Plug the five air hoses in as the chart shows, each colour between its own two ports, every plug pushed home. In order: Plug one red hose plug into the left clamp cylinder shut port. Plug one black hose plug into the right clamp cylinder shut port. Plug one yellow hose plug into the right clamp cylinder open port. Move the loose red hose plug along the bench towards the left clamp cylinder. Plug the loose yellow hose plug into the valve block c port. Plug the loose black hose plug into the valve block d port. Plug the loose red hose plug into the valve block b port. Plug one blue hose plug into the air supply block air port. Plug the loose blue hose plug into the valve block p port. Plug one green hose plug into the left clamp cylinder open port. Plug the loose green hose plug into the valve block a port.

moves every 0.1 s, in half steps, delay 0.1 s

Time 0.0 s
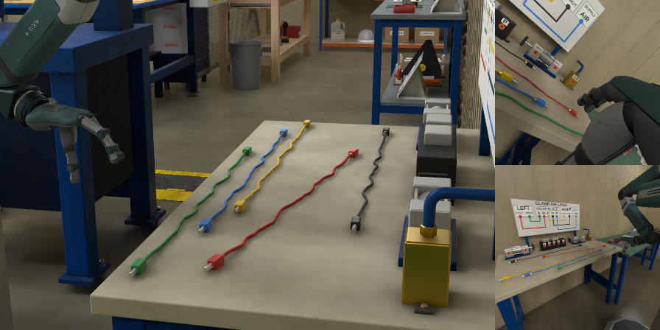C516 R430595575542588478573452452096t515488623i521606624m504606625e437498565

hold
B500500502
B500500508
B500500517
B500500525
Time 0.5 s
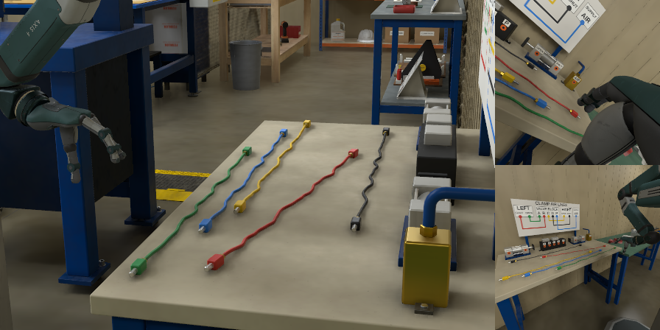C516 R430595576543588478574452453096t515488623i521606624m504606625e438498565

B500500533
B500500541
B500500548
B500500554
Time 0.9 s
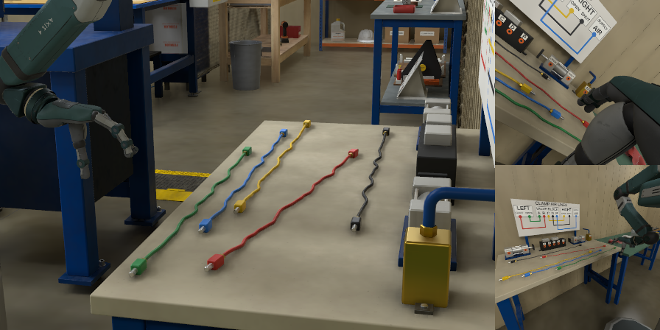C516 R434595584545588483579452461096t515488623i521606624m504606625e442498574

R501500503 B501500560
B501500566
B500500571
R500500500500500500500 B500500575
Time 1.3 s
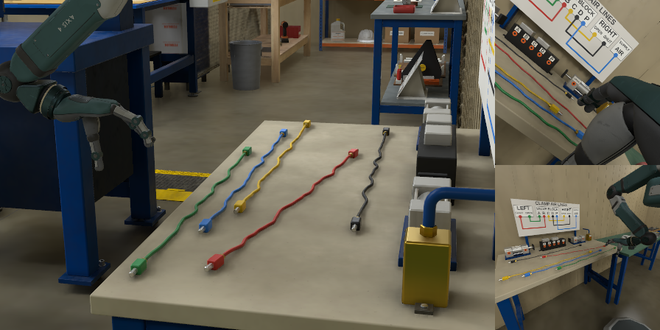C516 R439595600547588492585452476096t515488623i521606624m504606625e449498590

B500500579
B500500581
B500500582
B501500583
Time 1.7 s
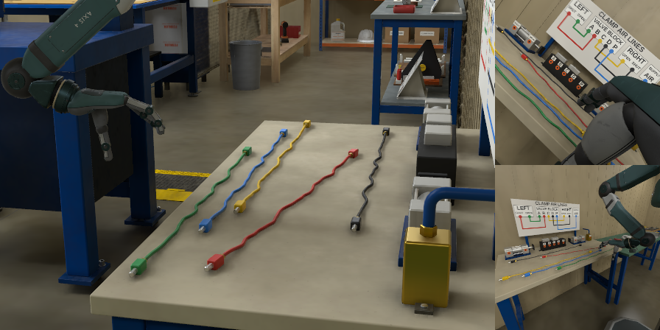C516 R440595620548588503588452497096t515488623i521606624m504606625e452498613

B501500584
B500500583
B500500581
B500500579
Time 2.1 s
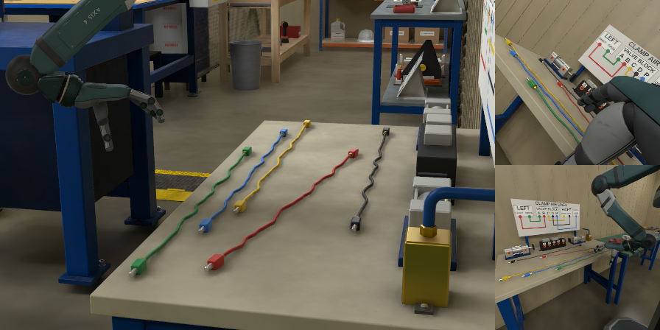C516 R437595641545588515586453519096t515488623i521606624m504606625e450498637

B500500575
B500500571
B501500566
B501500562
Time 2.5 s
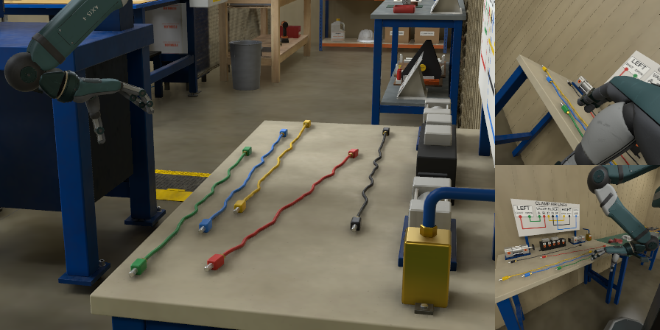C516 R429595659541588525580452538096t515488623i521606624m504606625e443498658

B500500555
B500500548
B500500541
B500500534
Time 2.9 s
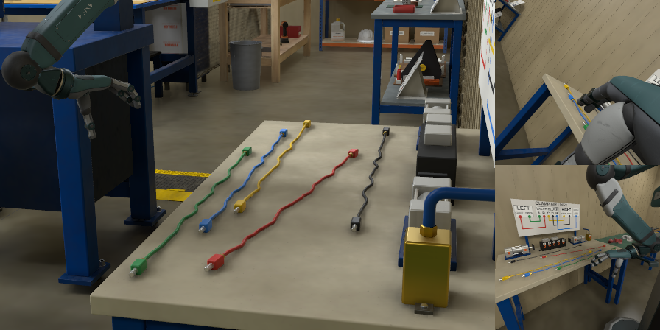C516 R421595670537588531573452550096t515488623i521606624m504606625e434498673

R501500498 B500500526
B500500518
B500500509
R501500498500500500500 B503500499
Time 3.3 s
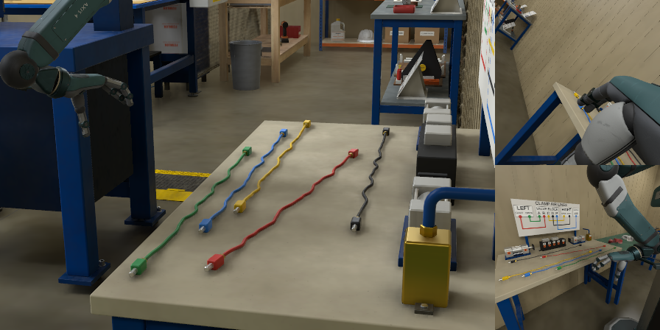C516 R417595675534588533569452555096t515488623i521606624m504606625e429498679

B511500486
B523499471
R505502503 B534499456
B544498445
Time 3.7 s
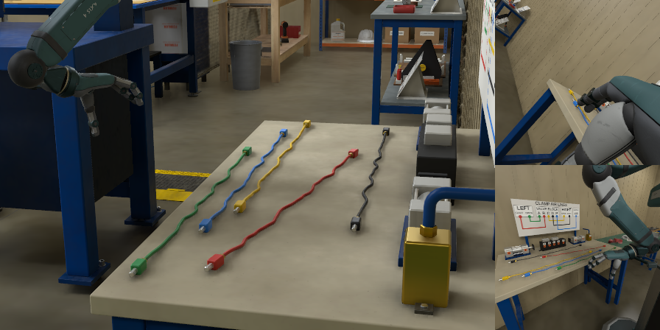C516 R425595675537588531572452550096t515488623i521606624m504606625e436499679

B551497436
B556496430
B558496428
B558496430
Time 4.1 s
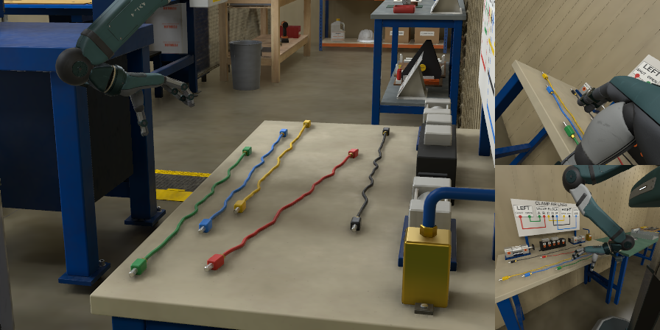C516 R455595672542588523580452535096t515488623i521606624m504606625e463498674

B554497434
B548497441
B540498450
B530498464
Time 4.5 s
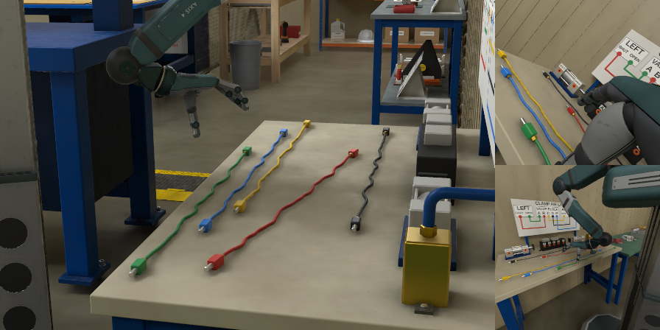C516 R483595664545588515586453519096t515488623i521606624m504606625e492498664

B518499479
hold
hold
R496498500
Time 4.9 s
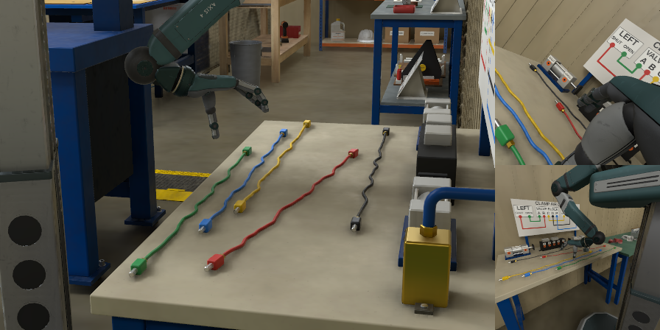C516 R490595661546588512587453515096t515488623i521606624m504606625e503498659

hold
hold
B500500500
Ri499500500m500490500
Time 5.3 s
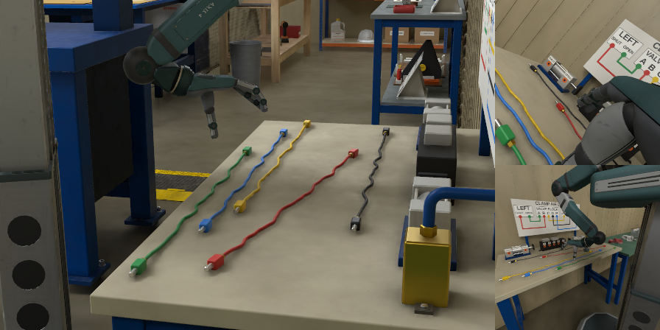C516 R490595661546588512587452515096t515488623i521606624m504606625e503498660

Ri497500500m500466493
Ri495500500m501445471
Ri495500500m502450457
Rm502471461
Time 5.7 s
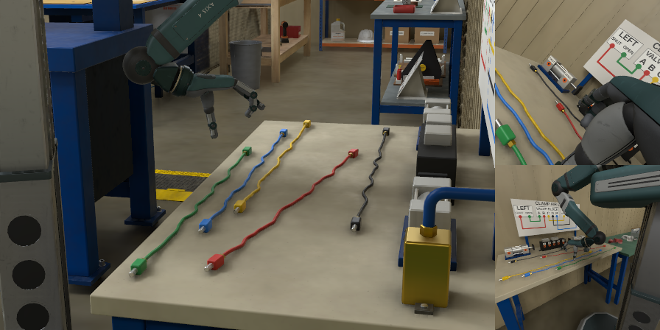C516 R490595661546588513587452515080t515488623i517605624m504561609e502498660

Rm501491478
Rm500497492
Rm500500494
hold
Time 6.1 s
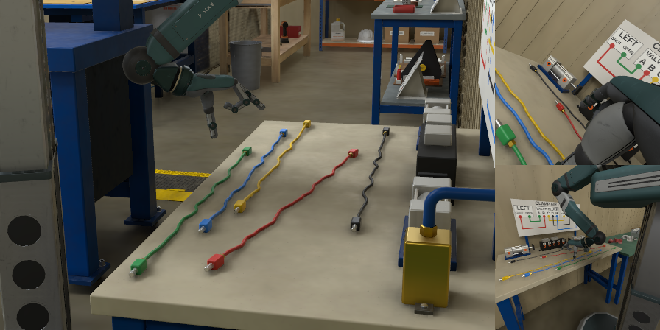C516 R490595661546588513587452515071t515488623i515605624m506543578e502498660

hold
hold
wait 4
R520488502505504503500t500509502i500485502
R541478504511508509500t500512502i500483502
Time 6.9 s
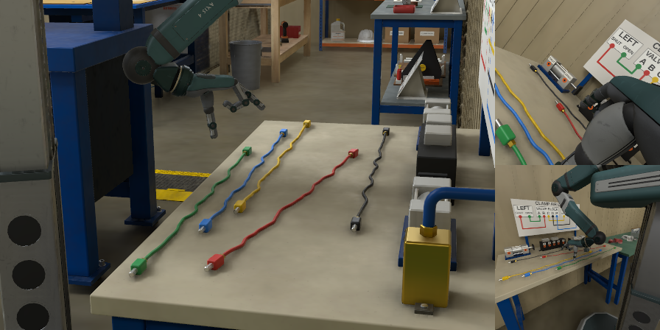C516 R490595661546588513587452515072t515488623i515605624m506544574e502498660

R560476508518512512500t500512501i500485501
R569480508522516514500t500511500i500489500
R571482507524518515500t500509500i500489500
R570486506524518518500t500510500i500489500
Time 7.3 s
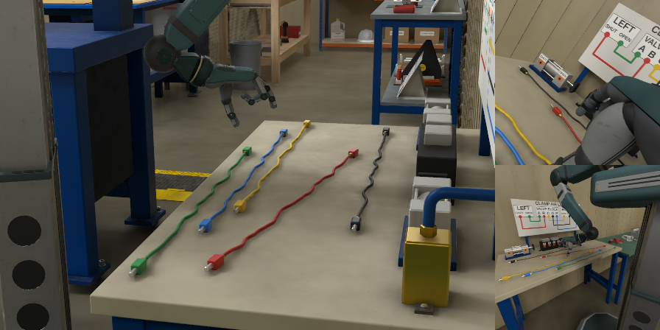C516 R501591663540589520591459502049t515501625i515587626m506544574e505483658

R568488506524520518500t500510500i500489500
R567490507525520516500t500509500i500495500
R565490506525520516500t500509500i500494500
R566490505523520517500t500509500
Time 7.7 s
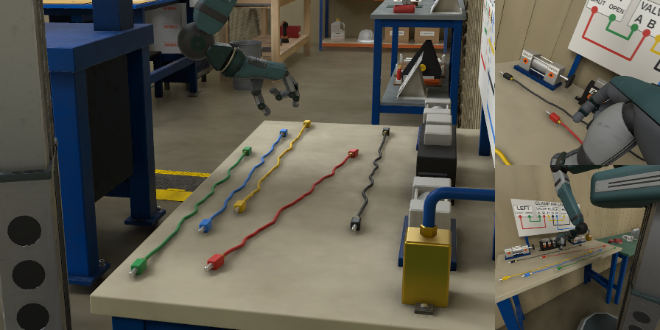C516 R516588666532589531594472482031t515513625i515574626m506544574e505469656

R568490506523520517500t500499499i500498499
R571490507523520517500t501508498i501488497m500500499
R571490507519520515500t500504500i500499500m500499500
R570490506518518512500t501512498i501491498m500500499
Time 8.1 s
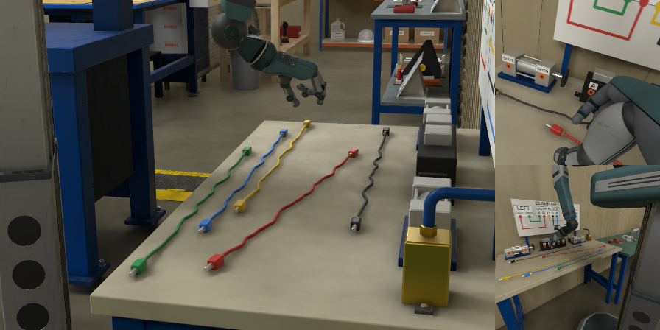C516 R530586668527586542593489464023t515518624i516570625m506544574e504458655

R559492505511512509500t501522494i502482494m500500497
R544494504506508506500t499499501i499504501m500500501
R525496500503504502500t499493502
Rm500500502
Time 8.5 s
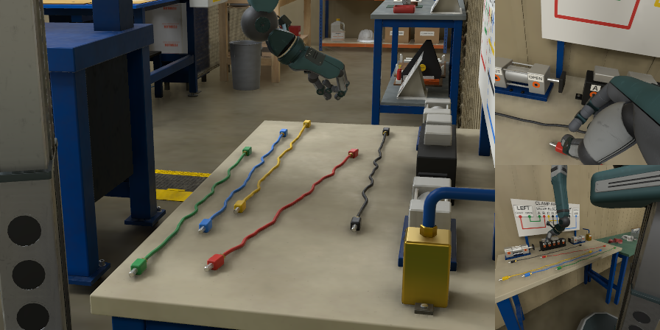C516 R543584670525584548589500454000t516536621i517556622m506543572e503454655

hold
R498500499i500501500
hold
R500508500e500508500
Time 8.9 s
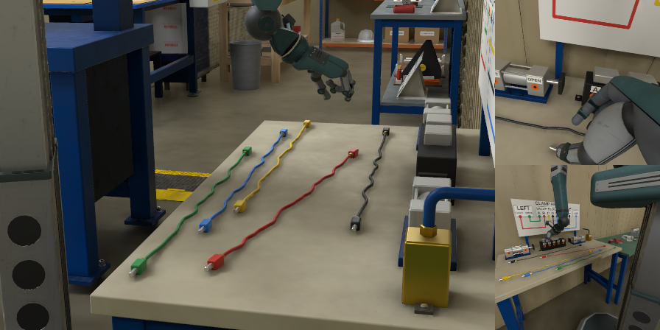C516 R544584670525584549589500454018t515523624i515570626m506543574e503454654

R500524500e500524500
R500542500e500540500
R500552500e502552501
R500552500e502552501
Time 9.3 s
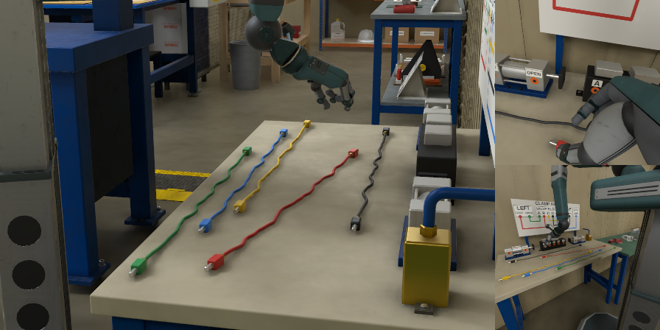C516 R544591670525584549589500454018t515523624i515570626m506543574e503459654

R500546500e500546500
R500542500e500544500
R500536500e498536499
R500522500e496522500
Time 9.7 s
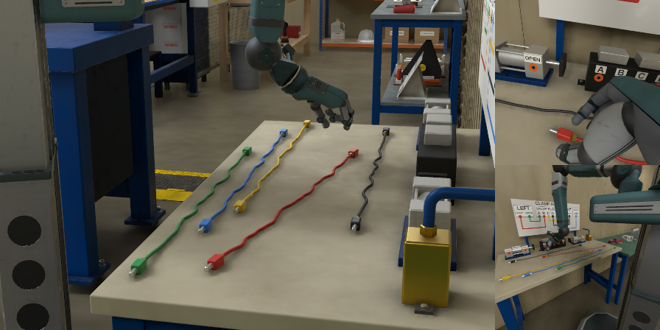C516 R544601670525584549589500454018t515523624i515570626m506543574e503470655

hold
hold
hold
hold
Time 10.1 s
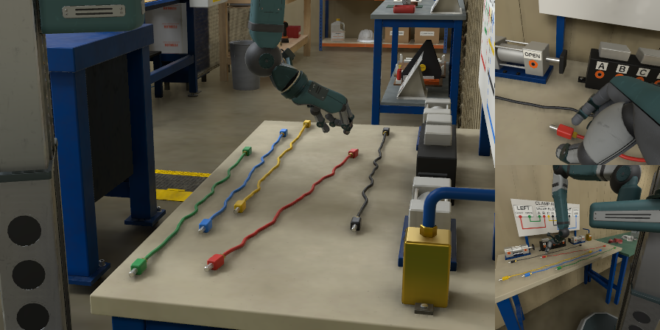C516 R544603670525584549589500454018t515523624i515570626m506543574e502472654

hold
R520512497497498501500
R540526494494498503500
R542542494493498505500
R535550494494496503500
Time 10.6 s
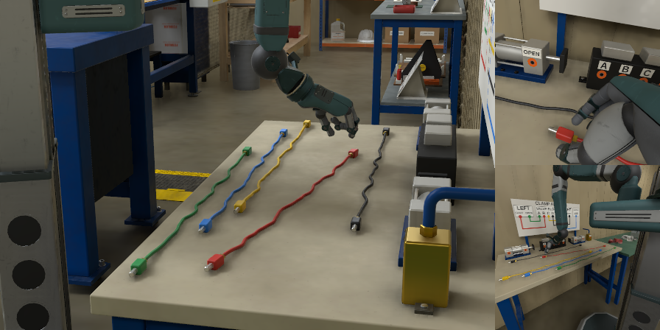C516 R548606669524585547589500455018t515523624i515570626m506543574e503475654

R521546495
R506534497
R499520497
hold
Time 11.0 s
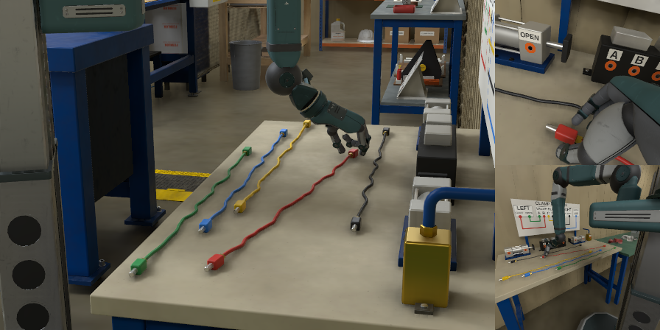C516 R553615669522587545590500456018t515523624i515570626m506543574e505483654

hold
hold
Rt499505500i500495500
hold
Ri500495500
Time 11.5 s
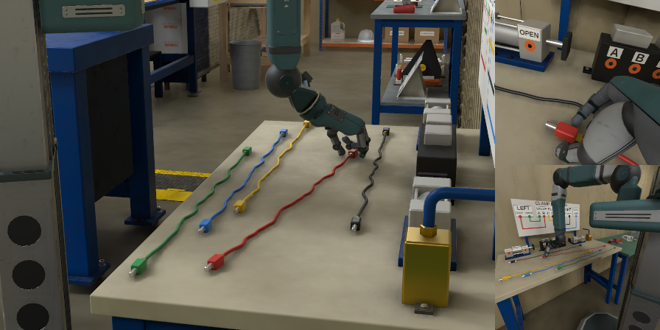C516 R553616669522587545590500456017t516524625i515568626m506543574e505484654

Rt499506500i500494500
Rt499506500i500494500
Ri500494500
Rt498506500i500493500
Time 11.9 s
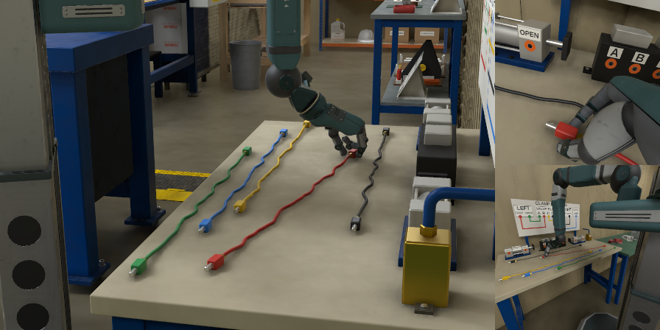C516 R553615669522587545590500456009t517529625i516562626m506543574e505484654

Rt498507499i500493499
Rt499507499i501493499
Rt499508497i501492497
Rt500517494i503484494m500500497
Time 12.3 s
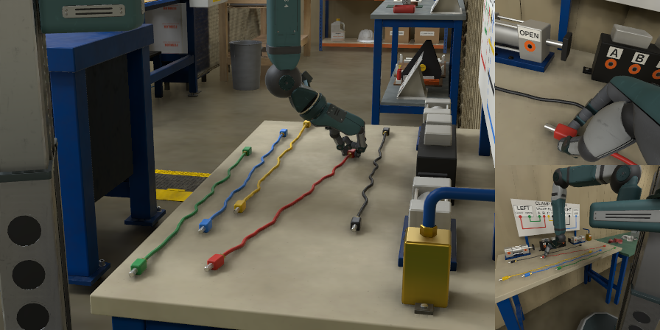C516 R553615669522587545590500456005t517531625i516558626m506543574e505484654

Rt501526490i505475489
Rt501528489i505474488m500500497
Rm500500497
Rm500500497
Rm500500497
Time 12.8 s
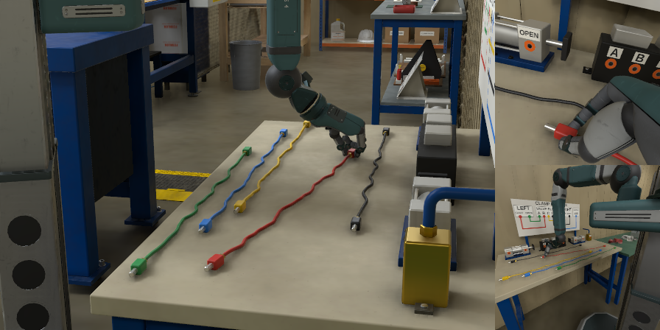C516 R553616669522587545590500456003t517532625i516557626m506544570e505484653

hold
R500492500m500500497
R500476500502502501500
R504456505508506502500t502524491i505477490m500500497
R509444509516514504500t501516495i503484494m500500497
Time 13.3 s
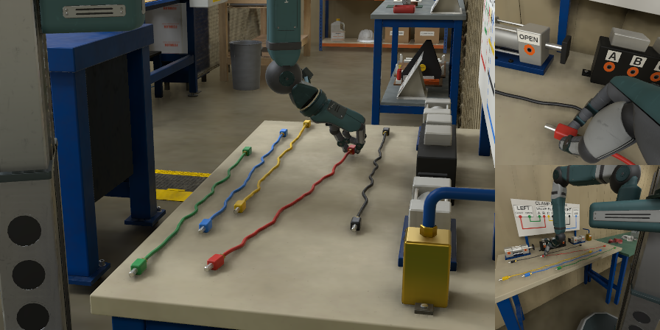C516 R553612669522586546589501455003t516533624i516557626m506544566e505482653

R512444516521520507500t501513496i502488495
R513448521526522507500m500501498
R517454528527524508500
R520464534528524511500t501514496i503485495m500501499
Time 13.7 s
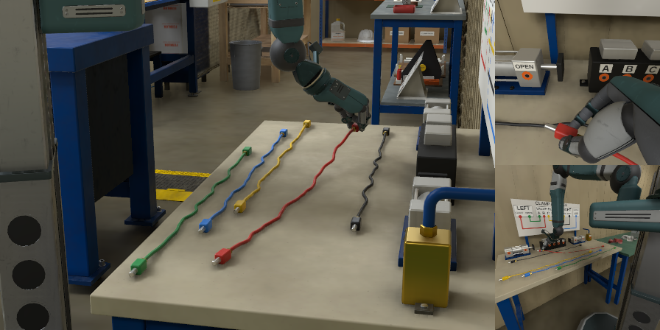C516 R556600673526579556582513444004t516533624i516558626m506545563e502471655

R524476539528522511500t501512497i502486496
R525486541527522508500
R525492541527522508500t501514496i502485495
R523496540526524510500
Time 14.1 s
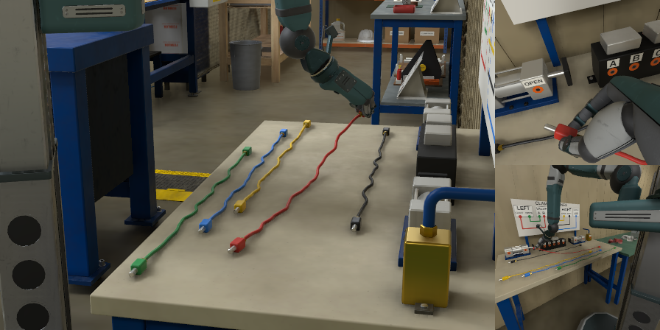C516 R561595682531568567569532435004t516532625i516558626m506545563e500467659

R523500540525524512500t501514496i502487495
R523502540525524512500
R522502542526524510500t502515495i503486494
R522502539526524510500t501513496i502487495
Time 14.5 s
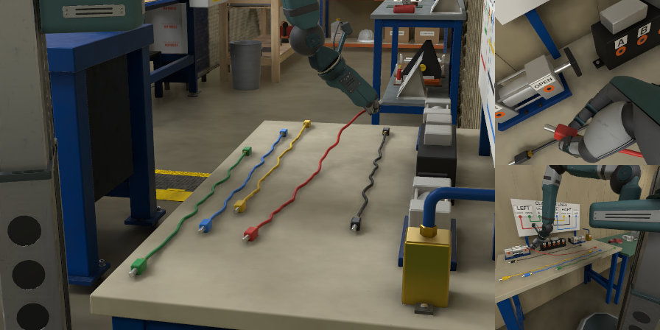C516 R566595691538557573554550432004t516532625i516558626m506545563e500469663

R522504539525524512500t502513496
R523504540524524514500
R522504542524526514500
R522504542523526513500
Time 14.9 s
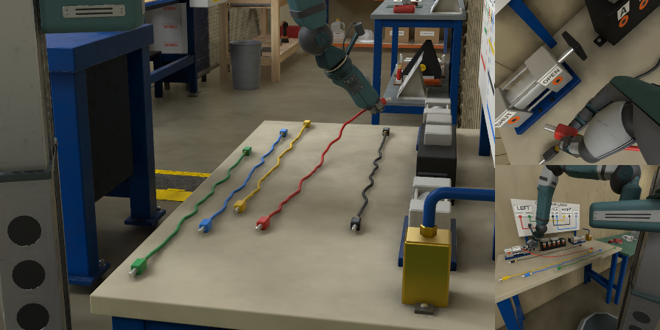C516 R572595700548547574536567435004t516532625i516558626m506545563e499472668

R524506543523526513500
R526506544523526513500
R526510544522526514500
R529514546522526514500
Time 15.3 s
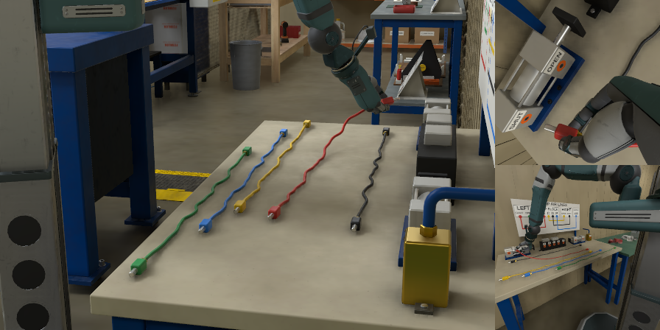C516 R577596710558539572516580443004t516532625i516558626m506545563e499477673

R530522544520526513500
R534530542520528513500t502514495i503486495
R533536532518526512500t502517495i503483494
R527536522514522508500t502520493i503481492
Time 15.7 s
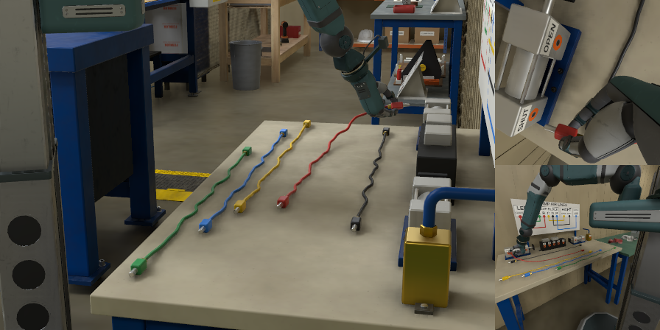C516 R585602719568535564497589455004t516532624i516558626m506545563e499486677

R517528511509514505500t503522492i503478491
Rt503524491i505476489
Rt503522492i504477491
R500498500500500500500t502514495i500484494
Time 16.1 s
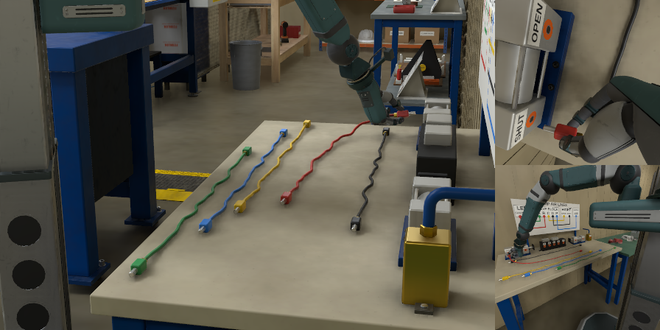C516 R588606721572534560490591460003t516533624i517558626m506545563e499496679

Rt502512497i502487496
hold
hold
Rt502513496
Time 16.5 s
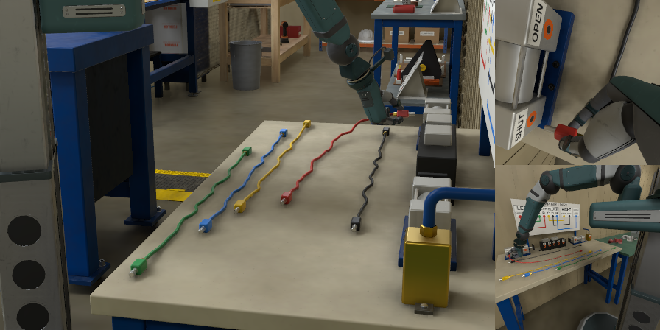C516 R588606721572534560490591460004t516532625i516558626m506545563e499496679

hold
hold
R509498496500502504500
R517498494498504508500
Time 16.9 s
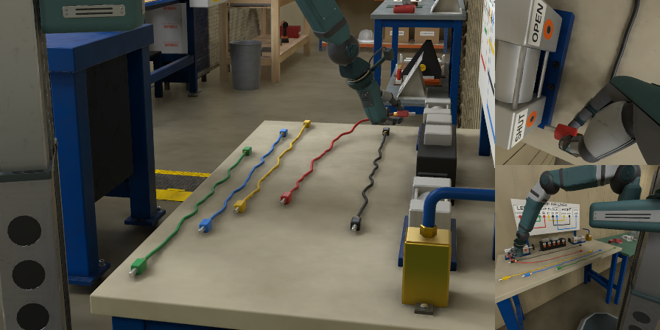C516 R588606721572535560490591460004t516533625i516558626m506545563e499496679

R520498493498506508500
R516498493498504508500
R512498495
R511498497499502502500
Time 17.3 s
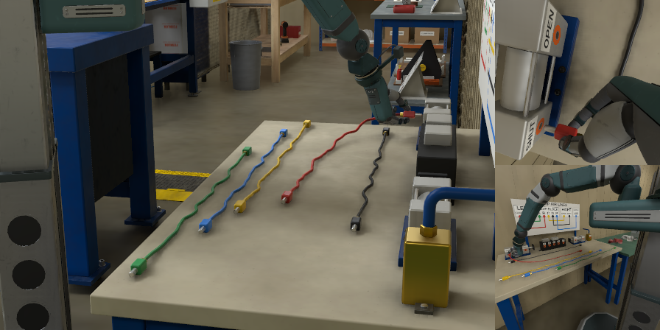C516 R592606719572540557483590459004t516533625i516558626m506545563e499498678

R509500496
R508498498
R508500498
R508500498
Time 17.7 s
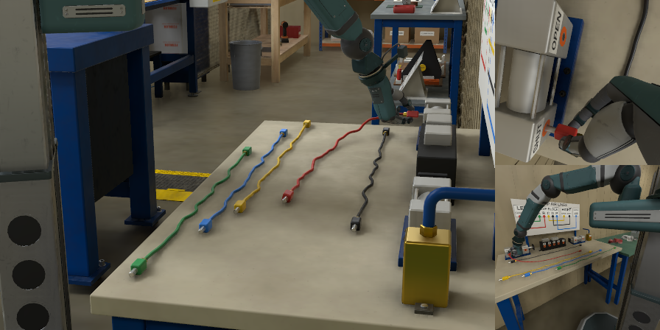C516 R594606719572540557482589459004t516533625i516558626m506545563e500499677

hold
Rt504515495i503483493
Rt504517494i503481492
Rt504520493i504478491
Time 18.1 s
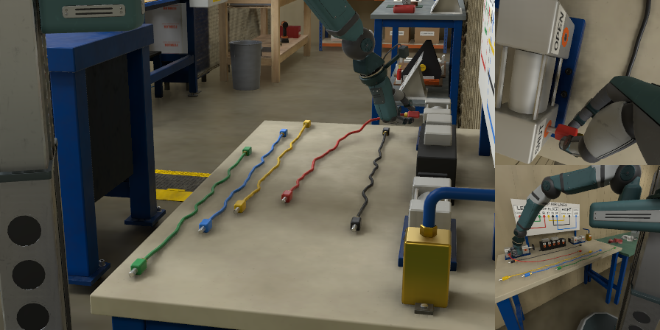C516 R594606719572540557482589459004t516533624i516558626m506545563e500500677

Rt504523492i504477490
Rt504525490i505475488
Rt504526490i505474488
R504498500499500502500t505533485i507467483
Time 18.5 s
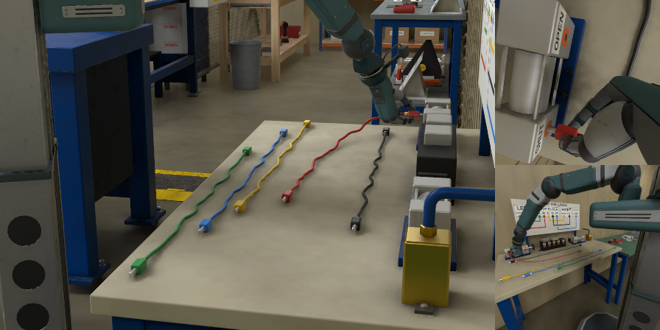C516 R594606719572540557482589459003t516533624i516558626m506545563e500500677

R507498499496498503500t505535483i507466481
R510496499496498503500t506535483
R513496498i508465480
R513496498
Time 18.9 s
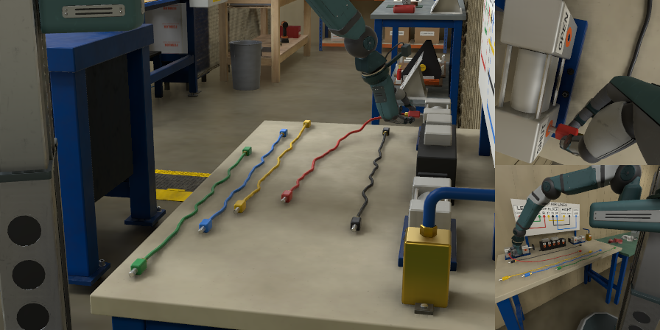C516 R595606719570543557481588457002t516534624i516558626m506545563e500501677

R514496499500500500500
R512496500
R514494499
R517494498
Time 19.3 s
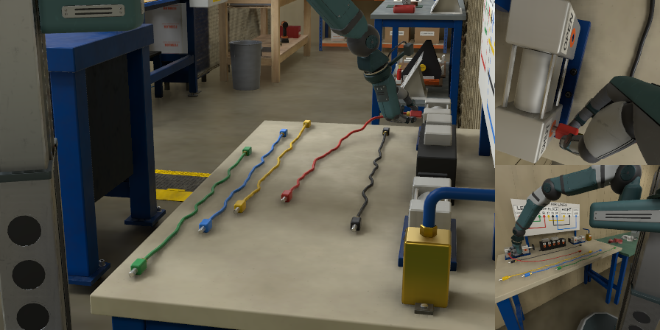C516 R596606719570543557481588456002t516534624i516558626m506545563e500503676

R519494499
R519492499501500498500
R521490500
R523490499t507532484
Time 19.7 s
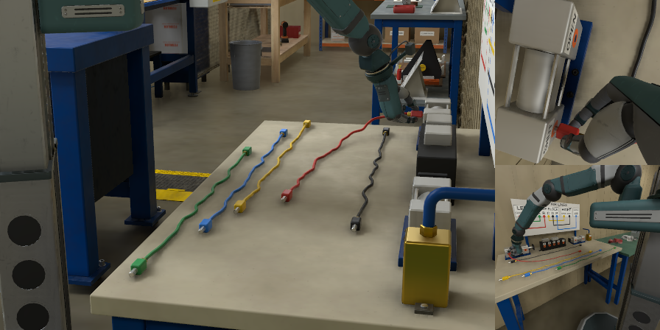C516 R597605718569544557480588456002t516535624i516559626m506545563e500504676

R523490499501500498500t504533484i508464480
R526490498
R524490497
R520488497
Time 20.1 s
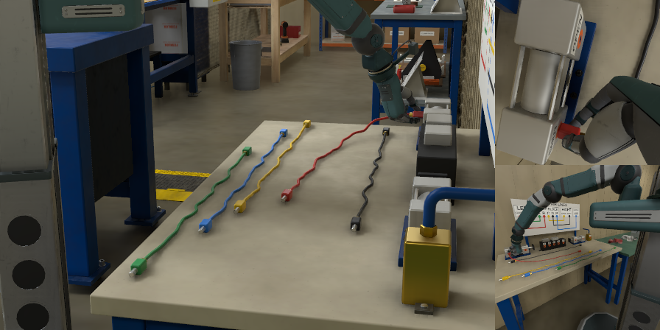C516 R598605718569545557480587456001t514536623i515560626m506545563e500505676

R522490498
R523490499
hold
hold
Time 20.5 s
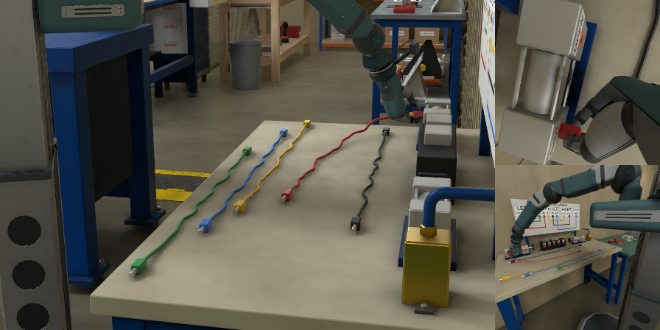C516 R598605718569545556480587455001t512537623i515561626m506545563e500506676

R509496500t505524490i506470487
R500500500t502508497i502489497
R500500500t500499500i500501500
R497498496t500497500i500503500
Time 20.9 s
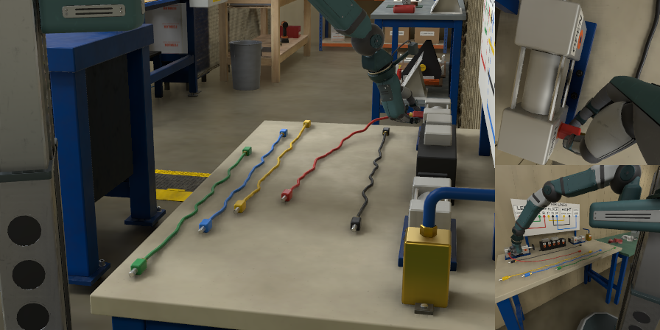C516 R598605718570544557480588456002t513536623i515561626m506545563e500505676

R483490486t499496500i499505500
R461480476t501488500i500511498m500498503
R441468465495490497500t502488501i500508499m500499504
R430460457488478493500t502492501i500505499m500499508
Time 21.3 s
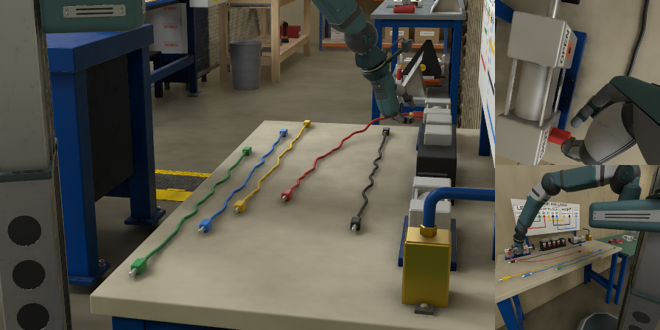C516 R592602714570543557482588456013t513528623i515569626m506544564e500496675

R425458449484472491500i500500501m500499507
R426462443482470492500t501500500i500499500m500500506
R436468430480470491500m500500502
R448476421478470490500m500500502
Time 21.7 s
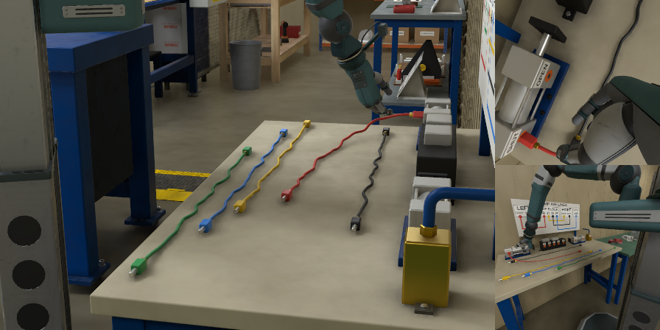C516 R576594703560546565498582443019t515523624i515571626m506543572e499475672

R459486413475470491500m500500502
R467492411475470491500
R473496412475472491500
R478498412475474491500
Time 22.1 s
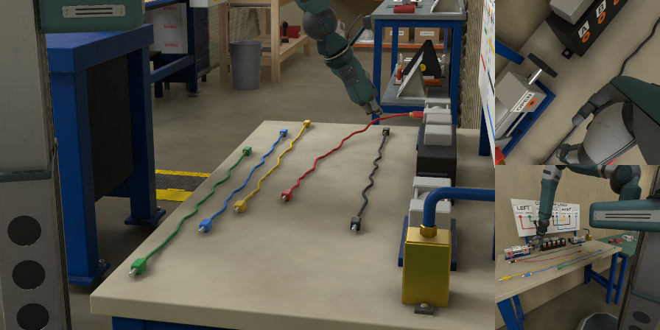C516 R567591685549554568518570431019t515523624i515571625m506543574e498464663

R479498413474474493500
R480498416472474493500
R481498419472474493500
R480498420473474494500
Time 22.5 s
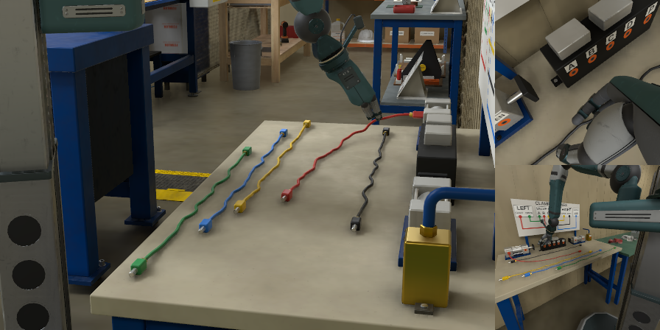C516 R563591666540565565536554424019t515523624i515571625m506543574e498461652

R480498420472474496500
R481498423471474498500
R483498424471474498500
R483498424471474498500
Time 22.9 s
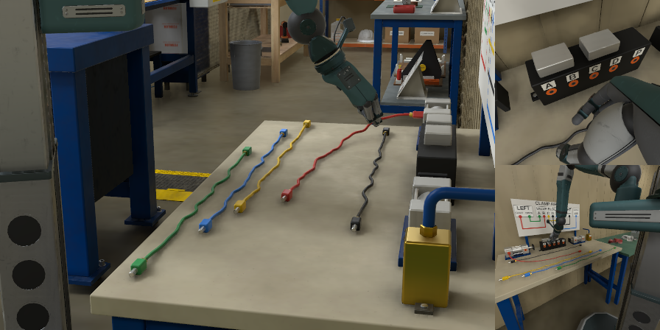C516 R558591650530577557553536423019t515523624i515571625m506543574e498458642

R480498425471474498500
R480498425470476500500
R481498423471476502500
R481498423471476502500
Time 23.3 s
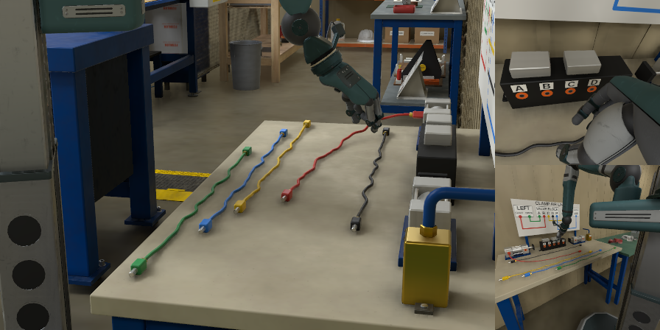C516 R554591633521588544567520429019t515523624i515571625m506543574e496457633

R480498425471476502500
R480498425470476504500
R479498422470476504500
R478498419469476506500
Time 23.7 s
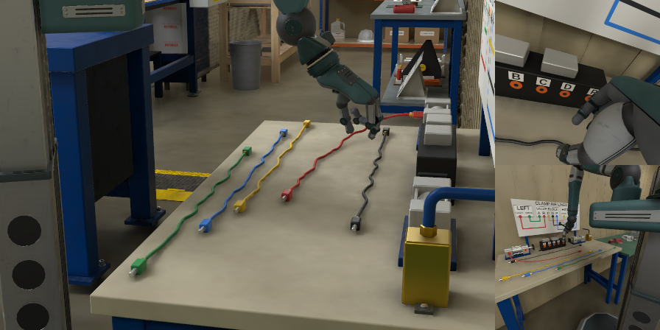C516 R549591616512596527579507439019t515523624i515571625m506543574e494455624

R478500417471476507500
R478500415470476509500
R476502411470476509500
R473506408470478509500
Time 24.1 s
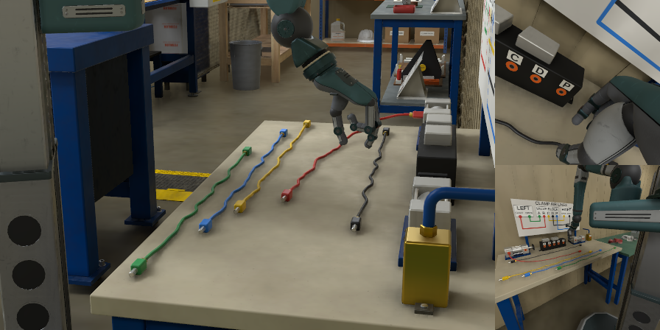C516 R545591598504600506589499454019t515523624i515571625m506543574e491455616

R470518406471480511500
R468528405473480512500
R472536414475484512500
R473540428479488509500
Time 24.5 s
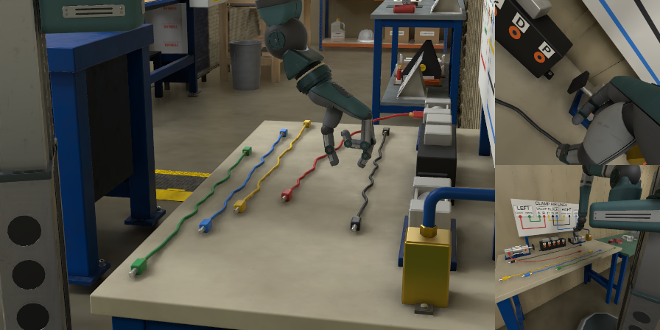C516 R538596578496599485595499468019t515523624i515571625m506543574e488459605

R477536446485492506500
R483530461491496504500
R490516476495498502500
hold
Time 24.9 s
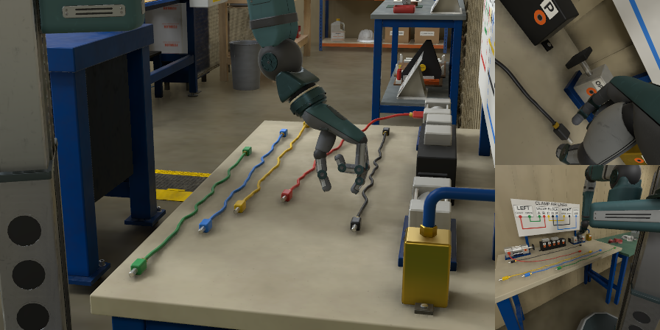C516 R534603567493597476596500473019t515523624i515571625m506543574e488466598

hold
hold
R516512488497498501500
R530526478496494503500
R532540479495494502500
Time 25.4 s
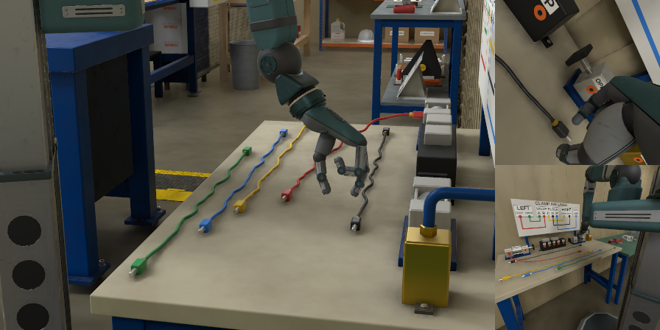C516 R535604565493596475597500474019t515523624i515571625m506543574e488468597

R525548484496494500500
R514546492
R505534498
R502518501
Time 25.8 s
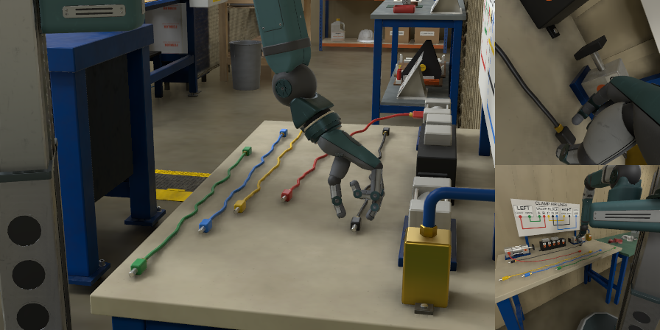C516 R541613561493596472598500478019t515523624i515571625m506543574e491479596

R499506502
hold
hold
Rt500504500i500495500
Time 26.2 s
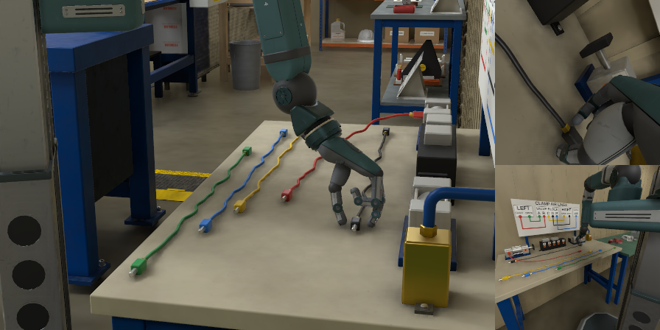C516 R541615562494596471598500478019t515523624i515571625m506543574e491481595

hold
hold
Rt500503500i500494500
Rt500503500i500494500
Ri501494500
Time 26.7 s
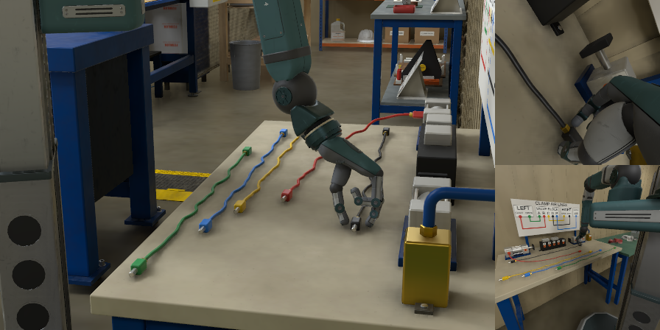C516 R541615562494596471598500478013t515527624i515567626m507543574e491481595

Rt500503500i501493499
Rt500503500i501492499
Rt500503500
Rt500498500i501495500
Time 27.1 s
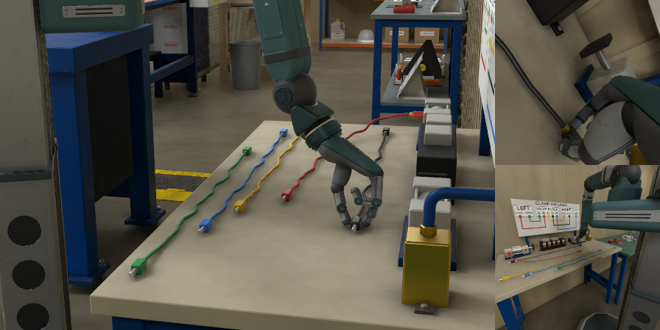C516 R541615562494596471598499478007t515530624i515561626m507543574e491481596

Rt501503499i501495498
Rt501514496i502486495m500500498
Rt502524492i504479491m500500497
Rt502526491i504478490
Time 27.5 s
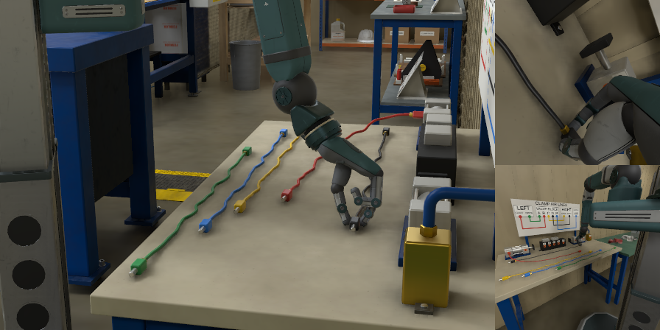C516 R541615562494596471598500478004t515531624i516557625m507543573e491481596

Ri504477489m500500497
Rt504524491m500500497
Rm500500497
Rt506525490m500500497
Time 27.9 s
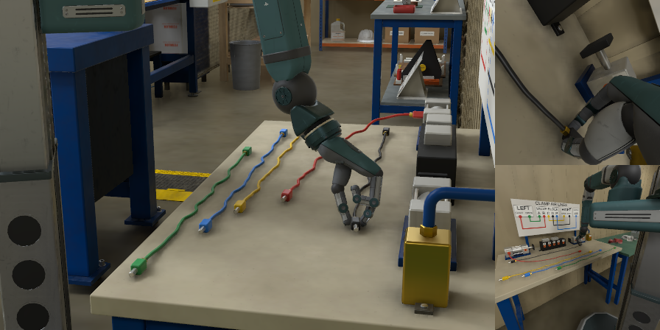C516 R541615562494596471598500478003t513532624i516557625m507543569e491481596

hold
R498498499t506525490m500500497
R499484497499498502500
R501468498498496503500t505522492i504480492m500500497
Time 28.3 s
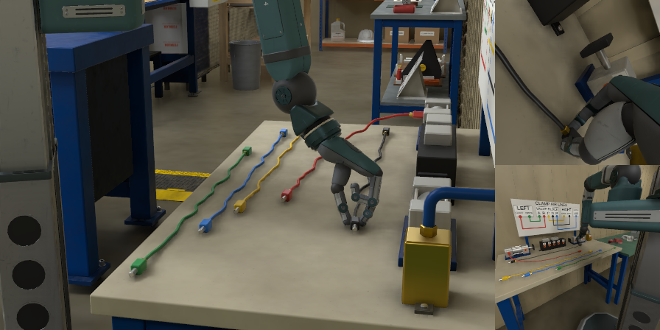C516 R541615562493596471598500478003t514533624i516557625m507544566e491481595

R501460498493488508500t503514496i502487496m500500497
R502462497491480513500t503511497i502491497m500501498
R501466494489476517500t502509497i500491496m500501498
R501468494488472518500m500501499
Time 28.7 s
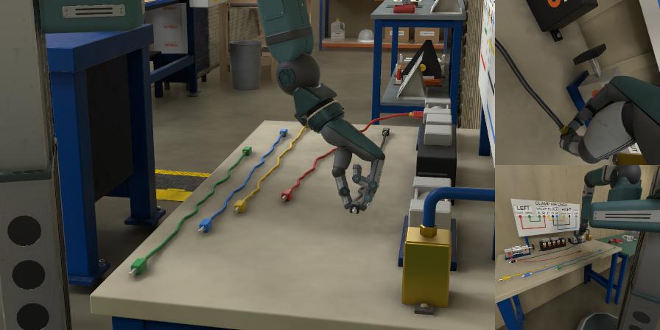C516 R541607561490593465599506489002t517534624i517557625m507544563e490474597

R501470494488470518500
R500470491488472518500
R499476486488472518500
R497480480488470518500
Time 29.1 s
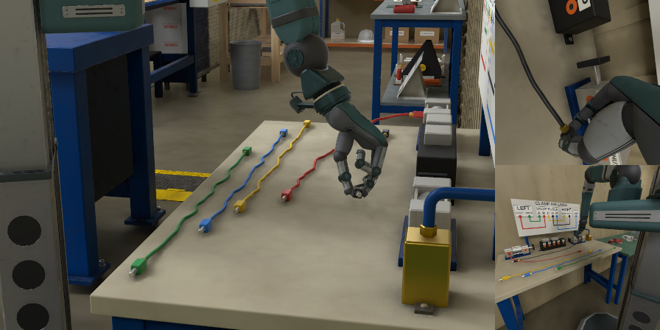C516 R541600559487588454598520508003t517533624i516558625m507545563e489468598

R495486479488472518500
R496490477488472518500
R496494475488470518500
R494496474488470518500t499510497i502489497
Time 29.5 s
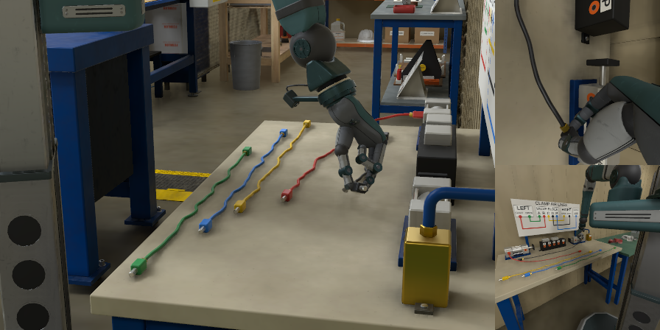C516 R540598554486581443590534527004t517533624i516558625m507545563e487466597

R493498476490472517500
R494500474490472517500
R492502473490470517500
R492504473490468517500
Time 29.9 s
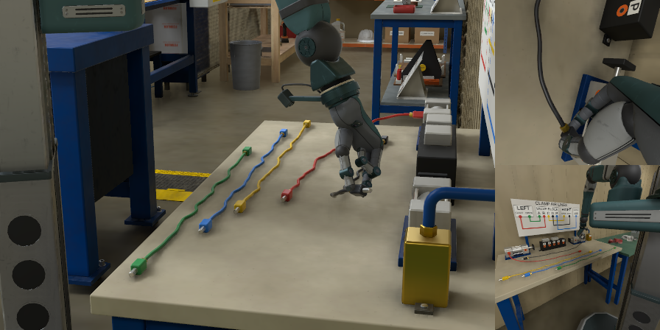C516 R539597548490574434577548542004t517533624i516559626m507545562e487467596

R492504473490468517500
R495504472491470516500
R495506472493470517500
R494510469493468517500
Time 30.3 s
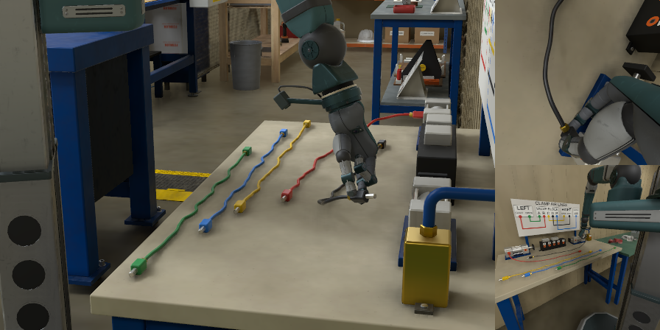C516 R538598542497568427559560554004t517533624i516559626m507545562e486470593

R497512469493468517500
R500514470494468515500
R504518472494468515500
R507522474495468513500
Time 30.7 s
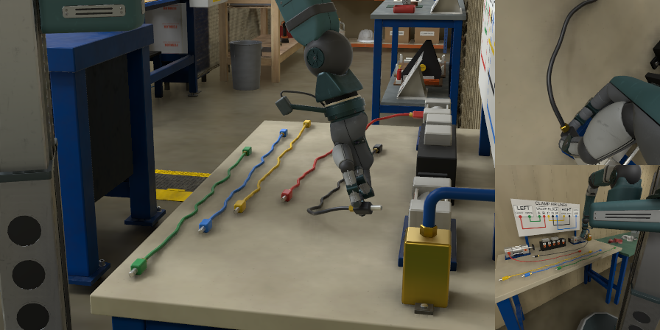C516 R538601535507565424536569563004t517533624i516559626m507545562e485475590

R509526480496472511500
R510524485497476510500
R507514492499486506500
R504504497499494502500
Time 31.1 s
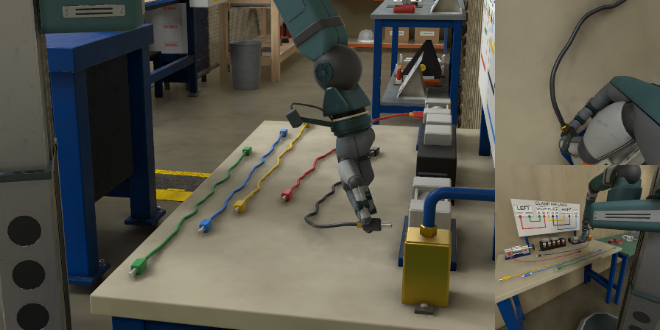C516 R541606531517564425517573566004t517533624i516559626m507545562e486482588

hold
Rt498510497
hold
hold
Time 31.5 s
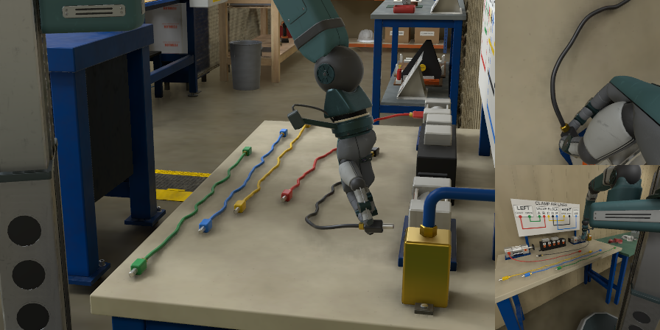C516 R541606531518564425517573566004t516533624i516559626m507545562e486483588

hold
hold
hold
R508498498503496504500
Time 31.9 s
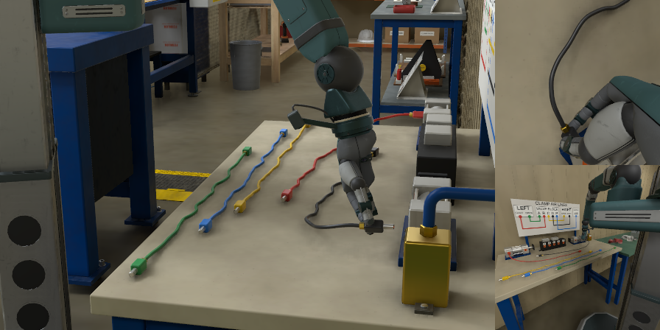C516 R541606531517564425517573566004t515533624i516559626m507545562e486483588

R516498495505492507500
R520498497504492509500
R518498496503492506500
R514498496
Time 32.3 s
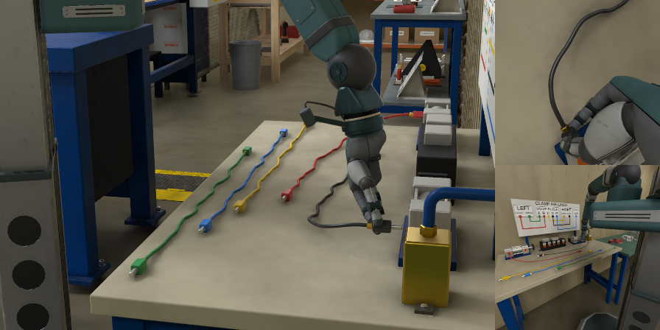C516 R544606531518567428510572569004t515533624i516559626m507545562e487486589

R511498497
R508500498
R505500498
R508500498
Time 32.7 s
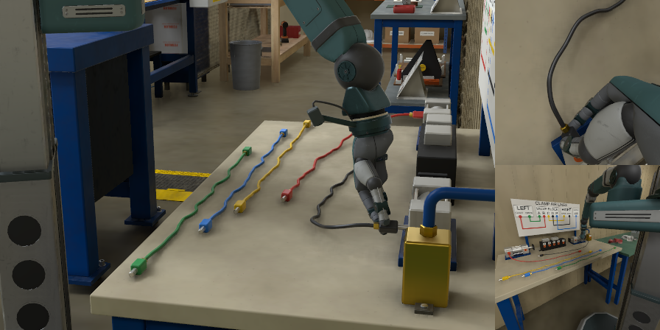C516 R546606530518567428508572569004t515533624i516559626m507545562e487489589

R510500499t500512496i502485494
R508498498t500514495i502482493
Rt500517494i503480492
Rt500520493i504479491
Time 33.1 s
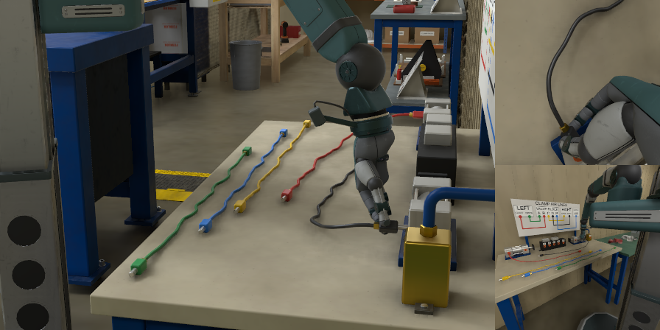C516 R546606530518567428508572569003t517533624i516558625m507545562e488490589

Rt500522492i504477490
Rt501524491i505476489
R503500499t500523491
R496500503
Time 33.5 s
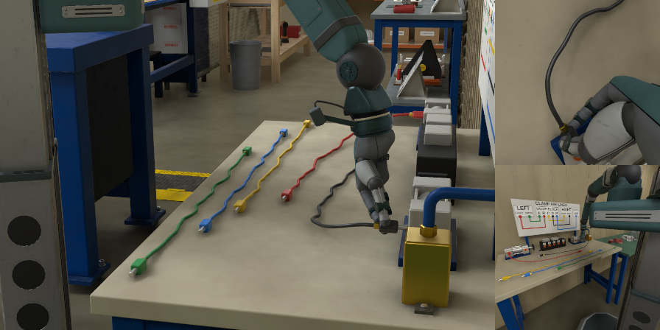C516 R547606530518567428508572569003t517533624i516557625m507545562e488490589

R493498501
R490498501t500521493i504479491
R492500502t500513496i503486495
Rt500510497i502489496
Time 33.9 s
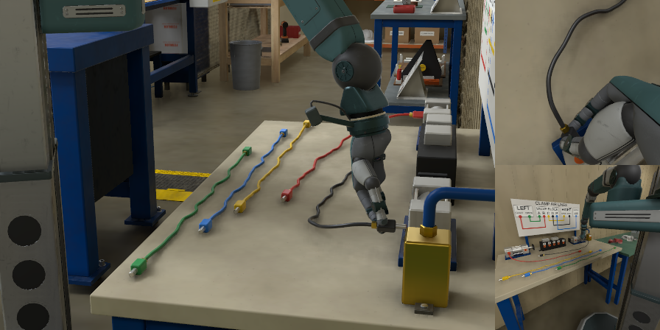C516 R545605531518567428508572569003t515533624i516558625m507545562e487488589

hold
hold
hold
hold
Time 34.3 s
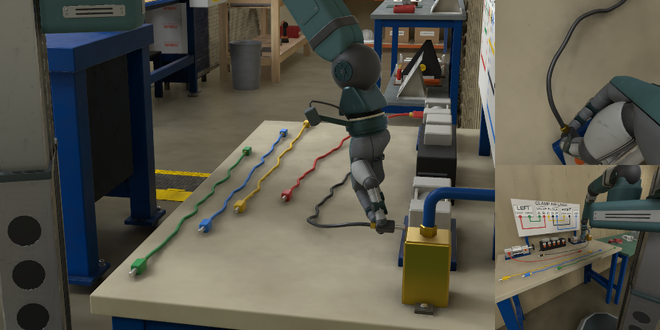C516 R545606531518567428508572569004t515532624i516558625m507545562e487488589

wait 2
R498498499499504497500
R499496497498508495500
R502496497
R505498498
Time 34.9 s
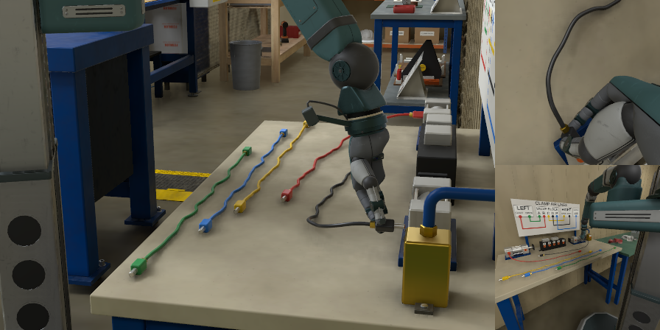C516 R545605530517566427512572568004t515532624i516558625m507545562e487487589

R507500499
R508500498
R508500498
R508500498
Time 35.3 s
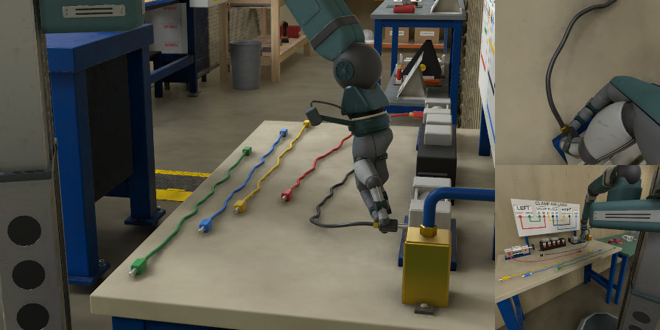C516 R546605530517566427512572568004t516532624i516558625m507545562e487488589

Rt499513496i502486495
Rt500515495i503483494
R505498498t499518494i503481492
Rt500520493i504479491
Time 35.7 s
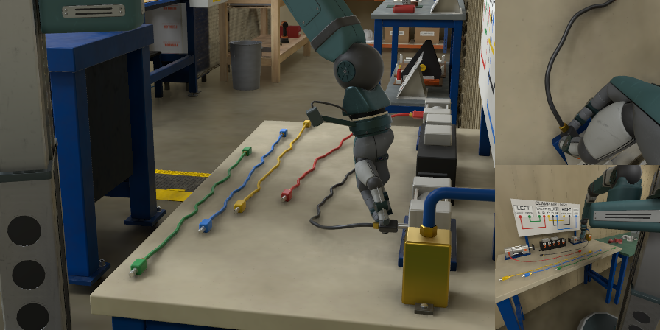C516 R546605530517566427512572568004t517533624i517558625m507545562e487489589

Rt500523491i504477489
Rt500524491i505476489
R501498498
R496498500
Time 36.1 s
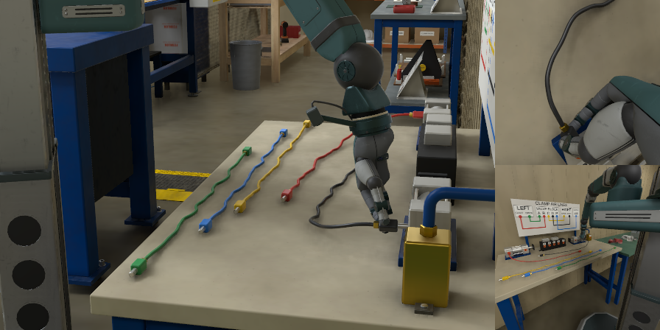C516 R546605530517566427512572568003t517533624i516557625m507545562e487489589

R492500502
R489500503t501521492i504479490
Rt500513496i503486495
Rt500510497i502489496
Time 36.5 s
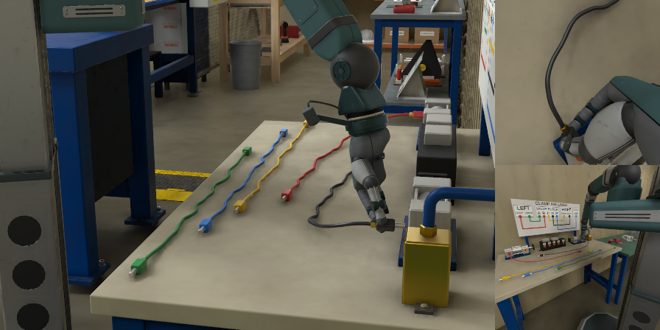C516 R545605530517566427512572568003t515533624i516557625m507545562e487487589

hold
hold
hold
hold
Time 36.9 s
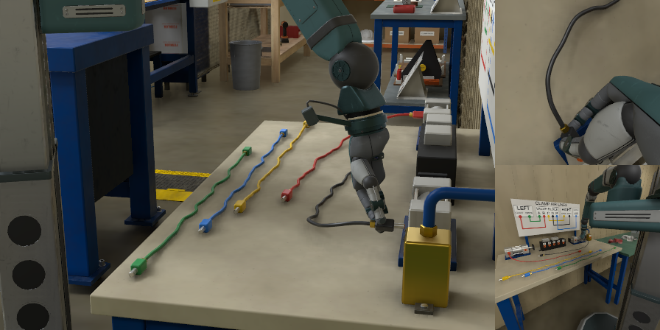C516 R545605530517566427512572568004t515532624i516558625m507545562e487487589

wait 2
R500498500498500499500
hold
R503498499
R507498499
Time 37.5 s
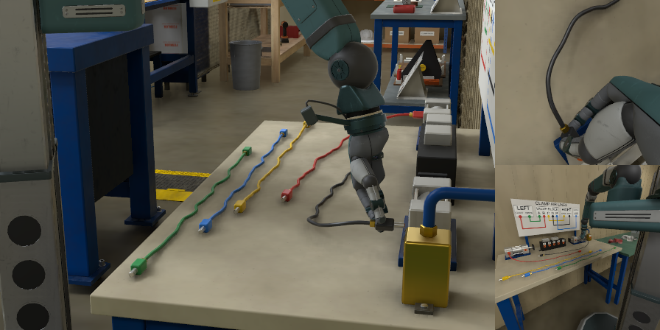C516 R545605530518566427513572568004t515532624i516558625m507545562e487486589

R508500498
R508500498
R507500499
R507498499
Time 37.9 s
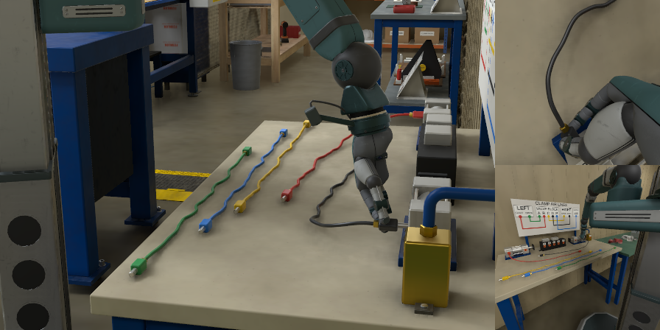C516 R546605530517566427513572568004t516532624i516558625m507545562e487487589

R506498497t499513496i502486495
Rt500516495i503484494
Rt500518494i503481493
R505498498t500521493i503479491
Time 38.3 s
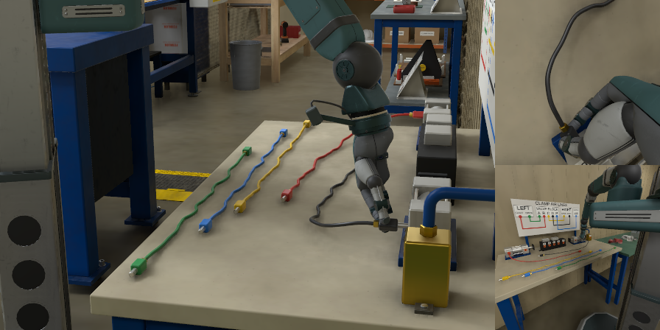C516 R547605530517566427513572568004t517533624i517558625m507545562e487488589

Rt500524490i503475488
R500500500
R489502503500500500500t503516494i496482492
R489498503t506512496i498485494
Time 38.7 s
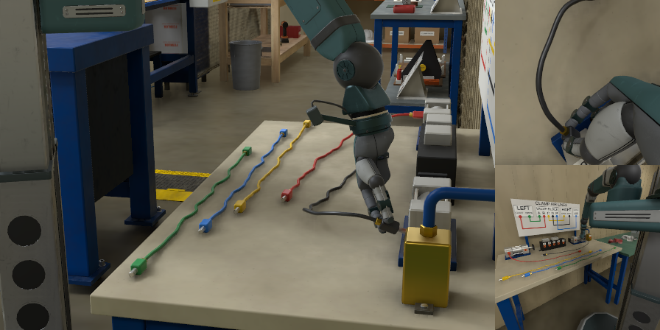C516 R547605530518566427513572568002t511534623i520557625m507545562e487488589

R489498503t507509498i498489496
Ri499490496
hold
hold
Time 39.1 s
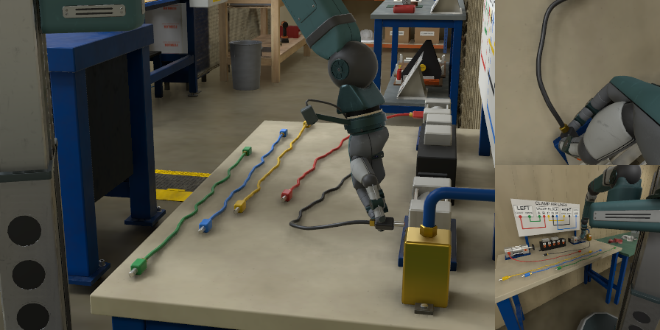C516 R545604530518566427513572568004t516532624i516557625m507545562e487486589

hold
R501506503
R503512504
R505510503
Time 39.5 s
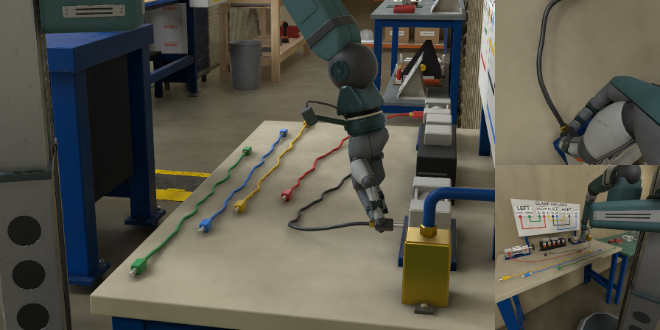C516 R545605531518566427513572568004t517532624i516558625m507545562e487486589

R507502499
R508498498
R507500499
R507500499
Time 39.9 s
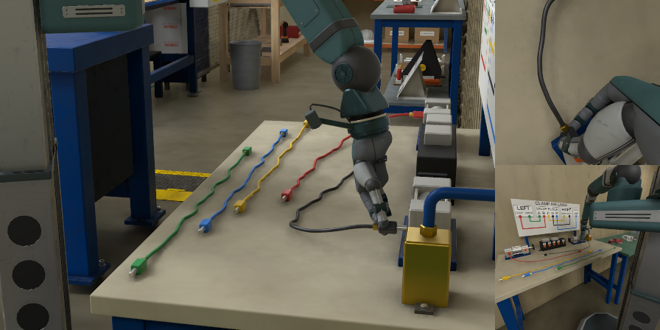C516 R546606530518566427513572568004t517532624i516558625m507545562e488488589

R507500499t500511497
hold
hold
hold
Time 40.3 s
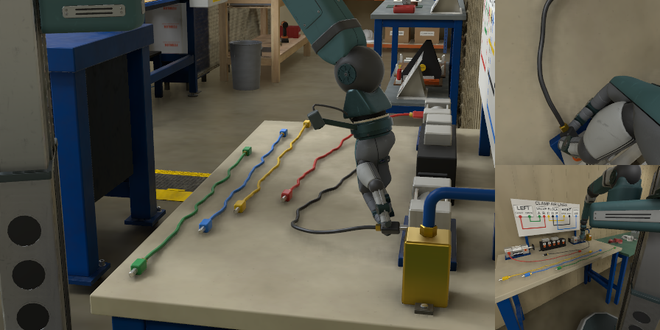C516 R547606530518566427513572568004t517532624i516558625m507545562e488489589

hold
R506496497503498506500t499514496i502488496
R510492494508494511500t499516495i502486495
R510494494506496510500t499518494i503484494
R510498494503498504500t500520492i504479491
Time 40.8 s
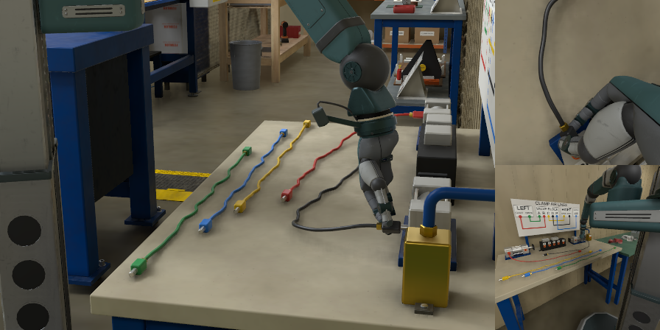C516 R548606530516569429509571570004t517532624i516558625m507545562e488491589

R513498493t500524491i505476489
R513496493t500526489i505473487
R510496494t501529487i506470484
R511496492t501532485i507467482
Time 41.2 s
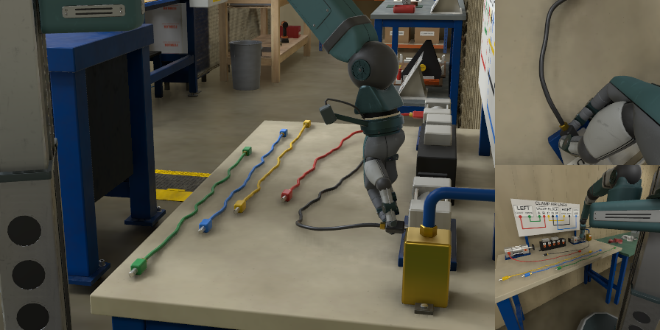C516 R549605529515570430507570571003t517533624i516558625m507545562e488494589

R514496492
R514496492
R516494491
R520494488
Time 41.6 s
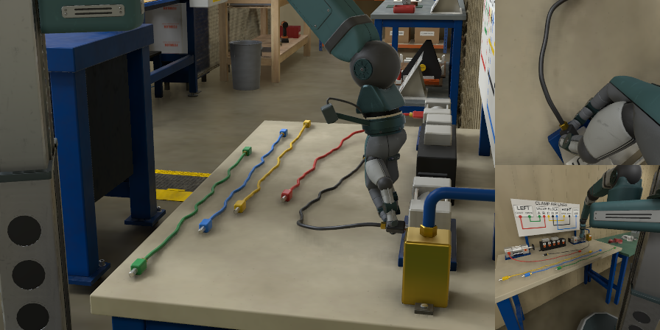C516 R550605529515570430507570572002t518534624i516558625m507545562e488495589

R520492488t502531485
R521492487
R523492488
R523492488
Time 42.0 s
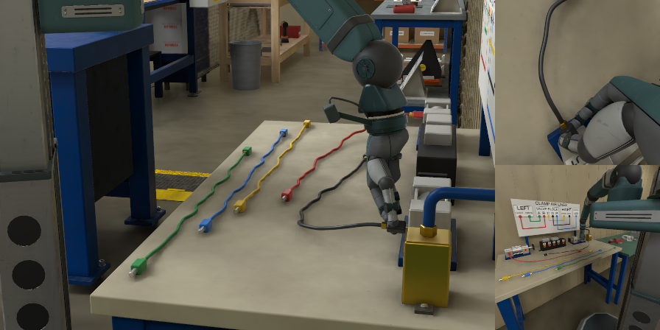C516 R550605529514571431506569572001t519535623i516559626m507545562e488497589

R517494489
hold
hold
R507498495t499522490i505472487
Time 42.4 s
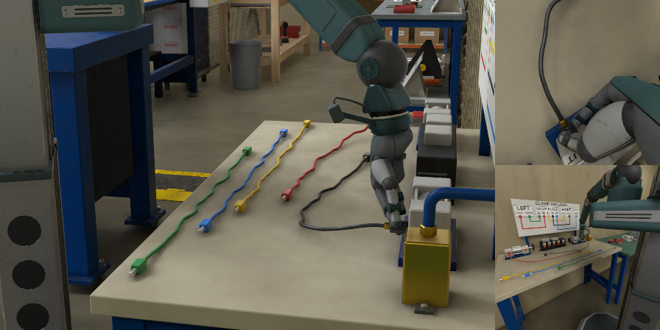C516 R552605528515571431506569572001t521537623i516560626m507545562e488498589

R500500500t499508498i501490497
R499500502t500499500i500501500
R498498503t500497500i500503500
R491486516t500496500i500505500
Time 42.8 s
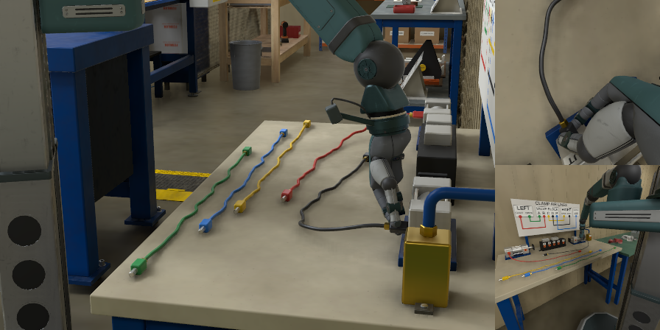C516 R551605529516570430507570571003t520535623i516561626m507545562e488496589

R479472530t498489500i500511499m500499505
R461464538500510496500t496490501i500508500m500499504
R448466540500522491500t496493501m500499509
R441470536501530489500
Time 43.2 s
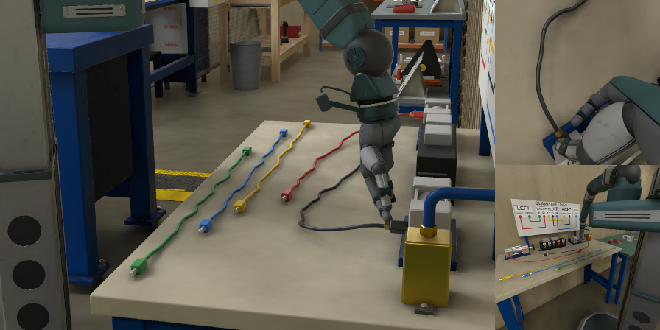C516 R547600534515569429510570571016t519526624i516570626m507544566e488483591

R441474532501534489500i499499499m499500506
R447478530502534488500t499500500m499500503
R450482532502534488500i500499500
R452486533503534486500t499500500m500500501
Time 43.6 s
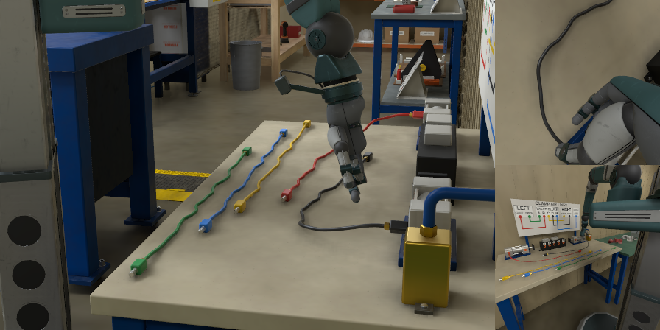C516 R534594541504569427533568566018t516523624i515570625m506543573e484467592

R456490535503534486500
R459492537503534486500
R461494538504534484500
R463496539504534484500
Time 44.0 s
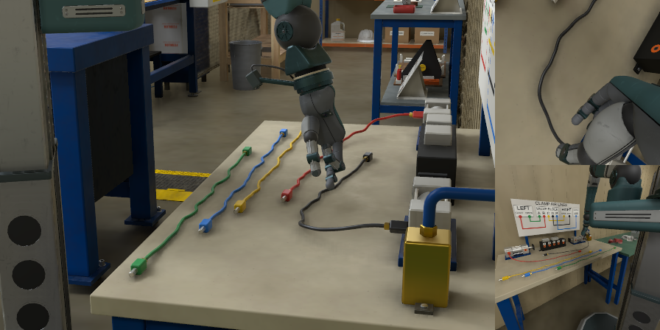C516 R524592549493570429556561556018t515523624i516570626m506543574e481459594

R463496541504532484500
R465498542505532482500
R465498542507532483500
R466498541507530483500
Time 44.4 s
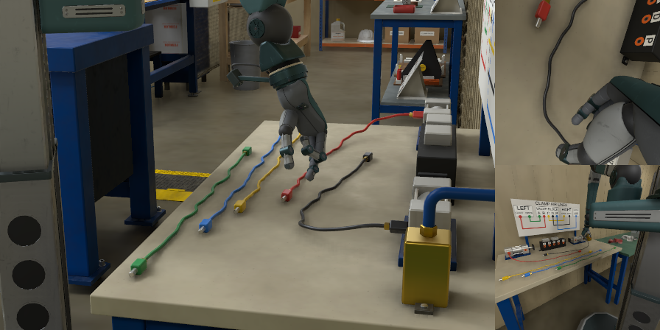C516 R516591558486574435575551542018t515523624i516570626m506543574e479453597

R466500541506530481500
R465500542506530481500
R465500542508530482500
R463498541509530480500
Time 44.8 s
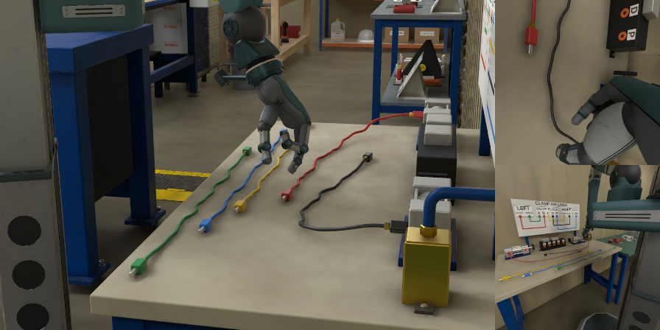C516 R508591567483580442589537525018t515523624i516570626m506543574e478450598

R462500543509530480500
R461502545511530481500
R459506546511530481500
R457512545510528478500
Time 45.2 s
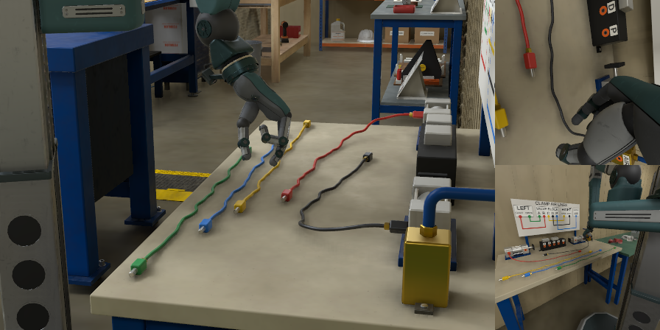C516 R500591577483586452597522506018t515523624i516570626m506543574e478450599

R456520546510528478500
R457530545511526481500
R460540539510524483500
R467542530508518486500
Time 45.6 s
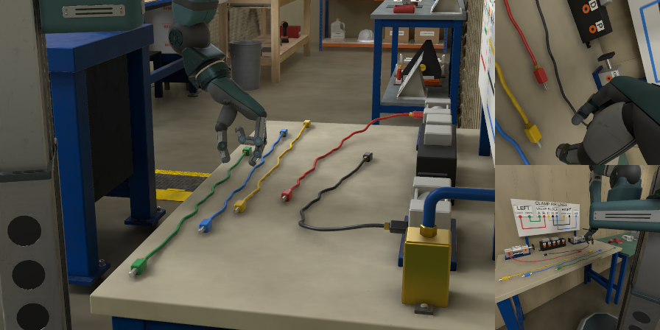C516 R491596587488592463599507486018t515523624i516570626m506543574e482457596

R477536521505512491500
R488520509503506495500
R496506503
hold
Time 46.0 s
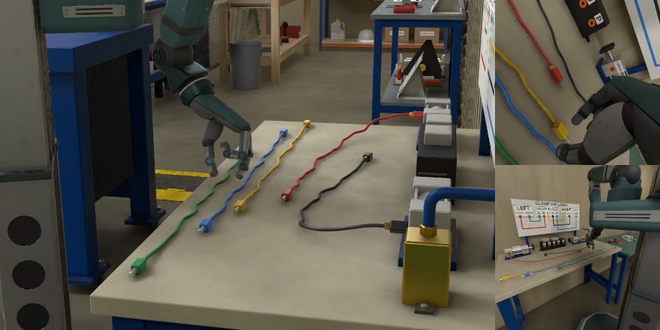C516 R486603592492594468597500476018t515523624i516570626m506543574e486469593

R500500500
R502502497
R515512485500502500500
R529522473
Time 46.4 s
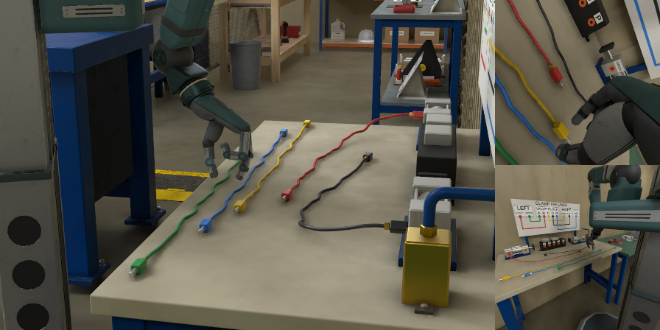C516 R486603591492594468597500476018t515523624i516570626m506543574e486469593

R530538471502502501500
R524550477502504501500
R514546487
R505534496
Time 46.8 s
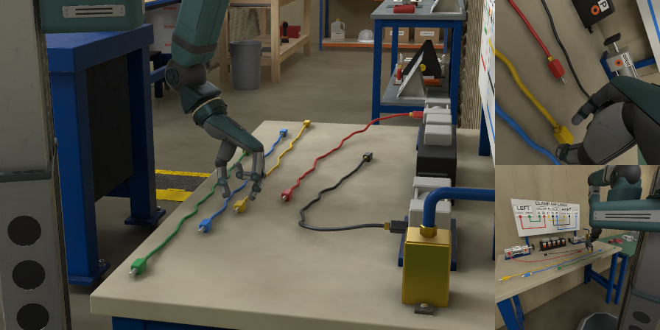C516 R492612586491595469597500474018t515523624i516570626m506543574e486475591

R500518500
hold
R502506501
hold
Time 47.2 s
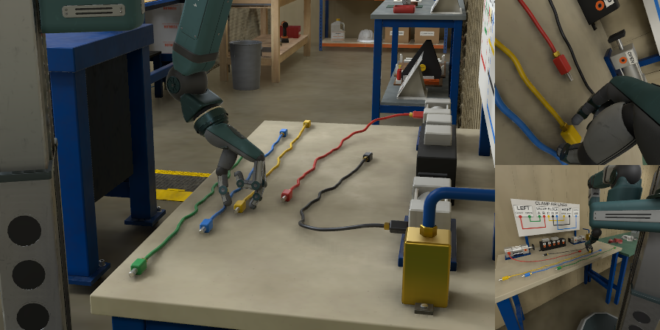C516 R492615586491595469597501474017t515524624i516570626m506543574e487479590

hold
Rt500503501i500494500
hold
Rt500504500i500494499
Rt500506500i500493500
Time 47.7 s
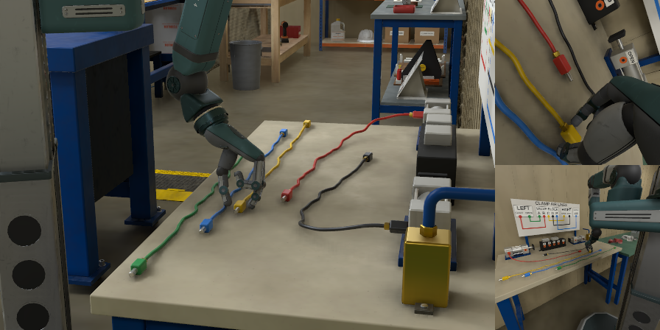C516 R492615586491595469596501474015t515525625i516566626m506543574e487478590

Ri500494500
Rt500501500
Ri501493500
Ri501494500
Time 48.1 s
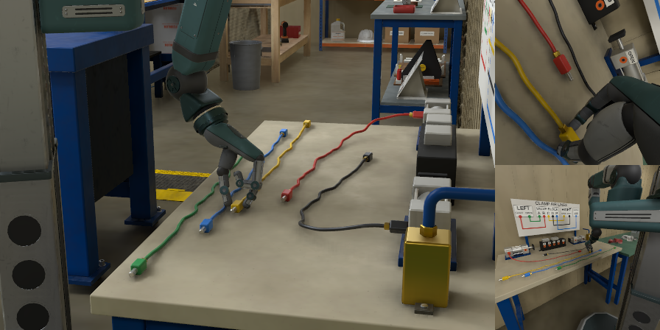C516 R491615586491595469596501474010t515526625i516560626m506543574e487478590

Ri501493500
Ri501493499
Rt500507499i501494498
Rt501518496i503485494m500500498
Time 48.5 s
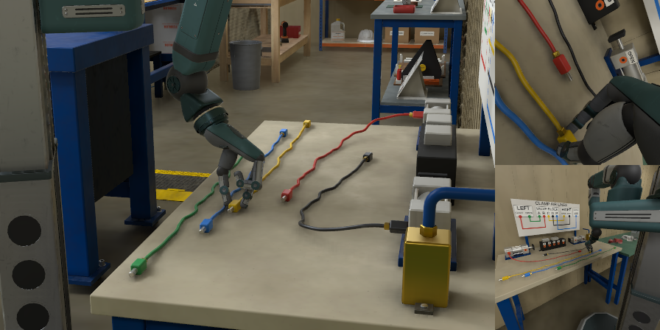C516 R492615586491595469596501474008t515525625i517554626m506543574e487478590

Rt502528492i504477489m500500497
Rt502531490i504474487m500500497
Rm500500497
Rm500500497
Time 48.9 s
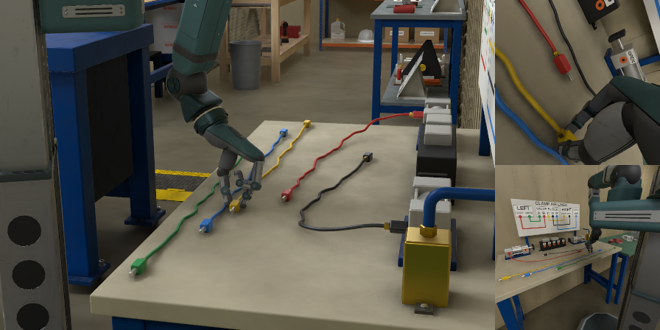C516 R492615585491595469596501474005t514527625i517552625m506543571e487479590

Rm500500497
Rm500500497
R501504503500500500500
R502500501m500500497
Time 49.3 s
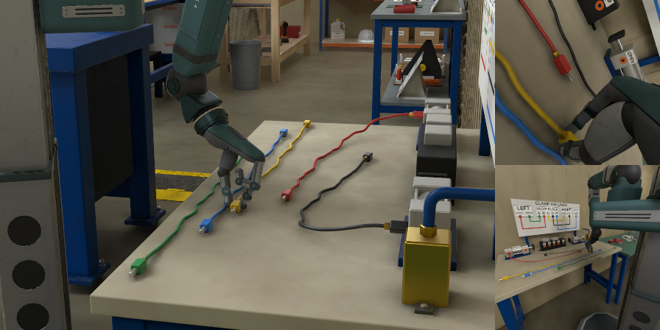C516 R492615586491595469597500474005t512527625i517551625m506543567e487479590

R500486496500502500500
R499468486500504500500
R497456464500508500500m500501498
R494454440500514500500
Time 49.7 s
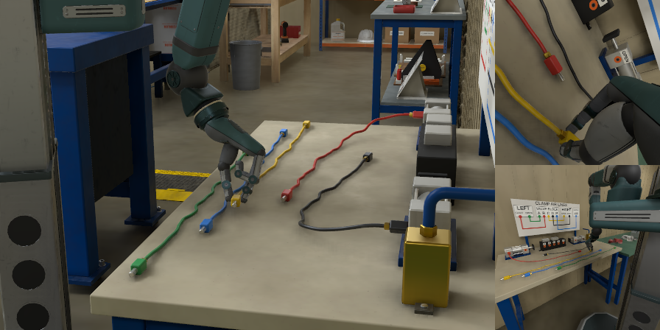C516 R492611583491595469596500472005t512528625i517552626m506543565e486475590

R493456418500520500500
R491460404500522500500
R492468395500520500500
R491476392500520500500
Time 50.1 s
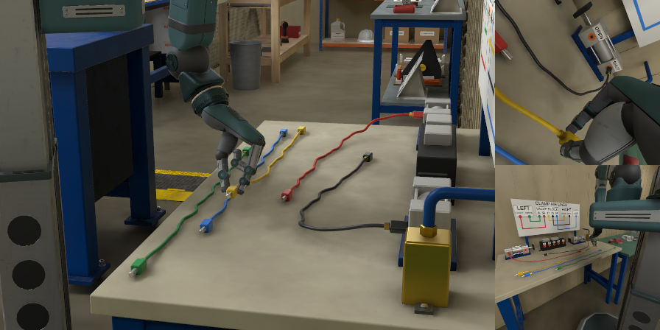C516 R491602565487595471591500458005t511528625i517552626m506544563e476464585

R489484391500520500500
R489490389500518500500
R489492389499516502500t508528490m500501499
R489492389498514499500
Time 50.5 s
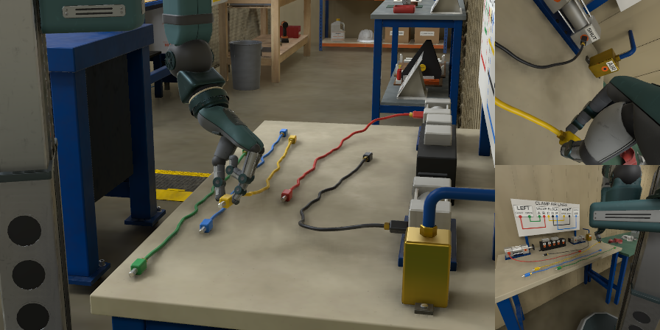C516 R489599542482595474584501446005t511528625i517552626m506544563e466460579

R489494389498514499500
R489494391500512500500
R489492391498508503500
R489494391498502508500
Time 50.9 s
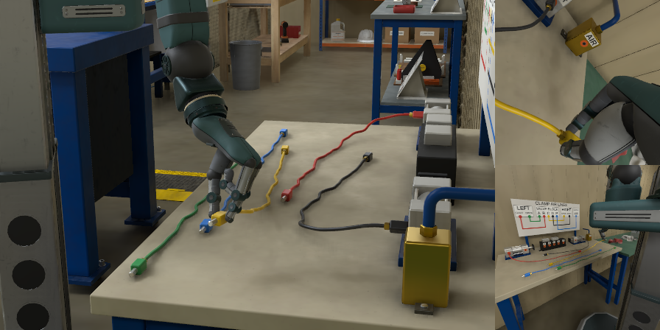C516 R487597518479595475578501438005t512528624i517552626m506545563e459463574

R492494390498494515500
R491494392498486520500
R494492391497482521500
R501494402497478521500
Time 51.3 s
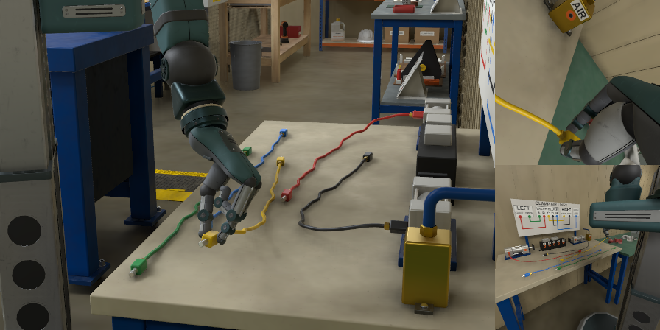C516 R485596495470591473582510443005t512528624i517552626m506545563e455470569

R520498447498474520500
R542500498499468518500
R549502536498466517500
R545504555498466517500
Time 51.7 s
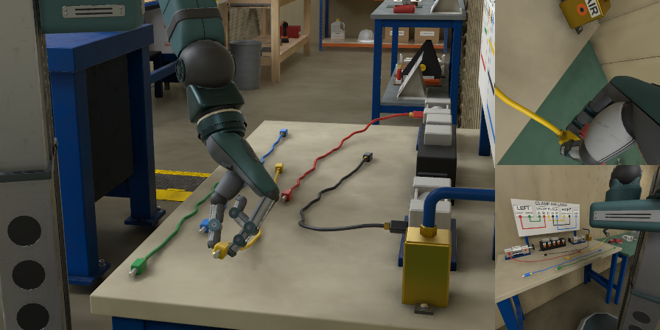C516 R490596486463586465589522461005t512528624i517552626m506545563e456478567

R543504558498466515500
R543504558498466515500
R541506559498466515500
R540506556498466515500
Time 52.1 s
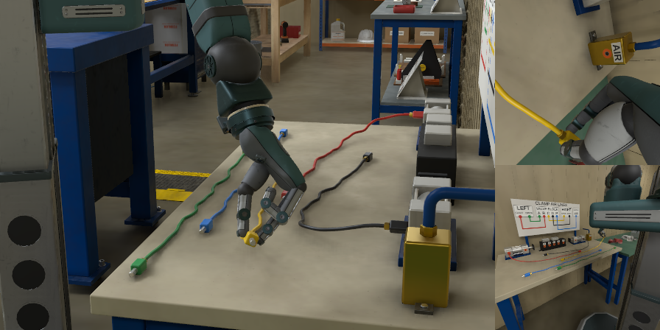C516 R499597498464581454593533484005t512528624i517552626m506545563e462474571

R538504555498466515500
R538504555498466515500
R540506556498466515500
R538506555498466515500
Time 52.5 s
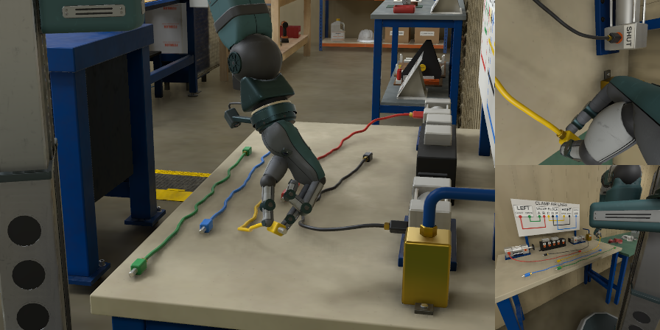C516 R508597510468576444590543508005t512528624i517552626m506545563e468472575

R538504555498466515500
R538504555499466513500
R538504555498464512500
R538504555498464512500
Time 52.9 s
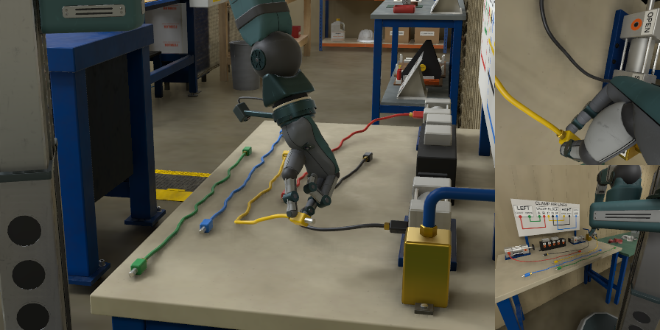C516 R516598521476573435580552529005t512528624i517552626m506545563e474470580

R538504555498464512500
R538504555498464512500
R538506555498466512500
R540506556499466511500
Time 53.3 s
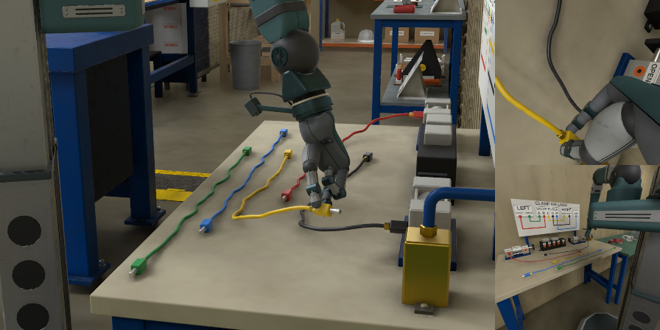C516 R524599533488569429564560548005t512528624i517552626m506545563e479470586

R541508557499464511500
R543510558497462510500
R545512559497464510500t508528490
R548514558497464510500
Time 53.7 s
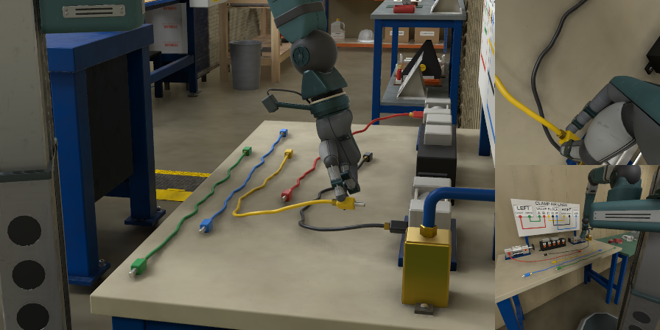C516 R534601545503567426544566561005t512528624i517552626m506545563e485470592

R550516558498464508500
R550516555498468508500
R543516547499474506500
R533512535498480503500
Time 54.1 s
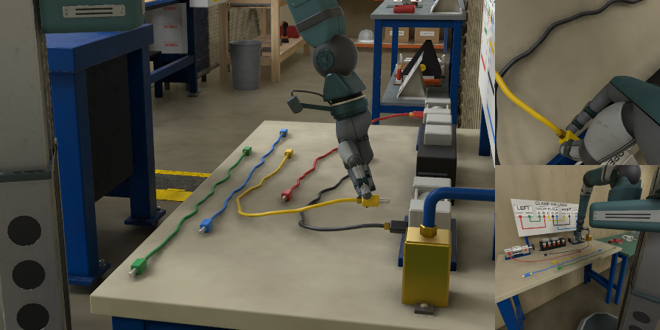C516 R545605557517567427523569569005t513528625i517552626m506545563e491474599

R519506520499488502500
R507502508
hold
hold
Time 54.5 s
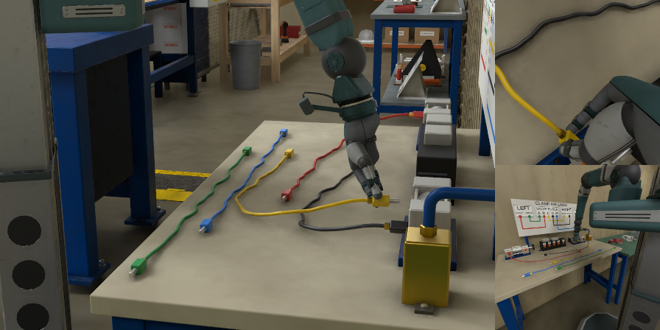C516 R548606560521566428517570570005t513528625i517552626m506545563e493476601

R508500502504512497500
R519500503507524495500
R521500503508528493500
R520500502507524495500
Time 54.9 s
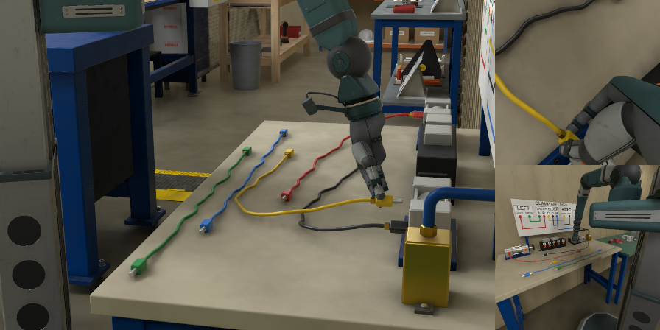C516 R550606561515568428527567569005t513528625i517552626m506545563e494477602

R511500501504514497500
hold
R502500501
R502500501500500500500
R500500500
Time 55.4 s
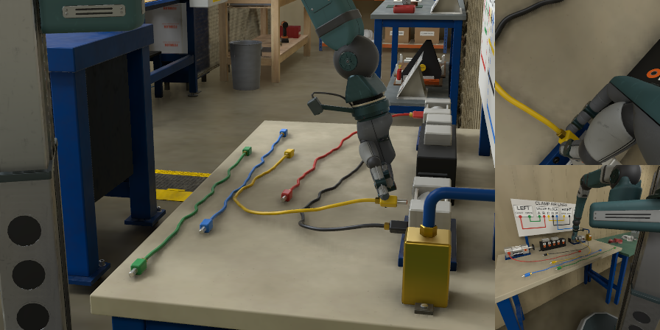C516 R552606561510570429534564568005t513528625i517552626m506545563e495478602

hold
hold
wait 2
R503500499
R505502498
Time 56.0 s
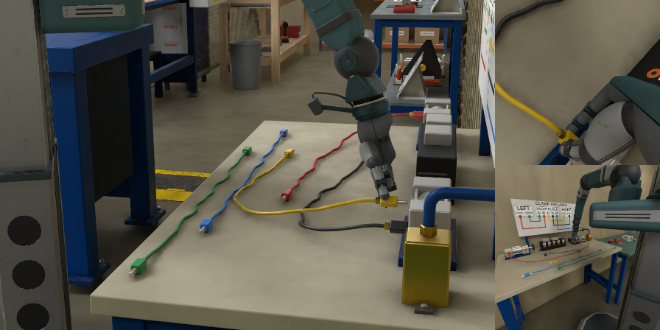C516 R552606561510570429534564568005t513528625i517552626m506545563e495479602

R507502499
R507500499
R508498498
R508498498
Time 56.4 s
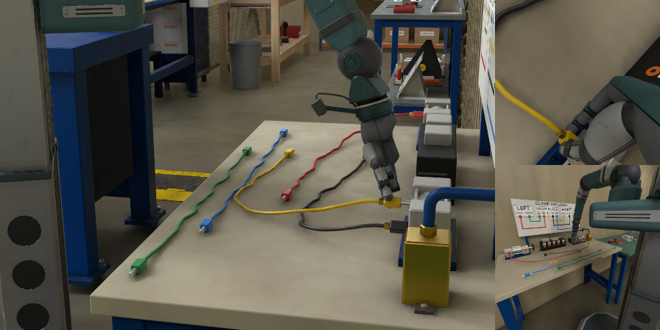C516 R554606561510570429534564569005t513528625i517552626m506545563e495480603

R507500499
R507500499
hold
hold
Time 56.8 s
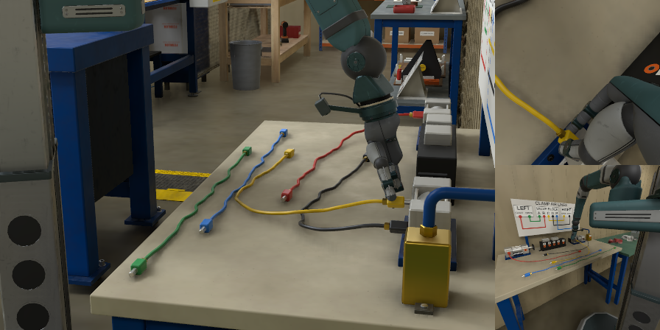C516 R555606560510570429534564569005t514528625i517552626m506545563e495481603

hold
R506498497501498503500t507534486i507466480
R507496495502494505500t507536484i508465478
R510496494i507464478
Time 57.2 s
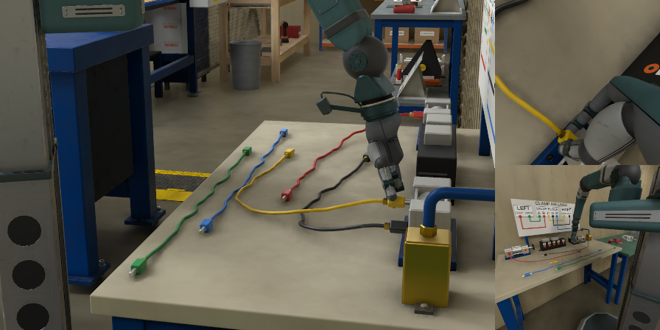C516 R555606560509571430532565569005t514528625i517552626m506545563e495481603

R511496492501498503500
R514496492
R511498492
R511496492
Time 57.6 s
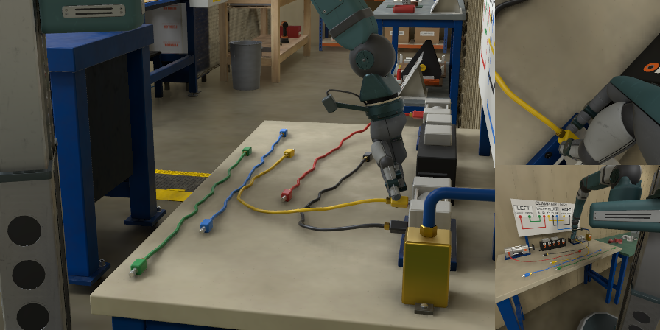C516 R557606560508571431530565570005t514528624i517552626m506545563e496482603

R514494492
R515494490
R516494488
R518494487
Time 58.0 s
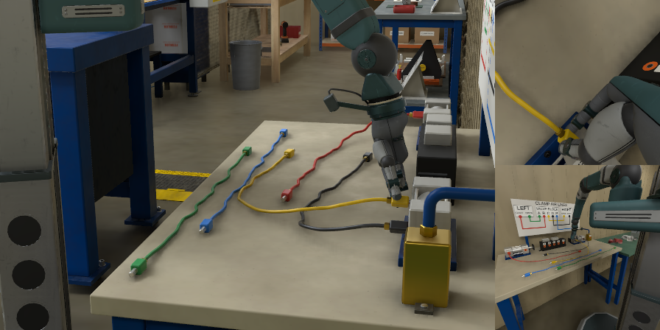C516 R557606559508572431529565570005t514529624i517552626m506545563e496483602

R521494487t505537484i507465479
R522492485
R523492483
R525492484
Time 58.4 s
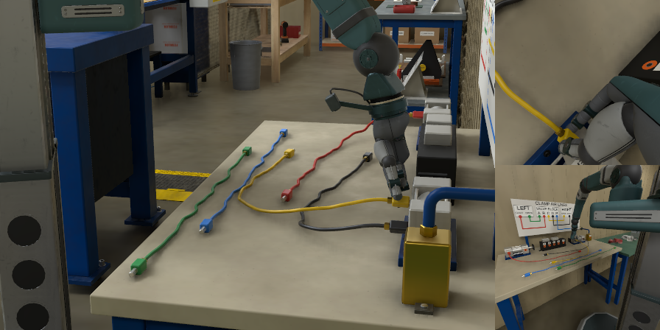C516 R557606559508572431529565571005t515529624i517553626m506545563e496484602

R527490485
R528492483
hold
R520492484
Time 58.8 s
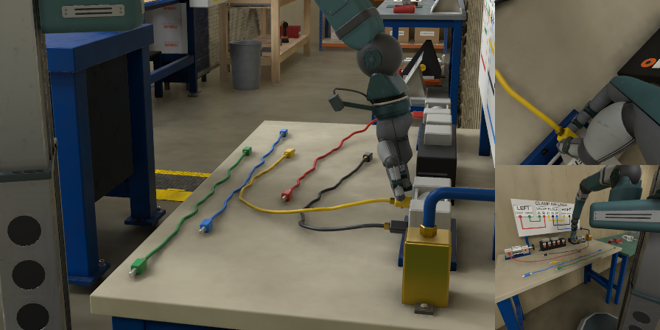C516 R559606559507572431529565571005t516530624i517553626m506545563e496485603

hold
hold
R509496491t502519494i503480492
R498498499t499500500i500499500
R498500499t500498500i500502500
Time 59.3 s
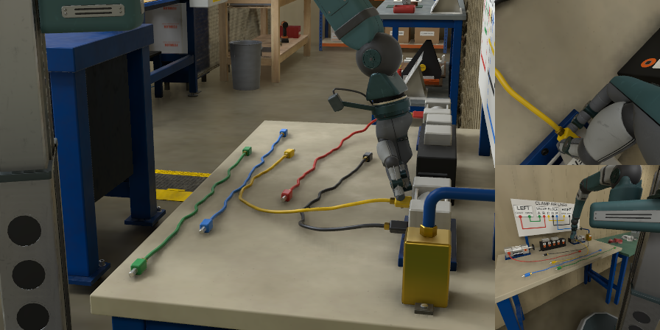C516 R558606559508572431529565570005t515530624i517554626m506545563e496484603

R499498502t501496500i500503500
R491484513498498499500t501491500i499514499m500499503
R480470528499498497500t501488499i499520498m500499506
R467462534503510495500t500494500i499521497m500499504
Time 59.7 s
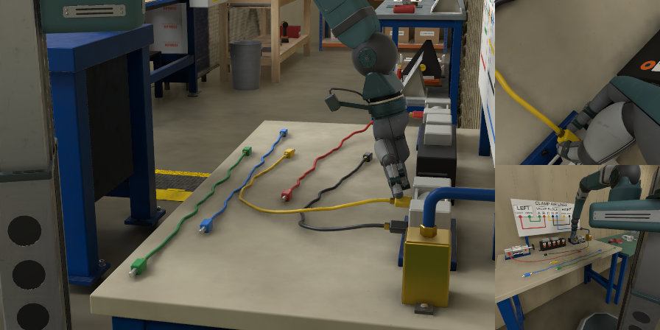C516 R557604560509571430530565570011t515525624i516558627m506545563e496481603

R457464533504524493500t500502500i499507499m500499507
R453470527506532490500i500499500m500500506
R454476520509534489500i500495501
R458480518509534489500i500497500m500500502
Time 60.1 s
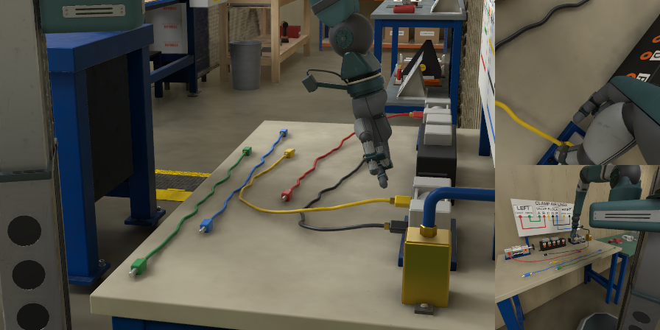C516 R549597567504572431543561566022t515521624i515573625m506544571e493468606

R460484519509534489500m500500502
R461486522509534489500
R462488523509534487500m500500501
R466490525509534487500
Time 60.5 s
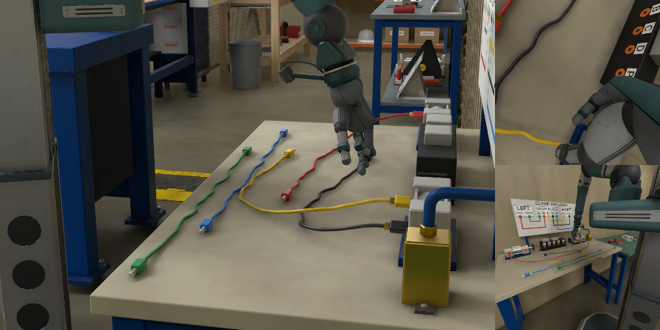C516 R539593572493577436564552556019t516523624i515571625m506544574e489459607

R468492525509534487500
R469494526510534485500
R469496526510534485500
R469494526510532485500
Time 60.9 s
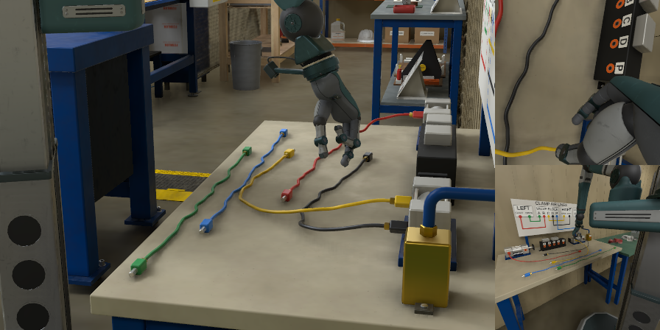C516 R532592577486582445582541540019t516523624i515571625m506544574e487454608

R470496529512532486500
R469498531512532486500
R472498530513532484500
R471500532513532484500
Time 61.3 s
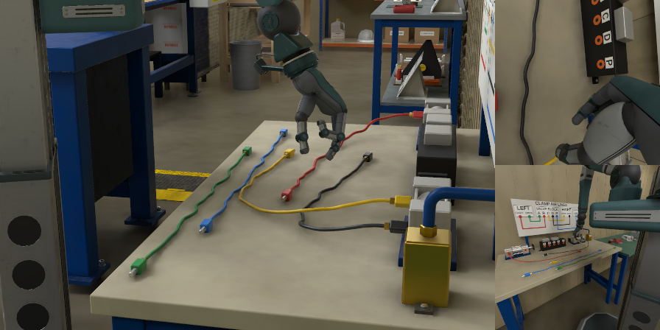C516 R525591584483588456593529522019t516523624i515571625m506544574e485451609

R469502531513530484500
R468504533513530484500
R466506532515530485500
R465512533516530484500
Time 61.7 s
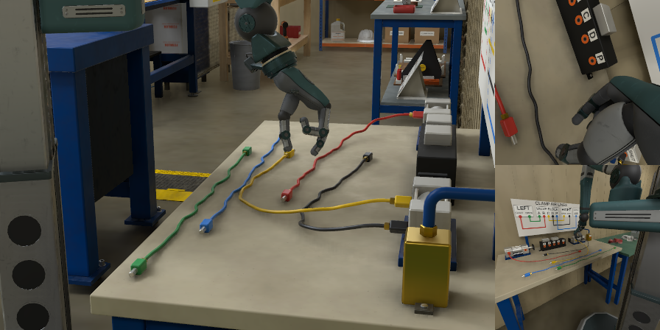C516 R519592591485594469599516501019t516523624i515571625m506544574e485450610

R465518533516530484500
R465528531516530484500
R467538527515528485500
R472540521511522488500
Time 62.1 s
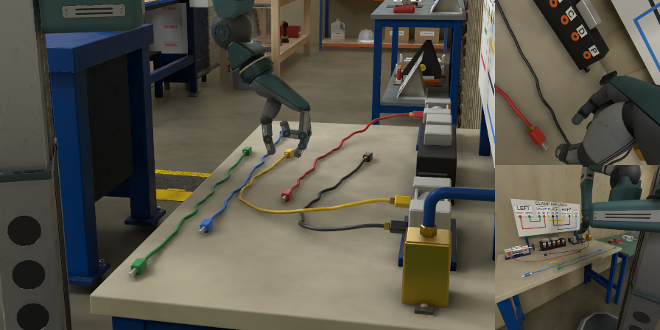C516 R511596599491598483598505480019t516523624i515571625m506544574e488454610

R480536516508514490500
R489524508
R496508503501502498500
R500500500
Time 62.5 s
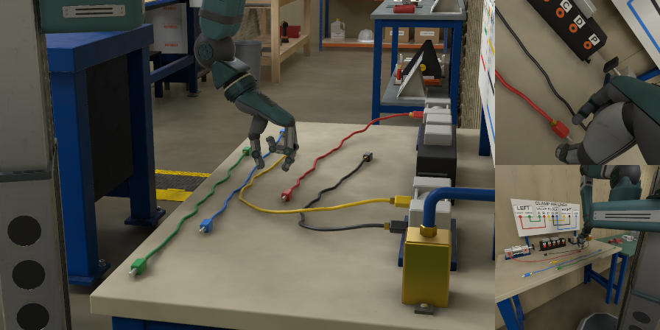C516 R507603603497599490595500469019t516523624i515571625m506544574e492463608

hold
R503502499
R517512494
R532526488
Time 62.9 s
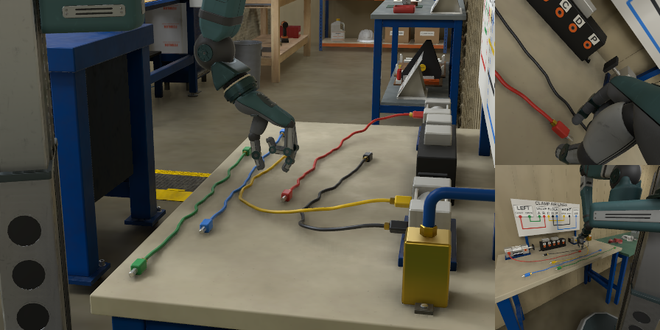C516 R507603603497599490595500468019t516523624i515571625m506544574e492463608

R533540486500498500500
R524548490
R512544495
R503532499
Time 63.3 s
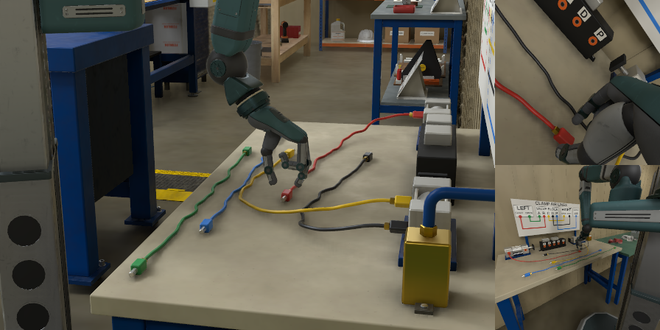C516 R513611600497599490595500469019t516523624i515571625m506544574e494470607

R500516500
hold
hold
Rt500505500i500496500
hold
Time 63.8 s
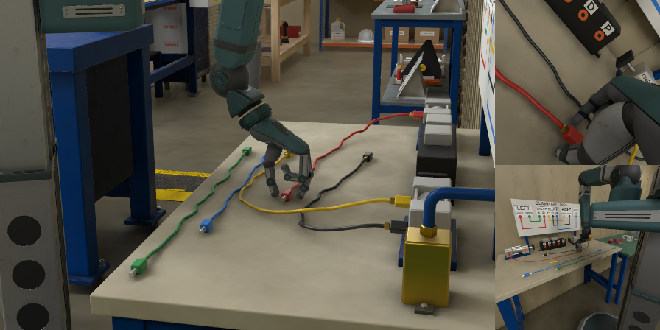C516 R514615600497599490595500469019t516523624i515571625m506544574e496475606

Ri500496500
Rt500505500i500495500
hold
Rt500504500i500495500
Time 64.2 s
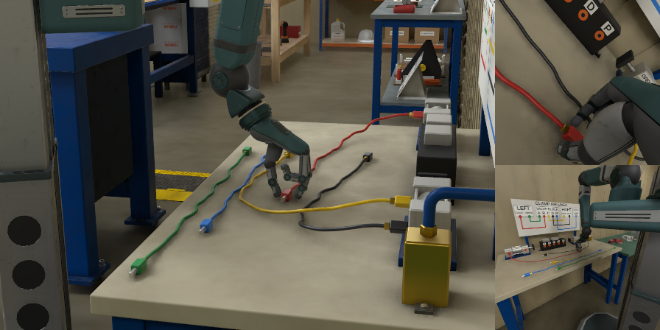C516 R514615600497599490595500469012t516528624i515566625m506544574e496475606

R500502500t499504500i500495500
Rt499505500i500495500
Ri501495500
Rt500501500i500499500
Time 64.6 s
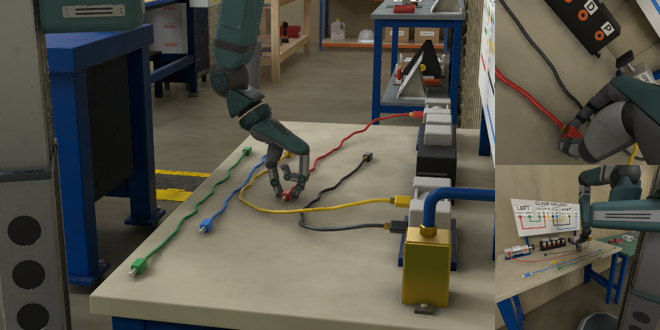C516 R514615600497599490595500469006t515532625i515561626m506544574e496475606

Rt501510497i501490497m500500499
Rt502519493i503481492m500500497
Rt503526489i505474488
Rm500500497
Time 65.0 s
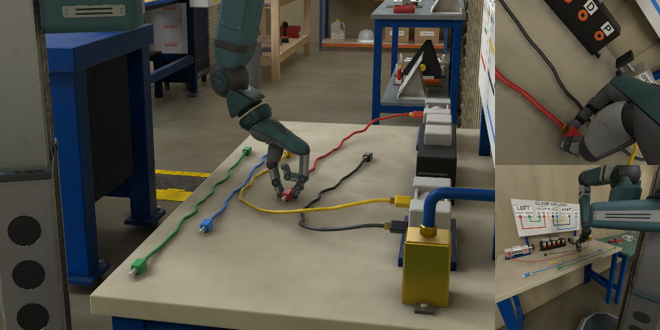C516 R514615600497599490595500469003t515534624i516560626m506544573e496475606

Rt503525490m500500497
Rm500500497
Rm500500497
R500498500
R503482502m500500497
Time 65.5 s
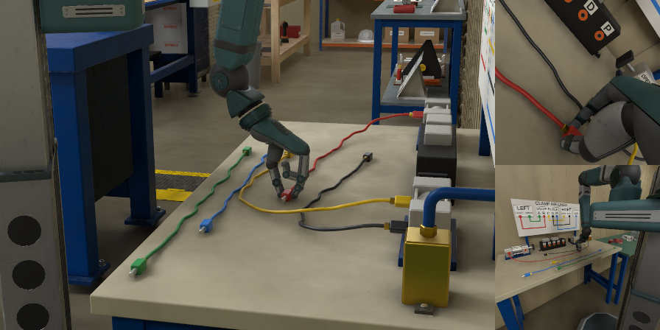C516 R514615600497599490595500469002t515534624i516559625m506544568e496475606

R511462504500496500500
R527446508499492502500
R545438514499488502500m500500497
R565432520497486501500
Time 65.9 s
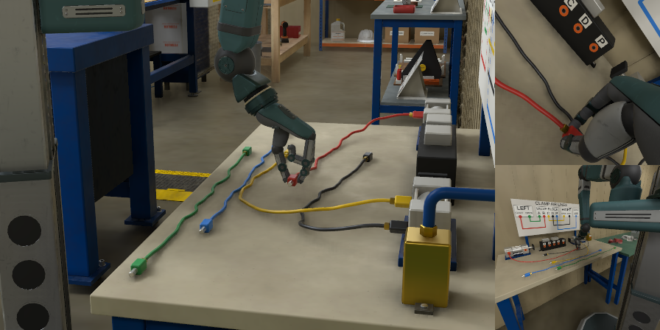C516 R518607601497599489596500473002t515534624i516559625m506544566e494468609

R574430527497482501500
R577432538497480501500
R576440553496478500500
R570454571496474500500
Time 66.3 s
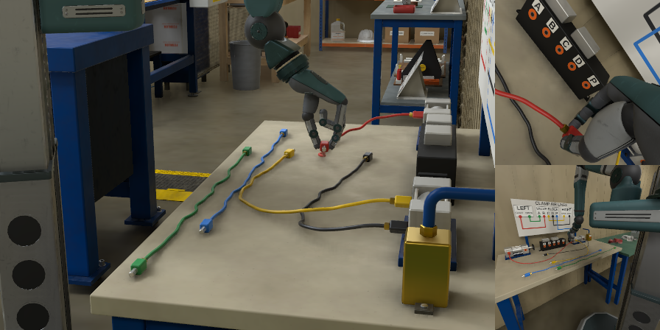C516 R533592608498599487599500486002t515534624i516559625m507544563e491454618

R563466588496472500500
R556476597496470500500
R551482602497470498500
R542490606497470498500
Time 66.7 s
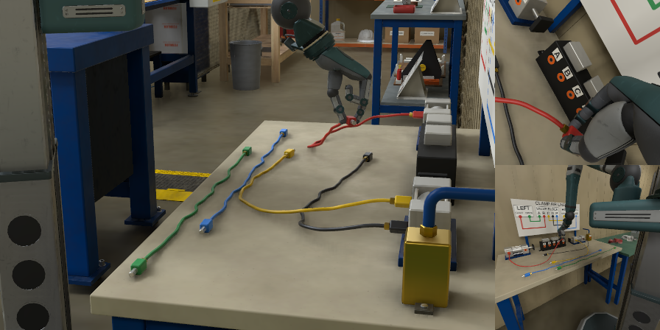C516 R547585626501599483600500508002t515534624i516559625m507544563e491449631

R532498611497470498500
R522508613497470498500
R512516614497470498500
R505522615498472499500
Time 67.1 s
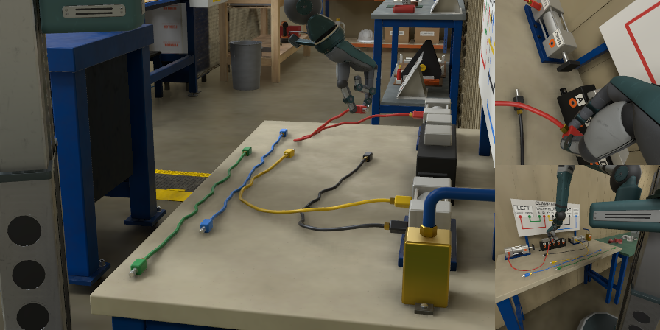C516 R553586648507598480595500530002t515534624i516559625m507544563e493450644

R501526615498472499500
R492536610497472498500
R481548601497474498500
R469562586498478499500
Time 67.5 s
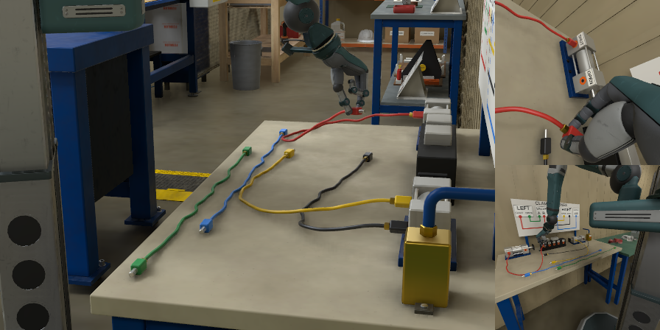C516 R553593671511597479587500550002t515534624i516559625m507544563e495456657

R464570569499480497500
R466572550499486497500
R475566532498490499500
R486556517
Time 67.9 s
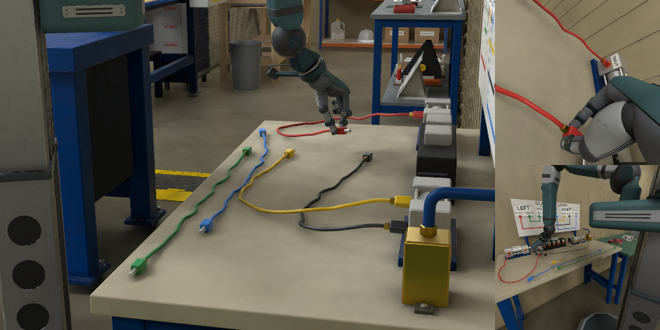C516 R546607684515597480580500560002t515534624i516559625m507544563e498468667

R495542509
R498522503
R499506502501500498500
hold
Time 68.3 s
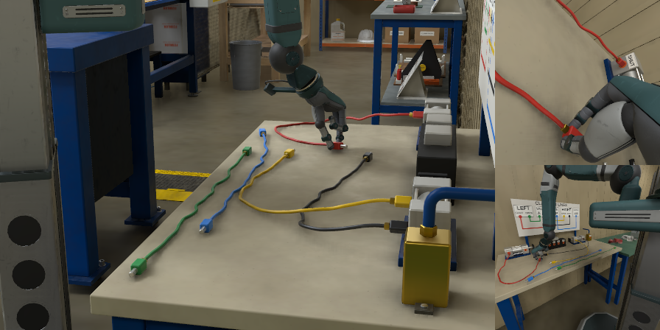C516 R545615686515597480579500562002t515534624i516559625m507544563e500476670

hold
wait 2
Rt503517494i503483494
Rt501504499i501496499
Rt500498500i500501500
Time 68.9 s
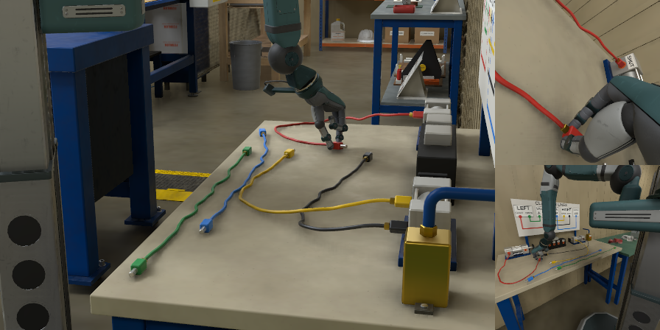C516 R545615686516597480579500562002t515534624i516559625m507544563e500476670

Rt500496500i499503500
Rt500494500i499506500m500500501
Rt500481499i499520499m500500504
Rt500475500i499526500
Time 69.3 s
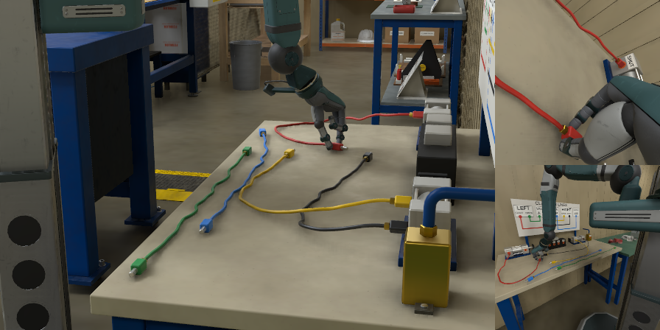C516 R545615686516597480579500562008t515530624i516563626m507544563e500476670

Rt500480500i500520500m500499507
Rm500499507
Rm500500506
hold
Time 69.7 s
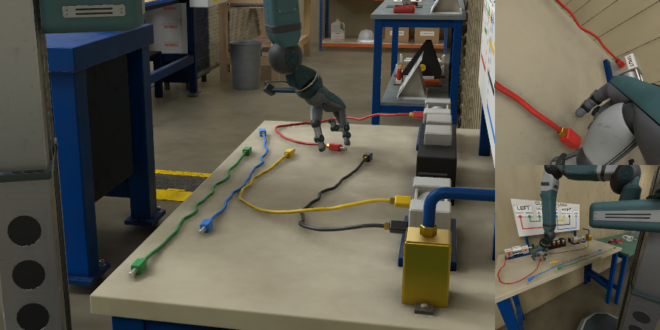C516 R545615686516597480579500562042t515507624i515587626m507543571e500476670

hold
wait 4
R502498497
R509490487500504500500
R516478479500506500500
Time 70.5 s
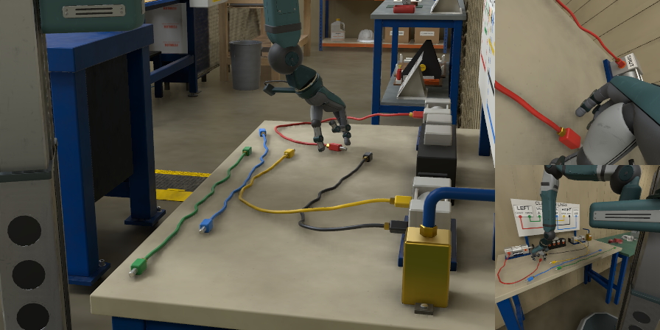C516 R545615685516597480579500562044t515506624i515587626m507544574e500476669

R520466472500506500500
R520456472500506500500
R516448479500506500500
R512444486
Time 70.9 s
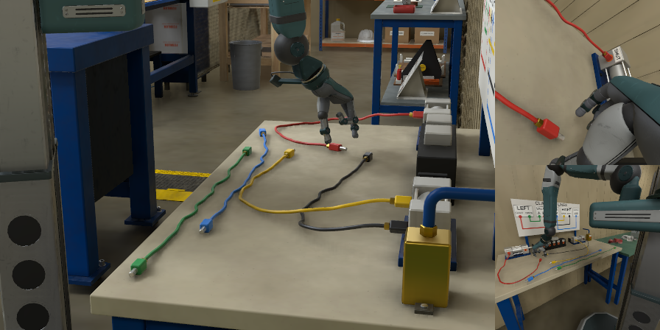C516 R549608681515597479582500558044t515506624i515587626m507544574e499470666

R508452490499502502500
R504466493
R502482497
hold
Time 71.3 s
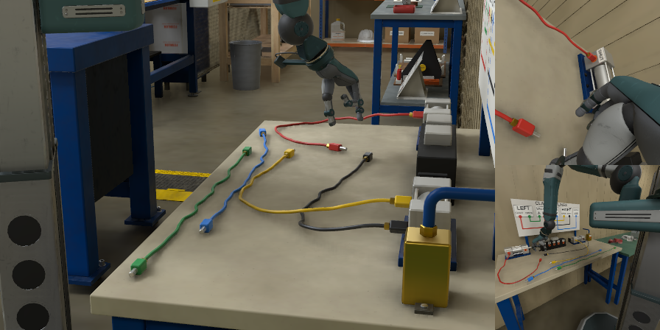C516 R550598678514597479583500556044t515506624i515587626m507544574e497462663

hold
R486486497509510500500t500503500i500499500
R470472492516520500500t500512500i500489500
R458472488520524502500t500512500
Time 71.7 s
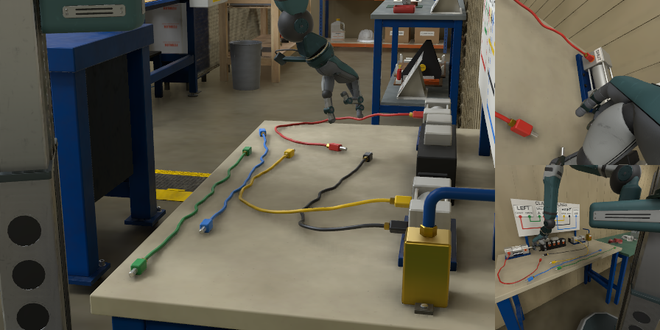C516 R550596678513597481584499554044t515506624i515587626m507544574e496460663

R454482488521528503500t500511500i500489500
R456490489524528502500t500509500
R457496487524528502500t500501500i500494500
R458496488524528502500t500502500
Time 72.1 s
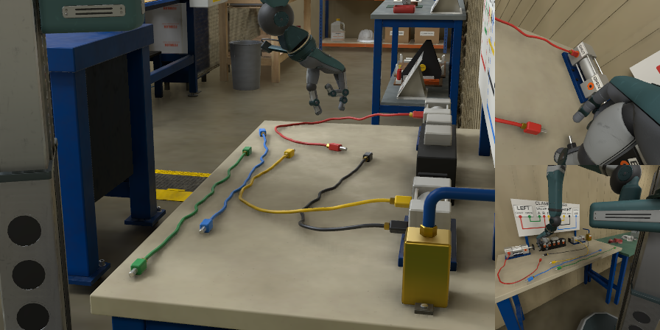C516 R540592676510599494593493536025t515519624i515575626m507544574e493454661

R458498488523528504500i500497499
R460500489523526504500t501510498i501489497m500500499
R460502489524526502500t500503499i500496499m500500501
R460504489524528502500t501509498i501490498m500500498
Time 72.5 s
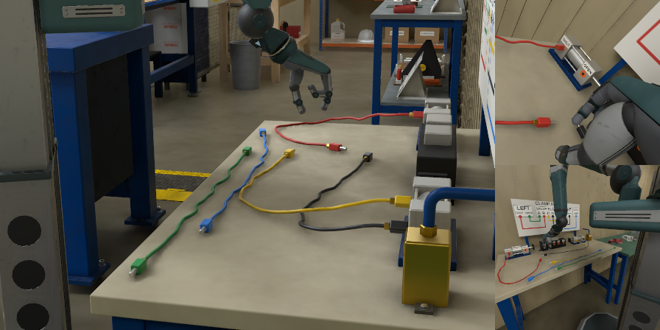C516 R531591675508599510599490514019t515522624i516569625m507544574e493454660

R458504488524526502500t500497501i499506502m500500501
R457506490524526502500
R457510490524526502500
R458516488525526500500i500502500
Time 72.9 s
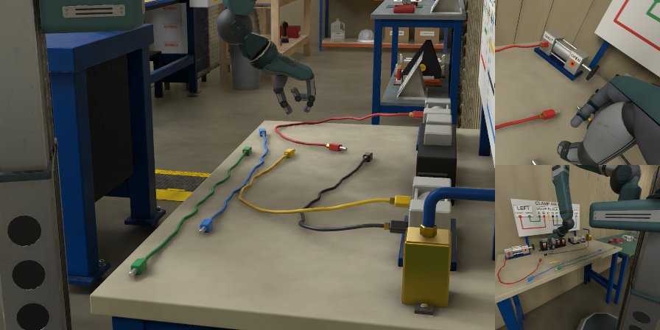C516 R522592673511596526599491492015t515525624i515568625m507544574e495457660

R458522488527526501500
R462530490526526503500
R465538492524524502500
R473542494518518501500
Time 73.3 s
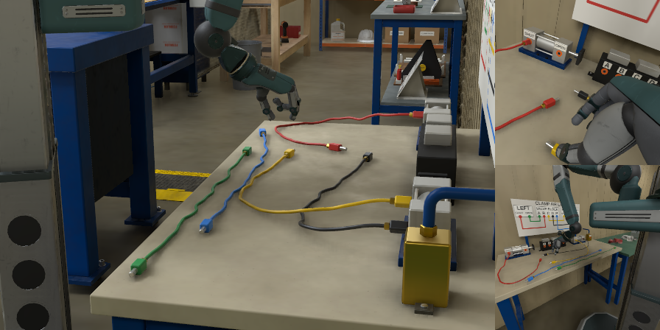C516 R513596671516590541596496471018t515523624i515570625m507544574e499466660

R482538495512512500500
R490524497506506501500
hold
R500500500500500500500
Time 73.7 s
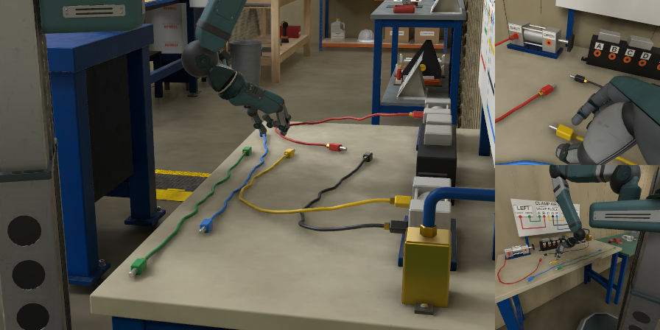C516 R509603671520585549592500462018t515523624i515570625m507544574e503478660

hold
R503502499
R520512497
R536524497497502501500
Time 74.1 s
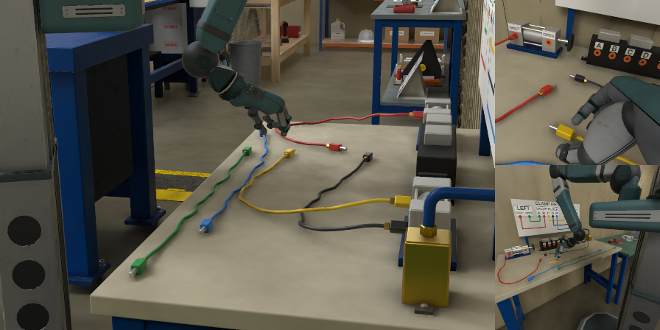C516 R510604671520585549592500461018t515523624i515570625m507544574e503478660

R539538496
R529548498
R515546497
R505534498
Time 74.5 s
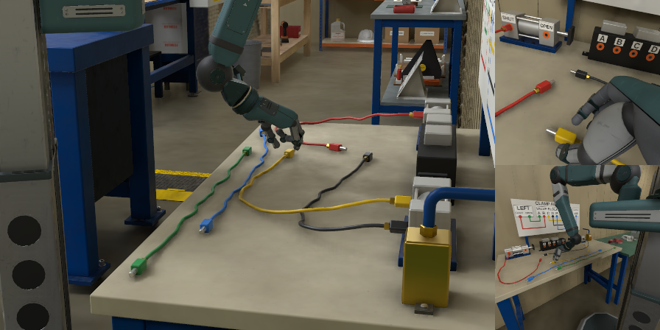C516 R517613670520586548592500461018t515523624i515570625m507544574e504484659

R501518498
hold
R499502497t499500500
hold
Rt498505500i499496500
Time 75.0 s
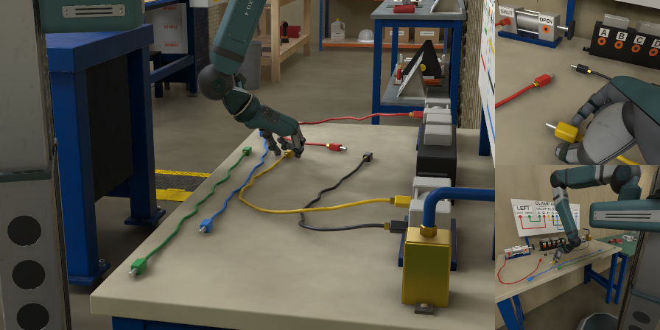C516 R517616670520586547592500461018t516523624i516570625m507544574e505488659

Rt499505500
Ri500495500
Rt499505500i500494500
Rt499504500i500494500
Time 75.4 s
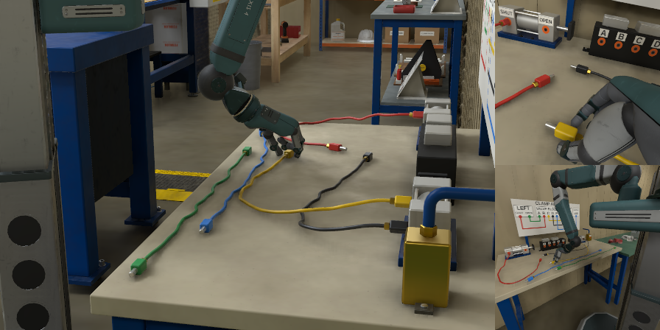C516 R517616670521586547592500461013t516527624i515567626m507544574e505488659

Rt499505500i500494500
Rt499505500i501493500
Rt499505500i501493500
Rt499505500i501492500
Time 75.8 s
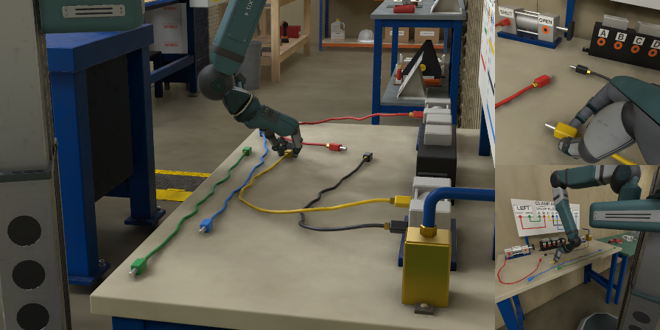C516 R517616670521586547592499461006t516532625i516561626m507544574e505488659

Rt500505498i501493497
Rt500515494i502484493m500500497
Rt501524490i504476488
R500502500t502527489i505475488m500500497
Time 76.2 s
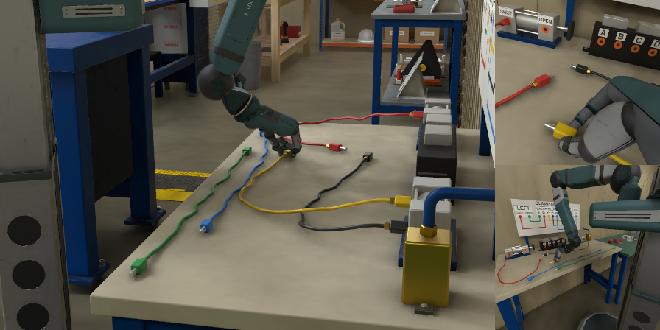C516 R517616670521586547592500461003t516532624i516558625m507544573e505488659

Rm500500497
Rt501526490m500500497
Ri505476489m500500497
Rm500500497
R501498498
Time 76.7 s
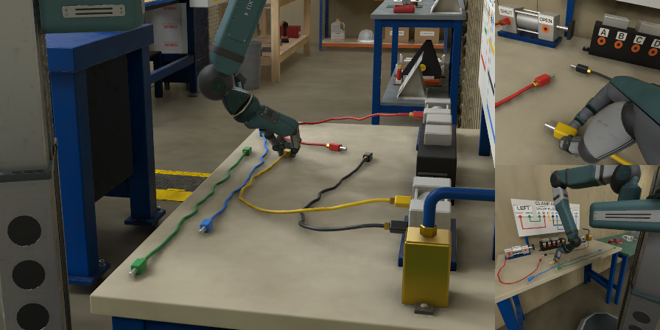C516 R517616670520586547592500461003t516533624i516558625m507544569e505488659

R501482498502502501500m500500497
R498462495503504502500t502523491i504479491m500500497
R496446486508512507500t501515495i502486495
R494438478515522510500t501512496i502489496m500500497
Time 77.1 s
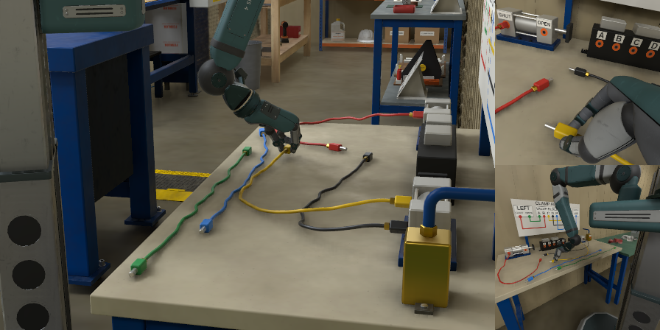C516 R517612670520585548591501459003t516533624i516558625m507544566e504484658

R494440474518528512500m500501498
R496448470518530512500t501513496i502487496
R504458468518530512500t501512497i502488496
R512466466517532511500
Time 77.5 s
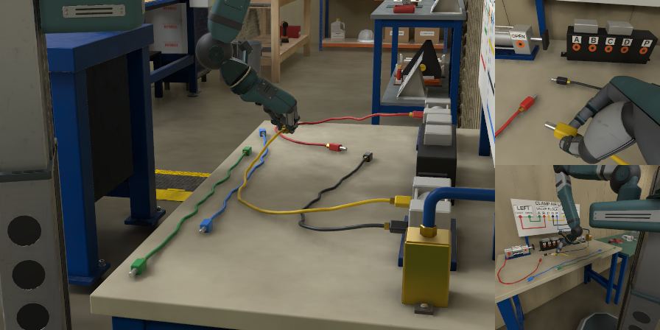C516 R516599665523581554581514444003t516533624i516559626m507545563e502469653

R519476462517532510500
R524484461517532510500
R528490463517532511500
R528494461517532511500
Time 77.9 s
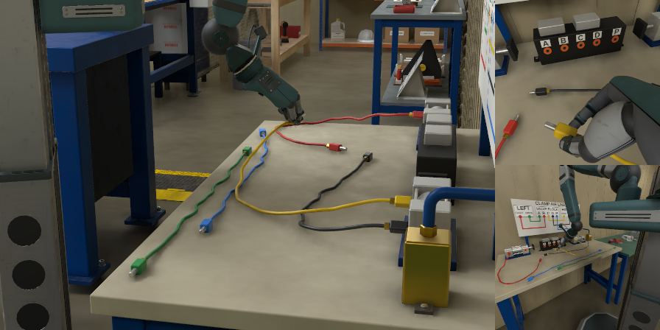C516 R520593657531575558564529429004t516533624i516559626m507545563e499461647

R530498462517534510500t501513495i502486495
R532500463517534510500t501512496i502488496
R532502463516532509500
R532504463516532509500t501513496i502486495
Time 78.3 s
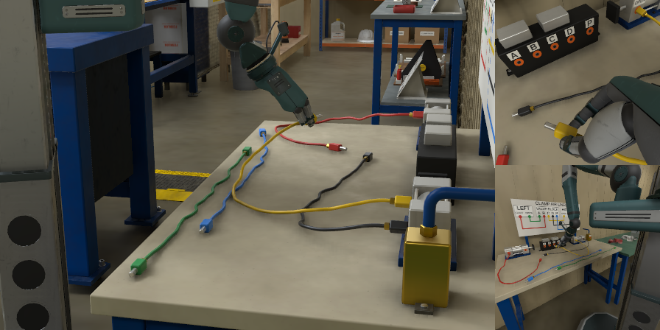C516 R527593650540570559542543420004t516533624i516559626m507545563e497457641

R533504461516534509500t501512497i502488496
R535506462516534509500t501513496i502486495
R537506461516534509500t502512497i502488496
R539508462515534510500t502515496i503485495
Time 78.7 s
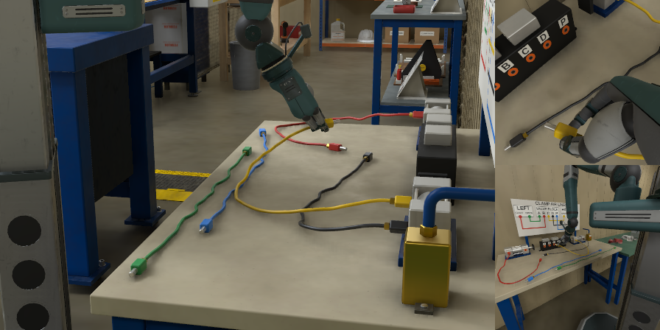C516 R535593642550566557519555419004t516533624i516559626m507545563e497456637

R545512461515534510500t502517494i503483493
R549516461514532508500t502520493i503480492
R554520464512530507500t503522491i504477490
R558526466512526507500t503524490i505476489
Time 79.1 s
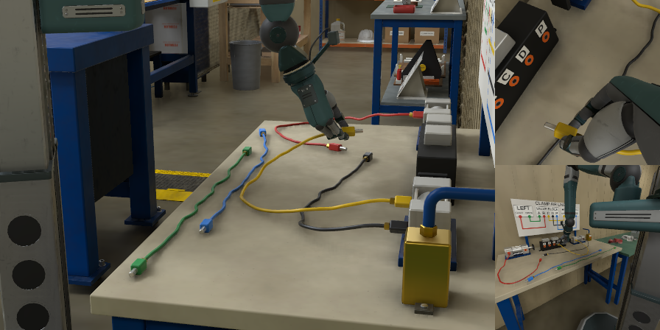C516 R545596635559563551495565424003t516534624i516559626m507545563e497458633

R563532469506518506500t503525490i505475489
R566536472
R556532478500502500500
R541524484
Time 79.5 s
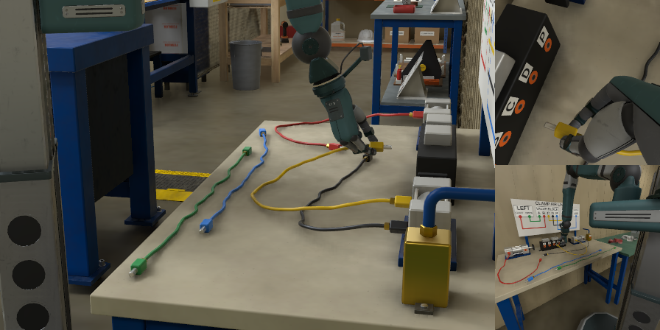C516 R559603628563563546482569430003t516534624i516559626m507545563e501467631

R521512491
Rt503522491i504477490
Rt503519493i504480492
Rt502512496i502487495m500500499
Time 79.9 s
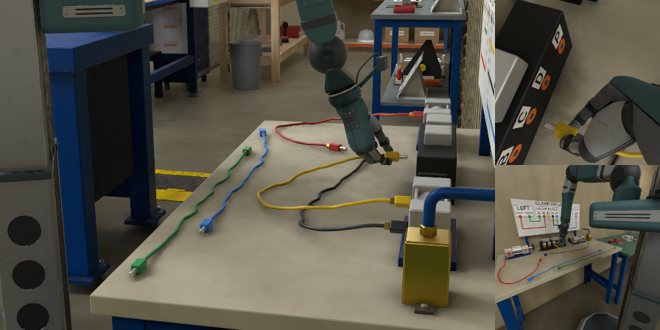C516 R564606627563563546482569429003t516534624i516559626m507545563e502472630

Rt502511497
R501498498500502500500
R508498498503506504500i500487496
R516498495505510507500
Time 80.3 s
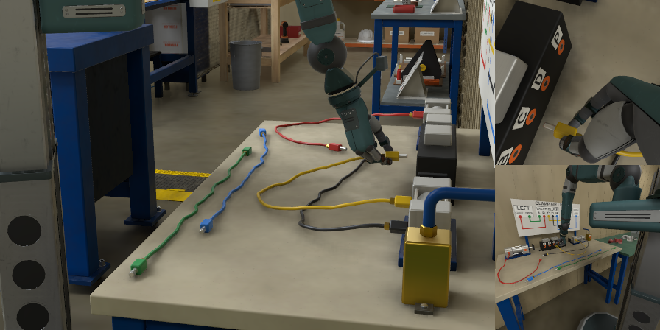C516 R564606626563563545482569430004t516533624i517559625m507545562e502472630

R518498496507512508500
R516496495505510507500
R512498495
R509500496501502503500
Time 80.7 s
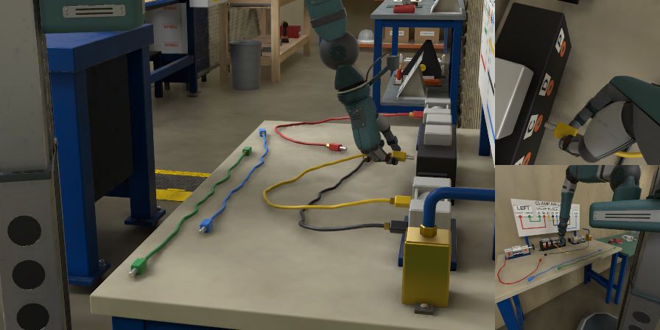C516 R568605625563564543473570434004t516533624i516559626m507545562e502472630

R508500498
R508500498
R507500499
R508498498
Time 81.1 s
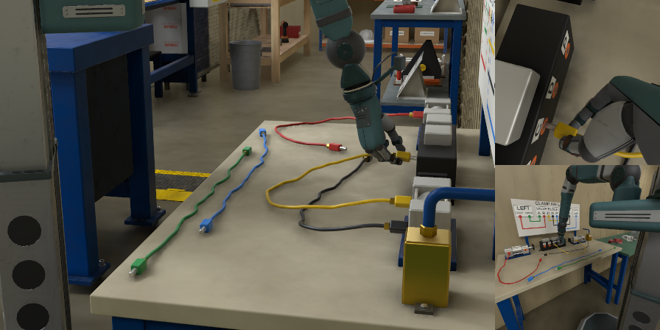C516 R570605625563565543472570435004t516533624i516559626m507545562e503473630

Rt503515495i503485495m500500501
Rt503517494i503483493
Rt504520493i504480492
Rt504522492i504478491
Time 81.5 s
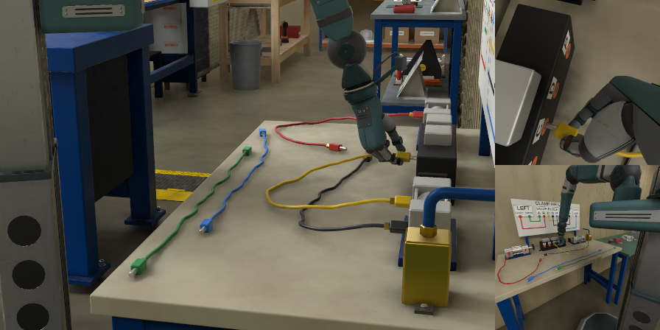C516 R570605625562565543471570435003t515534624i516559626m507545562e503474630

Rt505525489i505474488
R503498499t504524490
R496498503i500473487
R488500505t505521492i503477490
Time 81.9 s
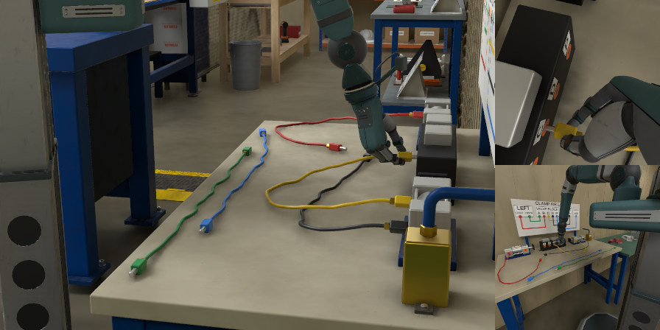C516 R570605625563565543472570435002t515534624i516559626m507545563e503474630

R489500503t505519493i504480492
R493500501t504512496i501487495m500500499
R497500501t503511497
hold
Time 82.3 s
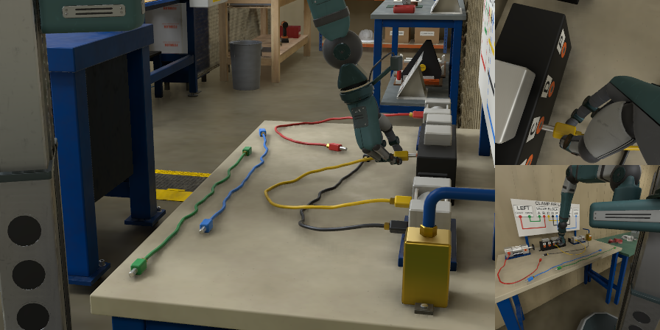C516 R568605625563565543472570435003t516534624i520559626m507545563e503473630

Ri500487496
hold
hold
hold
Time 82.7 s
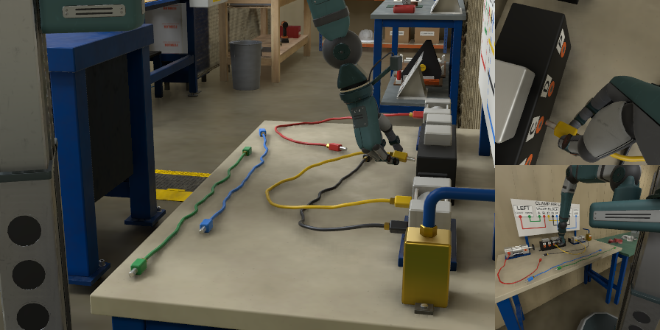C516 R568605625563565543472570435003t518533624i516559626m507545562e502473630

R500498500497494494500
R503496499492488489500
R505498498494490490500
R507500499497496496500
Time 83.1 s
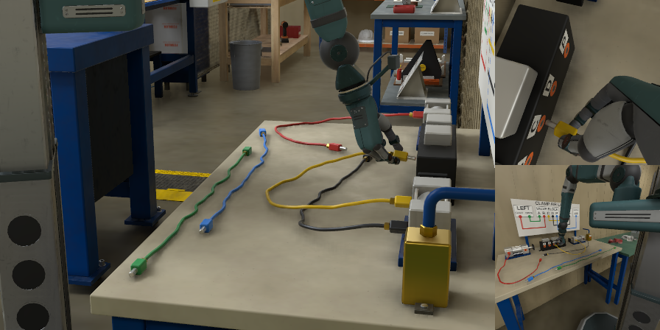C516 R568605625564563544478570432003t518533624i516559626m507545562e502473630

R507500499
R507498499
R506498497
R506500497
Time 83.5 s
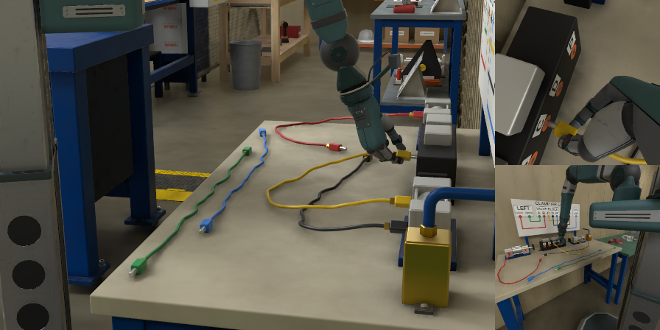C516 R570605625564563545480569431003t518533624i516559626m507545562e503473630

R505500498t500512496m500500501
hold
Rt502514495i503485494
Rt502516494i503482493
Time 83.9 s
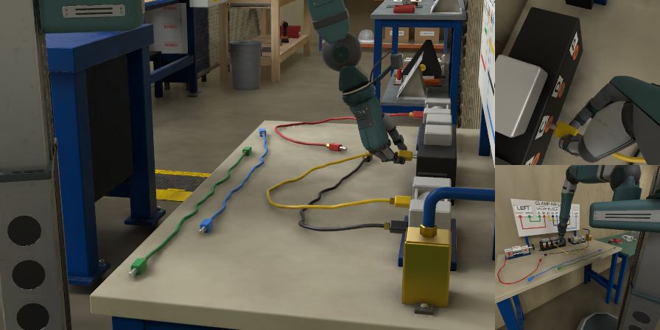C516 R571605625564563545480569431003t517534624i515559626m507545562e503474629

Rt502522492i504477490
R506500497497496494500t503530487i506469485
R509502496494492490500t504533484i506466481
R513498498i504465480
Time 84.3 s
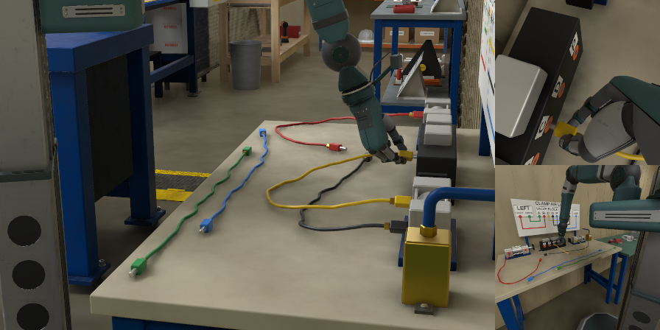C516 R571605625564563545482569430002t517535624i519559626m507545563e503474629

R514496499i506465481
R514496499499500497500i507466481
R513496501
R513496501
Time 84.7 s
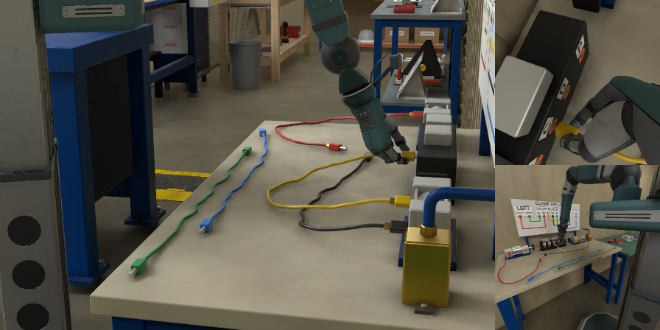C516 R572605624565562545485568428002t516535624i516559626m507545563e503475629

R516496500
R518494501
R520494502
R522494501
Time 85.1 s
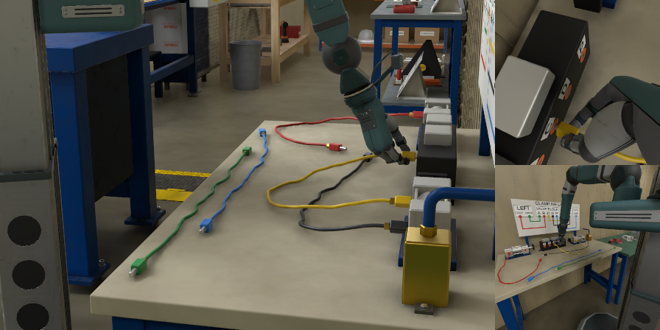C516 R573605624564562545485568429001t516536623i515560626m507545563e503475629

R524492502
R527492501t504531485i507464481
R527492501
R528490499
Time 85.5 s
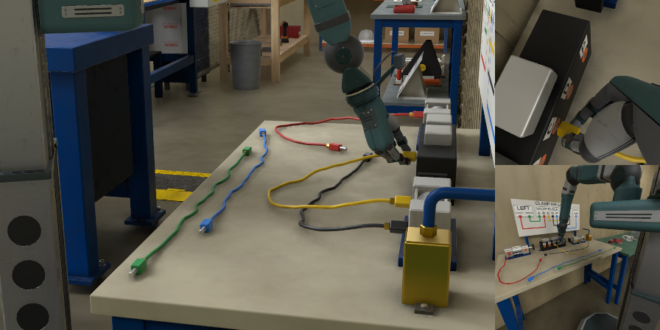C516 R573605624564562545484568429001t515537623i515561626m507545563e503475629

R528490499
R527492501
R524492502
hold
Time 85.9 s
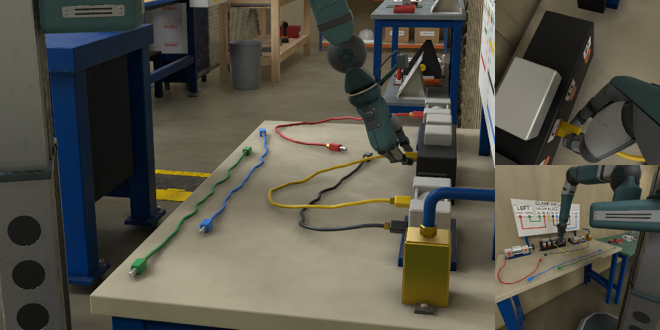C516 R574605624564562545484568429001t514537623i515561626m507545563e503475629

hold
R511496501t503516494i504480493
R500498500t501500500i500499500
R500500500t500498500i500502500
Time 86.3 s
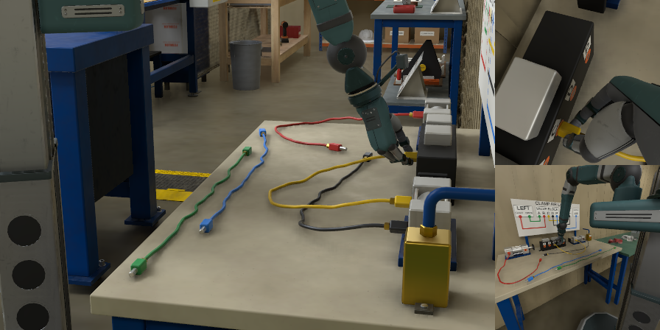C516 R574605624564562545484568429001t514537623i515561626m507545563e503476629

R498496499t499496500i499504500
R481486497t500490500i500509499m500500502
R461472492498500499500t501488500i500509498m500497504
R451464498494490499500t501491501i500506499m499500505
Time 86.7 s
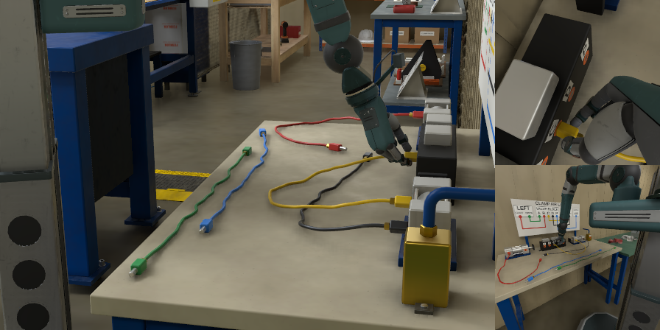C516 R573604624565561545486568428008t514532623i515566626m507545563e503474629

R450464509488478498500i500501500m499500506
R455470516484470496500m499500506
R461474522482468495500i500498500m500500506
R468478528481466497500m500499504
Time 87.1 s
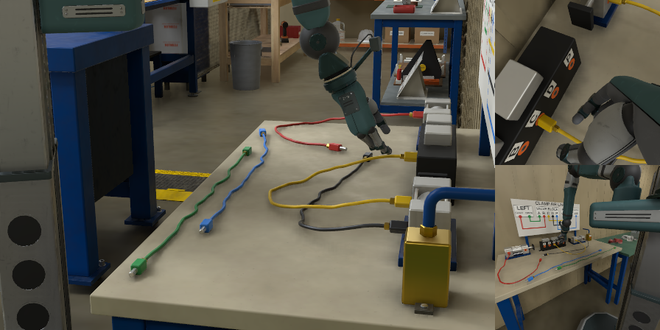C516 R562596624560564548497562422019t515523624i515572626m506544570e499464628

R475482532481466497500m500500502
R482486536481466497500m500500501
R489490537483466498500
R495492538481466497500
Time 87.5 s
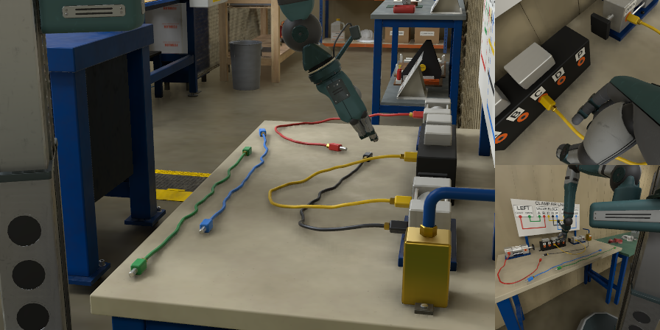C516 R556593631549569553520551416019t515523624i515571625m506543573e497459631

R497494539482466495500
R498496540482466495500
R499496538482466495500
R501498539482466495500
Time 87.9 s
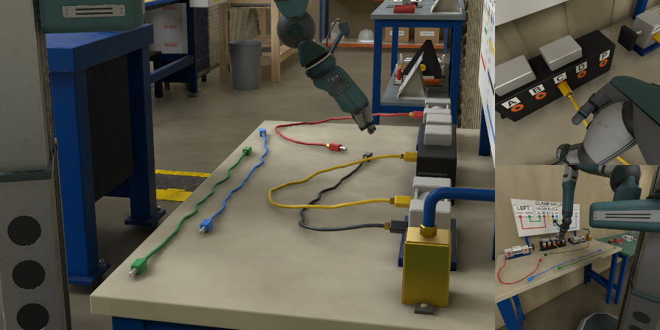C516 R554591639537575555543538418019t515523624i515571625m506543574e497458635

R504498539482468495500
R503500540481468497500
R503502540482466495500
R502504542481466494500
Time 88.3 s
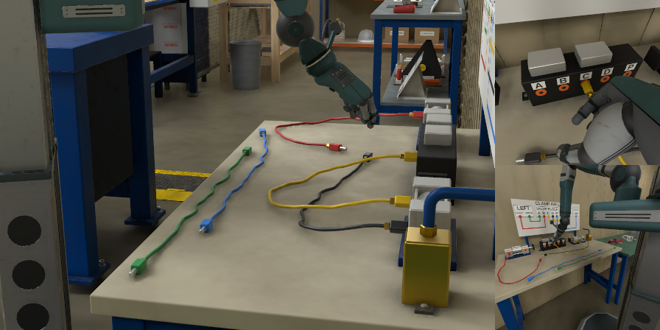C516 R554591646527581552564526427019t515523624i515571625m506543574e497458639

R502508542481468494500
R502512542481468494500
R500516541481468494500
R498526540482468492500
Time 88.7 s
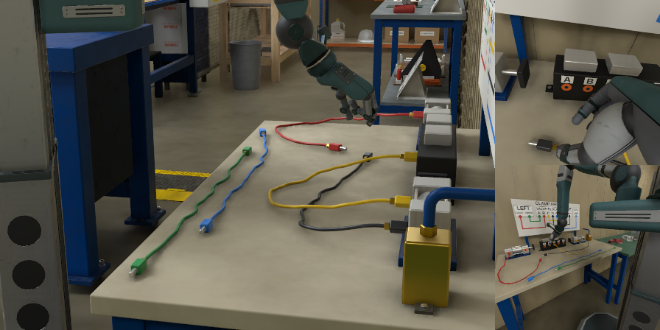C516 R554593655518587545581513443019t515523624i515571625m506543574e498460644

R497534535482470492500
R496538528485476494500
R497536519489484496500
R496522511495492497500
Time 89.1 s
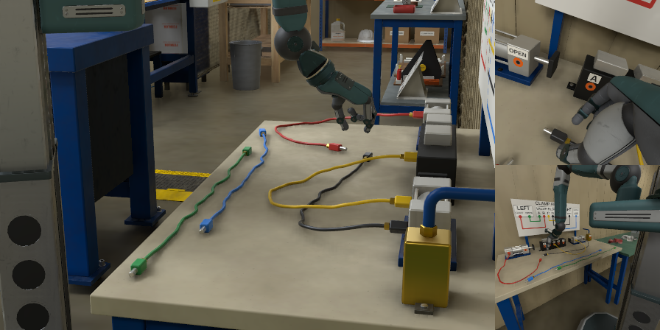C516 R553600661514592536592502461019t515523624i515571625m506543574e501466649

hold
R499500502500500500500
hold
R503502499
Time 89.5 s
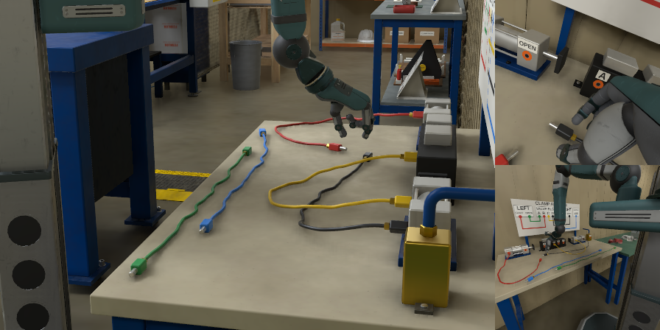C516 R553603663513593535593500464019t515523624i515571625m506543574e502469650

R517512494501504498500
R530524487503506499500
R530540487503506499500
R524548490503504499500
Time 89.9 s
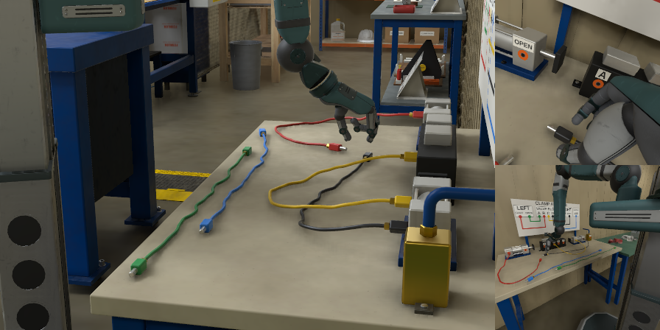C516 R556606662514592535593500462019t515523624i515571625m506543574e503472649

R513544493
R505534496
R499518497
hold
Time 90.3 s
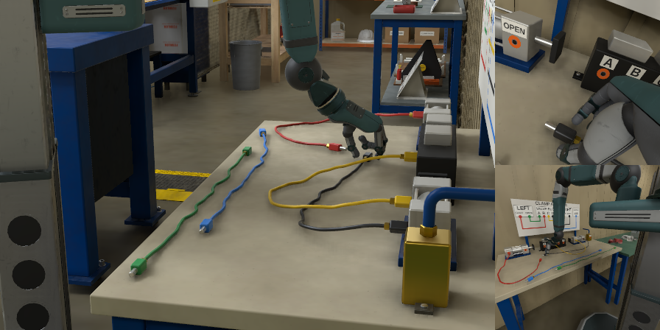C516 R560615661515592536592500461019t515523624i515571625m506543574e505482648

hold
R501502498500500500500t500504500i500495500
hold
Rt500505500i500495500
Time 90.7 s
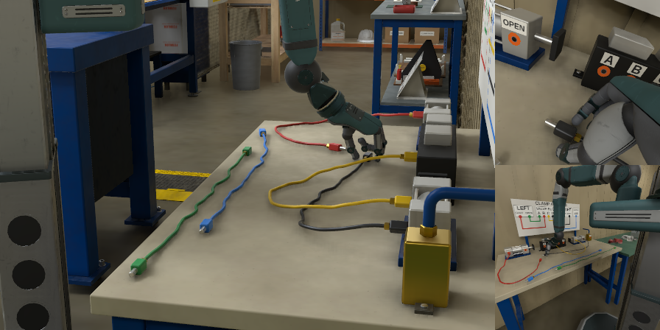C516 R559615660515592536592500460017t515524624i515569626m506543574e505482648

Rt500505500i500495500
Rt499505500i500495500
Rt499505500i500494500
Rt499505500i500494500
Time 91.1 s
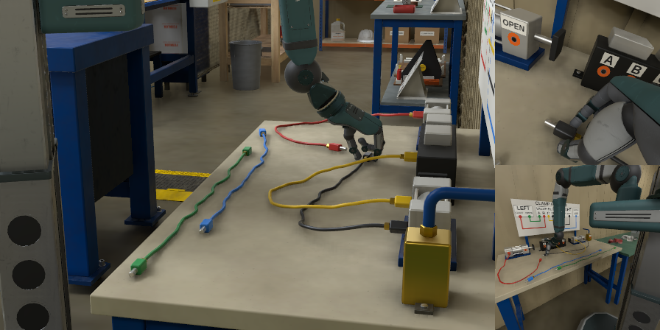C516 R560615660515592536592500460010t516528625i515564626m506543574e505482648

Rt499506500i500494500
Rt499506500i501494500
Rt499503499i500498499
Rt500512496i502489496m500500499
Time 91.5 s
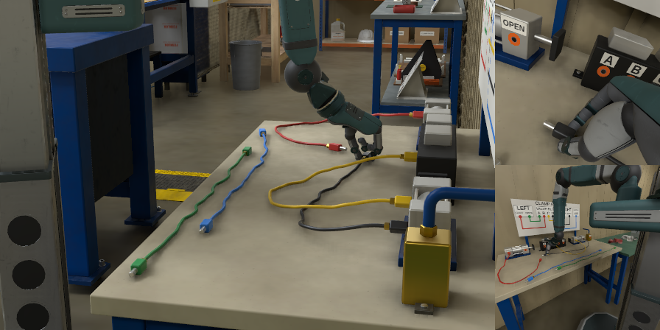C516 R559615660515592536592500460005t516530626i516558626m506543574e505482648

Rt501522492i504481492m500500497
Rt502529488i505475488
Rt502527489m500500497
Ri503474488m500500497
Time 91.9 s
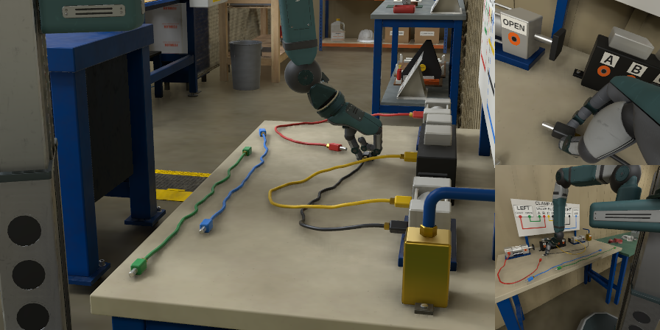C516 R559616660515592536592500460002t516533624i517557626m506543571e505482648

Rt502526490m500500497
R500502500i505475488m500500497
R500498500
R497484498500502500500m500500497
R489464496502504501500t502523491i504478490m500500497
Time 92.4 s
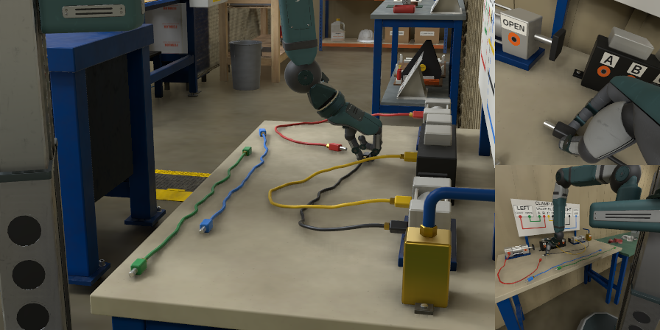C516 R559615660515592536592500460003t516533624i516557625m506544568e505482648

R471450491509512505500t501516495i503485494m500500497
R455446486516520509500t501512497i502488496m500500497
R447450484518526512500t501513496i501486495m500501498
R443456482520528513500t501517495i502484494
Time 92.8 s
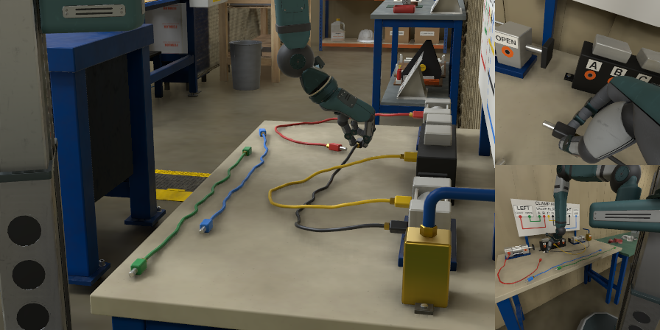C516 R554606659516590540588506453003t516532625i517558626m506544564e503472647

R447462480520530513500t502519493i503481492
R451466477520532513500t502522492i504479491
R455472473517532514500t503524491i504476489
R460478469516532513500t503522492i504478491
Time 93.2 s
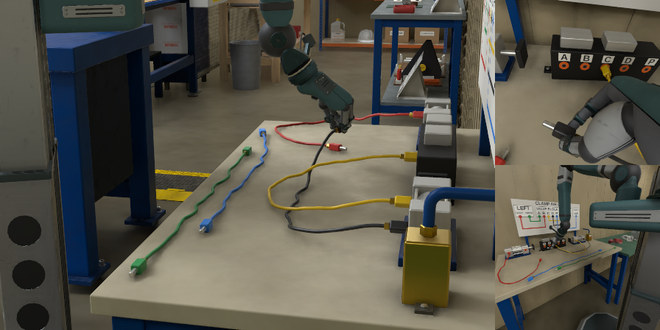C516 R542597655518585550574522436003t516533624i516558626m506545563e499460644

R468482464515532510500t502519493i504481492
R472488459515534510500t502517494i503483493m500501499
R479492456515534510500t501512497i502488496
R484496455513534509500i500487495
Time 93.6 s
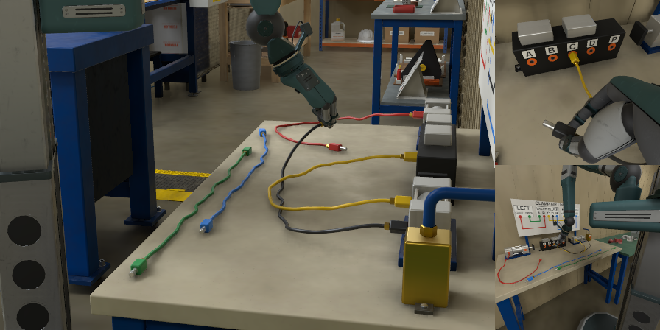C516 R535593647524580555554536424003t516533624i518558626m506545563e496454639

R490500451513534509500
R493504450513534509500t502513496i502488496
R499506449512534507500
R503508449512536507500
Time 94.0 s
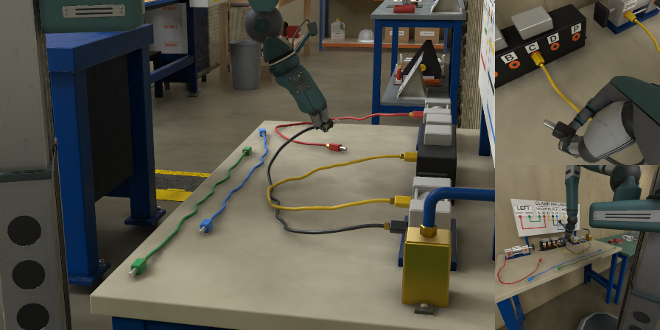C516 R533593638533577556531547417005t516532625i516558626m506546562e494453633

R510510449513536509500
R519512449513534509500
R532516451511534509500t500513496i502486495
R546518454512534507500t501516495i503483494m500499501
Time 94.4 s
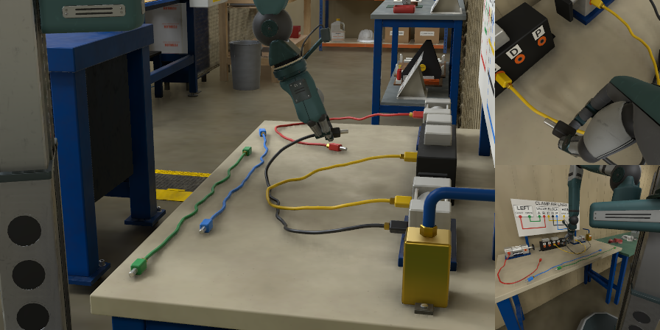C516 R536595627543574553505556417004t517532625i516558626m506546562e494454627

R557522459511530509500t501519493i504481492
R565524465510524508500t501521492i504478491
R569528470505516503500t502524491i504476489
R568530472t502526490i502474487
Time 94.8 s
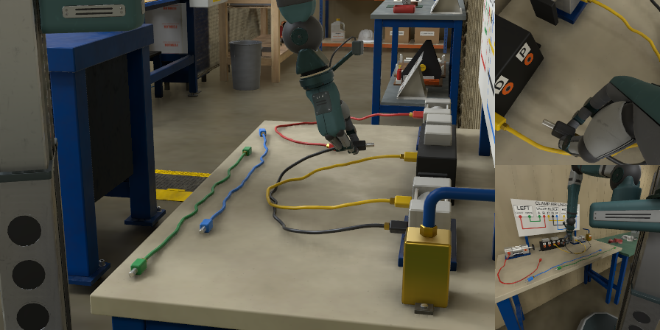C516 R548599619550572548484563424003t517533624i519558626m506545563e497461624

R556528476
R541522484500500500500
R521512491t503526490
Rt502519493i502481492
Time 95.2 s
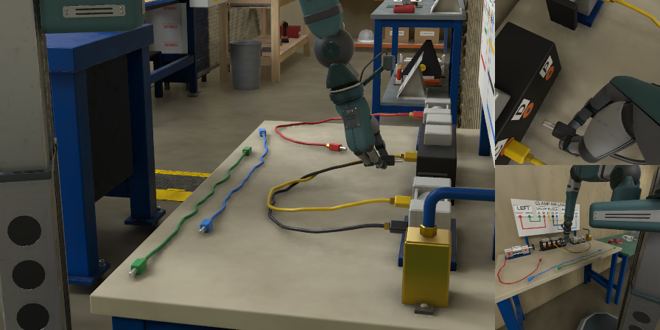C516 R561605615551572547481563425003t516533624i517557626m506545563e500470622

Rt502512497i501488496m500501499
Rt502512496
R503500499
R508498498501500503500
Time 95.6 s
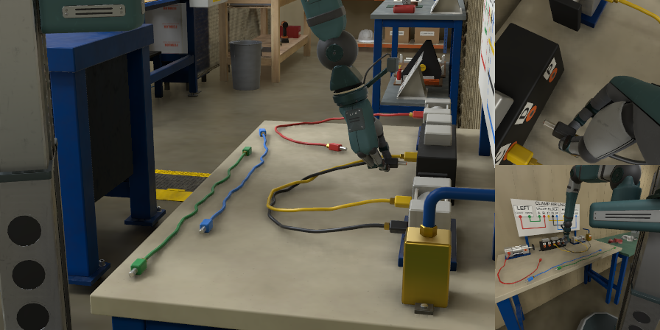C516 R561606614551572547481563425004t516532625i516558626m506545562e500471622

R515498494501502503500
R516498491501502503500
R516498493501502503500
R512500495501500503500
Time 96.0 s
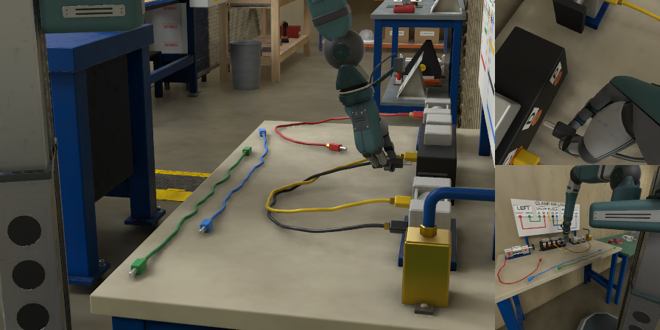C516 R564606613550572547480563425004t516532624i516558626m506546562e501472622

R511500497
R508500498
R507500499
R507500499
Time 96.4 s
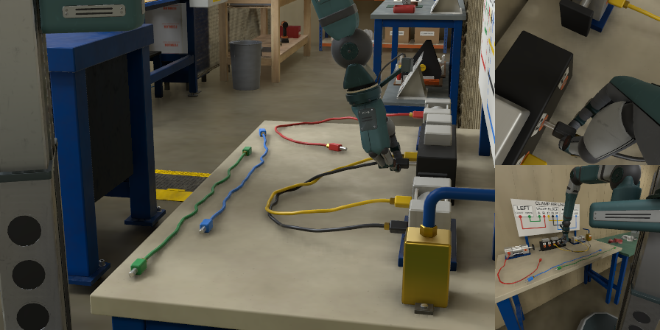C516 R566605612549573548479563425004t516532624i516558626m506546562e501473622

R508498498
hold
Rt503513496i502485494m500499501
Rt503516495i503483493
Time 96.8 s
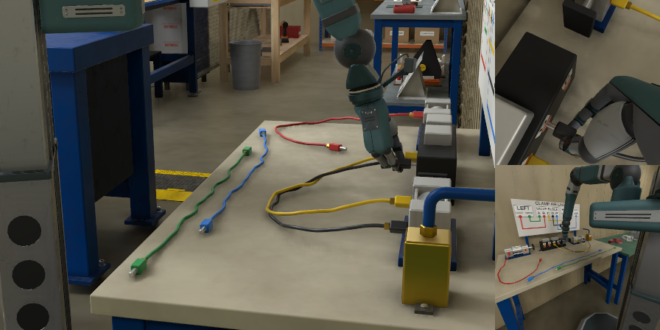C516 R567605612549573548479563425004t516533624i516558626m506546562e501474622

Rt503518494i503481492
Rt504524491i505476489
R505498498502504501500t505533486i507468483
R509498500t505535484i507466481
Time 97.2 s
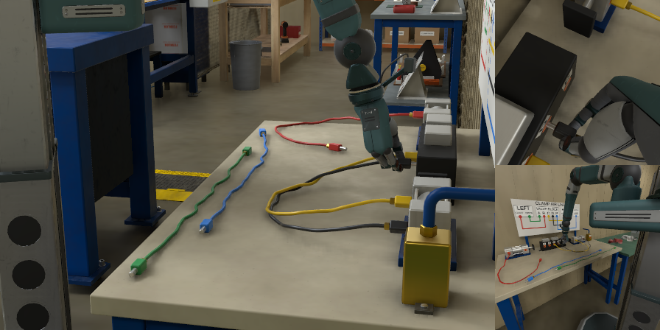C516 R567605612549573548479563425003t516533624i516558625m507545563e501474622

R512498500502502501500t506535484
R513498501
R514496499
R513496501
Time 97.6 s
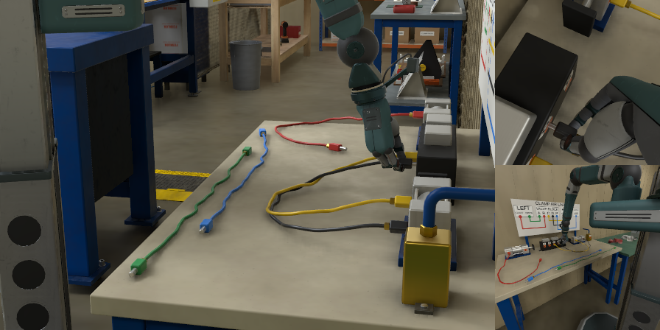C516 R568605612549573547476564427002t516534624i516558626m507545563e501475622

R513496501
R516496500
R519496499
R521494500
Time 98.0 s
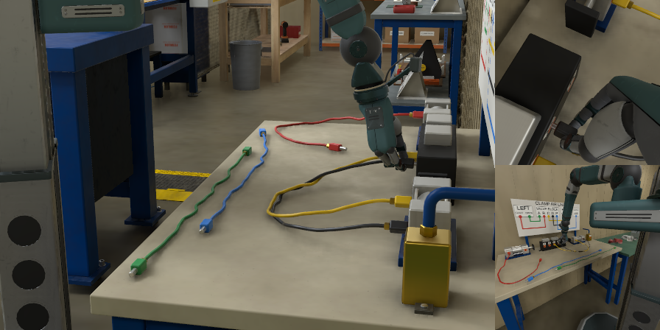C516 R569605612549573548476564427002t515534624i516558626m507545563e501475622

R522494501
R523494499t504533484
R525494500
R527492501
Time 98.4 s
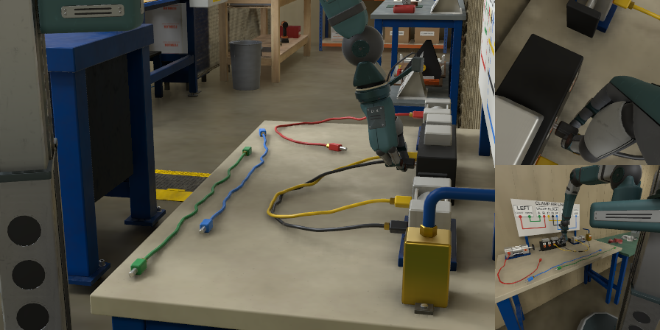C516 R570605612548573548475564427001t514535624i516559626m507545563e502475622

R527492501
R521494500
R518494501
R521494500
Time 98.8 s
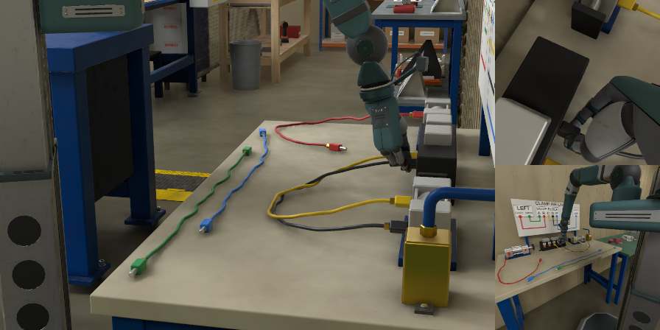C516 R572605612548573548475564427000t512538623i515561626m507545563e502476622

hold
hold
R509498500t506523490i506470487
R498500499t502508497i502489497
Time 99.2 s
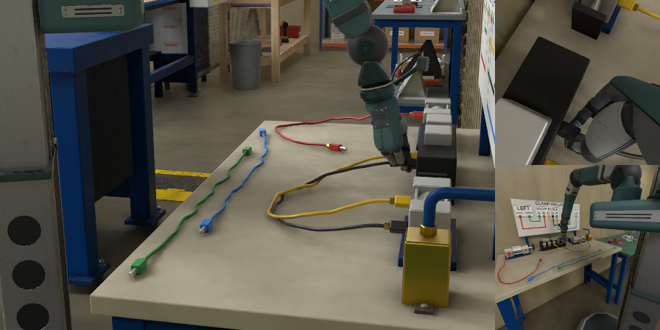C516 R572605612548573548475564427000t511538623i515561626m507545563e502476622

R498500499499500497500t500499500i500501500
R498498499t499497500i500503500
R482484495500502500500t499496500i499505500
R465468492498500499500t501487500i500510498m500501503
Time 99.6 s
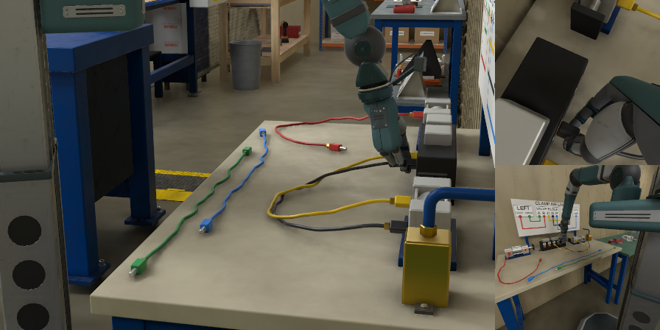C516 R571605612549573547476564427004t512535623i515564627m507545563e502475622

R456462501495490497500t502489501i500510498m500499504
R452468512492476498500t503492501i500505499m500499508
R454474520490468497500i500500501m500499508
R459478525489464496500i500497500
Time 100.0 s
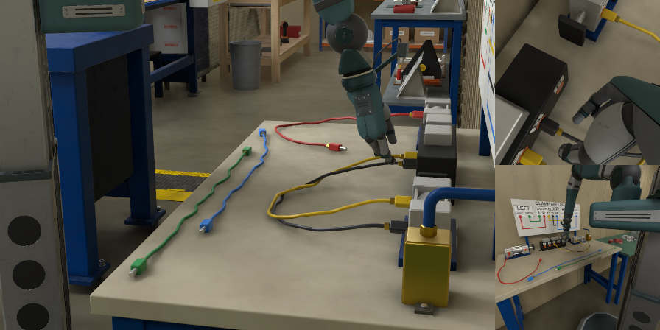C516 R562598612547574549483562423019t513524624i515573625m507544567e498465621

R464482528489464496500t501500500m500500502
R470484529488464498500m500500502
R475488532488462498500
R480490532486464497500
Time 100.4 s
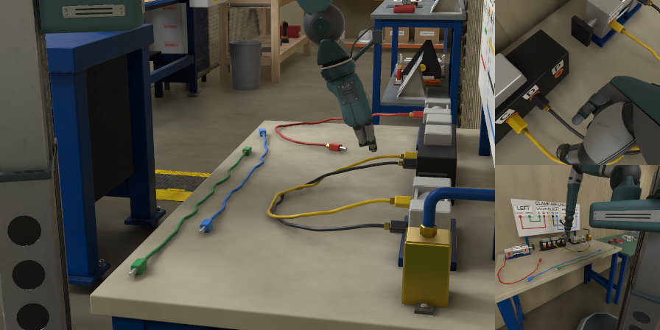C516 R554594617535577553506554416018t515523624i515570625m507544573e495458623

R482492533489464496500
R485492535488464498500
R489494537486464497500
R490496535487464495500
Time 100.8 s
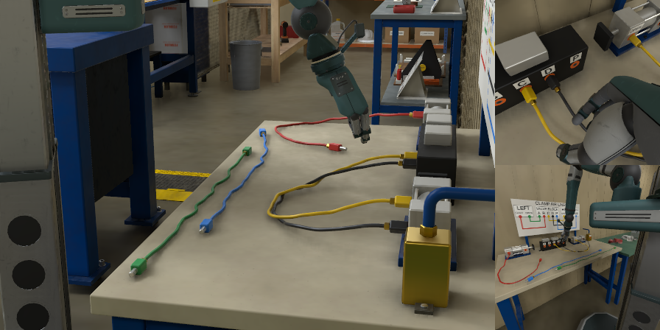C516 R549592624523582553531545416018t515523624i515570625m507544574e494455626

R492496535487464495500
R494496536486464497500
R494498536486466497500
R494498536486466497500
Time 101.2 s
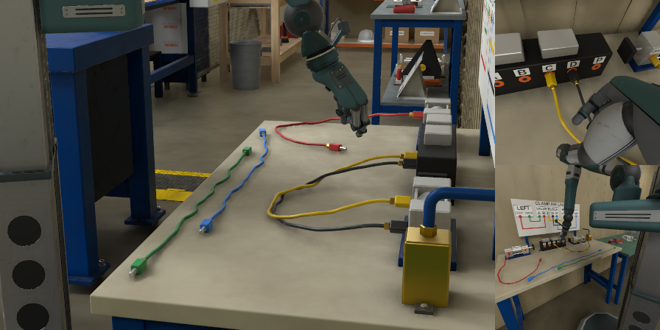C516 R547591631511587549554536424018t515523624i515570625m507544574e494453630

R494498536486466497500
R494498536486466497500
R497500535485466494500
R497500535485464494500
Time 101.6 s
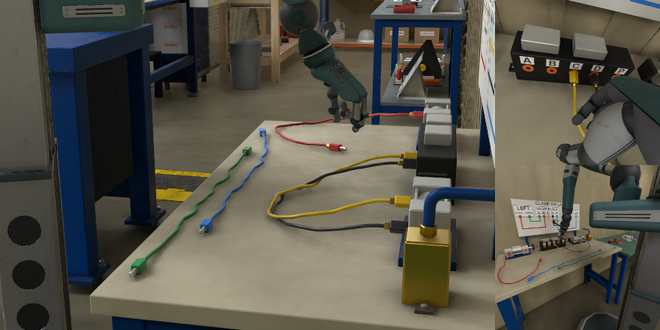C516 R545591638502591541573526437018t515523624i515570625m507544574e494453635

R496498537484464496500
R494498536484466496500
R494500536485466494500
R494500536485466494500
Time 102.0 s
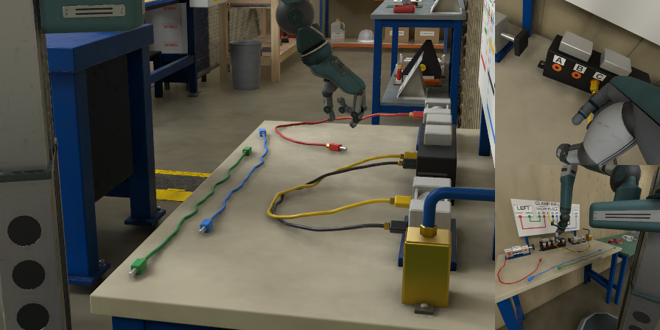C516 R544591644496595530589517457018t515523624i515570625m507544574e494452639

R496498537485466494500
R496498537485466494500
R494500536485466494500
R493500537485466494500
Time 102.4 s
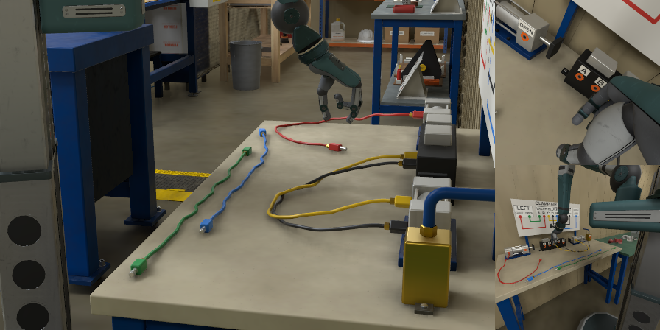C516 R543591651495598517597509479018t515523624i515570625m507544574e494452644

R491500536483466493500
R493500537483466493500
R493500537483466493500
R493500537484466491500
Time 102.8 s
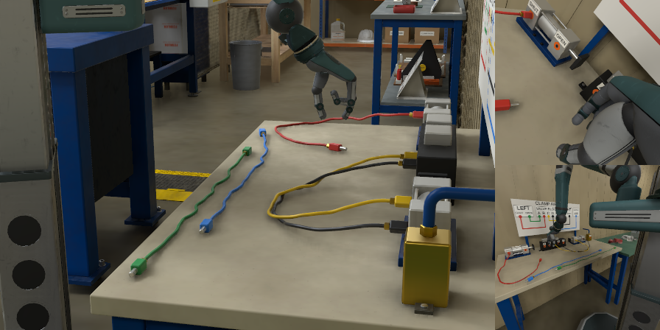C516 R541591658497600504600503504018t515523624i515570625m507544574e494452649

R491502536484468491500
R490504538484468491500
R490506538483466493500
R490508538483466493500
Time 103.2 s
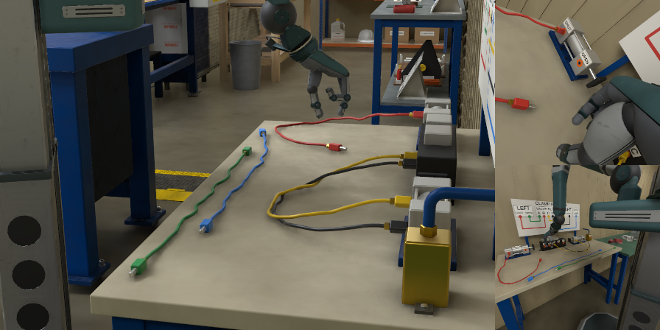C516 R540592665504600491596498529018t515523624i515570625m507544574e494453655

R488510539484468491500
R488512539483468489500
R488516539483466489500
R488520539483468489500
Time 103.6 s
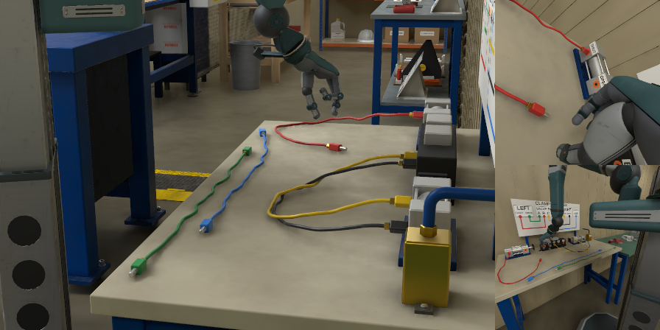C516 R538594673515597481585498552018t515523624i515570625m507544574e494455661

R487526536483468489500
R486532533483470489500
R486534529487474491500
R487532523492482493500
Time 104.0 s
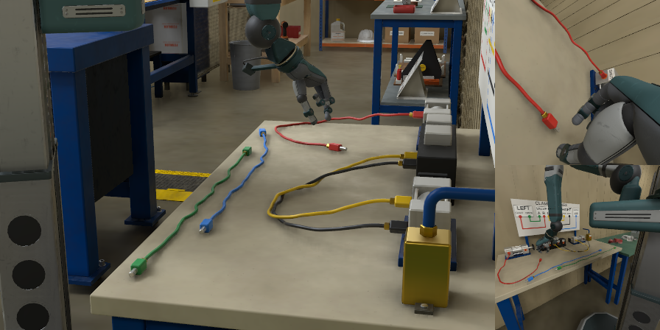C516 R536599680528592474570499571018t515523624i515570625m507544574e495461667

R492520514497490498500
hold
R499500502500500500500
hold
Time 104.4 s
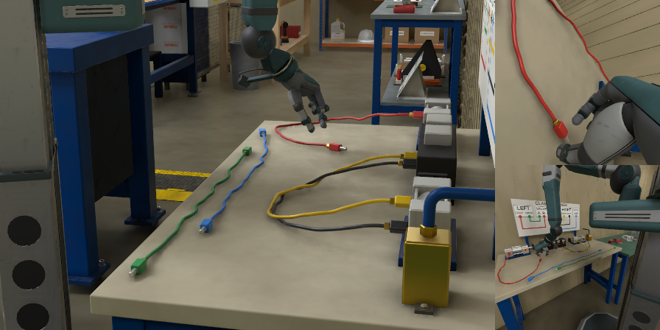C516 R534603683533590473564500577018t515523624i515570625m507544574e496466671

R503500502
R521510507
R540522511
R544538511500502500500
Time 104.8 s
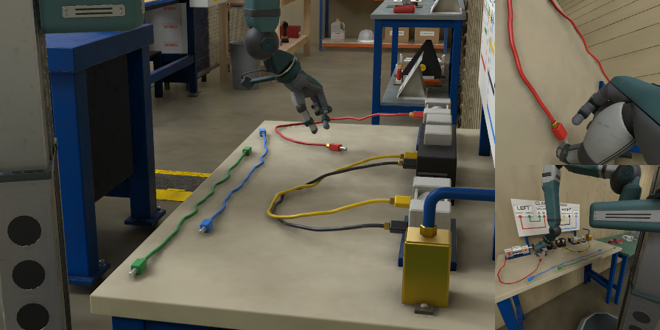C516 R537605684533590473564500577018t515523624i515570625m507544574e496467671

R538548510
R522546505
R506534501
R500518500
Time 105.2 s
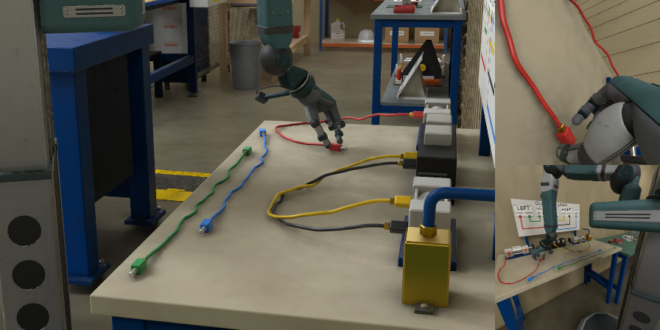C516 R544614685532590472564501577018t515523624i515570625m507544574e499477671

R498506499
hold
Rt500503500i500498500
Rt501507499i501494499m500500497
Rt501511498i501490498
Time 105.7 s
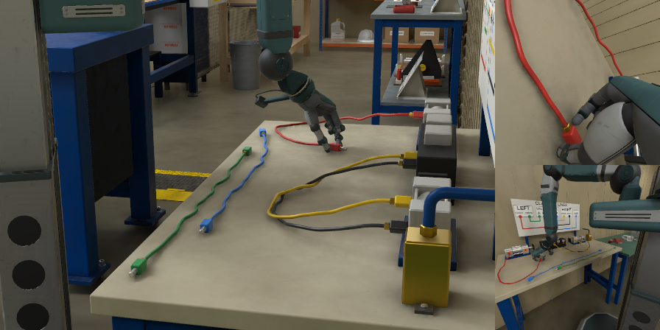C516 R544616685533590472564500577017t515524624i515570625m507544574e500479671

Rt501511498i501490498m500500497
Rt501509498i501491498m500500497
Rt501509498i501491498m500500497
Rm500500497
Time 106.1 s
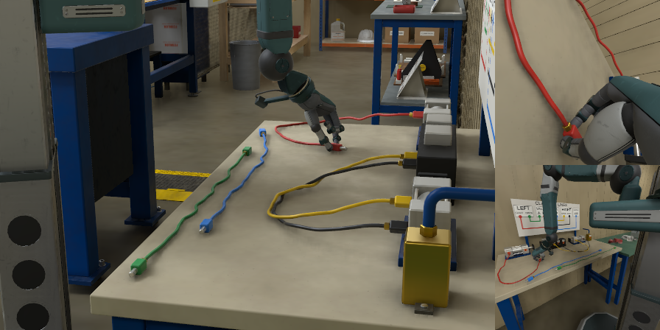C516 R544616685533590472564500577004t516533623i516561623m507544570e500479671

Rt501511497i502490497m500500497
R500498500t501513496i502488496m500500497
R500482500m500500497
R502464497499500502500t501514496i501487496m500500497
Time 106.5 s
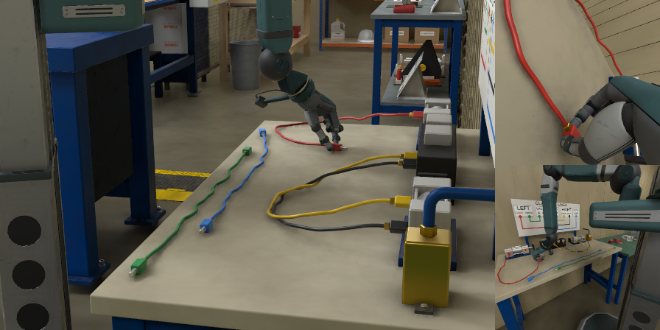C516 R544615685533590472564500577002t516534623i517560624m507544566e500479671

R505444491492494502500t501514495
R510432483484488505500t501515495i502486495m500501498
R519430465477486508500t502517494i503483494
R530436446474484511500t502518493i503482493
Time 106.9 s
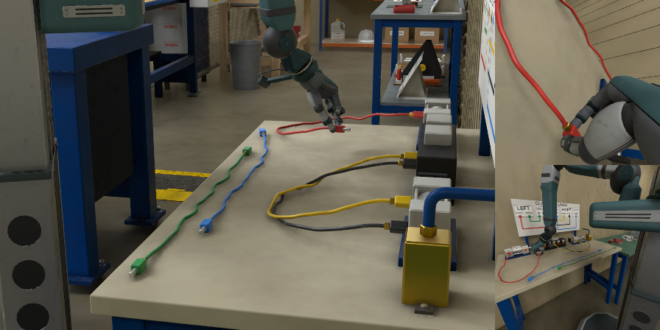C516 R545603682532589467560508580002t516535623i516560624m507544563e497468669

R537458429471482511500t502521492i503480492
R541480418470482513500i504479492
R541494413472482514500t502522491i504479491
R542502411472482517500
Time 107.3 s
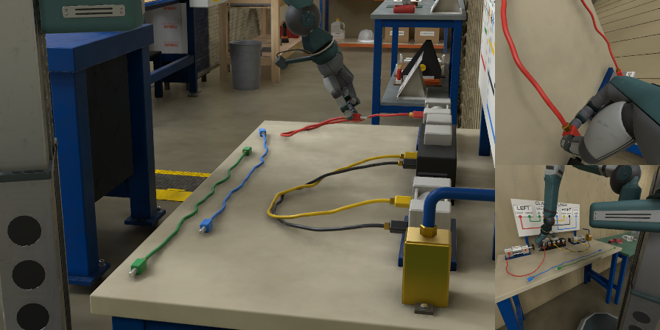C516 R553595667530583453547530583002t516535623i517560624m507545563e496459661

R543512410476480519500
R545520411479480518500
R543530423483482514500
R537536441487486511500
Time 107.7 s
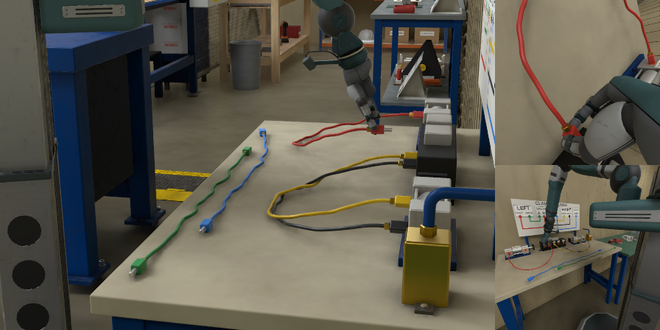C516 R562598648528577443530549582002t515535623i517560624m507545563e500463651

R527538460492490510500
R519534474494492506500
R509520487t504522491
hold
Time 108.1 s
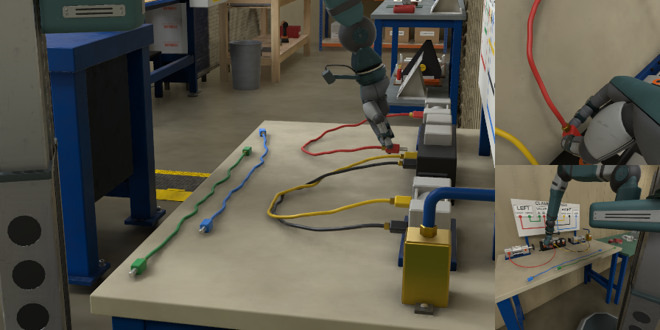C516 R568605640528576441520555581002t515535623i517560624m507545563e504473646

hold
hold
R510498499501504498500
R518498496502506497500
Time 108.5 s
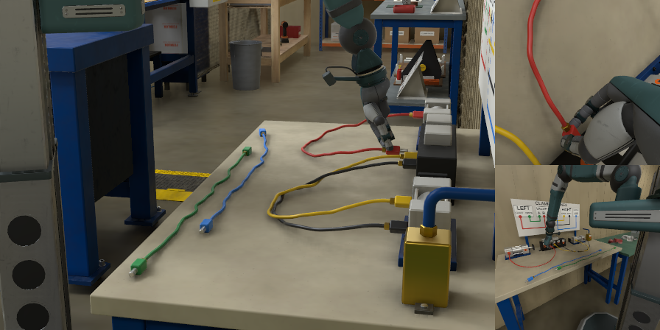C516 R568606640528576441521555581002t516535623i517560624m507545563e504474646

R519498495502506497500
R518498496502506497500
R514500496
R511500497
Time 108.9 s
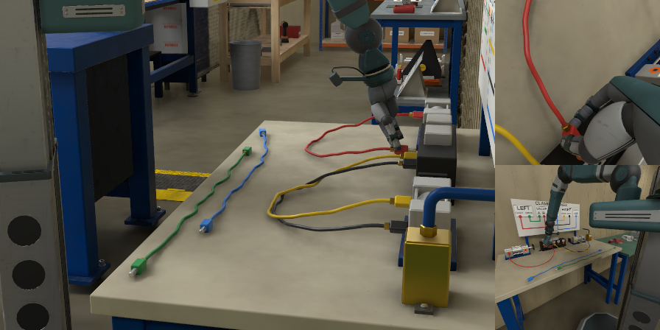C516 R572605639527576441526554580002t516535623i517560624m507545563e504475645

R508500498
R505500498
R507500499
R507498499
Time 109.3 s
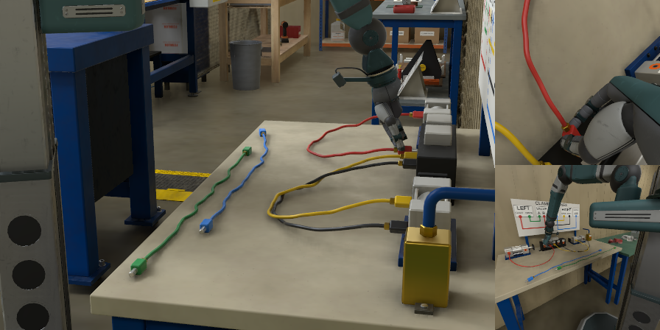C516 R574605639527576441526554580002t516535623i517560624m507545563e505477645

R505498498
hold
hold
R505500498t504526489i503475488
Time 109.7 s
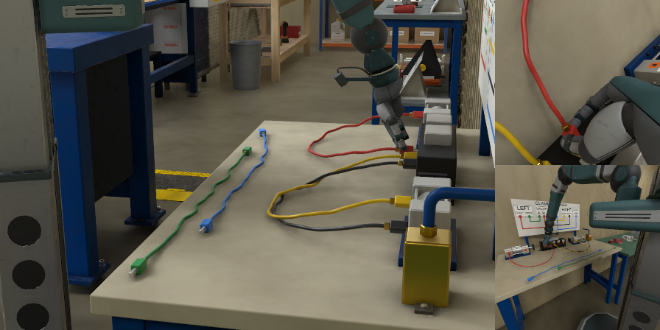C516 R575605639527576441526554580002t516535623i517560624m507545563e505477645

R508500498t505530486i504471485
R509498496498498499500t505531485
R510498494
R513498493i505470485
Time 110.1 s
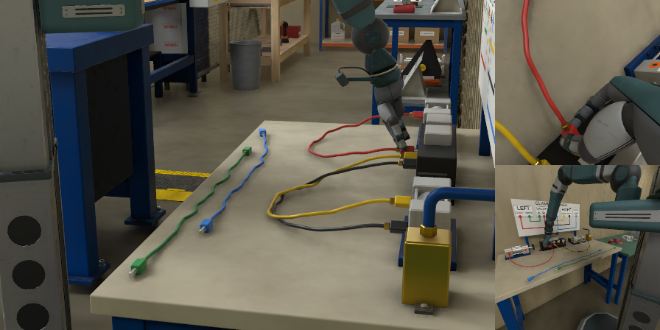C516 R575605638527576441525554580001t517535623i517560624m507545563e505478644

R513498493
R510498494
R513496493
R515496490
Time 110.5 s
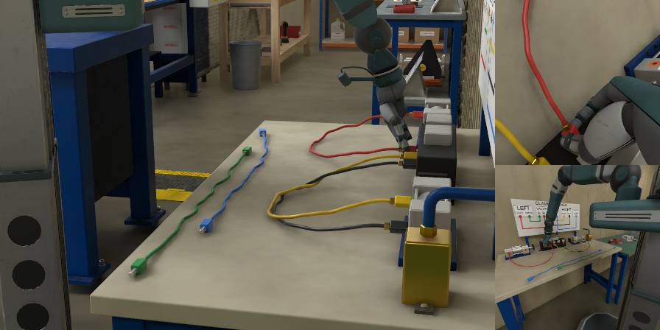C516 R576605638527576440524554580001t517536623i516560624m507545563e505478644

R516496491
R517496489
R520496488t503530486
R521496487
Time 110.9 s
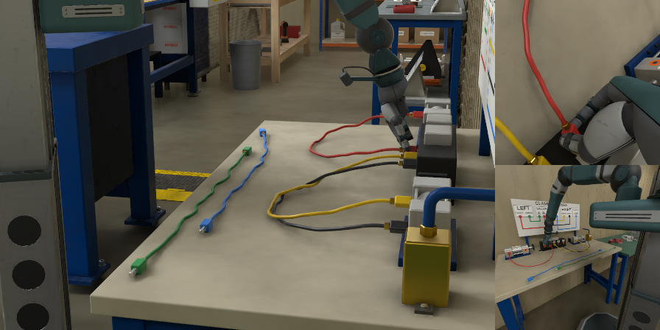C516 R577605638527576440524555580001t518536623i516560624m507545563e505479644

R523494488
R519496490
R519494490
R520494488
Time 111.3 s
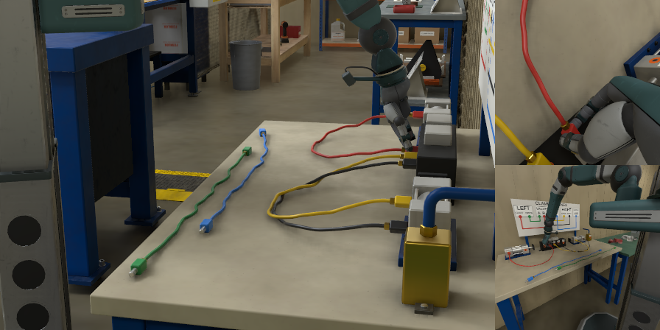C516 R578605637527576440524555580001t518536623i516560624m507545563e505480644

R523496488
hold
hold
R508498493t500523490i504476489
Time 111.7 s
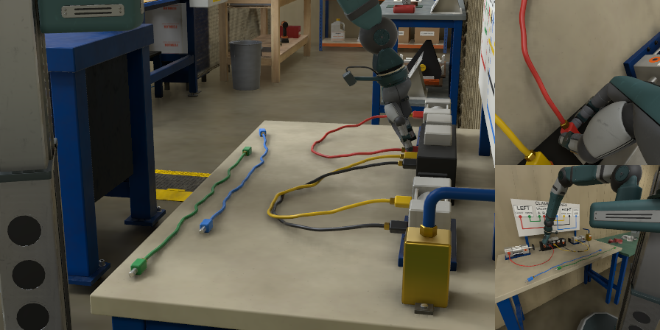C516 R578605637527576440524555580001t519536623i516560625m507545563e505480644

R500498500t500508497i501492497
R498500499t500499500i499501500
R497496501t501497500i499503500
R486482508500500500500t501495500i500504500
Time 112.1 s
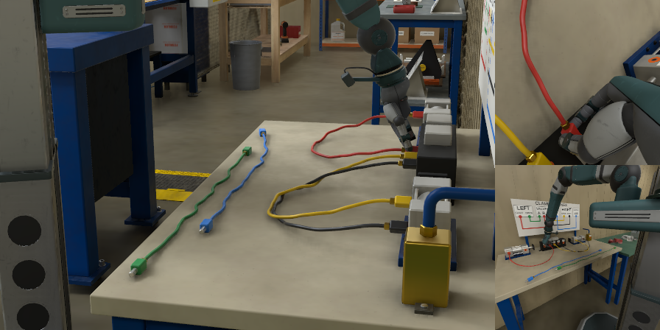C516 R578605637528575440525554580004t518534623i516562625m507545563e505479644

R471468520500498500500t499489500i500508500m500501503
R443460516502500497500t497490501i500509500m500498507
R419460506503504495500i499505500m500498508
R407464490504510493500t497497501i499501500m499499507
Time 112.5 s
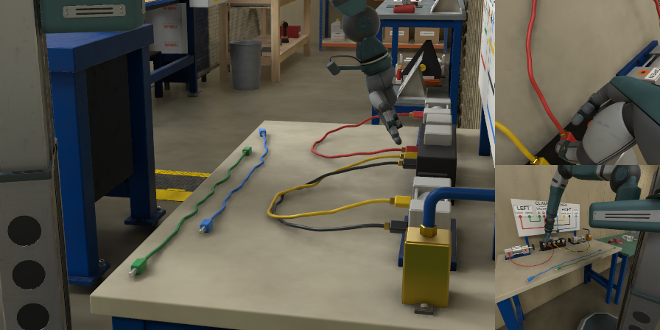C516 R569598640529575441526553581018t518525624i516571625m507544567e503470646

R402470475505516491500m499501505
R400478461506522490500t499500500
R403484448507526488500i500499500
R410490436507528488500m500500501
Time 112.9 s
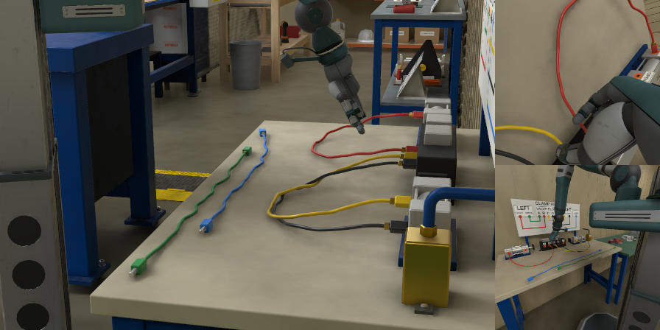C516 R548592635527576441540547579019t515523624i515571625m506544573e496455643

R416496428507532488500
R420500426508534486500
R424500426506534485500
R426500427505534487500
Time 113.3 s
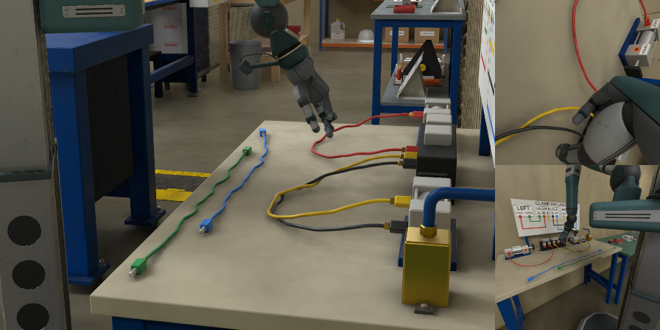C516 R530591621521577439563537568019t516523624i515571625m506543574e493451634

R427500430505534487500
R430500432503536486500
R432500433503536486500
R432500433503536486500
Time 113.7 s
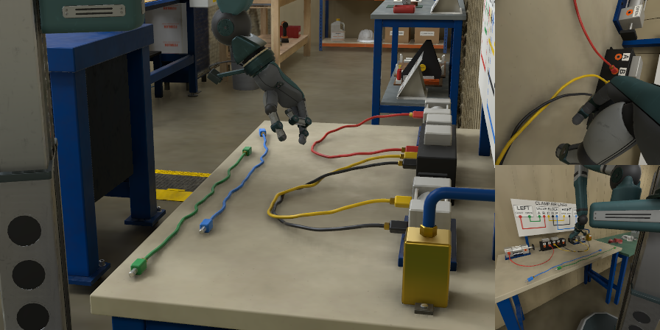C516 R514591607513577438582527551019t516523624i515571625m506543574e491452622

R433500435503536486500
R433502435501536487500
R435500436501536487500
R434502438501536487500
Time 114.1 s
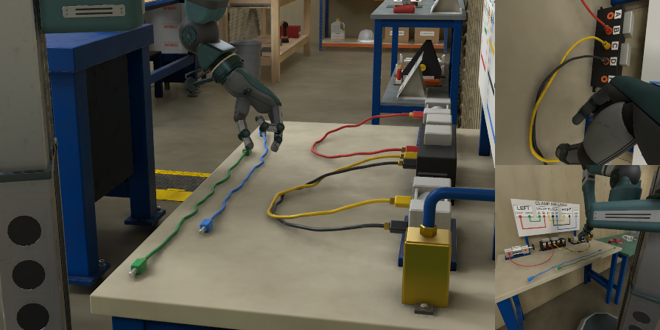C516 R500591593504578438595516527019t516523624i515571625m506543574e488456608

R434506438500536488500
R432516437500536488500
R433524440498536487500
R436534446497532489500
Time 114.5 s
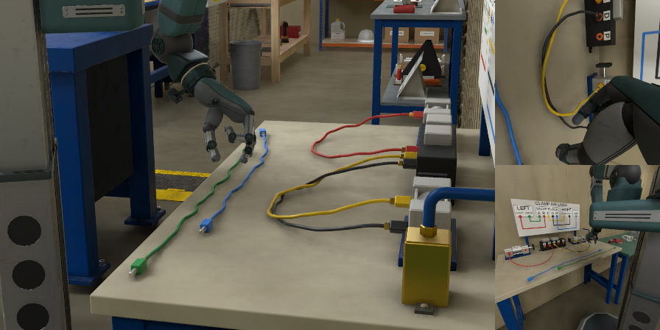C516 R486594581495579438600507501019t516523624i515571625m506543574e482462593

R443540455498528492500
R455540466499522493500
R468534475498516495500
R483520486
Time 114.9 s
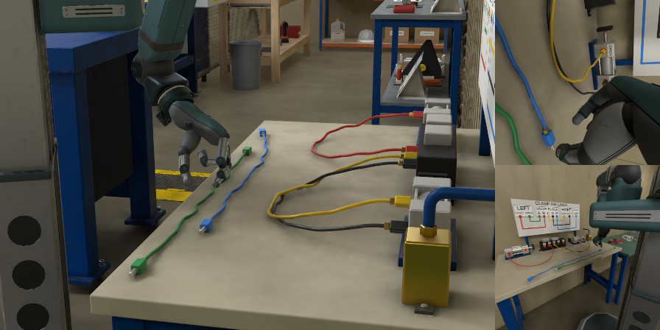C516 R475602572488579439598500482019t516523624i515571625m506543574e475475580

R493506496500502500500
hold
hold
R510510478500500500500
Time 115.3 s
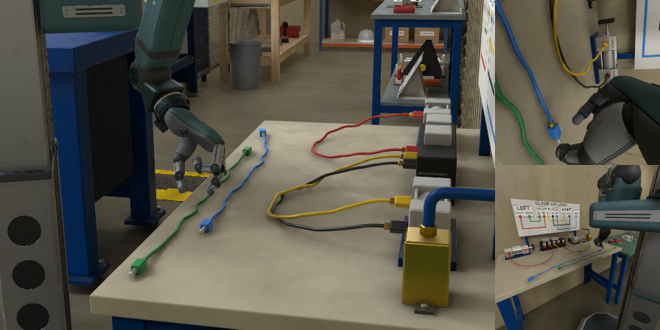C516 R473603571487579439598500479019t516523624i515571625m506543574e474479577

R520522461499502502500
R522538460
R520548468
R512546482
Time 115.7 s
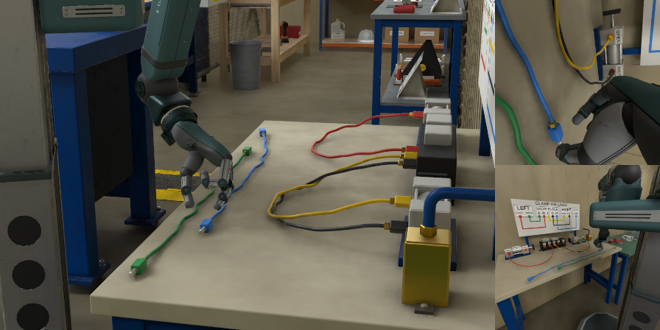C516 R477610564486578439598500479019t516523624i515571625m506543574e473481576

R503534495
R500518500
hold
hold
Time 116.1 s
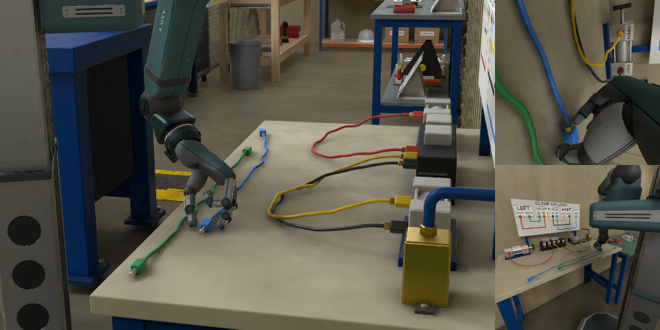C516 R478616562486578439598501478019t515523624i515571625m506543574e473488575

hold
Rt500504500i500496500
hold
Rt500504500
Rt500504500i500496500
Ri500496500
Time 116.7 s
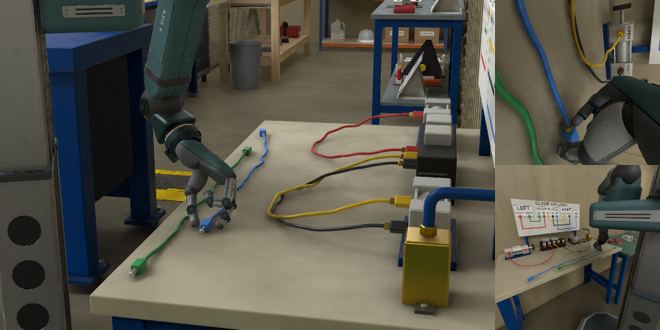C516 R478616562486578439598501478014t516527624i515568625m506543574e473488575

Rt499504500i500496500
Rt499504500i500496500
Ri500496500
Rt500504500i500496500
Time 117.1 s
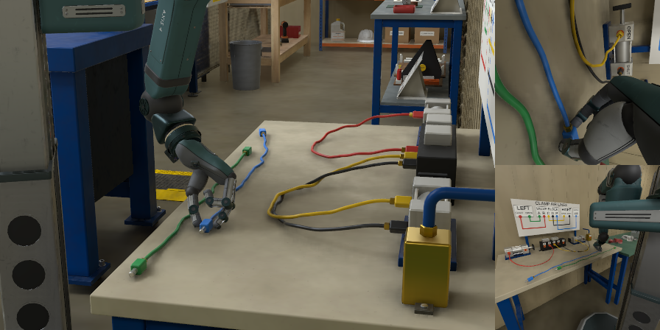C516 R478616562486578439598501478008t515531624i515564625m506543574e473488575

Rt500504500i500496500
Rt501500500i500499500
Rt501509497i502491497m500500499
R500502500t502518493i503481493m500500497
Rt502525490i504476489
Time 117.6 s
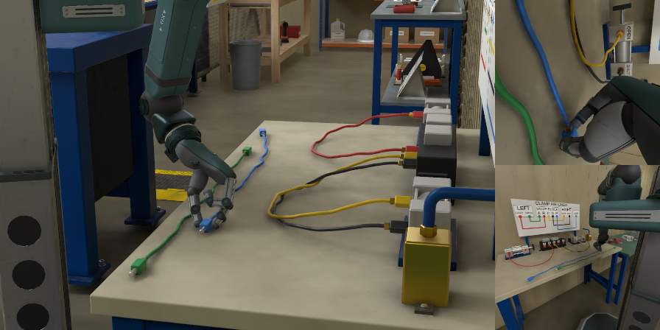C516 R478616562486578439598501478004t515533624i516561625m506544574e473488575

Rm500500497
Rt503524490i504476489m500500497
R498504503500500500500m500500497
Rt506523491m500500497
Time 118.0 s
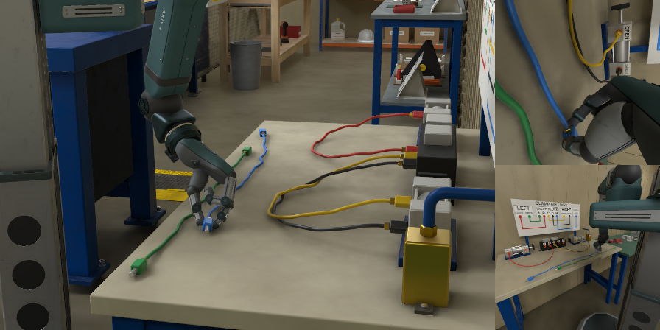C516 R478615562487578439598500478001t513535623i520559625m506544570e473488575

hold
Rt507524490i504478490m500500497
hold
R501488498
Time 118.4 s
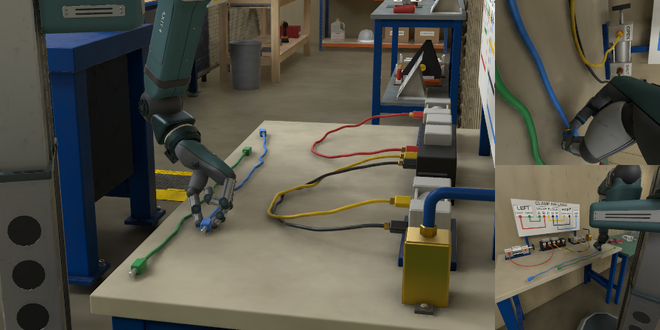C516 R478616562487578439598500478002t514534624i516559625m506544567e473488575

R501470494500502500500t505525490m500500497
R501456478500504500500
R503448458500506500500
R505448434500510500500m500501499
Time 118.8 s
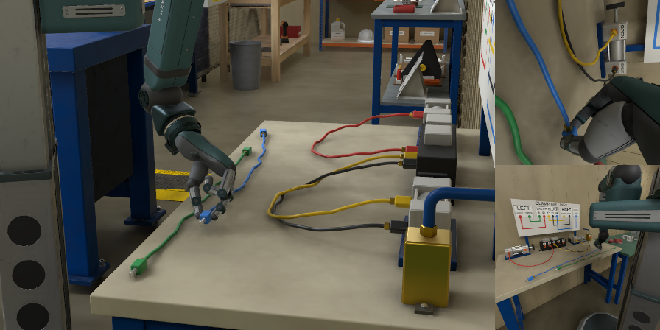C516 R478610560486578439597500477002t516534624i516559625m506544564e472482575

R506452414500512500500
R507462401500512500500
R506474394500512500500
R505484391500512500500
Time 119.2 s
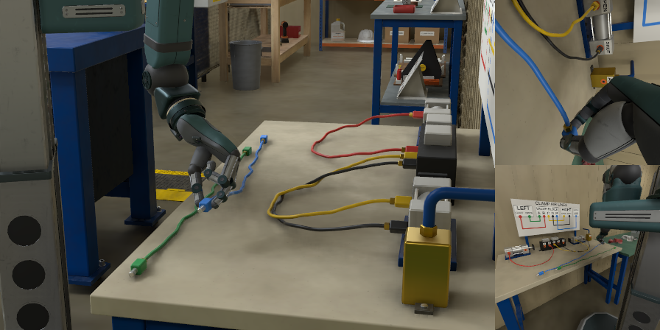C516 R480600543481578440595500470002t516534624i516559625m506545563e465469574

R507488392500512500500
R507490401498504508500
R506492414493492517500
R506494428491482525500
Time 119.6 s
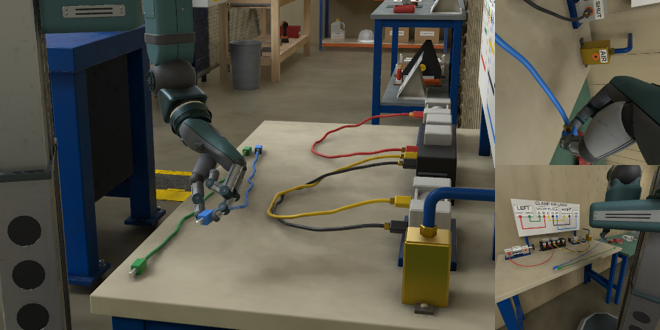C516 R481598520475577441593502463002t516534624i516559625m506545563e459467572

R505496437489478528500
R505496446489478528500
R508498452489476528500
R514498458490476526500
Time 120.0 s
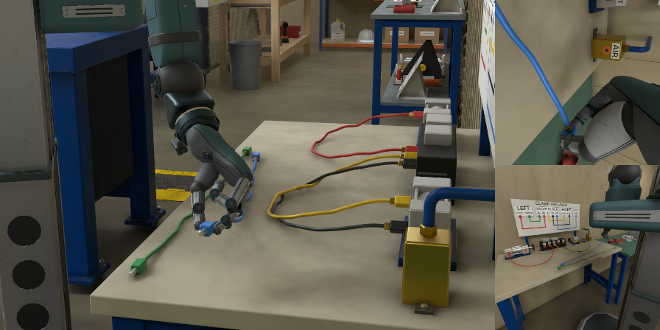C516 R482596506471567432595518477002t516534624i516559625m506545563e457469570

R520500463490474526500
R527502472491474525500
R531504481491474525500
R534504492491472525500
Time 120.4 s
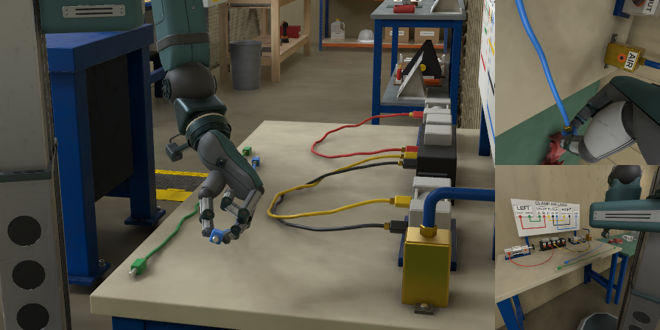C516 R486596497472556422593536493002t516534624i516559625m506545563e458473569

R536504497492472523500
R536506501492472523500
R537506504490472522500
R535506508490470522500
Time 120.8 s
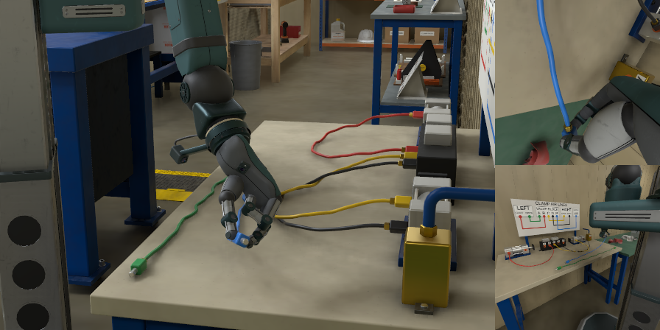C516 R494597495481546413585552509002t516534624i516559625m506545563e462476570

R535506508490470522500t502525490
R535506508490472522500
R533506507490472522500
R536506506490470522500
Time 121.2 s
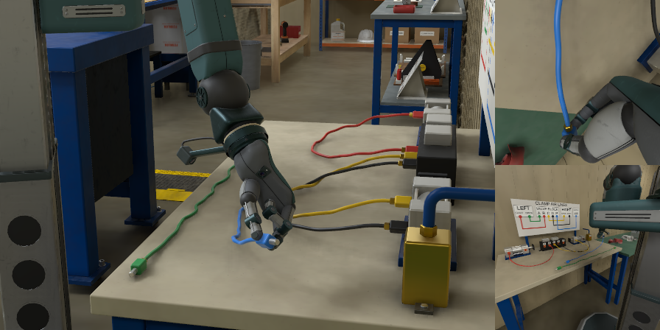C516 R502598496493537407572566522002t516534624i516559625m506545563e465478572

R536506506490470522500
R536506506490470522500
R536506506489470519500
R537508507489472519500
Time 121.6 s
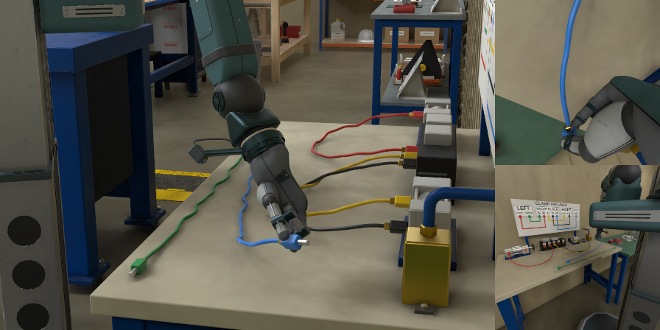C516 R510599497509530405554579530002t516534624i516559625m506545563e469481573

R538510505489470519500
R540512506488470521500
R540512506488470521500
R544514504489470519500
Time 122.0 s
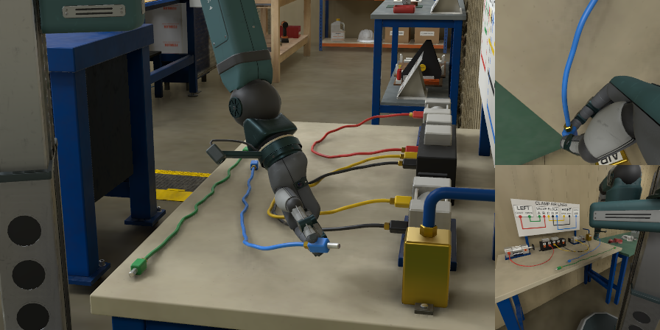C516 R519601499526525407534588533002t516534624i516559625m506545563e472485575

R545518505489470519500
R544520504490472517500
R540520502491476516500
R529514502494482510500
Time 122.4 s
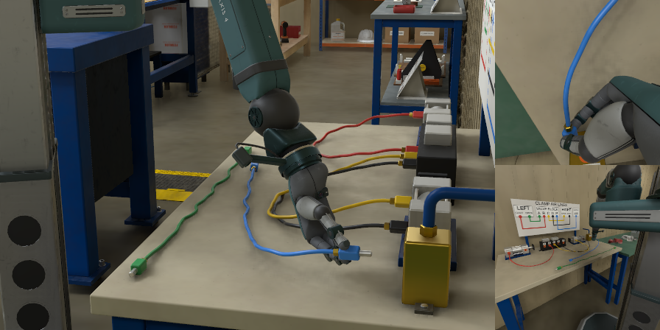C516 R528605499542522412514594530002t516534624i516559625m506545563e475491576

R514506503
hold
hold
hold
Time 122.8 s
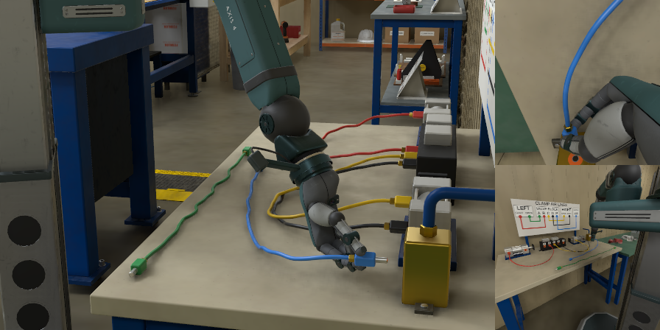C516 R533606500548522415507596529002t516534624i516559625m506545563e476494577

hold
R508498498503500499500
R517496494506502501500
R519496495508502502500
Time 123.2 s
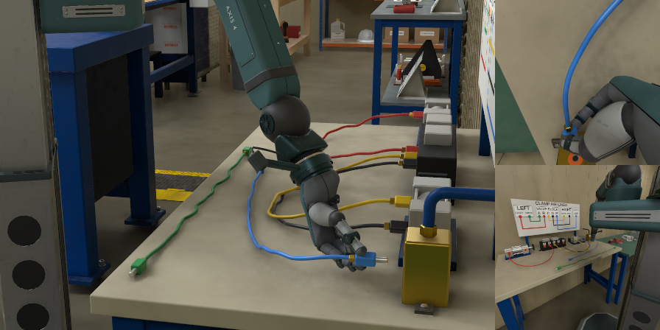C516 R533606500548522415507595529002t516534624i516559625m506545563e476495577

R518496496508502502500
R514498496
R511500497
R510500499
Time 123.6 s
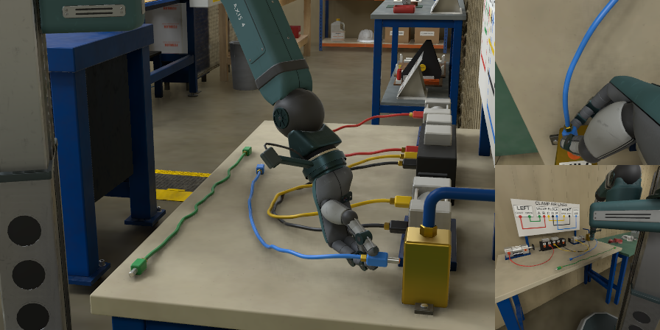C516 R537606499546527415506594534002t516535624i516559625m506545563e477496578

R507498499
R507500499
R507500499
R505500498500500500500
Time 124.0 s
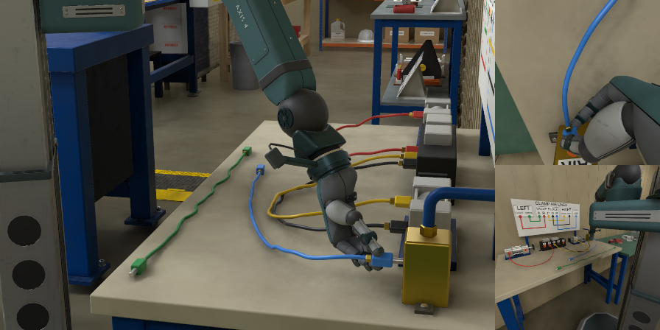C516 R538606498546527416506594534002t516535624i516559625m506545563e477497578

hold
hold
R505498498503502499500t503529487i505474488
R510496499504504497500t504532484i506470485
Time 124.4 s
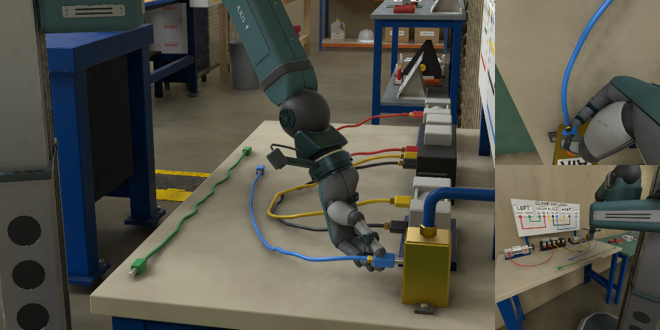C516 R539606498546528416507594534002t516535624i516559625m506545563e477498578

R511496497504504497500t504533483i506469484
R512496495
R513494493t503532484
R513494493
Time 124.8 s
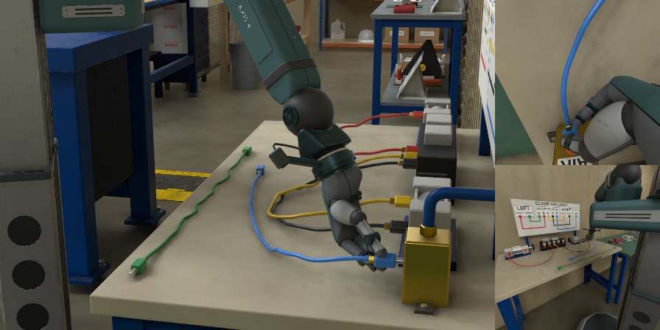C516 R540606498544529415508593536001t516536623i516560625m506545563e478498578

R510494494
R513494493
R516492493
R516492491
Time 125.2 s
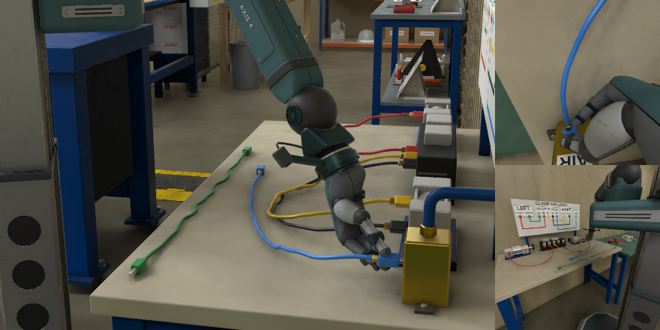C516 R541606498544530415508593537001t516536623i516560625m506545563e478499578

R517492489
R519490490499500497500
R522488489
R523488488
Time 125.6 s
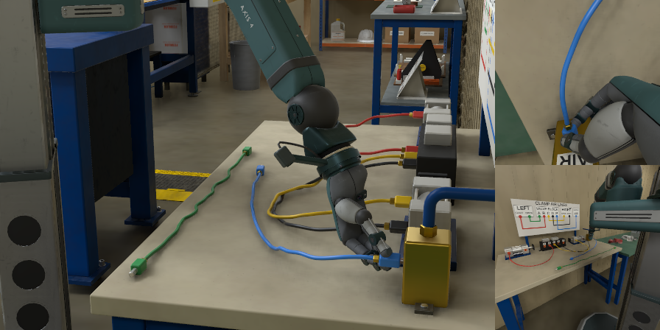C516 R541605498544531416508592538001t516536623i517560625m506545563e478499579

R525488488t503531485i506467483
R522490489
R522488489
R523488488
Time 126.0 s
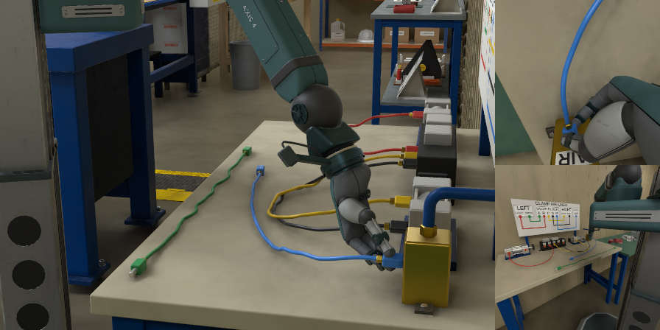C516 R542605497544531416508592538001t517537623i516561625m506545563e478500579

hold
hold
R508494493t501524490i504474489
R499498497497500498500t500508497i501491497
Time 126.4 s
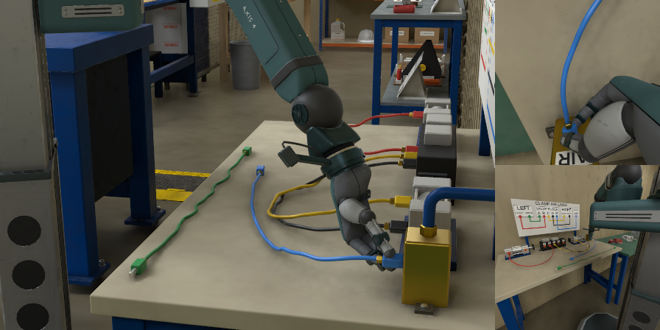C516 R542605497544531416508592538001t517537623i516561625m506545563e478501579

R498498499t500499500i500501500
R498498503t500497500i499503500
R488492518t500495500i499504500
R472482539501502498500t499488500i499509499m500499505
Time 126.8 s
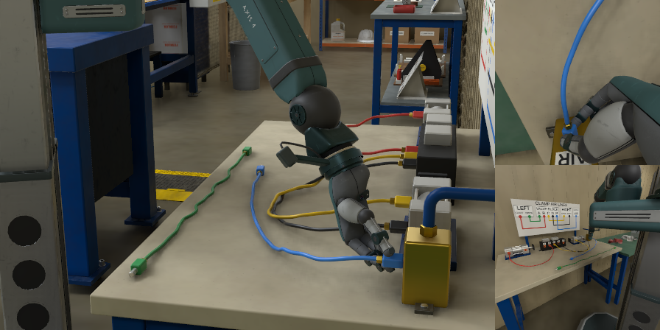C516 R542605498544530415508593537004t517535623i516563626m506545563e478499579

R457472554506510494500t499489501i499508500m500499504
R447464562510518490500t499493501i500504500m500499509
R445460566513524484500m500500506
R447462567516528484500i500499500m500500506
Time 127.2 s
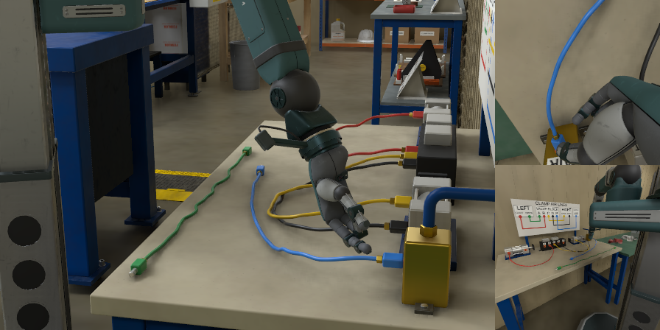C516 R533600508540531414515591539019t516524624i515571625m506544568e478483580

R452468570517530482500m500500502
R459474573518530480500m500500502
R466482577520530481500
R474486577520528481500
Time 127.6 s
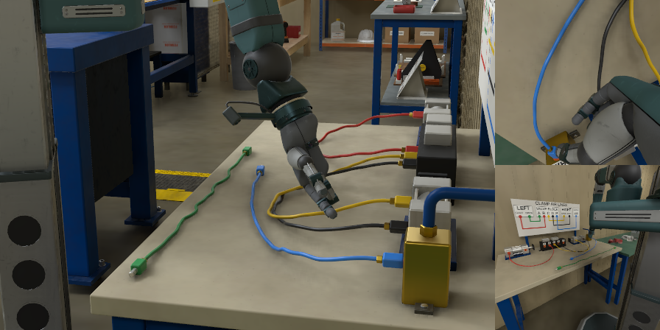C516 R523593523526537411536582544018t516523624i515571625m506543573e477468584

R480492578520526481500
R484496578520526481500
R487498577521526482500
R488498576521526482500
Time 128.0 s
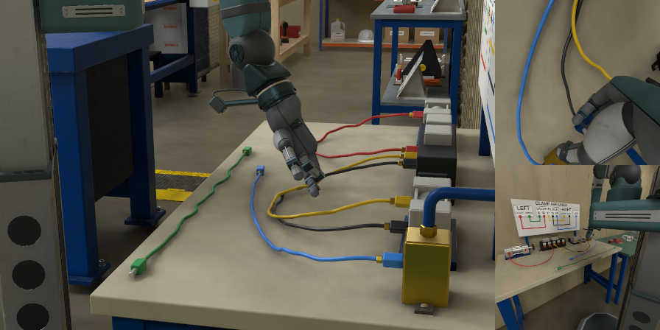C516 R517591540513547413556569546018t516523624i515571625m506543574e478460590

R488496576521526482500
R489498574521526482500
R489498574523526483500
R490498572523526483500
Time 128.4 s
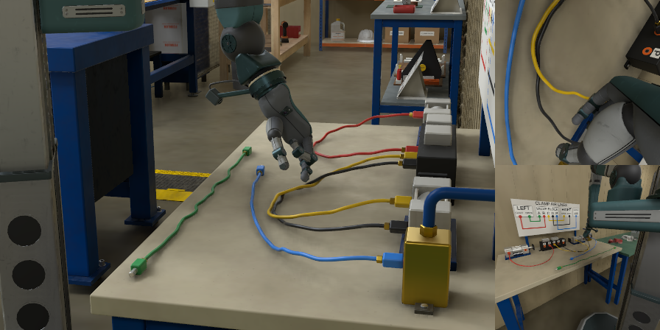C516 R514591557504560420573553543018t516523624i515571625m506543574e480456595

R490498572523526483500
R487498573523526483500
R487498573524526486500
R487498573524526486500
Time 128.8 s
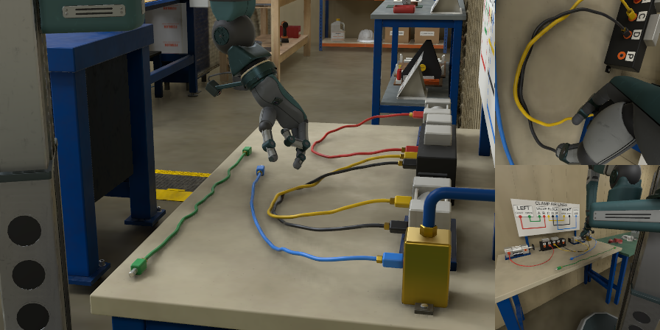C516 R511591573497572431587536534018t516523624i515571625m506543574e482453601

R487496573524524486500
R487498577524524486500
R486498579527524485500
R485498581527524485500
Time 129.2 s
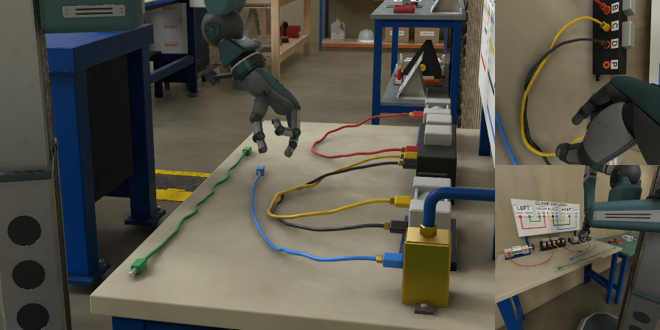C516 R507591589494584446595521522018t516523624i515571625m506543574e484451607

R485498585527524488500
R483500589529522489500
R482502595529520489500
R481506601531518490500
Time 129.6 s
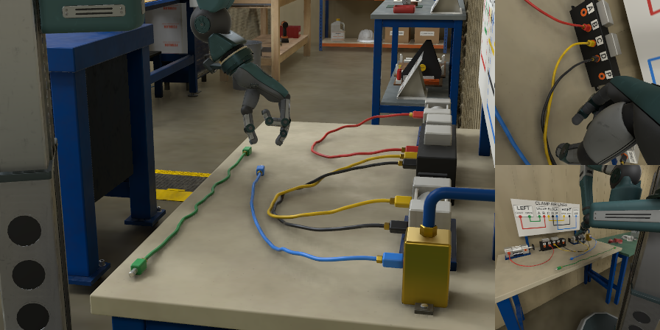C516 R504591608495594466599508508018t516524624i515571625m506543574e488450615

R485516601532516492500
R489528599529512493500
R481536588525508496500
R474538572520504497500
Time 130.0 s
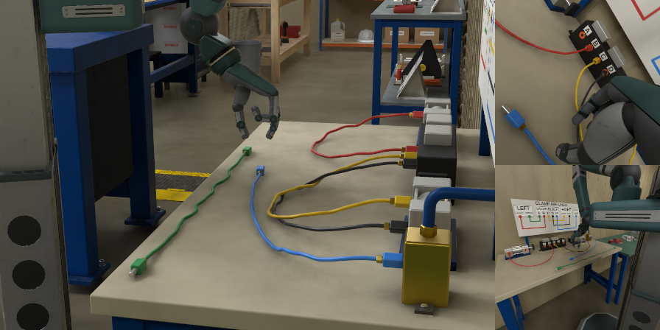C516 R500595629498599488600501497018t516524624i515571625m506543574e495457628

R477536554513500498500
R487530541510498499500
R494518524
hold
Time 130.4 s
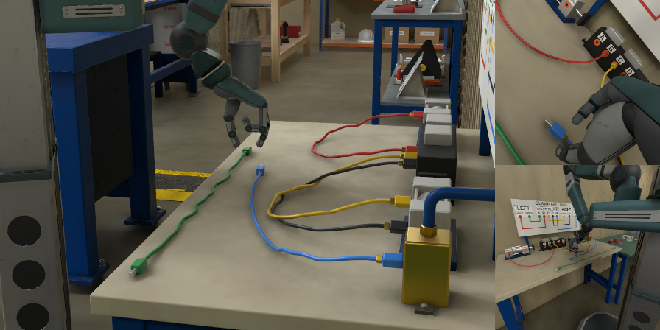C516 R495602642500600499600500496018t516524624i515571625m506543574e502468637

hold
hold
R516512488498502499500
R530526478498504499500
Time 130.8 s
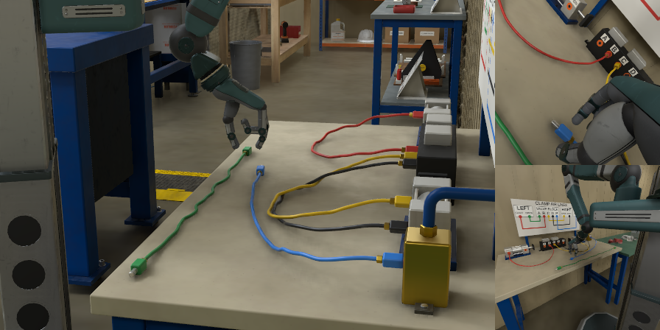C516 R495603643500600500600500496018t516524624i515571625m506543574e502469639

R531540476497504501500
R524548481497502501500
R513544489
R503534495
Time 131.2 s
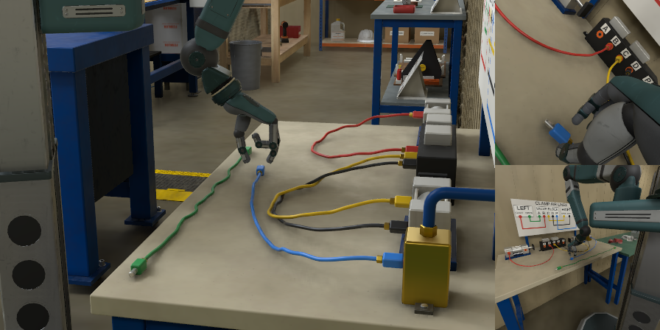C516 R501611639500600498600500494018t516524624i515571625m506543574e504476635

R499518497
hold
R500500500
hold
Rt500505500i500495500
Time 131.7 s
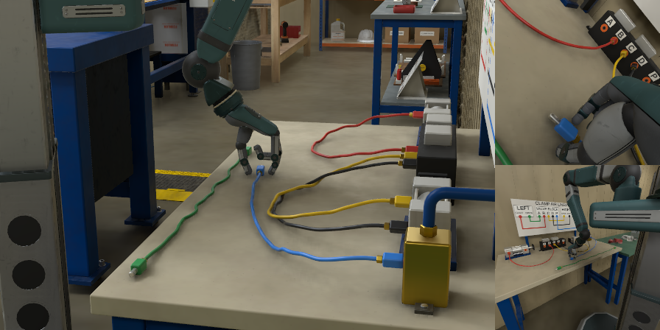C516 R502616638500600497600500493018t516524624i515571625m506543574e505481634

hold
hold
Rt499504500i500495500
Rt499504500i500495500
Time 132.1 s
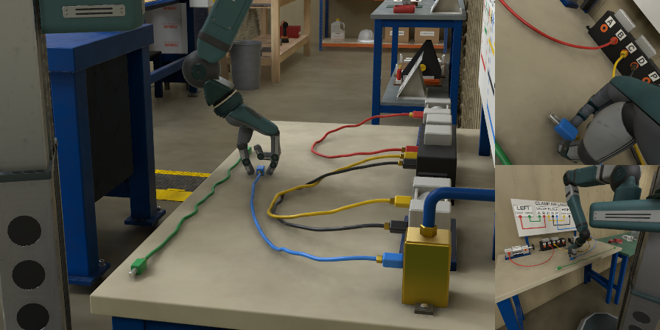C516 R502615638500600497600500493012t516528624i515566625m506543574e505480634

Ri500495500
Rt500504500i500494500
Rt500504500i500494500
Rt500504500i501494500
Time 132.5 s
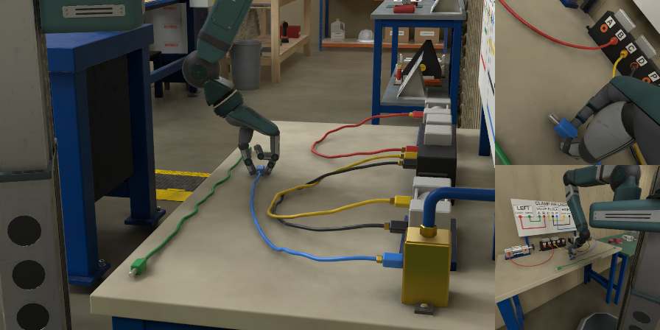C516 R502615638500600497600500493005t515532624i515562626m506543574e505480634

Rt500505499i501494498
Rt502514495i503484494m500500498
Rt503523490i505476489m500500497
Rt503525489i505475488
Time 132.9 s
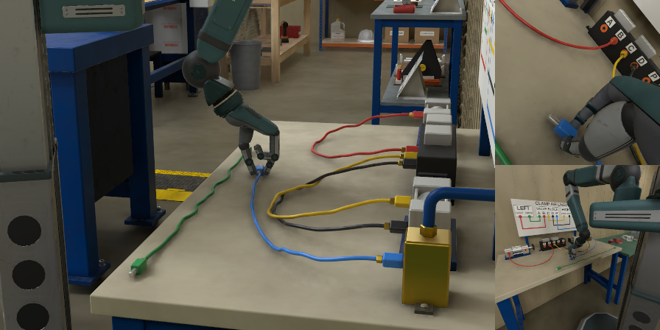C516 R502615638500600497600500493003t515533624i516559626m506544573e505480634

Rt503526490i505475489m500500497
Rt503526490m500500497
Rm500500497
Rm500500497
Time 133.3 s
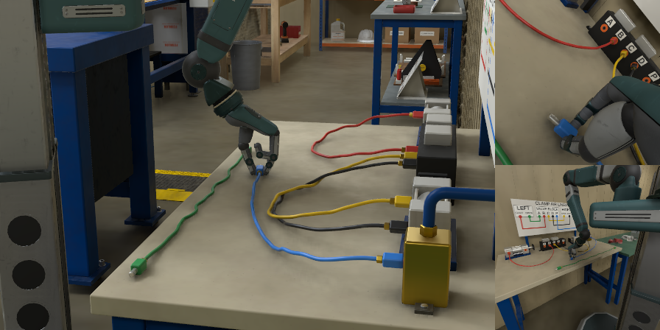C516 R501615638500600497600500493002t515534624i516559625m506544569e505481634

R500498500
R503482499m500500497
R505464496502504501500
R509450491507514504500m500500497
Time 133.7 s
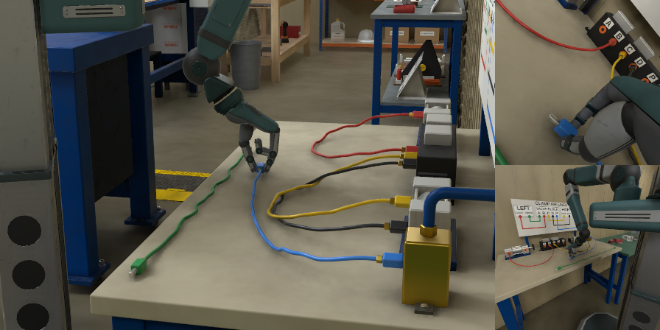C516 R502613638500600498600500493002t515534624i516559625m507544566e505479634

R517444486514522508500
R524444481517528511500
R528448479517530511500m500501498
R531460476517530511500
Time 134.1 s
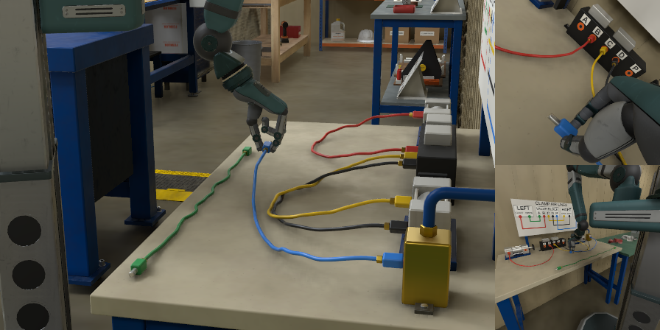C516 R506601635494600508597508476002t515534624i516559625m507544564e499463632

R536470472515530510500
R540478469515532510500
R540486469515532510500
R538492468513532509500
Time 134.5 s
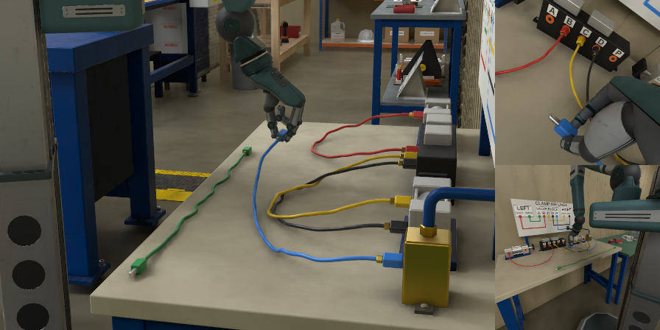C516 R514595630490597522588519456002t515534624i516559625m507545562e493452628

R538494468513532509500
R539498467513532509500
R539500467513532509500
R538502468513532509500
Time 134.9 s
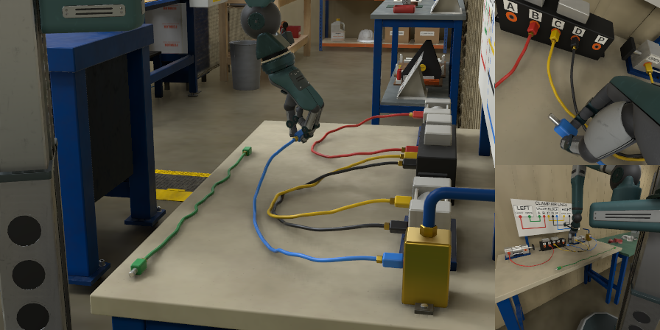C516 R522594624490593534573530439002t515534624i516559625m507545562e491450625

R537502470513532509500
R537502470512532511500
R538502468512534511500
R538502468510534510500
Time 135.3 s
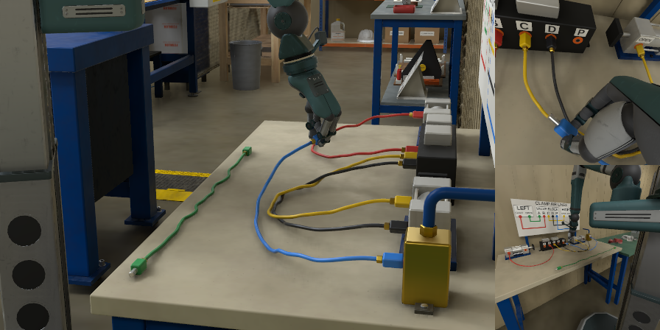C516 R530595619492589545554542427002t515534624i516559625m507545562e491452622

R538502468510532510500
R538502468510532510500
R541502468510534510500
R541504468509534512500
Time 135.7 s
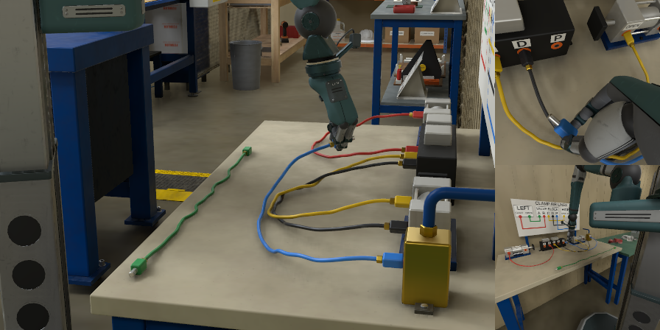C516 R539595613498584553530552420002t515534624i516559625m507545562e493456619

R543506467508532511500
R544512465508532511500
R546516466507534513500
R545524468505532512500
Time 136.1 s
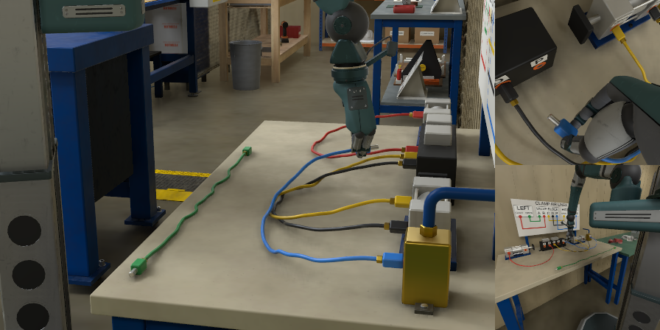C516 R549597606504581558505558419002t515534624i516559625m507545562e495463616

R544532470503530511500
R534538475504526509500
R522536485502518505500
R511520492501510503500
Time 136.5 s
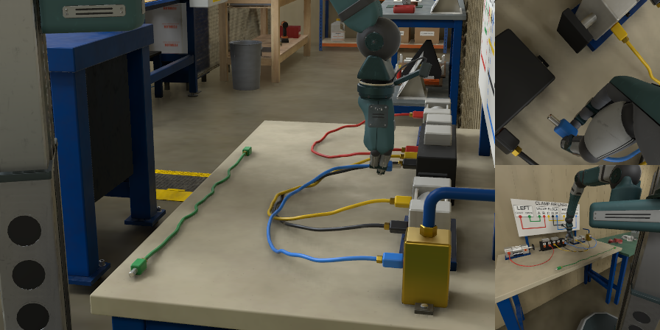C516 R557604600510580560483561422002t515534624i516559625m507545562e499476613

R503506499
hold
hold
R511498497501500503500
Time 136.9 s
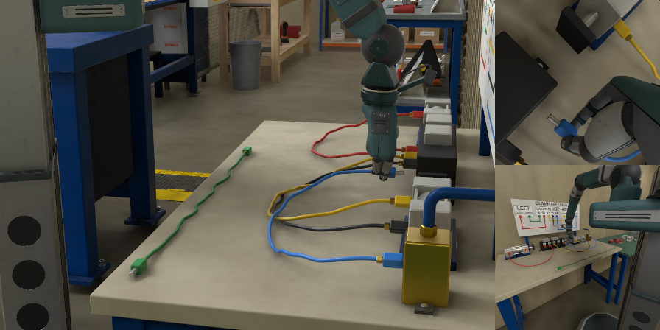C516 R558606600511580560481561423002t515534624i516559625m507545562e500480612

R519498495502502505500
R519498495502504505500
R516498495
R514498496
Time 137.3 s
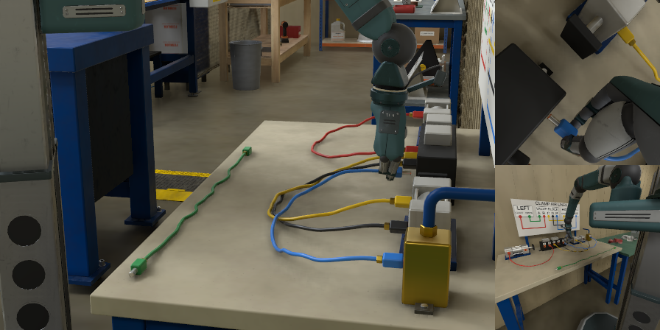C516 R562605599509579560477561424002t515534624i516559625m507545562e500483612

R511498497
R508500498500500500500
R507500499
R507500499t505525490
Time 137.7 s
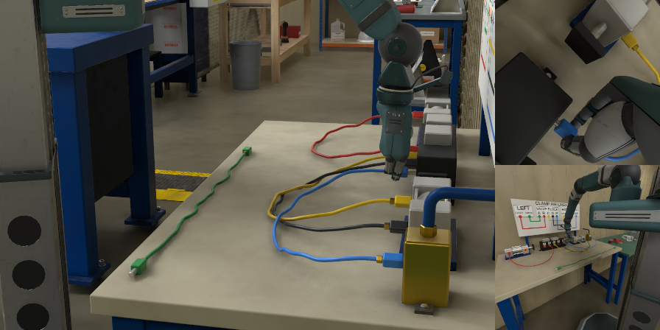C516 R564605598509579560477561424002t515534624i516559625m507545562e501486612

R508500498
hold
hold
R507498499500500500500t506529487i506471486
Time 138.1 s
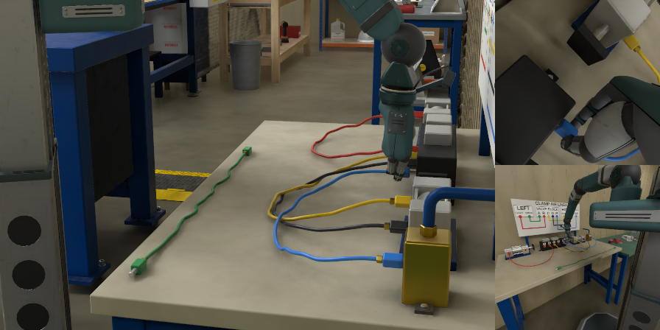C516 R565605598509579560477561424002t515534624i516559626m507545562e501487612

R510498499t506533484i507467483
R512496500t507534484i507466482
R512496500
R514496499t507533484
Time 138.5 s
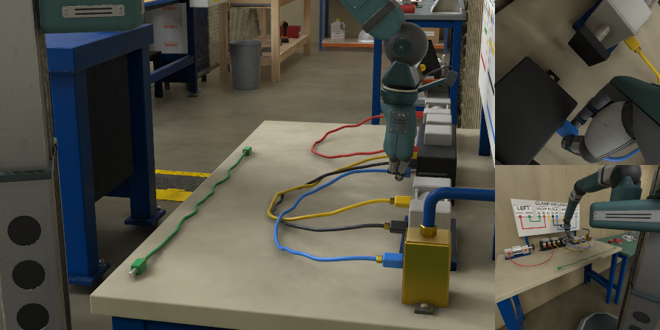C516 R566605598509579561477561424002t515535624i516559626m507545562e501488612

R512498500
R513496501
R516496500
R518496501
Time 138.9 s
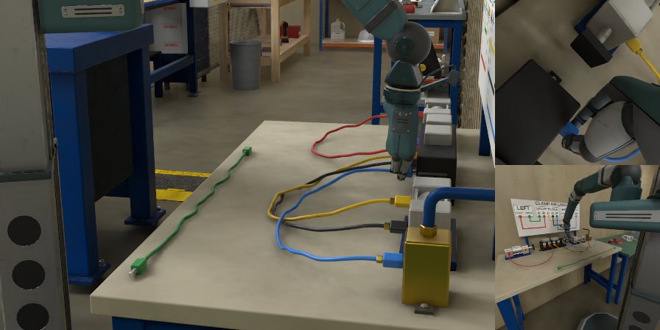C516 R566605598508579561476561424001t514536624i515560626m507545562e501489613

R521494500
R521494500
R523494499t506531484i508464480
R525492500
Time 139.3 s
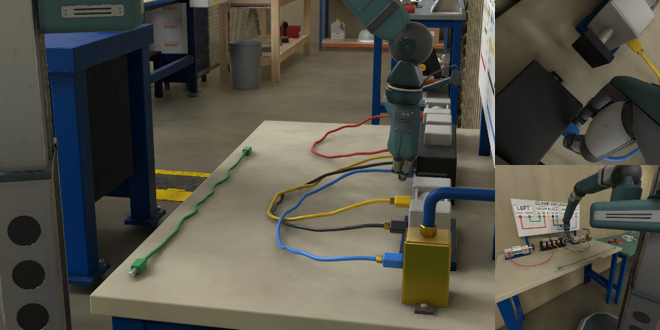C516 R567605598508579561476561424001t513537623i515561626m507545562e501490613

R526492498
R524492497
R520494497
R522492498
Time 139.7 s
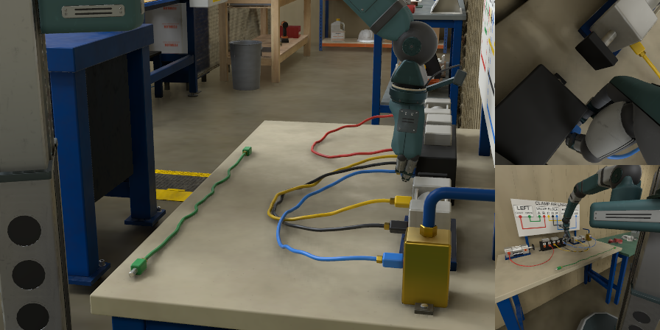C516 R569605598508579561476561424000t511540622i515564627m507545562e502492613

hold
R522494498
hold
hold
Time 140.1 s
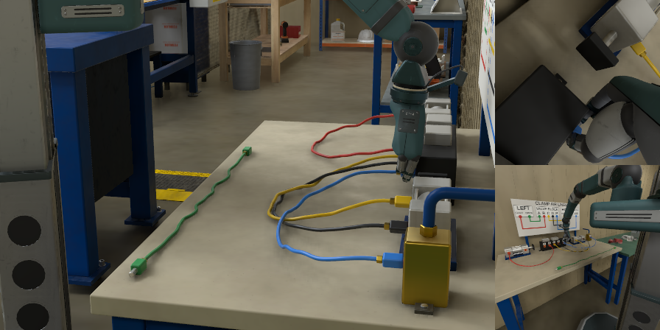C516 R569605598508579561476561424000t510541621i515564627m507545562e502493613

R522492498
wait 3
R521490500
hold
hold
R522490498t509526487
hold
hold
R507496495t505514495i504478493
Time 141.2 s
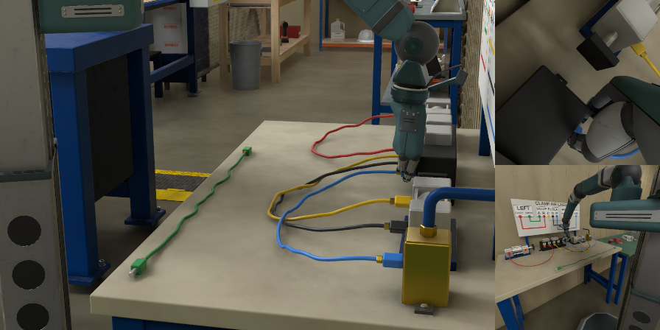C516 R569605598508579561475561424000t510541621i515565627m507545562e502493613

R495502493t501500500i500499500
R495502493t500498500i500503500
Rt499497499i499505499
Rt501491500i500508499m500500502
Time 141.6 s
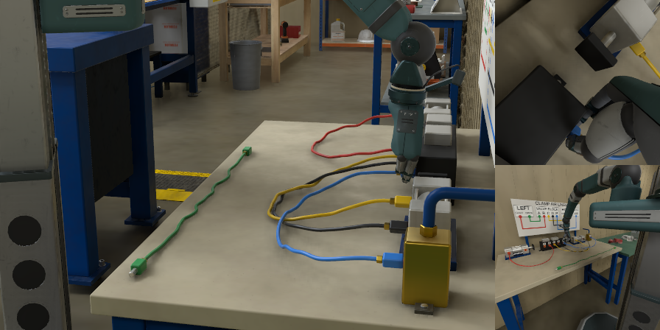C516 R569605598509579560477561424002t510538622i515565627m507545562e501491613

R498502499499500497500t504489501i500504499m500497504
R497502501497506489500t505489502i500501499m500500507
R496502503493514480500t503494502i500498500m500500506
R494500503490518472500t502498501i500498500m500500506
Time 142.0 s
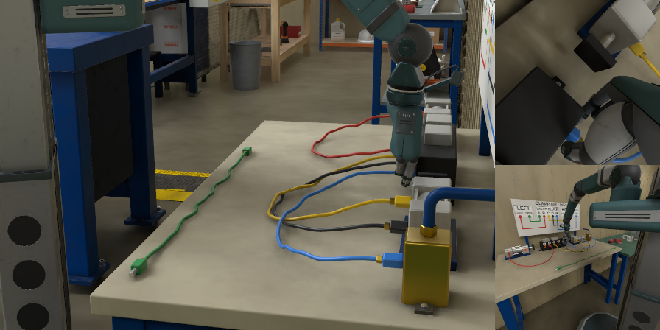C516 R568605597513580559478560424014t513527623i515571626m507543566e501489613

R491502504490520469500m500500502
R491502504491518470500m499500502
R494502503495514477500m499500502
R497500501496508486500
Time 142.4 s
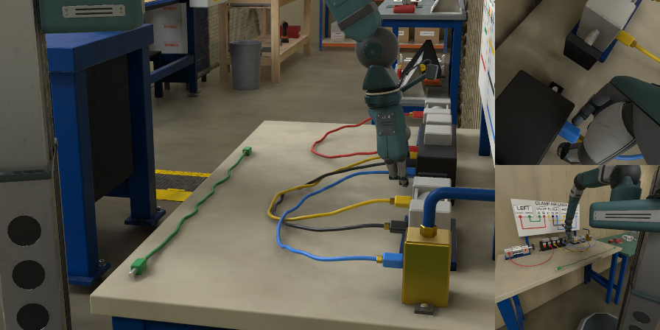C516 R568606597537578550480560422016t515525624i515569626m507544571e500479613

R498502499498504495500m500500502
Rm500500502
hold
Rt500504501i500494500
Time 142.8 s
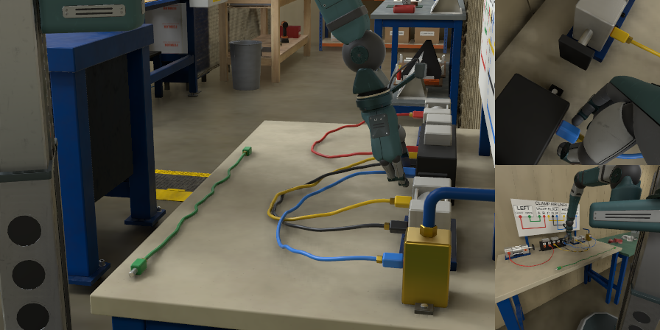C516 R568606597544576548481560422016t515525624i515569626m506543574e499477614

hold
Rt500504500i500494500
Rt500506500i501493500
Rt500506500i501494500
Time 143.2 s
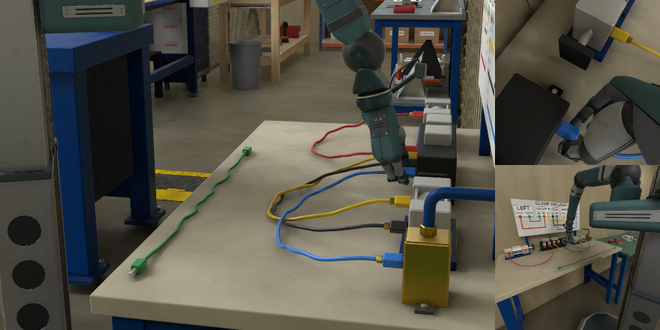C516 R568606597544576548481560422009t515529625i515563626m506543574e499477614

Rt500505500i501493500
Rt501505498i501494498
Rt501514495i502485494m500500498
Rt502523491i504477489m500500497
Rt503526489i505475488
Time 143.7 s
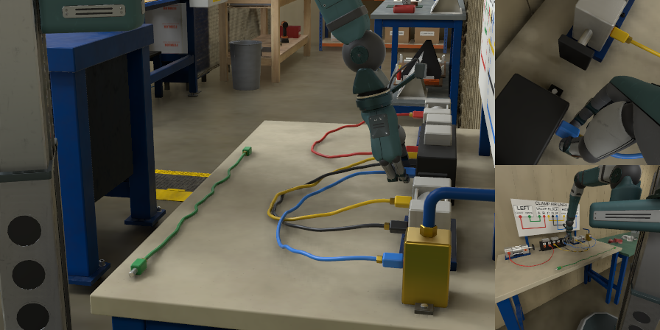C516 R568606597544576548481560422004t515532624i516559626m506543574e499477614

R500498500t503526490m500500497
R500498500500500500500i504475488m500500497
Rm500500497
Ri505475489m500500497
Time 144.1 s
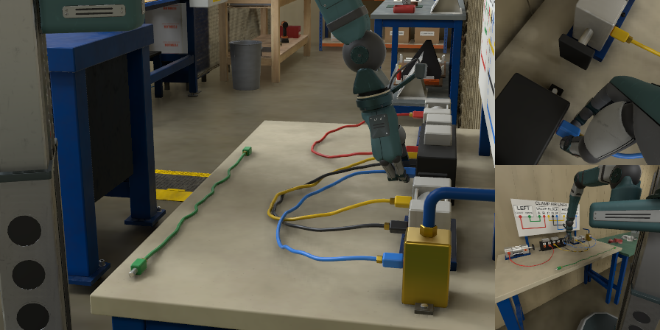C516 R568606597544576548481560422002t515533624i516558625m506543570e499477614

hold
R500498500t503529487i506471486m500500497
R503496504502500501500t504533484i507467482m500500497
R505494507501502503500
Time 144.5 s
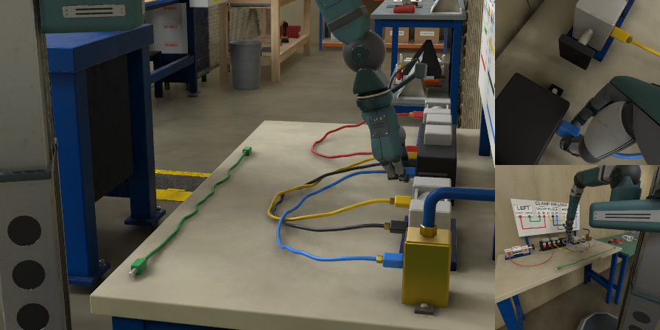C516 R568606597544576548481560422002t515534624i516558625m506544567e499477614

R508492507i507466481m500500497
R511492504500500500500m500501498
R511492504
R514492503
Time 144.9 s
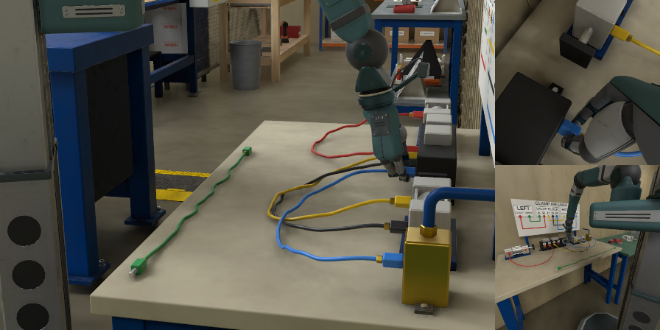C516 R568606598543576548479560423001t515536623i515560626m506544564e500477614

R517492502
R519492503
R521490503t505529487m500500499
Rt505530486
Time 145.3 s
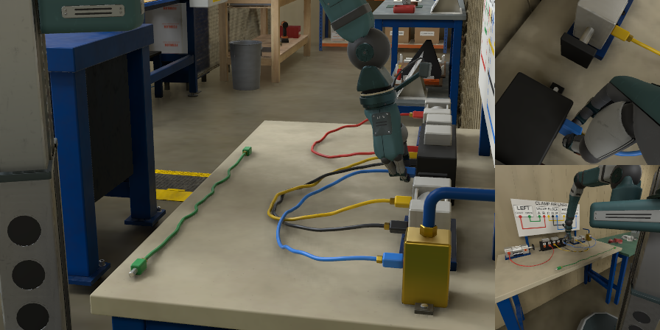C516 R568605598542576548478561424001t514537623i515561626m506545564e500478614

R522492501
R524492502
hold
R522494501
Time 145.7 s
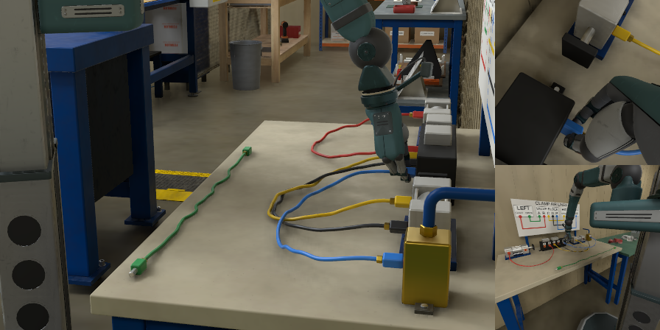C516 R569605598542577549478561424000t513539623i515563626m506545563e500478614

hold
hold
R510496499t505522490i505470487
R499500497t502508497i502489497
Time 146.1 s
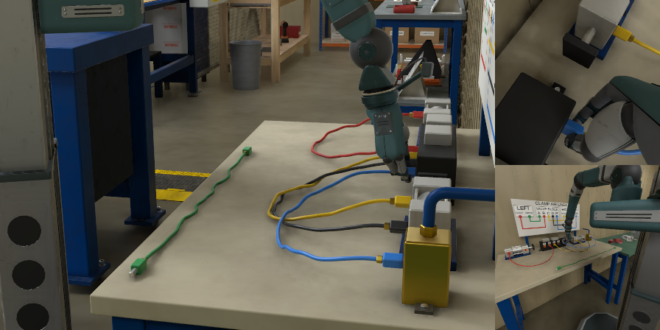C516 R569605598542577549478561424000t512539623i515563626m506545563e500478614

R499500497t500499500i500501500
R499498497t499498500i499504500
R485484494499502497500t499496500i499505500
R465468492t501487501i500509499m500499505
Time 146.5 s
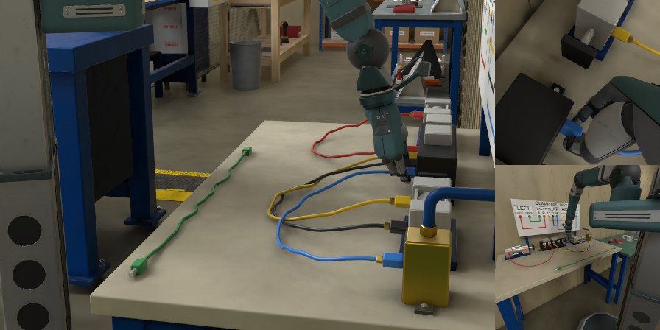C516 R568605598543576548479560423004t512536623i515566626m506545563e500477614

R443460503497496498500t502487501i500508499m500499504
R428460519496490495500t502491501i500504499m500499509
R418464537492484493500i500499500m500500506
R416470549490478492500t501499500i500497500m500500506
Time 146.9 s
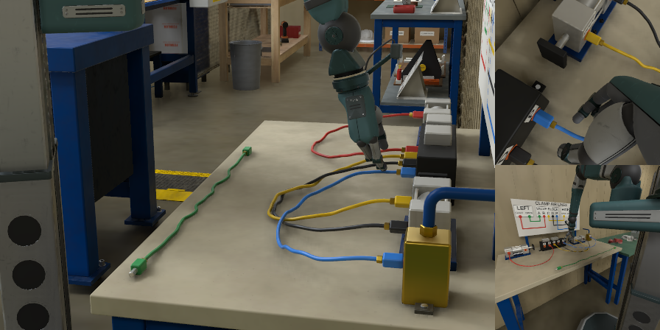C516 R555597600544576547484559421019t514524624i515573625m506543569e495465614

R417476559489474491500m500500502
R422482567487470491500m500500502
R433488571487468491500
R441494573487466491500
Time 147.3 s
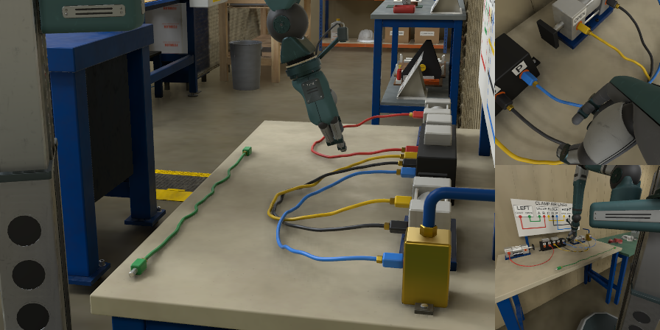C516 R537592612540577549505552415018t515524624i515571626m506543573e491453618

R447496571487466491500
R451498569487468491500
R455500569489468491500
R457500570489466491500
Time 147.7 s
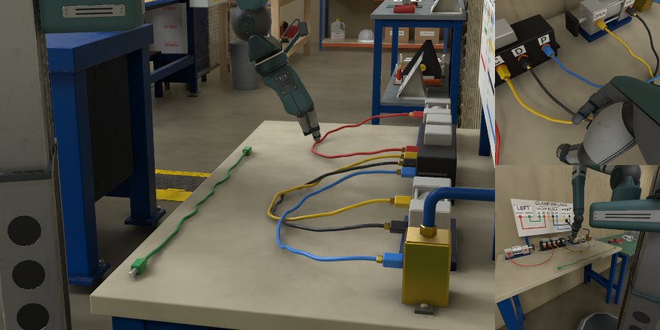C516 R525591626533580551530542414018t515523624i515571626m506543574e491451624

R456500567488466489500
R457500565488466489500
R458500564490466490500
R458500564490466490500
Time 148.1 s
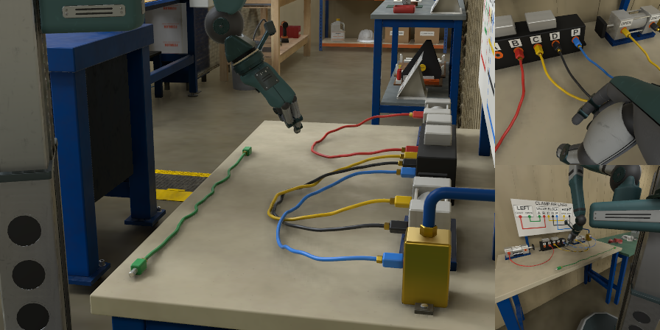C516 R515591640526582550554531422019t515523624i515571626m506543574e494453632

R458500564490466490500
R461500563490466490500
R472502562490466490500
R486502563492466489500
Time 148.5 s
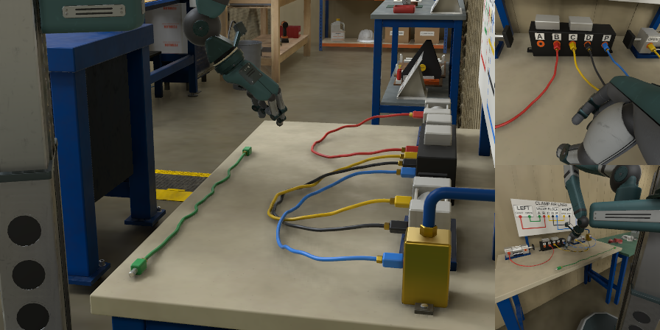C516 R506591652520585549574519436019t515523624i515571626m506543574e497457642

R487506566492466489500
R479512566492466489500
R465520563492466489500
R452526558494466490500
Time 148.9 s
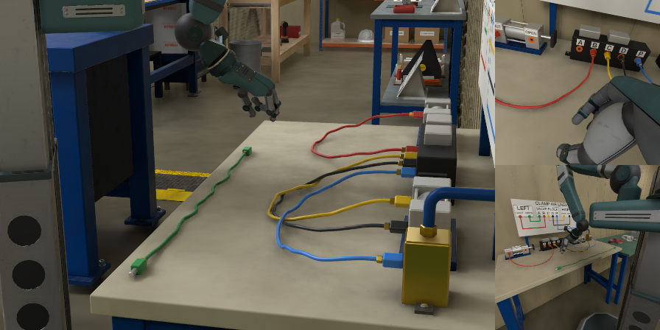C516 R502593665515587547589509456019t515523624i515571626m506543574e499463654

R441532545495470493500
R439534532495476493500
R450534525497482494500
R466530520500486496500
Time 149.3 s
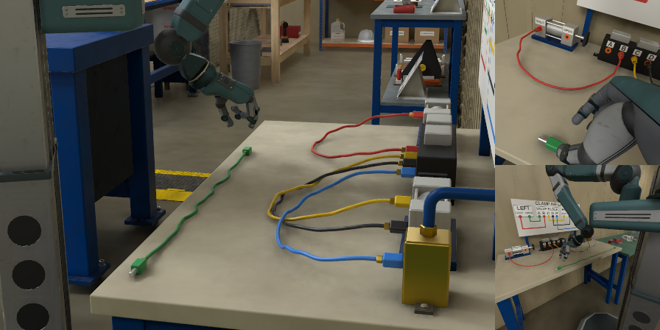C516 R490600674510588546597501475019t515523624i515571626m506543574e501478667

R483518514499492497500
hold
hold
hold
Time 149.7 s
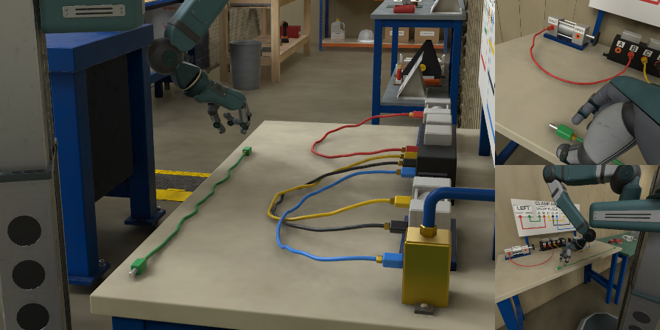C516 R487603676509588546598500480019t515523624i515571626m506543574e501486672

R518512501502504501500
R535526499504508500500
R536542497505510498500
R527548497505508498500
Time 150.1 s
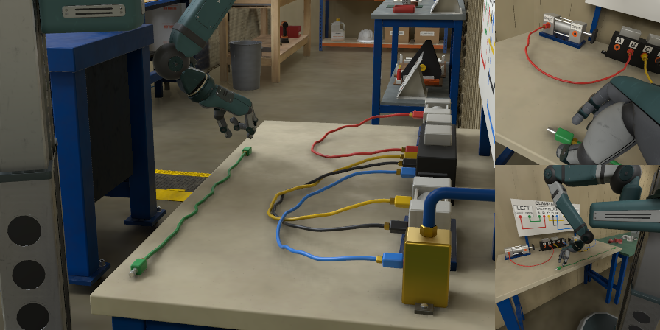C516 R492607676511587547597500477019t515523624i515571626m506543574e501487671

R514544499
R504534500
R499518497
hold
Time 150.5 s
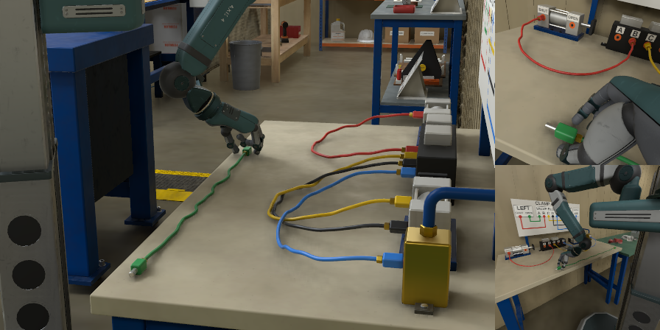C516 R494616676513586549597500474018t515523624i515571625m506543574e502496670

Ri500499500
hold
Rt499503501i499495500
Ri500495500
R500502500t500504500i500494500
Rt499506500i500494500
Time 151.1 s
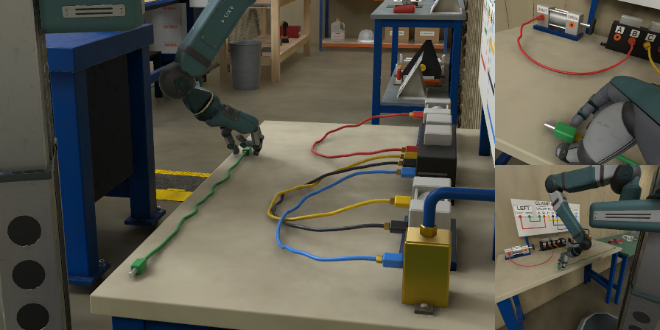C516 R494616676513587548597500474016t516524625i515568626m506543574e503496669

Rt499507500i500494500
Ri500494500
Rt499506499i501493499
Rt499507499i501493500
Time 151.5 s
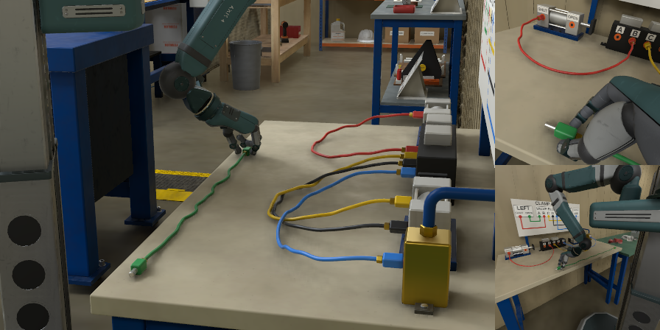C516 R494616676513586548597500474009t516529625i515562626m506543574e502496670

Rt499508499i501494500
Rt499507498i501495498
Rt500517494i502486493m500500498
Rt501526490i504477489m500500497
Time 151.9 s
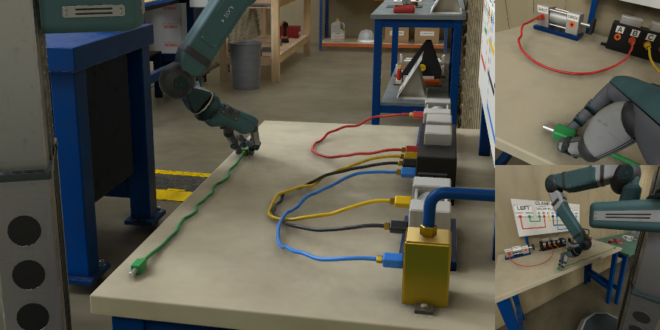C516 R494616676513586548597500474005t517531625i516558626m506543574e502496670

Rt501527489i504476488
Ri505476489m500500497
Rm500500497
Rm500500497
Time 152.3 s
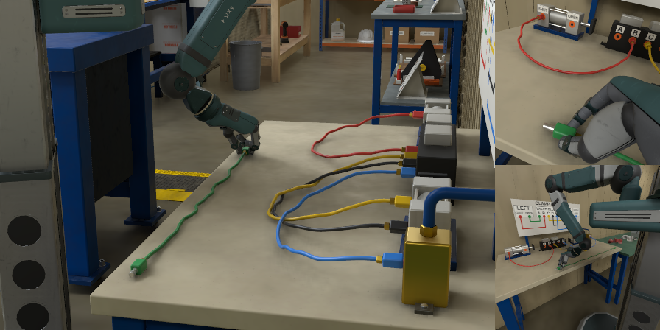C516 R494616676513587548597500474002t517533624i517557625m506543571e502496670

Rm500500497
R501498498
R503482499m500500497
R506464501502504501500t501522492i504478490m500500497
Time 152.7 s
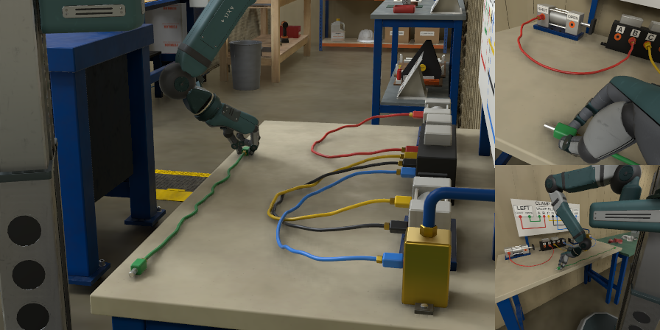C516 R494616676513587548597500474002t516533624i516557625m506544567e503496669

R517446502509510505500t501515495i503485494m500500497
R528438504516518509500t500511497i502488496m500501497
R539440503519524511500
R547446506521526512500t501514496i502485495m500501499
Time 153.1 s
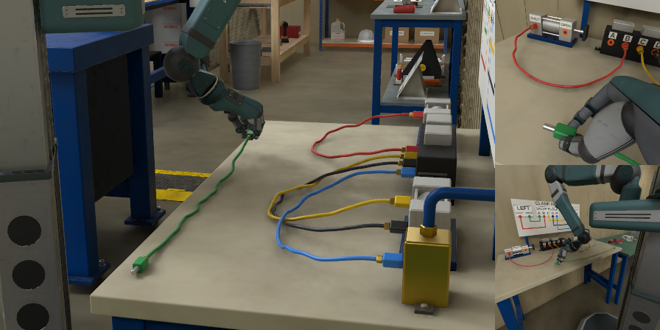C516 R498605677514584552594505467003t516532624i517558625m507544564e502483668

R555458508521528512500t501512497i501488496
R559472510521528512500i502488496
R561484509521528512500t502514496i502487495
R560492508521528512500
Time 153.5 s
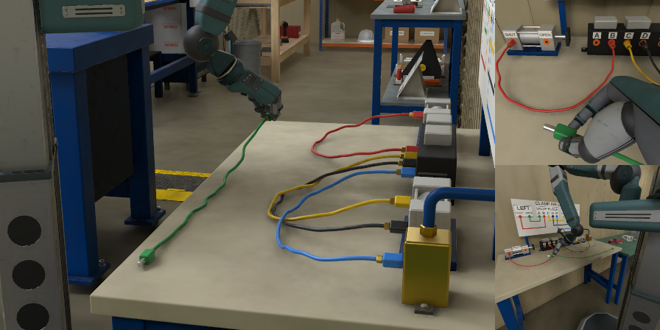C516 R509596679518576562585520451004t516532625i516558626m507545563e498468666

R561496506521528512500
R560500508521528512500t502517495i502485494
R558502507521528512500t502519493i502482492
R556502506519528511500t502522492i503480491
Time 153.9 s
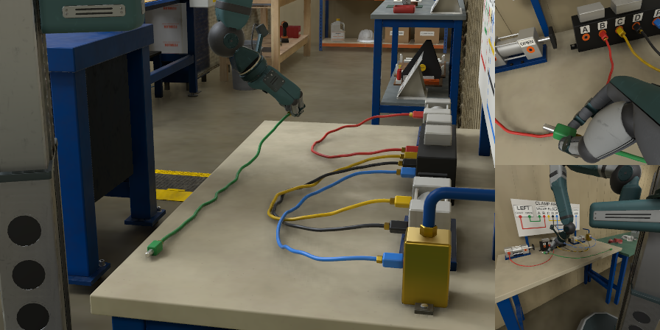C516 R522595681526567569570536439004t516532625i517557625m507545563e497463664

R556502506519528511500t503524491i504478490
R558502507521528512500t503526490i505475489
R558504507520528513500
R557504509518528512500i503475488
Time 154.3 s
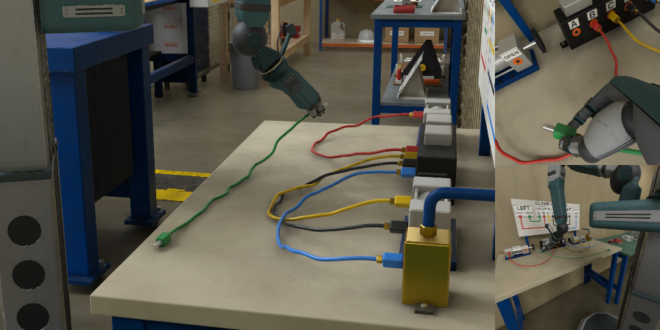C516 R535595684536559573553551432003t516533624i517557625m507545563e497463664

R555502508519528511500
R558502507519530511500
R560502508519530511500
R561502509519530511500
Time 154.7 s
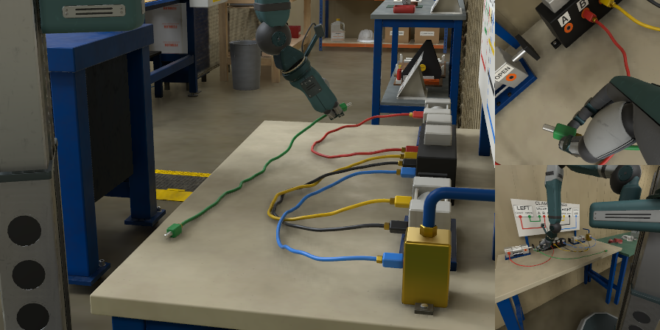C516 R548595686546552572533565432003t516533625i517557625m507545563e497464664

R563504510518530512500
R565506511518530512500
R567510512517530510500
R568516513517530510500
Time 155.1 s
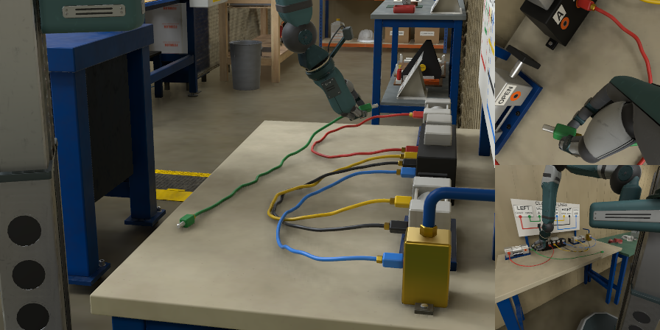C516 R562596688558546567511577437003t516533625i517557625m507545563e498467665

R567526512515528510500t504526489
R560536511513526509500
R544538506512520507500
R529534505509514505500
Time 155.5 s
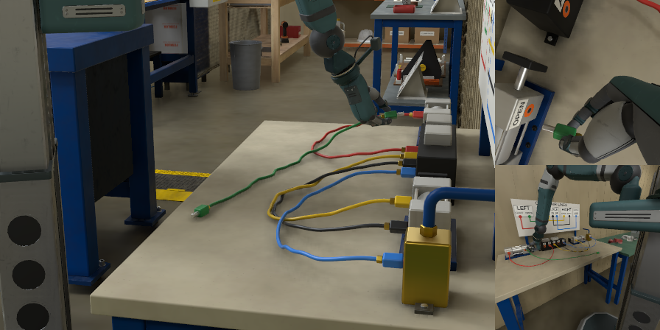C516 R576602691568544559493584446003t516533624i517557625m507545563e501477666

R513520501503508502500t504525490
R504506497t505522492i503478490
Rt504520493i502481492
R500498500500500500500t503512496i501488495
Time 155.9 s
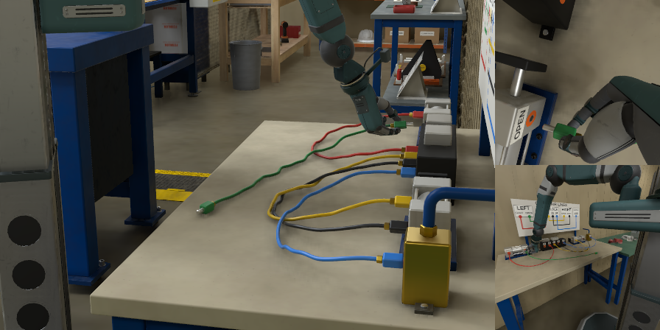C516 R581606692571543556488586450003t517533624i516557625m507545563e502483667

R500500500t501512497i502489496
hold
Rt500511497
hold
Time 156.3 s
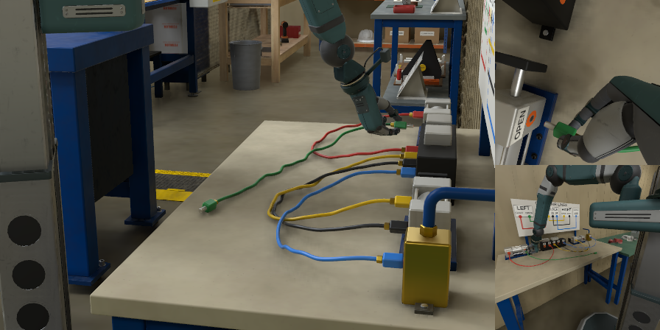C516 R581606692571543556488586450004t519532625i516558625m507545563e502483667

hold
R508500498498498499500
R516500493497494498500
R518500492496494495500
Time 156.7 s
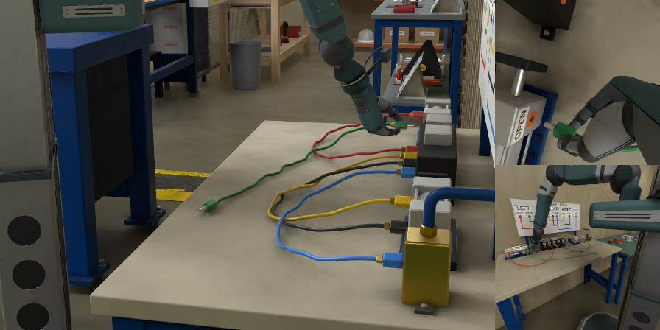C516 R581606692571543556488586450004t518532625i516558625m507545563e502484666

R517498494496494495500
R512498495
R511498497
R508500498
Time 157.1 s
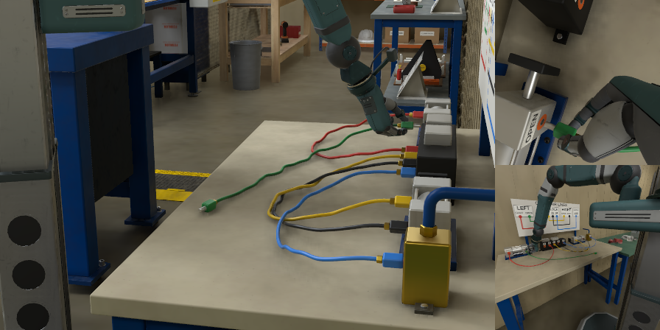C516 R585606690569543558492584447004t518532625i516558625m507545563e503485665

R506500497
R506500497
R507500499
hold
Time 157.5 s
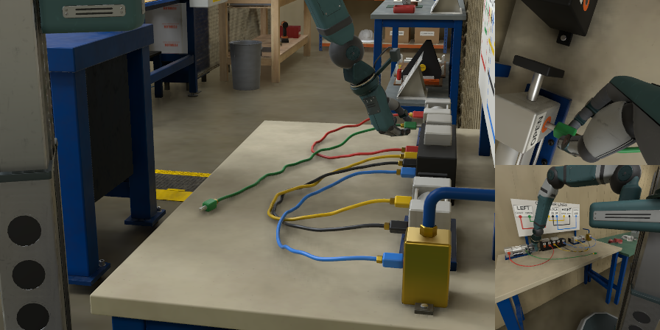C516 R586606690569543558492584446004t518532625i516558625m507545563e503486665

R503498499500500500500
Rt500514495i503485494
Rt500517494i503482493
Rt500522492i504477490
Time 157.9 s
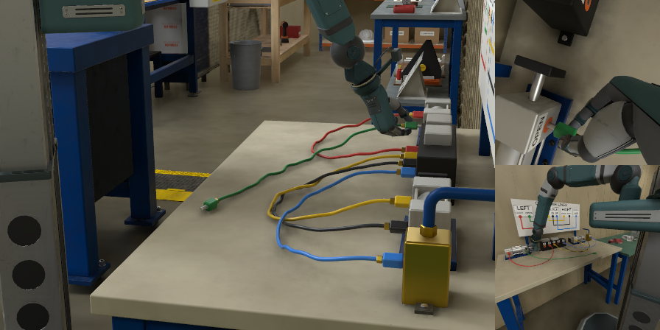C516 R587606690569543558492584446004t518533625i516558625m507545563e503486665

R505498498499498502500t502530487i506470484
R510496499496498503500t503534484i507466481
R512496500
R512496500
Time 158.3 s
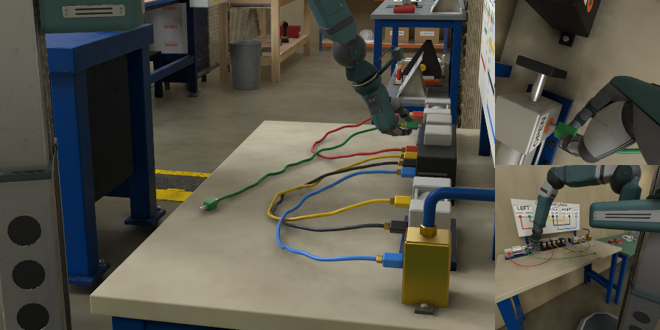C516 R587606690568545558491583445003t517534624i516558625m507545563e503487664

R514494499
R514494499
R513494501
R515494502
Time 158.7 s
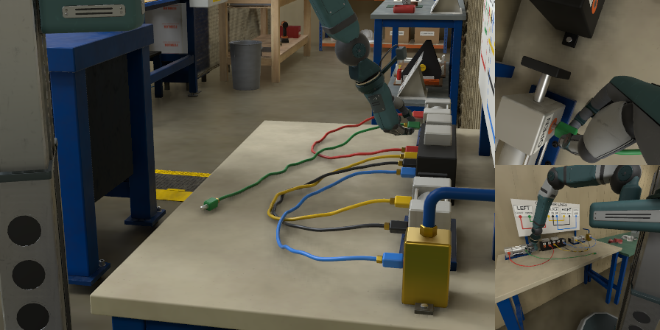C516 R588606690568545558491583445002t518534624i516558625m507545563e503487664

R518494501
R519492499
R521490500
R522490501499500497500t503532485
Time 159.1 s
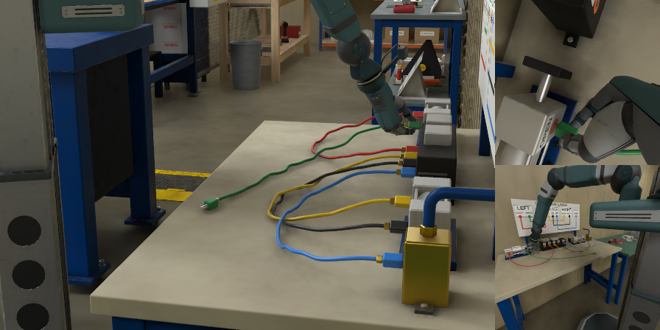C516 R589606690568546558491583445002t517534624i516558625m507545563e504487664

R525490500t503533484i507466481
R527488501
R528488499
hold
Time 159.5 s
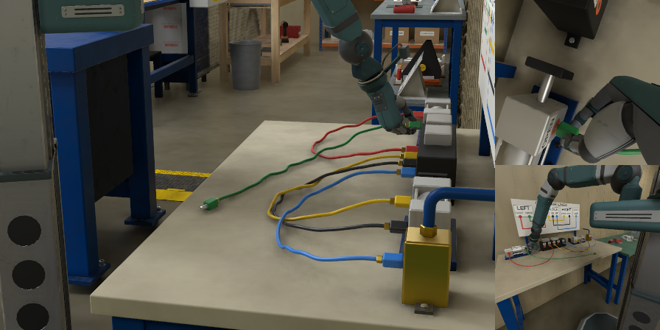C516 R589605689567547558490583444002t516535624i516559626m507545563e504488664

R522490501
R522490501
R523490499
hold
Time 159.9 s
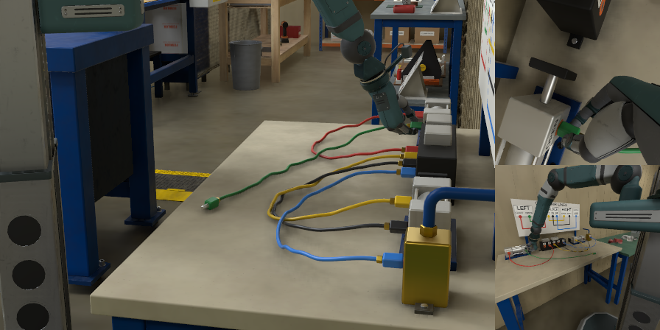C516 R591605689567547557490583444001t515537623i515561626m507545563e504488664

R522490501
hold
R520492502t504524490i506471488
R511496501t501508497i502490497
R500500500t500499500i500501500
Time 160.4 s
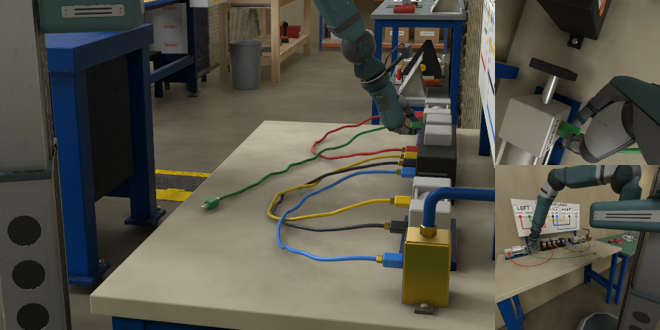C516 R591605689567546557490583445001t514537623i515561626m507545563e504488664

R498502499t500497500i500503500
R497498498t500495500i500504500
R479490488t501488500i500509499m500499505
R457480479498498499500t501489501m500499504
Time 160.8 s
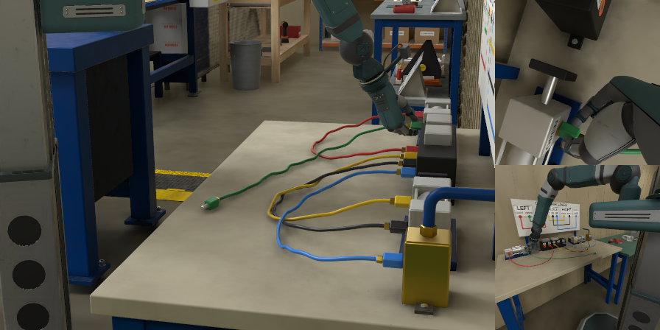C516 R590605689568545558492583445007t514532623i515565626m507545563e504487664

R437468474494490499500t501493501i500504499m500499508
R423462474488482498500m500500506
R419462473484474496500i500499500m500500506
R416464474481468494500m500500502
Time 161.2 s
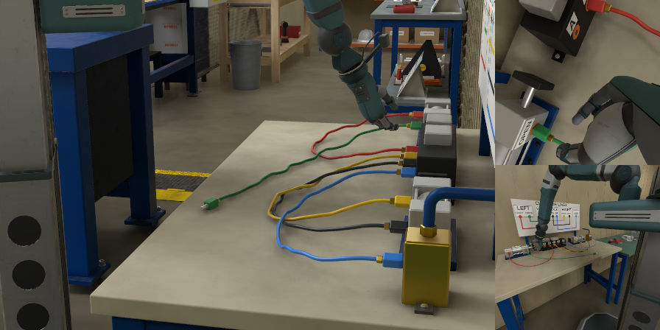C516 R576598683564548561498579439019t515523624i515571625m507544571e502475662

R417470468479468493500m500500502
R422476459479468493500
R428484453476470494500
R432488449476470494500
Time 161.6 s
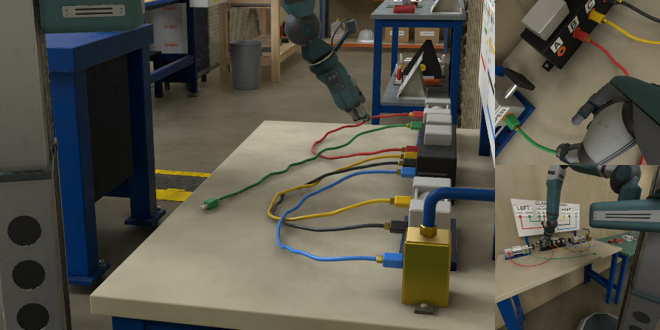C516 R558592675551555566518568429018t515523624i515570625m507543573e498462658

R435494444475472495500
R441496442475472495500
R441498442475472495500
R443498441473474494500
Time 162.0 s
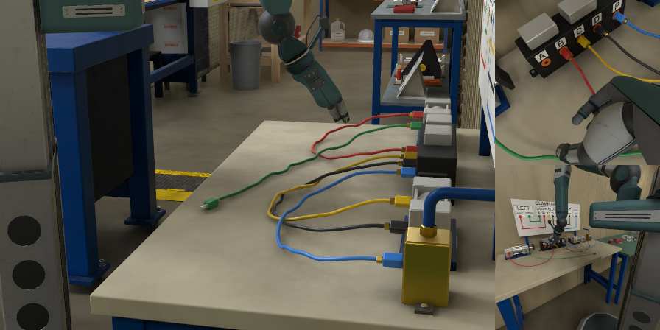C516 R544591663540566564537553423018t515523624i515570625m507543574e496457651

R443498441474474497500
R445498442473474499500
R445498442471474498500
R445498442471474498500
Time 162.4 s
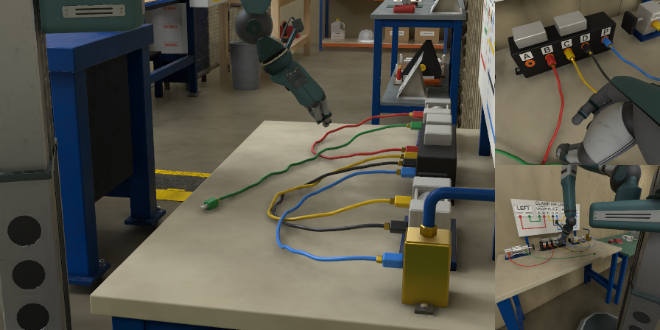C516 R531591650529577557553536423018t515523624i515570625m507543574e496454642

R445498442472476501500
R442498443471476502500
R441498442470476501500
R442498440470476501500
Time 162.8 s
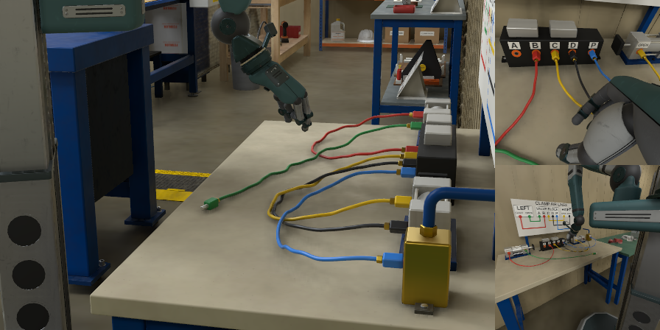C516 R518591637520588543567520429018t515523624i515570625m507543574e494453633

R439500437469478506500
R437500436468480508500
R441498429468480508500
R446500420467482509500
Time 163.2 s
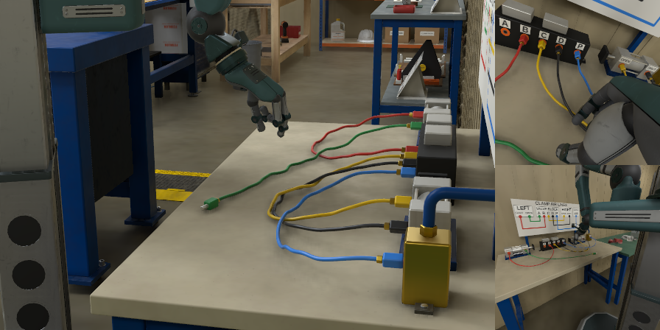C516 R505591623511596524578507438018t515523624i515570625m507543574e492453621

R448504412468486512500
R446510411470488513500
R438520418473492512500
R429530431476496514500
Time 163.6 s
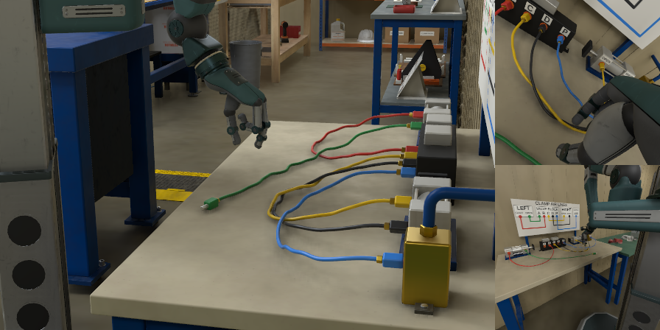C516 R494593604501600502584500445018t515523624i515570625m507543574e486454606

R427536450480498512500
R431538468485498510500
R441534483489500508500
R456526489493502505500
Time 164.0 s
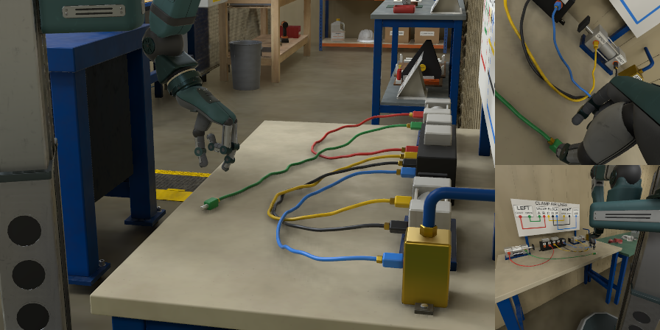C516 R479600594493599489585500447018t515523624i515570625m507543574e481464591

R475514495
hold
R498502499
hold
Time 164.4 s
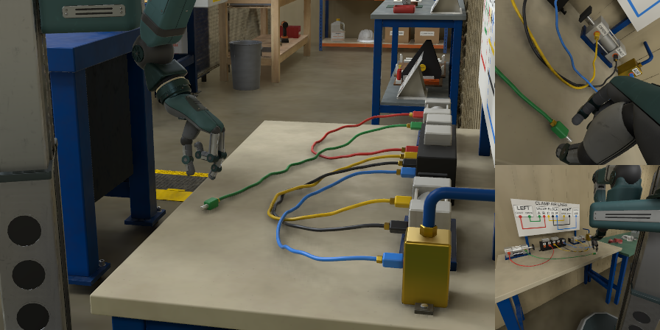C516 R474603594492599487584500446018t515523624i515570625m507543574e480471586

R502502497
R514512487500498500500
R525524480497496501500
R524540481497496501500
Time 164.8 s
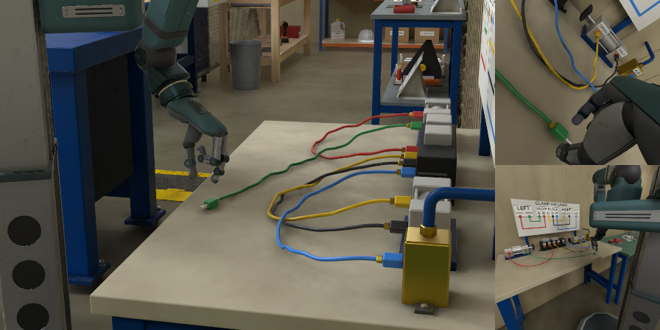C516 R476605592492599487585500447018t515523624i515570625m507543574e480471586

R519548486499496502500
R511544492
R504532497
R499518502
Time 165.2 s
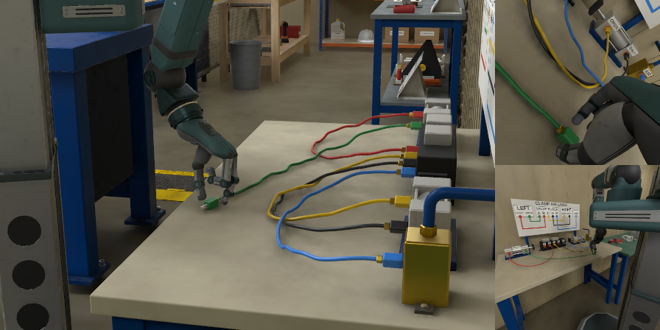C516 R479614589491599486586501449018t515523624i515570625m507543574e482479585

hold
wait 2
Rt500505500i500496500
hold
Ri500495500
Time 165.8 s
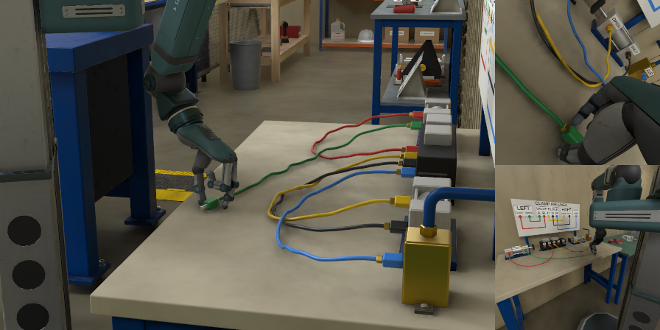C516 R479615589491599486586500449017t515525624i515570625m507543574e482481584

Rt500505500i500495500
Ri500495500
Rt500504500i500494500
Rt500504500i501493500
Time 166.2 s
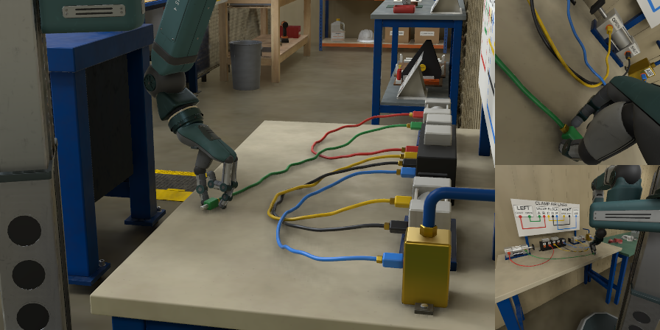C516 R480615589491599485586500449010t515530624i515567626m507543574e482481584

Rt500504500i501493500
Rt500504500i501492499
Rt500504500i501491499
Rt500501500i501495499
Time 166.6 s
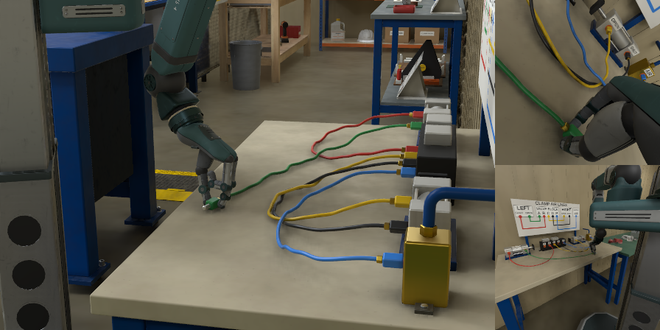C516 R480615589492599485586500449004t515534625i515563626m507544574e482481585

Rt501510497i502486496m500500499
Rt502520492i504478491m500500497
Rt503526488i505472487
Rt503525489i505473488m500500497
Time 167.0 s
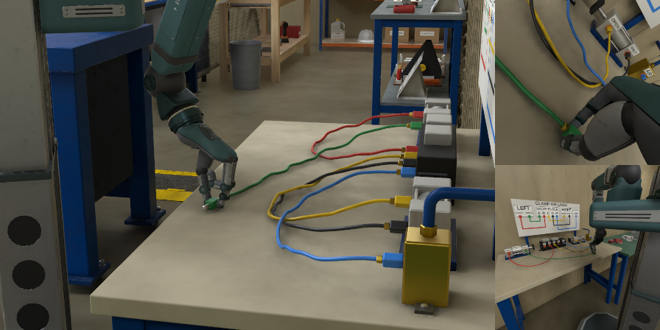C516 R480615589492599485586500449002t515535624i515560626m507544572e482481584

Rt503526489i505473488m500500497
Rm500500497
Rm500500497
hold
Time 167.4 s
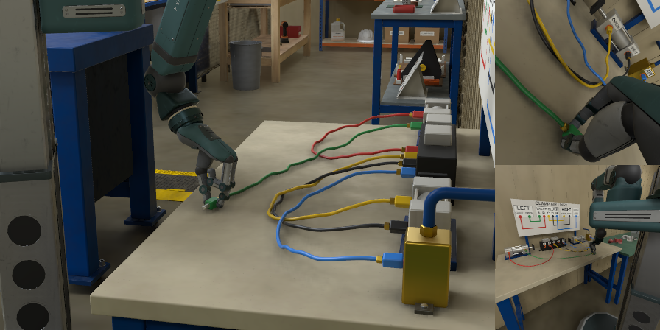C516 R480615589492599485586500449001t515535624i516559626m507544568e482481584

R499492502m500500497
R499474506499498502500
R504458518498490503500t502523491i504476490m500500497
R510448535499480506500t502515495i503484495m500500497
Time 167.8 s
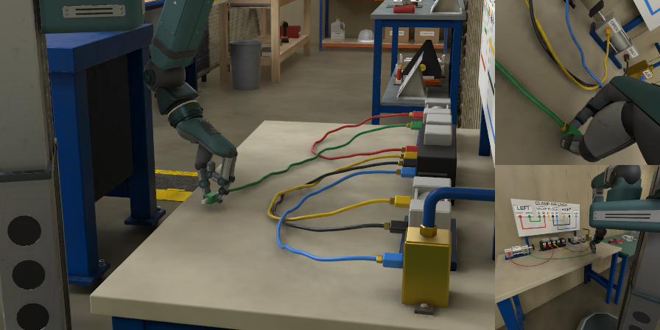C516 R480612590491598485587500450002t515535624i516559626m507544566e482479585

R514448549499472511500t501513496i501487496m500501498
R520450555498466512500t502513496m500501498
R529456550498464512500t503515495i501484494
R539464545499464511500t503515495i502485495
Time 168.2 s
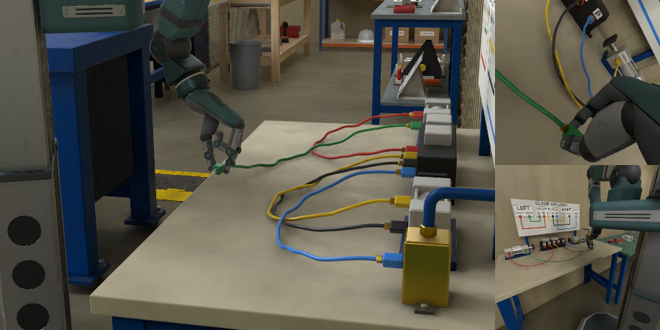C516 R483601600487597481595506470003t515534624i516560626m507545563e486466595

R544472545499466511500t503517494i503483494
R542478548499464511500t503520493i504481493
R534482553497464510500t502517494i503483494
R526486556497464510500t502515495i502485495
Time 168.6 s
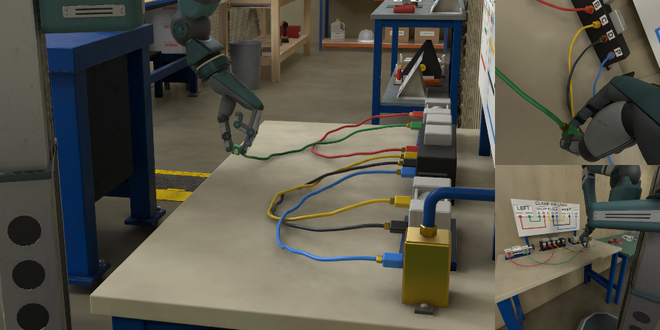C516 R491595609485596475599514496002t516535624i517560626m507545562e488454610

R521490557497464510500t501513496i500487495
R515492559497464510500t502514495i502485495
R514494558497466510500t502513496i502487496
R520496555495466509500t502514495i502485495
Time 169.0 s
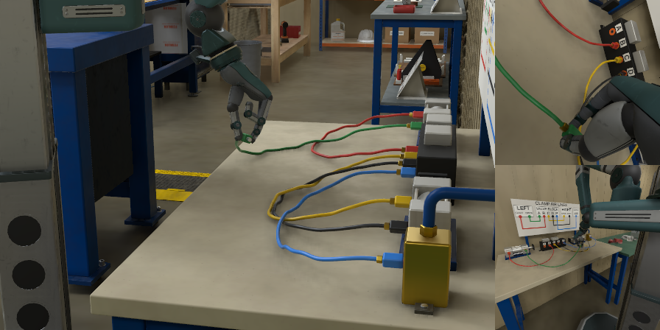C516 R495593621486594468595522522003t516535624i516560626m507545562e490449622

R528498552495464509500t501513496i501486496
R534500551494464510500
R538500551494464510500
R540502552494466510500t502514496i503485495
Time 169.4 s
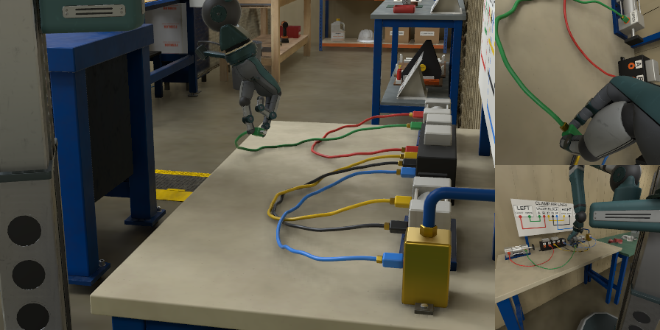C516 R501592631489591460584530545003t516535624i515560626m507545562e490447633

R542504553494466510500
R543504554494464510500t501513496i502486495
R546504553492464510500t501516494i502484494
R552504551492466510500t501514495i502486495
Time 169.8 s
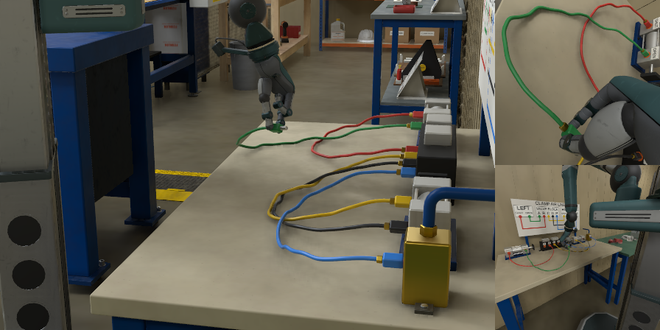C516 R511593641493588453566539564003t516534625i516560626m507545562e491446643

R559506551492466510500t501516494i503484494
R567508548492466510500t501515495i502486495
R578510545493468512500t501517494i502483494
R589514538493468512500t501520493i503480493
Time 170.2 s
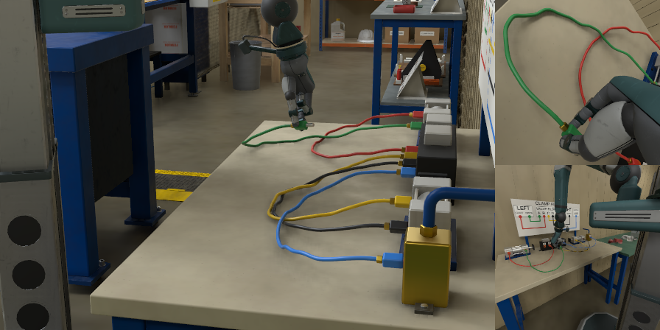C516 R524595651499585447545547576003t516535624i516560626m507545562e492449651

R598516525493472512500t502522491i504478491
R603516511494476510500t502524490i504476489
R605518501495482509500t502526489i505473488
R604520494495486509500
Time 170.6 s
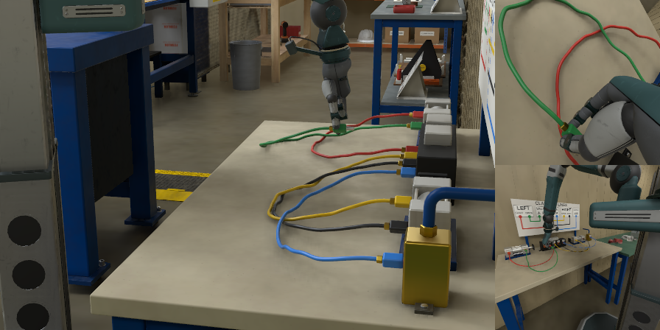C516 R546598655503582443524555580002t516535624i519560626m507545562e497460654

R599522491497492505500
R587524491t505526489
R570522489501502498500
R551520490
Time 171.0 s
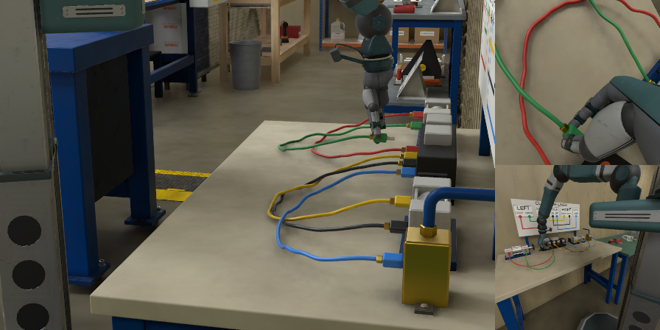C516 R566603653502581442518557580002t515535624i516560626m507545562e504476653

R533516493501502498500
R515508497
Rt505523491i504477490
Rt504516494i502484494
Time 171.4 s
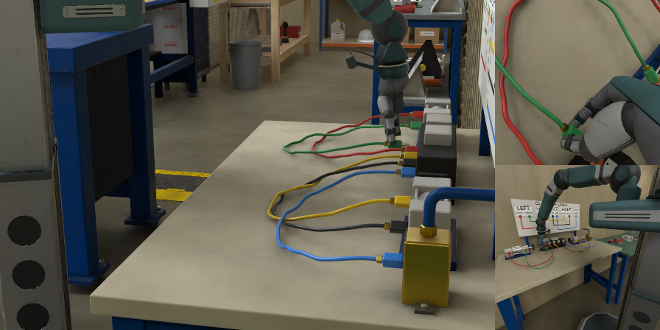C516 R572606652501581442520557580002t515535624i516559626m507545562e506485652

Rt503513496i502488496
hold
Rt501513496i502487496
hold
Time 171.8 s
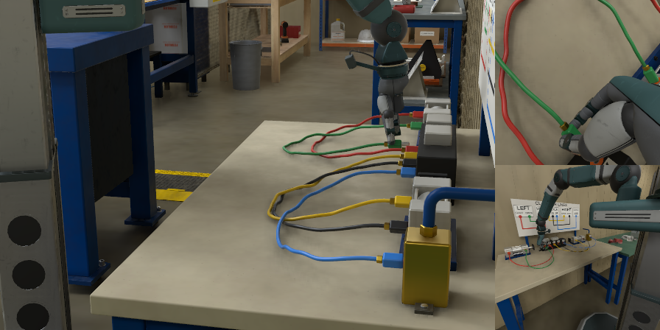C516 R572606652501581442520557580003t517534624i515560626m507545562e506484652

R505500498500498500500
R514498496499496502500
R519496495499496502500
R519498495499496502500
R514498496
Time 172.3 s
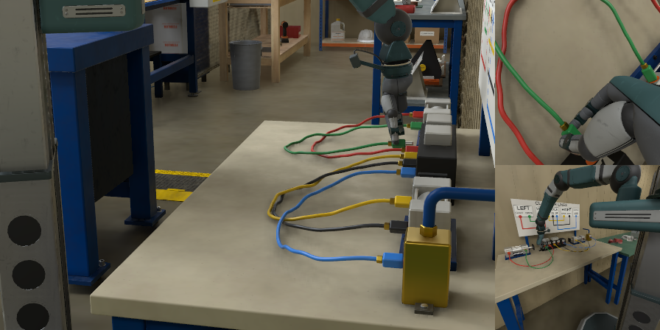C516 R574605651502581441518557580003t517535624i515560626m507545562e506487651

R511498497
R511500497
R508500498
R508500498
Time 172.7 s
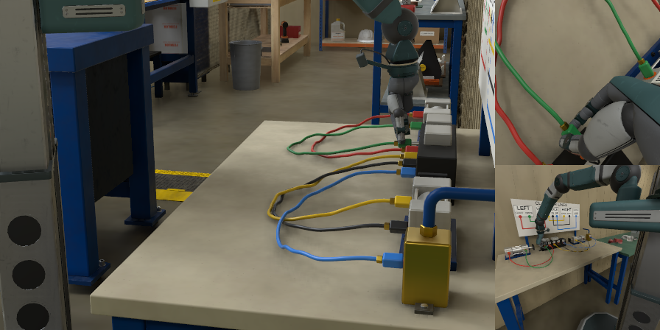C516 R577605651502581441517558580003t517535624i515560626m507545562e506490651

R508500498t499513496
Rt499516494i503483494
Rt499518493i504480493
Rt499521492i504478491
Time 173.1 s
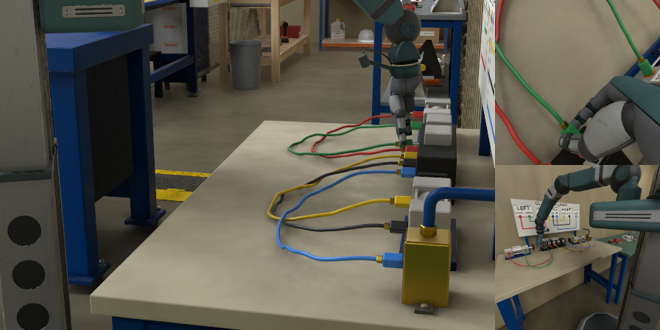C516 R577605651502581441516558580002t518535624i515560626m507545562e506491651

R505498498t499523491i504475490
Rt499526489i503472487
R502498501
R497498501i505473488
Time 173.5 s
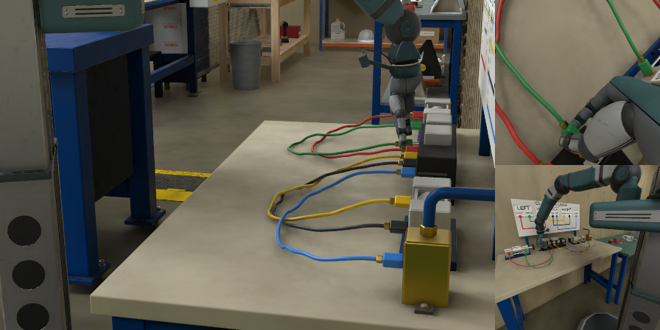C516 R577605651502581441516558580002t518536624i515560626m507545562e506491651

R493498501
R489500503t499521492i503477491
R491500504t500514495i502484494
Rt501512496i502486495
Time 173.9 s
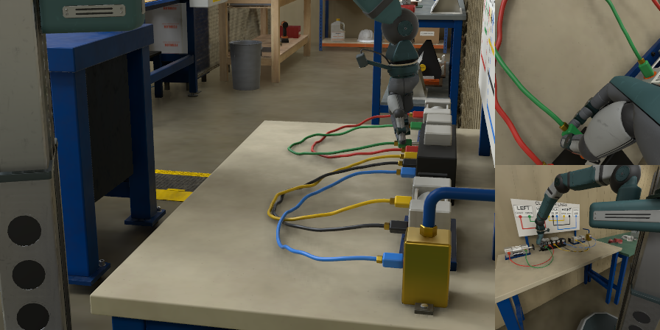C516 R576605651502581441517558580002t515535624i516560626m507545562e506489651

R498500499t501512496
hold
hold
R501498498
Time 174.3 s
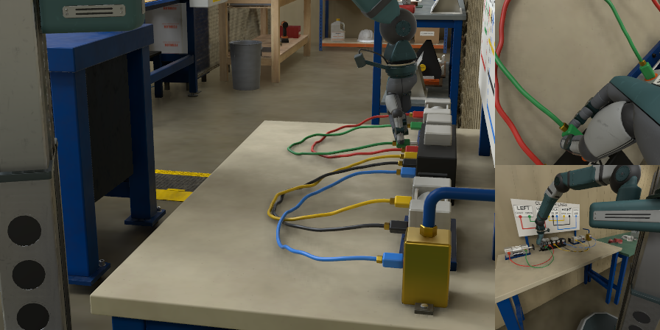C516 R576605651502581441517558580003t515535624i516560626m507545562e506488651

R500498496500502500500
R503498495501504498500
R505498496
R506498497
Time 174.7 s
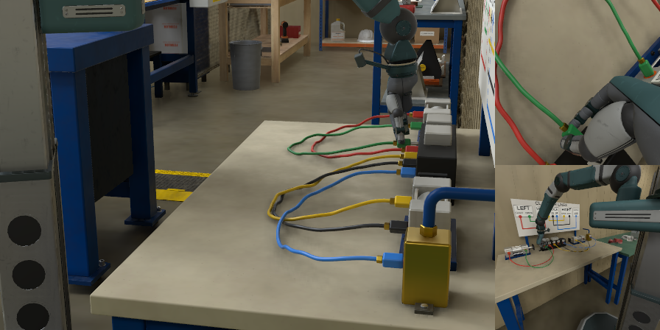C516 R576605650502581441518557580003t515535624i516560626m507545562e506488651

R508500498
R507500499
R508500498t501514496
R508498498t501516494i502484494
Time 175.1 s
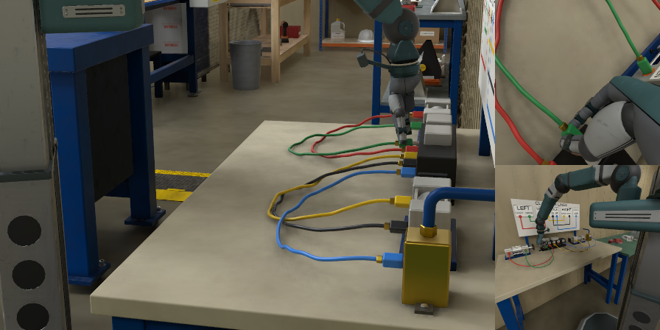C516 R577605650502581441518557580003t516535624i516560626m507545562e506489650

R508498498500500500500t500519493i502481493
R505498498t500522492i503478492
Rt500523491i504476490
Rt501526489i505473488
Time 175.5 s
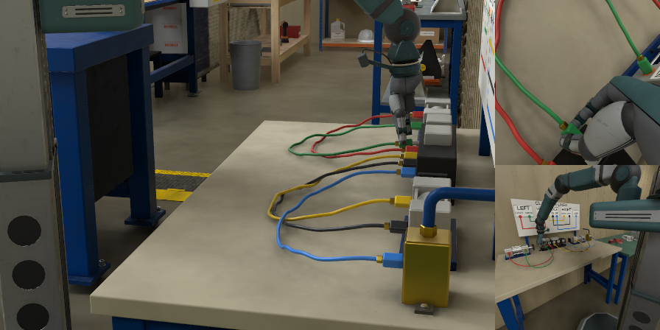C516 R577605650501581441518558580002t517536624i515560626m507545562e506490650

R503498499i504472488
R495500502t501521492i500477490
R488498505t501513495i500484494
R486498504t502512496i501486495
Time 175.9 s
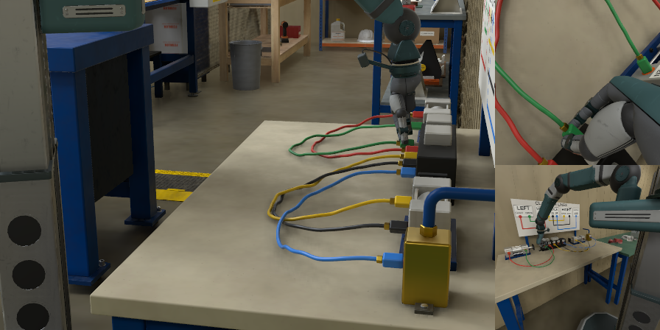C516 R577605650502581441518557580002t514536624i516560626m507545562e506489650

R492500502
Ri502487496
hold
hold
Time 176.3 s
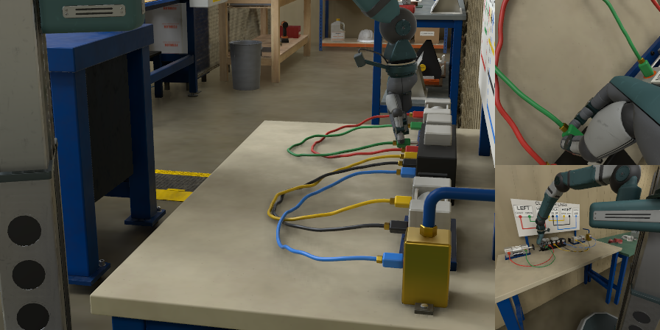C516 R576605650502581441518557580003t515535624i515560626m507545562e506488651

hold
hold
hold
R500504500502508497500
R502510501502514492500
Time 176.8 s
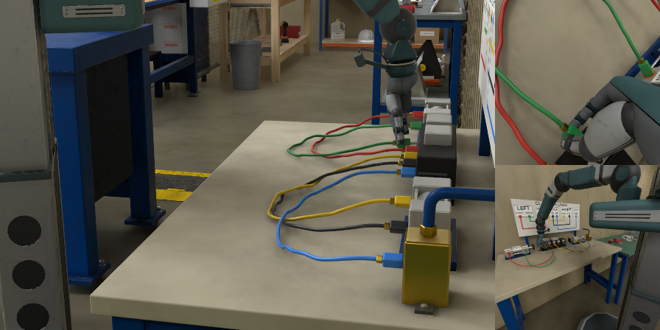C516 R576605650502581441519557580003t515535624i515560626m507545562e506488651

R504508500501510494500
R505502498
R508500498
R507500499500500500500
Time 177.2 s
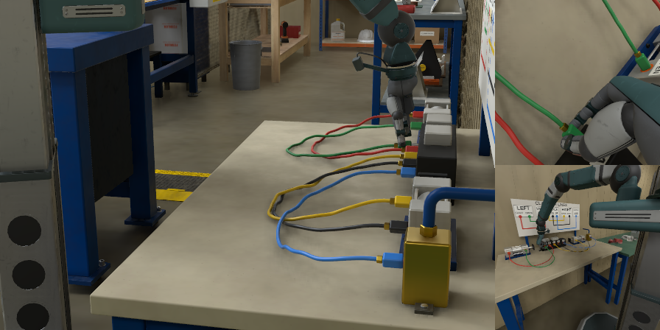C516 R577606650501582442526556579003t515535624i515560626m507545562e506488650

R507500499
R507498499
R504500497
hold
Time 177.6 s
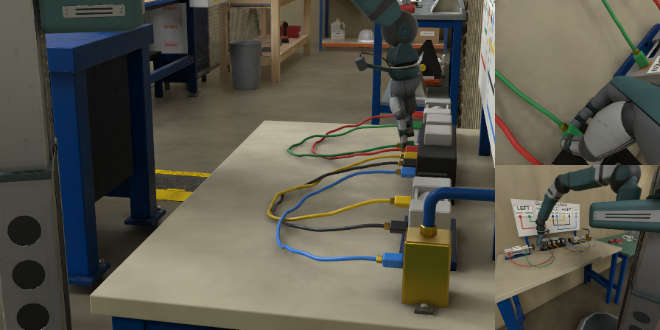C516 R578606650501582442526556579003t515535624i515560626m507545562e506490650

Rt502516495i503484495
Rt502518493i503481493
R503498499t503523491i504476490m500500501
R505496498499498502500t504531485i506468484
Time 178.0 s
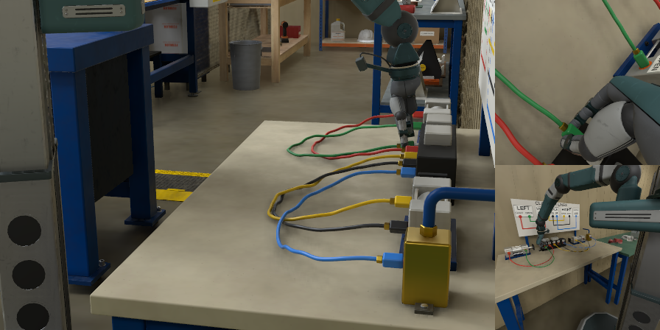C516 R578606650501582442526556579002t516535624i515560626m507545562e506490650

R508494498500496504500t504535483i506464481
R507496499t503535482
R510498499
R512498495
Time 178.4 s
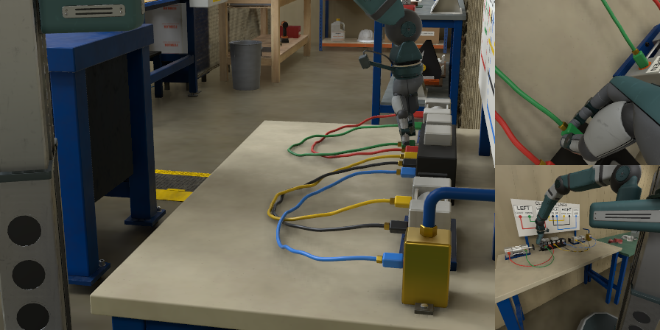C516 R579605650500581442523557579001t516536624i517560626m507545563e506491650

R511498492
R510496494
R512496495
R515496494
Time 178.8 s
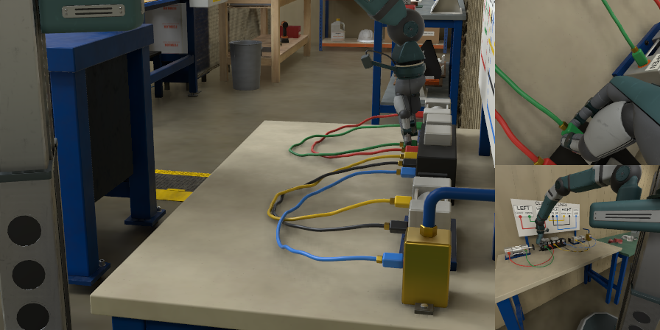C516 R580605649500581442523557579001t516536624i516560626m507545563e506493650

R516496493
R518496492
R518496492
R519494490t502533484i506463480
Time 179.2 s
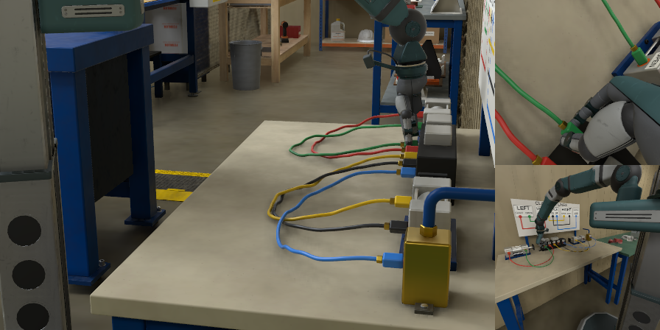C516 R580605649499581442522557579001t517537624i517560626m507545563e507494650

R522494489
R524494490
R524494490500500496500
R519496490
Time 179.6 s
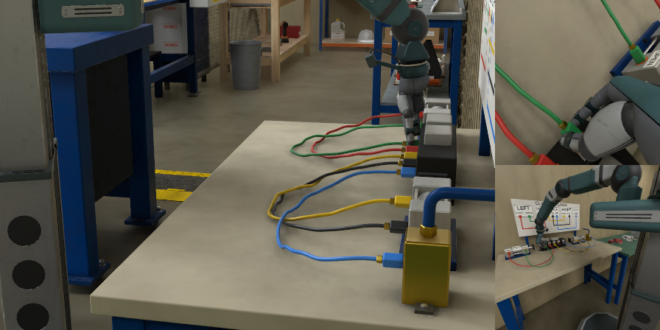C516 R582605649499581442522557579001t518537624i517561626m507545563e507496649

R519496490
hold
hold
R509498496t501525489i504471487
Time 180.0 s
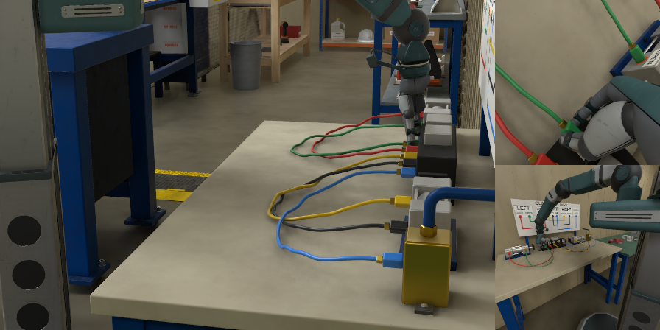C516 R582605649499581442522557579001t518537624i517561626m507545563e507497649

R498500499t500509497i501489497
R498500499t500499500i500501500
R500496500t501497500i501503500
R492480510500498500500t501495500i500504499
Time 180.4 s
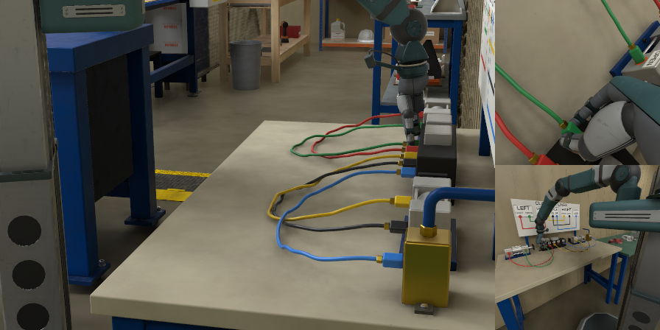C516 R581605649500581442523557579003t518536624i517563627m507545563e507494650

R479462525500496500500t499487500i499509498m500499505
R459444532500494500500t498489500i499508498m500498507
R440438531500494500500i499505499m500498508
R426434526500494500500t498497500i499500500m499500506
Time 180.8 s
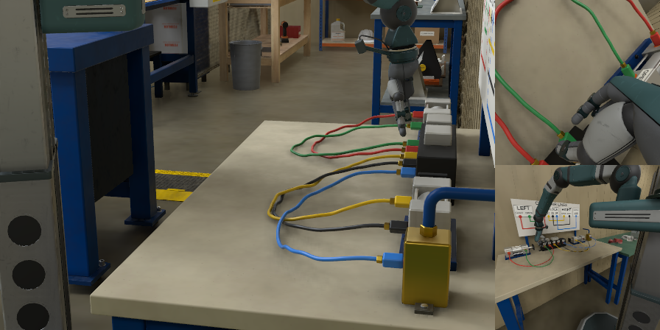C516 R575596654503581442520556580018t517525624i516572625m507543568e505482652

R417432522499494502500m499501504
R413432521499494502500
R413436521499494502500m500500502
R421442518499494502500
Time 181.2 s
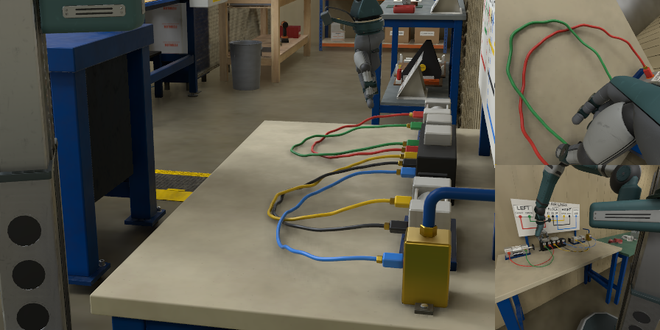C516 R558582659506581442517556581019t515523624i515571625m506544573e497459655

R431448517501494503500
R447458514500496504500
R460470510499496502500
R478484506
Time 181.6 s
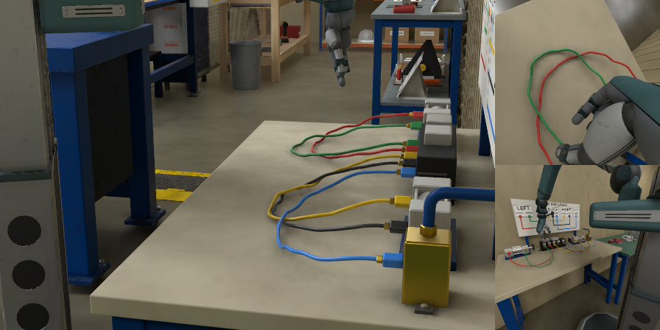C516 R544571662508581442513556582019t515523624i515571625m506543574e487444656

hold
hold
hold
hold
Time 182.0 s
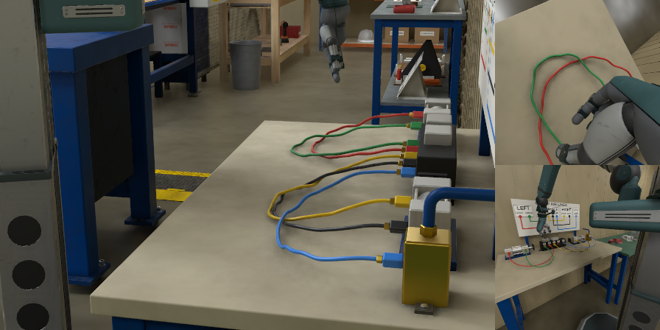C516 R543570663509581442512556582019t515523624i515571625m506543574e485441657

hold
hold
hold
hold
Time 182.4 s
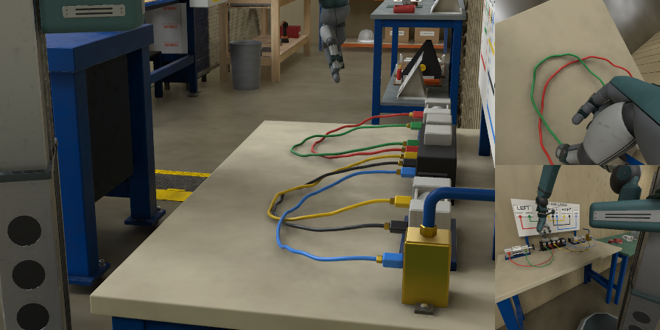C516 R543570663508581442512556582019t515523624i515571625m506543574e485441657

hold
hold
hold
hold
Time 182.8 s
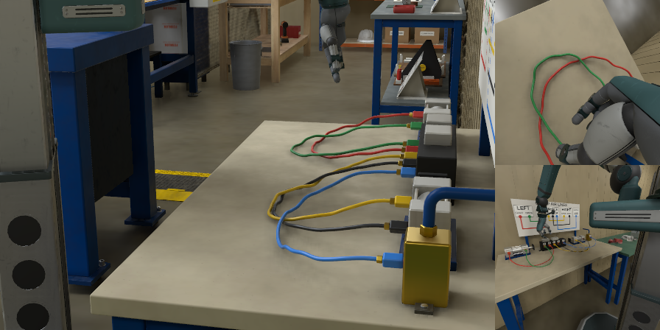C516 R543570663508581442512556582019t515523624i515571625m506543574e485441657

done
